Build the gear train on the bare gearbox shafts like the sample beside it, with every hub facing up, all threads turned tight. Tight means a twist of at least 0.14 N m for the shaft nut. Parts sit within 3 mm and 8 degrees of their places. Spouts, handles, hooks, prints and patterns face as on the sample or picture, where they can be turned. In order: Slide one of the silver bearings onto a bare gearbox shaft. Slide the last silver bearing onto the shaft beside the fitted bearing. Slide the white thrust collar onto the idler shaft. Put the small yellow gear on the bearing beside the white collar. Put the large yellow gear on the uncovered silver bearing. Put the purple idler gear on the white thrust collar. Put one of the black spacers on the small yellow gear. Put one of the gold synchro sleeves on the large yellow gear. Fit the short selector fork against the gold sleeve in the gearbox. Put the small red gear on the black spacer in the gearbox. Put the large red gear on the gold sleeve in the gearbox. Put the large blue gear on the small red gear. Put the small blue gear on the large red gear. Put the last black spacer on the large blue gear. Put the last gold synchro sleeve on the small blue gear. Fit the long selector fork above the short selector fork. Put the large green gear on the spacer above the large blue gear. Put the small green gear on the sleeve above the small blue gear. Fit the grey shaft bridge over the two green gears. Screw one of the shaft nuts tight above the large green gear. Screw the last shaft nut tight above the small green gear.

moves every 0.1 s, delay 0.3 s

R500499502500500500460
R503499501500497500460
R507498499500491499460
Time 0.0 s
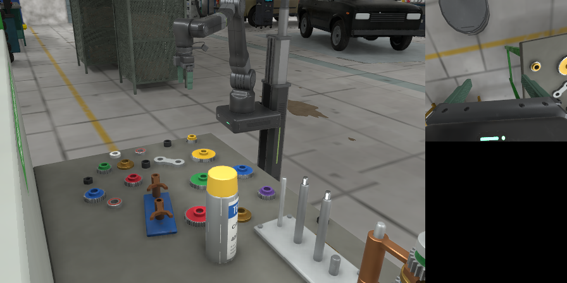C523 R474597630500600500539500408110e526519705

R513497497501484498500
R517497496501477498460
R519496495502473497474
R520496495503472497500
R520496494503472497500
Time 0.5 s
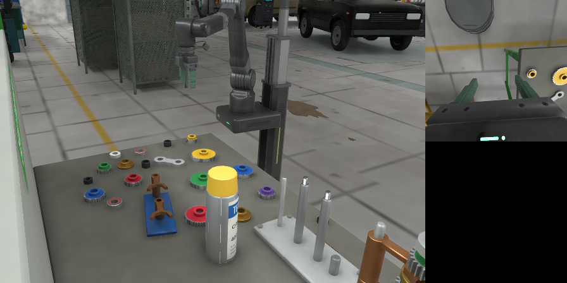C523 R478596629502600501554500416072e527520704

R520496495503472497500
R519496496504473498500
R519497496504473498500
R520497495505473498500
R520496494506472499500
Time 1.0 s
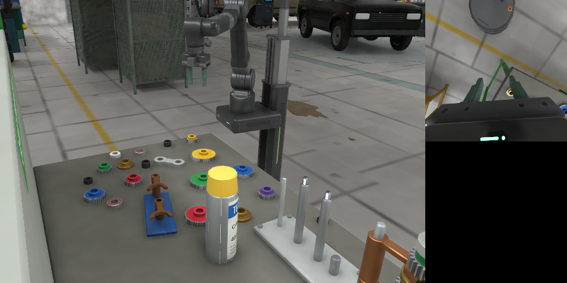C523 R489594625504600509589500455056e529521701

R520496495506472500500
R520495495506473500500
R520495495507473501500
R520496494508473501500
R521495493508473502500
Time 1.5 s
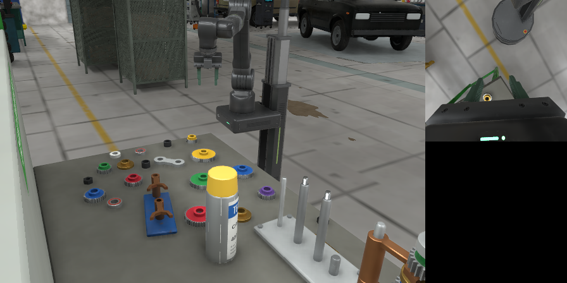C523 R499593622499598520600500506056e534523696

R521494493508474504500
R522494493508474505500
R522494492508474506500
R522492491508474507500
R523491491508475509500
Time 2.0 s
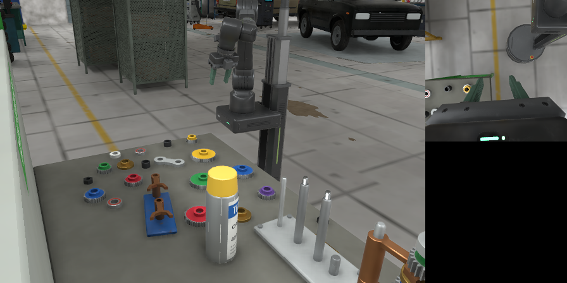C523 R510590618481594530584500554056e541525690

R523490489507476511500
R523489488507476512500
R523487486507477514500
R524486485506478516500
R524485484505479517500
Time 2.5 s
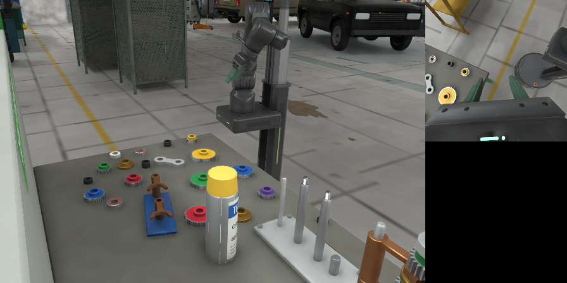C523 R523586612452583527550500587056e552527687

R523483483504479519500
R522482483503481520500
R523482483501482521500
R521484484500484521500
R519486486499486519500
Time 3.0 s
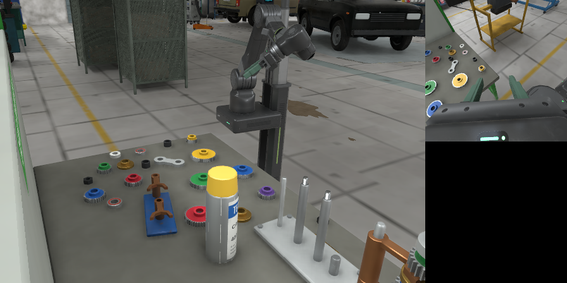C523 R536577602420560509511500599056e564530686

R514489489499490514500
R509492494499493509500
R504496497499496505500
hold
hold
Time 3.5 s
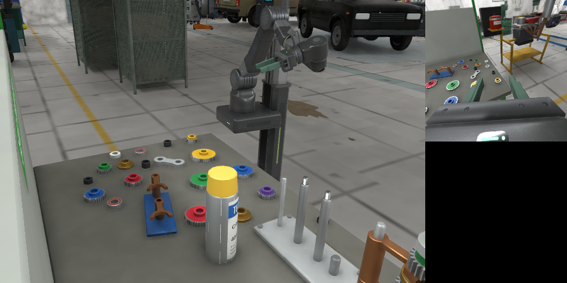C523 R547570595406531487486500599056e572532686

hold
hold
R499499501
R498499502
R497499502
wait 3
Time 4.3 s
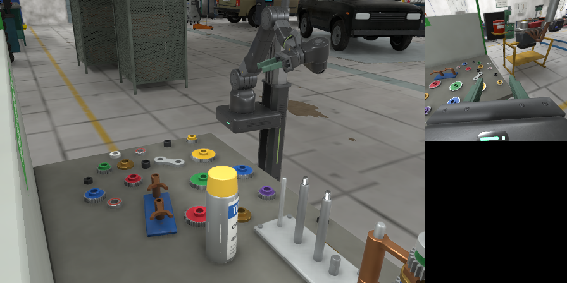C523 R547569594405528484484500599056e572532686

B500502500
B501507500
B502514501
B504522502
B505529503
B506536503
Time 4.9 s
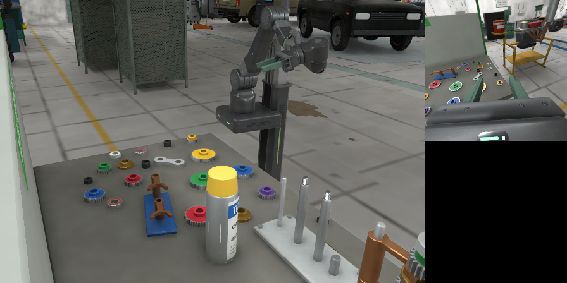C523 R547569594405528484484500599056e572532685

B506542503
B507548503
B508553504
B509557505
B510561505
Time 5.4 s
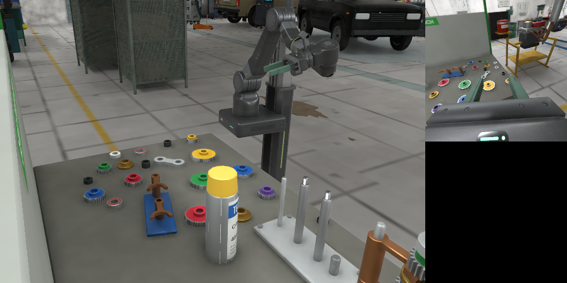C523 R553569577406528483483500598056e577532669

B510565505
B510567505
B510568505
B511569505
B511569505
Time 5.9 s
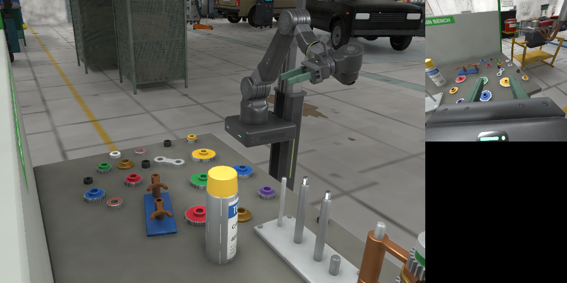C523 R564569545406528482481500598056e587532638

B510568505
B510566505
B510564505
B509560505
B509556504
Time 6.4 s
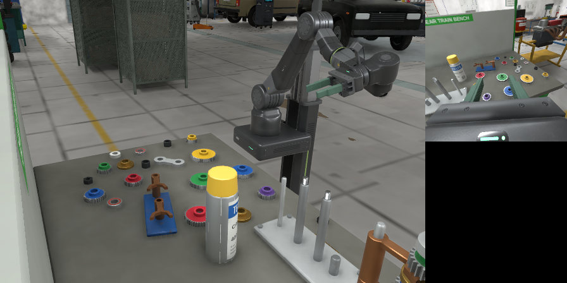C523 R577570509406528480479500598056e598532602

B508551504
B507546503
B506540503
R499499502 B505534503
B504527502
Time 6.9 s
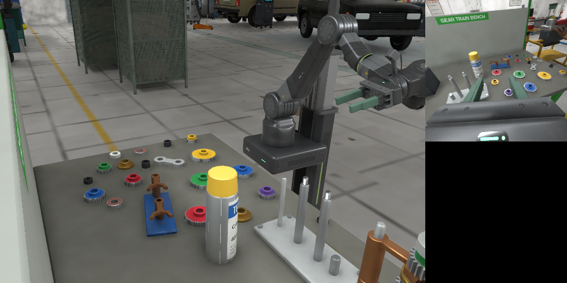C523 R590569478407528478477500597056e609532572

B503519501
B502512501
hold
B504506500
B510515501
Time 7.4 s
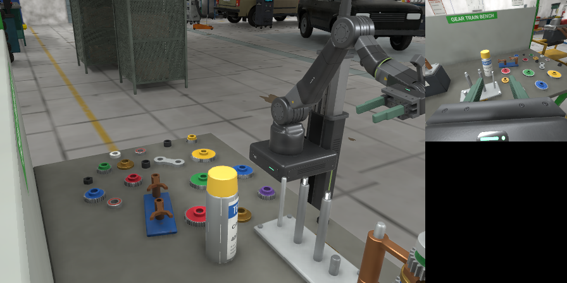C523 R596569461407528478477500597056e615531556

B516528502
B522538503
B527546503
B530551504
B531553504
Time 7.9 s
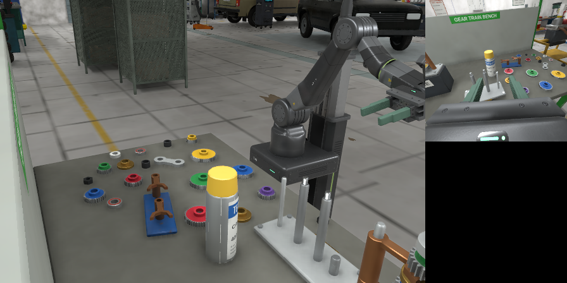C523 R597569454407528477476500597056e615532547

B531553504
B530551503
B528547503
B523540503
B518530502
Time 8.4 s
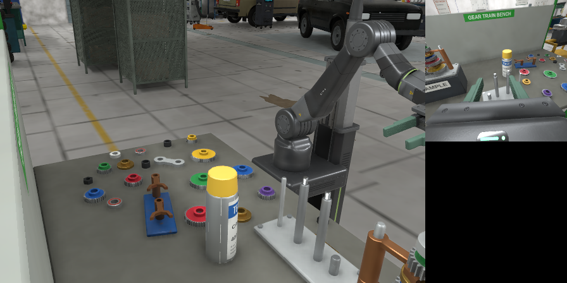C523 R598569422407528476475500597056e614532516

B511519501
B505508500
hold
hold
hold
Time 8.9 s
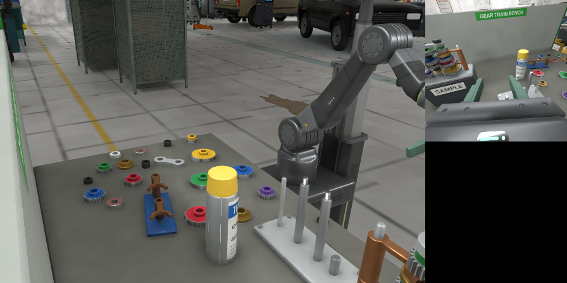C523 R598570399407528475474500597056e614531494

hold
hold
hold
R489501505500503498500
R477502510501506495500
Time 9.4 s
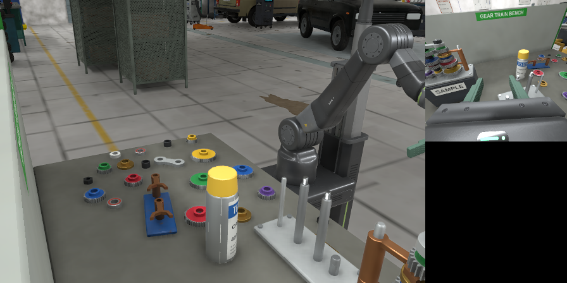C523 R598569399407528475474500597056e614532493

R462503516501510492500
R453504520501513490500
R448503523501514489500
R448501524501514489500
R449499525500514490500
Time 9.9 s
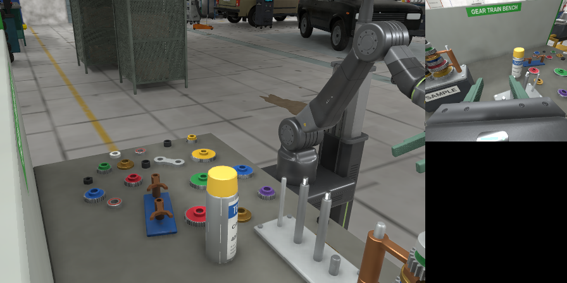C523 R589570403408535484483500598056e609529494

R450499525500514490500
R450499525499514491500
R450500525499514492500
R450501525499514492500
R450502525498513493500
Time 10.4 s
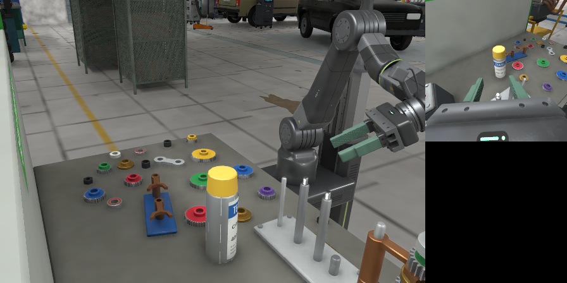C523 R561571415415552507509500600056e596523499

R451503525497514494500
R451505525498514494500
R451507524498514494500
R451509523498514495500
R452511523498514496500
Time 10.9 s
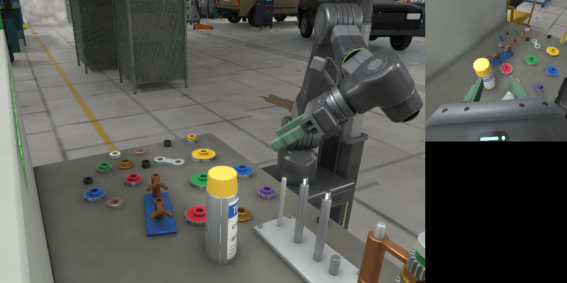C523 R534572428428564526535501594056e583520503

R452513523497515497500
R453515523497515498500
R453517523498514498500
R454519522498514498500
R455520521498515499500
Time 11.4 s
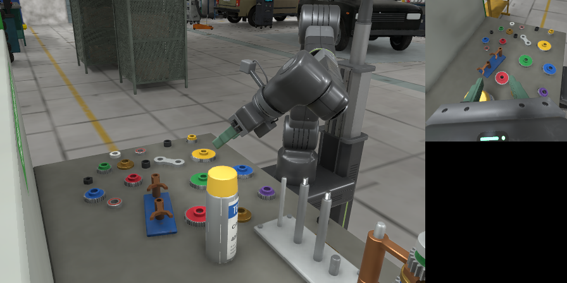C523 R507578440444572541559500581056e571522501

R456522521499515499500
R456523521499514499500
R456525521499513500500
R458527520500513501500
R459529520500513501500
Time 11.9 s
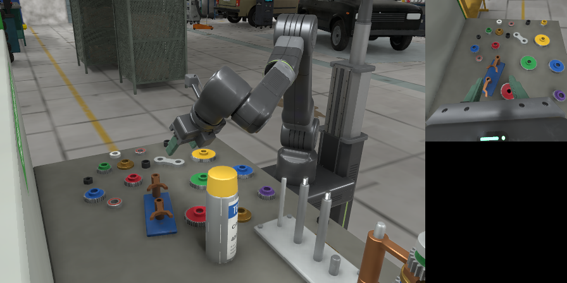C523 R482589451460575552579500562056e555528496

R460531519501512501500
R461532519501511501500
R463534518501510501500
R464535518502509501500
R466536518503508501500
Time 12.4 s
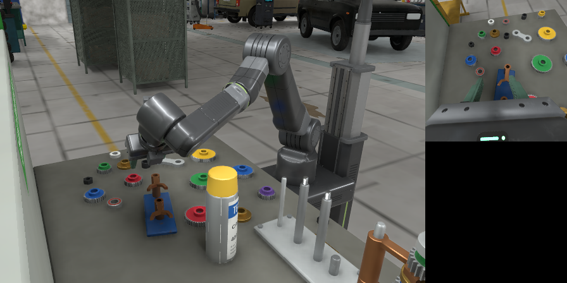C523 R458605462473575561592500540056e536540490

R470535515503506501500
R476530513502504501500
R484521509501502501500
R491513506501501501500
R496506503
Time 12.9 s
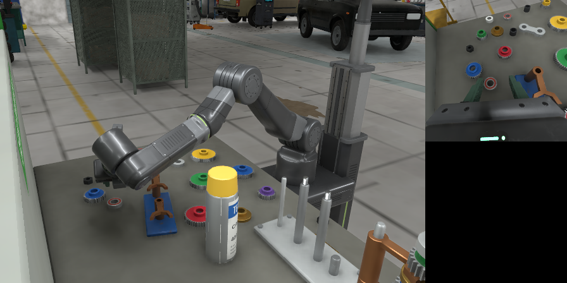C523 R439624470483572567597500524056e519558485

hold
hold
hold
hold
hold
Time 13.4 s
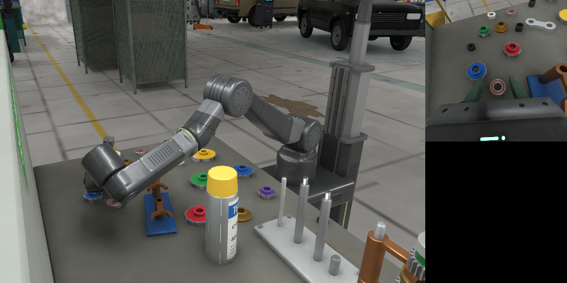C523 R434631473484571569598500522056e514564485

R503499501
hold
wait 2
R500506502
R500512501
R500515501
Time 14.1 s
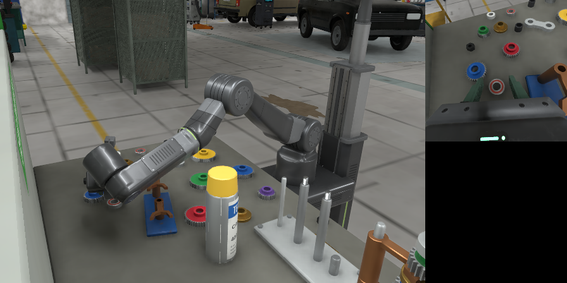C523 R435631473484571569597500522056e514564485

R501514501
R501512501
R501509501
hold
hold
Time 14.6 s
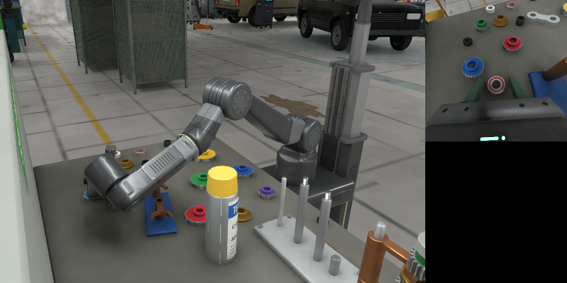C523 R434638473484571569598500522056e513566484

R500499501
hold
R500500501500500500460
R501499501500500500460
R501499501500500500460
R501499501500500500460
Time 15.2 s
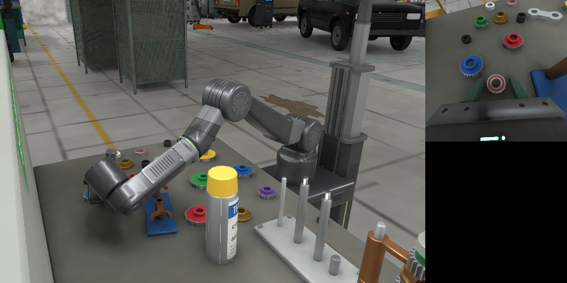C523 R434640473484571569598500522056e513567483

R501497501500500500490
R501488500500500500490
R503476498500500500490
R509462495500498500500
R516452492500496500500
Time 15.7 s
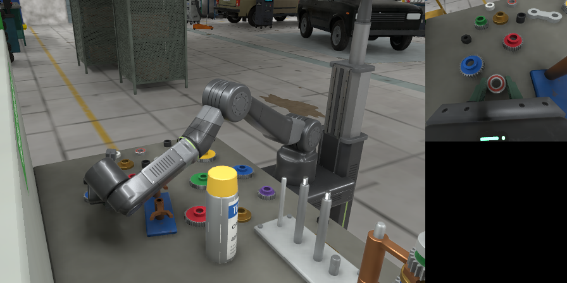C523 R434640473484571569598500522041e513567483

R524450490500494500500
R528453488500491500500
R532456487500488500500
R535459487500486500500
R538462487500484500500
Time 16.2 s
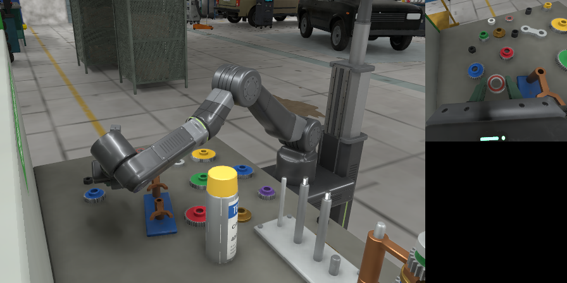C523 R441620469480571568596500528041e521556485

R539465486500483500500
R540468486500482500500
R540472486500482499500
R540475486500482499500
R540477486500482500500
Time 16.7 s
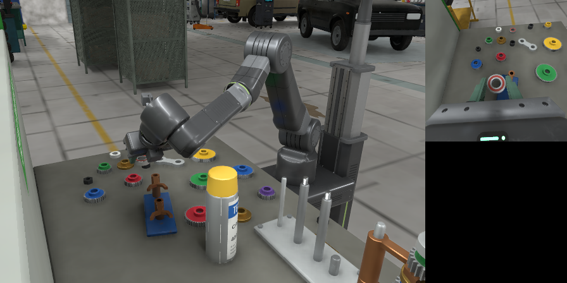C523 R460599461462570560585500553041e541535492

R540479485500481500500
R540481485499481500500
R540484485499481500500
R540485485500482499500
R540487484500482499500
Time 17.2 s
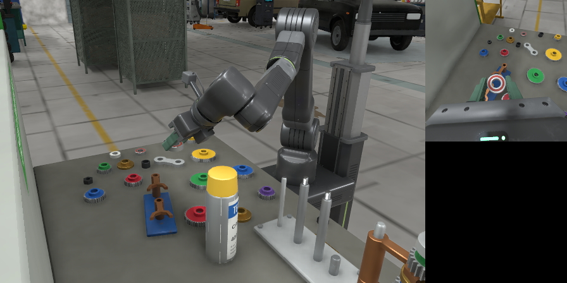C523 R482585453444570544561500579041e560522503

R541490483500481500500
R541493483500481500500
R541495481500481500500
R541498480500482500500
R542500479500482499500
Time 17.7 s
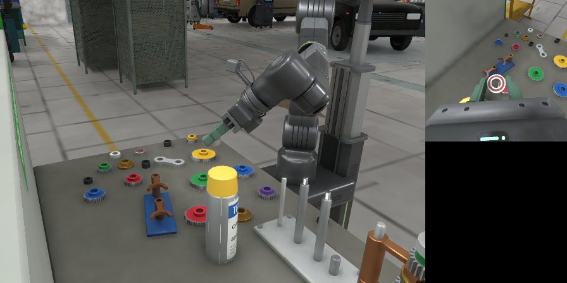C523 R504578443432570521530500595041e573516514

R542503478499481499500
R542506478499481499500
R542509478500481500500
R543511477500481500500
R543513477500481499500
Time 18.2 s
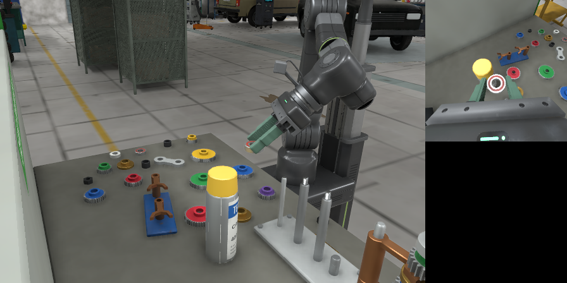C523 R527578431429571497495500600041e581513521

R542514478500481499500
R539514480500483500500
R534512483499486500500
R524509488499490499500
R514505493500493499500
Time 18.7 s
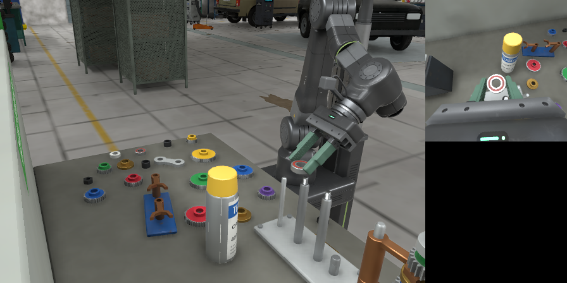C523 R550584419435571472460499592041e586513521

R506502497
hold
hold
hold
hold
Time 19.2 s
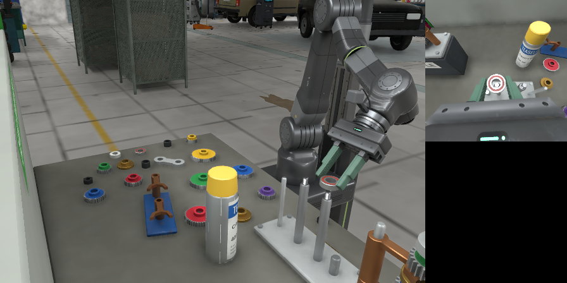C523 R562589413441571462445500584041e588514519

hold
R498499501
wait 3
R500507501
R500514501
R500517501
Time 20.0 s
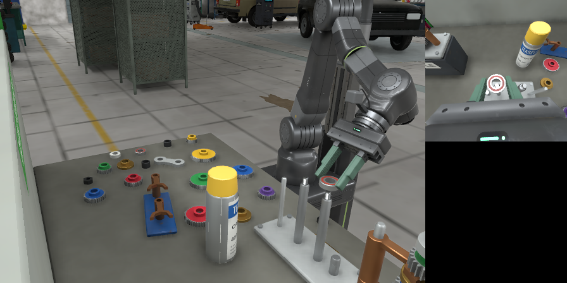C523 R562589412441571462445500584041e588514519

R500517501
R499516501499500500500
R499517501
R500525501
R500534501
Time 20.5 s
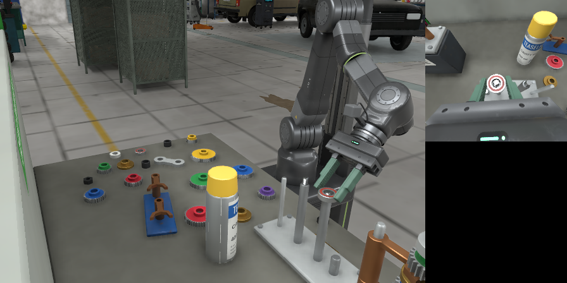C523 R562597412441571462445500584041e589515517

R500539501
R500540501
R500540502
R500539502
R500535501
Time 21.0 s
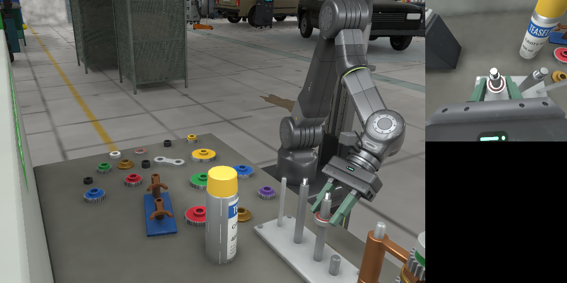C523 R562613412440570461445500584041e590518509

R500530501
R500522501
R499515501501500499500
R499510501
R499513501
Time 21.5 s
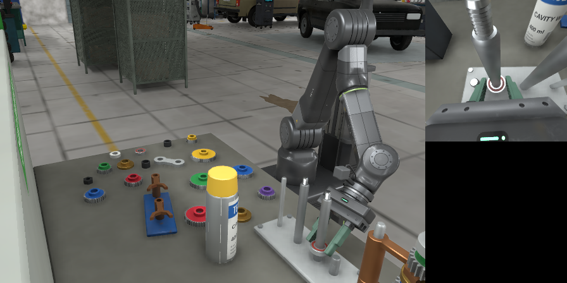C523 R562631412441570461445500584041e591523498

hold
R499514501
hold
hold
R499516501
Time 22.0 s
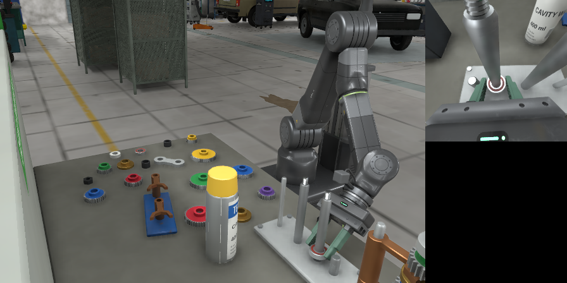C523 R562633412440569460445501584041e591525495

R499519500503499497500
R498521500
R498520500503500496500
R498518500
R498514500
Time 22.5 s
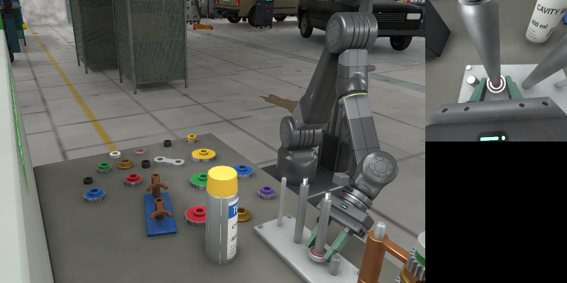C523 R562634412440570460445500583041e591525495

R499506501502500499500
R500500501501500500500
R500498501
R500498501500500500500
hold
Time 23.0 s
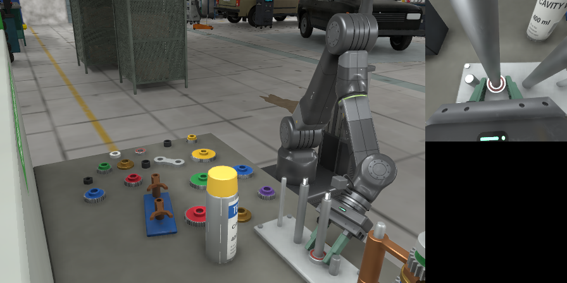C523 R562636412441571461445500584041e591526494

hold
R500498501500500500510
R500498501500500500509
hold
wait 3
R501500503
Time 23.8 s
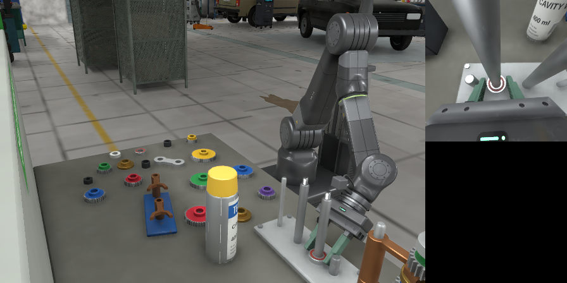C523 R562636412441571461445500584051e591526494

R504496511500502500500
R508491522500504500500
R508488537500507500500
R505487549500510501500
R497488555500511501500
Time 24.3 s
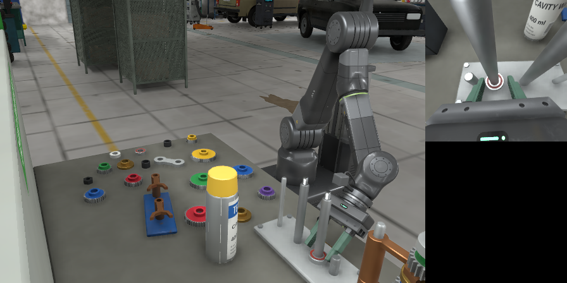C523 R563634415440571462447500585050e592525496

R489490556500511500500
R480492555500512500500
R473494553500512500500
R467495549501512500500
R463496547501512500500
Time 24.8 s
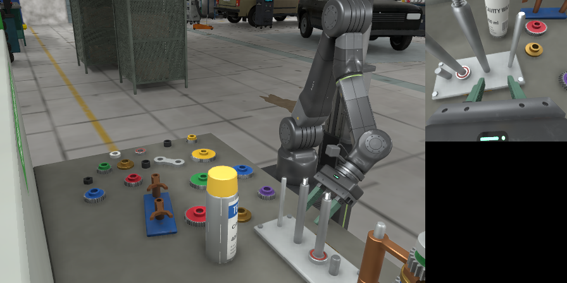C523 R562628442434570473463500593050e593517512

R461497544500512500500
R459497543500512500500
R457497541500512500500
R456498539500512500500
R456499537500512501500
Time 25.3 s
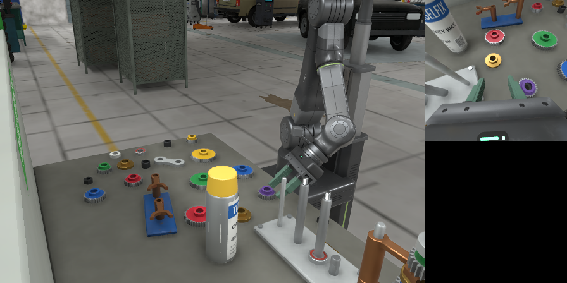C523 R543626467430571488484500599050e585512526

R455499536501512501500
R454499536501512500500
R454499535500513500500
R454499535500513501500
R454499534500512501500
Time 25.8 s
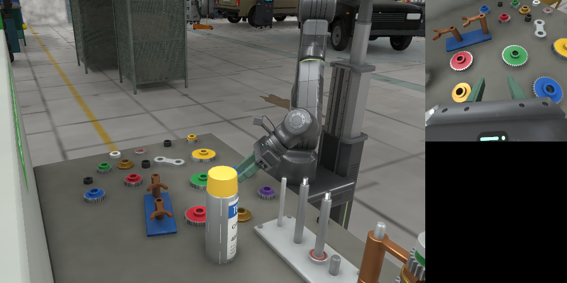C523 R520625488429571505506500600050e578510534

R454500534500512501500
R454500534500513501500
R454500535500513500500
R454500535500512500500
R455501536501512501500
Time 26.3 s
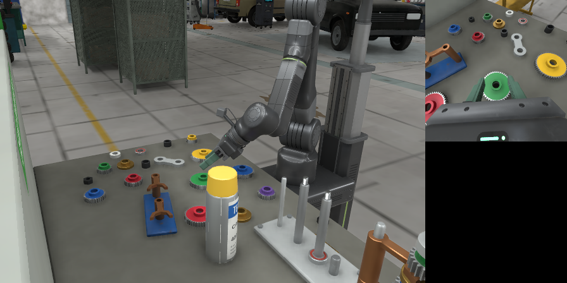C523 R495625507432571521530500596050e570511535

R456501536501512501500
R456502536500512501500
R457503537500512501500
R458503538501511500500
R458504539500510500500
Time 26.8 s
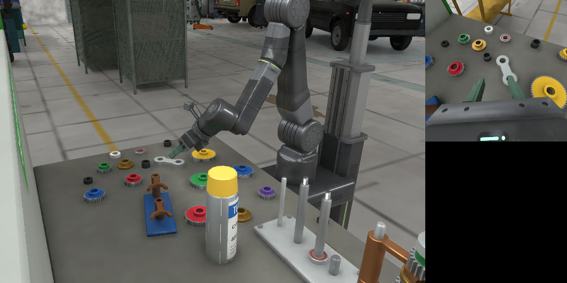C523 R471626526439571536551500586050e557513533

R458505539500510501500
R460506538501509501500
R464506534501508500500
R469506529500506500500
R478505520500504501500
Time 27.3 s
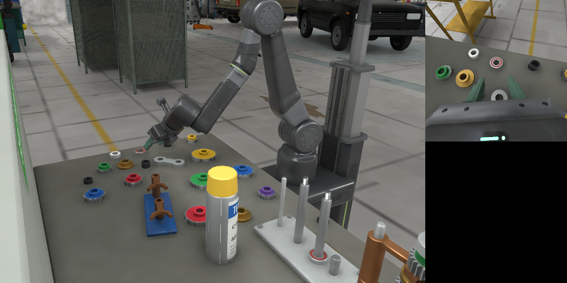C523 R448629547448571547567500574050e539519535

R486503512500503501500
R494500505
hold
R501499500
hold
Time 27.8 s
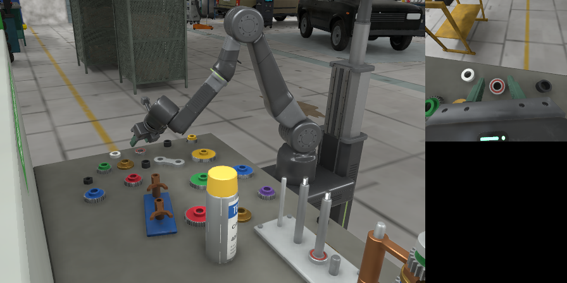C523 R436632559452571552574500568050e526525538

hold
hold
R502499500
R503499499
R503499499
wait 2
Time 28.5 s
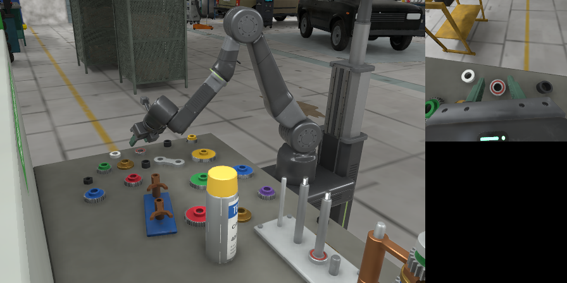C523 R436632559452571552574500568050e526525538

R501505500500500500506
R501511500
R501515501
R501515501
R501512500
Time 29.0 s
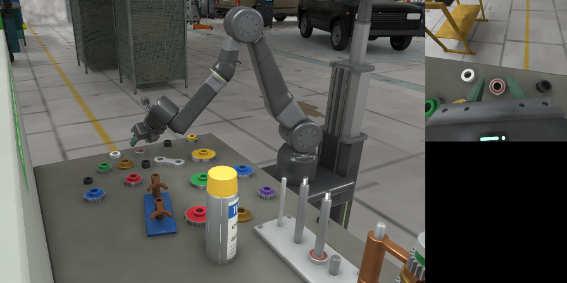C523 R436632558452571552574500568050e526525538

R502509500
hold
hold
hold
hold
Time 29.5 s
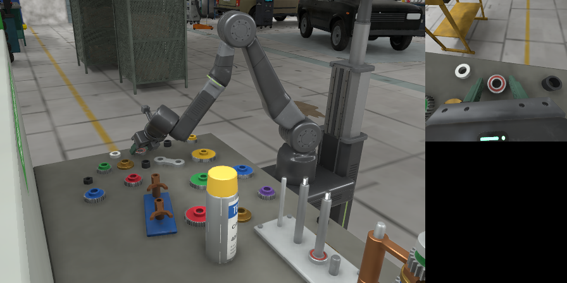C523 R436640558452571552574500568056e521528537

R501499500500500500460
R501499500500500500460
R501499500500500500460
hold
R501499500500500500460
R501499500500500500490
R502498499500499501490
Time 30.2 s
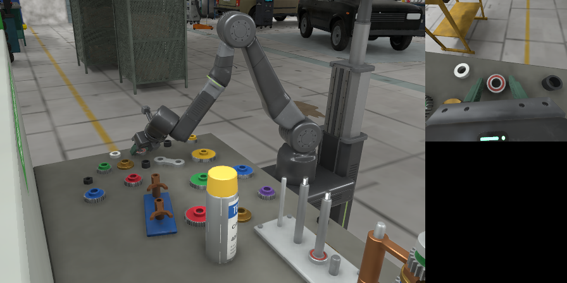C523 R436640558452571552574500568046e521528537

R506493493500499501490
R512486486500498500500
R520480474500496500500
R526477466500494500500
R529476461500492500500
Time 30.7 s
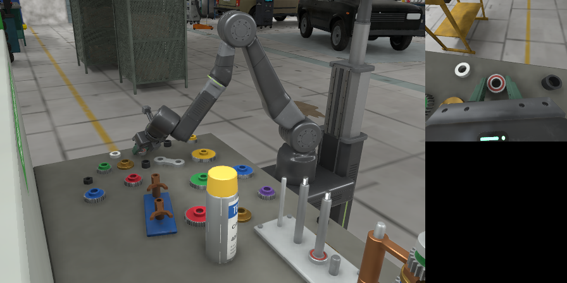C523 R437639557451571551573500568041e522527537

R531477460500491500500
R531478460500490500500
R532480460500489499500
R533481460500488499500
R533482460500488500500
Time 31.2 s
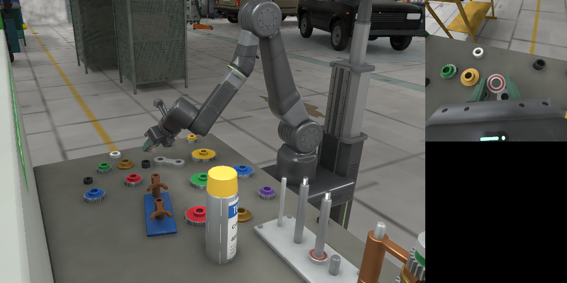C523 R450627539445570545564500577041e539519533

R534484460500488500500
R534485459500488500500
R535486459500489500500
R535488460499489499500
R536489460499489499500
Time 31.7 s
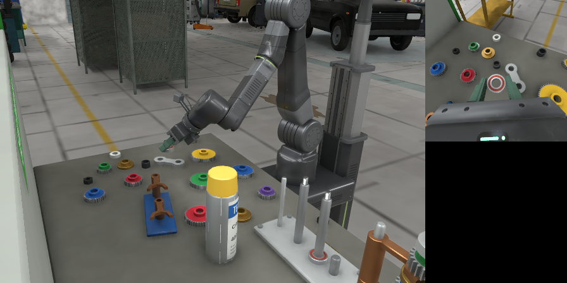C523 R468618517437570533546500589041e559513533

R537490460500490500500
R537489460500491500500
R536488461500491500500
R536485461500491500500
R536484461500492499500
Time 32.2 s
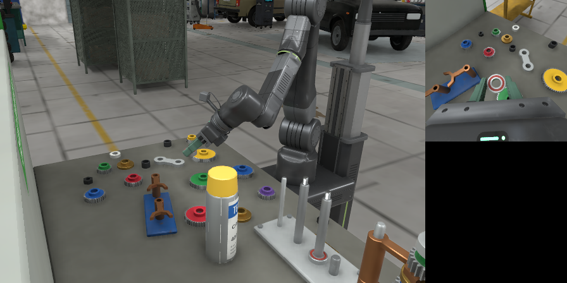C523 R487611496432570519527500596041e571510536

R535483462499493499500
R535483462499494500500
R536483461500494500500
R537485461500494500500
R537486461500494499500
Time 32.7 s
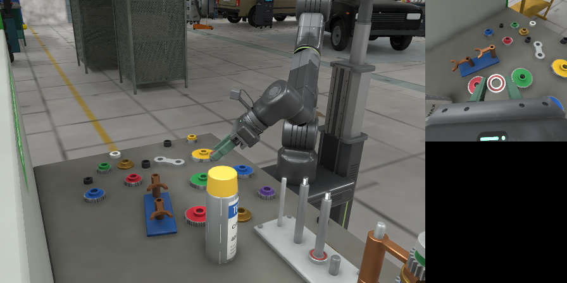C523 R507603475430570509512500599041e577510538

R537487462500494499500
R537488462500493500500
R538489462500492500500
R538490462500491500500
R537490463499491500500
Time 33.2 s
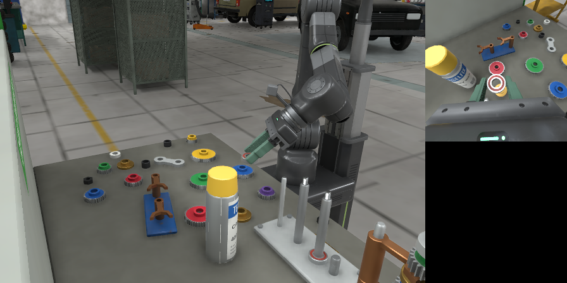C523 R527595454429571501501500600041e581510532

R533492468499491500500
R528494473500491500500
R520496481500492500500
R513497488500495499500
R506498495499497499500
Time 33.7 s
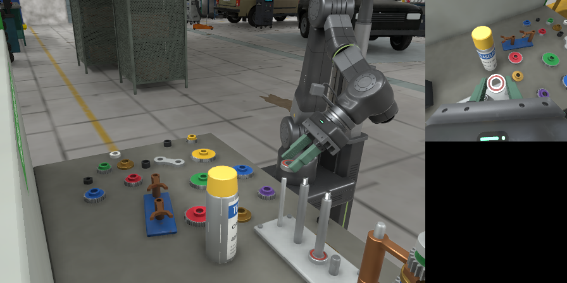C523 R548590434430570489485500599041e586512523

hold
hold
hold
hold
hold
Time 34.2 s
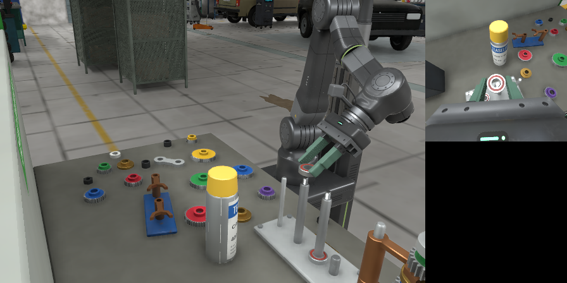C523 R554589428431571483476500597041e587513522

R498499501
R498500502
R498500502
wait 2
R500499501
R500502501
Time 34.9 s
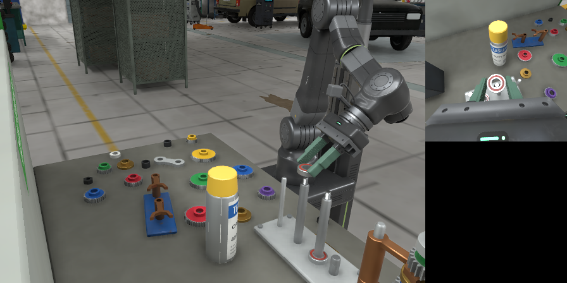C523 R554589428431571483476500597041e587513522

R500509501
R500515501
R500517501
R500517501
R499516501
R499520501
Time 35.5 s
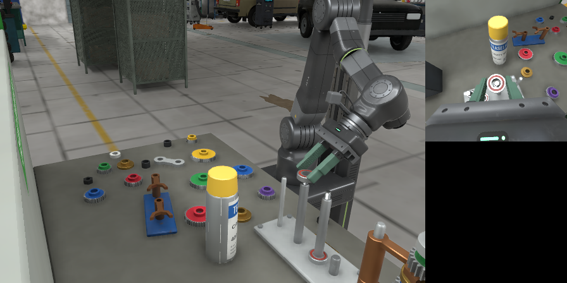C523 R554594428431571483476500597041e588514520

R500528501
R500536501
R500539501
R500540501
R500540501
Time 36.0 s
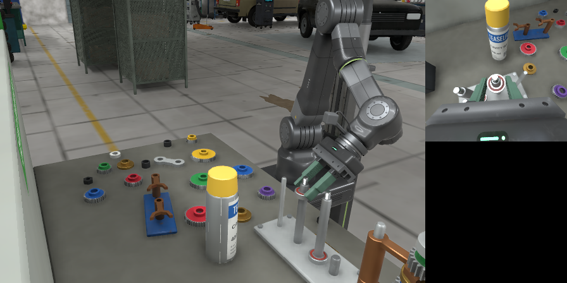C523 R554606428431570483476500597041e589515515

R500538501
R500533501
R500526501
R499518501501500499500
R499512501501500498500
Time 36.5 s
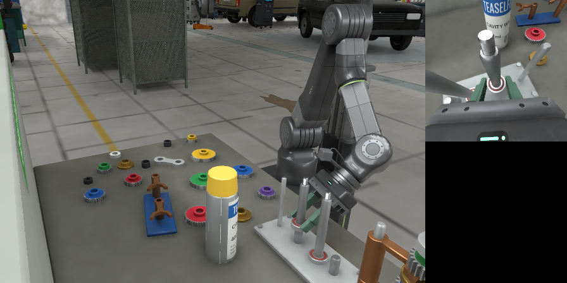C523 R554627428431570483476500597041e591521503

R499511501
R499515500
R499515500
R499514501
R499513501
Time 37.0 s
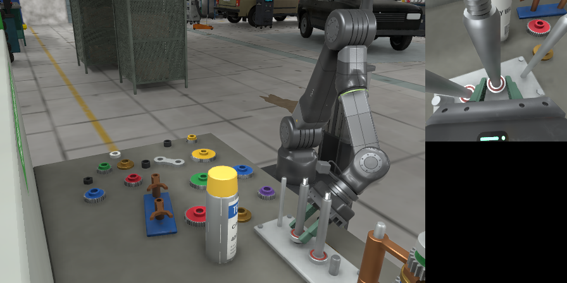C523 R554633428431571483476500597041e591524497

R498513500
hold
R499508500
R500502501500500499500
R500499501
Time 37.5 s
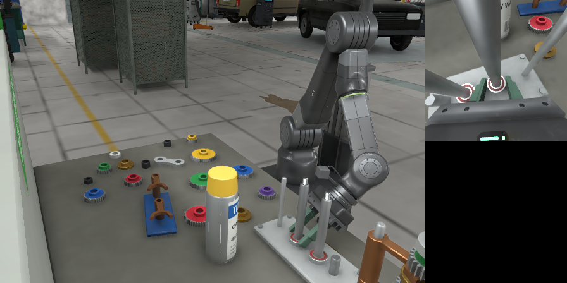C523 R554636428431571483476500597041e591525495

R500498501500500500500
hold
hold
R500498501500500500515
hold
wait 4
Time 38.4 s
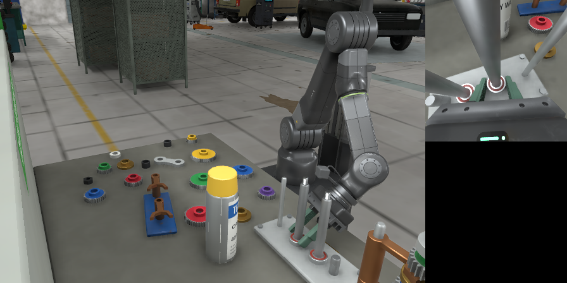C523 R554636428431571483477500597041e591525496

hold
R500500501
R503498503
R510493509
R515487520500499499500
R518482533
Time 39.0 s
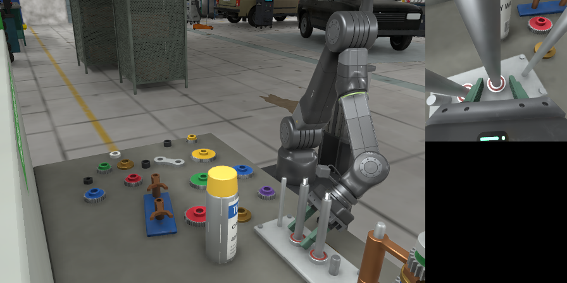C523 R554636428431571483476500597056e591525496

R512481543500501500500
R500483548500503500500
R485486549501505499500
R473490547501507499500
R465493543500509499500
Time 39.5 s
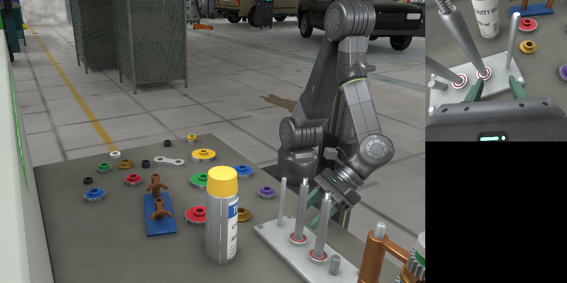C523 R561628441432571483476500597056e593518509

R461495539500510500500
R458496537501511500500
R456497534501512500500
R455498532500512500500
R454499531500512500500
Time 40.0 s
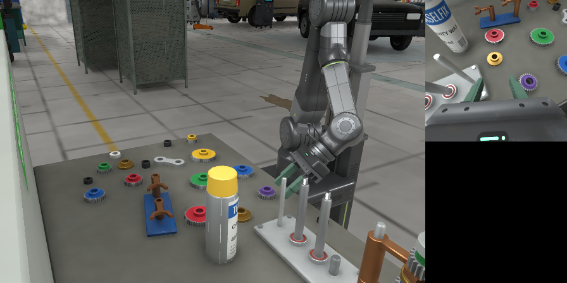C523 R547623465431572492489500599056e586512527

R453499531500513500500
R453500530500513501500
R453500529500512501500
R453501528500511500500
R452501528500511500500
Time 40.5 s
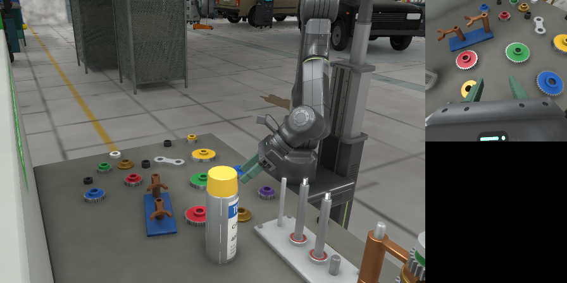C523 R522623482432573508512500599056e579510533

R452501528501511501500
R453501527501511501500
R453502528500510501500
R452502528500509501500
R453502528500509501500
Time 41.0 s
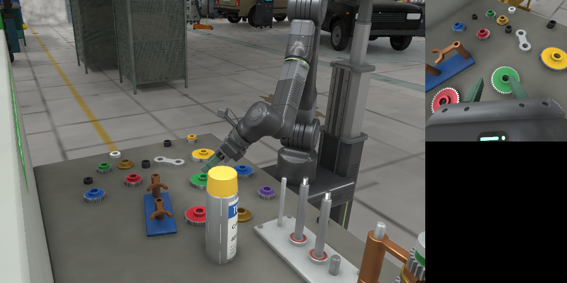C523 R497623498435573523533500594056e570511531

R453502528500508501500
R454502529501507501500
R454503529501507501500
R454503529500507501500
R454503530500506501500
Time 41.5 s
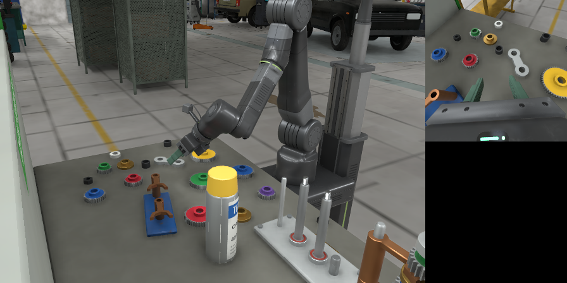C523 R472624513440572534549500587056e556514528

R455504531501506501500
R455504531501506501500
R456505532500506501500
R456505532500506501500
R456506531501506501500
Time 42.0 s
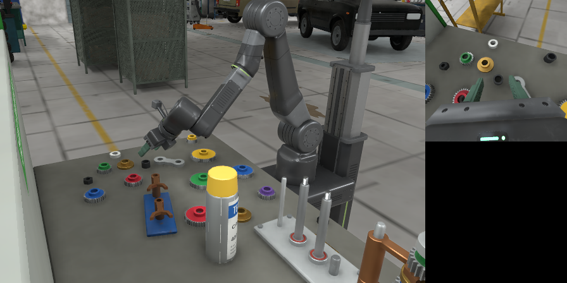C523 R447626529444572542560500580056e539520529

R458506529501507501500
R464506525501507501500
R471505519501505501500
R481503512500503501500
R490501507500502501500
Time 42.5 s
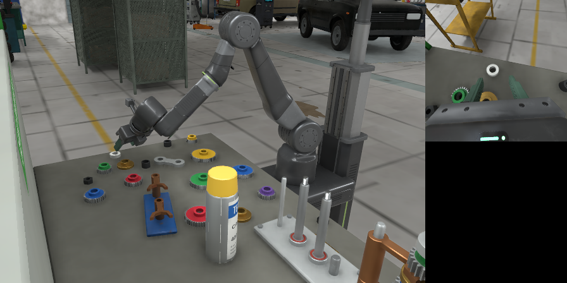C523 R424630546449571548569500572056e521529532

R496500502
hold
hold
hold
hold
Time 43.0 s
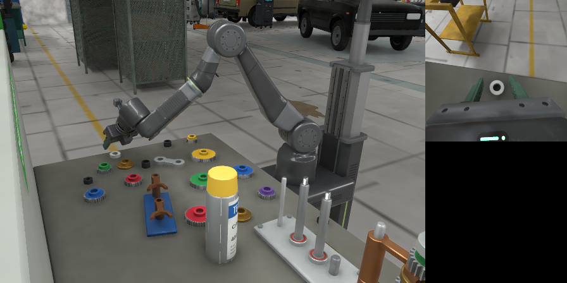C523 R414632552452571552573500568056e513535533

hold
R503499499
hold
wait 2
R501505500
R501511500
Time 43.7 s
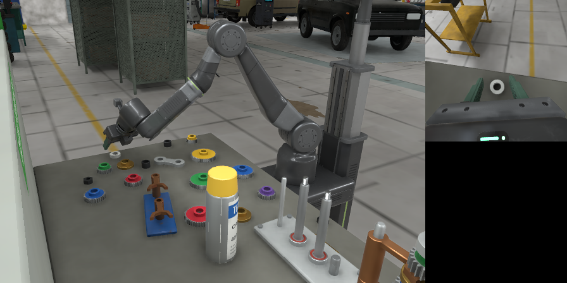C523 R414632552452571552573500568056e513534533

R501514500
R501515500
R501512500
R501508500
R502504500
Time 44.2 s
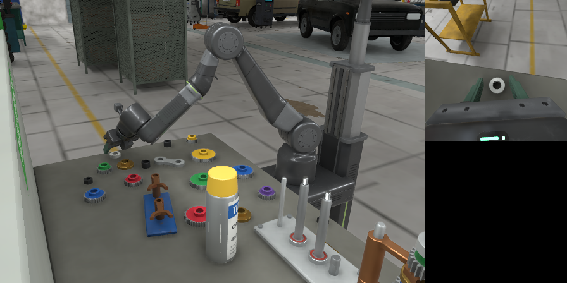C523 R414636552452571552573500568056e511536532

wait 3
R501499500500500500460
R501499500500500500460
R501499500500500500460
hold
R501499500500500500461
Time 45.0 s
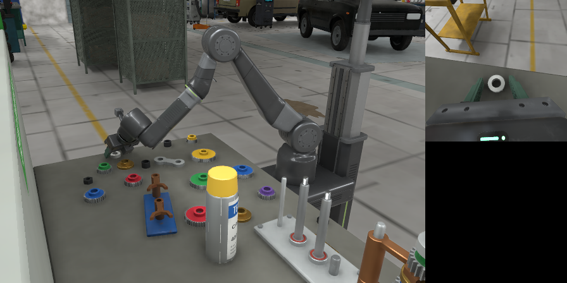C523 R414640552452571552573500568056e509538532

hold
R504496497
R509489491500498500500
R518482482500496500500
R528476474500495500500
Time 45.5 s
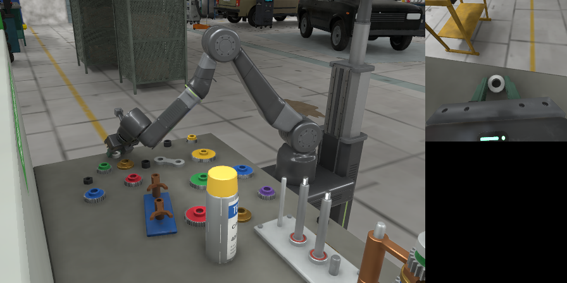C523 R414640552452571552573500568036e509538532

R534473469500495500500
R536473468500495500500
R537475469500496499500
R538475470500496499500
R539475470500496500500
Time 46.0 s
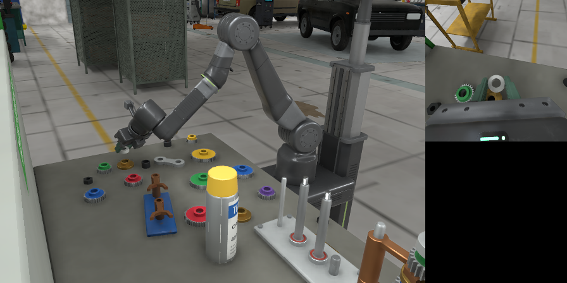C523 R427629539448570548567500574036e522529529

R540475470500497500500
R540476470500497500500
R539476470500497500500
R539477470500497499500
R539477470500497499500
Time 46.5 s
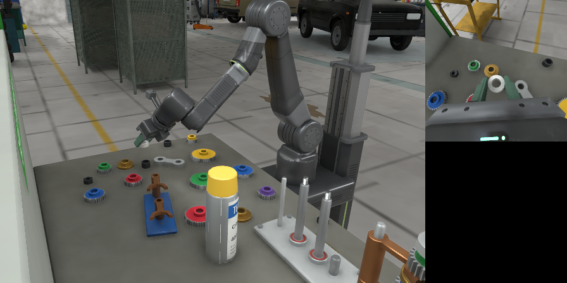C523 R448615523444570544562500578036e543519528

R540478469
R540478469500498500500
R539479468500497500500
R539480468
R539481466500498499500
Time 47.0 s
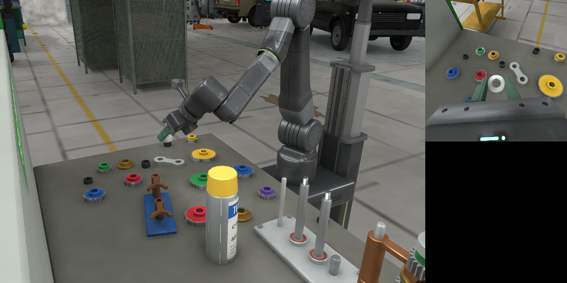C523 R469603506442570541558500582036e560513530

R538482465500498499500
R538483464500498500500
R537484463500498500500
R536485462500497500500
R535487461
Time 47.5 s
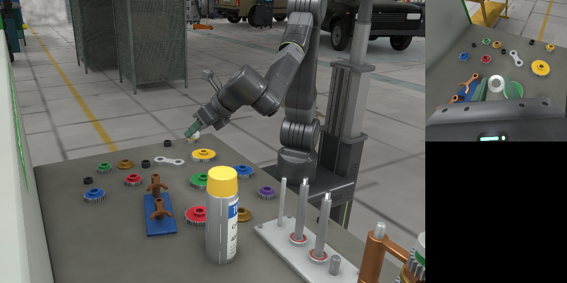C523 R490593488440570539554499584036e571511532

R535489459499498499500
R534491457500497499500
R532493457500497500500
R531495456
R530497455499498500500
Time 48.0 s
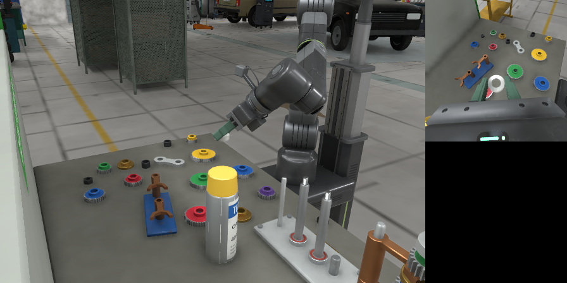C523 R510586466439571535550500587036e575512527

R528500454500497500500
R527502453500497500500
R525505453
R524508454499498500500
R523510454
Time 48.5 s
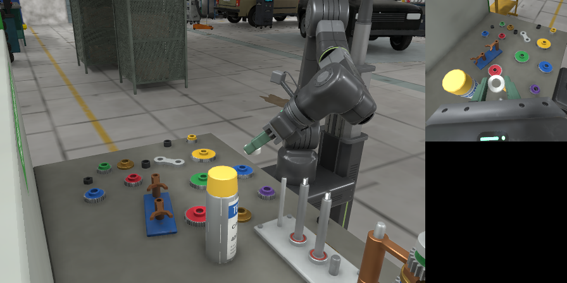C523 R527584442437570533546499589036e579517511

R522513454500498500500
R521517454500498500500
R522521456
R522524459
R523529464
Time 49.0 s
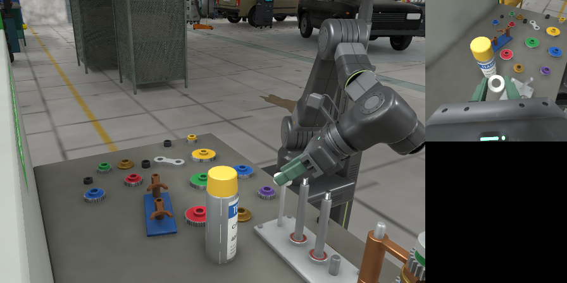C523 R540590415436570531543499590036e584529489

R525535471
R528538484
R531539498
R530536511500501499500
R526530519500502499500
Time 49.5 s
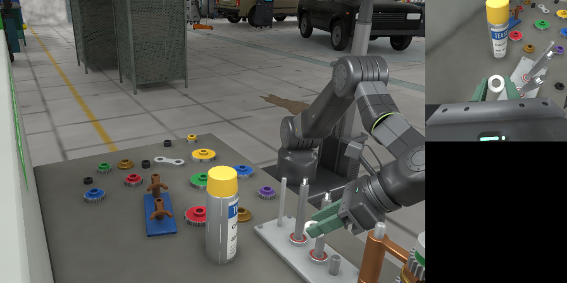C523 R553606395436570531542499591036e591547469

R519520520
R513512516500502500500
R507506510
hold
hold
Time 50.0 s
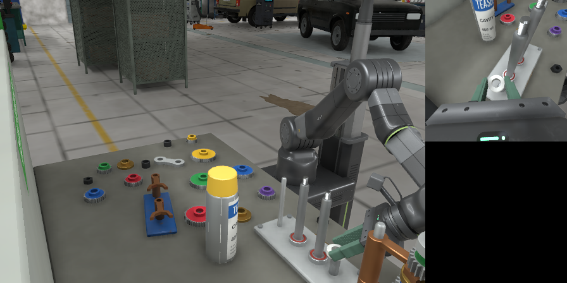C523 R567622402436570532544499590036e599549469

hold
R500499501
hold
R500499502
R499499502
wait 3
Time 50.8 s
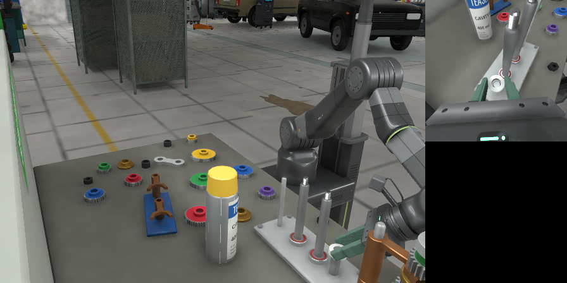C523 R568623403437570533545499589036e600548469

R500505501
R499510501499500500500
R499513501
R499513501
R500517501
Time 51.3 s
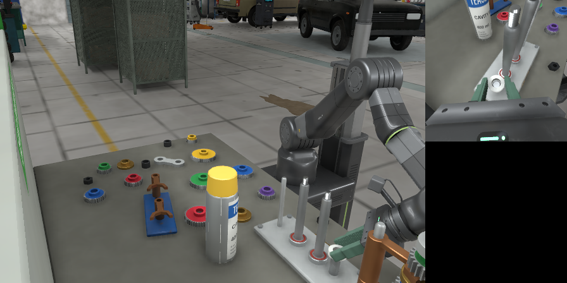C523 R568625403437570532545499589036e599549469

R500520501
R500517501
R500511501
hold
R500501501
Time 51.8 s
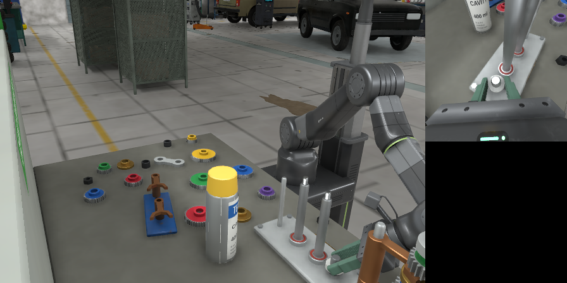C523 R568634403436570532545500589036e600552467

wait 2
R500500501500500499512
hold
R500500501500500500500
hold
R502494501500499500500
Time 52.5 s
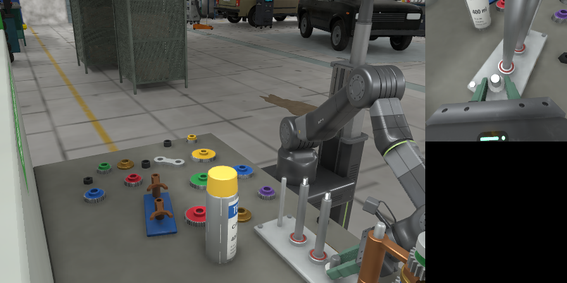C523 R568636403437571532545500589036e600553466

R507484500500498499500
R514473504499497498500
R520465512499496498500
R520465526499497498500
R515473541499499497500
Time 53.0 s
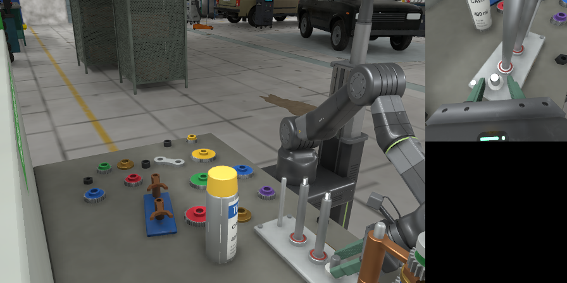C523 R570632403437571531543499590048e601552467

R507482551499502497500
R498489555499504498500
R490495555499505498500
R484498554499506498500
R480500553500507498500
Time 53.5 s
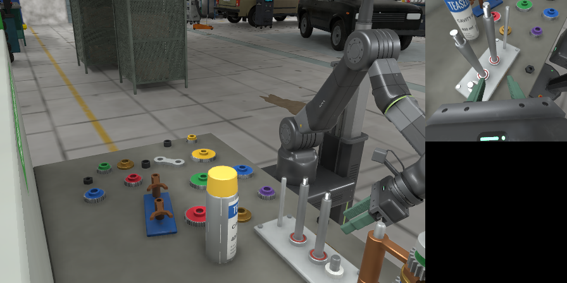C523 R577618422439574528541500591048e602534485

R477502552500507499500
R475503551500508499500
R472502550499509499500
R471502549499509499500
R470503548500508499500
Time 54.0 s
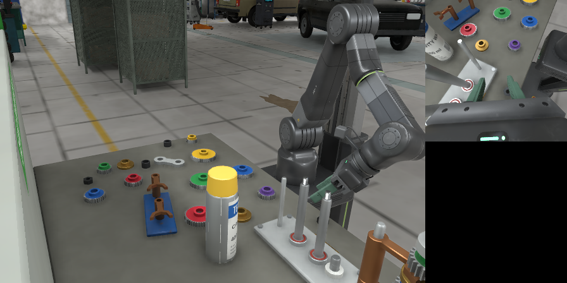C523 R567618451445577533551500586048e595520504

R469503547500508499500
R468503546500508500500
R467503546500508500500
R467502546500508500500
R466502546500507500500
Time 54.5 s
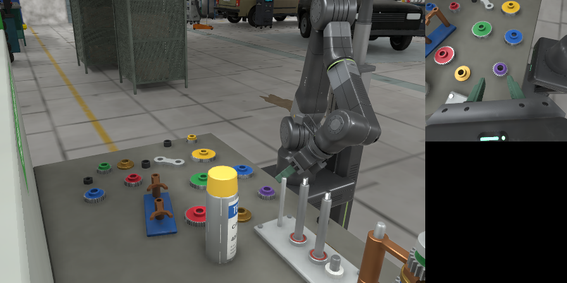C523 R551620477452578540564500577048e586513520

R466503545500506500500
R467503545501506501500
R467502545501505501500
R468502546501504501500
R468503547501504501500
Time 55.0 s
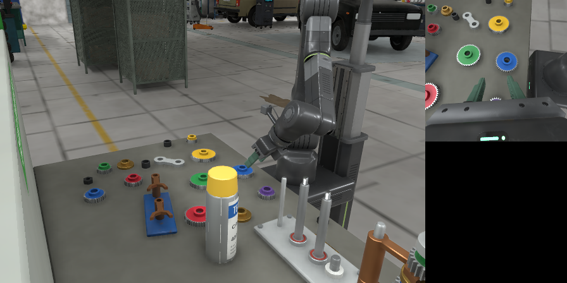C523 R533621502459578546574500567048e579510533

R469503547501504501500
R470503547501503501500
R470503547501502502500
R471503548502502502500
R472503549502502502500
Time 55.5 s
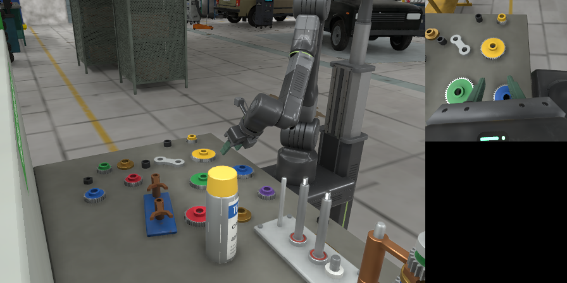C523 R516623527462577551580499560048e577509542

R473503549502502502500
R474503549502503502500
R474503550502503502500
R473503550503503502500
R473503550503503502500
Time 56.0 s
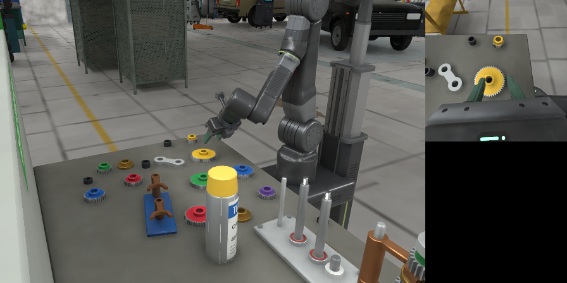C523 R501625554463576554583500556048e573509545

R474503546503504502500
R476503541503505502500
R480502532503504501500
R485500521502502501500
R491499511501501501500
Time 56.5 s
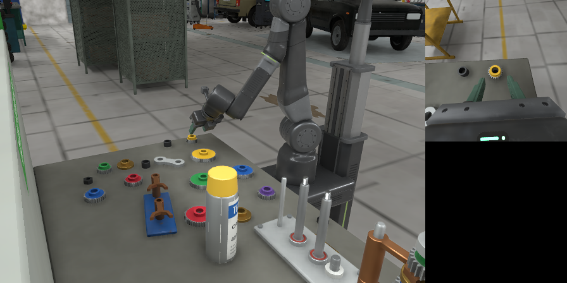C523 R488628580466572560587500550048e561511547

hold
hold
hold
hold
hold
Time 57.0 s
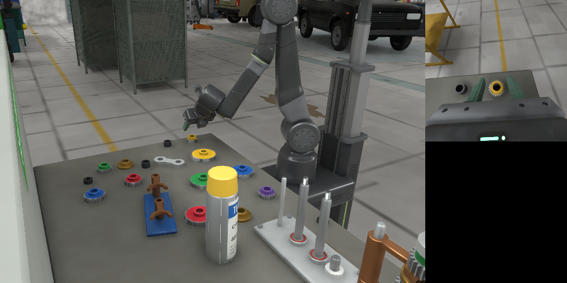C523 R482628588467571562588500547048e553512550

hold
R500500499
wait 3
R501506499
R501512500
R500515500
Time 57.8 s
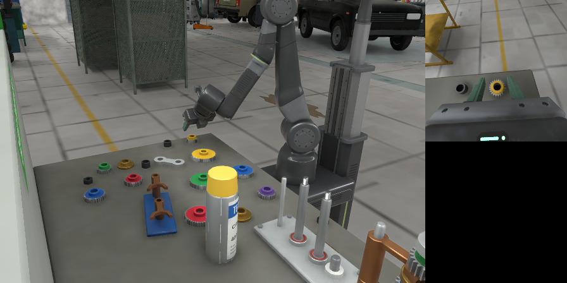C523 R482628588467571562588500547048e553512550

R500515500
R501513500
R501509500
R501504499
hold
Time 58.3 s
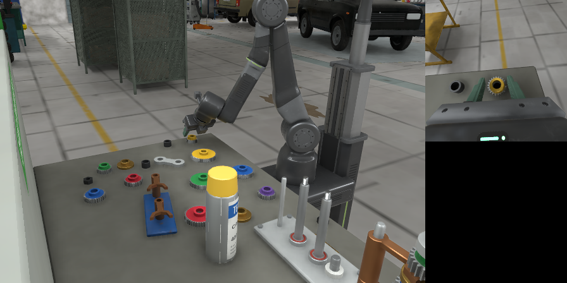C523 R482635588467571562588500547048e547514551

R500500500
hold
R501500500500500500460
R501499499500500500460
R501499500500500500460
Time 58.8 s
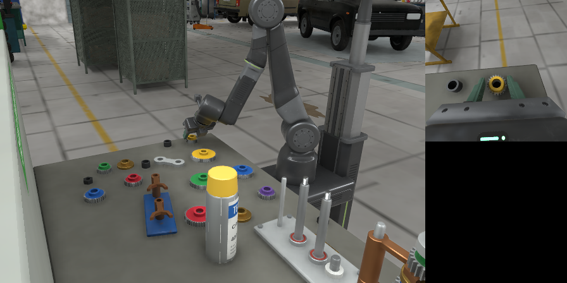C523 R482637588467571562588500547048e544515551

R500499500500500500465
R501499498
R504493491500499501500
R509487482500498501500
R515481469500496500500
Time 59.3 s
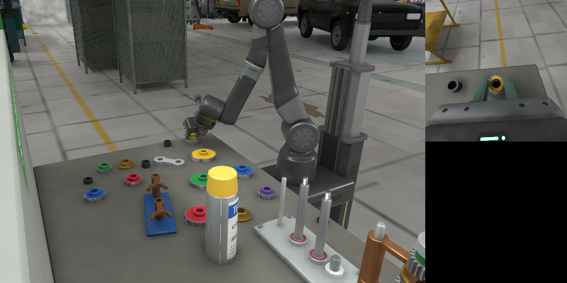C523 R482637588467571562588500547032e544515551

R518478458500494500500
R521477453500494500500
R521477453500494500500
R520478452500493500500
R520479452500493499500
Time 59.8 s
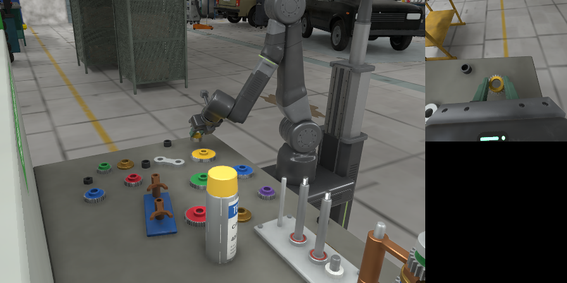C523 R489628572462571560585500553032e557512546

R520479452500493499500
R520479451500494500500
R520480451500494500500
R520480451500493500500
R520480451500493500500
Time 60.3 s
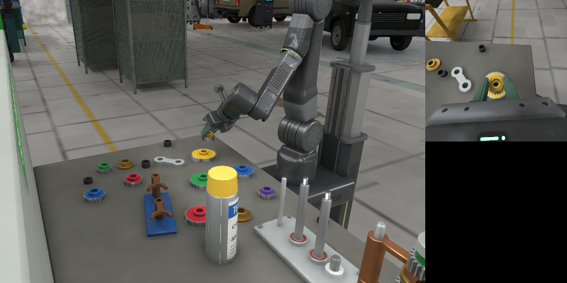C523 R500616547455571555577500563032e577509548

R520480451499494499500
R519480451500494499500
R519480451500494500500
R520480450500494500500
R520480450500494500500
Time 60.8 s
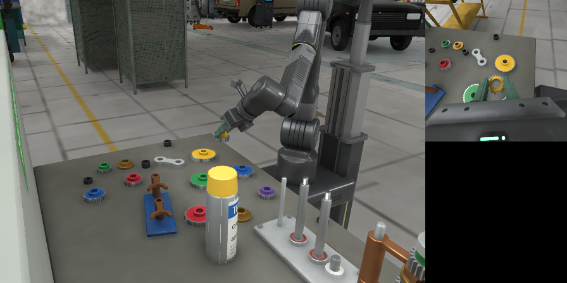C523 R511606520449571549569500572032e581509552

R520481450500494500500
R521481450499494500500
R521482451500494500500
R521482451500493500500
R521483450500493500500
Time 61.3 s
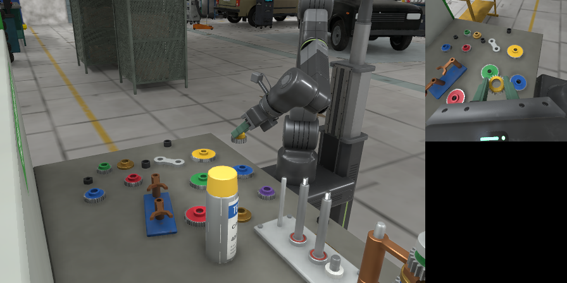C523 R523595493444571543560500580032e580509545

R522484450500494500500
R522485451499494500500
R522486451499493500500
R523487451500492500500
R524490451500492500500
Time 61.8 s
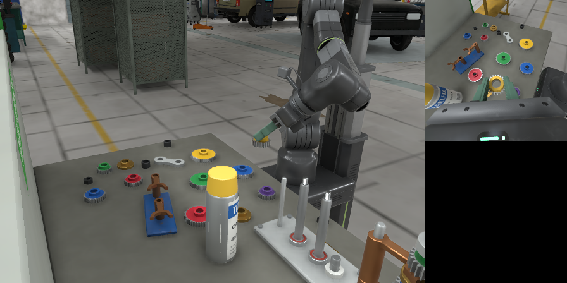C523 R535586466439571536550499586032e581511531

R525493451500492500500
R525495451500492500500
R525499452499492500500
R524504453499491500500
R522508457500491500500
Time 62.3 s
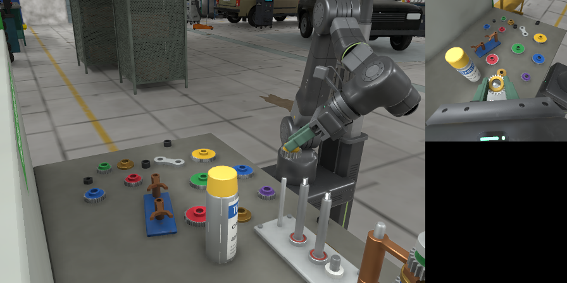C523 R549581439435571527537499593032e586516514

R519510464500492500500
R513509476499494500500
R507507486499496500500
R502503495
hold
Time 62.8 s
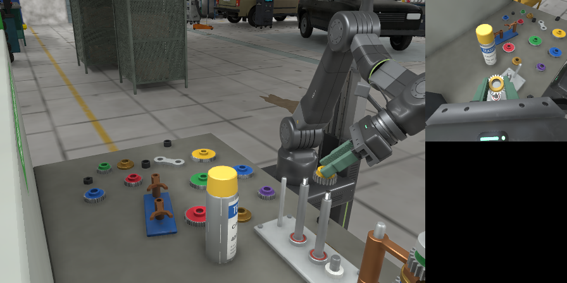C523 R561584416431571517523499597032e593524496

hold
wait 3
R499499503
hold
hold
hold
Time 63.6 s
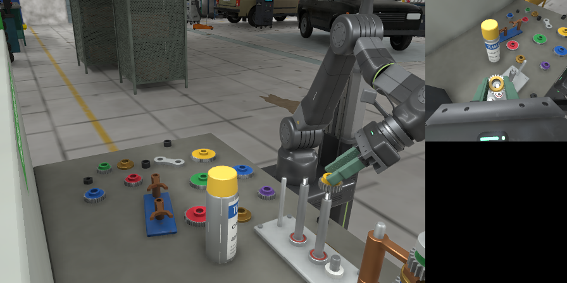C523 R562586413431571515521500598032e594526494

R500507501
R500514501
R500516501
R500515501
R500515501
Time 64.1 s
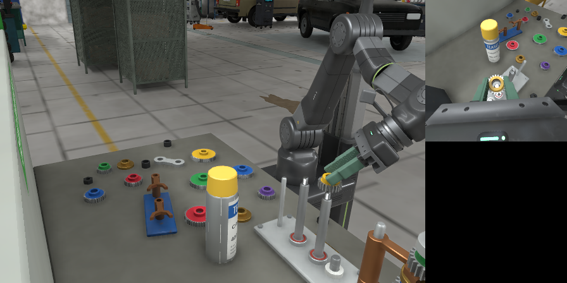C523 R562587414431571515521500598032e594526494

R500517501
R500524501
R500532501
R500536501
R500537501
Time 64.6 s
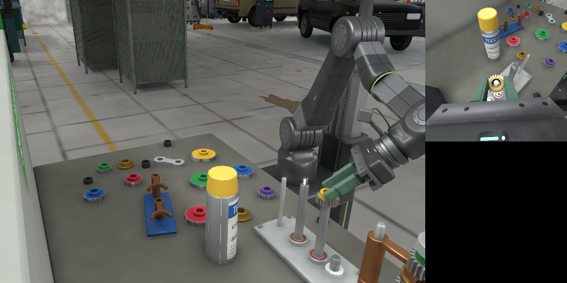C523 R562596414431571515521500598032e595527492

R500537501500499500500
R500536501
R500533501
R500529501
R500520501
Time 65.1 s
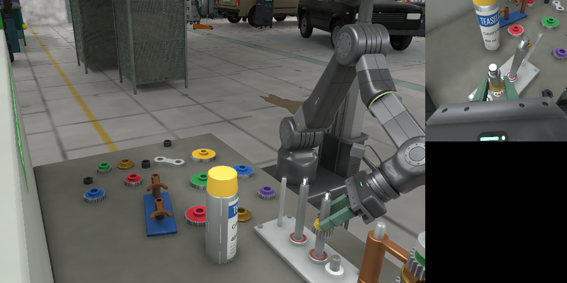C523 R562616414431571514520500598032e596532486

R500512501
hold
R500500501
R500500501
hold
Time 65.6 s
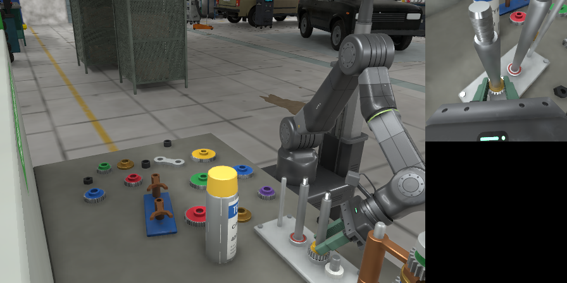C523 R562630414431571514520500598032e597537481

R500500501500500500516
hold
hold
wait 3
R501498501
R507492502500498500500
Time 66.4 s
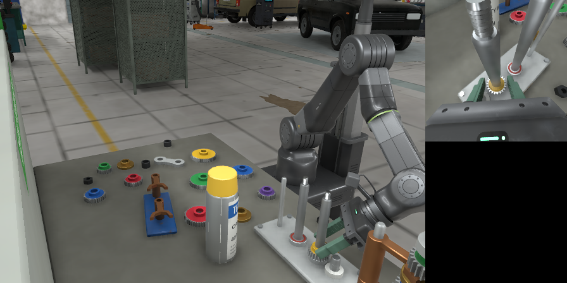C523 R562630414431571514520500598048e598537481

R515484504500496499500
R525479513499495499500
R529480524499496499500
R520484538500499499500
R506489548500502499500
R491493552500505498500
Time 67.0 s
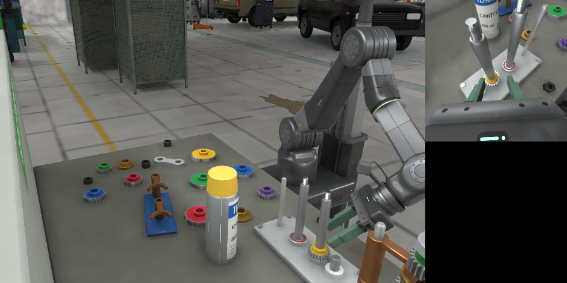C523 R570623417431571510514500599048e600533486

R481496552500507498500
R474498550500509499500
R472499549500510499500
R470500548501512499500
R468501547501512500500
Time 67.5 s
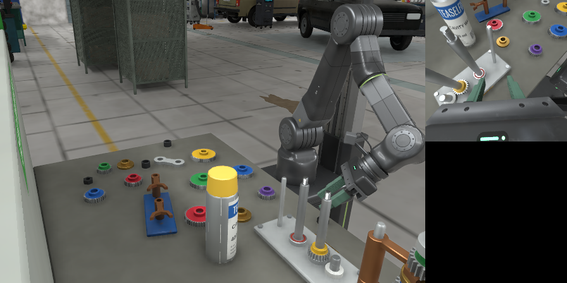C523 R568619443433573514521501598048e597521505

R467502546500512500500
R467502547500512500500
R467502546500511500500
R468503545500511500500
R468504545500510500500
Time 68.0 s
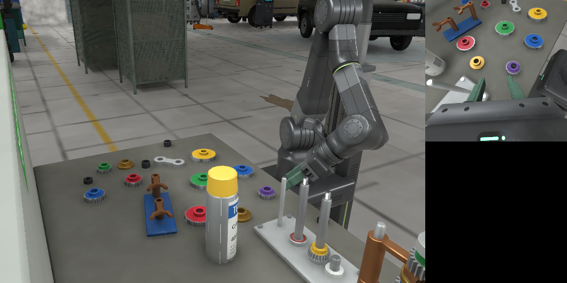C523 R551619468439574528541500591048e588514518

R467504546500509500500
R467504546500508500500
R468504545501507501500
R469504545501506501500
R469505545501505501500
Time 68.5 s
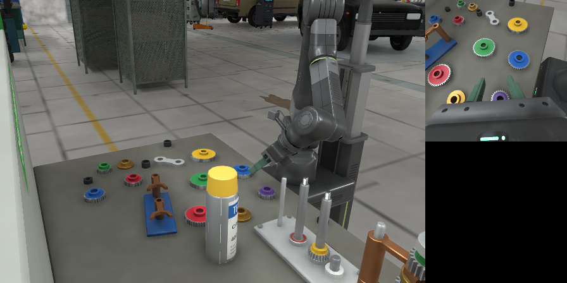C523 R534622493445574539558500582048e581511529

R470506546501505501500
R470506546501505501500
R470505547501504502500
R471505547501504502500
R471505547501505501500
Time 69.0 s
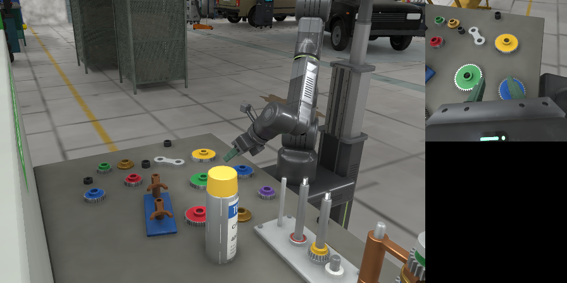C523 R517625518450573546567500574048e576510537

R471505546501506501500
R473503541501507502500
R477502534501507502500
R483501523501505501500
R488500514501503501500
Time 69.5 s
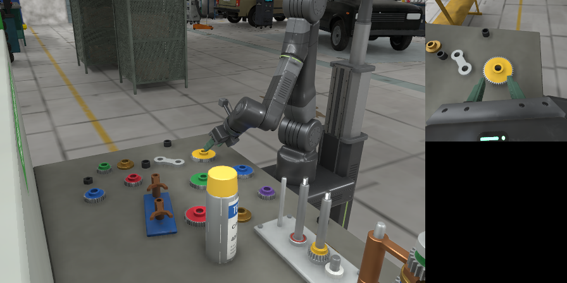C523 R501628543454572552574500567048e571510541

R494499506501502501500
R498499502
hold
hold
hold
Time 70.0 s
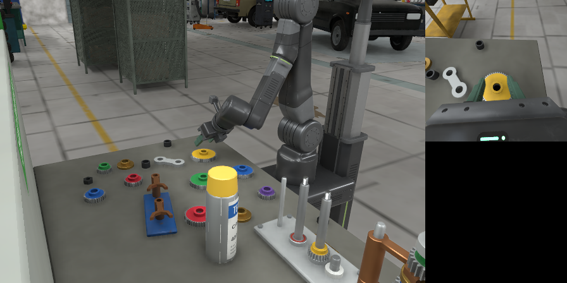C523 R495628552457571556579500561048e565511541

hold
R501500498
hold
R500500499
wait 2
R500506500
R500512500
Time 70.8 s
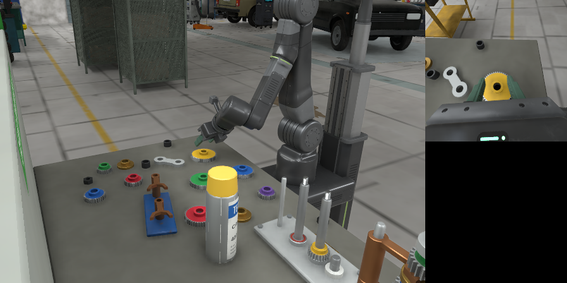C523 R495628552456570556579500561048e564511540

R500515500
R500515500
R500513501
R501509501
R501505500
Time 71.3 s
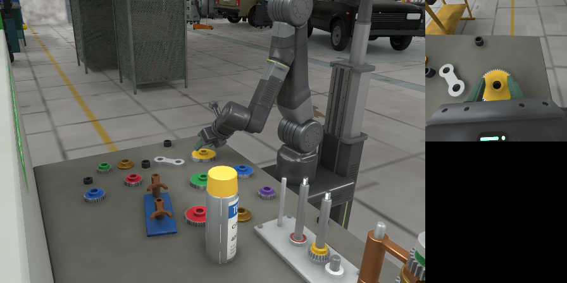C523 R495633552456570556579500561048e560512537

hold
hold
hold
hold
R500500500500500500460
R500500500500500500460
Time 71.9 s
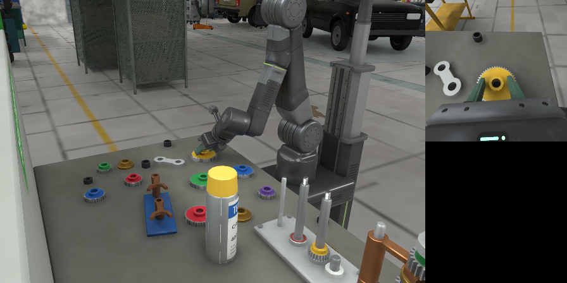C523 R495637552456570556579500561048e554513535

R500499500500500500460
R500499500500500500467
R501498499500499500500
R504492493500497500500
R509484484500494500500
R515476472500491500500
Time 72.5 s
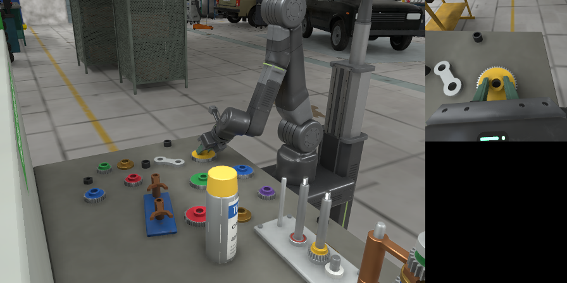C523 R495637552456571556579500561032e554513535

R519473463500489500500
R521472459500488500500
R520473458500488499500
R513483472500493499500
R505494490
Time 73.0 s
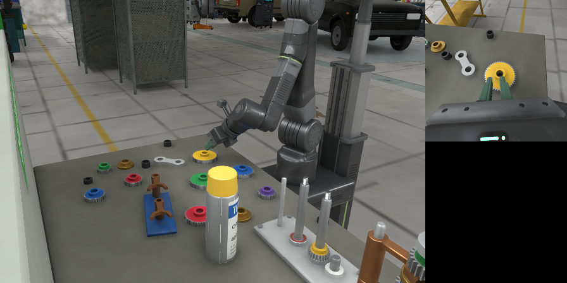C523 R501626538448570549569500573005e569510540

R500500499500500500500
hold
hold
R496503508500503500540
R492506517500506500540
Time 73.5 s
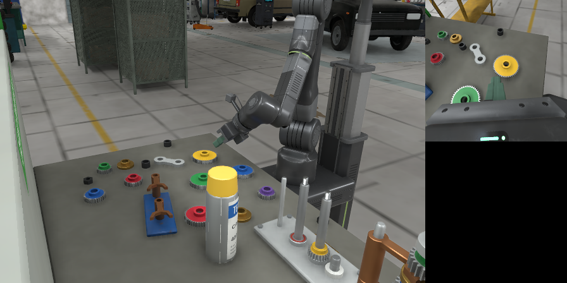C523 R506620529444571544562500578000e578509546

R486510527500509500540
R483513534500511500540
R483513534500511500540
R486511529500510500540
R490508520500507500540
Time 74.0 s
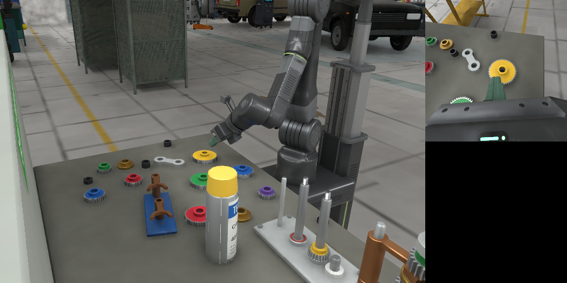C523 R502623537449571549570500572000e574509543

R494505512500504500531
R497502506
hold
hold
R501499500
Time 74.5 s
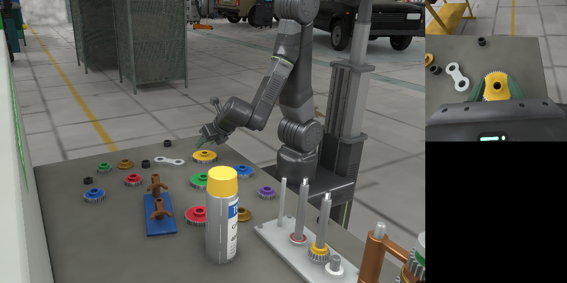C523 R496628549457571555579500562048e565511539

R501500500
R500505500
R500511500
R500515500
R500515500
R500512500
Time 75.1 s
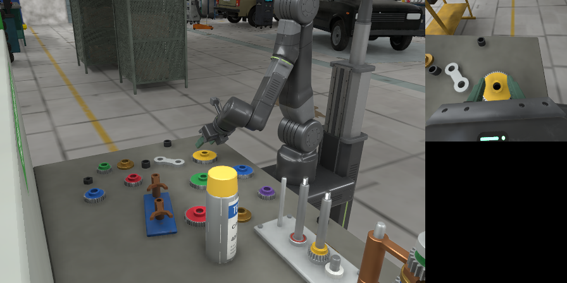C523 R496629549457571555579500562048e564511539

R501509500
R501505500
hold
R500500501
hold
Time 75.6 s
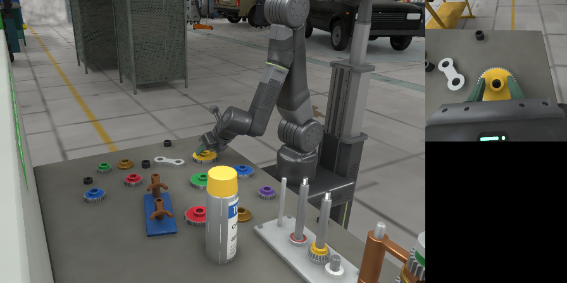C523 R496636549457571556579500562048e556513534

R500500500500500501460
R500500500500500501460
R501500500500501500460
hold
R500499500500500500468
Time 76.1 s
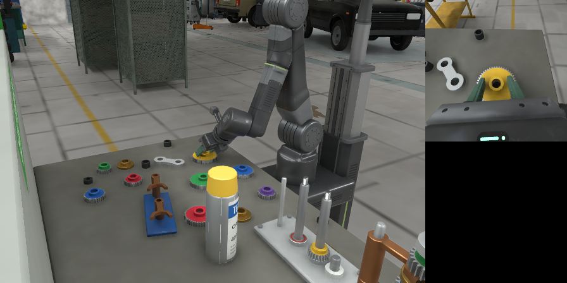C523 R496637549456571556579500562048e555513534

hold
R501498499
R504493493500498500500
R507486483501495500500
R513479471501491500500
R518474461500489500500
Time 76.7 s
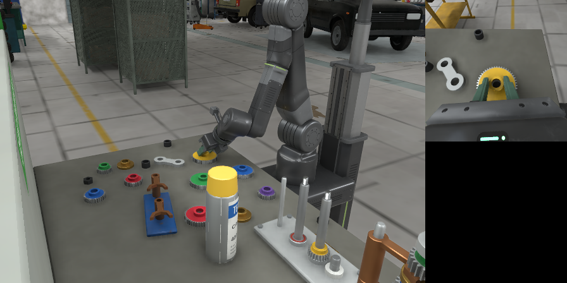C523 R496637549457571556579500561032e556513533

R520473456500489501500
R520474455500489501500
R519475455500488500500
R519474455500488500500
R520474455500488500500
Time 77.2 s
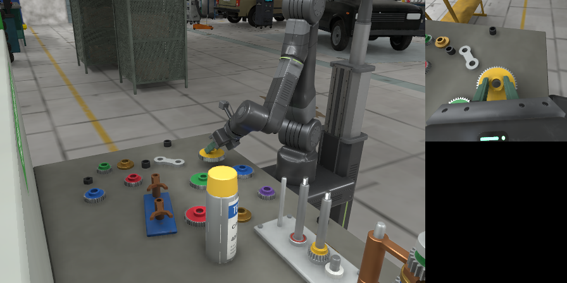C523 R503626532448570549569500573032e571510538

R520474454500488500500
R519474454500488500500
R519473455500488500500
R520473455499488500500
R520472455499487501500
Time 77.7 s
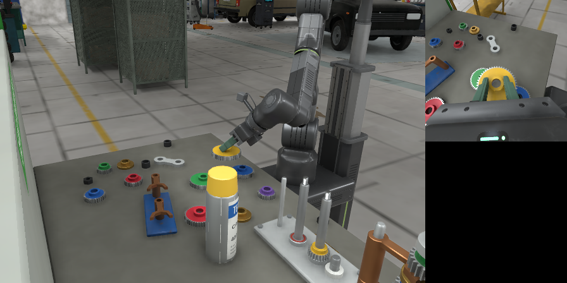C523 R514613508439571536551500586032e579509546

R520472455500487501500
R520472455500487500500
R520473455500487500500
R521473455500487501500
R522473455500486501500
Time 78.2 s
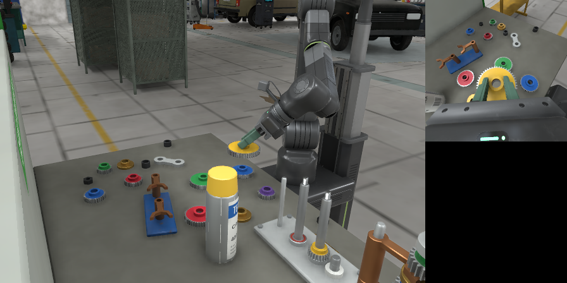C523 R525599484432571521530500596032e581509547

R522475455499486500500
R523478454499486500500
R524481453500486500500
R525487452500486500500
R525494453499486500500
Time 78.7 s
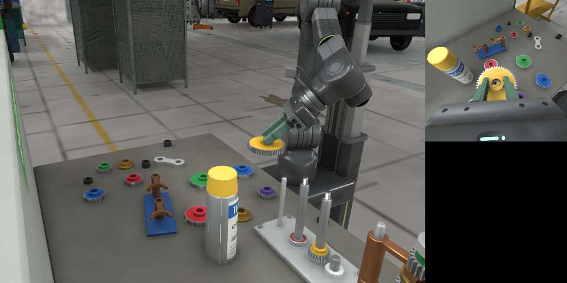C523 R537585459430571504505500600032e582509541

R522503458499488501500
R518510467499490501500
R512512478500492500500
R506509489500495500500
R502504496
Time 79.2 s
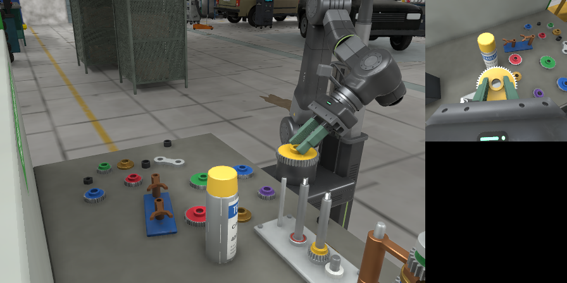C523 R551581434431571486480500598032e585511529

R500500500
hold
hold
hold
hold
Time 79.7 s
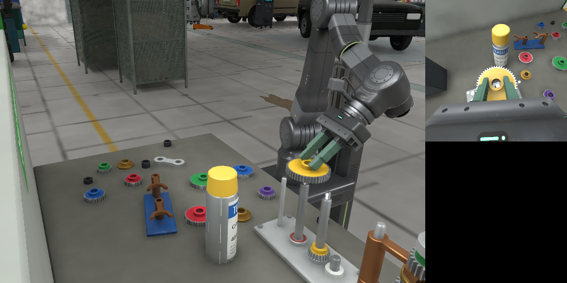C523 R554586428432571481473500596032e587512524

R499498502
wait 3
R500505501
R501512502
R501515501
R500514501
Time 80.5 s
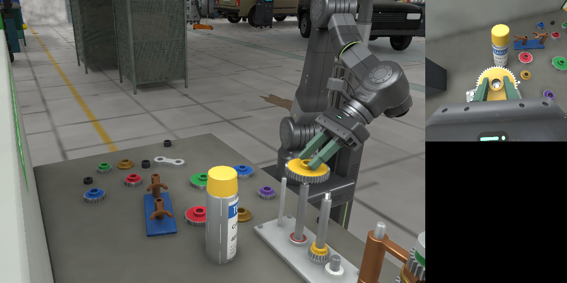C523 R554586428432571481473500596032e587512524

R500514501
R500515502
R500523502
R500531501
R501536501
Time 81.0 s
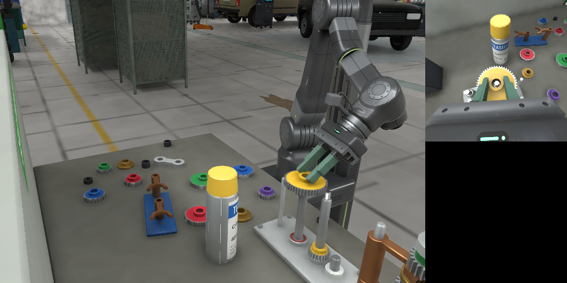C523 R554595428432571481473500596032e587513521

R501536501
R501536501
R501536501
R501532501
R500527501
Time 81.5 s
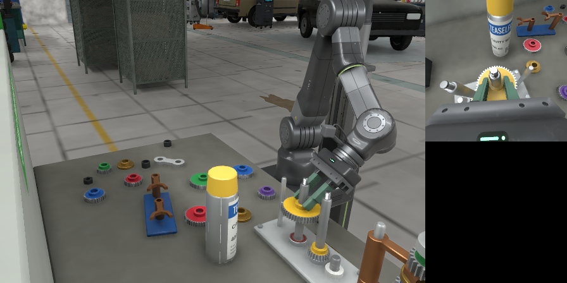C523 R554613428432571481473500596032e589516512

R500519501
R501511502
R501503502
hold
hold
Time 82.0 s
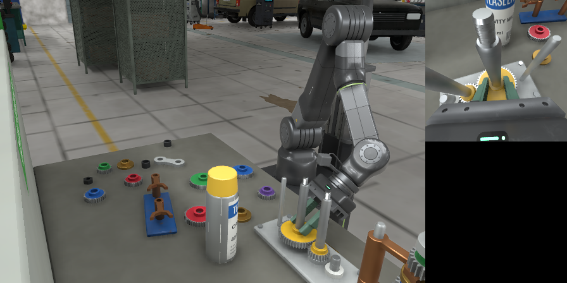C523 R554629428432571481473500596032e590521502

R500499501500500500516
hold
hold
hold
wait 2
R504496504500499500500
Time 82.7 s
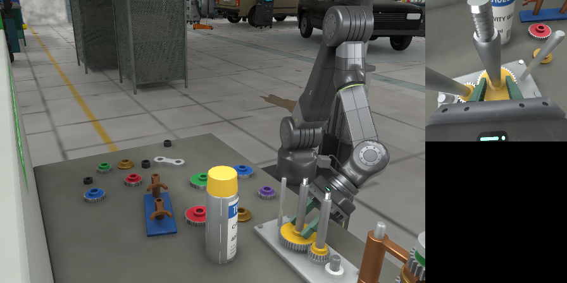C523 R554630428432571481473500596048e591522501

R511490508500498499500
R516485520500499498500
R518483536501502497500
R511487548501505496500
R498494554501509495500
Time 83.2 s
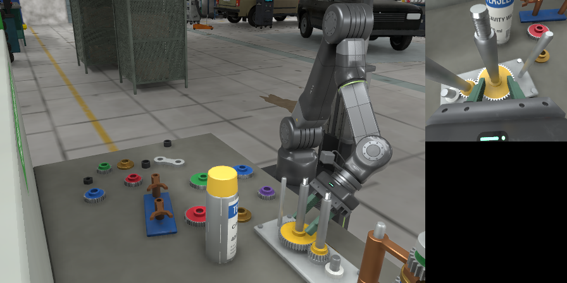C523 R557627430433571480471500596048e591520504

R486500555501511494500
R479504554502511494500
R476506554502511493500
R475507552501510492500
R477508548500509493500
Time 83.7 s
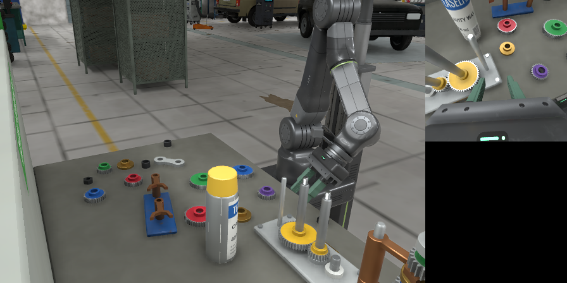C523 R557623456437577489484501599048e589513524

R480508543500508493500
R484507533501507494500
R488505522501505496500
R493503512
R498501505500501500500
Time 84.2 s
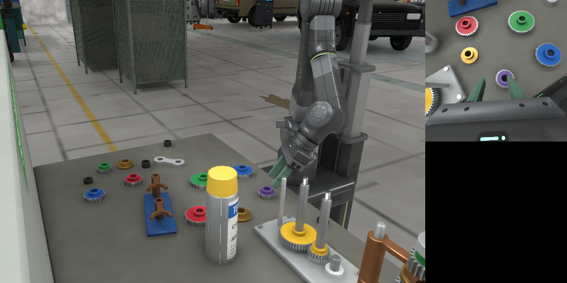C523 R546627482448585499500501600048e582509541

R500500501
hold
hold
hold
hold
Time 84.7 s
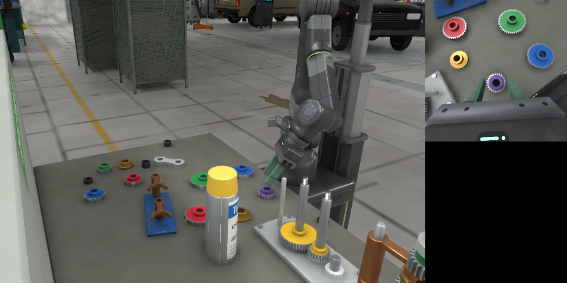C523 R543628486450586502504500600048e581509544

hold
R499500500
hold
R500500500
R500500500
R500501500
R500506500
R500512500
R499515500
R499515500
R500512501
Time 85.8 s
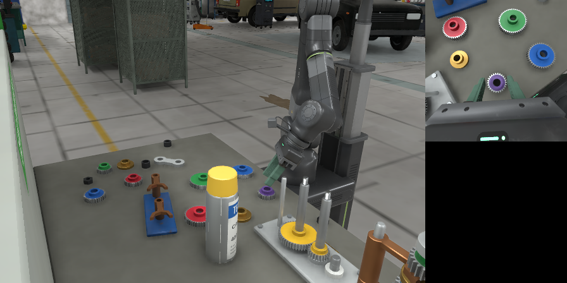C523 R543630486449586502504500600048e582509542

R500509501
R500505501
hold
hold
R500499500500500499460
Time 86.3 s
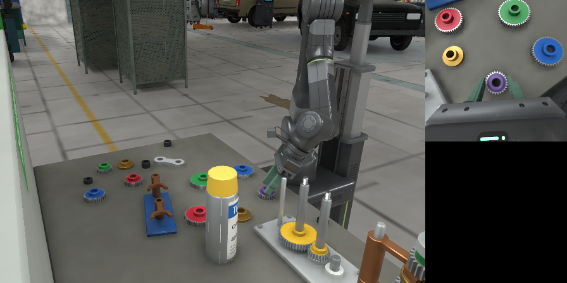C523 R543637486449586502504500600048e582510534

R500500500500500499460
R499500500500500500460
hold
hold
R500500501500500500467
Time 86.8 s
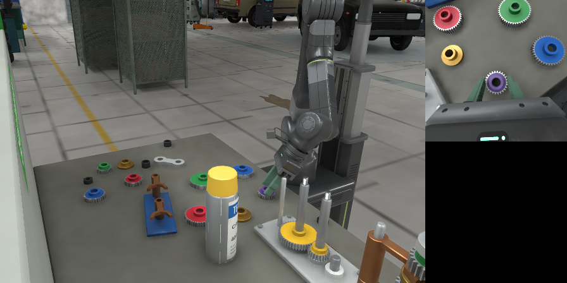C523 R543637486450587502504500600048e582510534

R501498499
R504493493
R510486484499501500500
R518481473499503500500
R524478464500504500500
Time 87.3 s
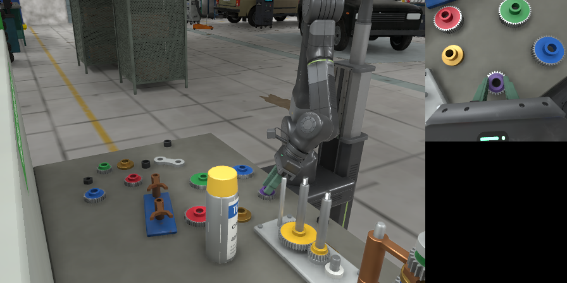C523 R544637485450587502504500600032e582510534

R528479459501505500500
R528480457500506500500
R528482456500507500500
R528484456500507500500
R528486456500506500500
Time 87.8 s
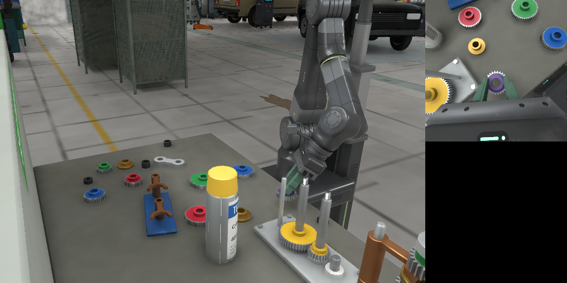C523 R556626468450586506511500599032e585511530

R527487455499505500500
R525489454499505500500
R524491452500505500500
R520494450500504500500
R514496449499503500500
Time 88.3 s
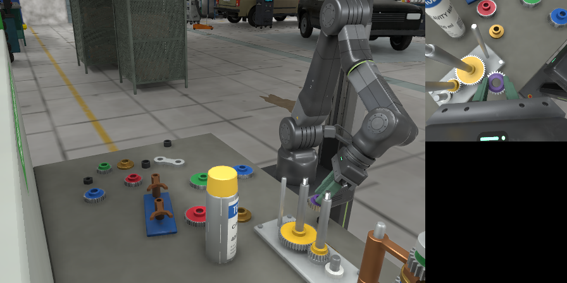C523 R571618443451586511522500597032e592516514

R503499448499503500500
R492503450500504500500
R480507460500504500500
R474508471499503500500
R477506484499502500500
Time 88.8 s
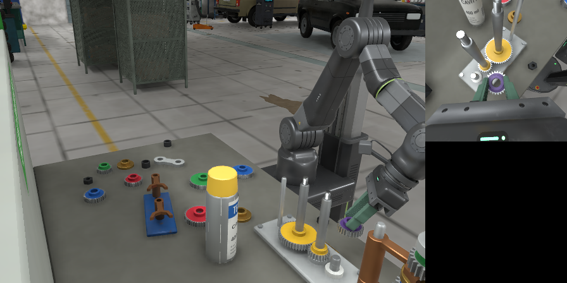C523 R578617415452586515530500595032e598528492

R484504493
R492501498
hold
hold
hold
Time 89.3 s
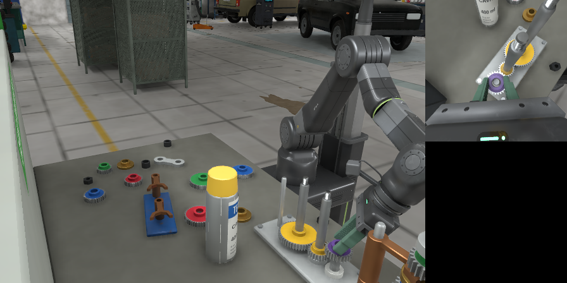C523 R568620403453586517534500594032e595537479

hold
hold
R501499502
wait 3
R499504501500501501500
R499511501
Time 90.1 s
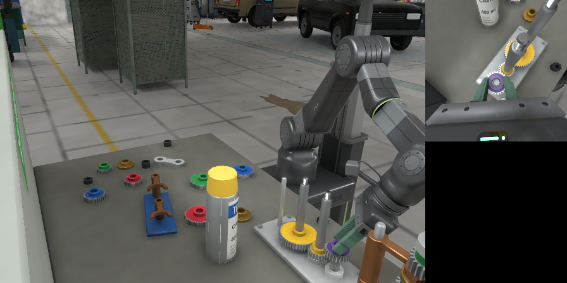C523 R568621403453586517534500594032e594537479

R500516501500500500500
R500516501
R500514501
R500511501
R500506502
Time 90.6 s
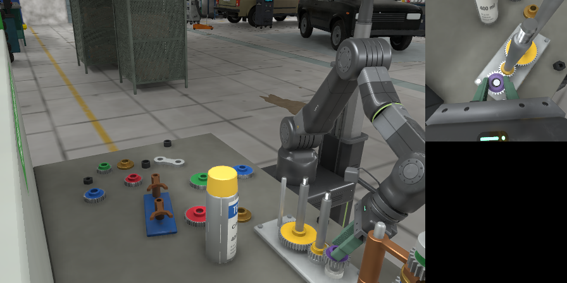C523 R568625403452586518535500594032e595539478

hold
hold
hold
R500500501500500500516
hold
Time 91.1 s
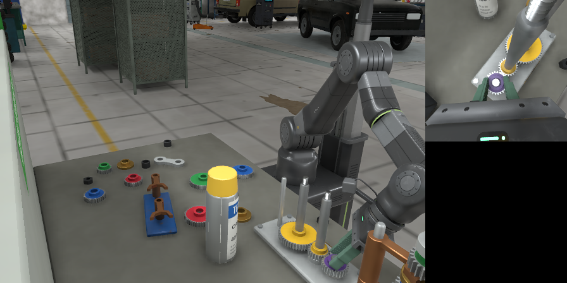C523 R568630403452586517534500594032e595540476

hold
hold
R502495503
R508487506499500499500
R515479517499500498500
R521475531499501497500
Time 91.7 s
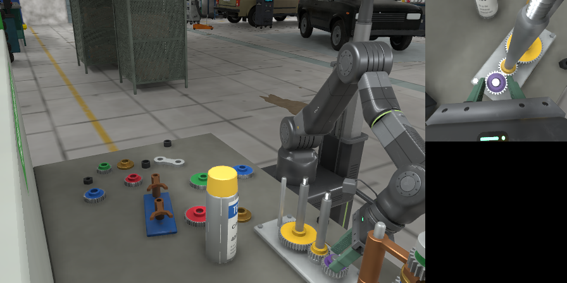C523 R568630403452586518534500594048e595540476

R520477543499502497500
R512480549499502498500
R502485552499503498500
R492489553499503497500
R483493553500504497500
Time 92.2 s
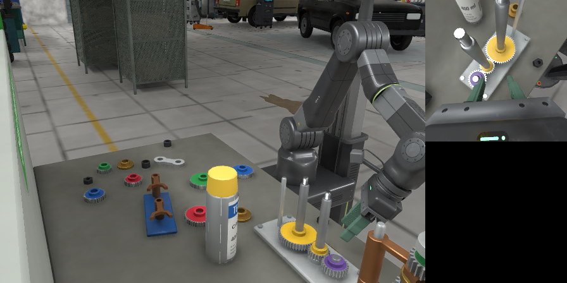C523 R577620418456588516536501593048e597530489

R477496551500504498500
R472498548500505498500
R469499546500505498500
R467501545500505499500
R465502544500506499500
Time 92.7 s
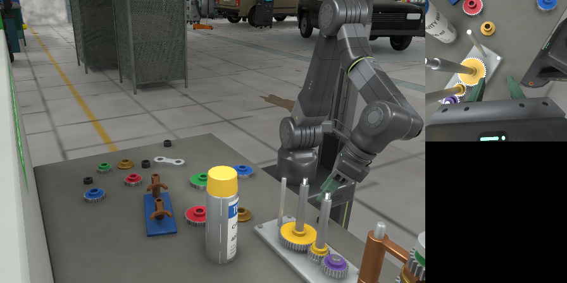C523 R569615446461590517542501591048e590516512

R464502543500506499500
R463503542499506499500
R463504541499506500500
R462504541500506500500
R462505540500507500500
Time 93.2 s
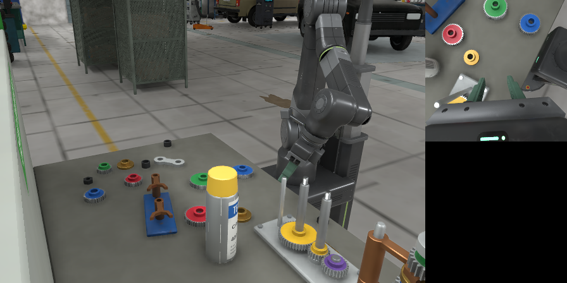C523 R551616469465592521551500586048e583511530

R462505540500507500500
R462505541501507501500
R462506541501507501500
R462506540500507501500
R462505541500507501500
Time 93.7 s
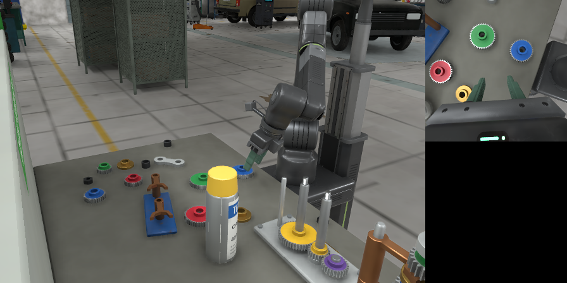C523 R530619492469592524561500579048e579509542

R463505542501506501500
R463506541501506501500
R463507541502507502500
R464506542502507502500
R464506543502506502500
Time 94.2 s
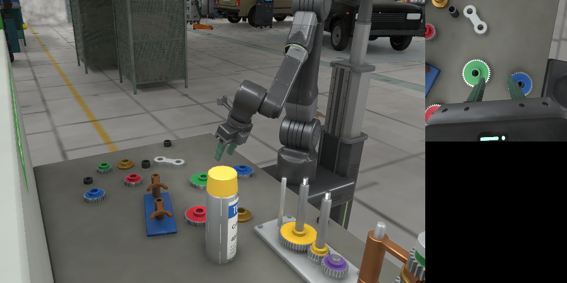C523 R510623514472592528571500570048e577509545

R464506544502506502500
R465506544502506502500
R465505544502506502500
R465505544502506502500
R465505544502506502500
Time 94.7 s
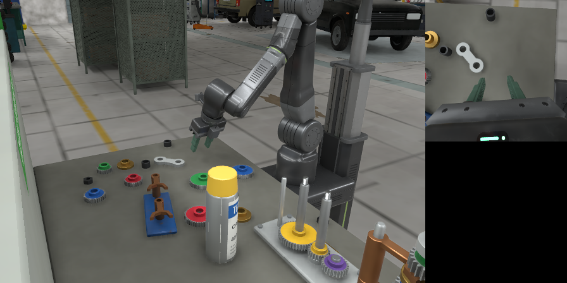C523 R491626537474591534579500561048e568510542

R465505544503506502500
R465505544503505502500
R466504540503504502500
R469503535503504502500
R475502527503503502500
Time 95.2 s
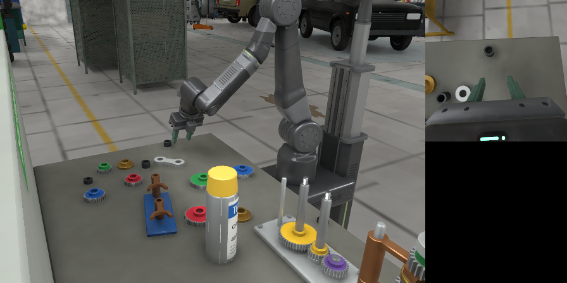C523 R473630561476589539586500552048e553513543

R483501518502502501500
R491500510
hold
R499500500501500501500
hold
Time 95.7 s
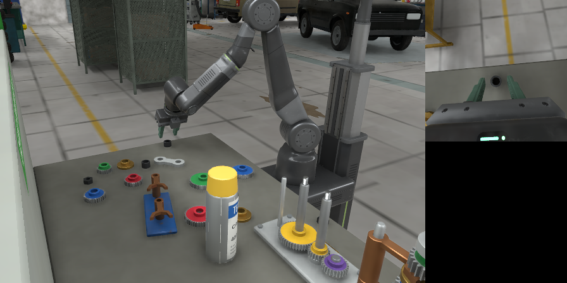C523 R460631576477587544589500547048e540517546

hold
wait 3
R502499498
hold
hold
hold
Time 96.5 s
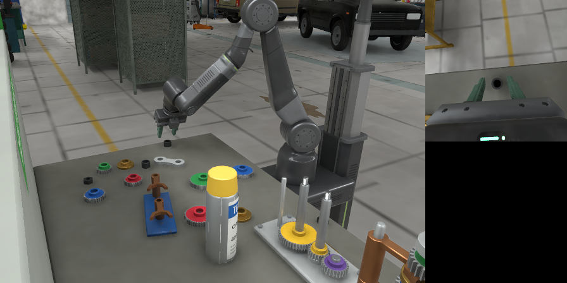C523 R459631577476586544589500547048e538518546

R501505500
R501512500
R501515500
R501514500
R502512500
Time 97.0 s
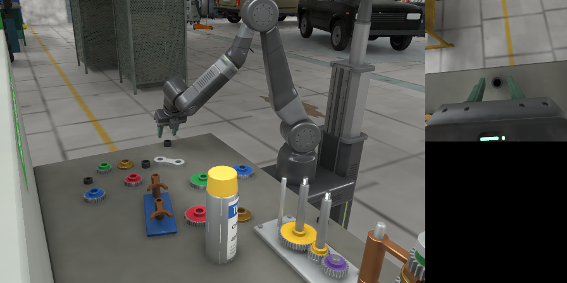C523 R459632576476586544589500546048e538518546

R501509500
R501505500
hold
hold
hold
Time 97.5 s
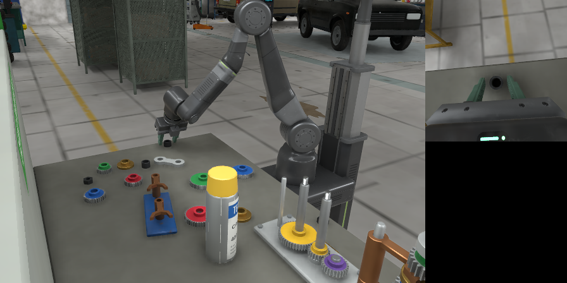C523 R459639576476586544589500546048e533520546

R501499500500500500460
R501499500500500500460
R501499500500500500460
R501499499500500500467
hold
R501499500
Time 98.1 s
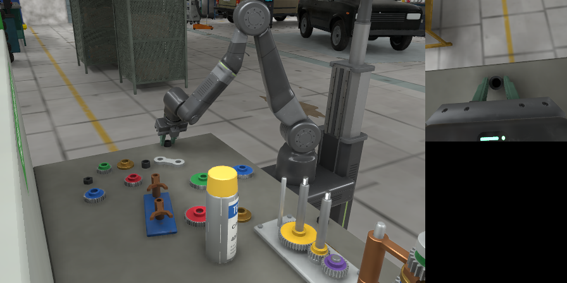C523 R459640576477587544589500546029e533520546

R504497496500499500500
R509492487500498500500
R517487475500497500500
R525483464500496500500
R529482457500495500500
R530482455499495500500
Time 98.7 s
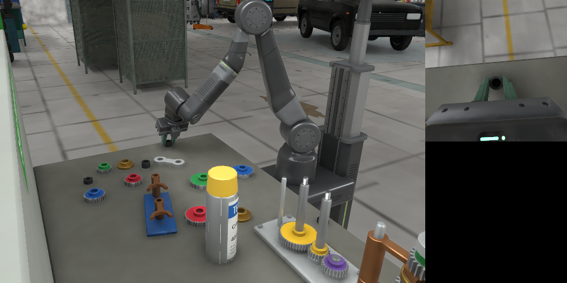C523 R461639574476587544588500548028e535519545

R530482455499495500500
R529482455500495499500
R529482454500495499500
R529482454499495500500
R528482454499495500500
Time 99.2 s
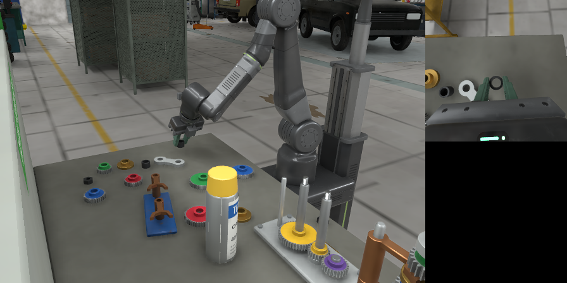C523 R475629552472586542583501555028e554513540

R528481454500496499500
R527480454500496499500
R527480454499495499500
R526480454499495500500
R526479454500496500500
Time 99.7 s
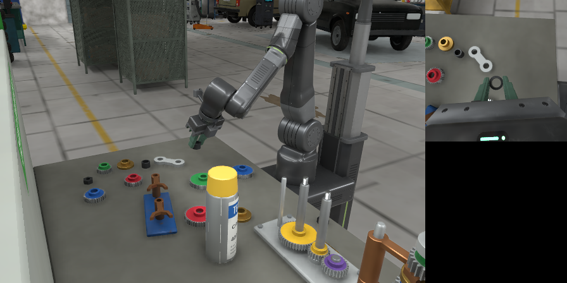C523 R491619527468586539578500563028e569510540

R525478454500496499500
R525478454499496499500
R525478454499495499500
R525478454500495500500
R525478453500496500500
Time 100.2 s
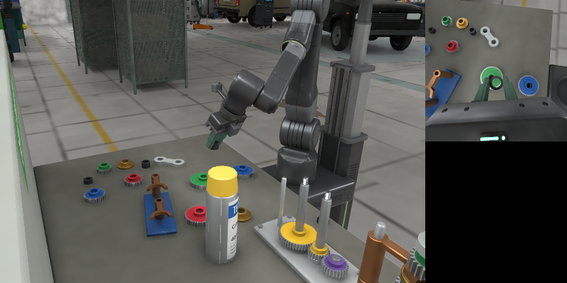C523 R505608502465586536572500569028e575509541

R525478453500495500500
R525478454500495499500
R526479454500495499500
R527481454499495500500
R528483454499494500500
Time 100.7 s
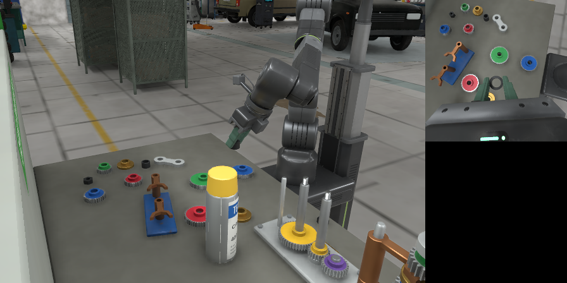C523 R519596477462586533565500576028e577510535

R528485454500494500500
R529488454500494500500
R531491455500493500500
R532494456500493500500
R532498456499493500500
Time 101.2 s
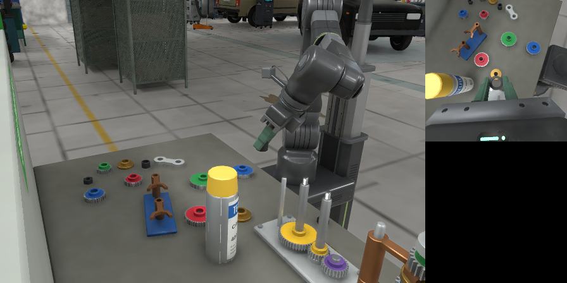C523 R534586452459586529557500582028e579513521

R532503456499492499500
R531507459500492499500
R528510465500493500500
R522510474499494500500
R514508484499496500500
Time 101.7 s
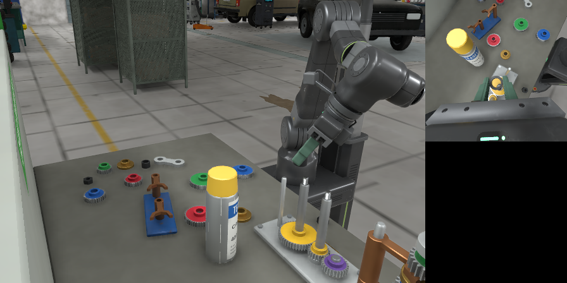C523 R552584427455587523546500589028e585520504

R507504492500498500500
R503502497500499500500
R500500500
R499499502
hold
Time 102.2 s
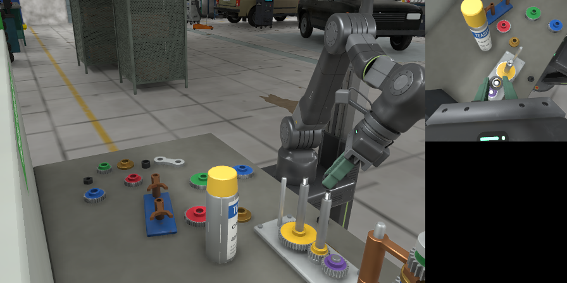C523 R562589414453586519538500593028e590526494

hold
hold
R499499502
R498499503
hold
hold
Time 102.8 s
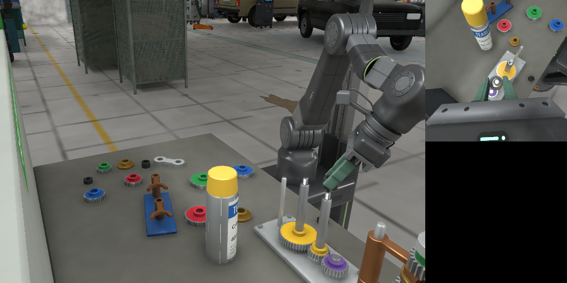C523 R562589413453586519537500593028e590526494

hold
R500507501
R500515501
R500518501
R500516501
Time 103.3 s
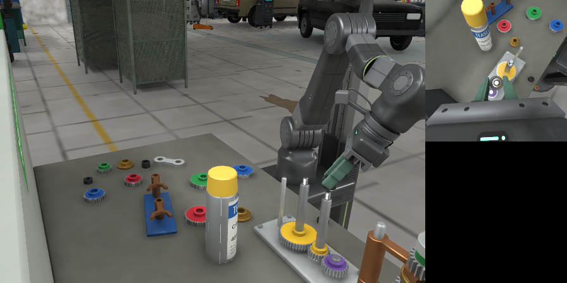C523 R562589414453586519537500593028e590526494

R500516501
R500518501
R500526501
R500534501
R500539501
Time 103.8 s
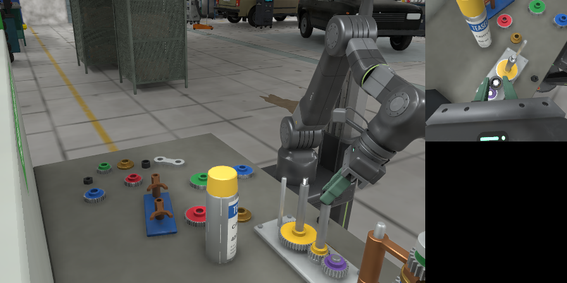C523 R562599414453586519537500593028e590527492

R500538501
R500535501
R500531501
R500522502
R500513501
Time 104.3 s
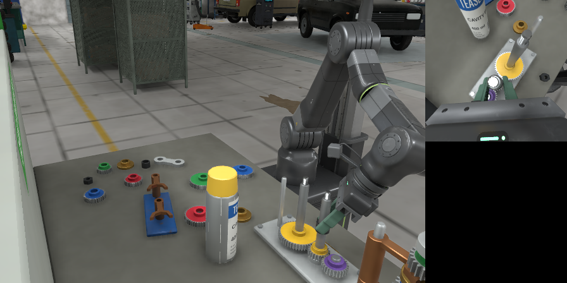C523 R562618414453586519537500593028e591530487

R500505501
hold
hold
R500500501500500500520
hold
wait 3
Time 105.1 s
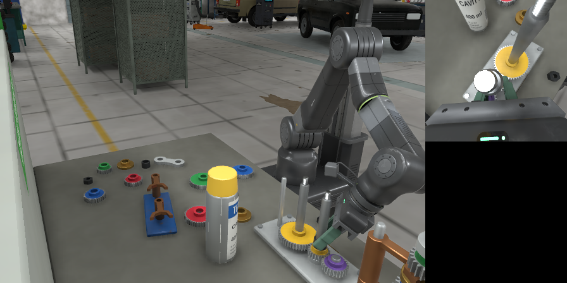C523 R562627414453586519537500593028e592533484

hold
R504495501500499500500
R512488499
R523480501500499501500
R534473507501498502500
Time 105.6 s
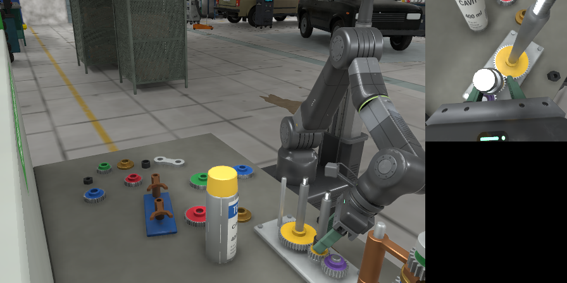C523 R562627414453586519537500593048e592533484

R534470518501499502500
R524471532500501502500
R508475543500502502500
R493481549501504502500
R481486550501505501500
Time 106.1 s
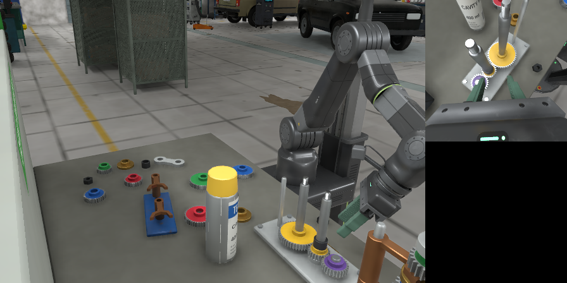C523 R575616417451585518535500594048e597529490

R473490549501506501500
R468494548501508501500
R465496545502509501500
R463498543501510501500
R461500542501510501500
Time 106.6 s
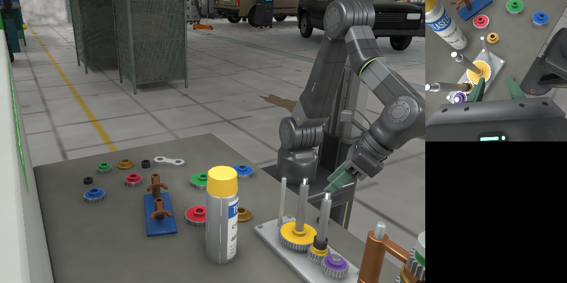C523 R571606442449583522541501591048e592517511

R459501540501511501500
R458501538501512501500
R457502537501513501500
R456503536500513501500
R456504534500513501500
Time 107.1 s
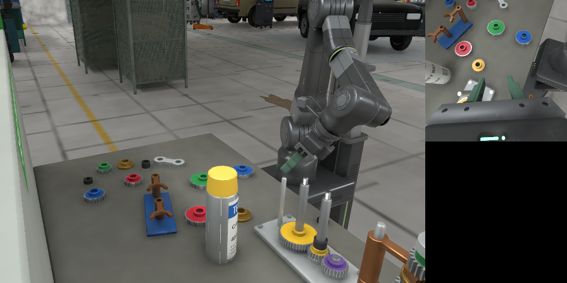C523 R551606465453582533557500582048e584512525

R455505533500513500500
R454506531500514500500
R453506530500514501500
R453507529500514501500
R453508528500514500500
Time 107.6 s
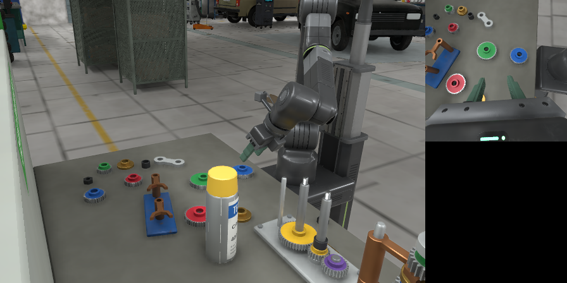C523 R527608484463582543576500565048e577511530

R452508527500514500500
R451508525500514500500
R451509525500514501500
R451510524499514501500
R451510523499513500500
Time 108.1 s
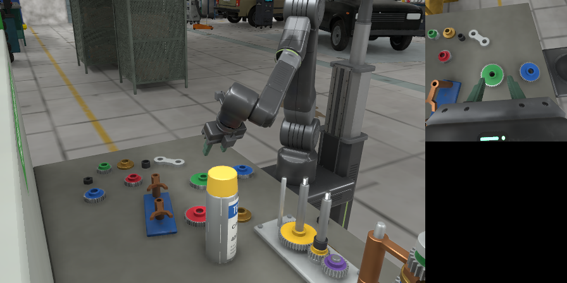C523 R502612499476582552590500543048e566513526

R451511522499512500500
R450511521499512501500
R450511521499512501500
R450512520498511500500
R450513520498510500500
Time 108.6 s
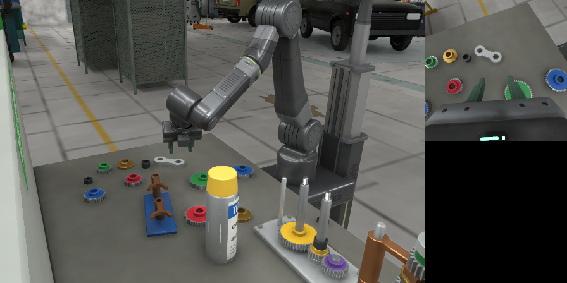C523 R476618512490583555598499518048e547519520

R450513520498509501500
R451513520498508501500
R455512520498507501500
R461511520498506501500
R471508517499504501500
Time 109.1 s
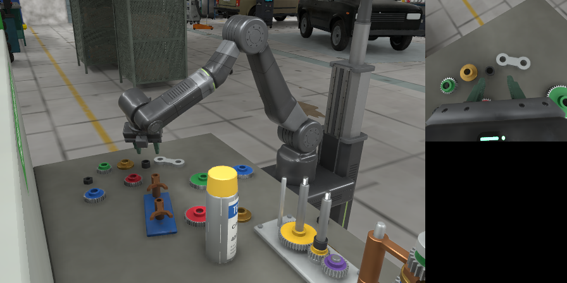C523 R449624523502585553600499498048e524531519

R482504512499502501500
R491501507
R497500503
hold
hold
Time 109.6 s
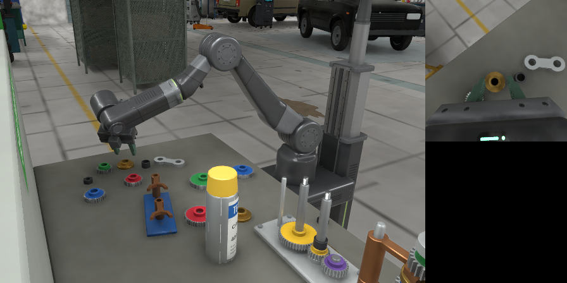C523 R430630532506587550599500488048e509542521

hold
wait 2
R502499499
R503499499
hold
hold
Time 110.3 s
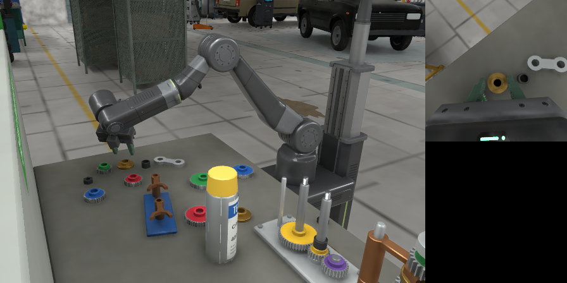C523 R429630533506587549599500488048e508543522

hold
R501505500
R501512500
R501515500
R501514501
R501511501
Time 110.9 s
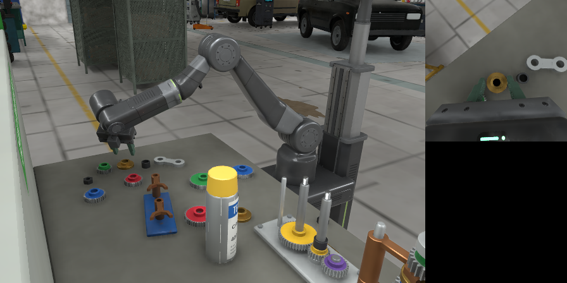C523 R429631533506587549599500488048e508543521

R501509500
hold
R501501500
hold
hold
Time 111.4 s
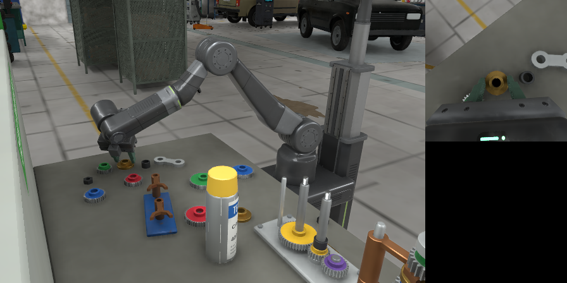C523 R429638533506587549599500488048e506545520

R501499500500500500460
R501499500500500500460
R501499500500500500460
R501499500500500500460
R501499500500500500490
R501499500500500500490
R504495499500502500490
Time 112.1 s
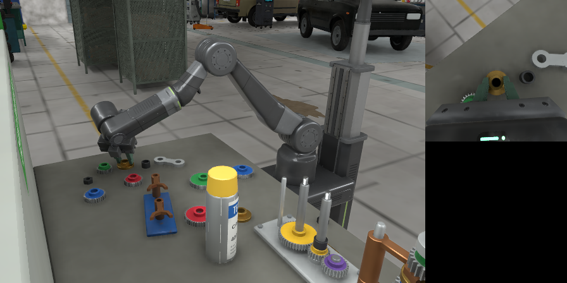C523 R429639533506587549599500488032e506546520

R509488495500506500500
R518480488500510500500
R530474479500514500500
R538471473500516500500
R542472471500516500500
R543476470500515499500
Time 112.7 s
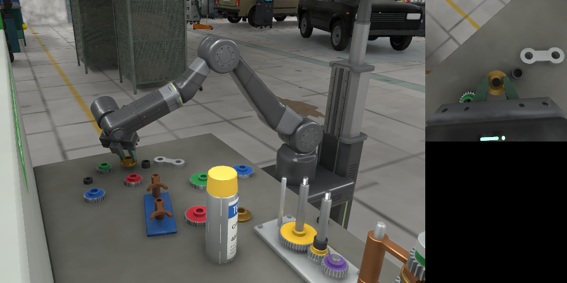C523 R434633529512587548597500477032e508544520

R544478469500513499500
R545479469500513499500
R546480469500513500500
R545481469500512500500
R545483469500512499500
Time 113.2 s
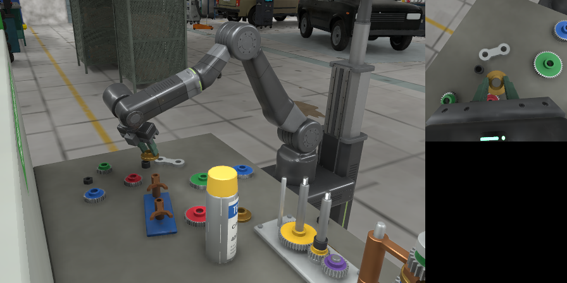C523 R457620513524587544588500452032e521534517

R545484468500512499500
R546485468500512500500
R546485468499513500500
R546486468499513500500
R545487467500513499500
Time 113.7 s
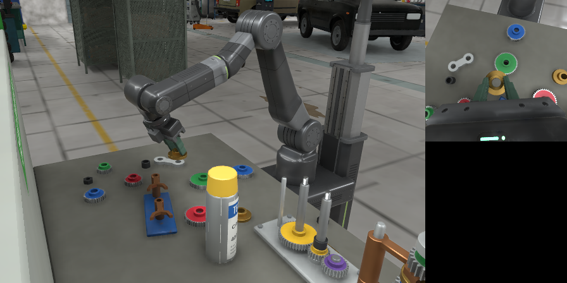C523 R481611496533586538574501433032e535526515

R545487467500514499500
R545486467499514500500
R545484467499514500500
R543483466500514500500
R542483466500513499500
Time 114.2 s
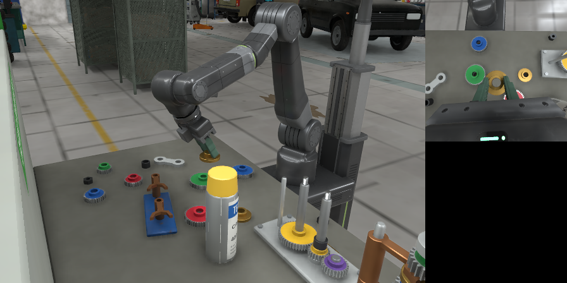C523 R505604478541587528556501417032e548520515

R541481466499512499500
R540478465499512500500
R539478464500511500500
R538478464500510499500
R537481462499508499500
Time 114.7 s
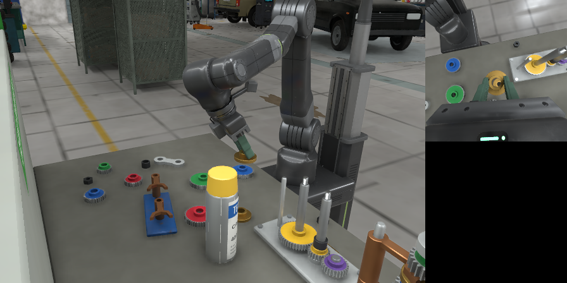C523 R528595459546587518535500406032e559517516

R536485461499505500500
R534492462
R529500466
R522505474
R514506484499499499500
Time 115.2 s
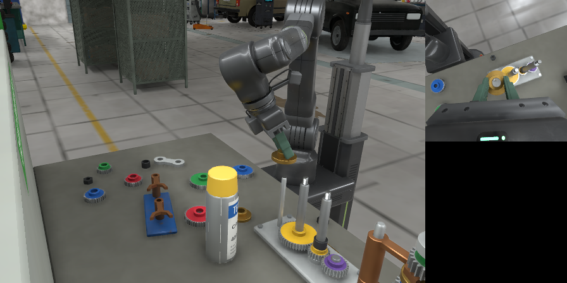C523 R548585439548587511522501402032e565517513

R507504493
R502501498
hold
hold
hold
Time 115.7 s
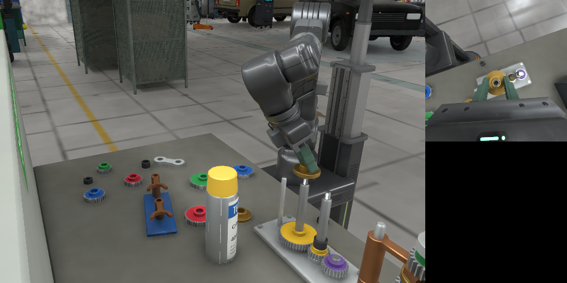C523 R556588428549587511523500403032e567520505

hold
hold
R500499503
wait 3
R500506501
R500514501
R500517501
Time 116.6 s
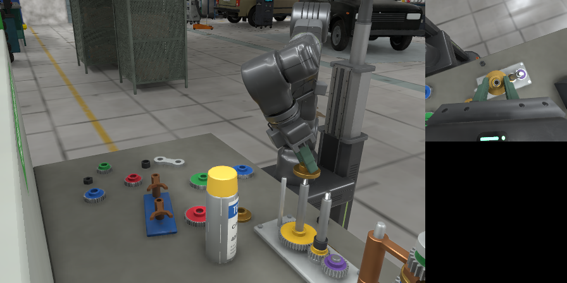C523 R556588428549587511523500403032e567520505

R500516502
R500515502500499501500
R500517502
R500526501
R500534501
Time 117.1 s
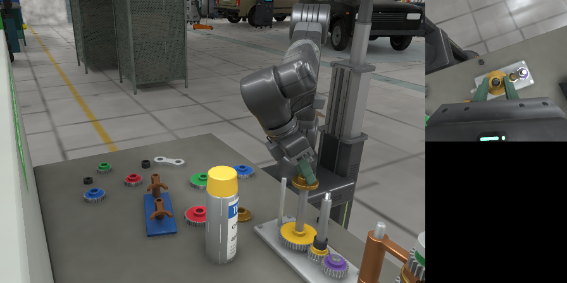C523 R556596428549587511523500403032e567521504

R500538501
R500538501
R500535501
R500530501
R500521502
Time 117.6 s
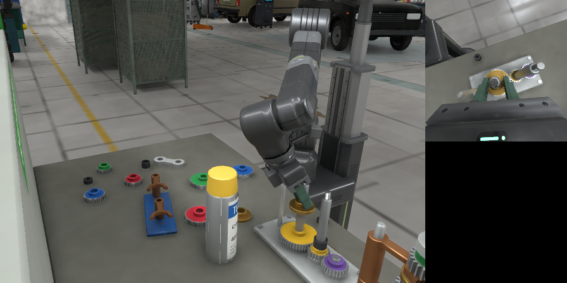C523 R556613428548587512523500403032e566523499

R500512502
R500504501
hold
R500499501
hold
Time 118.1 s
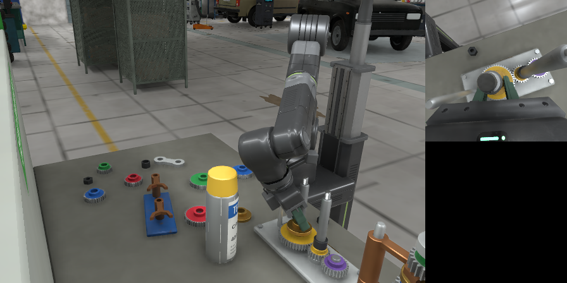C523 R556625428548587512524500403032e564527494

R500499501500500500516
hold
hold
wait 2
R498495500499495502500
R494488498498490504500
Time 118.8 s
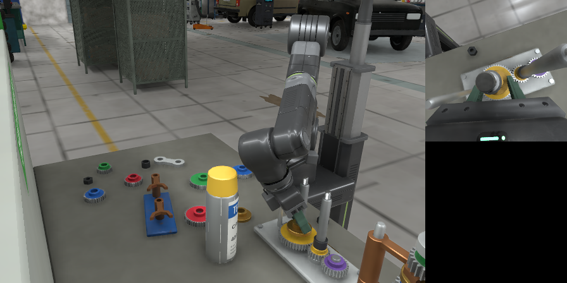C523 R556626428548587512524500403048e564527493

R488476495497484507500
R482466493496481510500
R478458492495486512500
R476453494494495512500
R475451498494505511500
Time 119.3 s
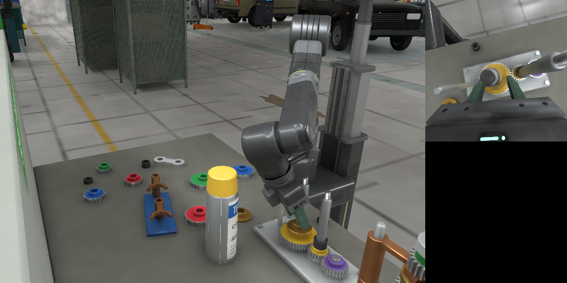C523 R553620427541590516537500407048e565527494

R474453502495514510500
R473455507497520509500
R472457513498524507500
R471462520499526505500
R471470527500527504500
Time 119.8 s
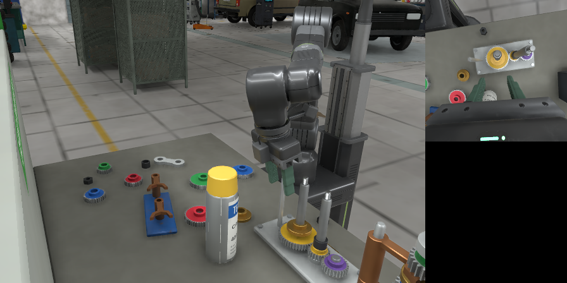C523 R540596424521597508539500408048e567522502

R469481532500528503500
R466491535500527502500
R464504535500526500500
R463515532500526499500
R462523527499524498500
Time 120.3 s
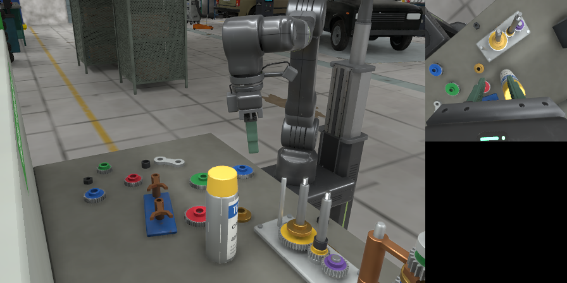C523 R524578435513599499491500400048e566516514

R461528521498522497500
R461532515497519495500
R462534510496518494500
R462534505495517494500
R462534502493517494500
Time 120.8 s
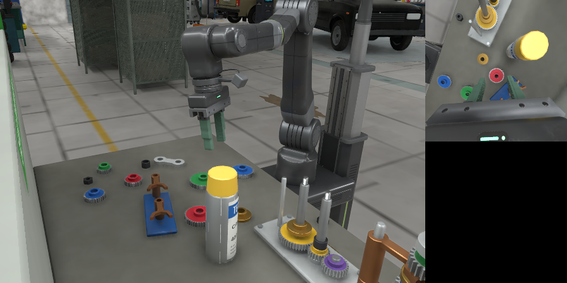C523 R503587451514599491447500415048e560515521

R463535499491518493500
R464534498490518493500
R468530498490518494500
R475524498490516495500
R485516500493512497500
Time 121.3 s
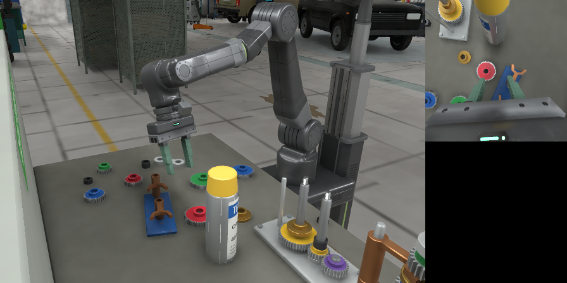C523 R482606452521594475422500437048e544522516

R492510501496508499500
R497504500498504500500
hold
hold
R501499501500500500500
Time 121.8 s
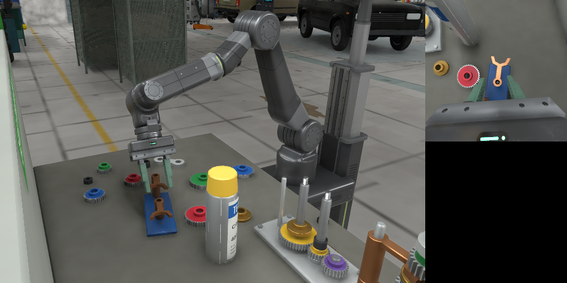C523 R470618452520588456409500459048e534526516

hold
hold
hold
R502499500
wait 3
R500507501
R500516501500501500500
R500520501
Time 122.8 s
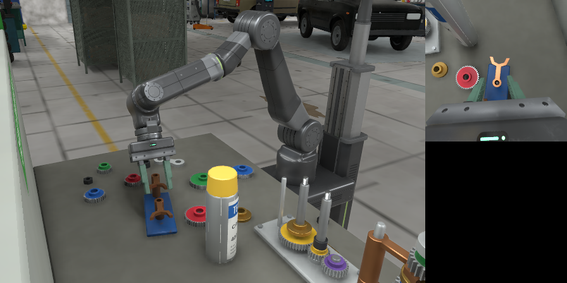C523 R470619451519587455408500460048e534526516

R501518501
R501516501
R501513501
R501507501
hold
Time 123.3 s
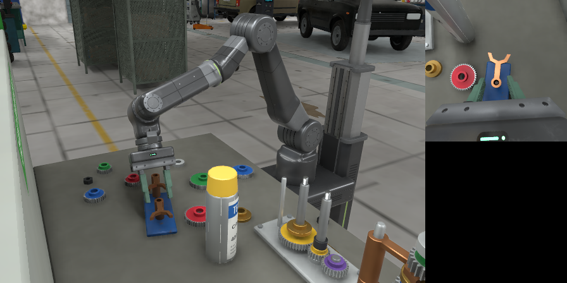C523 R470626451519587455408500461048e531528514

hold
R500499500499500500460
R500499500499500500460
R501500501500500500460
hold
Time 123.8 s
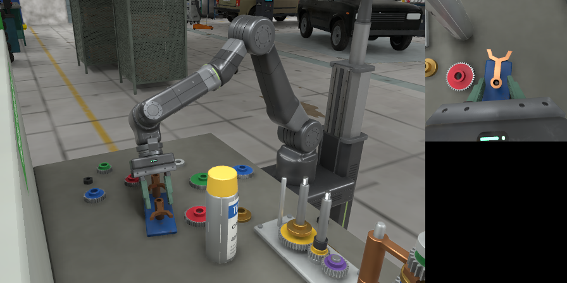C523 R470630451519587455408500461048e530529513

R501499501
R500499501500500500473
R500497501
R500490501
R500481501
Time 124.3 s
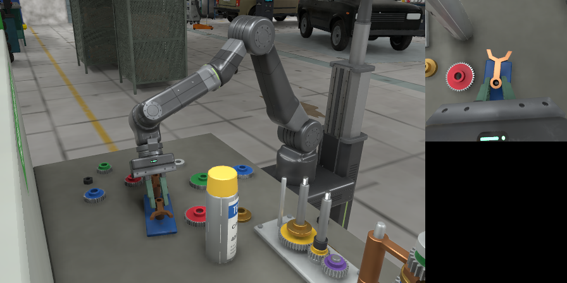C523 R470630451519587455408500461023e530529513

R501476501
R503474501
R512473504500498500500
R522473508500496500500
R533471511499494500500
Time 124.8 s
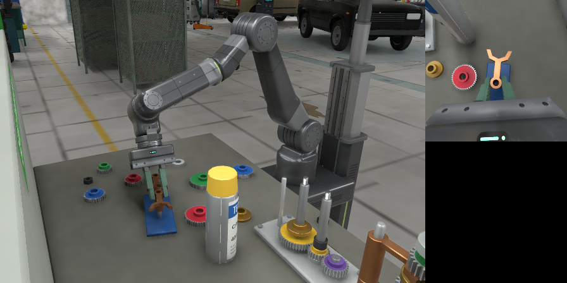C523 R470622451519587455408500461023e532528515

R541470511499494500500
R546472511500494500500
R548476510500494500500
R549480508500495499500
R550482506500496499500
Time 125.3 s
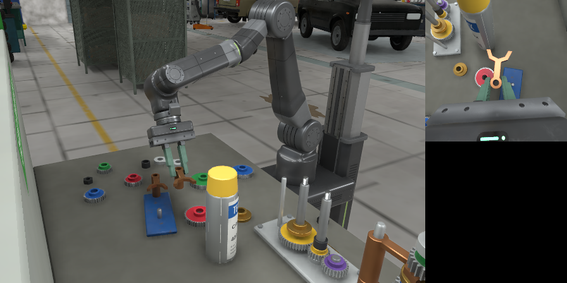C523 R486608456522587456411499454023e545519523

R551484501500496500500
R551485495500496500500
R550485488500496499500
R548486482500496499500
R547489479499496499500
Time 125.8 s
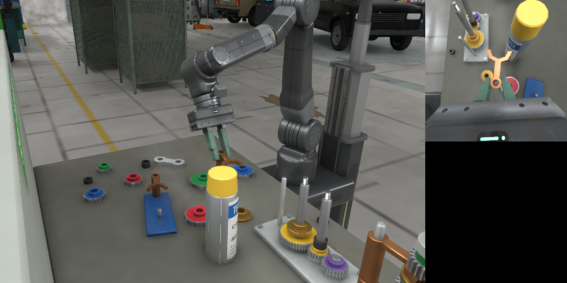C523 R513598458526587458416499446023e564511534

R546492478499496500500
R541493480499496500500
R534495483500497499500
R524497488500498499500
R515498492
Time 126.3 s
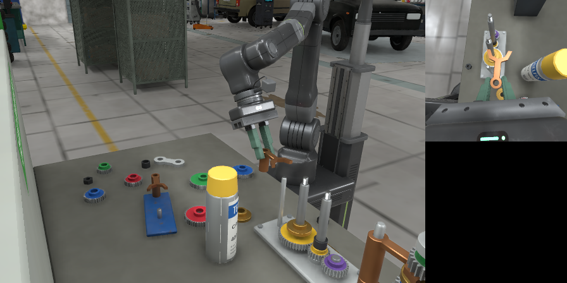C523 R538592448529587460420499440023e575509540

R507498497499499500500
R501499500
hold
hold
R500499501
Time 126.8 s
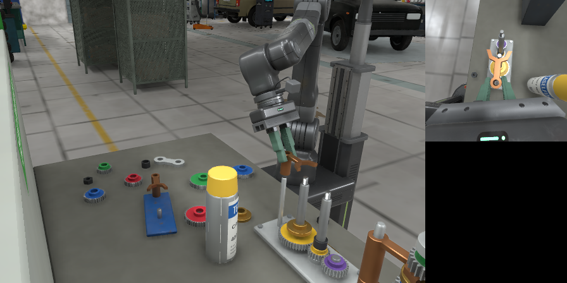C523 R548591443531587461422500438023e576509540

hold
R499499501
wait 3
R500504501
R500509501
R500510501
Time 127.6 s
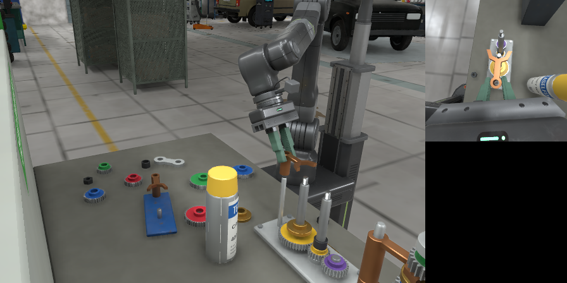C523 R547591443531587461422500438023e576509540

R500507501
R500503501
hold
hold
R500509501
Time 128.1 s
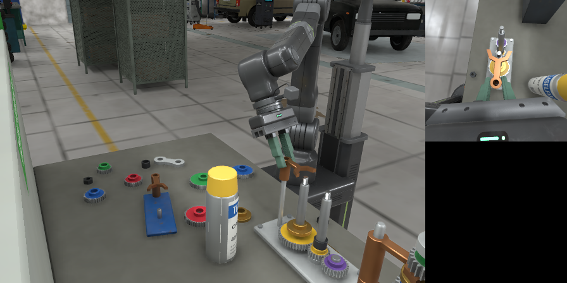C523 R548595443531587461422500438023e576510539

R500520501
R499527501
R500530501
R500532501
R500531501
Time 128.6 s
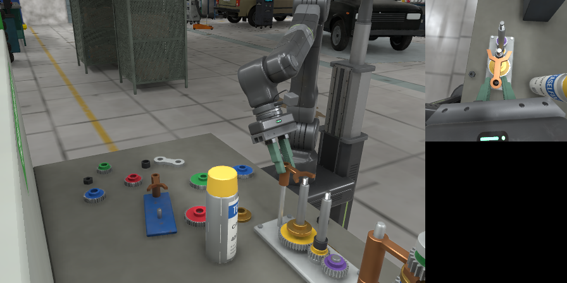C523 R548600443531587461422500437023e575510537

R500530501
R500528501
R499522501
R500516501
R500512501
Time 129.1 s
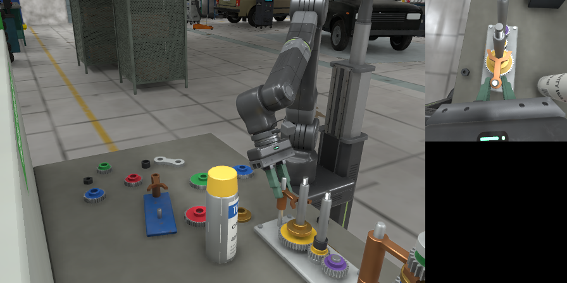C523 R548617443531587461422500438023e571512529

R500510501
R500510501
R500509501
hold
R500500501
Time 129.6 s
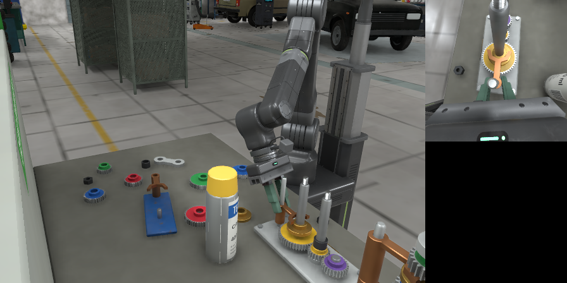C523 R548627443531587461422500438023e569513523

hold
hold
R500500501500500500525
hold
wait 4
R497498504500497500500
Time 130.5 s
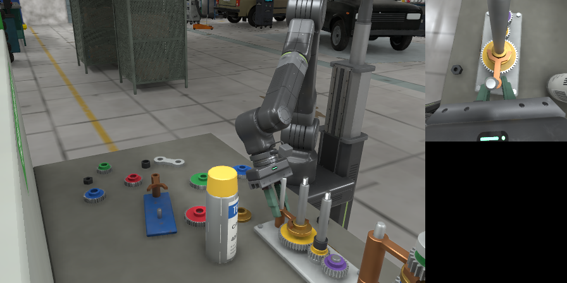C523 R548629443531587461422500438027e568514521

R491496509500491500500
R482496517501484501500
R473496525501478501500
R466496530501474501500
R461497534501472501500
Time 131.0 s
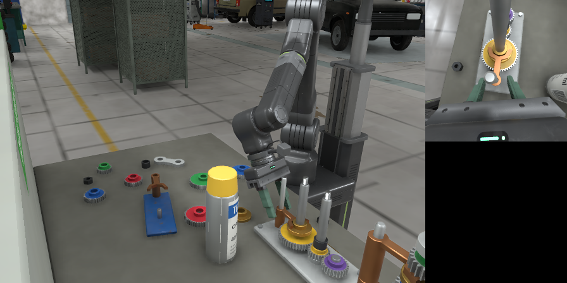C523 R546628444533587463426500433048e567514521

R459498535501471501500
R457498536501471502500
R456498536500472502500
R455498536500472501500
R454498536501472501500
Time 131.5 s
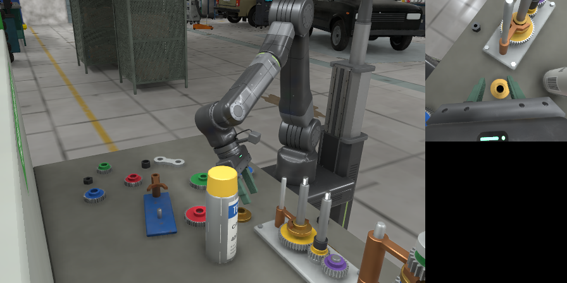C523 R527627460544588483465500406048e556517518

R454498534501472501500
R454498533500471500500
R454498532500471500500
R453498529501471501500
R452498526501471501500
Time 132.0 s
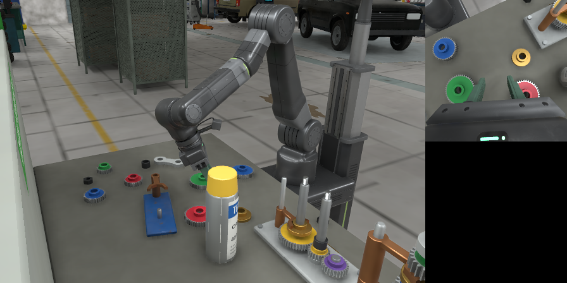C523 R502626479545589507517500401048e542523515

R451499524501471500500
R450501523501471500500
R448503521501472500500
R446504519502472500500
R448506516502475500500
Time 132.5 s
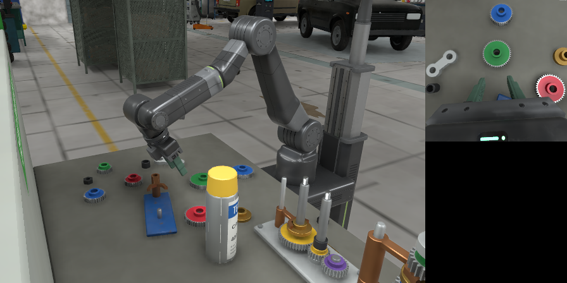C523 R476625494536588530565499424048e529530512

R454506512502480500500
R464505508501485501500
R476504505501490501500
R487502503501495501500
R495500500
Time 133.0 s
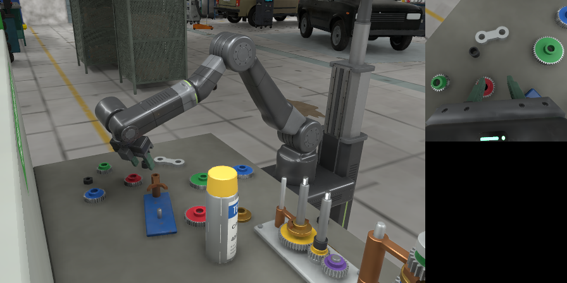C523 R449627503520587545592499461048e516541509

hold
hold
hold
hold
hold
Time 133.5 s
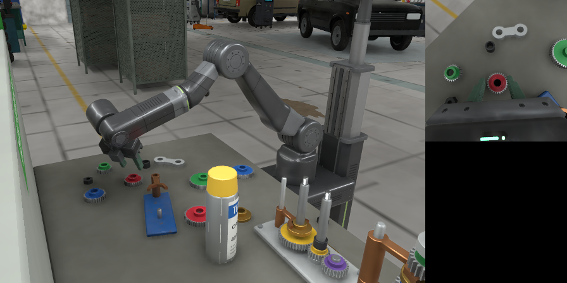C523 R442629504515586548595500470048e513545508

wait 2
R502505500
R502512500
R501515501
R501515501
R501512501
R501508500
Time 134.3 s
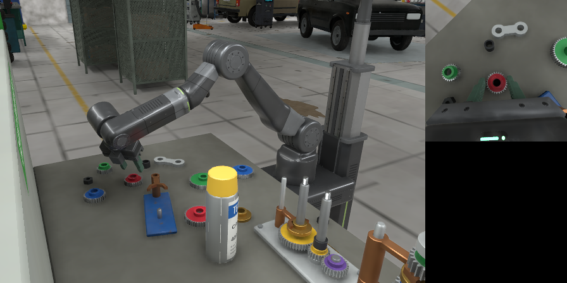C523 R442631504515586548595500470048e512545508

R501504500
hold
hold
R501499501
hold
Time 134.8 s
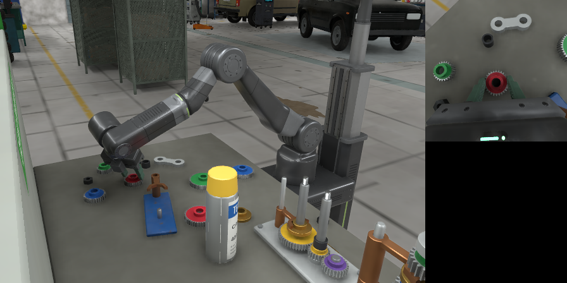C523 R442637504515586548595500470048e511547507

hold
R501499501500499500460
R501499501500499500460
R501499500500500500460
R501500500499500500463
hold
R501500500500500500500
R503495500500499500500
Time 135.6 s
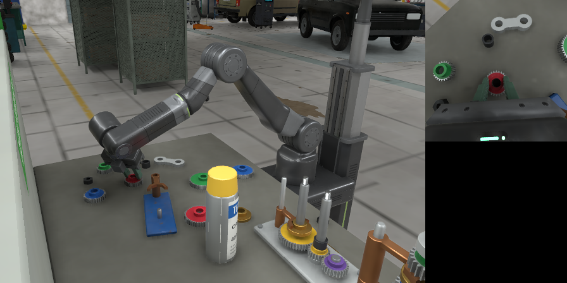C523 R442637504515586548596500471032e511547507

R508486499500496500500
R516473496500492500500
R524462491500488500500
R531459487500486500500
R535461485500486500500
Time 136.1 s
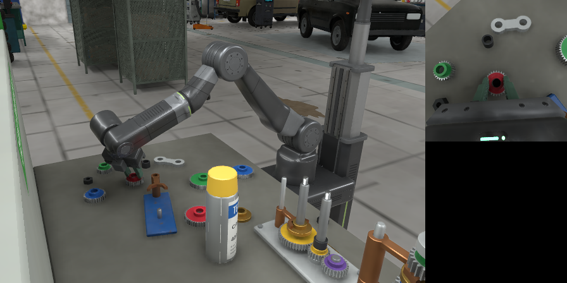C523 R443635504514586548596500473032e513545507

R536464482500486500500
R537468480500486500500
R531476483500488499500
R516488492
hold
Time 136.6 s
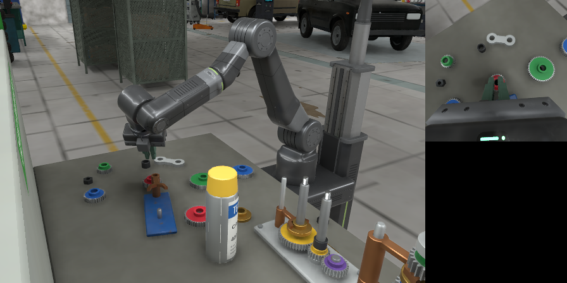C523 R460615497501587550600500498000e533529510

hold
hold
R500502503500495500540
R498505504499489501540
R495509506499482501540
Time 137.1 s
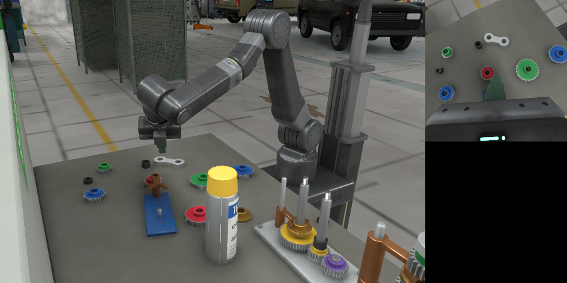C523 R467609492496587550600499509000e540525511

R493512508499477500540
R492514508499475499540
R492513508499474500520
R493513508499473500500
R493513507499473500500
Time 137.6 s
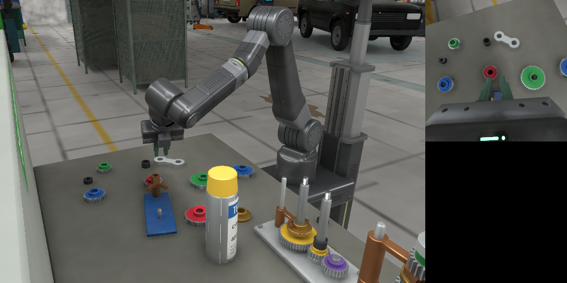C523 R465613494484587547594500533028e543523514

R493514507500474500500
R492514507500474501500
R493513506500474501500
R494512506500474501500
R495511505500477501500
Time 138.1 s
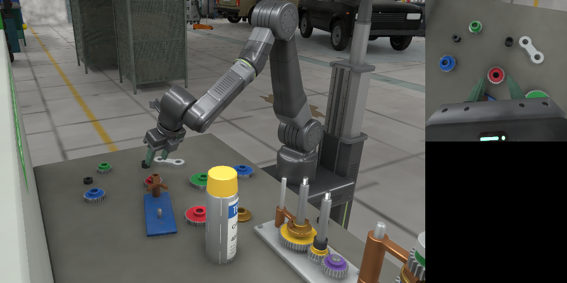C523 R461621498464588533567499574048e546519520

R495509505500481501500
R497506503500487501500
R498503502500492501500
R500501501
hold
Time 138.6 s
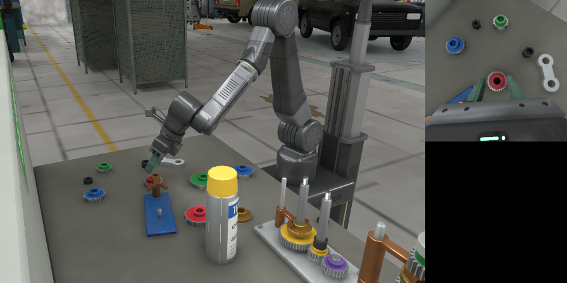C523 R457628501453587514528500596048e547518524

hold
R501505501
R500512500499500500500
R500515500
R501515501
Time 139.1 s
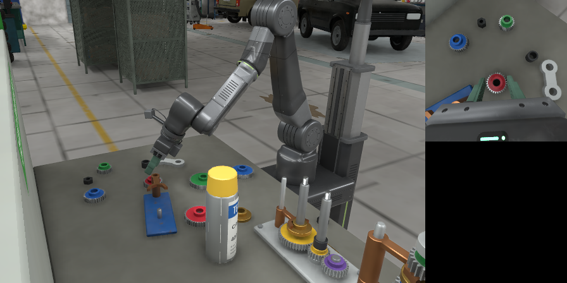C523 R456629501451586511521500598048e546518525

R501512501
R501508500
R501504501
R501501501
hold
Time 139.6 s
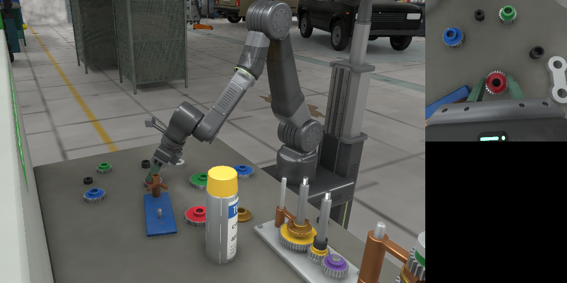C523 R456636501451587510521501598048e542520523

hold
R501500500500500500460
R501500500500500500460
R501499501500500500460
hold
R501499501500500500467
hold
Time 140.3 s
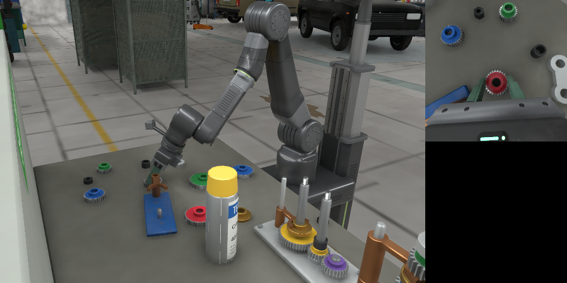C523 R456637501451587510521501598048e541520522

R504495499
R512487498
R523477495
R534469490
R541466484
R543467481
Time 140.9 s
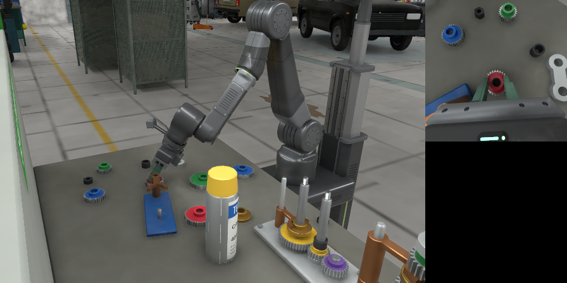C523 R458635500451587510521500598032e544519523

R543469477
R542471475500499499500
R541472472
R540473469500499500500
R539474467500498500500
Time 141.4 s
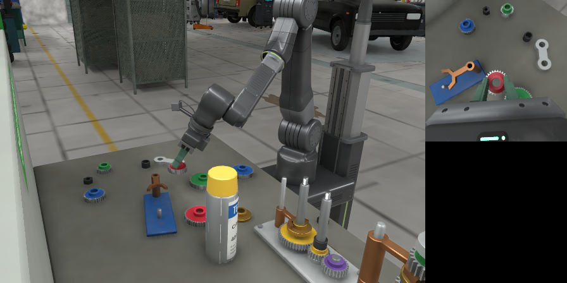C523 R479618492451587510521500598032e564512531

R538475465
R537475464500498500500
R536476462500498500500
R536477461500498500500
R535478461500498500500
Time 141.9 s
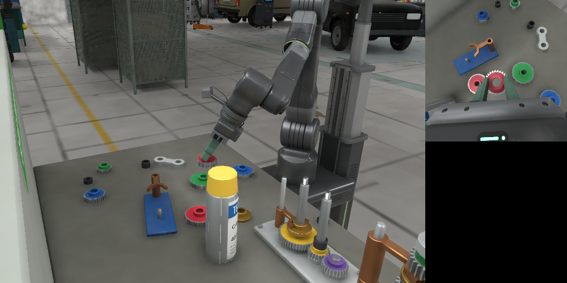C523 R501604475451587509519500598032e574510536

R535478461500498500500
R535478461499498499500
R536479461499497499500
R537479461500497500500
R538482461500497500500
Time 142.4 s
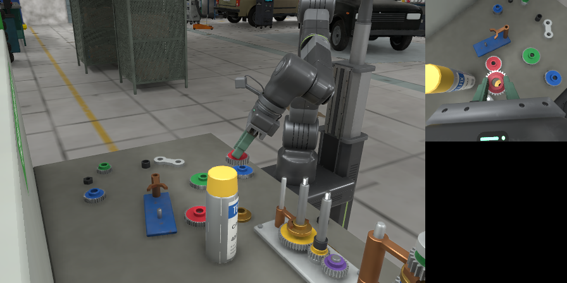C523 R520592454450586508515500599032e577511531

R539486462500497500500
R540490464500496500500
R541496464499496500500
R539503466499497500500
R534508470500497500500
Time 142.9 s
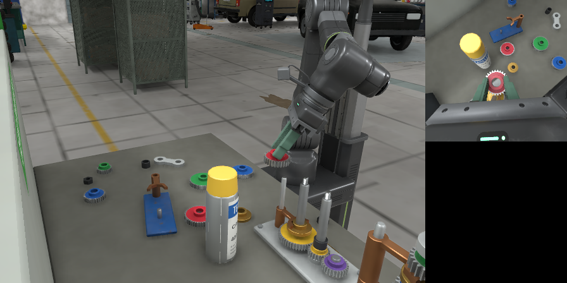C523 R541583433450587505510500600032e582514519

R526510478500497500500
R516508486
R508504493
hold
hold
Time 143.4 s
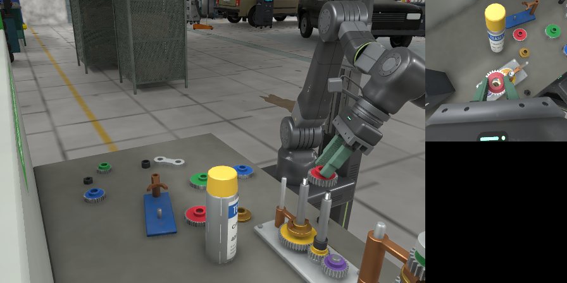C523 R560585415450587502504499600032e589519505

R500499501
hold
R500499501500499500500
R499500501
R499507502
R499515502
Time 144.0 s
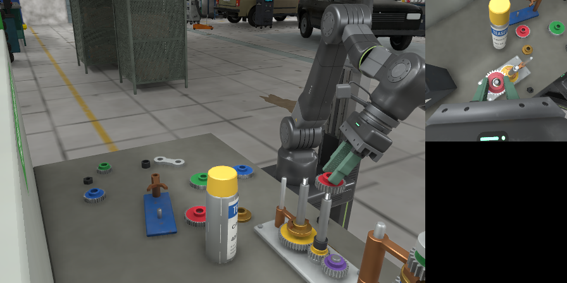C523 R562586413450587502503500600032e590521503

R499517501
R499516501
R500518501
R500522501
R500531501
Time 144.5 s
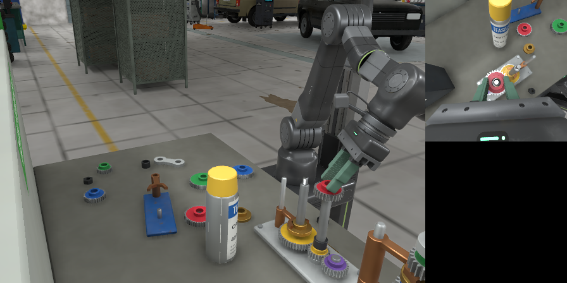C523 R562592413450587501502500600032e590521502

R500537501
R500538501
R500534501
R500525502
R500514502
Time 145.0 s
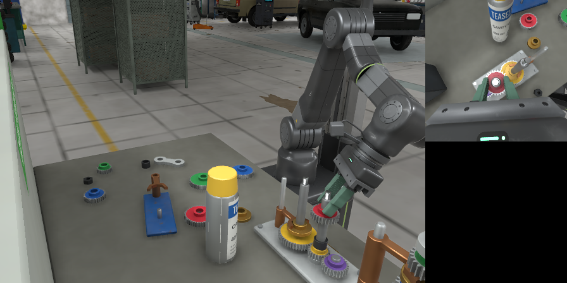C523 R562607413450587501502500600032e590523498

R500505501
R500501501
hold
hold
hold
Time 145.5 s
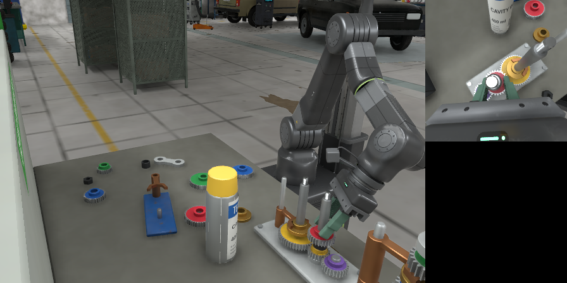C523 R562619413450587501502500600032e591526494

hold
R499499502
hold
hold
R499499502500500500516
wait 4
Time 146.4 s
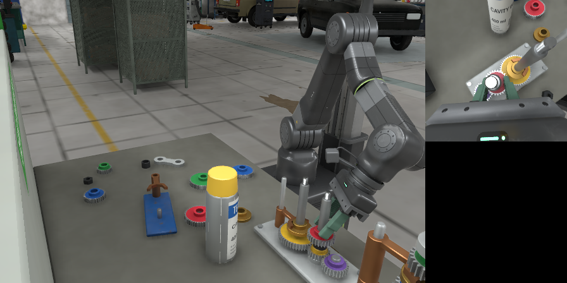C523 R562619413450587501502500600032e591525494

hold
R501498500
R507491501500497501500
R514483503500493501500
R522471507500491502500
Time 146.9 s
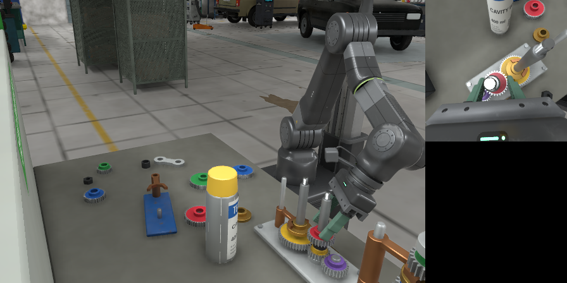C523 R562619414450587501502500600048e591525494

R525461512499490502500
R519456519499490502500
R508455526500492502500
R494460532500495502500
R481467535500496502500
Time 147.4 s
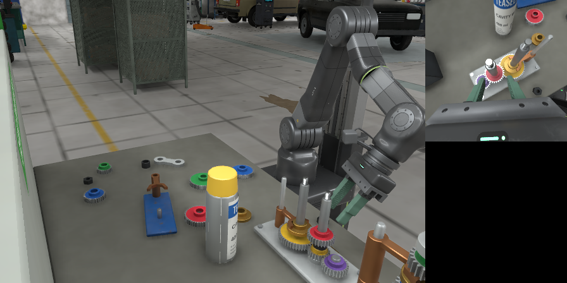C523 R571607416448585494490500599048e593521503

R469476536
R461485535500499501500
R457496532500499501500
R455504529
R453511526
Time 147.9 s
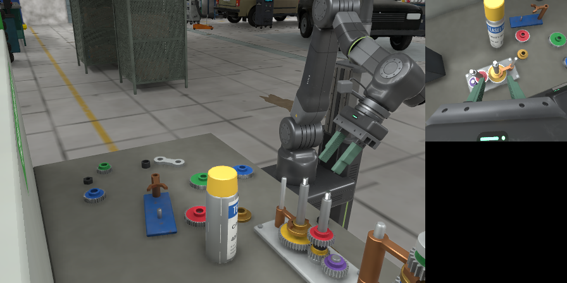C523 R565588433446584488480500598048e588512526

R453516524
R455522521
R456526517
R457530514500501499500
R458533511
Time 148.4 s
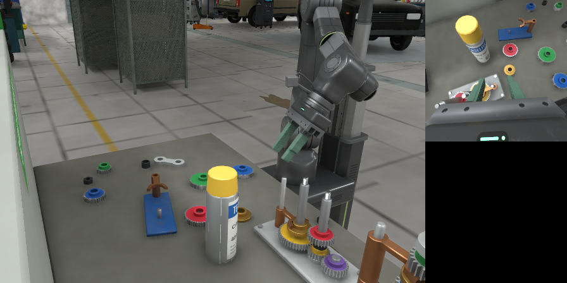C523 R541591448446583488479500598048e582509540

R459535508500501499500
R460536507501501498500
R460537505501502498500
R461537503500503498500
R464532502500503498500
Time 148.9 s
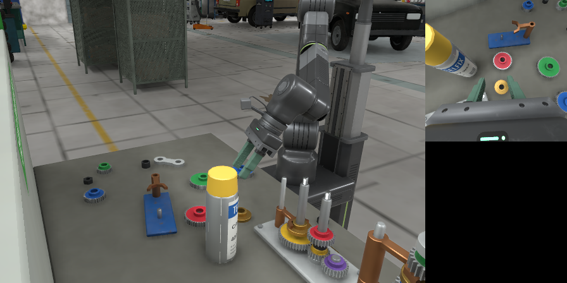C523 R518608455447584489480500598048e577510534

R469526502500503499500
R478518502500503499500
R487510501
R494503501
hold
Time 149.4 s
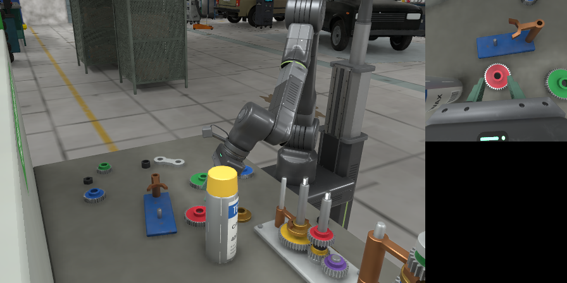C523 R498626457450586492484500599048e566515518

hold
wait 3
R501500500
hold
hold
R500499501
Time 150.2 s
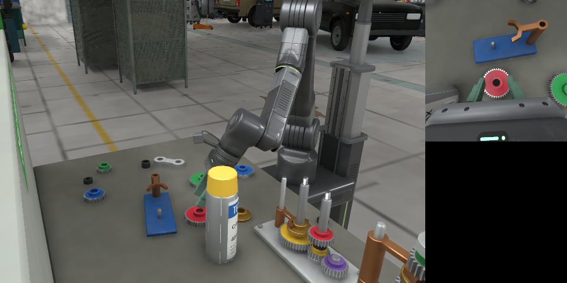C523 R494628457451587493486500599048e563516515

hold
R500502501
R500508501
R500513501
R500515501
R500514501
R500511502
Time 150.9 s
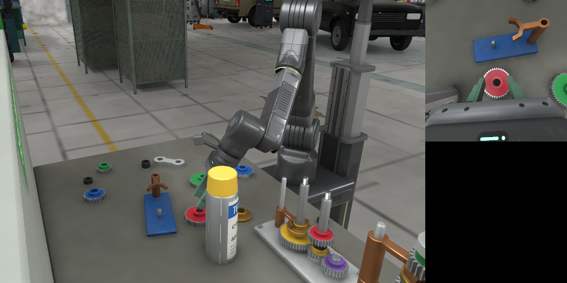C523 R494630456451587493486500599048e563517514

R500507501
hold
hold
hold
R500499501500500500460
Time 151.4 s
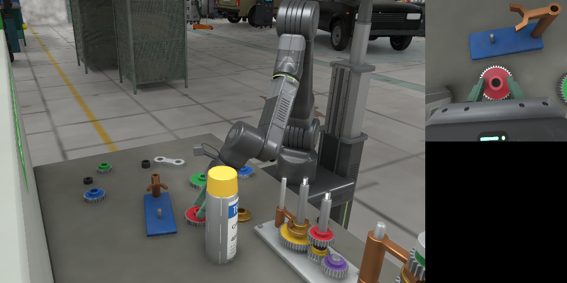C523 R494637457451587493486500599048e560519510

R500499501500500500460
R501499501500500500460
hold
R500499501500500500468
hold
R502495501500499500500
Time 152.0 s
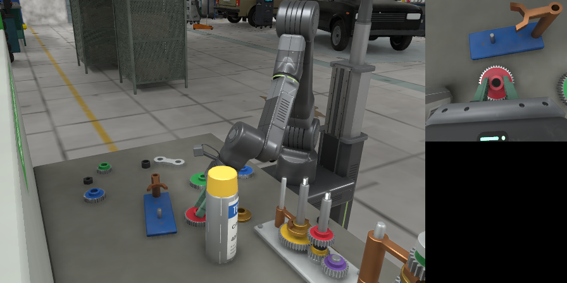C523 R494637456451587493486500599032e560519510

R506486502500497500500
R513473501499495500500
R522463500499493500500
R528456498500492501500
R530455495500494501500
R531457492500495500500
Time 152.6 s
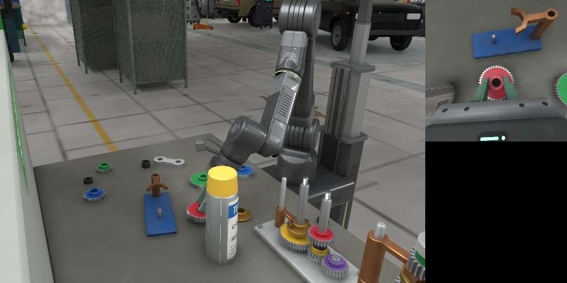C523 R497632457451587491482500598032e563517515

R531459489500496500500
R531460487500496500500
R532461485500496500500
R533462483499495500500
R533463480499495500500
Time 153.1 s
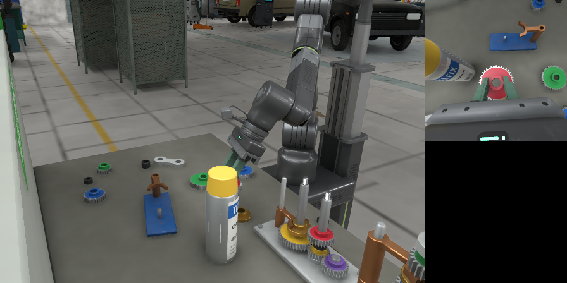C523 R513609453452587486471500596032e575511531

R533465479500494500500
R535468478500493500500
R537473476500493500500
R540480475500493500500
R538491476499494500500
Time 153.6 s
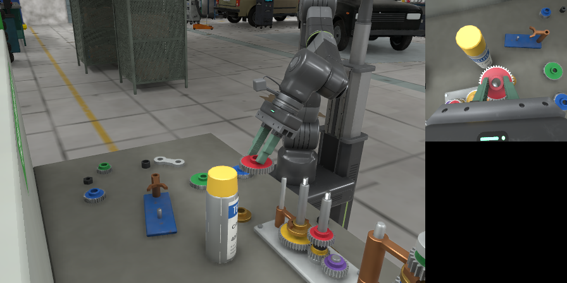C523 R530590443454587481462500593032e580510538

R532503480499496500500
R523510485500497500500
R514510490
R506505496
R502501500
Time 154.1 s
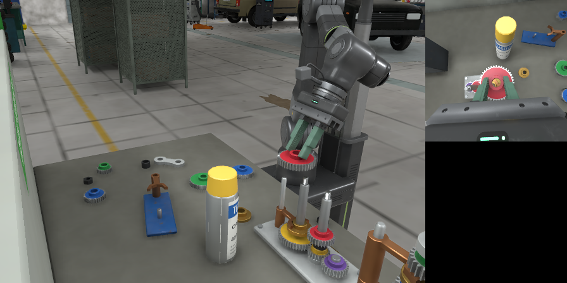C523 R550583431456587476452500588032e582510533

hold
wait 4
R499498502
hold
R499498501
hold
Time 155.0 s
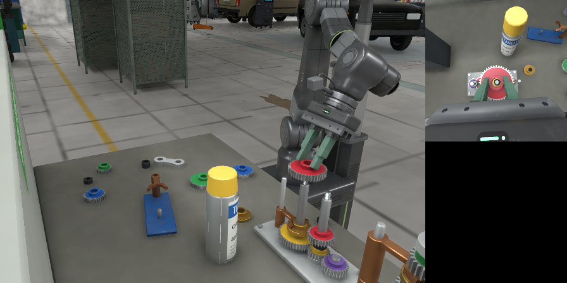C523 R554586428457587476451500587032e583511530

hold
R500507502
R500515501
R500517501
R500516501
R500518502
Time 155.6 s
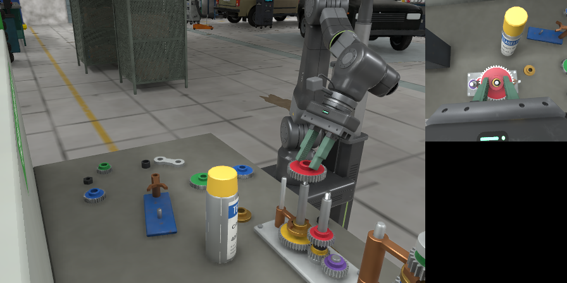C523 R554588428457587476451500587032e583511530

R500522502
R500530501
R500537501
R500538502
R500533502
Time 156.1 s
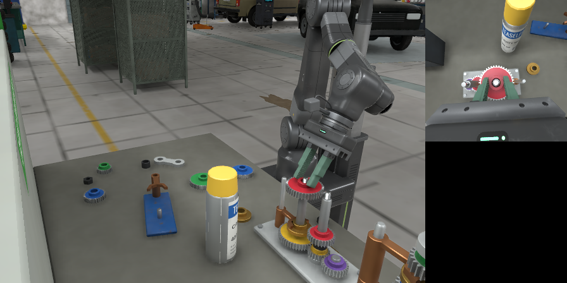C523 R554599428457587476451500587032e584512526

R500523502
R500514502
R500505502
R500500501499500500500
hold
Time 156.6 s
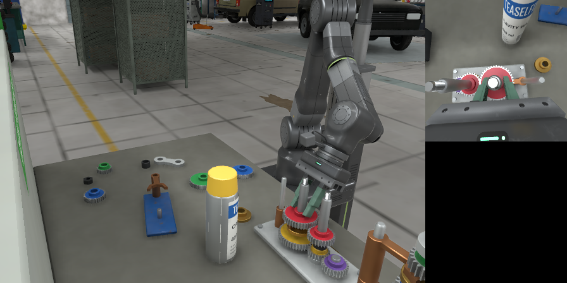C523 R554618428457587476451500587032e585514517

hold
R499500501500500500516
hold
hold
hold
R501499502
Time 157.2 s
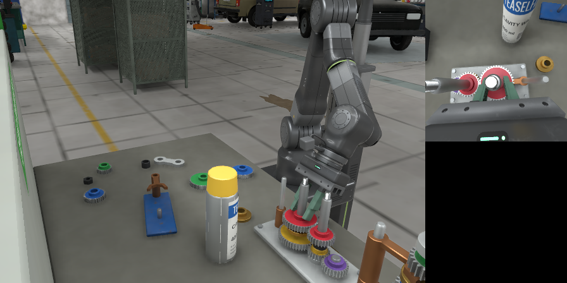C523 R554619428456587475451500587032e585515516

R507494507500502500500
R513488515500504499500
R516484530500508499500
R514485544500512500500
R505491552500515500500
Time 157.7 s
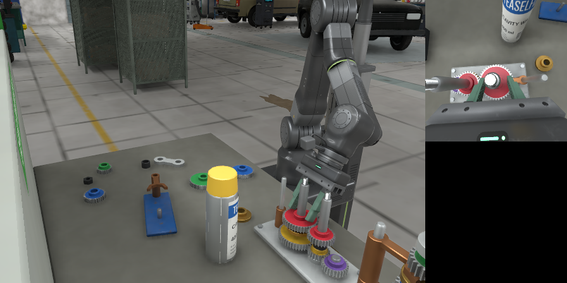C523 R555618429456587476452500588048e585514517

R494497554501517499500
R485503552501519499500
R480506549500519500500
R478508546500519500500
R477509545501519499500
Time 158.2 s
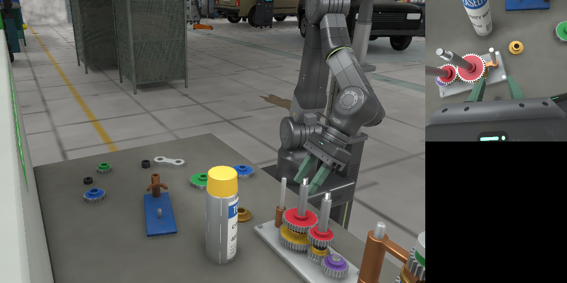C523 R559613451453587486473501596048e585510535

R476511545501519500500
R476511545500519500500
R477512546500519500500
R477512547501518501500
R479512547501518501500
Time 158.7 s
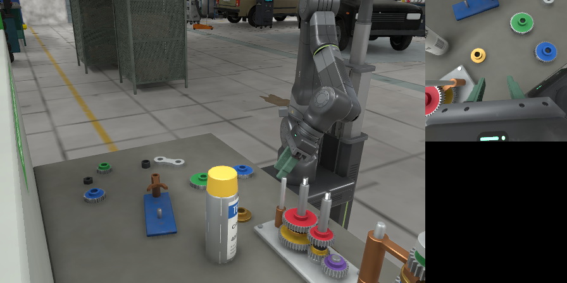C523 R548618476452587504508500600048e582509545

R480512547500519501500
R481511546500519501500
R482509543501518500500
R485507537501516500500
R487506530501513501500
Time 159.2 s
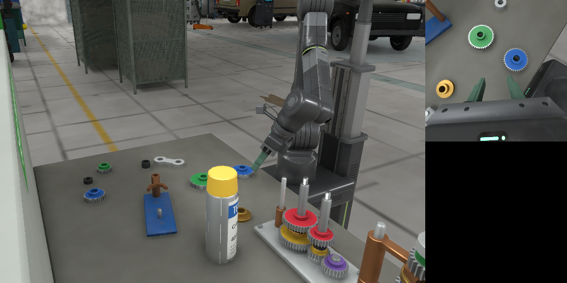C523 R536624502455587520542501591048e581509552

R491504521501510501500
R494502512500506501500
R497501505500503500500
hold
hold
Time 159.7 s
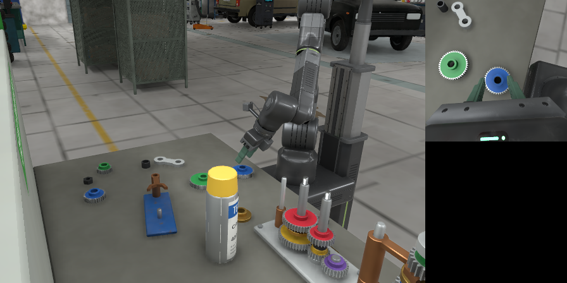C523 R528628520462587532565500576048e581509553

hold
hold
hold
R500500499
hold
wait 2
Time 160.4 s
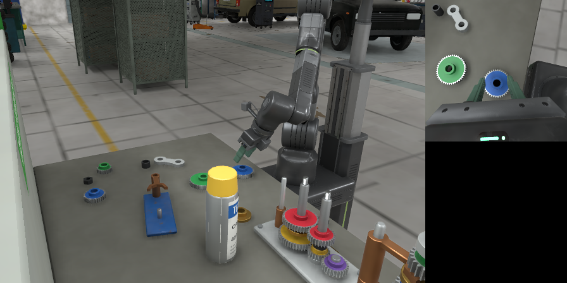C523 R528628521463587533567500574048e581509552

R500506500
R500513500
R500516500
R500515501
R500512501
R500509500
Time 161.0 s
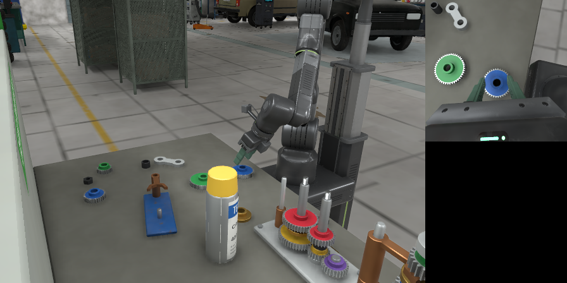C523 R528631521463587533567500574048e580509549

R500505500
hold
hold
hold
R500500500500500500460
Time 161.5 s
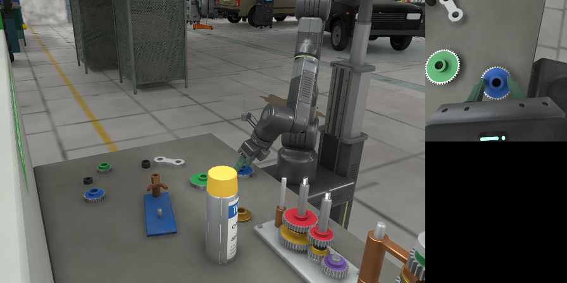C523 R528637521463587533567500574048e577509541

R500500500500500500460
R499500500500500500460
hold
R500499500500500500460
R500499500500500500490
R501495497500499500490
R503489490500498500490
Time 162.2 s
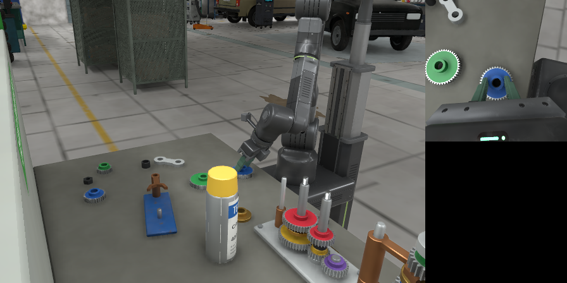C523 R528637521463587533567500574033e577509541

R507480480500497500500
R511472470500495500500
R513468463500495501500
R514468460500495500500
R514469459500495500500
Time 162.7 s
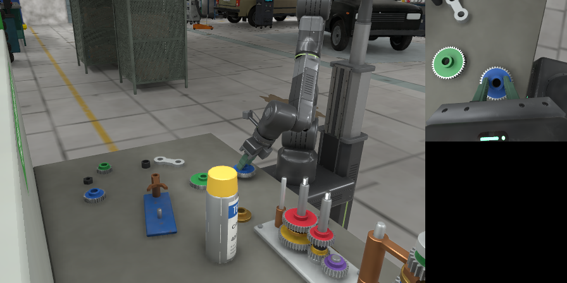C523 R529633516462587532565500576033e579509545

R514469459500496500500
R514469458500496500500
R514470458500496500500
R514470459500496500500
R514470459500495500500
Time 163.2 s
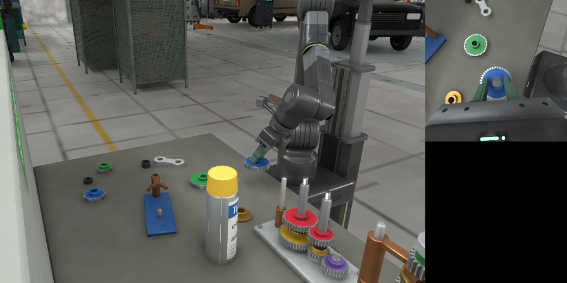C523 R537616495459587529558500581033e581509547

R515470459500495500500
R515471459500495500500
R514472459499495500500
R513472458499494500500
R513473458500494500500
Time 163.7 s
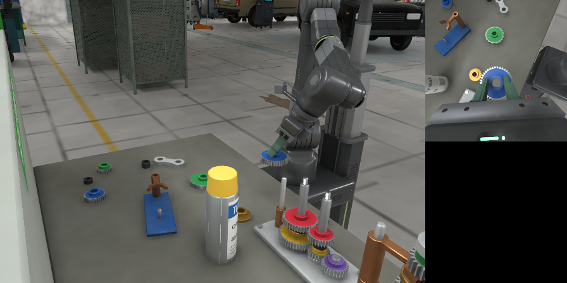C523 R545600472457587526551500586033e582509539

R514475456500494501500
R513478455500494501500
R513482454500494500500
R512489452499494500500
R511497451499494500500
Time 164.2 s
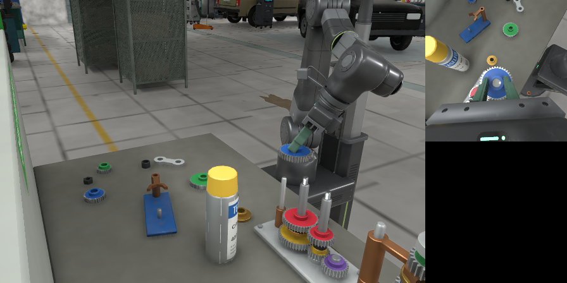C523 R553586449454587521542500591033e584512525

R511504455500495500500
R509510462500496500500
R507512473499497500500
R504510484499498500500
R502505493
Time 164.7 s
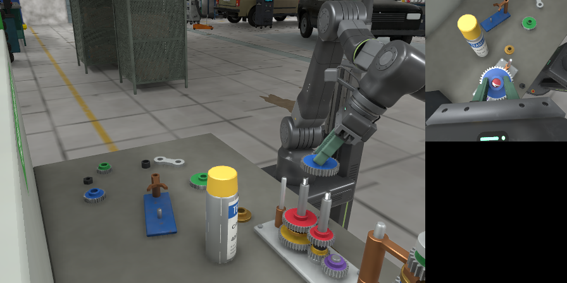C523 R560582422453587516532500595033e588520504

R500501498500499500500
hold
hold
hold
hold
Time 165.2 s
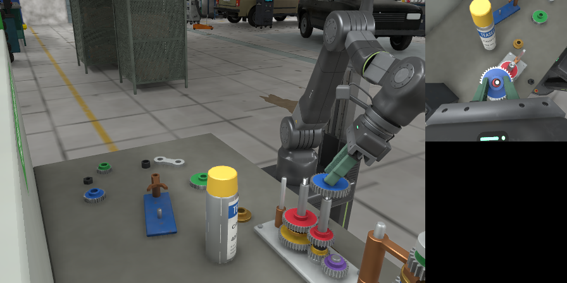C523 R562587413452587514528500596033e590524496

hold
R500498503
hold
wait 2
R501505501
R501512501
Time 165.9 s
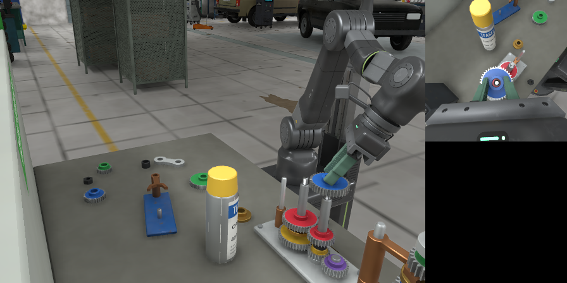C523 R562586414452587514528500596033e590524497

R500515501
R500515501
R500514502
R500515502
R500522501
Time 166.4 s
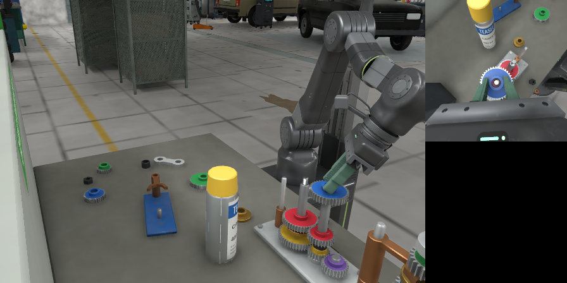C523 R562592414452587514528500596033e590524496

R500530501
R500531501
R500527501
R501518502
R501511502
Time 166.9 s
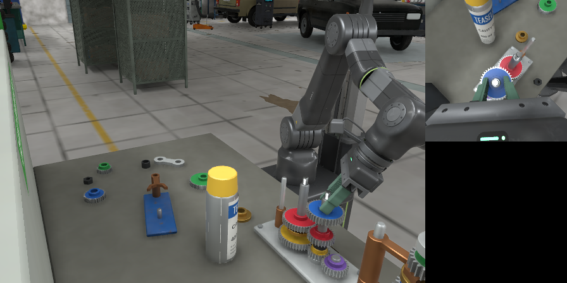C523 R562605414452587514528500596033e590526493

hold
hold
R500501501500501500516
hold
R500501501500500500500
hold
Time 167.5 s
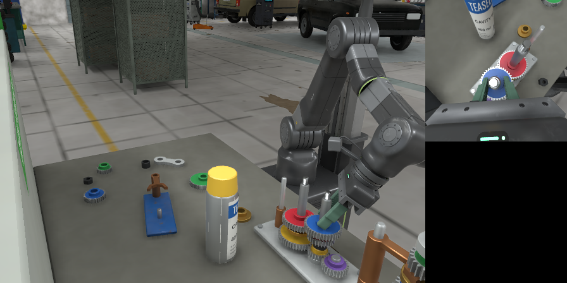C523 R562613414452587514528500596033e591528491

R501497501
R507490500
R515481498500499501500
R524469499
R528460502501499501500
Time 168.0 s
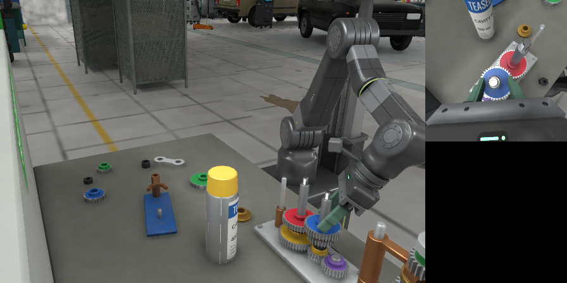C523 R562613414452586514529500596049e591528491

R520456509501501502500
R507456516500502502500
R487462525500504501500
R470470531501505501500
R459481532501506501500
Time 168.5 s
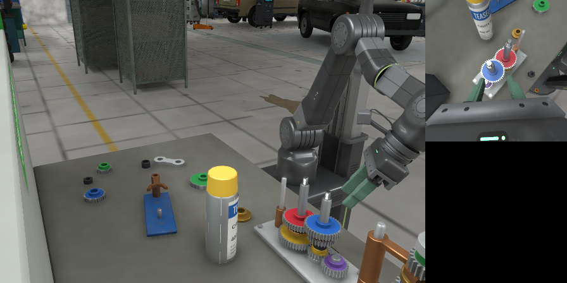C523 R573596414450585515528500596049e595526495

R454488531501507501500
R452494530501509501500
R451498528500510502500
R450501527500510502500
R450503527500511501500
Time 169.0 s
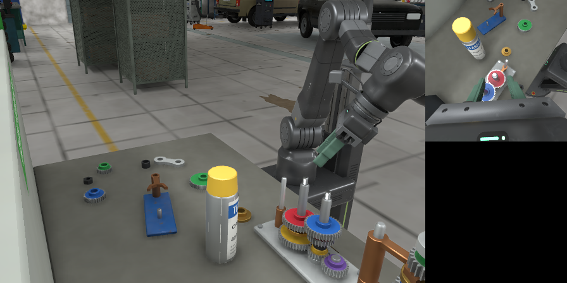C523 R558582429450584520537500593049e588518508

R450505526501512500500
R450506524501512500500
R449508523500512501500
R450510522500513501500
R450511522500513501500
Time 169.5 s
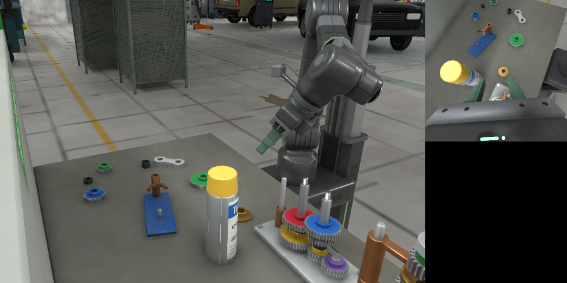C523 R531583444454583531555500583049e578516513

R450512521500513501500
R450513521500513500500
R451514520500513500500
R451515519500513500500
R451516519500513500500
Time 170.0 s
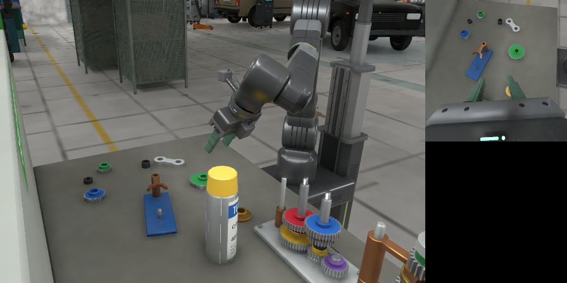C523 R503589455462583541574500568049e567518510

R451517519499512500500
R452518518499511501500
R453518517499511501500
R453520516499510500500
R452521516499509500500
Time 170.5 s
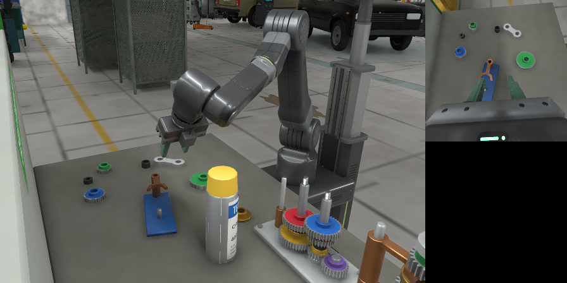C523 R476598465474583549588499548049e550525503

R452522515499508500500
R453523515499507500500
R453524514498506500500
R454525514498505500500
R455526513498504501500
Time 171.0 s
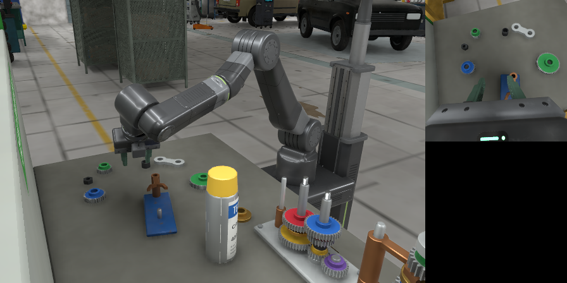C523 R449609473484584551595500530049e530538497

R460525512
R466522510499500500500
R477515507
R486510505
R495503503499499501500
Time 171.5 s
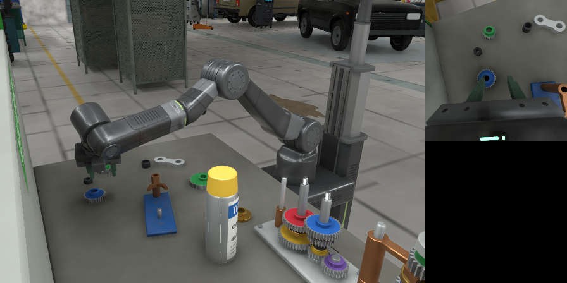C523 R425623480489586550598500522049e510557495

R499501502
hold
hold
hold
hold
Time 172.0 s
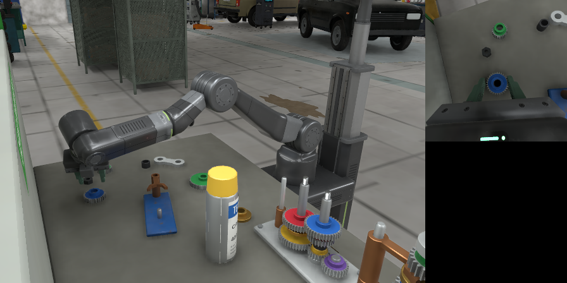C523 R417628482488587549597500523049e505564495

R502499500
hold
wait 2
R501505501
R502512501
R502515501
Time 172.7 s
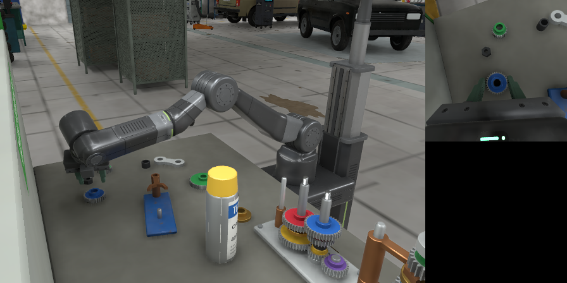C523 R417629482488587549597500523049e505564495

R501514501
R501512501
R501508501
R501503501
hold
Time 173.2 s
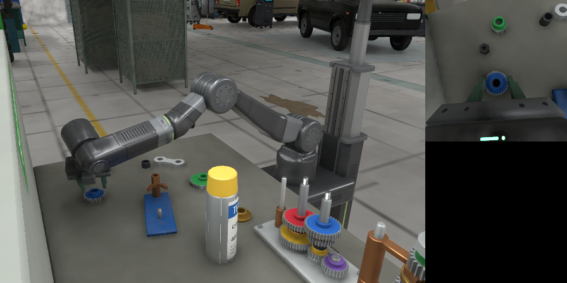C523 R418635482488586549597500523049e505565495

hold
R501499501500500500460
R501500501500501500460
R501500500500500500460
hold
R501498501500500500462
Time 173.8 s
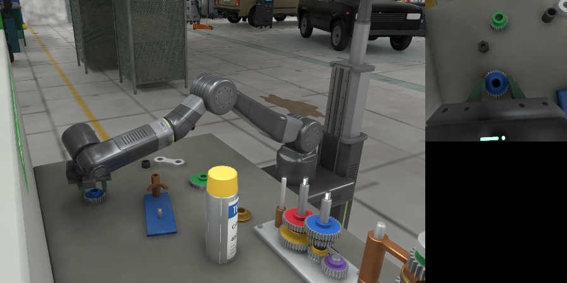C523 R418637482488586549597500522049e504566494

hold
R501497501500501500500
R503488501500503500500
R506477502500506500500
R515465505500510500500
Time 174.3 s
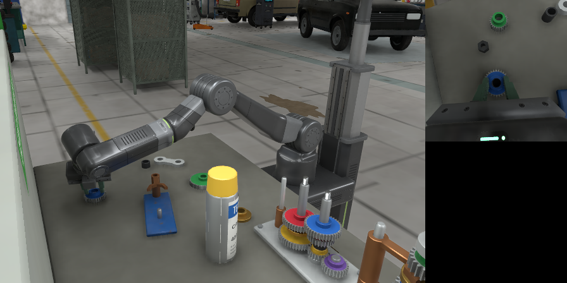C523 R418637482489586549598500522032e504566494

R527458507500514500500
R539460508500515500500
R547467509500516500500
R552474508500517500500
R554479506500517500500
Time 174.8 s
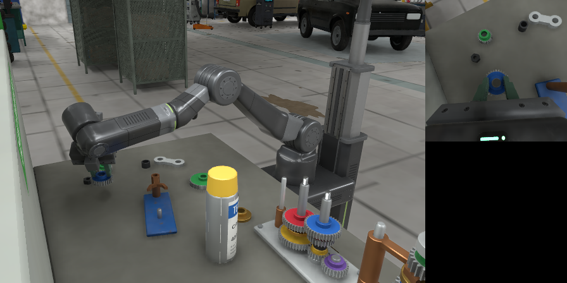C523 R426622484497587550600500505032e507560496

R556484504500518499500
R557487503500518499500
R557489500500518500500
R558490497500518500500
R558491494500519499500
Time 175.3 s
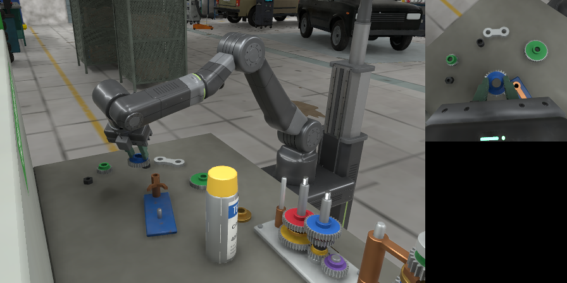C523 R454611487513587548596500473032e523540503

R557492492500519499500
R556493488500519500500
R556493485500519500500
R555492482500519499500
R554491478500519499500
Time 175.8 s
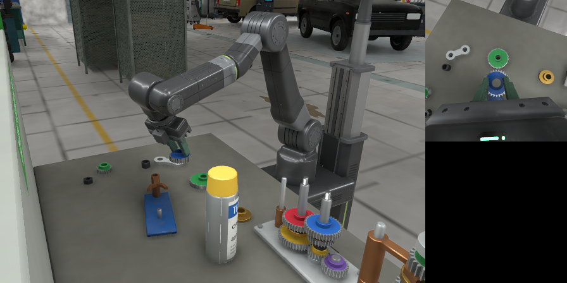C523 R485606484528587541582500443032e539527510

R551489474500518499500
R549487471500518500500
R546485468500518500500
R543483466499518499500
R540480463499518499500
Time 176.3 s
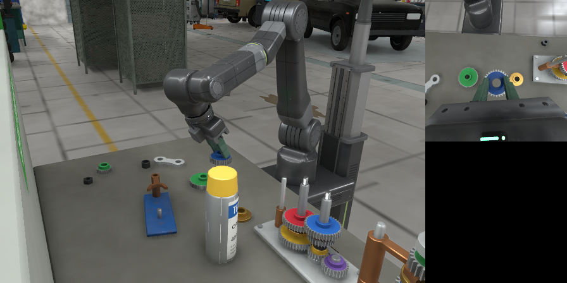C523 R513601473541587529558500418032e552519514

R537478462500518500500
R534475460500517500500
R533475460499516499500
R534478460499516499500
R534482460499515500500
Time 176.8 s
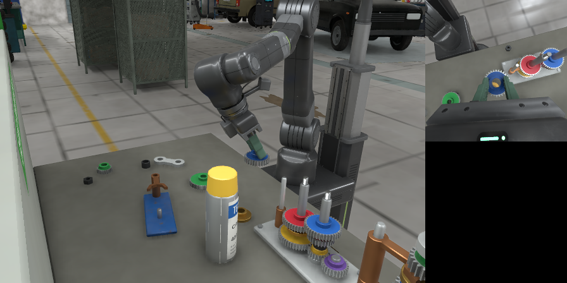C523 R534592453548587515528501404032e561517516

R533492464500513500500
R530502471500511499500
R521506481499508499500
R513505489499505500500
R506503496
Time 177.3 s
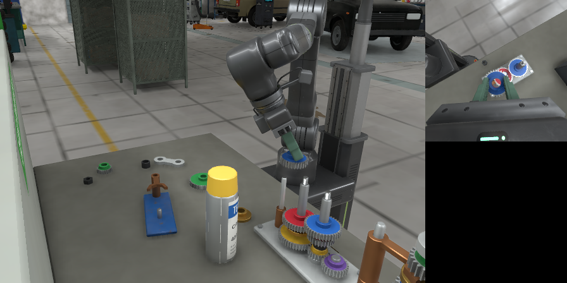C523 R552584433550587502502501400032e567517513

R502501499
hold
hold
hold
hold
hold
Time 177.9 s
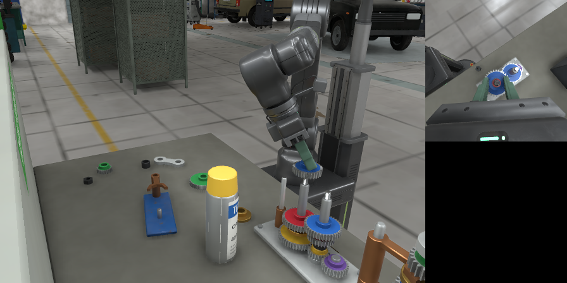C523 R557586428550587498496500400032e568517511

R499499502
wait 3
R500505502
R500512502
R500516501
R500515501
R501514502
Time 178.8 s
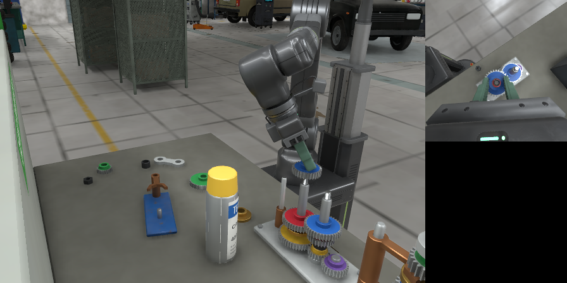C523 R556587428550587498496500400032e568517511

R501515502
R500522501
R500530501
R500531501
R500528501
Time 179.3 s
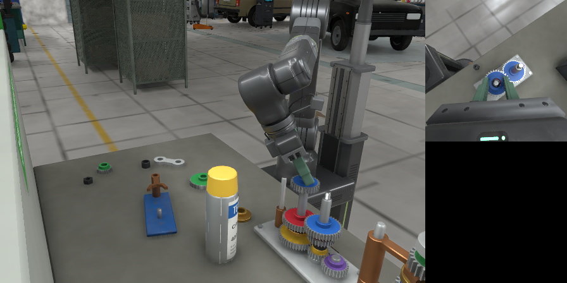C523 R557596428550587498496500400032e568518509

R500519502
R500511502
R500504502
hold
R500498501
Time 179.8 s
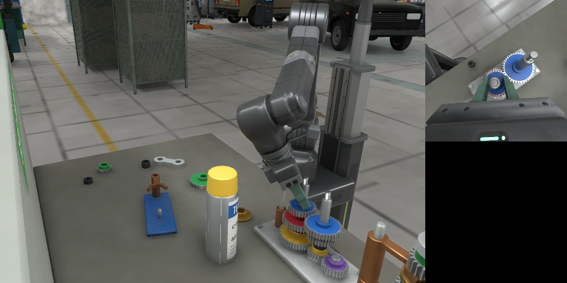C523 R556612428550587498496500400032e566521504

hold
hold
hold
R500499502500500500516
hold
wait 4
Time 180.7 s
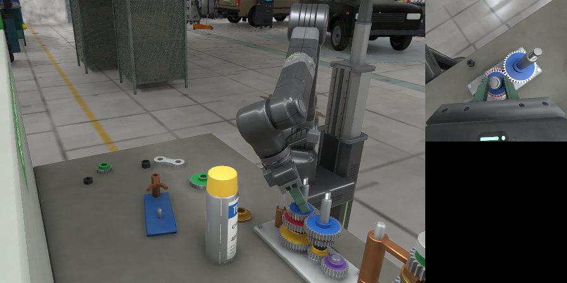C523 R556613428550587498496500400032e566521504

R499496501500502500500
R497490501500505500500
R491479503500509500500
R484468506500513500500
R475462511499513500500
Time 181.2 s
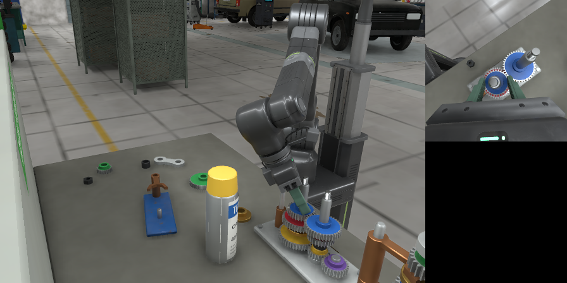C523 R556612428550587497494500400048e566521504

R468465517499509500500
R463472524500504499500
R460481529500499499500
R460491534500495500500
R461499537500491500500
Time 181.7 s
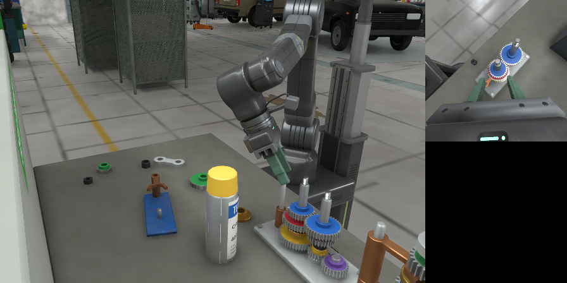C523 R543595434549586487475500403048e565516514

R463506540501489500500
R465512541501487500500
R468515542500485501500
R470517543500484501500
R470519543500484500500
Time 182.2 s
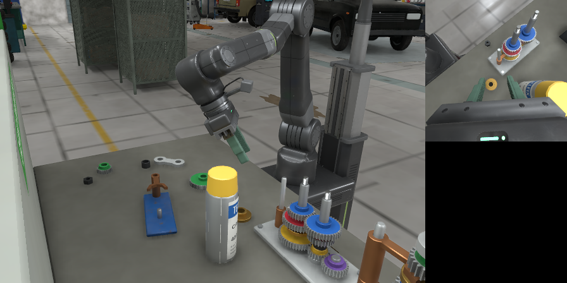C523 R522594453551586494488500401048e558516519

R469521542501484500500
R468520540501485500500
R467519539500486501500
R464519538500487501500
R463518537500488501500
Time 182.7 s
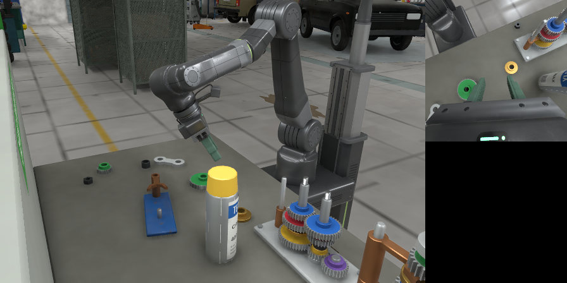C523 R505604475550586509517500401048e548519519

R462518535500489501500
R462517535501490501500
R462517535501490500500
R462518534500491500500
R462518535500492501500
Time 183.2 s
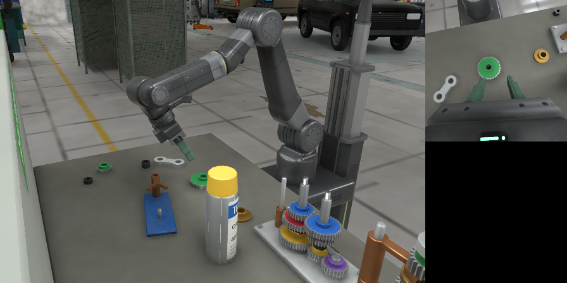C523 R484614495547586519538499408048e536524518

R462517536500492501500
R463517536500492501500
R464517537500491501500
R468515536500490501500
R473514532500490501500
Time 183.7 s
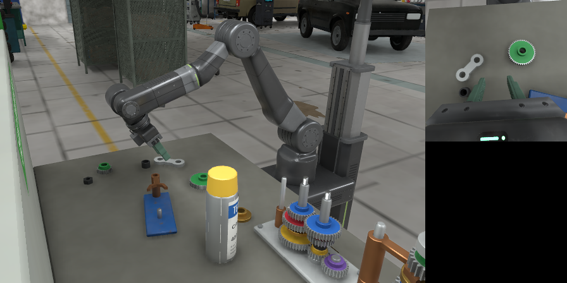C523 R463623514544586526553499415048e520533520

R480511525501491501500
R488507517501493501500
R494503509500496501500
hold
hold
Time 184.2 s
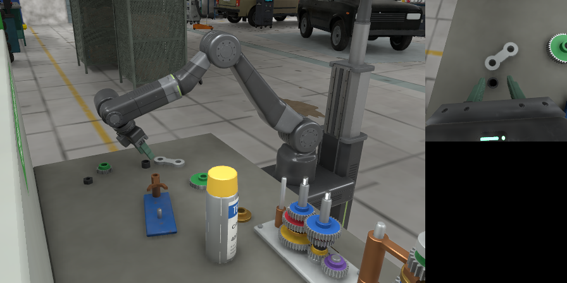C523 R448631530538586533566499425048e509541524

hold
R501499500
hold
R501499499
hold
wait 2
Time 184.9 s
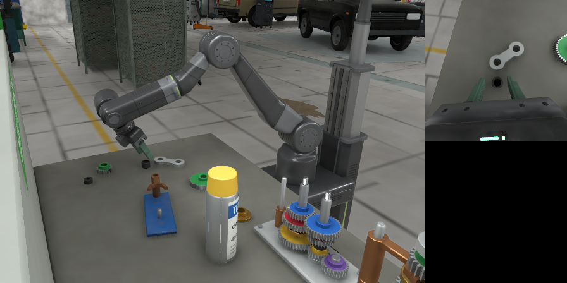C523 R447631532537586534568500426048e508541525

R502505500
R502512500
R502515500
R502514501
R501512501
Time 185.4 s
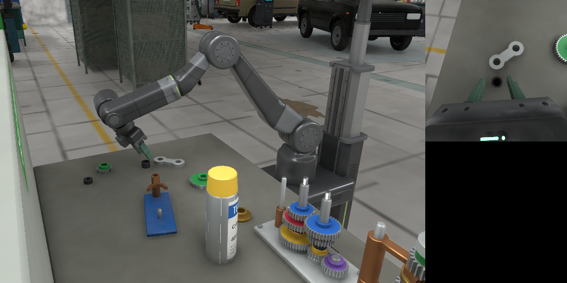C523 R447632532537587534568500426048e508542525

R501509500
R501504500
R501501500
hold
hold
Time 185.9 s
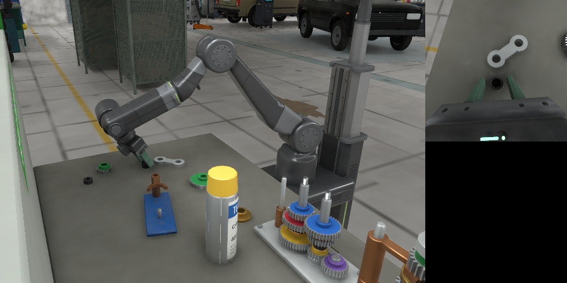C523 R448639532537586534568500426048e506544524

R501499500500499500460
R501499500500499500460
R501499500500500500460
hold
R501499500500500501465
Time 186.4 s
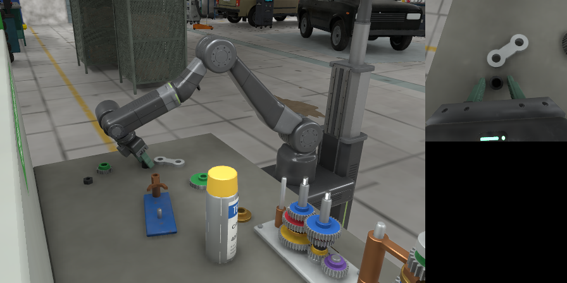C523 R448640532537586534568500427048e506544524

hold
R502498499500500500500
R508494494500502500500
R516488486500504500500
R527482476500507500500
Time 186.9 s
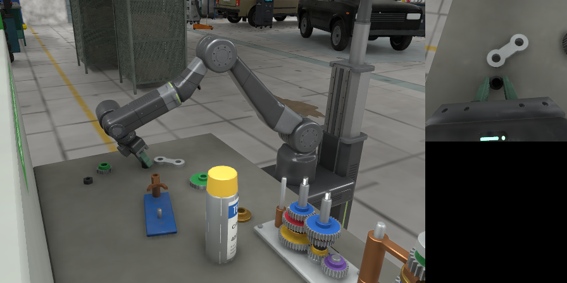C523 R448640532536587534568500427029e506544524

R535478468500508500500
R538477464500509500500
R539478463500509500500
R539478463500508499500
R538478463500508499500
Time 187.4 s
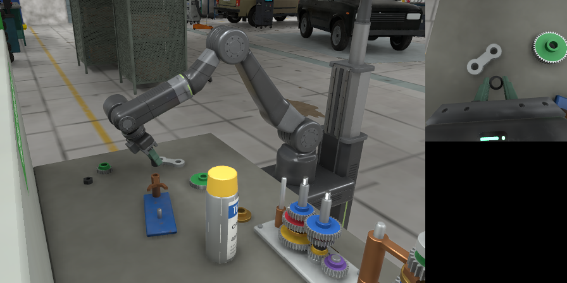C523 R460632520539587530560501420029e514537521

R538478464499508499500
R538478463499508500500
R538478463500507500500
R538478463500507499500
R537477463500508499500
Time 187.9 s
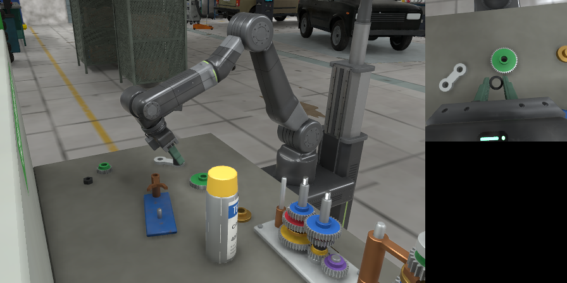C523 R480620500544587524547500412029e529528518

R536477463499508500500
R536477462499508500500
R536477462500508499500
R536477462500508499500
R536477462499508500500
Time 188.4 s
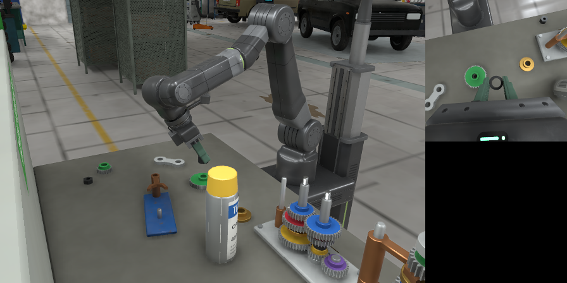C523 R500608480546587518535500406029e544522516

R536477462499508500500
R535477462500508500500
R535478461500508500500
R535479461499508499500
R536480461499508499500
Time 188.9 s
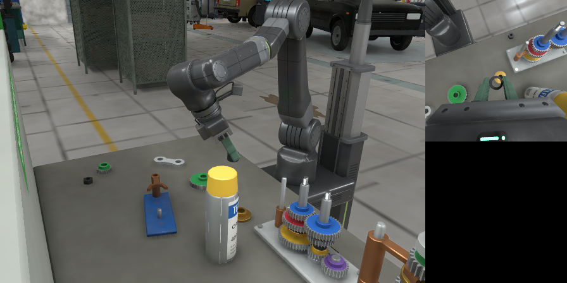C523 R520596459549587511521501402029e554519515

R536482461499507500500
R537486460499507500500
R537490460499506500500
R539496461500505499500
R539501463500505499500
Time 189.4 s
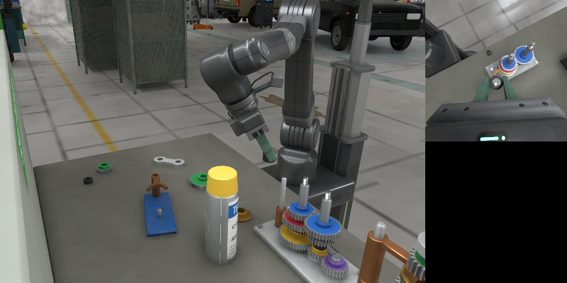C523 R539586437550587504507501400029e561518511

R536506469499504500500
R531509476499503500500
R522508484
R513506491
R505503496
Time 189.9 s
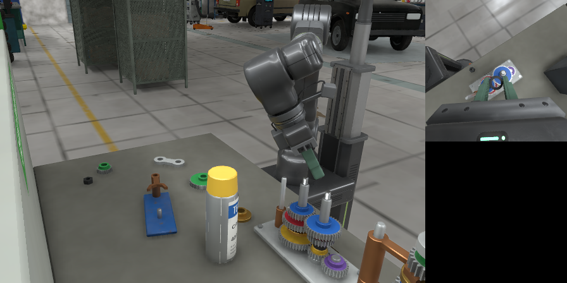C523 R560587417550587500498501400029e567521503

R502500500
hold
R500499502
hold
hold
R499499502
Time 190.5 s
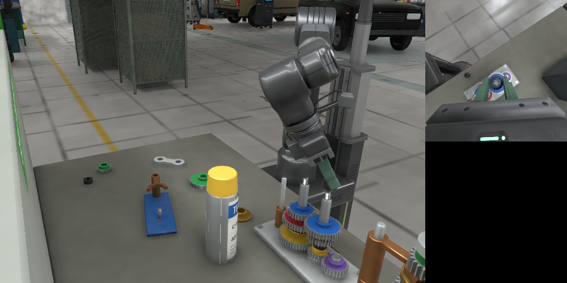C523 R565589413550586499497500400029e569523500

R499499503
hold
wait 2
R500507501
R501515501
R501517501
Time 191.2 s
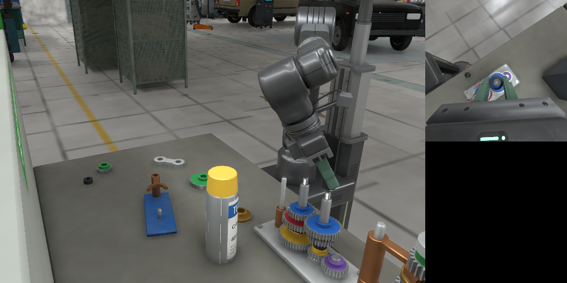C523 R564589413550586499497500400029e569522500

R500516502
R500516502
R500518502
R500524501
R500527501
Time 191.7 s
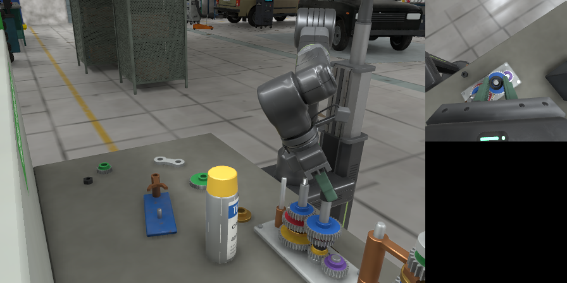C523 R564597413550586499498500400029e569523499

R500521501
R500513502
R500505502
hold
hold
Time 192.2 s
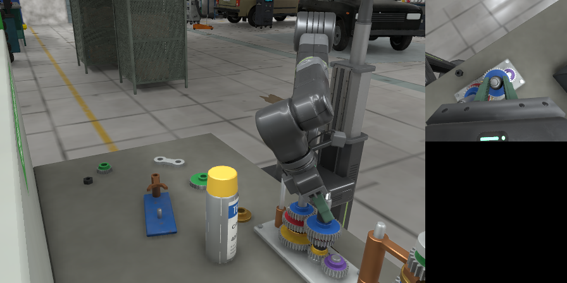C523 R564609413550586499498500400029e568525495

R500500501500500500520
hold
hold
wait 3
R499496502500502501500
R497490502500505502500
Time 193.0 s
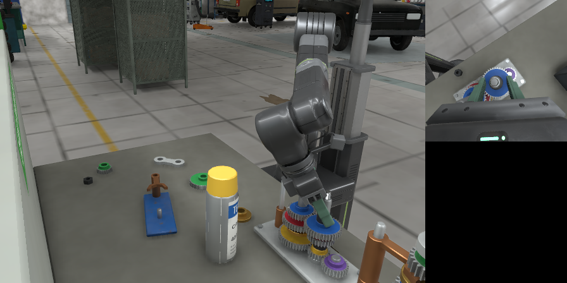C523 R564610413550586499497500400049e568525495

R494481501500509504500
R491471501500513506500
R487462501501514507500
R482455502502513508500
R478455503502511508500
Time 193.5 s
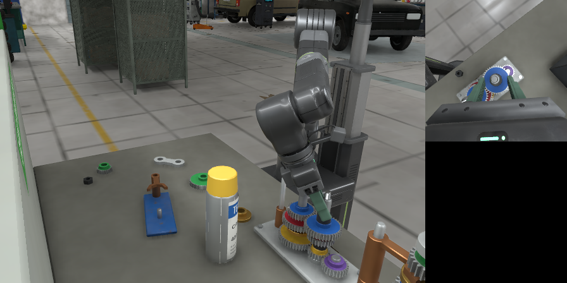C523 R562605413546589494487500401049e569524498

R476458506501508506500
R475471512501505504500
R474489521501503504500
R476506530501502503500
R479519538501501502500
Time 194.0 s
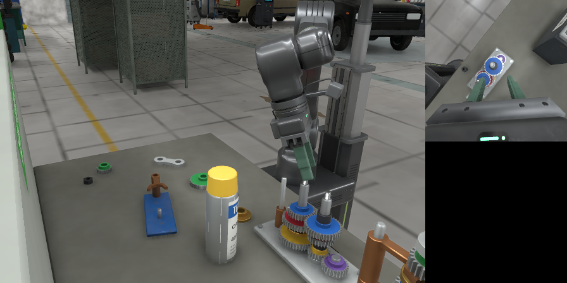C523 R551582415533594489468500405049e570519506

R482525543501501501500
R485527544500501500500
R488529543499501499500
R489531542499501498500
R489534538499501497500
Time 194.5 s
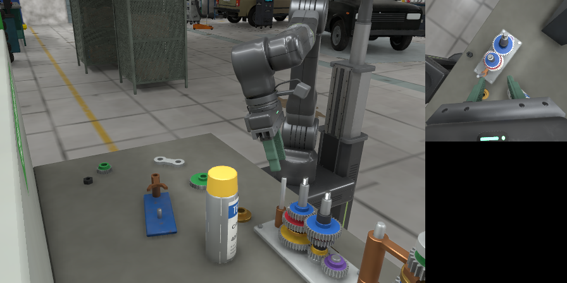C523 R539590433529595489464500407049e568515517

R489539532499501496500
R489544524498501495500
R487546516498501494500
R485543511497501493500
R483537509497500493500
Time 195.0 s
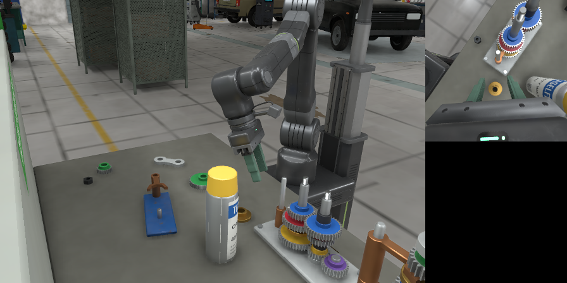C523 R533609453534593486463500407049e567513525

R485526509498500494500
R490516507499500496500
R495508505499499498500
hold
R500500501
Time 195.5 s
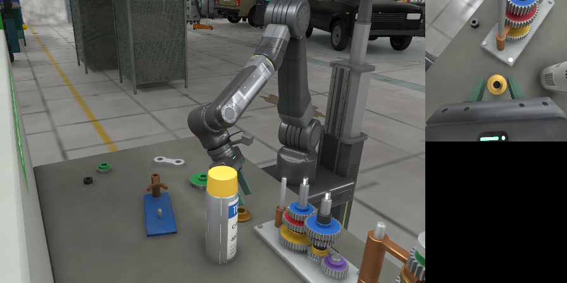C523 R525629458546587482462501408049e554518517

hold
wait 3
R501499500
hold
hold
hold
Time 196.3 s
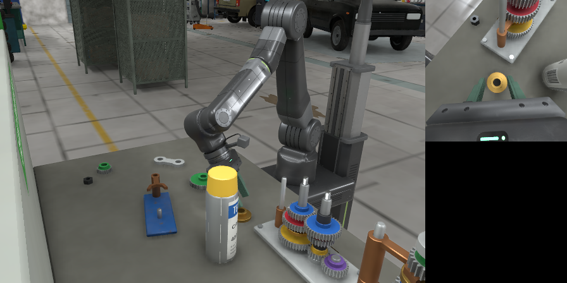C523 R524630458547587482463500407049e552519515

R501505501
R501512501
R501515501
R501514501
R501512501
R500509501
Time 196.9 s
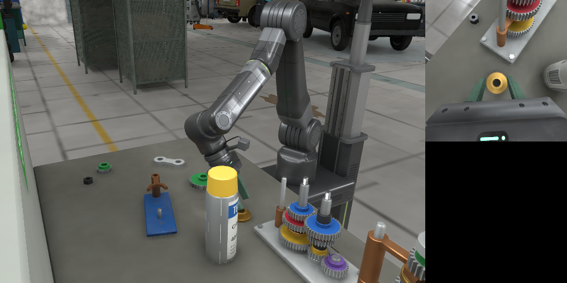C523 R524633458547587482463500407049e551520514

R500504501
hold
hold
R501499501500501500460
R501500501500501500460
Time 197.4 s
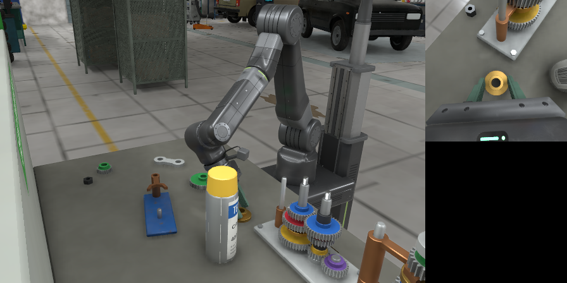C523 R524638458547587482463500407049e549522511

R500500501500500500460
R500499501500500500460
R501499501500500500490
R501499501499500500490
R501497501499500500490
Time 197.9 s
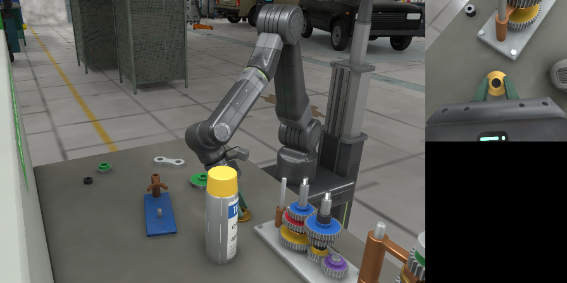C523 R524639458547587481462500407032e549522511

R501488500500501501500
R503476498500502501500
R506461494500505500500
R508450491500507500500
R510446489500508500500
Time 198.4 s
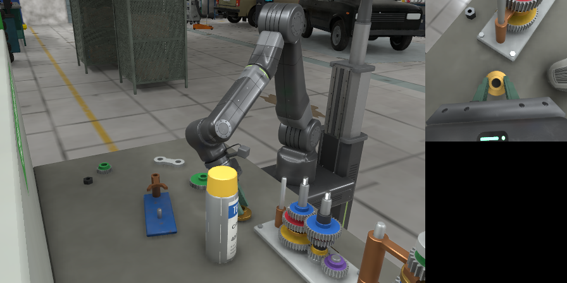C523 R525635458546587481461500408032e550521512

R511446487500508499500
R514447484500507499500
R517449482499507500500
R521453479499507500500
R525458476500506500500
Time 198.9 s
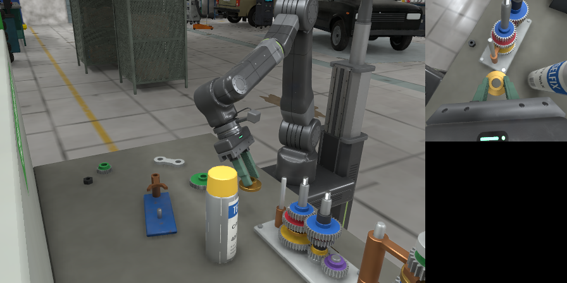C523 R530609452543587475449500414032e562514524

R531466471500505500500
R536476469499505500500
R535490471499506499500
R531501475499505499500
R522506482499504500500
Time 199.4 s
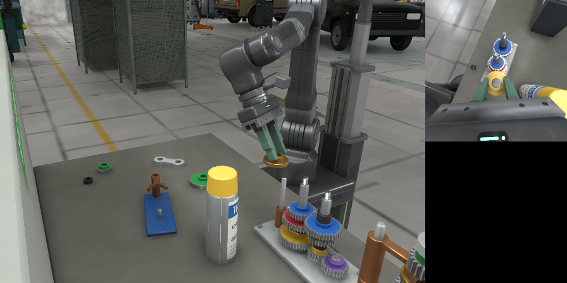C523 R543587438539587470440500420032e571511530

R513505490500503500500
R506502497
hold
hold
hold
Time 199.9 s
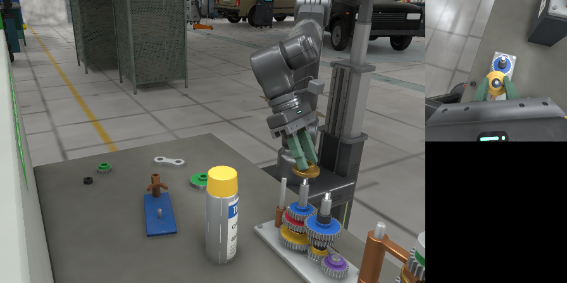C523 R556587427537587467434500425032e574512528

hold
hold
R499500502
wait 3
R500506501
R500514501
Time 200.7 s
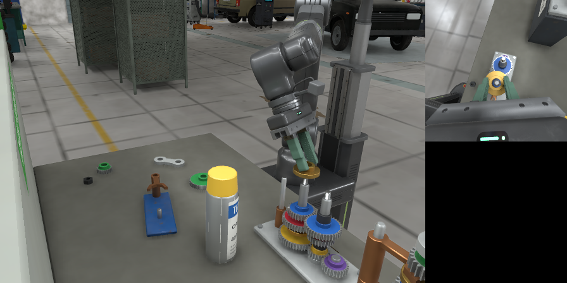C523 R556588428537587467434500425032e574512528

R500517501
R500516501
R500516502
R500518502
R500523501
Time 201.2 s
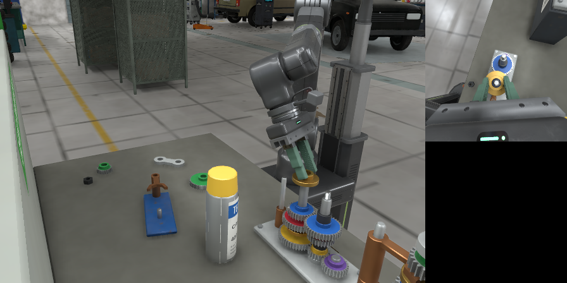C523 R556594427537587467434500425032e573512526

R500526501
R500521502
R499513502
R499505502
hold
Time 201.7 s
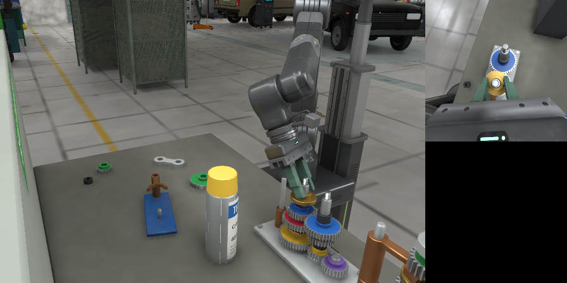C523 R556606427537587467434500425032e572513522

hold
R500499501500500500516
hold
hold
hold
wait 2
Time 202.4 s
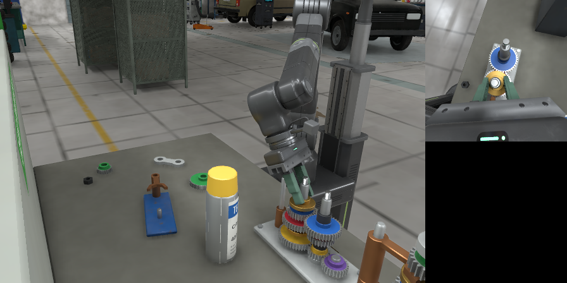C523 R556609427537587467434500425032e571514521

R497495504499501500500
R492487508499502500500
R483479515500504500500
R472473522500507500500
R464473526500508500500
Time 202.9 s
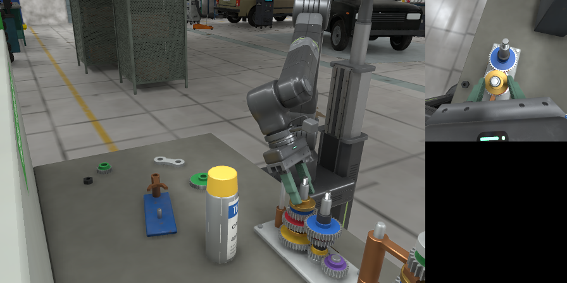C523 R555607428537586466433500426048e572513521

R459479528500508500500
R455489527501509500500
R452499526501509500500
R452507525500509501500
R452512525500509501500
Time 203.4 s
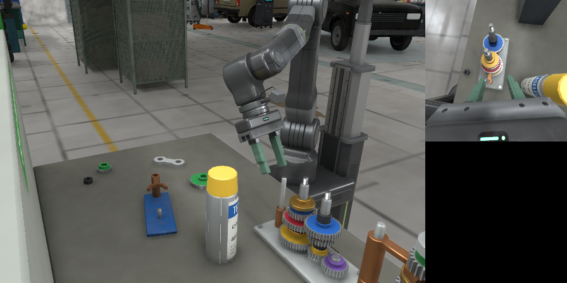C523 R537595440532586461424500435048e571511532

R453515525500508501500
R453516524500508500500
R453515524501509500500
R453514524501509500500
R454514525500508501500
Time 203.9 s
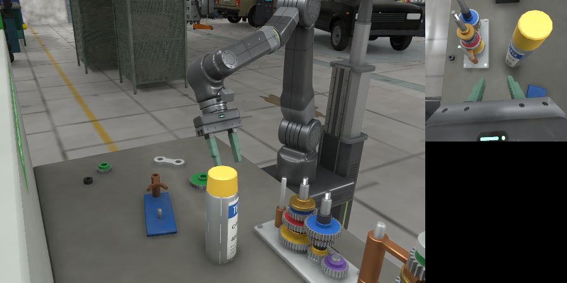C523 R511600454525587457414500449048e565512532

R454514526500507501500
R453513526501508501500
R453512526501508500500
R457511524500508500500
R462511521500508501500
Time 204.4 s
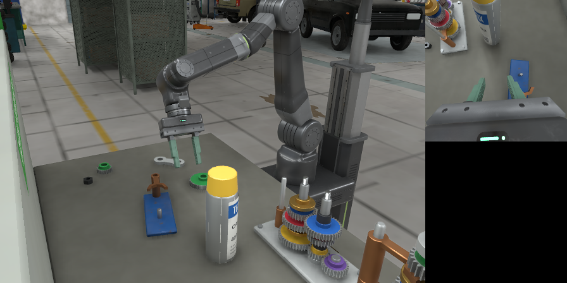C523 R485608467519587454407500462048e552515530

R471509517500506501500
R482506511500504501500
R491503506
R497501502501501500500
hold
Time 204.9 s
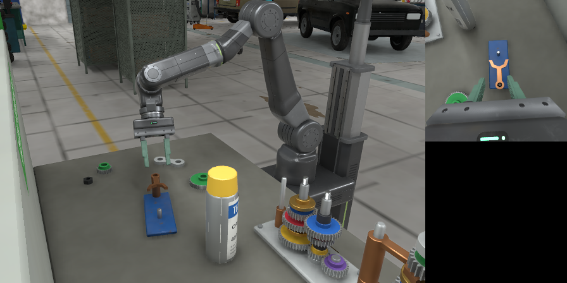C523 R465614478513587452403500475048e538520530

hold
hold
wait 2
R503499500
R503499499
hold
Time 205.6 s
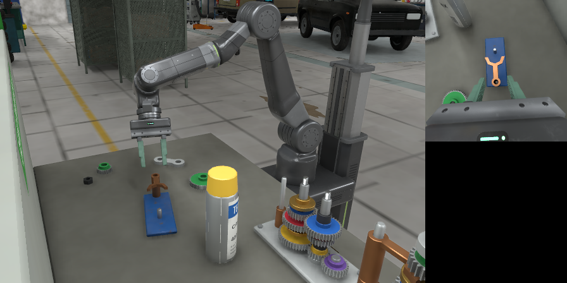C523 R463615479512587453403500476048e536521530

hold
hold
R501508501499501500500
R501516501499502500500
R501520500
R501519500500501501500
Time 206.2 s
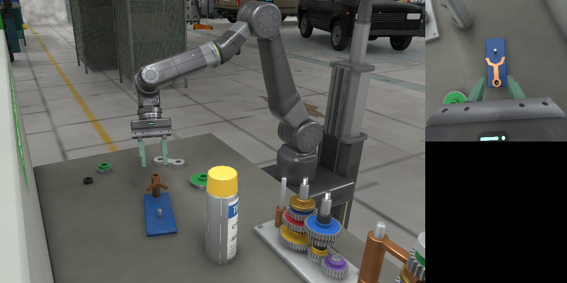C523 R463615478512587453403500476048e537521530

R501516501
R501512501
R501507501
hold
hold
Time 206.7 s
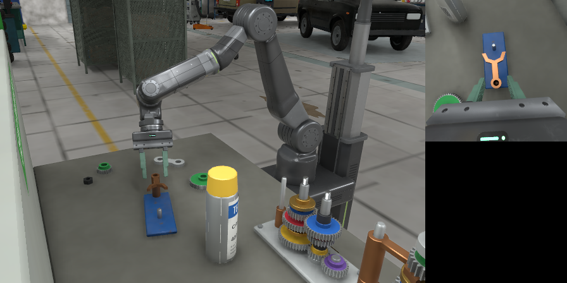C523 R463625478510587452402500478048e533523528

hold
R501499500500500500460
R501499500500500500460
R501499500500500500460
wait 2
R501500501
R501500501500500500473
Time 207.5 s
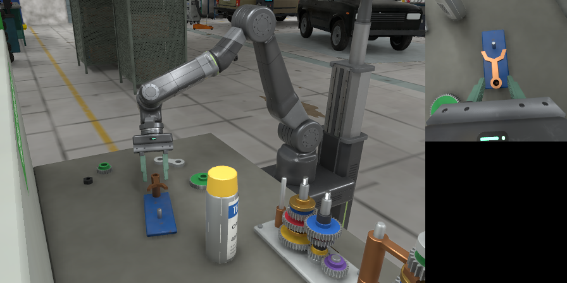C523 R464626478510587452402500478048e533523528

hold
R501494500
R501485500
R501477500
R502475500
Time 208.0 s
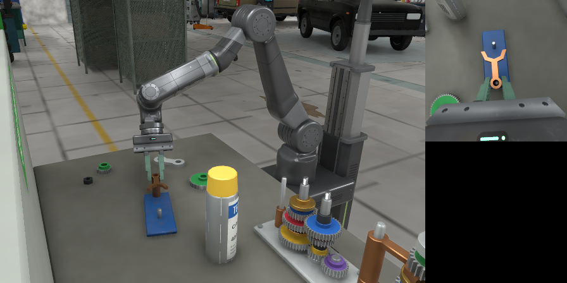C523 R464626479510587452402500478023e533523528

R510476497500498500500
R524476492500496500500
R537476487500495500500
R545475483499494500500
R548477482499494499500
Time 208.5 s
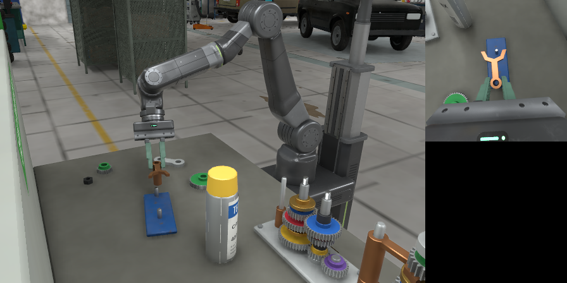C523 R466615477511587452403500477023e538520530

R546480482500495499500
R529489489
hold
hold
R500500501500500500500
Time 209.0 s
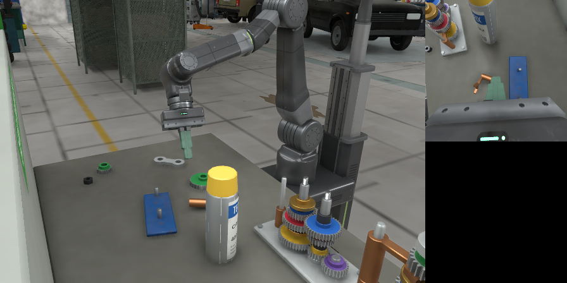C523 R490603468516587453405500468000e555513533

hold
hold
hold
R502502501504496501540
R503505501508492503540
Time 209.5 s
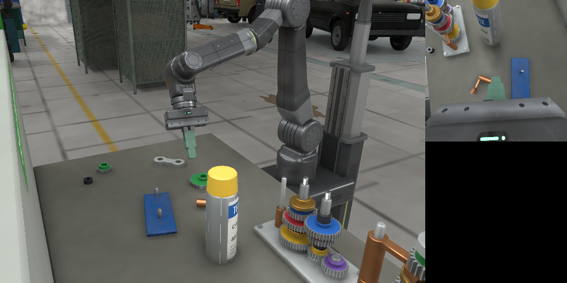C523 R490603468516587454405500468000e557513534

R505509501512488506540
R506512502515484508540
R506513502517482510540
R505514502517482511500
R506513502515483511500
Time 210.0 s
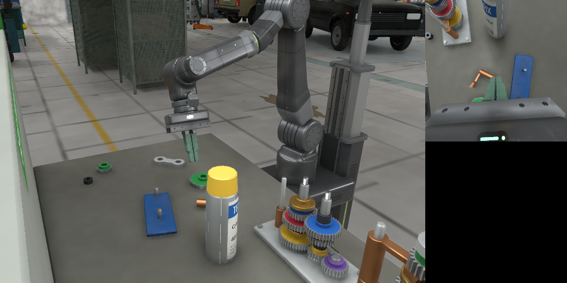C523 R492606469516594468411500455013e556514531

R506512503513484512500
R505512503512485512500
R505512502511485513500
R506513501511483514500
R507514501511482516500
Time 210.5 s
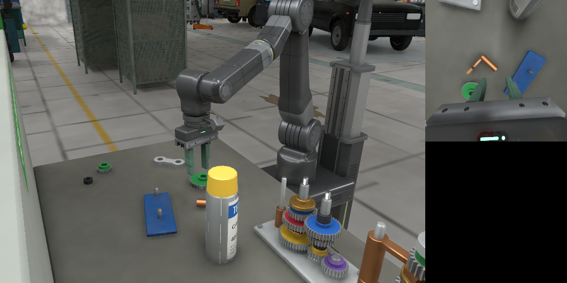C523 R494614469500600499430500428042e558515524

R506515502510482517500
R506514502509482518500
R505514502507481518500
R505514502506481517500
R505512502504483515500
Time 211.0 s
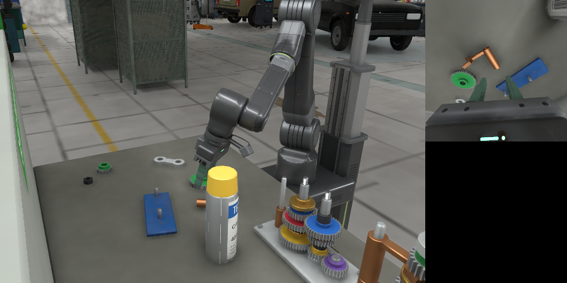C523 R497622470469594515457500410042e563515520

R504510501502486513500
R503507501501489510500
R502504501501493506500
hold
hold
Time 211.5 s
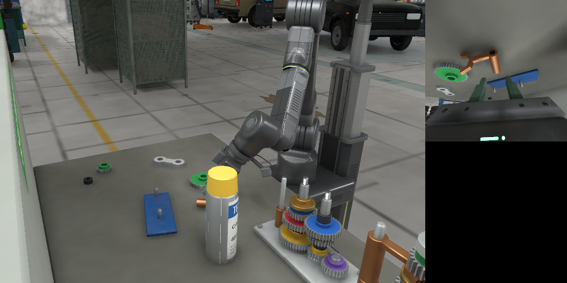C523 R500628470440580508486500401042e567515518

hold
hold
R500500501
R499500501
hold
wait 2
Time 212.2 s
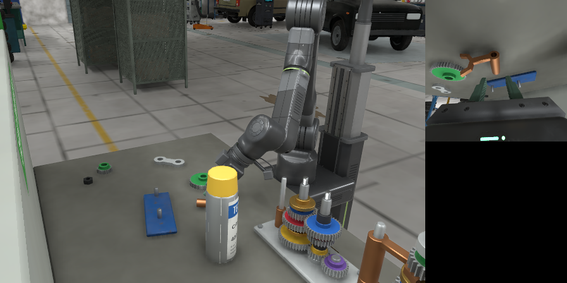C523 R500629470437578506490500400042e567515518

R499508501
R499517501
R499520501
R500518501
R501515501
R501512501
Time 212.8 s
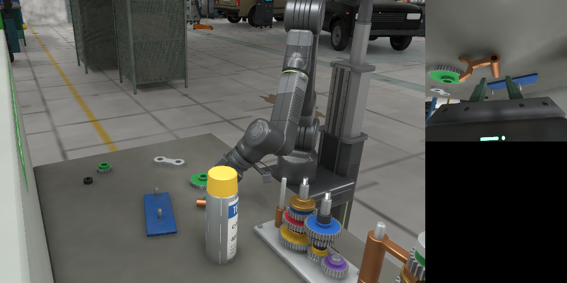C523 R500633470437578506490500400042e565516515

R500507501
hold
hold
hold
R500499501500500500460
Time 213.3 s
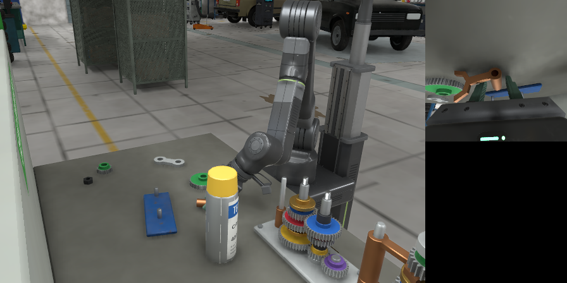C523 R500641470437578506490500400042e562519509

R500499501500500500460
R500499501500500500460
hold
R501500500499500500473
hold
R500495501
R500485501
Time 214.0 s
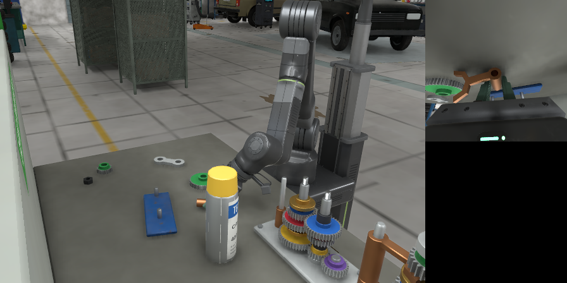C523 R499640470437578506490500400023e562519509

R500477501
R501474501500499500500
R503476499500494497500
R506479497500487492500
R509481496501481488500
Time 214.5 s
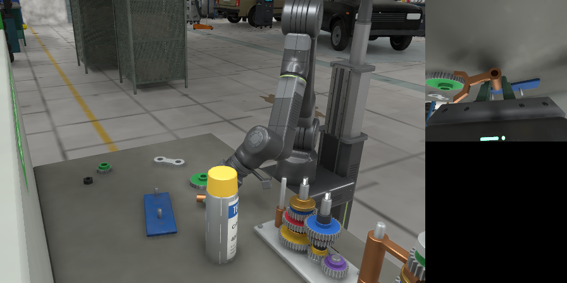C523 R499635470438578505491499400023e564517513

R511481496502478486500
R512481495503476486500
R512482495504475486500
R513483494505475486500
R513483493506475487500
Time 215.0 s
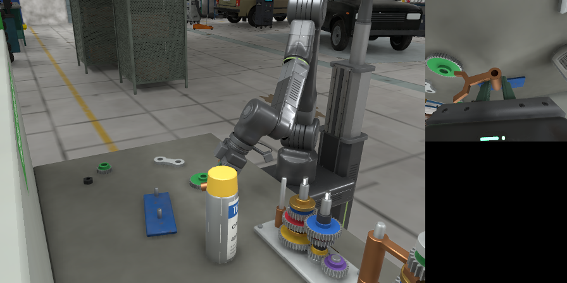C523 R503624468451587492516500401023e570512528

R513483494508475488500
R513483494509474489500
R513484494510474490500
R513485495510474491500
R512486495511475492500
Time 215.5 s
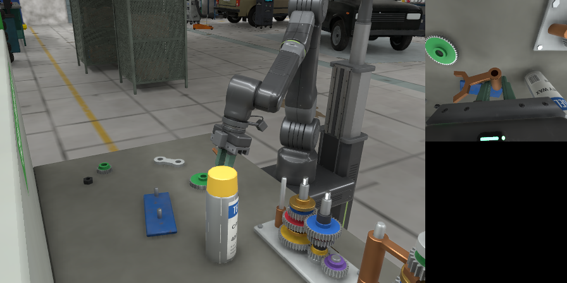C523 R510615465480597485559500419023e572510534

R512487495511475493500
R512488494511475495500
R513487495511475496500
R513488495512475497500
R513489495512474498500
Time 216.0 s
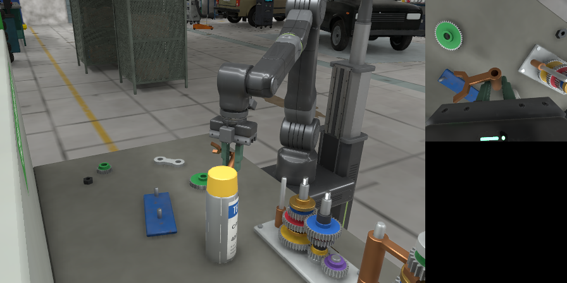C523 R517607461500600500590500456023e569512528

R513490494512474499500
R512489494512474501500
R512490495511474502500
R512491495510474503500
R512492495510474504500
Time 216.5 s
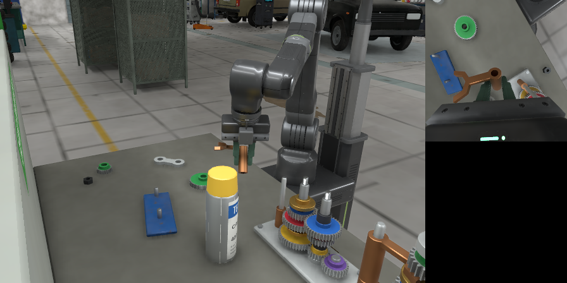C523 R524601458500597522600500503023e569514520

R512493494510474504500
R512494494509474505500
R511494494508473506500
R511494494507473507500
R511495494506474508500
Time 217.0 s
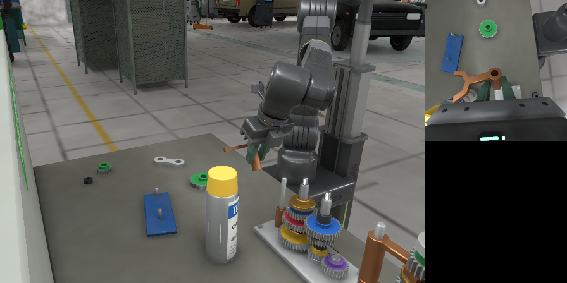C523 R530597454479591537586500550023e574515514

R511496493505474508500
R511497493505473508500
R511497494504473509500
R511498494502473509500
R511499493501473508500
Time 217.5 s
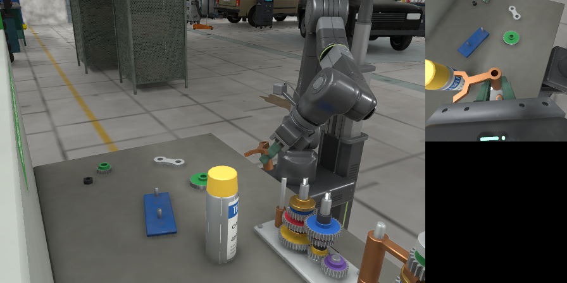C523 R536594450450581530551500586023e581514517

R510499493501473508500
R509500494500475508500
R508500495499479507500
R507500496499483505500
R504500497499488503500
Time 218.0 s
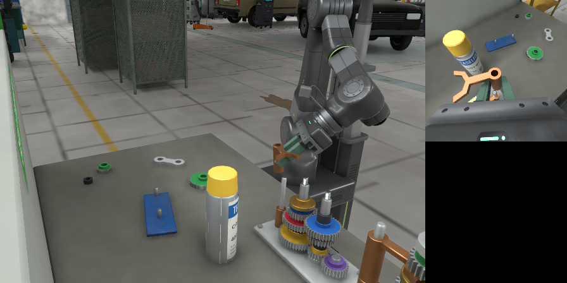C523 R542594446428570502502500600023e584512526

R502499499499493502500
hold
R500500501500499500500
hold
hold
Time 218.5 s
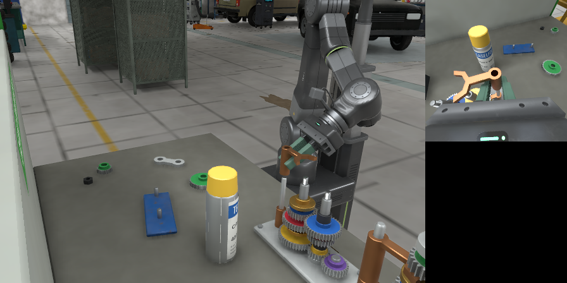C523 R546594443425563480474500597023e584510533

R500504501
R500509502
R500510502
R500508501
R499504501
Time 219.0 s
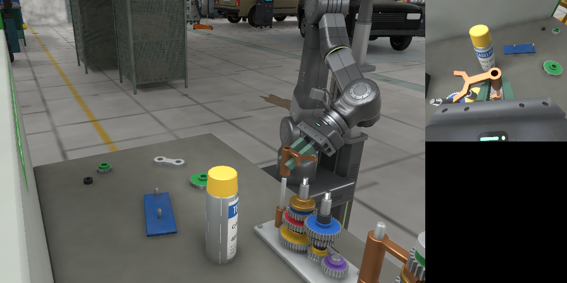C523 R546595443425563480473500596023e584510532

R500501501
R500499501
hold
R500501501
R500509501
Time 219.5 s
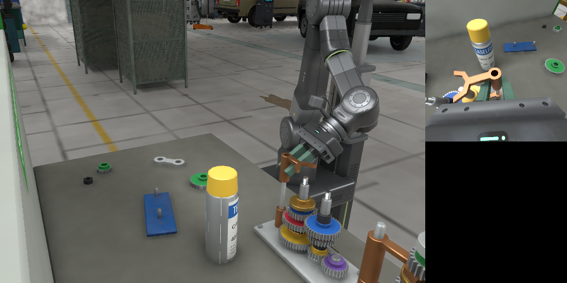C523 R546599443425563480473499596023e585511530

R500519501
R500526501
R500528501
R500523501
R500517501
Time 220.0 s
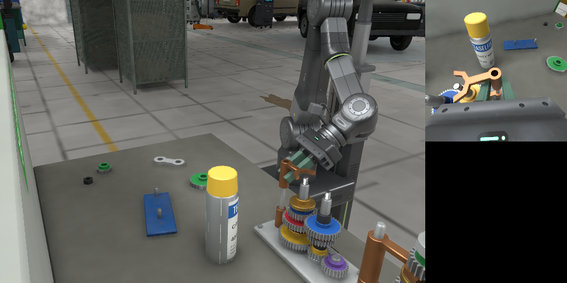C523 R546605443425563480473500596023e585511528

R500513501
R500511501
R500510501
R500509501
hold
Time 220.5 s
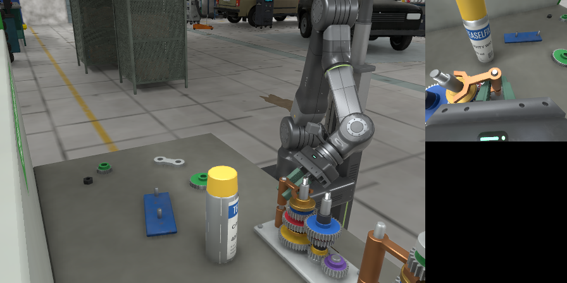C523 R546615443425563480473500596023e586514519

hold
R500501501500500500510
R500501501500500500509
hold
hold
R500499502
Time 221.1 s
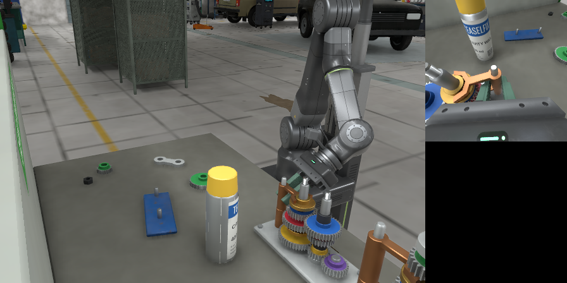C523 R546618443425563479474500596023e587515516

R507495504
R515491506
R521488508
R522488510
R514491516500501499500
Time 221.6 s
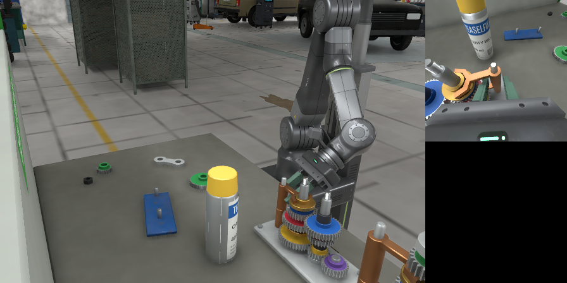C523 R548618444425563479473500596032e587514517

R502494523500503497500
R490498536501506495500
R482500547502510493500
R475502551501512493500
R471504550501514493500
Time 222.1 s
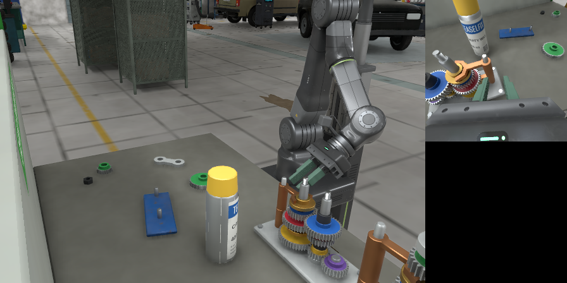C523 R555613453426565482476500597032e588512526

R466508546501515493500
R462510540501514493500
R456513531500514493500
R452515524499514494500
R451516521500513494500
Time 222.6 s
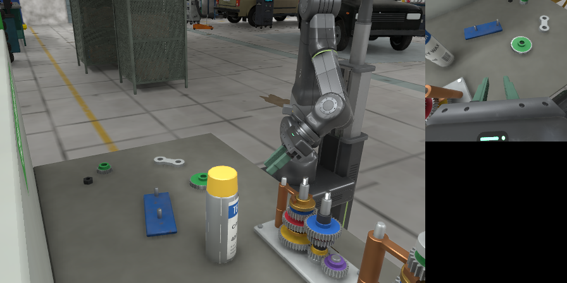C523 R540616479433575500500500600032e582509543

R451515521499512494500
R453513525499511495500
R455511529499510495500
R460510529499509496500
R466508525498508497500
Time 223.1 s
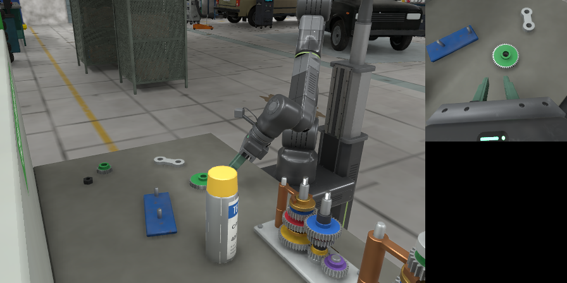C523 R514624492445583513524500597032e578509540

R476505517499505498500
R484503509500503499500
R492502504
hold
R500499500500500500500
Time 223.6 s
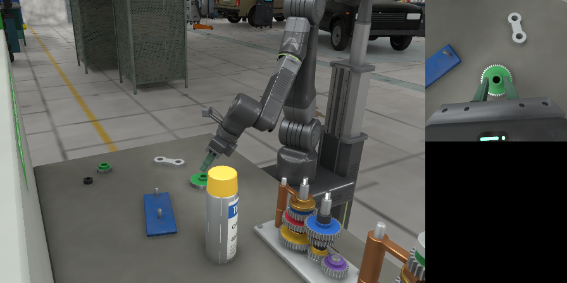C523 R497628504454587519537500593032e570510536

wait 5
R500500500
hold
hold
R501500500
hold
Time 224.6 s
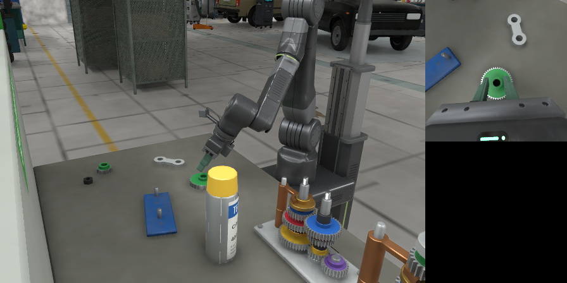C523 R496629505454587519538500593032e568511535

R500500501500500500516
hold
hold
hold
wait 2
R500503500
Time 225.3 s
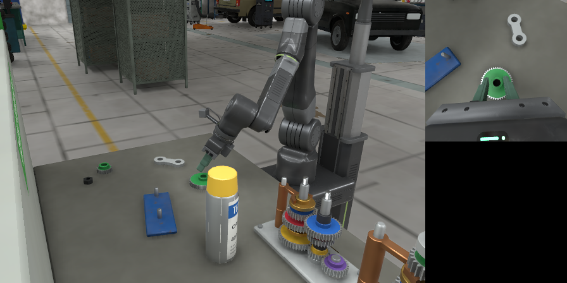C523 R496629505454587519538500593032e568511534

R501509500
R501513500
R500515501
R500514501
R500511501
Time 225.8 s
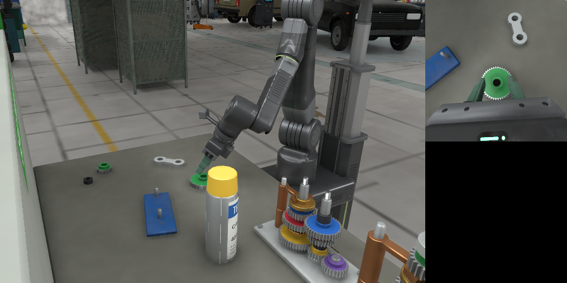C523 R496630505454587519538500593048e567511533

R500507500
hold
hold
hold
R501500501499500500460
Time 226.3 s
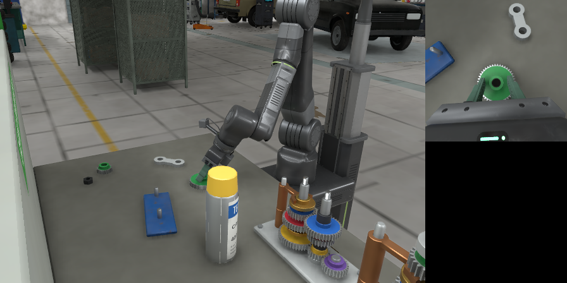C523 R496637505454587519538500593048e563513528

R501500501500500500460
R500500501500500500460
R500500500
R500500500500500500467
hold
R503496497
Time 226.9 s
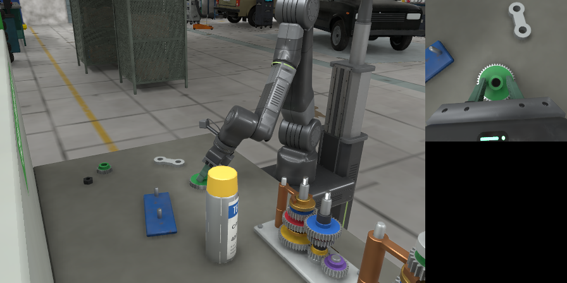C523 R496637505454587519538500593033e563513528

R506489491500499500500
R512479482
R519470473500498501500
R524467467500497501500
R524466465499497500500
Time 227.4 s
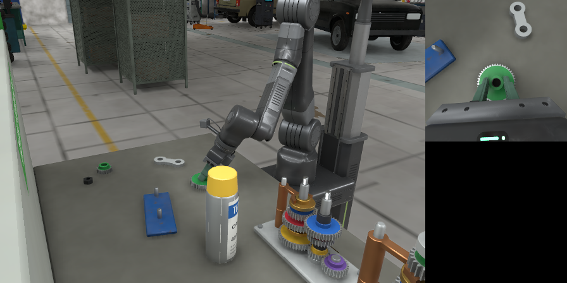C523 R497636503454587519537500593033e565512529

R524467464499498500500
R525468464500498500500
R525468464
R525467464500499500500
R525467465500499500500
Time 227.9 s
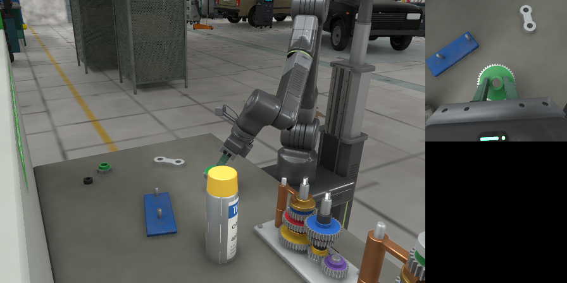C523 R509619486453587516534500594033e574510535

R525467465
R525468465499499501500
R525468464
R526469465
R527470464500500500500
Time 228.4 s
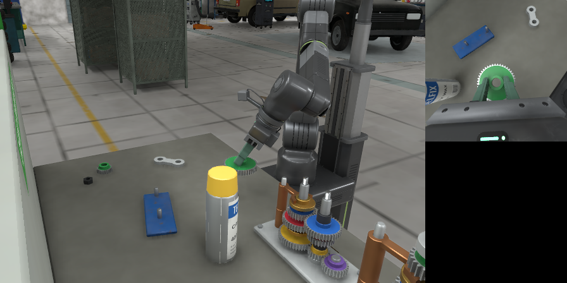C523 R522603466453587516531499595033e578510533

R528471464
R528473463
R529477462
R530482461
R531489461
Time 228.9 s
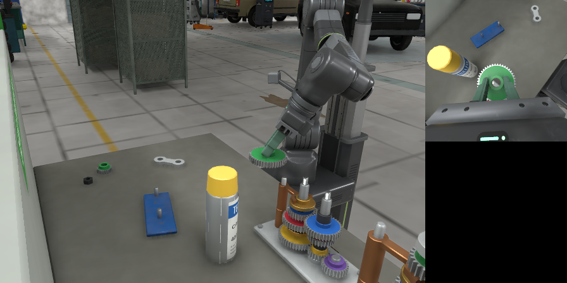C523 R537587447453587516531500595033e581512525

R531496460
R528504463500499500500
R523512470
R516514479499498500500
R510511488
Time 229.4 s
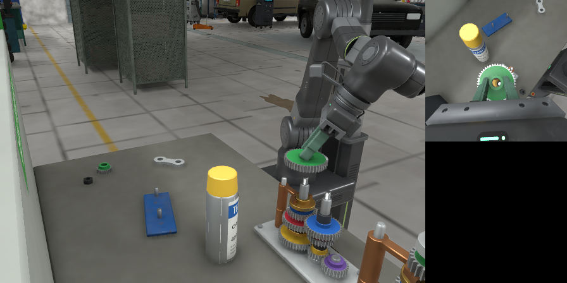C523 R554580425452587515531500595033e586518507

R505505495
R502501499
hold
hold
hold
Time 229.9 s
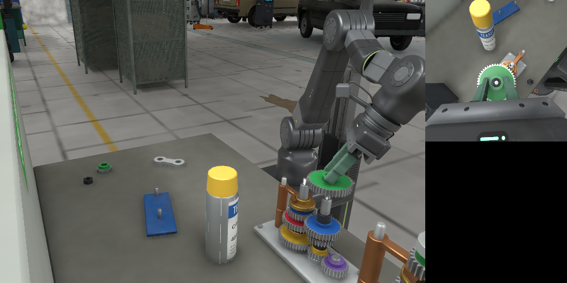C523 R562586414452587514529500596033e590524497

hold
hold
R499497502
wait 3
R501505501
R501512501
R500514501
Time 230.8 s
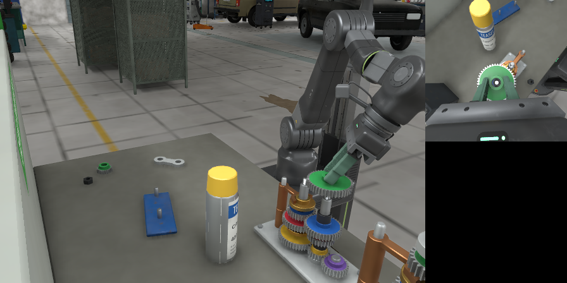C523 R562586414452587514529500596033e590524497

R500513501
R500512502
R500511502
R500513501
R501516501
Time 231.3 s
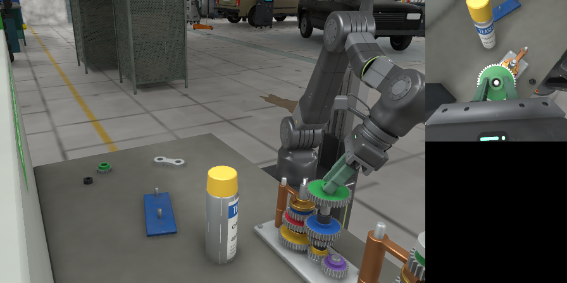C523 R562593414452587514529500596033e590524496

R501514501
R500508501
R500503502
hold
hold
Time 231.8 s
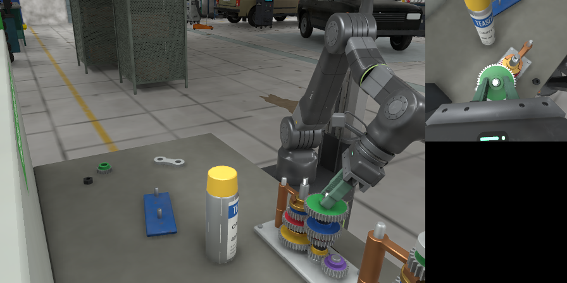C523 R562601414452587514529500596033e590526494

R500499501500500500516
hold
hold
hold
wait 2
R500498501
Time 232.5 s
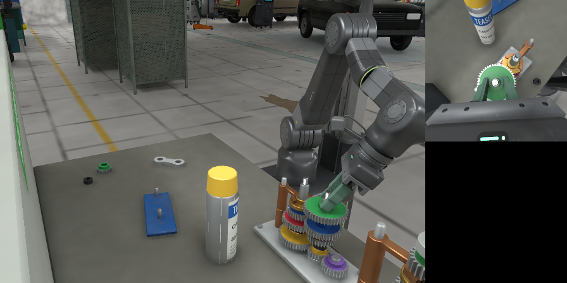C523 R562602414452587514529500596043e590526494

R502489501
R502479502500499499500
R495470506
R485466511500499499500
R472471520
R463481528499500498500
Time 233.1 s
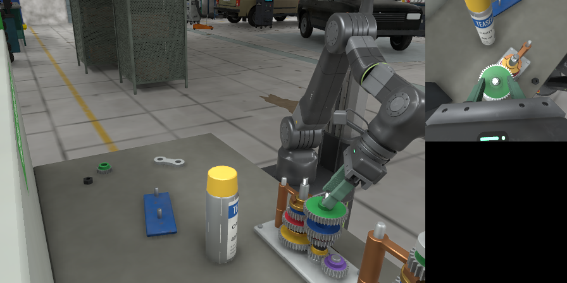C523 R563598414453587514528500596049e590525495

R458492533499500498500
R458499535
R460504536500500499500
R461507537
R462509537500500499500
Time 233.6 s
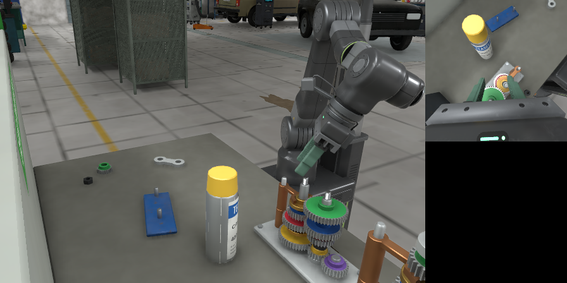C523 R547586425455588512527500596049e583518508

R463511537
R463513537
R462514537500500500500
R462514537
R461515536499500499500
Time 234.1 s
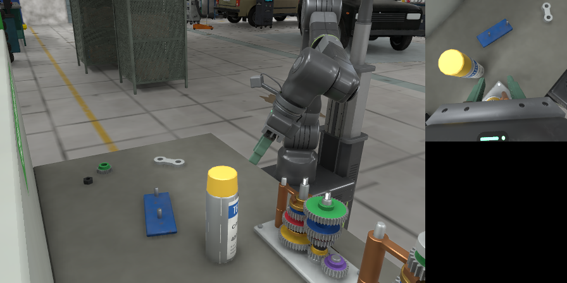C523 R526590444457589512527500596049e577513522

R460515534
R459515532
R459515530
R457514529
R456514528501500501500
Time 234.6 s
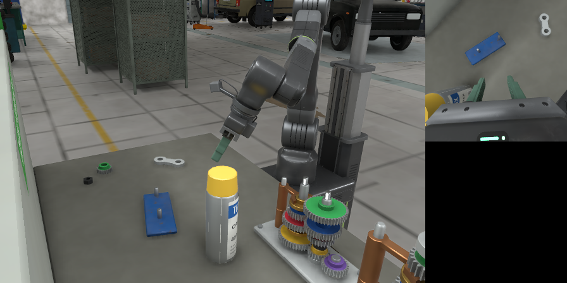C523 R505598464458590511527500596049e573511530

R455514527
R455514526
R454513526500500501500
R454513525
R454513525500500502500
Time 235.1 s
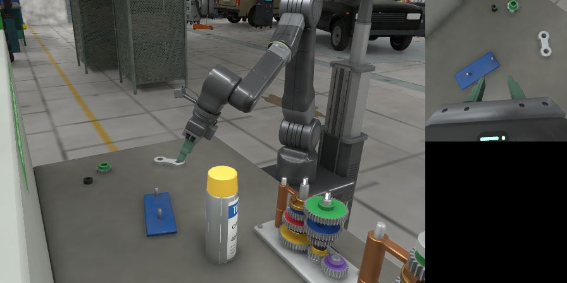C523 R481607479458590512527500596049e565512529

R454513525
R454513526
R454513526500500502500
R455513527501501502500
R457513528501501502500
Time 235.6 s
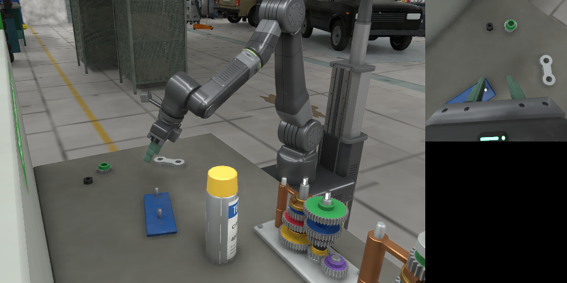C523 R456614493457589512527500596049e550516525

R457513529
R458513531500501502500
R459513531501501503500
R465512528
R471509524500501502500
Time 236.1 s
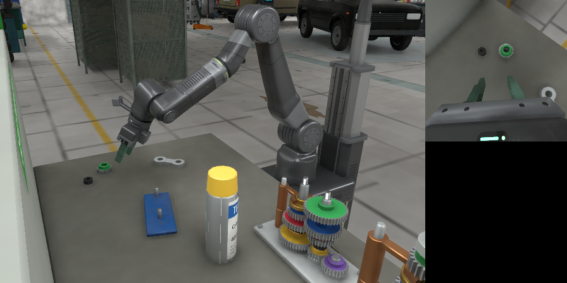C523 R431622508455588513528500596049e533524525

R480506518500501502500
R488503511
R496501505
hold
R501499500
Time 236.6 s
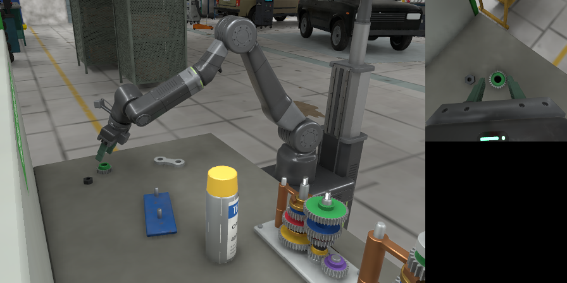C523 R413628522453587514529500596049e519531528

hold
R501500500
R502505500
R502511499
R501514499
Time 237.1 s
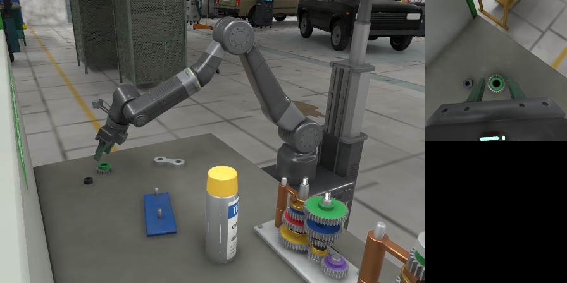C523 R412629523452587514529500596049e518532528

R500514499
R501512500
R501509500
R501504501
hold
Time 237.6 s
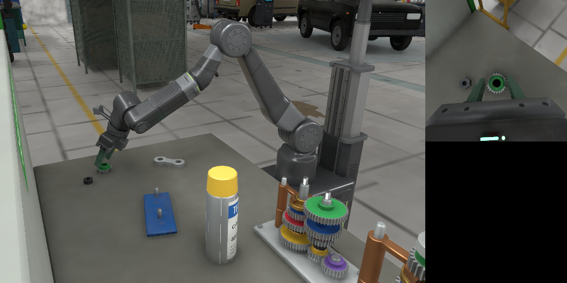C523 R412634523452587515529500596049e516534527

hold
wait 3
R502499499
R503499498
R502499499
hold
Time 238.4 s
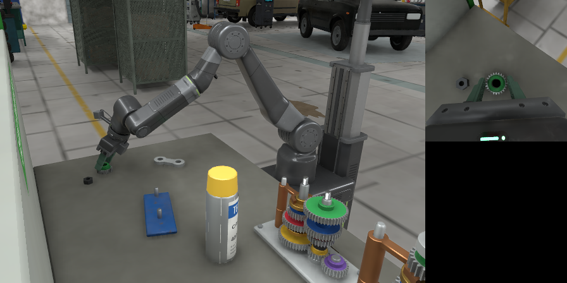C523 R412637523452587514529500596049e515535527

hold
R501499500500500500460
R501499500500500500460
R501499500500500500460
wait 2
R501499500500500500468
hold
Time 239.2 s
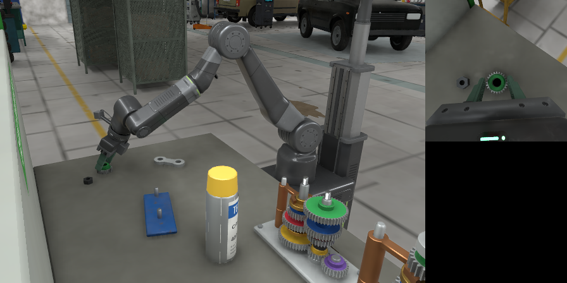C523 R412637522452587515529500596049e515535527

hold
R505496498
R512491493
R522484485
R532480477500499500500
R538478473
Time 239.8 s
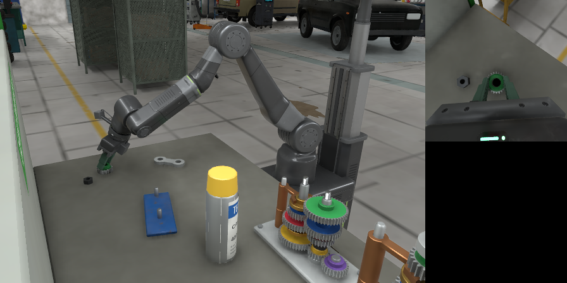C523 R413636522453587515529500596032e516534527

R541478472500499500500
R542479471500498500500
R542481471
R542482472500499500500
R542482472500499500500
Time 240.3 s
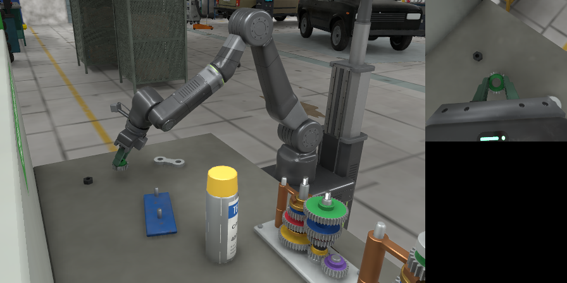C523 R432626509452587514528500596032e530525525

R543482472500499500500
R543482472500499500500
R543482472
R543483472500499499500
R543484472500498499500
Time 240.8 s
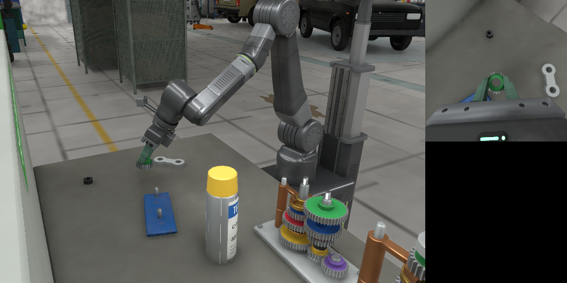C523 R455616493451586513526500597032e548517524

R544484472
R544484473499499500500
R544484473
R544484473500499500500
R544483473
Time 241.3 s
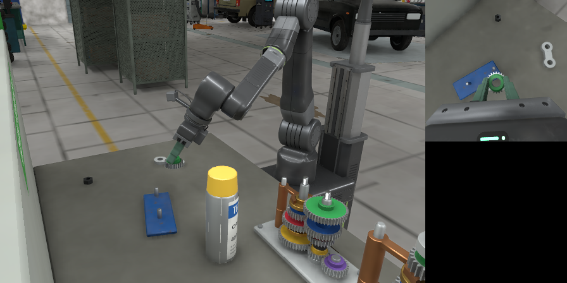C523 R478608478451586512524500597032e562513527

R543482474500499499500
R543481474
R543481473
R543481473
R542481472500499500500
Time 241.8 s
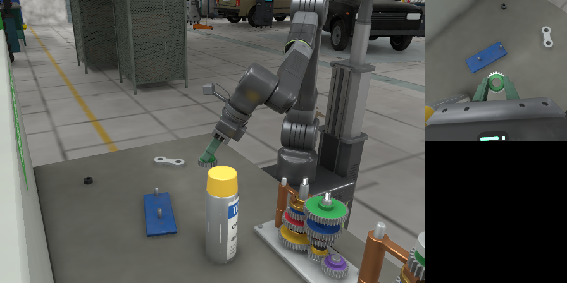C523 R502599463451586511522500598032e572511529

R541481472
R542483471
R543484471
R543487471
R543491470
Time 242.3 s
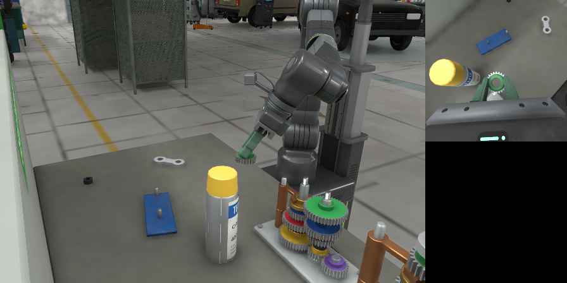C523 R525589448450586511521500598032e578512527

R540496472
R535501477
R527504483
R518504489
R509503495
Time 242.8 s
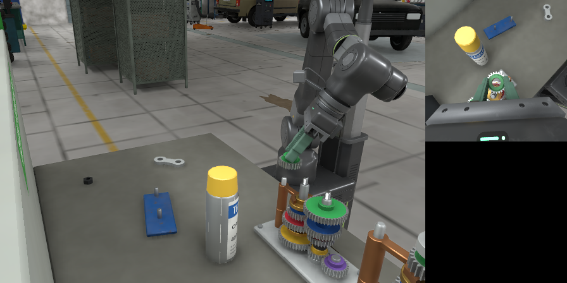C523 R548584433451586511521500598032e583514517

R503501499
hold
hold
hold
hold
R498500502
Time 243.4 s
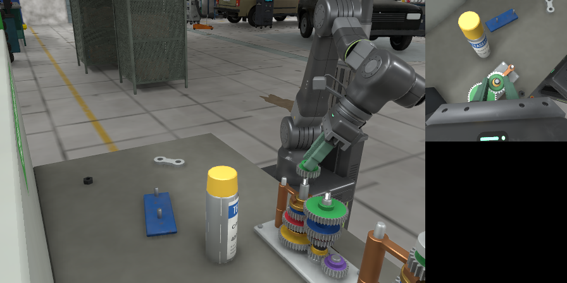C523 R555586428451586511521500598032e586516511

hold
R499499502
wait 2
R500505501
R499512501
R499515501
R500515501
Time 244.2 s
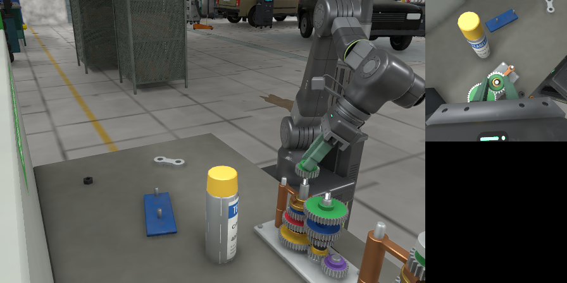C523 R554587428451586511521500598032e586516512

R500513502
R500512501
R500515501
R500517501
R500514501
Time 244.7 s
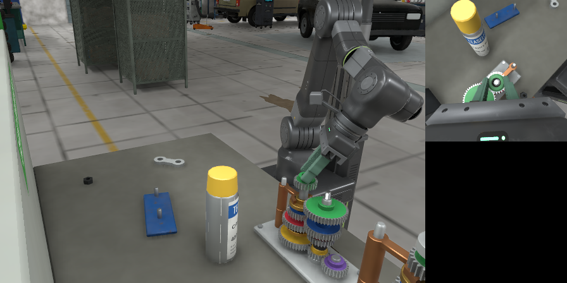C523 R554595429451586511521500598032e586517510

R500509501
R500504501
hold
hold
R500500501499500500516
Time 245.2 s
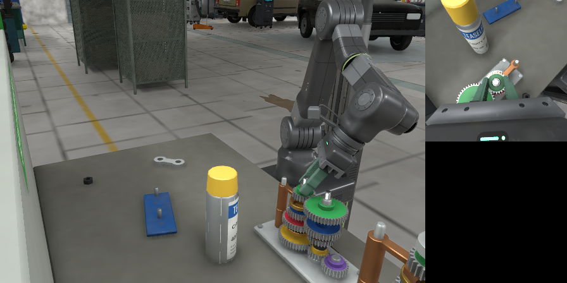C523 R554602428451586511521500598032e587518507

hold
hold
hold
hold
hold
R499493502500500499500
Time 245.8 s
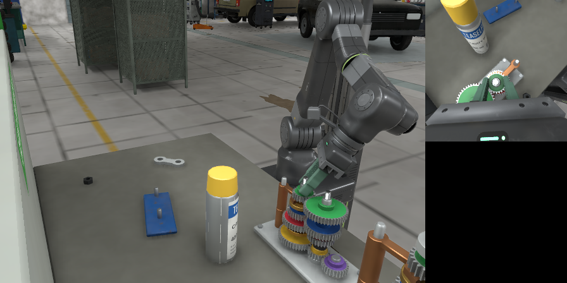C523 R554602428451586510521500598034e586518508

R499483502500500498500
R491474505499501497500
R477470511499501495500
R466474520499501494500
R461483529499500494500
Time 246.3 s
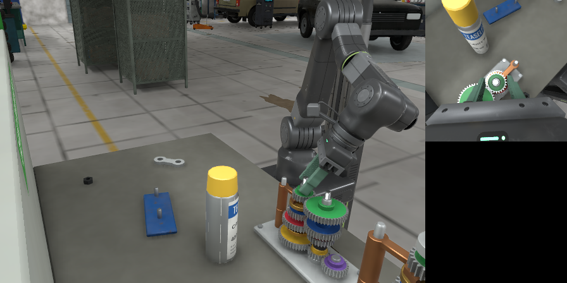C523 R554599429452587510521500598048e586517509

R461494535499500495500
R463503539498500495500
R466509541498499495500
R469512543499499495500
R471516543499499495500
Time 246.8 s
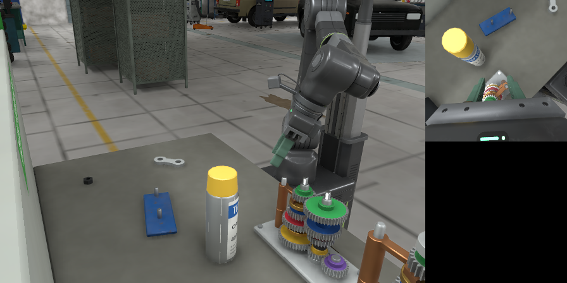C523 R537589440461592509522500598048e579513522

R472518543499499495500
R473519544499499495500
R474520544499500495500
R474521543499500495500
R474521542500500495500
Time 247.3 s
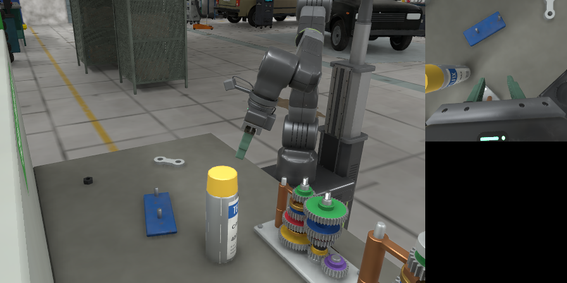C523 R520596463471595506520500598048e577510537

R473521542500501496500
R472521542499501496500
R471521541499501496500
R470520540499502495500
R469519540500502495500
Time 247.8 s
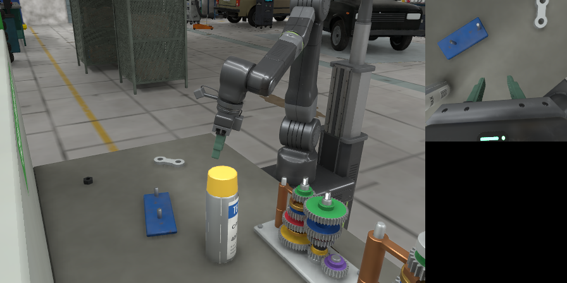C523 R505608486480598504520500598048e575509542

R468518540500502496500
R467518539499502496500
R467518539499502496500
R467518539500502497500
R468518539500502497500
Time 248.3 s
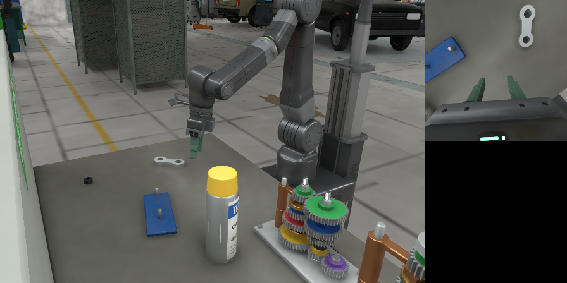C523 R489619508490599502523500597048e565511539

R471517538499502496500
R477516534499502497500
R483512527500501498500
R490508518
R495504510
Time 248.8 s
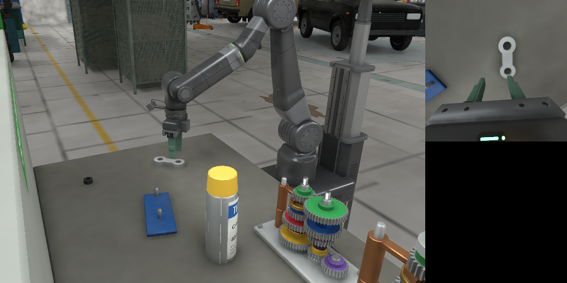C523 R471629529498600500527501596048e546515538

R499501504500500500500
hold
hold
hold
hold
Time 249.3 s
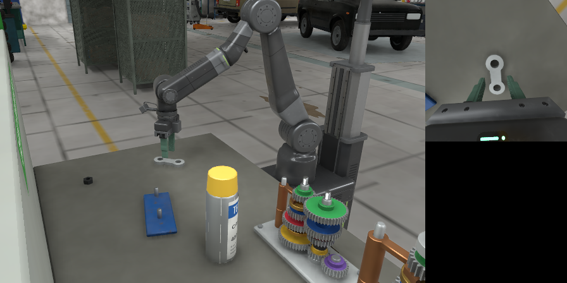C523 R465633538500600500528500596048e539518540

hold
R503499499
hold
hold
R501500500
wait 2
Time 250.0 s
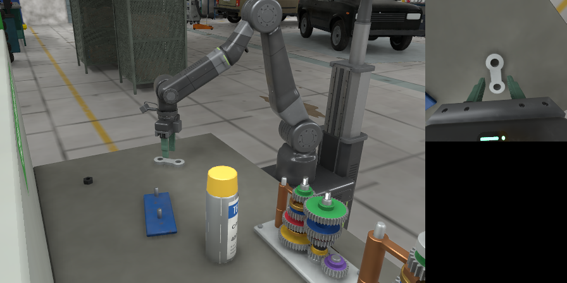C523 R466633537500600500528500596048e539518540

R501504500
R501511500
R501514500
R500514500
R501513500
R501510500
R501505500
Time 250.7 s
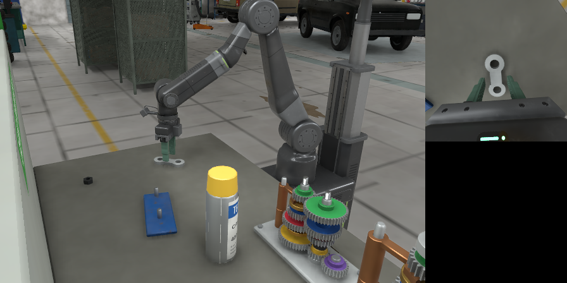C523 R466637537500600500528500596048e537519539

hold
hold
R501499500500500500460
R501499500500500500460
R501500500500500500460
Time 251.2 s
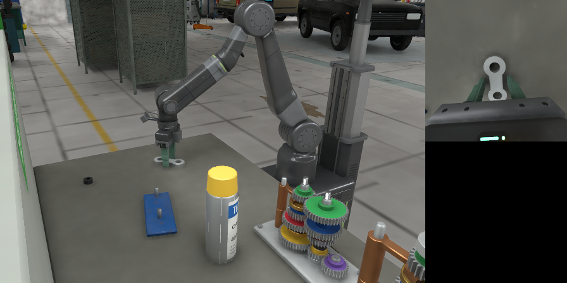C523 R466642537500600500528500596048e534520539

hold
R501499500500500500469
hold
R502499500
R506493495500501500500
R511484489500503500500
R519476479500506500500
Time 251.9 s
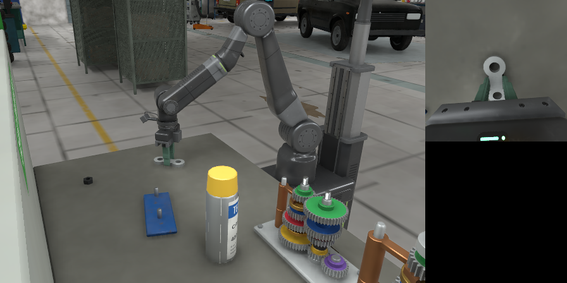C523 R466642537500600500528500596027e534520539

R527470470500507500500
R531469465500507500500
R533471463500507500500
R533473462500507500500
R533474462500507499500
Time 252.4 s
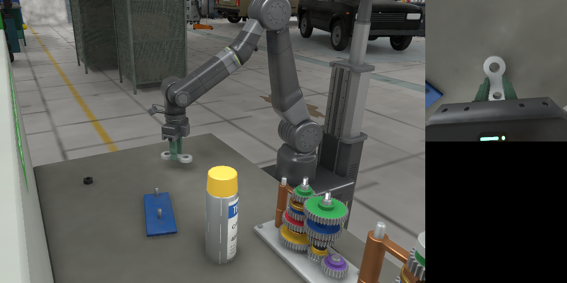C523 R475631527500600500536500593027e545516538

R533476461499507499500
R533477459499507500500
R533478459500507500500
R533479459500507499500
R532480458499507499500
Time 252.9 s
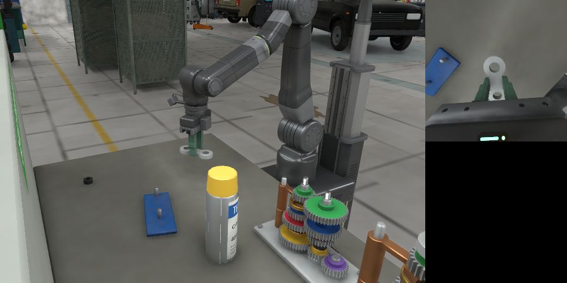C523 R493617506500600500548500588027e563511539

R532480458499507500500
R531478458499508500500
R531476458500508499500
R530474459500508499500
R529473459499508500500
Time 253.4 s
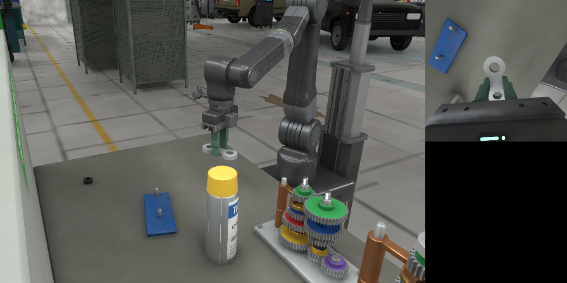C523 R510606484499600500559500580027e572510540

R529472460499508500500
R530472461500509499500
R531475460500509499500
R531478459499509500500
R533484458499509500500
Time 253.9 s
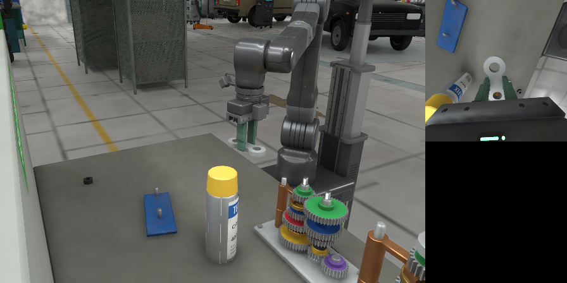C523 R527592462499600500571500570027e575510537

R534491458500508499500
R534500457500508499500
R534507458499508500500
R531512463499507500500
R527515470499506499500
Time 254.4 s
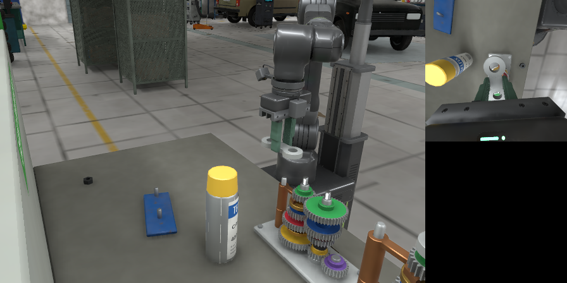C523 R545583439500600501582500558027e576512526

R519513479500504499500
R511508487500502500500
R505504494499501500500
hold
hold
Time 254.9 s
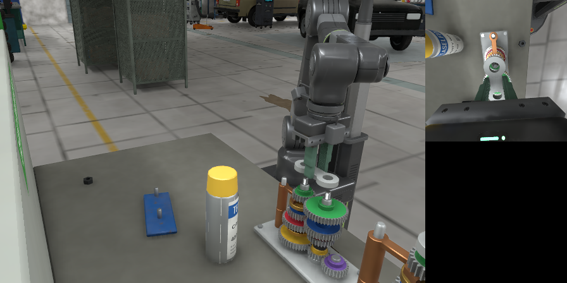C523 R559590422500600501588500548027e579516511

R500499501
hold
hold
R499499502
R499499503
hold
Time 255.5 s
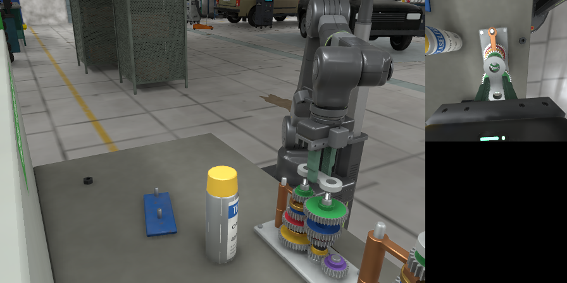C523 R560591420500600500588500548027e579517510

hold
hold
R499507501
R499515501
R499518502
R499516502
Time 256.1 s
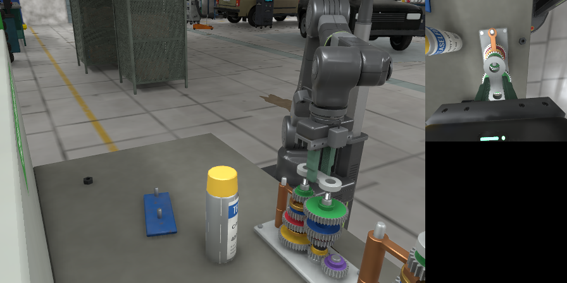C523 R559591421500600500588500548027e579517510

R500513501
R500509501
R500504501
hold
hold
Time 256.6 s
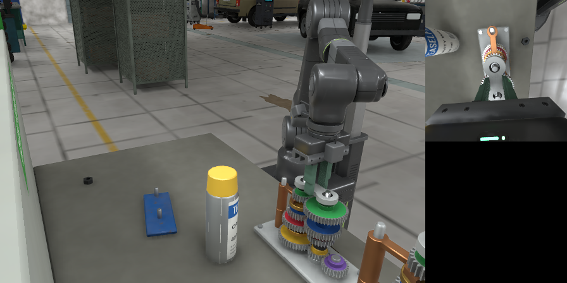C523 R559600421500600500588500548027e579518508

R500500501500500500521
hold
hold
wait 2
R500499502
R501494502500499500500
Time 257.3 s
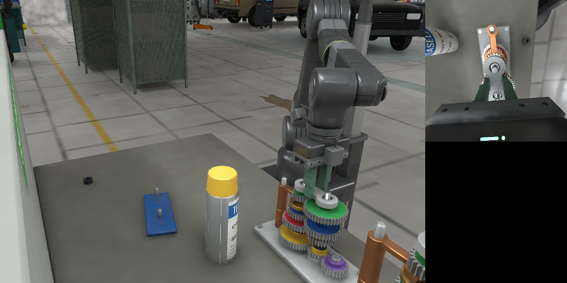C523 R559601421500600500588500548038e579518508

R503486503500495500500
R510480508500491500500
R520476515500487500500
R528482523500484500500
R532497530501483500500
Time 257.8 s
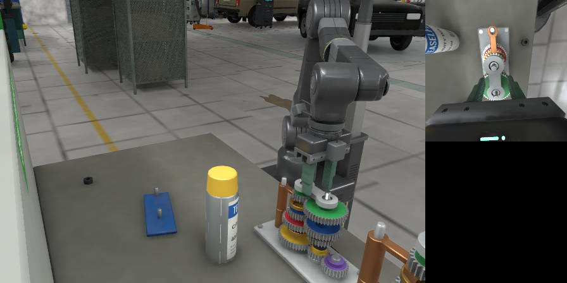C523 R560597421500600500585500552048e579517509

R529515532501483500500
R523530531500483500500
R515539529500483500500
R508544526500484500500
R503546523500484500500
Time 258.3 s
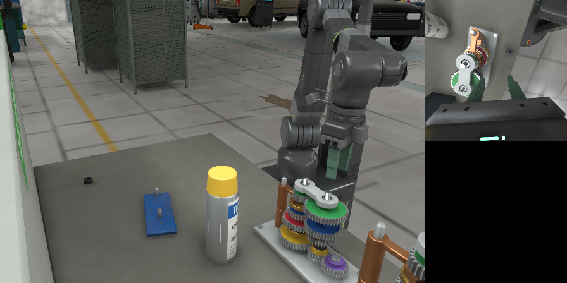C523 R575597435500600501566500575048e583513522

R500547521500484499500
R498544519500486499500
R497538517500488500500
R497529513499491500500
R498519509499494500500
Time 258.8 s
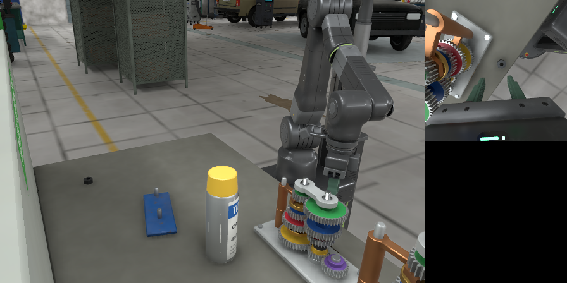C523 R578621448500600501540500592048e584512525

R498510506500496500500
hold
hold
hold
hold
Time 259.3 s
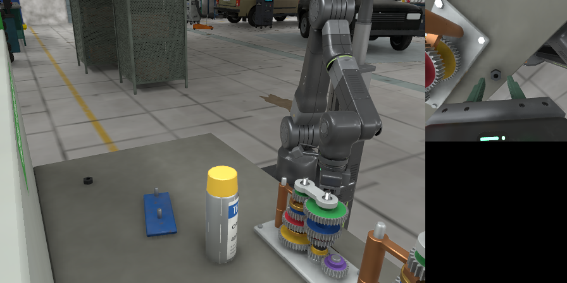C523 R577633453500600500528500596048e585513521

R500506500500503499500
R500512500500504499500
R499515501500504500500
R499514501
R500512501
R500509501
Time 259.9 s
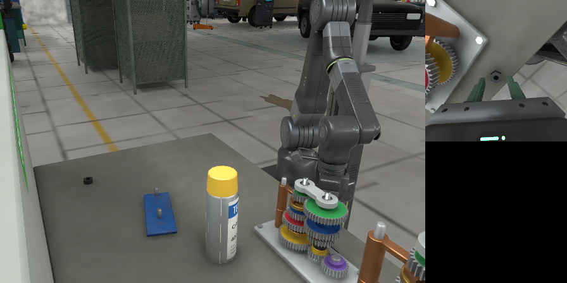C523 R577637452500600500531500595048e585514519

hold
R499501501
hold
R500500501500501500500
hold
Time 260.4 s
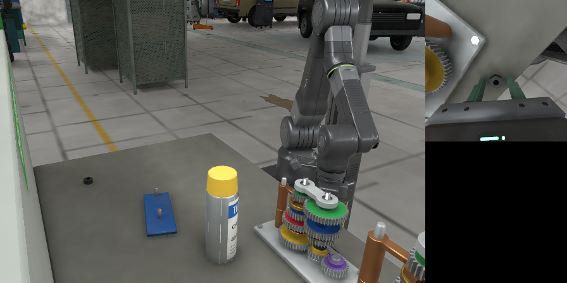C523 R577642453500600500533500595048e586515515

hold
R499499501500500500460
R499499501500500500460
R499499501499500500460
R500500501499500500460
R500500501500500500490
R500500500500500500490
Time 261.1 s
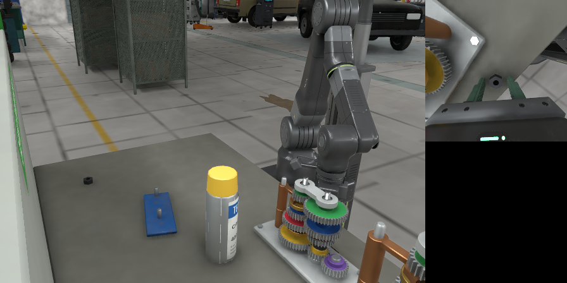C523 R577642453500600501533500594042e586515515

R499498500500499500490
R499489499500497500500
R499478497500494500500
R500465492500491500500
R500456486500489500500
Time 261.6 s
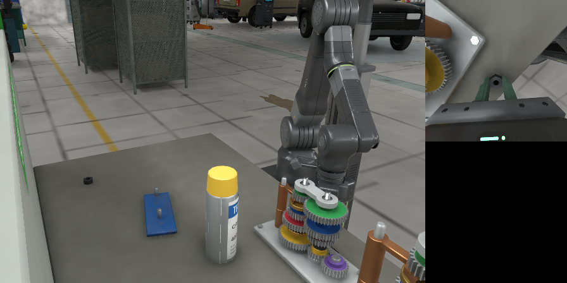C523 R577641452500600500533500594026e586515515

R499452481500488500500
R498452478500488500500
R497452477500488500500
R496453475500488500500
R494455473500487500500
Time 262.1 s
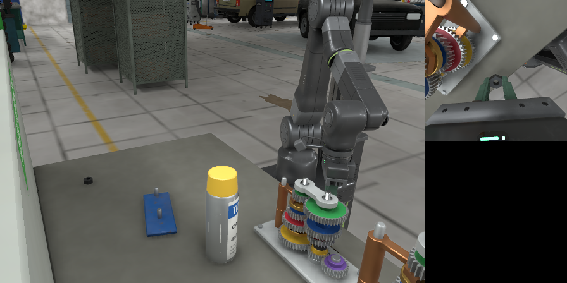C523 R577622446500600500516500599026e584513523

R492458470500487500500
R487464466500487500500
R482472464500488500500
R478485466500491499500
R478496471499494500500
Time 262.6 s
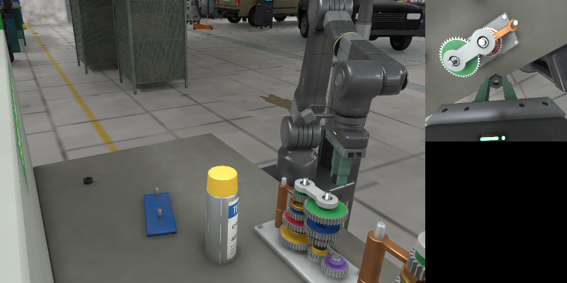C523 R575597432500600500492500600026e584513520

R482502480499497500500
R489503489
R495502496
R499500500
hold
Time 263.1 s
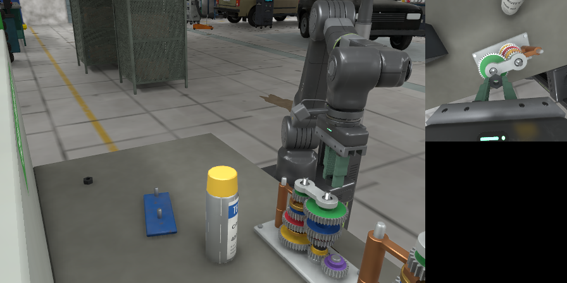C523 R565590415500600500477500597026e581519505

R500499502500499500500
hold
R500499501
R500500501
R500504501
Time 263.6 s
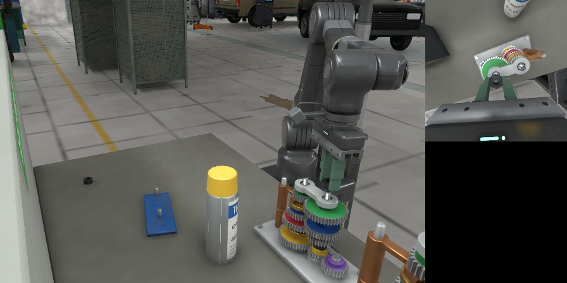C523 R563591413500600500477500597026e580520504

R500507501
R500508501
R500507501
R500507501
R500506501
hold
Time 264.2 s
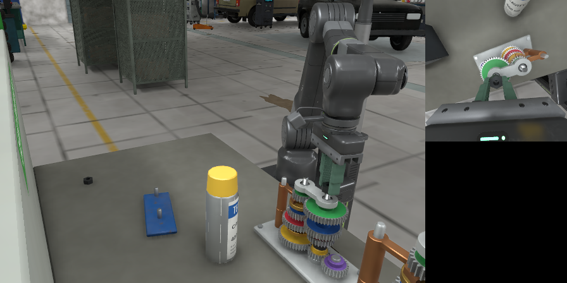C523 R563594413500600500477500597026e580520503

hold
R500501501500522500500
R500501501500545500500
R500501501500553500500
R500501501500553500500
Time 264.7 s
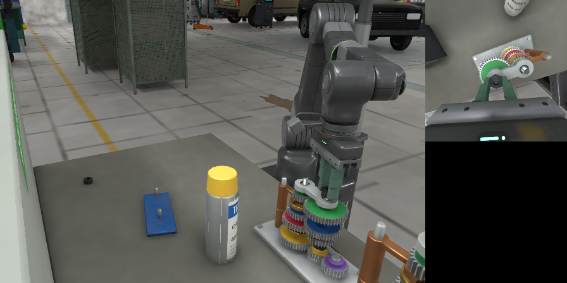C523 R563596413500600500477500597026e580520503

R500501501500554500500
R500501501500554500500
R500501501500554500500
R500501501500554500500
R500501500500554500500
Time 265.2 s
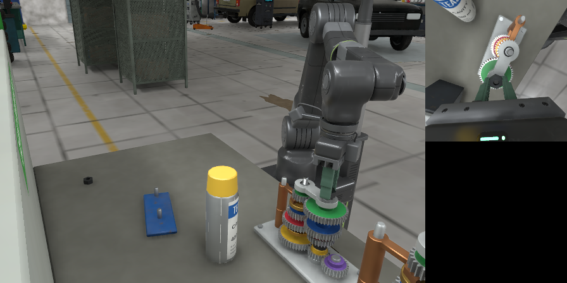C523 R563596413500600500563500578026e580520503

R500501500500553500500
R500501500500553500500
R500501500500554500500
R500501500500554500500
R500501501500554500500
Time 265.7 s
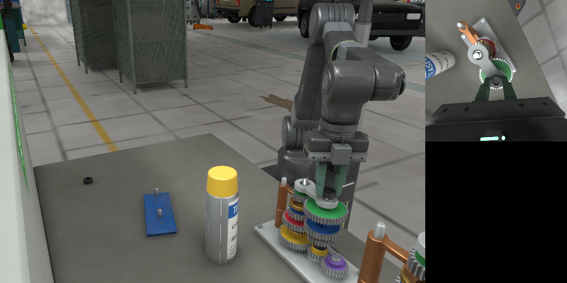C523 R563596413500600500599500490026e580520503

R500501501500554500500
R500501501500554500500
R500500501500553500500
R500500501500553500500
R500500501500554500500
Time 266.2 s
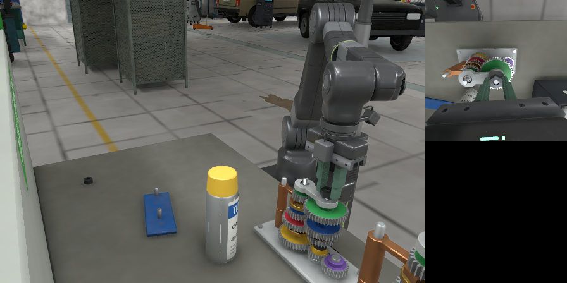C523 R563596413500600500545500411026e580520503

R500500501500553500500
R500500501500553500500
R500500501500553500500
R500500501500553500500
R500500501500550500500
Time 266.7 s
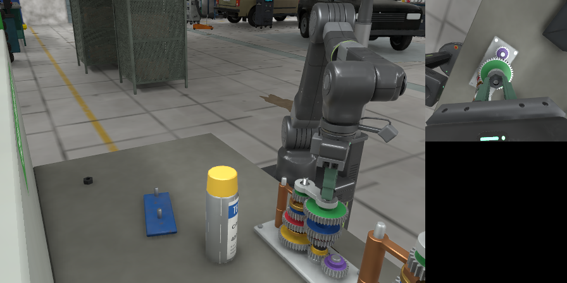C523 R563596413500600500449500414026e580520503

R500500501500531500500
R500500501500511500500
hold
hold
R500500501500500500513
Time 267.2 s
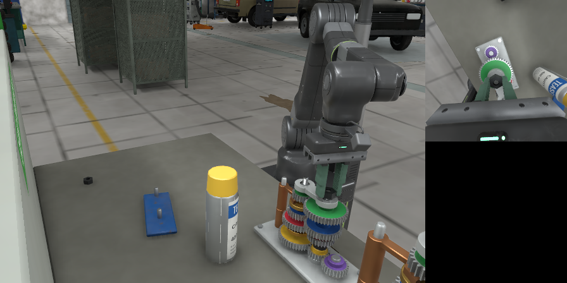C523 R563596413500600500402500482026e580520503

hold
hold
hold
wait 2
R500499502500496500500
R500499502500477499500
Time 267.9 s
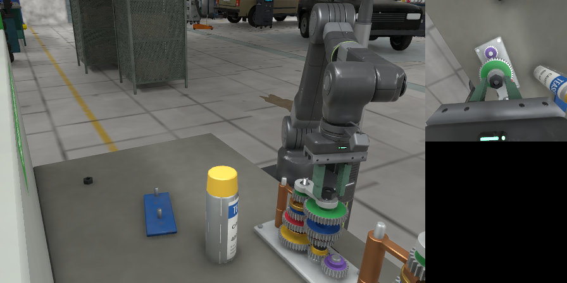C523 R563596413500600500401500484039e580520503

R500499501500458499500
R500499501500449500500
R500500501499446500500
R500499501499446500500
R499499501500447500500
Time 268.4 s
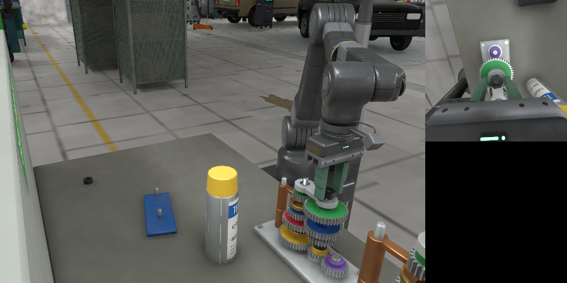C523 R563596413500600500417501445039e580520503

R500499501500446500500
R500500501500446500500
R500499502500447500500
R500499502500447500500
R500499501500446500500
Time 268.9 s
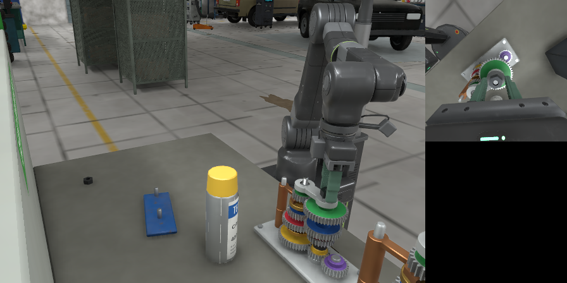C523 R563596413500600500503500400039e580520503

R500500501500446500500
R500500501500446500500
R500499501500446500500
R500499501500447500500
R500500501500447500500
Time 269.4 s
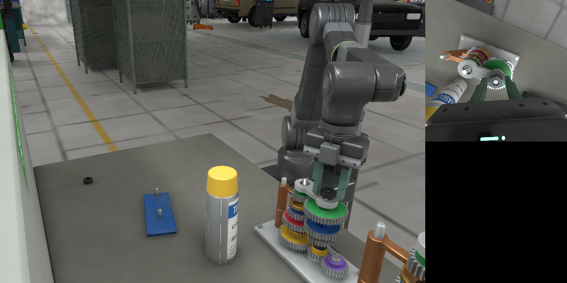C523 R563597413500600500586500449039e580520503

R500500501500446500500
R500499502500446500500
R499499502500447500500
R499499501500447500500
R500499501500446500500
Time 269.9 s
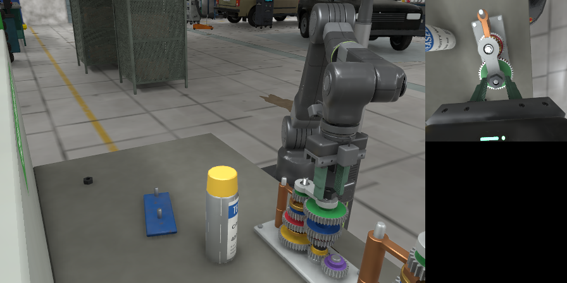C523 R563597413500600500589500545039e580520503

R500499501500446500500
R500499501499446500500
R500500501499446500500
R500500502500447500500
R500499501500450500500
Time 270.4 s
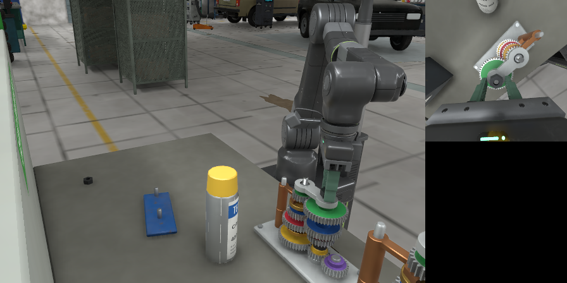C523 R563596413500600500509500600039e580520503

R500499501500469500500
R500499501500489500500
hold
hold
R500500502500500500461
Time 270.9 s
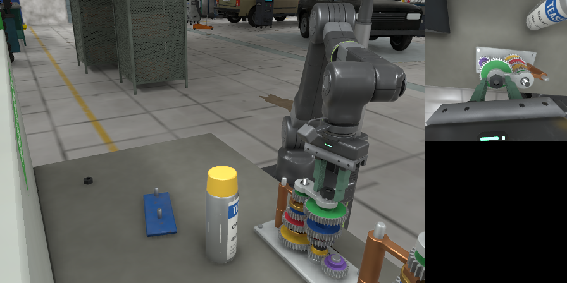C523 R563596413500600500437500577039e580520503

hold
R500499501
hold
R500499501500504500500
R500499501500523500500
R500499501499543500500
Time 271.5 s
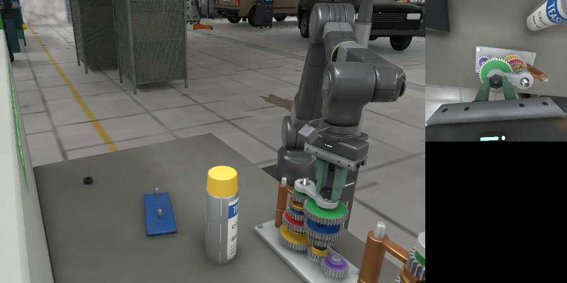C523 R563597413500600500436500577026e580520503

R500499501500552500500
R500499501500553500500
R500499501500553500500
R500499501500553500500
R500499501500554500500
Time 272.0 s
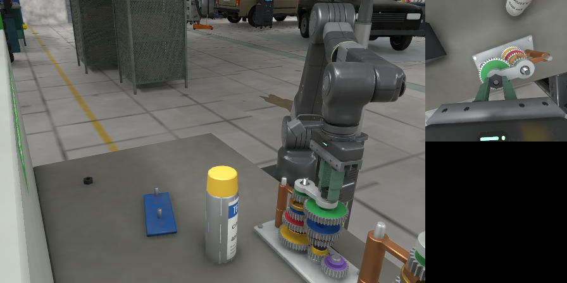C523 R563597413500600500484500599026e580520503

R500499501500554500500
R500499501500554500500
R500499501500553500500
R500499501500553500500
R500499501500554500500
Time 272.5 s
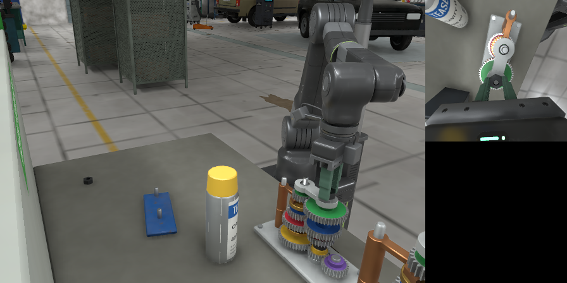C523 R563597413500600500575500566026e580520503

R500499501500554500500
R500499501500554500500
R500499501500554500500
R500499501500553500500
R500499501500553500500
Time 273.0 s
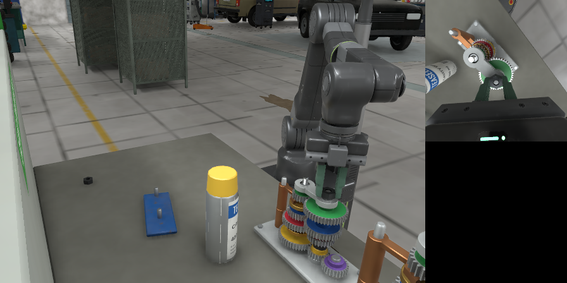C523 R563597413500600500596500472026e580520503

R500499501500554500500
R500499501500554500500
R501499501500554500500
R501499501500554500500
R501499501500553500500
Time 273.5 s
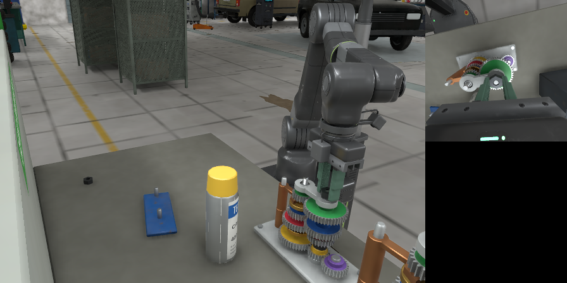C523 R563597413500600500528500404026e580520503

R500499501500553500500
R500499501500554500500
R500499501500554500500
R500499501500550500500
R500499500500531500500
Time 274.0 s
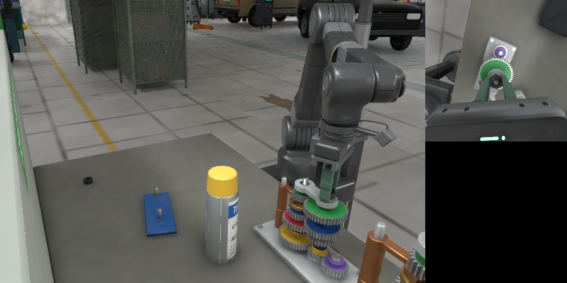C523 R563597413500600500434500425026e580520503

R500499500500511500500
hold
hold
R500499500500500500513
hold
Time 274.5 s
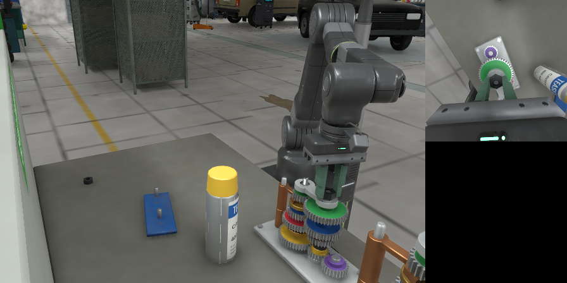C523 R563597413500600500401500484026e580520503

hold
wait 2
R500499502
R500499502500496500500
R500499502500477500500
R500500501500457500500
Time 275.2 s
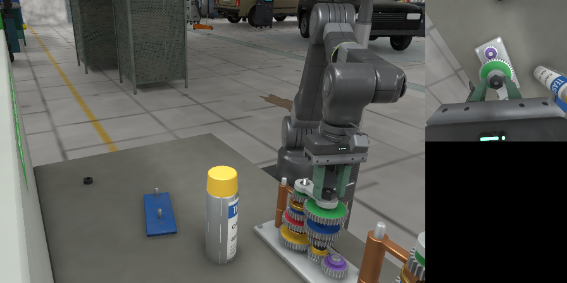C523 R563597413500600500401500484039e580520502

R500499501500448499500
R500499502500447499500
R500499502500447500500
R500500501500446500500
R500500501500446500500
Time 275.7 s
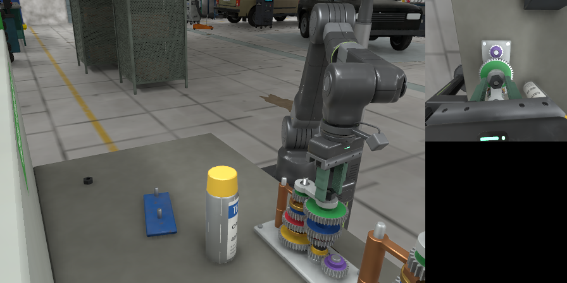C523 R563597413500600500423500436039e580520502

R499499501500446500500
R500499501500446500500
R500499501500447500500
R500499501500447500500
R500499502500446499500
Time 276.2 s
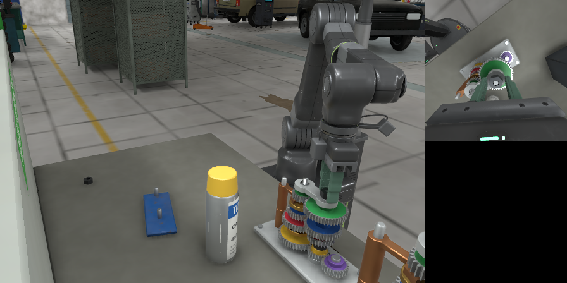C523 R563597413500600500513500401039e580520502

R500500502500446499500
R499500501500447500500
R500499501500447500500
R500499501500446500500
R500499501500446500500
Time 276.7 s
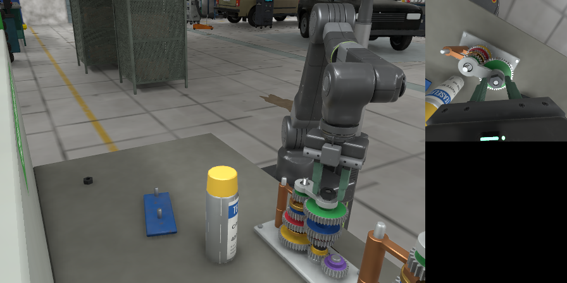C523 R563597413500600500591500458039e580520503

R500499501500446500500
R500499501499446500500
R500499501499447500500
R500499502500447500500
R500500501500446500500
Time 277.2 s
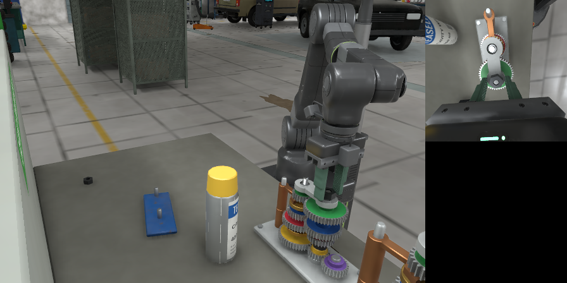C523 R563597413500600501584500554039e580520502

R500500501500446500500
R500499501500447500500
R500499502500447500500
R500499501500450500500
R500499501500468500500
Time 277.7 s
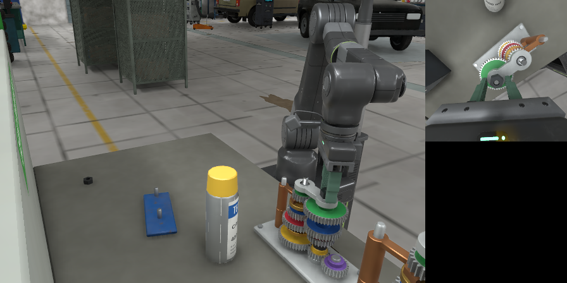C523 R563597413500600500499500600039e580520503

hold
hold
R500500501499500500500
hold
R499499502
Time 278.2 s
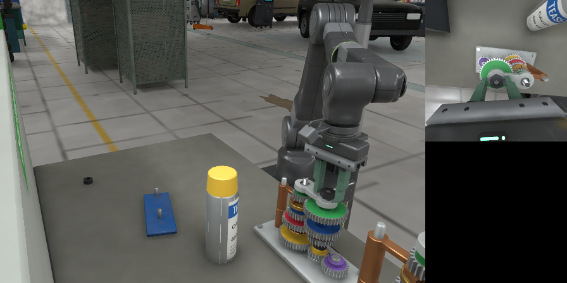C523 R563597413500600500436500577039e580520502

R499499502500500500461
R500499501
hold
hold
hold
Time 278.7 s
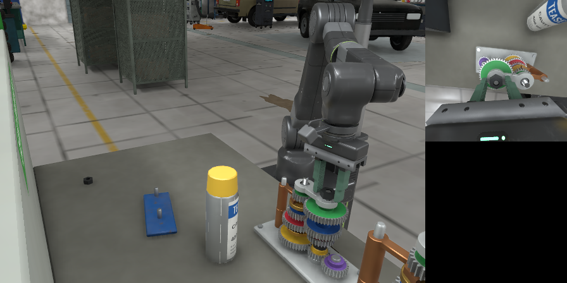C523 R563597413500600500436500577039e580520503

hold
R500499501500504500500
R500499501500523500500
R500499501500542500500
R500499501500551500500
R500499501500553500500
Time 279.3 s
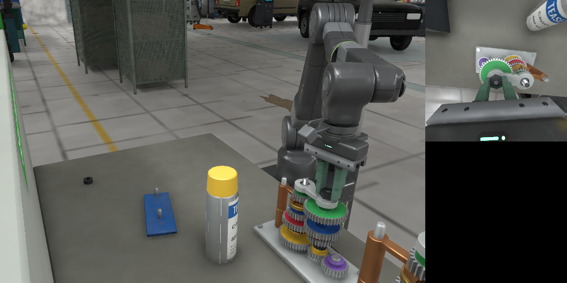C523 R563597413500600500438500578026e580520503

R500499501500554500500
R500499501500554500500
R500499501500554500500
R500499501500554500500
R500499501500554500500
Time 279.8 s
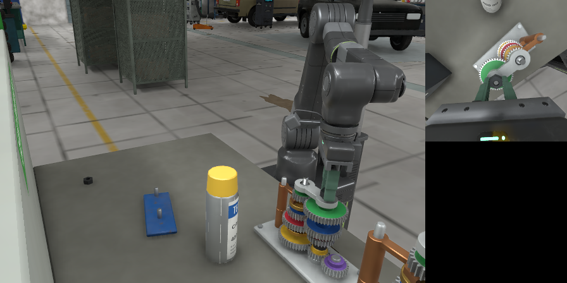C523 R563597413500600500523500597026e580520503

R500499501500553500500
R500499501500553500500
R500499501500554500500
R500499501500554500500
R500499501500554500500
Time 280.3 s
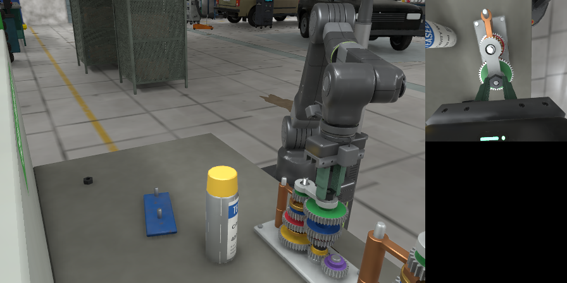C523 R563597413500600500595500532026e580520503

R500499501500553500500
R500499501500553500500
R500499501500554500500
R500499501500554500500
R500499501500554500500
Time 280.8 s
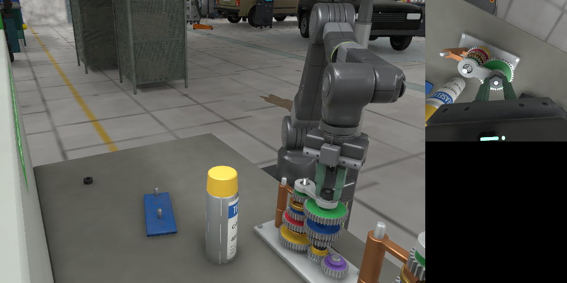C523 R563597413500600500578500437026e580520503

R500499501500554500500
R500499501500553500500
R500499501500553500500
R500499501500554500500
R500499501500554500500
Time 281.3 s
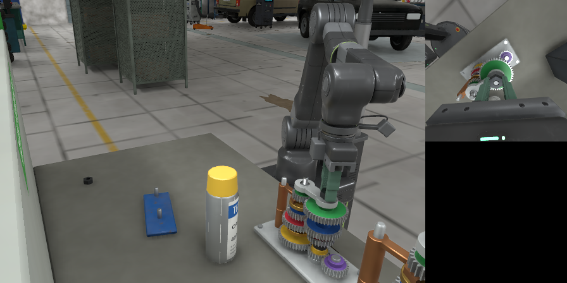C523 R563597413500600500488500401026e580520503

R500499501500553500500
R500499501500550500500
R500499501500532500500
hold
hold
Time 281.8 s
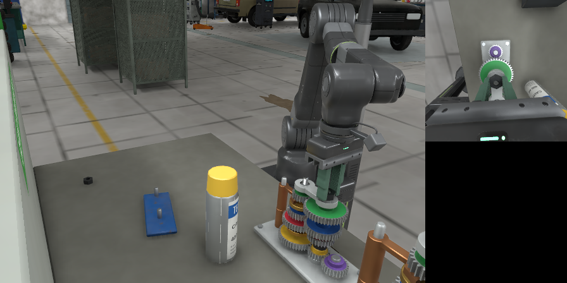C523 R563597413500600500410500457026e580520503

hold
R500499501500500500513
hold
hold
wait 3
R500500502500488500500
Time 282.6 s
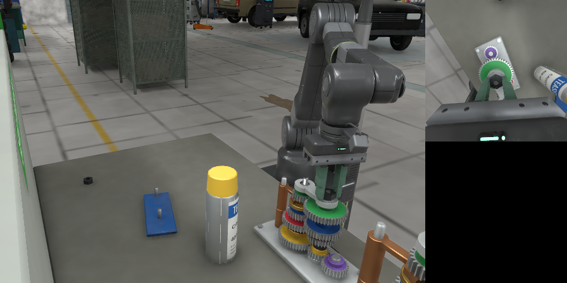C523 R563597413500600500401500483026e580520503

R500500502500467500500
R500499501500452500500
R500499501500447500500
R500499501500446500500
R500499501500446500500
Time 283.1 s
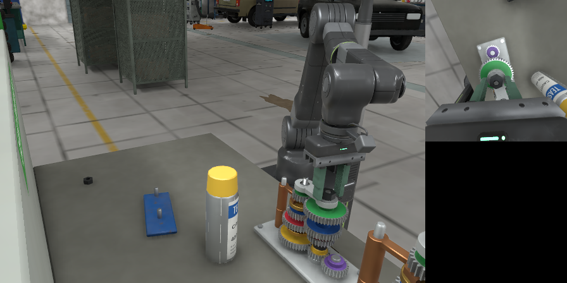C523 R563597413500600500408500462039e580520503

R500499501500446500500
R500500501500446500500
R500500502500447500500
R500499502500447500500
R500499501500446500500
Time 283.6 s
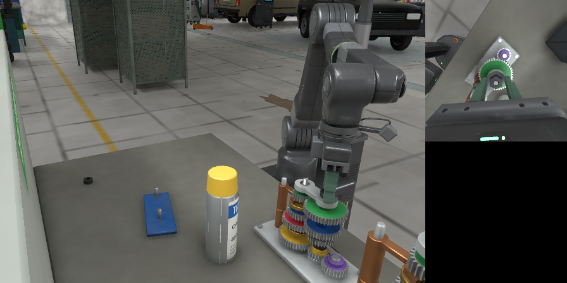C523 R563597413500600500483500401039e580520503

R500499501500446500500
R500499501500446500500
R499499501500447500500
R499500501500447500500
R500500501500446500500
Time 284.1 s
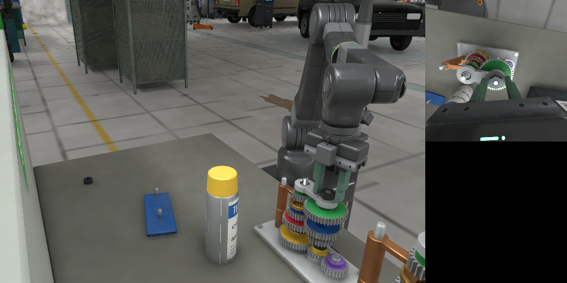C523 R563597413500600500574500433039e580520503

R500499501500446500500
R500499501500446500500
R500499502500447500500
R500499502500447500500
R500499501500446500500
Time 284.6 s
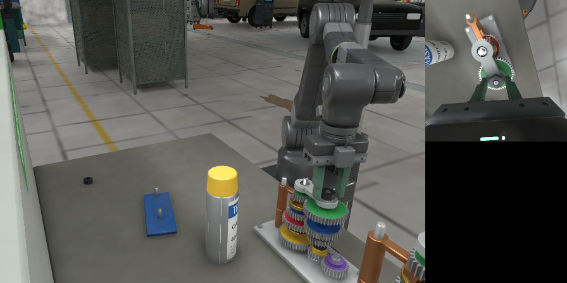C523 R563597413500600500596500527039e580520503

R500500501500446500500
R500500501500447500500
R500499501500447500500
R500499501499446500500
R500499501499446500500
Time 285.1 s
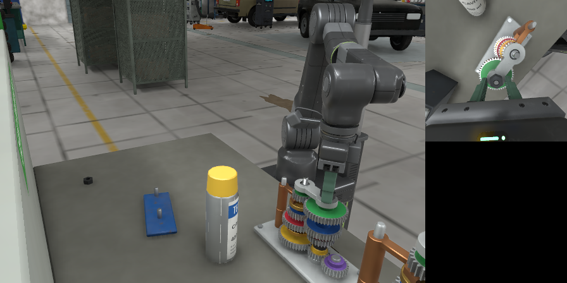C523 R563597413500600500529500596039e580520502

R500499502500458500500
R500499501500480500500
R500500501500495500500
hold
hold
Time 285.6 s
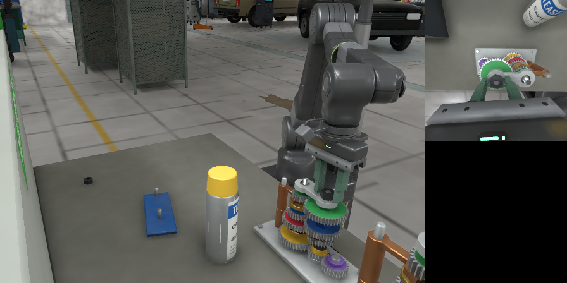C523 R563597413500600500440500580039e580520503

R500499501500500500461
hold
hold
hold
hold
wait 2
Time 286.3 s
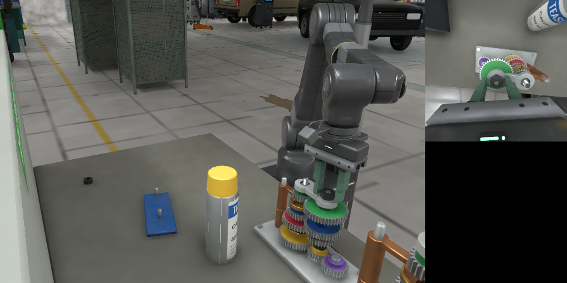C523 R563597413500600500436500577031e580520502

R500499501
R500499501499512500500
R500499501499534500500
R500499501500549500500
R500499501500553500500
R500499501499553500500
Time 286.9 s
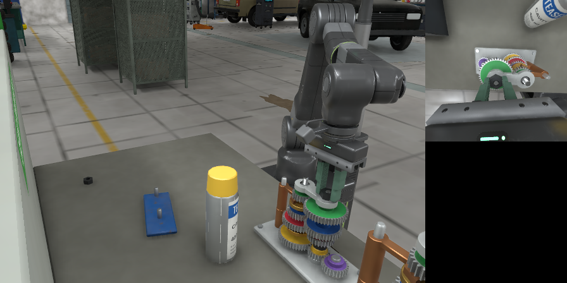C523 R563597413500600500447500585026e580520503

R500499501500553500500
R500499501500554500500
R500499501500554501500
R500499501500554501500
R500499501500554501500
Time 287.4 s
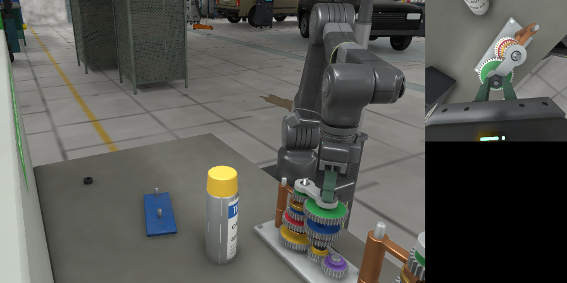C523 R563597413500600500542500591026e580520502

R500499501500553501500
R500499501500553500500
R500499501500554500500
R500499501500554501500
R500499501500554500500
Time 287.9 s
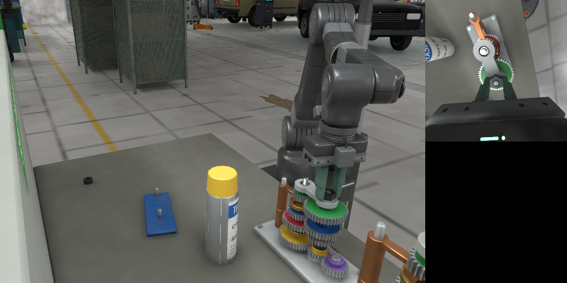C523 R563597413500600500599500513026e580520503

R500499501500554500500
R500499501500554500500
R500499501500553500500
R500499501500553500500
R500499501500554500500
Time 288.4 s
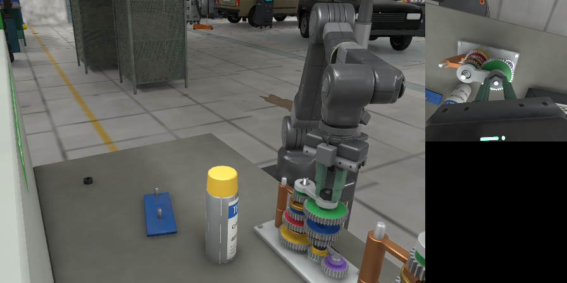C523 R563597413500600500563500423026e580520503

R500499501500554500500
R500499501500554500500
R500499501500554500500
R500499501500553500500
R500499501500553500500
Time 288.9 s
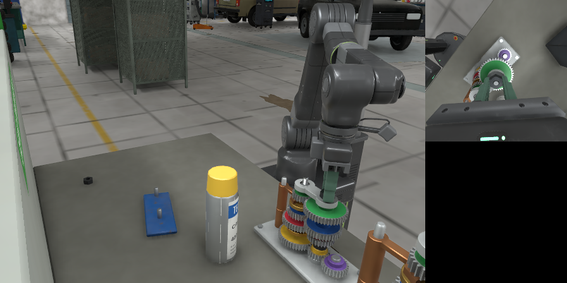C523 R563598413500600500469500405026e580520503

R500499501500554500500
R500499501500542500500
R500499501500520500500
hold
hold
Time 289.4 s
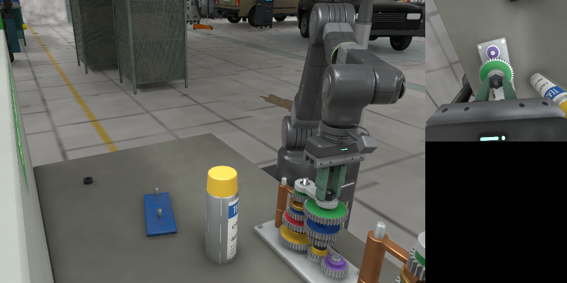C523 R563598413500600500403500474026e580520503

R500499501500500499513
hold
R500499501500500500500
hold
R500500501500496500500
R500500501500478499500
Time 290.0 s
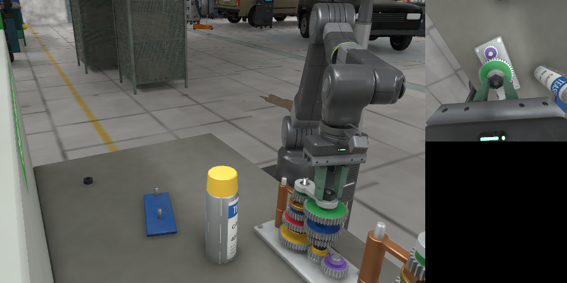C523 R563598413500600500401500484039e580520503

R500499501500458499500
R500499502500448500500
R500499502500446500500
R500499501500446500500
R500499501500447500500
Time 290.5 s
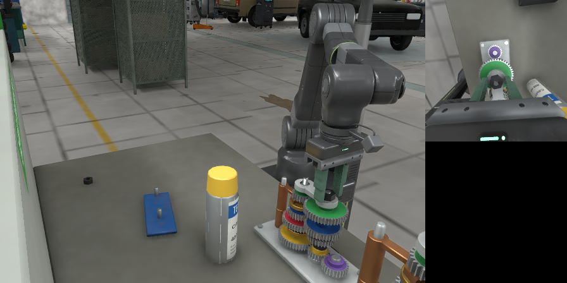C523 R563598413500600500417500444039e580520502

R500500501500447500500
R500500502500446500500
R500499501500446500500
R500499501500446500500
R500499501500447500500
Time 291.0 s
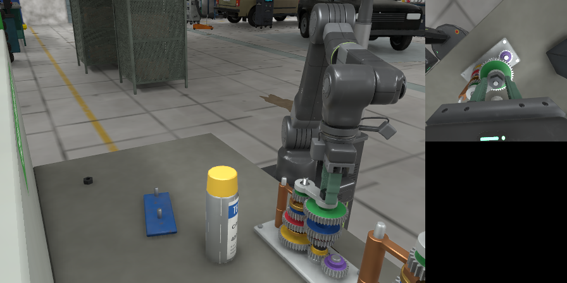C523 R563598413500600500503500400039e580520502

R500499501500447500500
R500499501500446500500
R500500502500446500500
R500500502500446500500
R499499501500447500500
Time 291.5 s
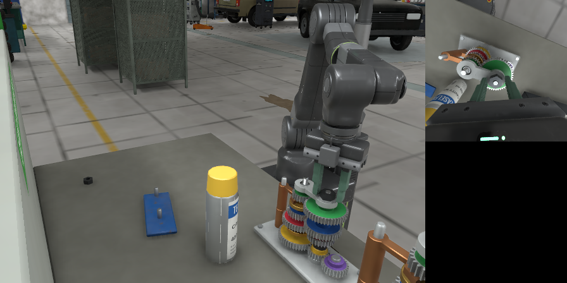C523 R563597413500600500586500449039e581520502

R499499501500447500500
R500499501500446500500
R500499501500446500500
R500499501500446500500
R500500501500447500500
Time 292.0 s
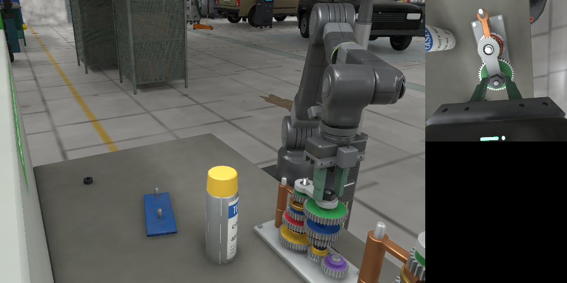C523 R563598413500600500589500545039e580520503

R500499501500447500500
R500499502500446500500
R500499502500446500500
R500500501500447500500
R500500501500450500500
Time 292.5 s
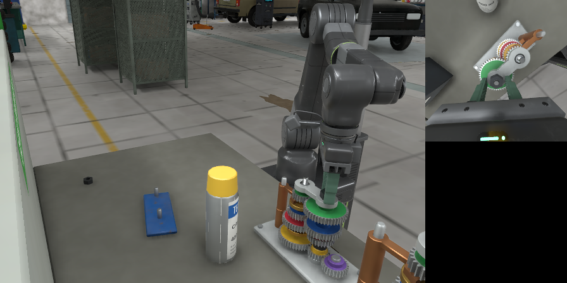C523 R563597413500600500509500600039e580520502

R500499501500468500500
hold
hold
hold
R500500501499500500461
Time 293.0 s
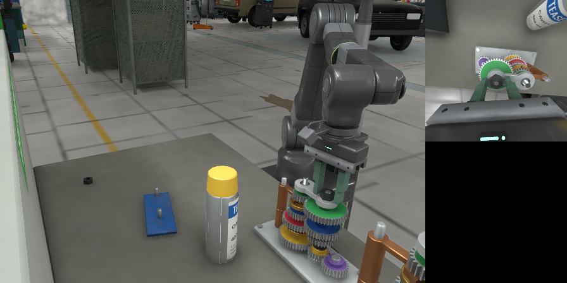C523 R563598413500600500436500577039e580520502

hold
R500499502500500500500
hold
hold
R500499501
R500499501500513500500
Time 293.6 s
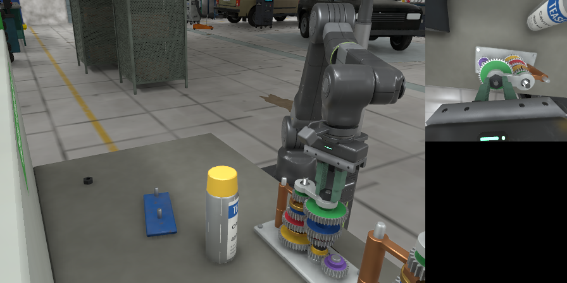C523 R563598413500600500436500577026e580520503

R500499501500534500500
R500499501500549500500
R500499501500554500500
R500499501500555500500
R500499501500555500500
R500499501500555500500
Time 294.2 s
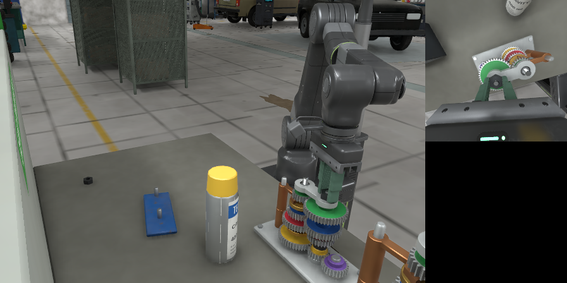C523 R563598413500600500485500599026e580520503

R500499501500555500500
R500499501500555500500
R500499501500555500500
R500499501500555500500
R500499501500555500500
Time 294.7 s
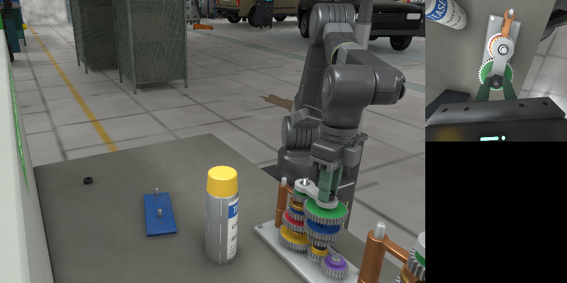C523 R563598413500600500577500564026e580520502

R500499501500555500500
R500499501500555500500
R500499501500555500500
R500499501500555500500
R500499501500556500500
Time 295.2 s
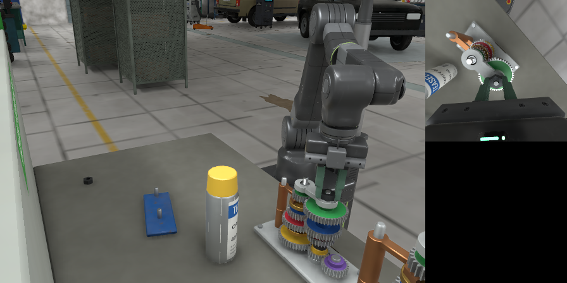C523 R563598413500600500594500467026e580520502

R500499501500555500500
R500499501500555500500
R500499501500555500500
R500499501500558500500
R500499501500559501500
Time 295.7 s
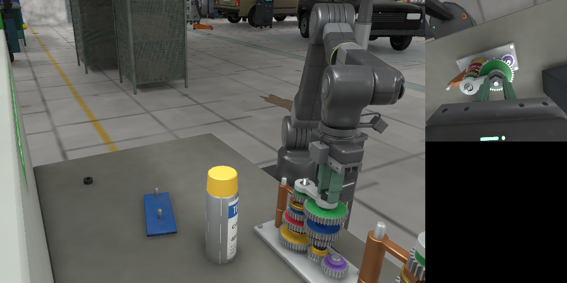C523 R563598413500600500521500402028e580520502

R500499501500559501500
R500499501500558500500
R500499501500545500500
R500500502500523500500
hold
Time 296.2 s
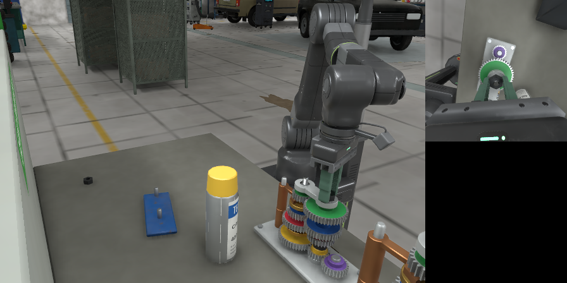C523 R563598413500600500427500432027e580520502

hold
R500500502500503500519
hold
hold
hold
R499497502500501500500
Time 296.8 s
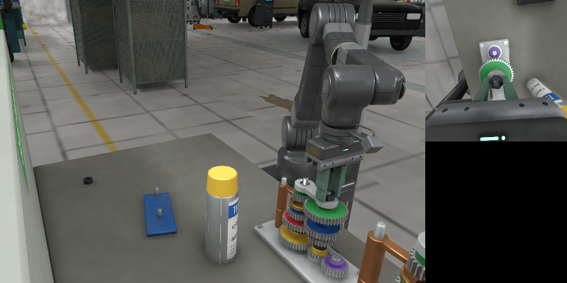C523 R563598413500600500411500455029e580520502

R495491507500498500500
R490484514500494500500
R482478524499490500500
R473476533499487500500
R466480537500486500500
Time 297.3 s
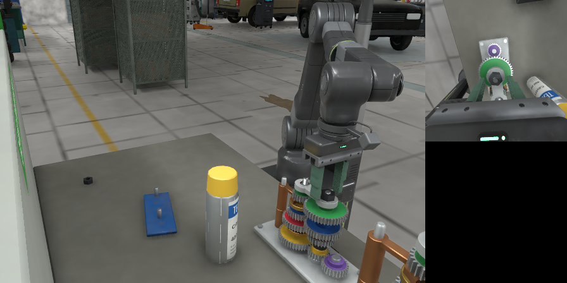C523 R562596415500600500411500454048e580520504

R463485537500486500500
R460491535500485500500
R458496535500485500500
R456502532501486500500
R455506530500486500500
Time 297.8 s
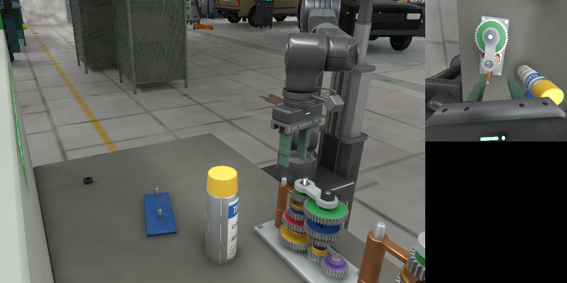C523 R545586432501600499425500434048e576514518

R455511528500485500500
R455513528500485500500
R454515526500485500500
R454516524500485501500
R454518523501485501500
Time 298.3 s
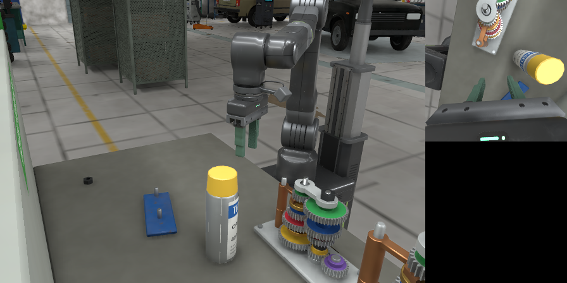C523 R521589449502600499446500416048e571512525

R455519522501485501500
R454519521500484500500
R454519521500484500500
R454519521500484501500
R455519521500484501500
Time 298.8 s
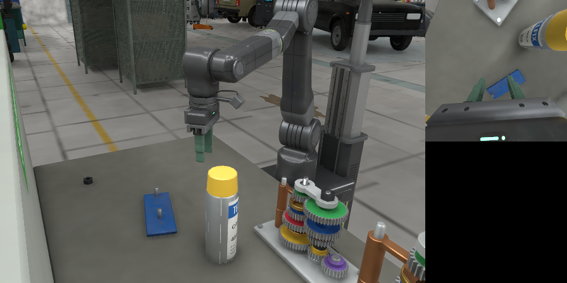C523 R496599461502600500472500404048e561515523

R455519522500484501500
R454518521500484501500
R454517521500484501500
R454517522500484500500
R454516523500484500500
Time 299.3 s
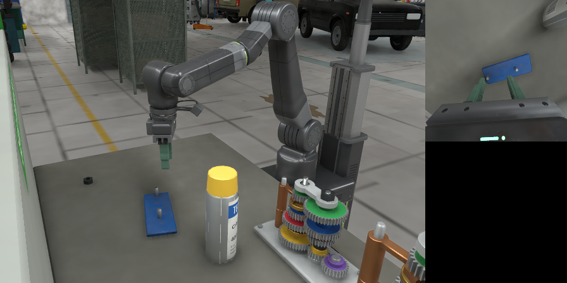C523 R471610472502600500502500400048e546520518

R454515523500484501500
R454515522500484501500
R454515522500485501500
R454515523500485501500
R455515524499484501500
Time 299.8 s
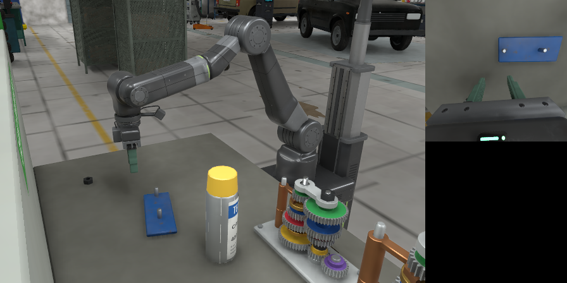C523 R445619484501600501532500405048e528530516

R455516524499484501500
R456516523500485501500
R461515520500487501500
R468513517500489501500
R478509513500492501500
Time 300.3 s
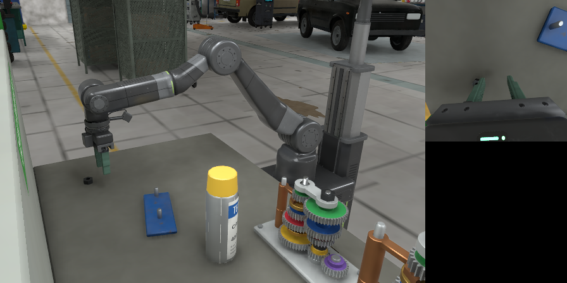C523 R419628496501600500558500419048e508544517

R487505508500495501500
R495501503
R499500501
R501500500500500500500
hold
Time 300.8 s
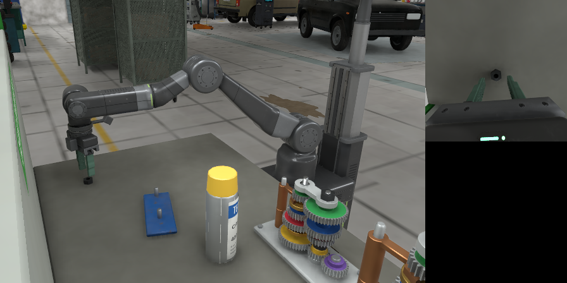C523 R406633503500600500570500429048e496558519

hold
R502503500500497500500
R502508500500495500500
R501513500500495500500
R501515500500496500500
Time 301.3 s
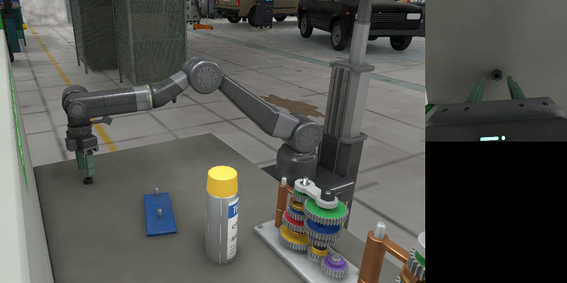C523 R406634503500600500571500429048e496559519

R502513500
R502510500500499500500
R501505500
hold
hold
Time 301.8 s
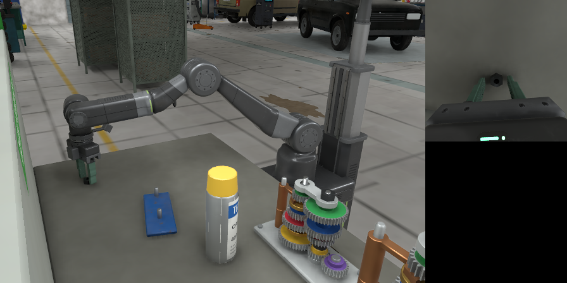C523 R406641503500600500576500434048e495560519

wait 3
R502499499
hold
R502499500
hold
hold
R501499500500500501460
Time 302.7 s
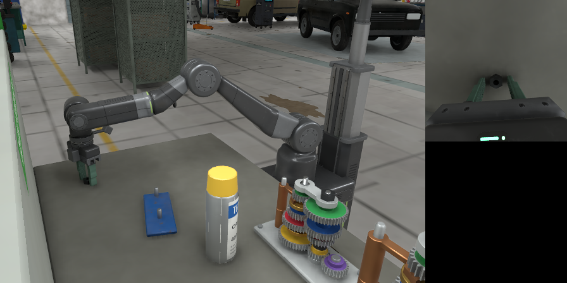C523 R406642503500600500576500435048e495561519

R501499500500500501460
R501499500500500500460
hold
R501499500500500500460
R502499500500500500473
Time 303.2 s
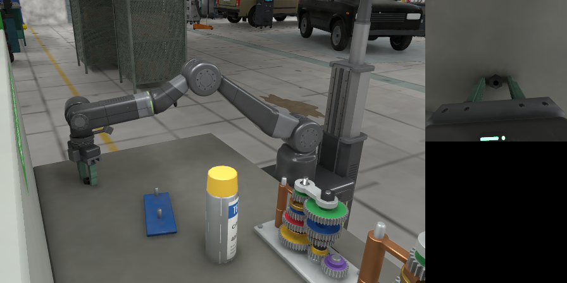C523 R406642503500600500576500435048e495560519

R503498499500499500500
R509493495500495500500
R518486490500490501500
R530480483500483501500
R540478477500478500500
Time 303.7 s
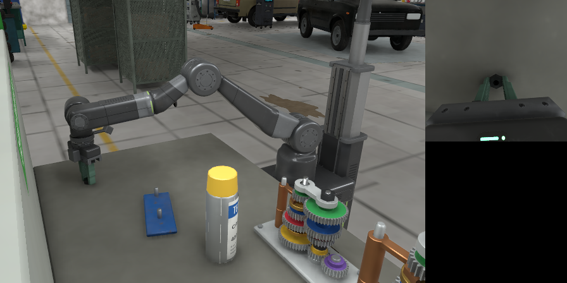C523 R407641502500600500577500436027e495560519

R544477474500477499500
R546478475500478499500
R547479476500478500500
R547480476500478500500
R547481476500478500500
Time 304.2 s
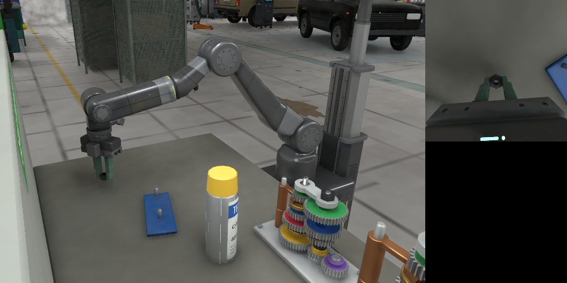C523 R425631491500600500594500467027e508545516

R548482477500479499500
R549483478500479499500
R550483479500479500500
R550484480500479500500
R550485481500479499500
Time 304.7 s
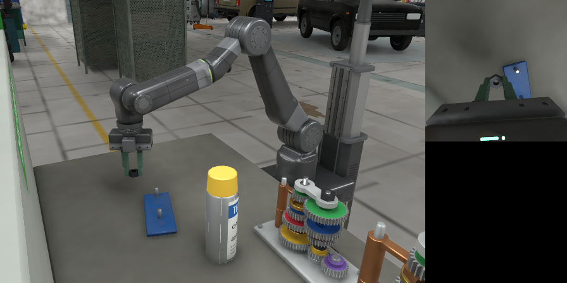C523 R451621478500600500600500507027e528530515

R551485482500479499500
R551484483500479500500
R550482483500479500500
R549481481500478499500
R548481479500478499500
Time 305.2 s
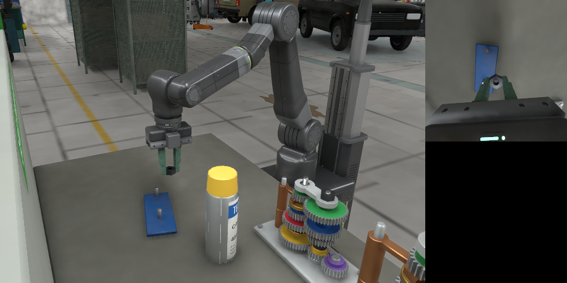C523 R478613468500600500589500546027e547520517

R547481477499478500500
R546481476499478500500
R546482475500477499500
R547484474500477499500
R547486474500477499500
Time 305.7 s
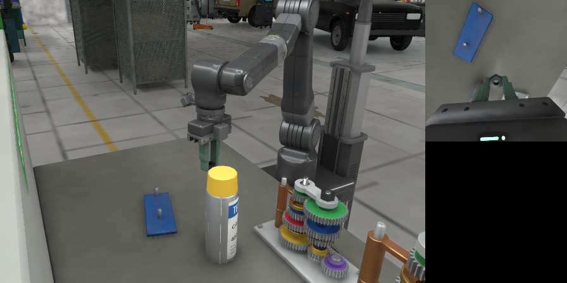C523 R504603456499600500563501578027e562515521

R547487475500476500500
R547488475500476500500
R548489475499476499500
R547490475499476499500
R543492478500477500500
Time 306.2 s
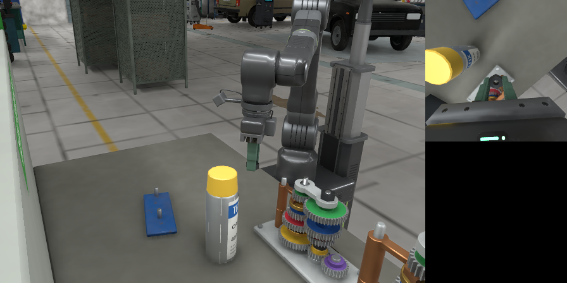C523 R530595442499600501523500597027e571514521

R537494482500480500500
R526496487500486499500
R515497493499492499500
R506498497499496499500
hold
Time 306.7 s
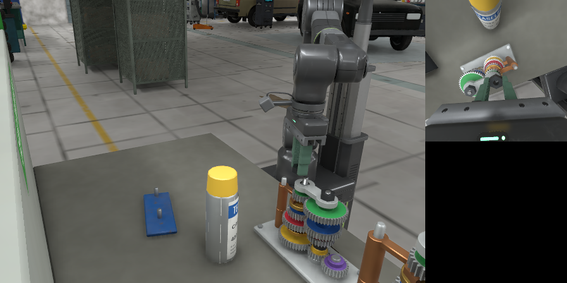C523 R553591429499600500482500598027e577514517

R500499501500500500500
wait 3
R499500502
hold
R499500502
hold
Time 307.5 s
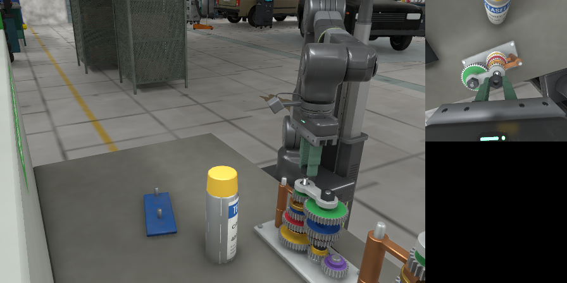C523 R555591428500600500477500597027e578515516

hold
hold
R499503501
R499507501
R499509502
R500508502
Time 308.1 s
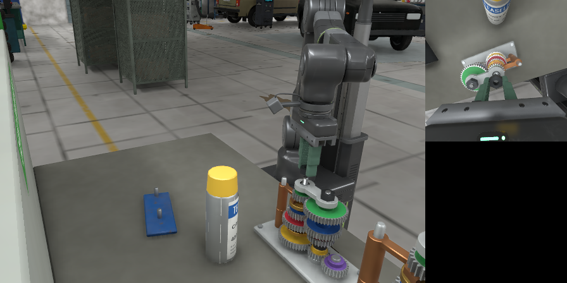C523 R555591428500600500477500597027e578515516

R500506501
R500505501
R500503501
hold
R500500501
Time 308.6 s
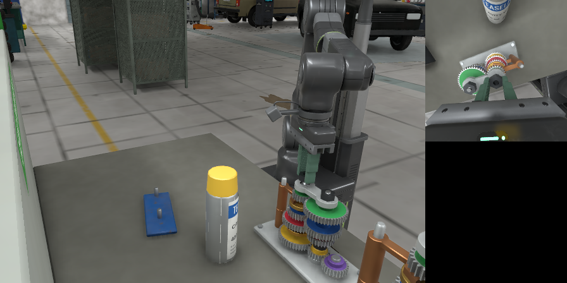C523 R555595428500600500477500597027e578515515

hold
R500500501500504500500
R500500501500523500500
R500500501500542500500
R500500501500551500500
R500500501500553500500
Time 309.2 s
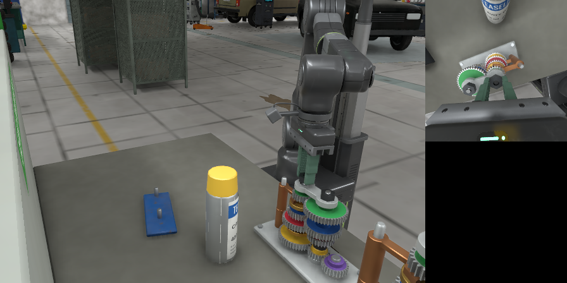C523 R555596428500600500479500598026e578515515

R500500500500554500500
R500500500500554500500
R500500500500554500500
R500500500500554500500
R500500500500554500500
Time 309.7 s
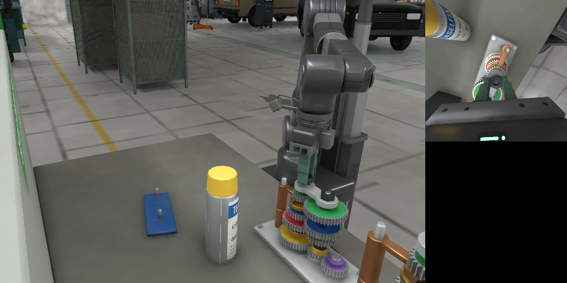C523 R555596428500600500564500577026e578515515

R499500500500554500500
R499500500500554500500
R499500500500553500500
R499500500500553500500
R499500500500554500500
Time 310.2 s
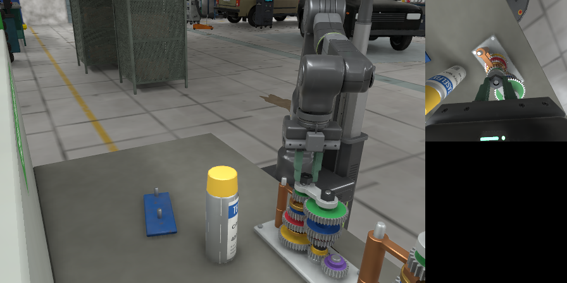C523 R555596428500600500599500486026e578515515

R499500500500554500500
R499500500500554500500
R499500500500554500500
R499500500500554500500
R499500501500554500500
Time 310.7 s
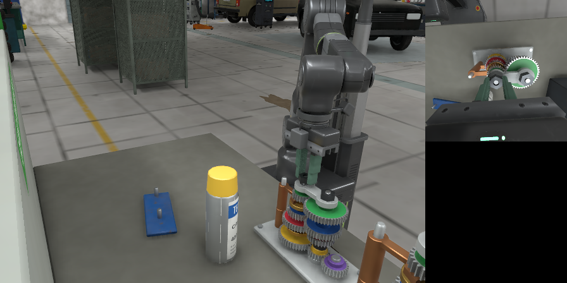C523 R555596428500600500541500409026e578515515

R499500501500554500500
R499500501500553500500
R499500501500553500500
R499500501500554500500
R499500501500550500500
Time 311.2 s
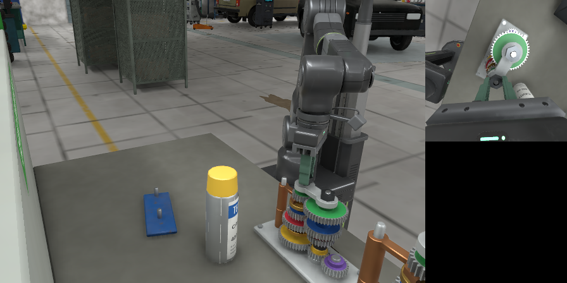C523 R555596428500600500445500417026e578515515

R499500501500532500500
hold
hold
hold
R499500501500500500513
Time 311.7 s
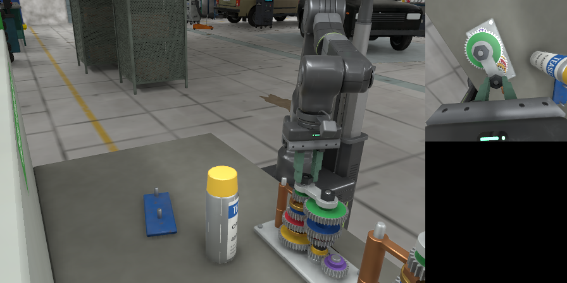C523 R555596428500600500401500488026e578515515

hold
hold
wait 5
R500499501500488500500
R500499501500466500500
R500499501500452500500
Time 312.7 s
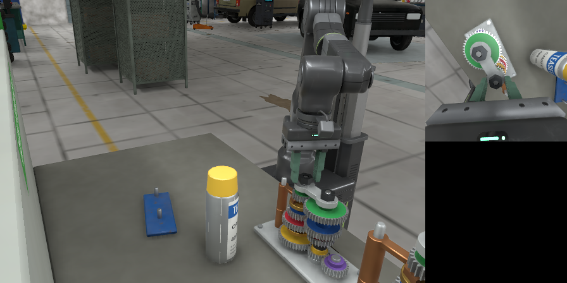C523 R555597428500600500401500490039e578515515

R500499502500447500500
R500500502500446500500
R500500501500446500500
R500499501500447500500
R500499501500447500500
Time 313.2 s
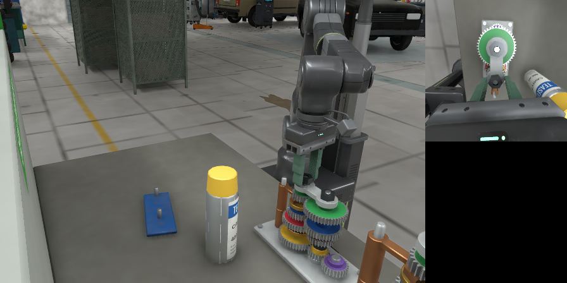C523 R555596428500600500425500433039e578515515

R500499501500446499500
R500500501500446499500
R500500501500446500500
R500499502500446500500
R500499502500447500500
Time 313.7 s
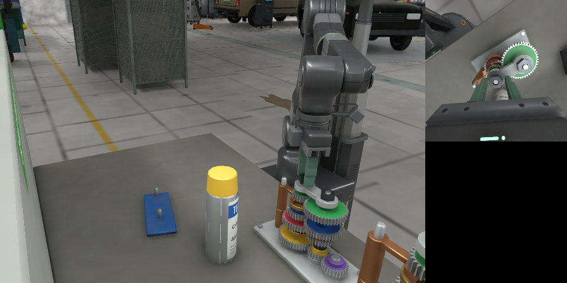C523 R555596428500600500517500401039e578515515

R500499501500447500500
R500499501500446500500
R500499501500446500500
R500500501500447500500
R500500501500447500500
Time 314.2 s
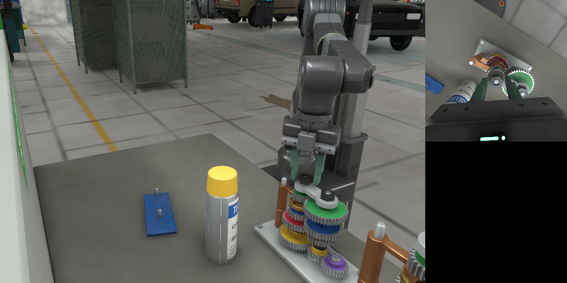C523 R555596428500600501592500461039e578515515

R499499501500446500500
R499499501500446500500
R500499501500446500500
R500500501500446500500
R500500502500447500500
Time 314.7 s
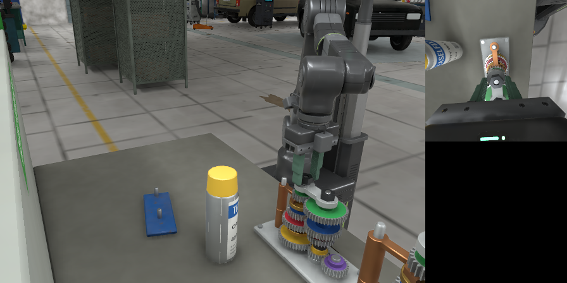C523 R555597428500600501582500557039e578515515

R500499502500447500500
R500499501500446499500
R500499501500446499500
R500500501499459500500
R500499501499480500500
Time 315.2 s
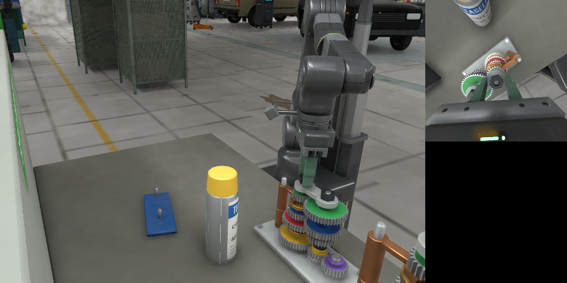C523 R555597428499600500496500600039e578515515

hold
hold
hold
R500500501500500500461
hold
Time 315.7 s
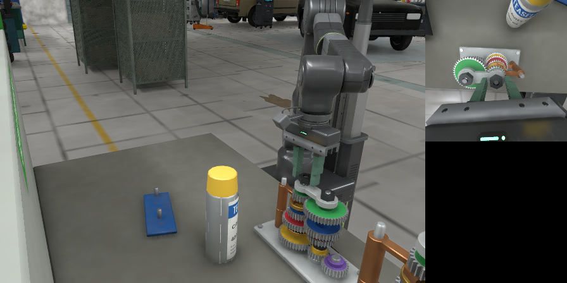C523 R555596428500600500441500581039e578515515

hold
R500499501
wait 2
R500499501500512500500
R500499501500534500500
R500499501500548500500
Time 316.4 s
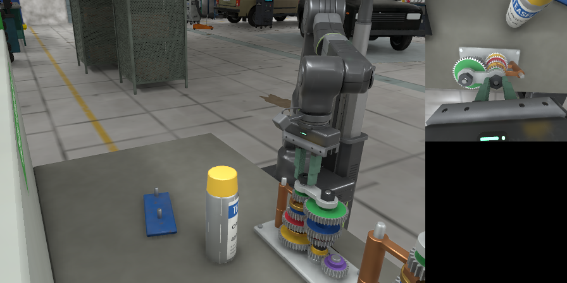C523 R555597428500600500441500581026e578515515

R500499501500553500500
R500499501500554500500
R500499501500554500500
R500499500500554500500
R500499500500554500500
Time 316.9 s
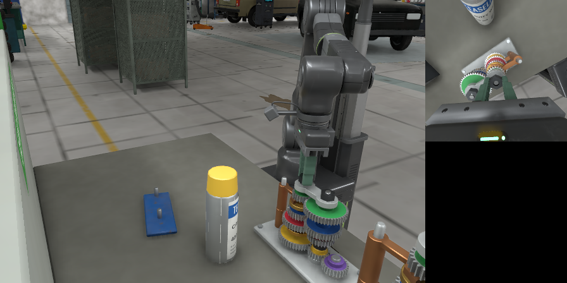C523 R555597428500600500510500599026e578515515

R500499500500553500500
R500499500500553500500
R500499500500554500500
R500499500500554500500
R499499500500554500500
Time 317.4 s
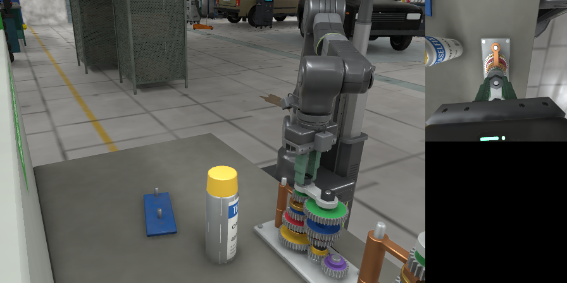C523 R555597428500600500589500545026e578515515

R499499500500554500500
R499499500500554500500
R499499500500553500500
R499499500500553500500
R499499500500554500500
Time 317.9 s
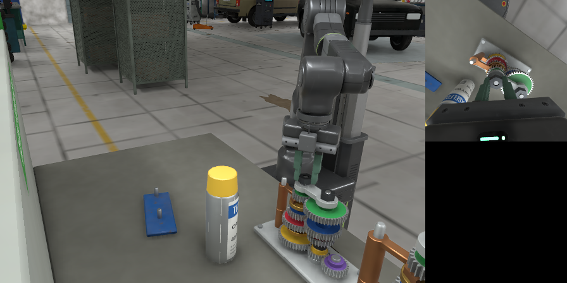C523 R555597428500600500585500448026e578515515

R499499500500554500500
R499499500500554500500
R499499500500554500500
R498499501500554500500
R498499501500553500500
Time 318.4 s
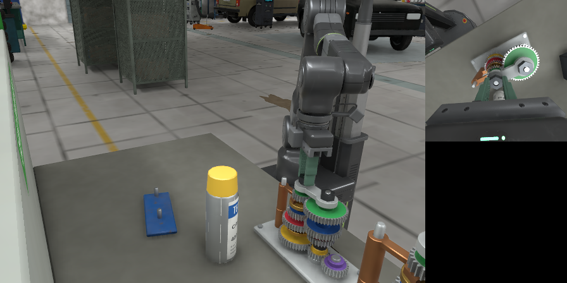C523 R555597428500600500502500400026e578515515

R499499501500553500500
R499499501500554500500
R499499501500554500500
R499499501500542500500
R499499501500520500500
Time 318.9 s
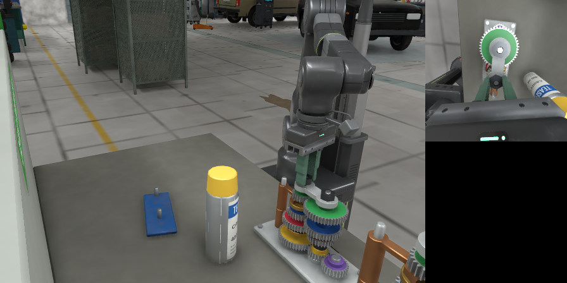C523 R555597428500600500417500445026e578515515

R499499501500505500500
hold
hold
R499499501500500500513
hold
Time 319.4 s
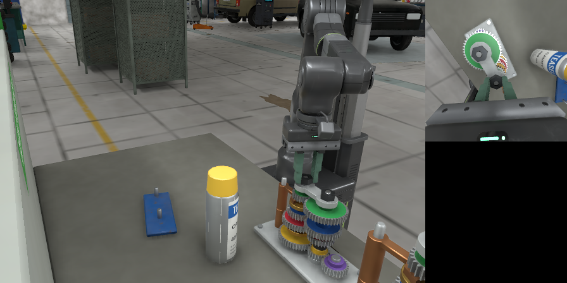C523 R555597428500600500400500490026e578515515

hold
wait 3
R500500502500487500500
R500500502500466500500
R500499501500452500500
R500499501500447500500
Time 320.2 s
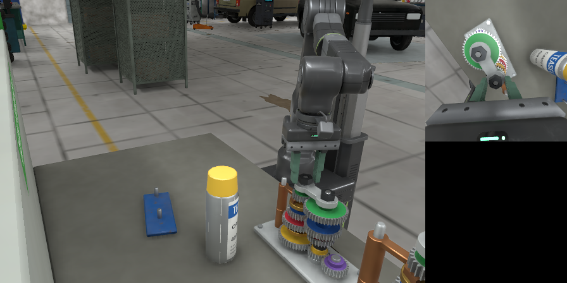C523 R555597428500600500400500491039e578515515

R500499501500446500500
R500499501500446500500
R500500501500446500500
R500500502500447499500
R500499502500447499500
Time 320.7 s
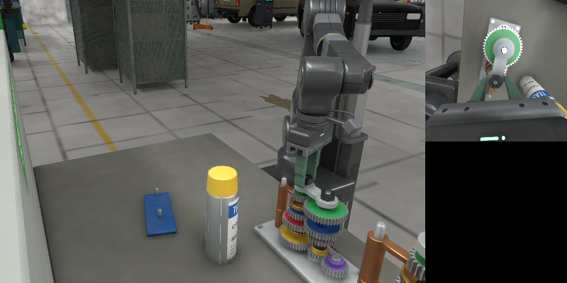C523 R555597428500600500440500420039e578515515

R500499501500446500500
R500499501500446500500
R500500501500446500500
R500499501500447500500
R500499501500447500500
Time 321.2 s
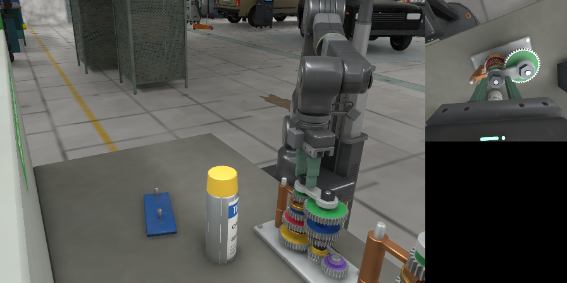C523 R555597428500600500536500407039e578515515

R500499501500446500500
R500500501500446500500
R500500501500446500500
R499499502500447500500
R499499502500447500500
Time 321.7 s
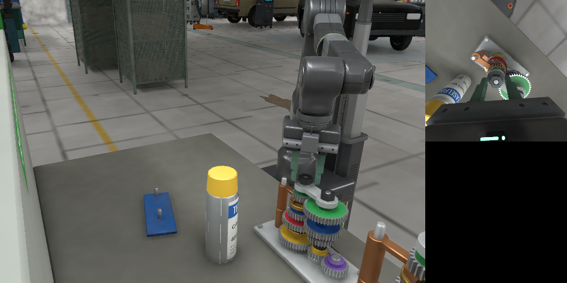C523 R555597428500600501598500480039e578515515

R500499501500446500500
R500500501500446500500
R500500501500446500500
R500499501500447500500
R500499501500447500500
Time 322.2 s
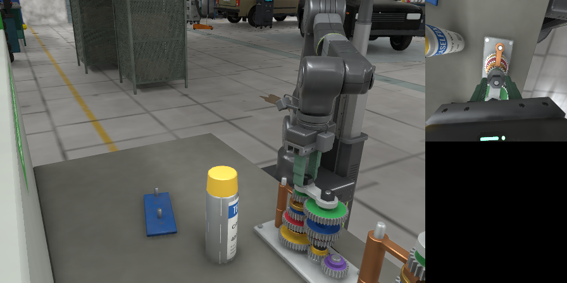C523 R555597428499600500569500572039e578515515

R500499501500446499500
R500499501500446499500
R500500501499458500500
R500500501499480500500
R500499502500495500500
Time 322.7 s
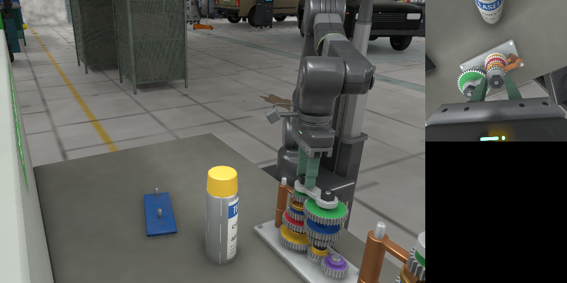C523 R555597428500600500476500597039e578515515

hold
hold
R500499501500500500461
hold
hold
hold
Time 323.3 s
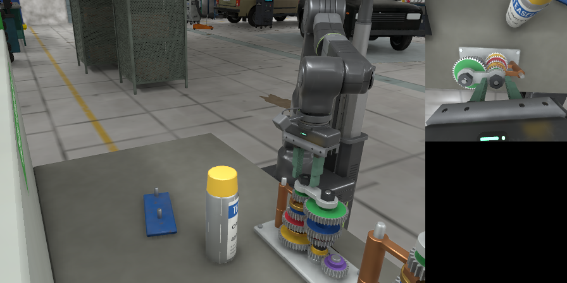C523 R555597428500600500441500581039e578515515

R500500501
hold
R500500501500513500500
R500500501500534500500
R500500501500548500500
R500500501500553500500
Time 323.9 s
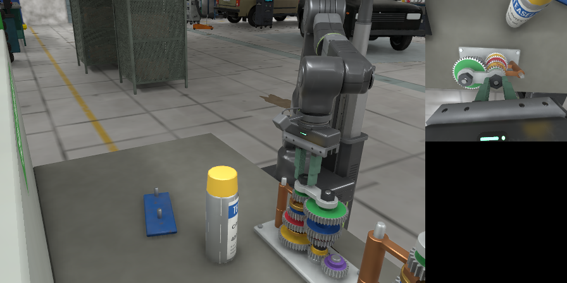C523 R555597428500600500443500582026e578515515

R500500501500554500500
R500500501500554500500
R500500501500553500500
R500500500500553500500
R500500500500554500500
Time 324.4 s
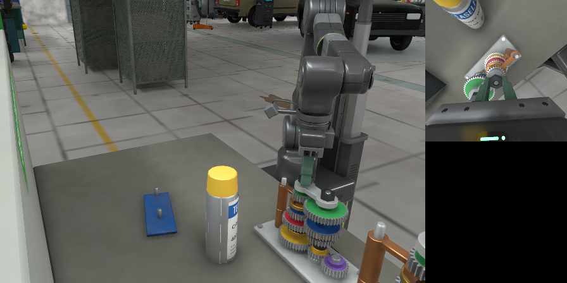C523 R555597428500600500530500595026e578515515

R500500500500554500500
R500500500500554500500
R499500500500554500500
R499500500500553500500
R499500500500553500500
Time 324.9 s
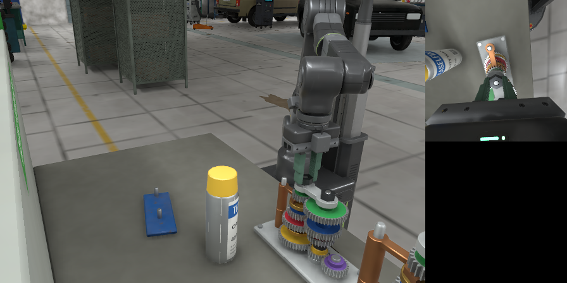C523 R555597428500600500597500525026e578515515

R499500500500554500500
R499500500500554500500
R499500500500554500500
R499500500500554500500
R499500500500553500500
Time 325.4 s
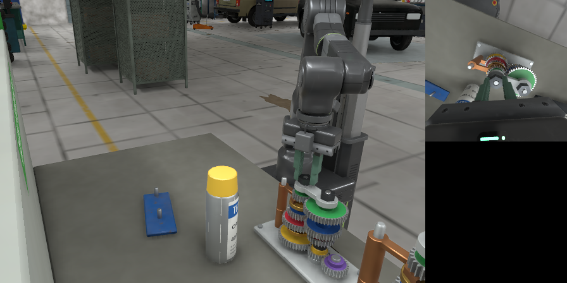C523 R555597428500600500573500432026e578515515

R499500500500553500500
R499500501500554500500
R499500501500554500500
R499500501500554500500
R499500501500554500500
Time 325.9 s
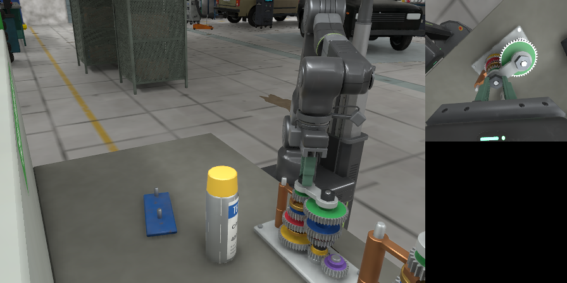C523 R555597428500600500482500402026e578515515

R499500501500553500500
R499500501500553500500
R499500501500542500500
R499500501500521500500
hold
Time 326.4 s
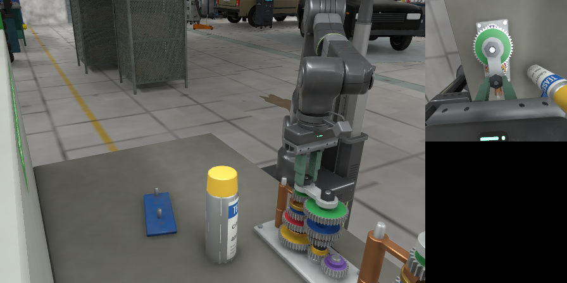C523 R555597428500600500407500463026e578515515

hold
R499500501500500500513
hold
hold
hold
R500499501500496500500
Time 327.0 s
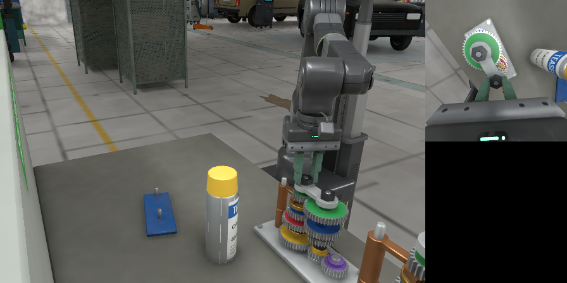C523 R555597428500600500400500491026e578515515

R500499501500477500500
R500499501500457500500
R500499501500448500500
R500500501500447500500
R500500502500447499500
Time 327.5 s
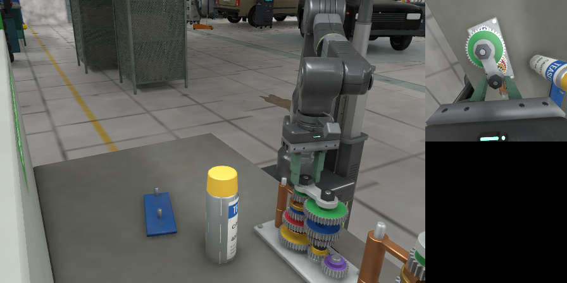C523 R555597428500600500405500468039e578515515

R500499502500446499500
R500499501500446500500
R500499501500446500500
R500500501500446500500
R500499501500447500500
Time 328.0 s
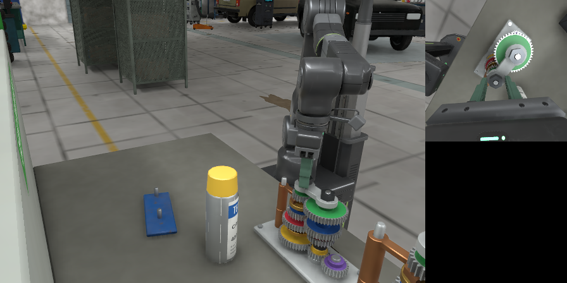C523 R555597428500600500476500403039e578515515

R500499501500447500500
R500499501500446499500
R500500502500446499500
R500500501500447500500
R500499501500447500500
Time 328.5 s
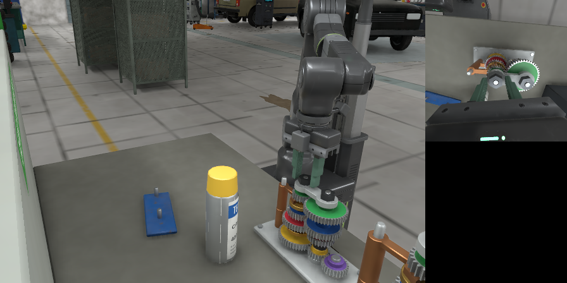C523 R555597428500600501569500428039e578515514

R500499501500446500500
R499499501499446500500
R500499501499446500500
R500500502500447500500
R500500502500447500500
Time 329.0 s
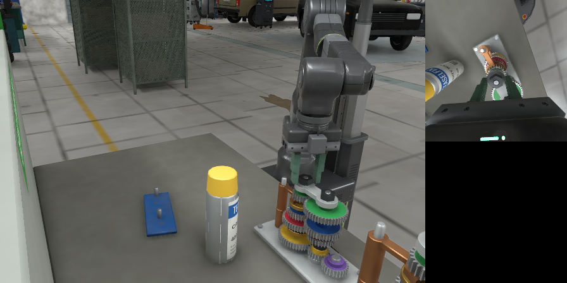C523 R555597428500600501598500520039e578515514

R500500501500446500500
R500499501500446500500
R500499501500446500500
R499499501500446500500
R499499501500447500500
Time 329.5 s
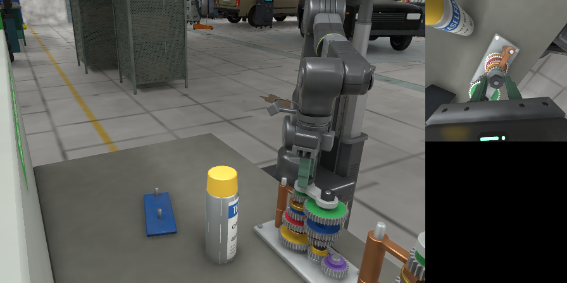C523 R555597428500600500535500594039e578515515

R500500501500451500500
R500500501499469500500
R500499501499488500500
R500499502500498500500
hold
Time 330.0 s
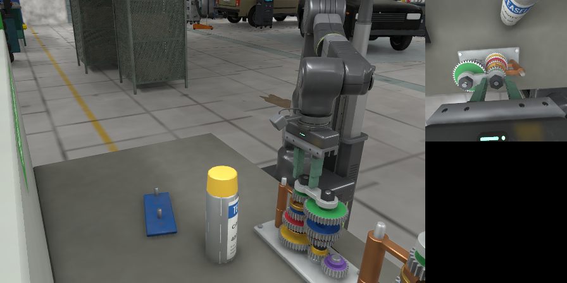C523 R555597428500600500445500584039e578515515

R500500501500501500461
hold
R500499501500500500500
hold
hold
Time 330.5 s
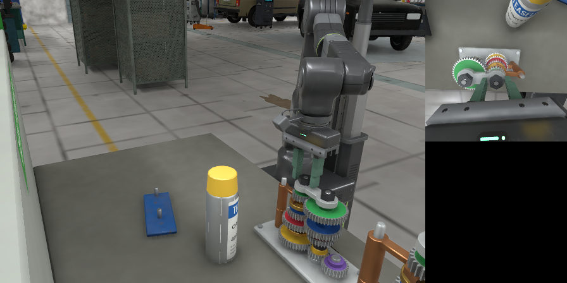C523 R555597428500600500442500581039e578515515

hold
R500499501500504500500
R500499501500522500500
R500499501500542500500
R500499501500552500500
R500499501500554500500
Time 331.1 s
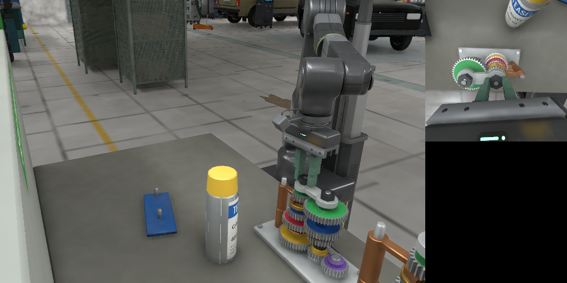C523 R555597428500600500444500583026e578515515

R500499501500554500500
R500499501500554500500
R500499500500554500500
R500499500500554500500
R500499500500554500500
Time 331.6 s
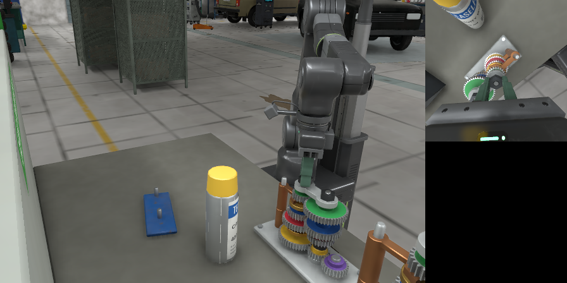C523 R555597428500600500530500595026e578515515

R500499500500554500500
R500499500500554500500
R500499500500554500500
R499499500500554500500
R499499500500554500500
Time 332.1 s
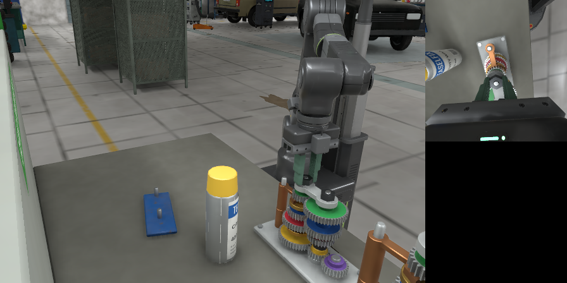C523 R555597429500600500597500526026e578515515

R499499500500554500500
R499499500500554500500
R499499500500554500500
R499499500500554500500
R499499500500554500500
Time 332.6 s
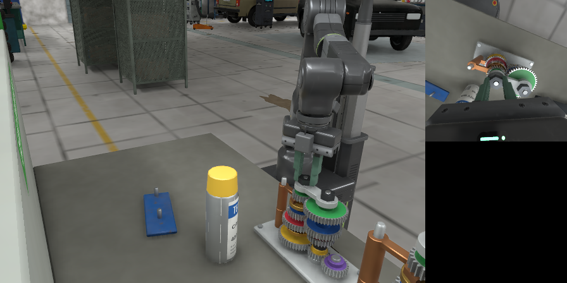C523 R555598428500600500573500432026e578515515

R499499500500554500500
R499499501500554500500
R499499501500554500500
R499499501500554500500
R499499501500553500500
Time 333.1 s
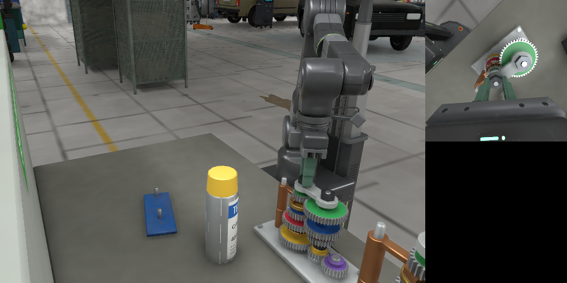C523 R555598428500600500481500402026e578515515

R499499501500553500500
R499499501500550500500
R499499501500532500500
hold
hold
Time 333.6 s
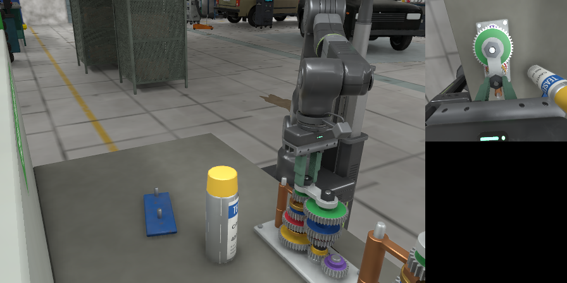C523 R555598428500600500407500463026e578515515

R499499501500500500500
R499499501500500500513
hold
hold
hold
R500500502500496500500
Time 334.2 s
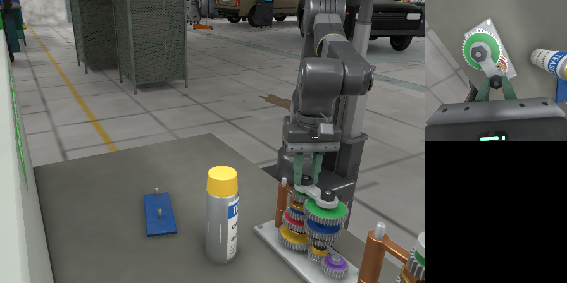C523 R555598428500600500400500491026e578515515

R500500502500478500500
R500499501500458500500
R500499501500448500500
R500499501500446500500
R500500501500446500500
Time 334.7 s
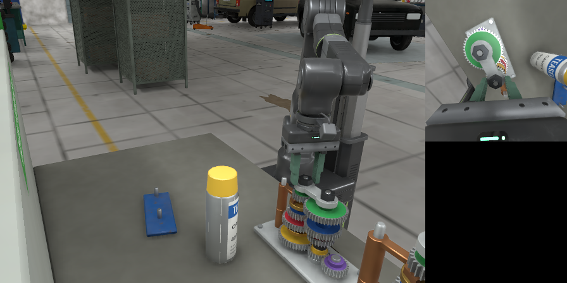C523 R555598428500600500403500477039e578515515

R500500501500447500500
R500499502500447500500
R500499502500446500500
R500499501500446500500
R500500501500446500500
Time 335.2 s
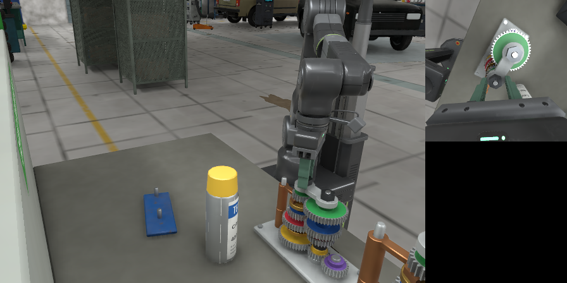C523 R555598428500600500466500406039e578515515

R500500501500446500500
R500499501500447500500
R500499501500447500500
R500499501500446500500
R500499501500446500500
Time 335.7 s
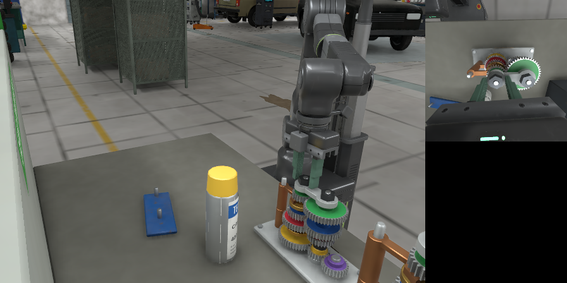C523 R555598428500600500562500421039e578515515

R500499501500447500500
R500500502500447500500
R500500502500446500500
R499499501500446500500
R499499501500446500500
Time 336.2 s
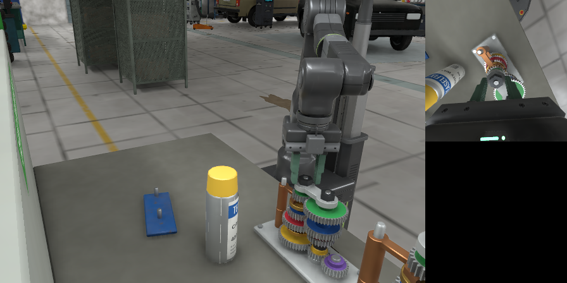C523 R555598428500600500600500510039e578515515

R500500501500447500500
R500499501500447500500
R500499501500446500500
R500499501500446500500
R500500501499446500500
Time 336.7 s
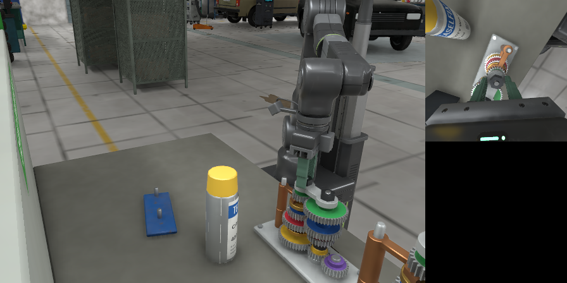C523 R555598428500600500545500589039e578515515

R500500501499450500500
R500499502500469500500
R500499501500489500500
hold
hold
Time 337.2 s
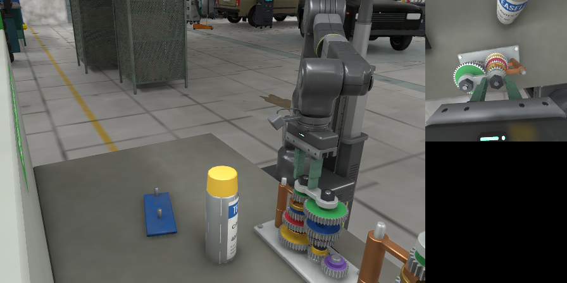C523 R555598428500600500450500587039e578515515

R500499502500500500461
hold
hold
hold
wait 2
R500500501500504500500
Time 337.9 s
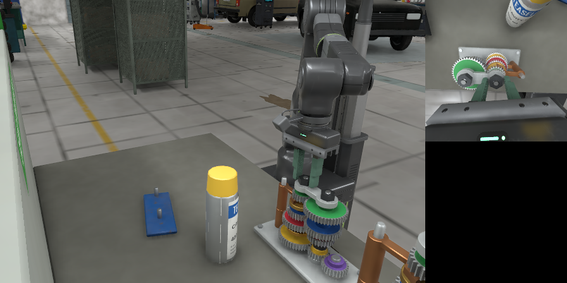C523 R555598428500600500442500581027e578515515

R499500501500522500500
R499500501500541500500
R499500501500550500500
R500500501500552500500
R500500501500552500500
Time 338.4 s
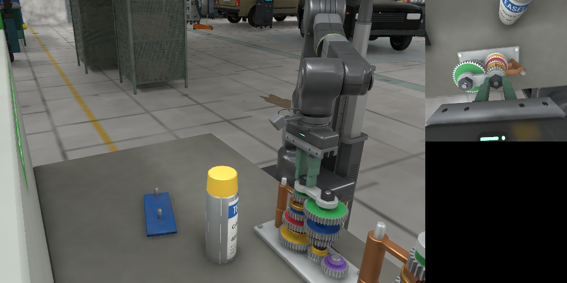C523 R555598428500600500461500592026e578515515

R500500501500552500500
R500500501500552500500
R499500501500552500500
R499500500500552500500
R499500500500551500500
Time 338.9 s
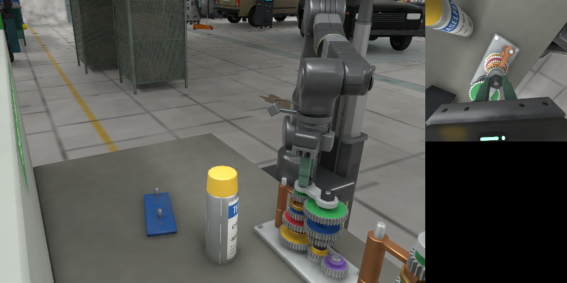C523 R555598428500600500554500584026e578515515

R499500500500551500500
R499500500500552500500
R499500500500552500500
R499500500500552500500
R499500500500552500500
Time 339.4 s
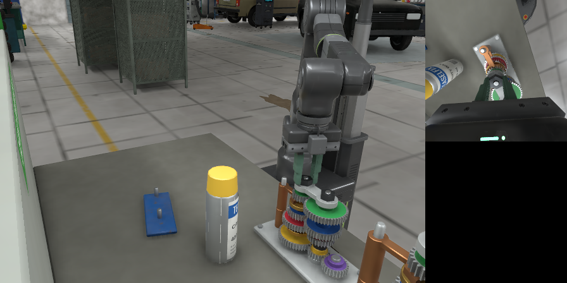C523 R555598428500600500600500503026e578515515

R499500500500552500500
R499500500500552500500
R499500500500552500500
R499500500500552500500
R499500501500552500500
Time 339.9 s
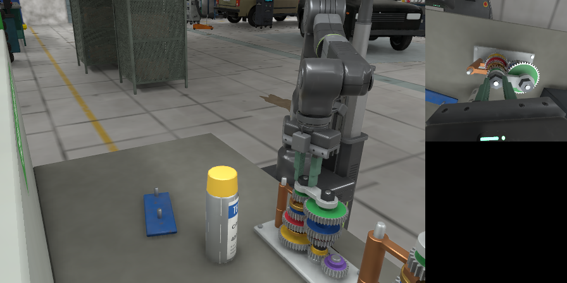C523 R555598428500600500558500419026e578515515

R500500501500555500500
R500500501500556500500
R500500500500555500500
R500500500500551500500
R500500500500532500500
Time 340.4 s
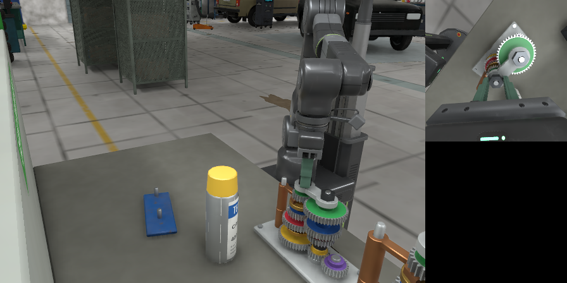C523 R555598428501600500468500405031e578515515

R499500501500513500500
hold
hold
R499500501500503500540
R499500501500503500540
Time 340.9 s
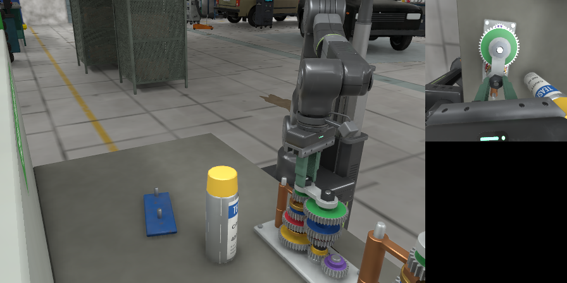C523 R555598428501600500422500437027e578515515

R499500501500503500540
R499500501500503500540
R499500501500503500540
R500499501500501500540
R500499501500501500523
hold
R500499501500500500500
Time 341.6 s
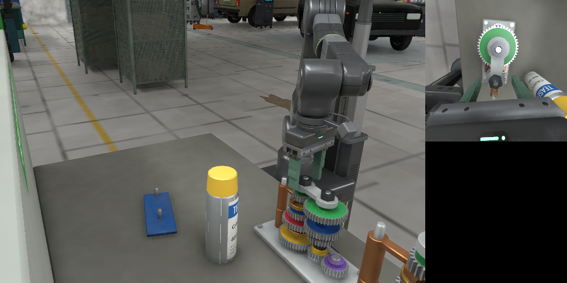C523 R555598428501600500421500439067e578515515

hold
R500498502
R500491502
R500483502
R502476502
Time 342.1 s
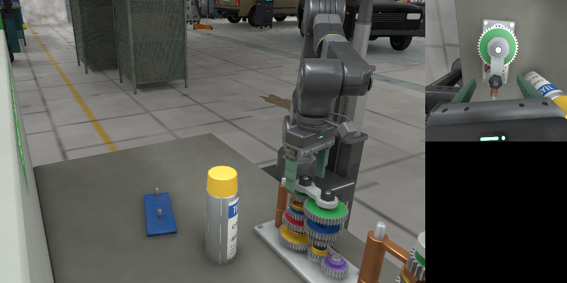C523 R555598428500600500421500439090e578515515

R506470504
R515466509
R522464513
R524469514
R521477513
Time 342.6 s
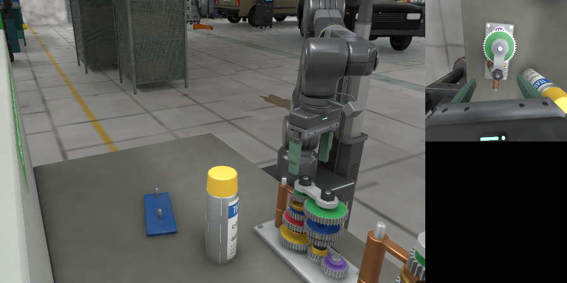C523 R557586429500600500421500439090e579514518

R515485509
R509491506
R504496504
hold
hold
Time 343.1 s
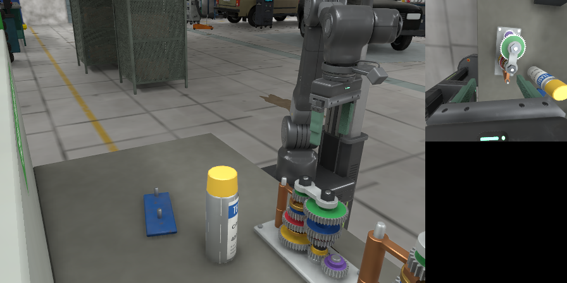C523 R568573435500600500421500439090e581512526

hold
hold
hold
hold
hold
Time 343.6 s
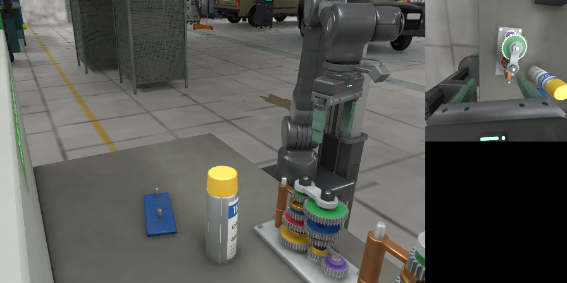C523 R568573435500600500421500439090e582511527

hold
hold
hold
hold
hold
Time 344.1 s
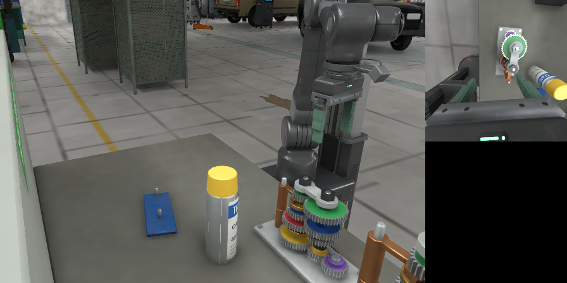C523 R568573435500600500421500439090e582511527

done
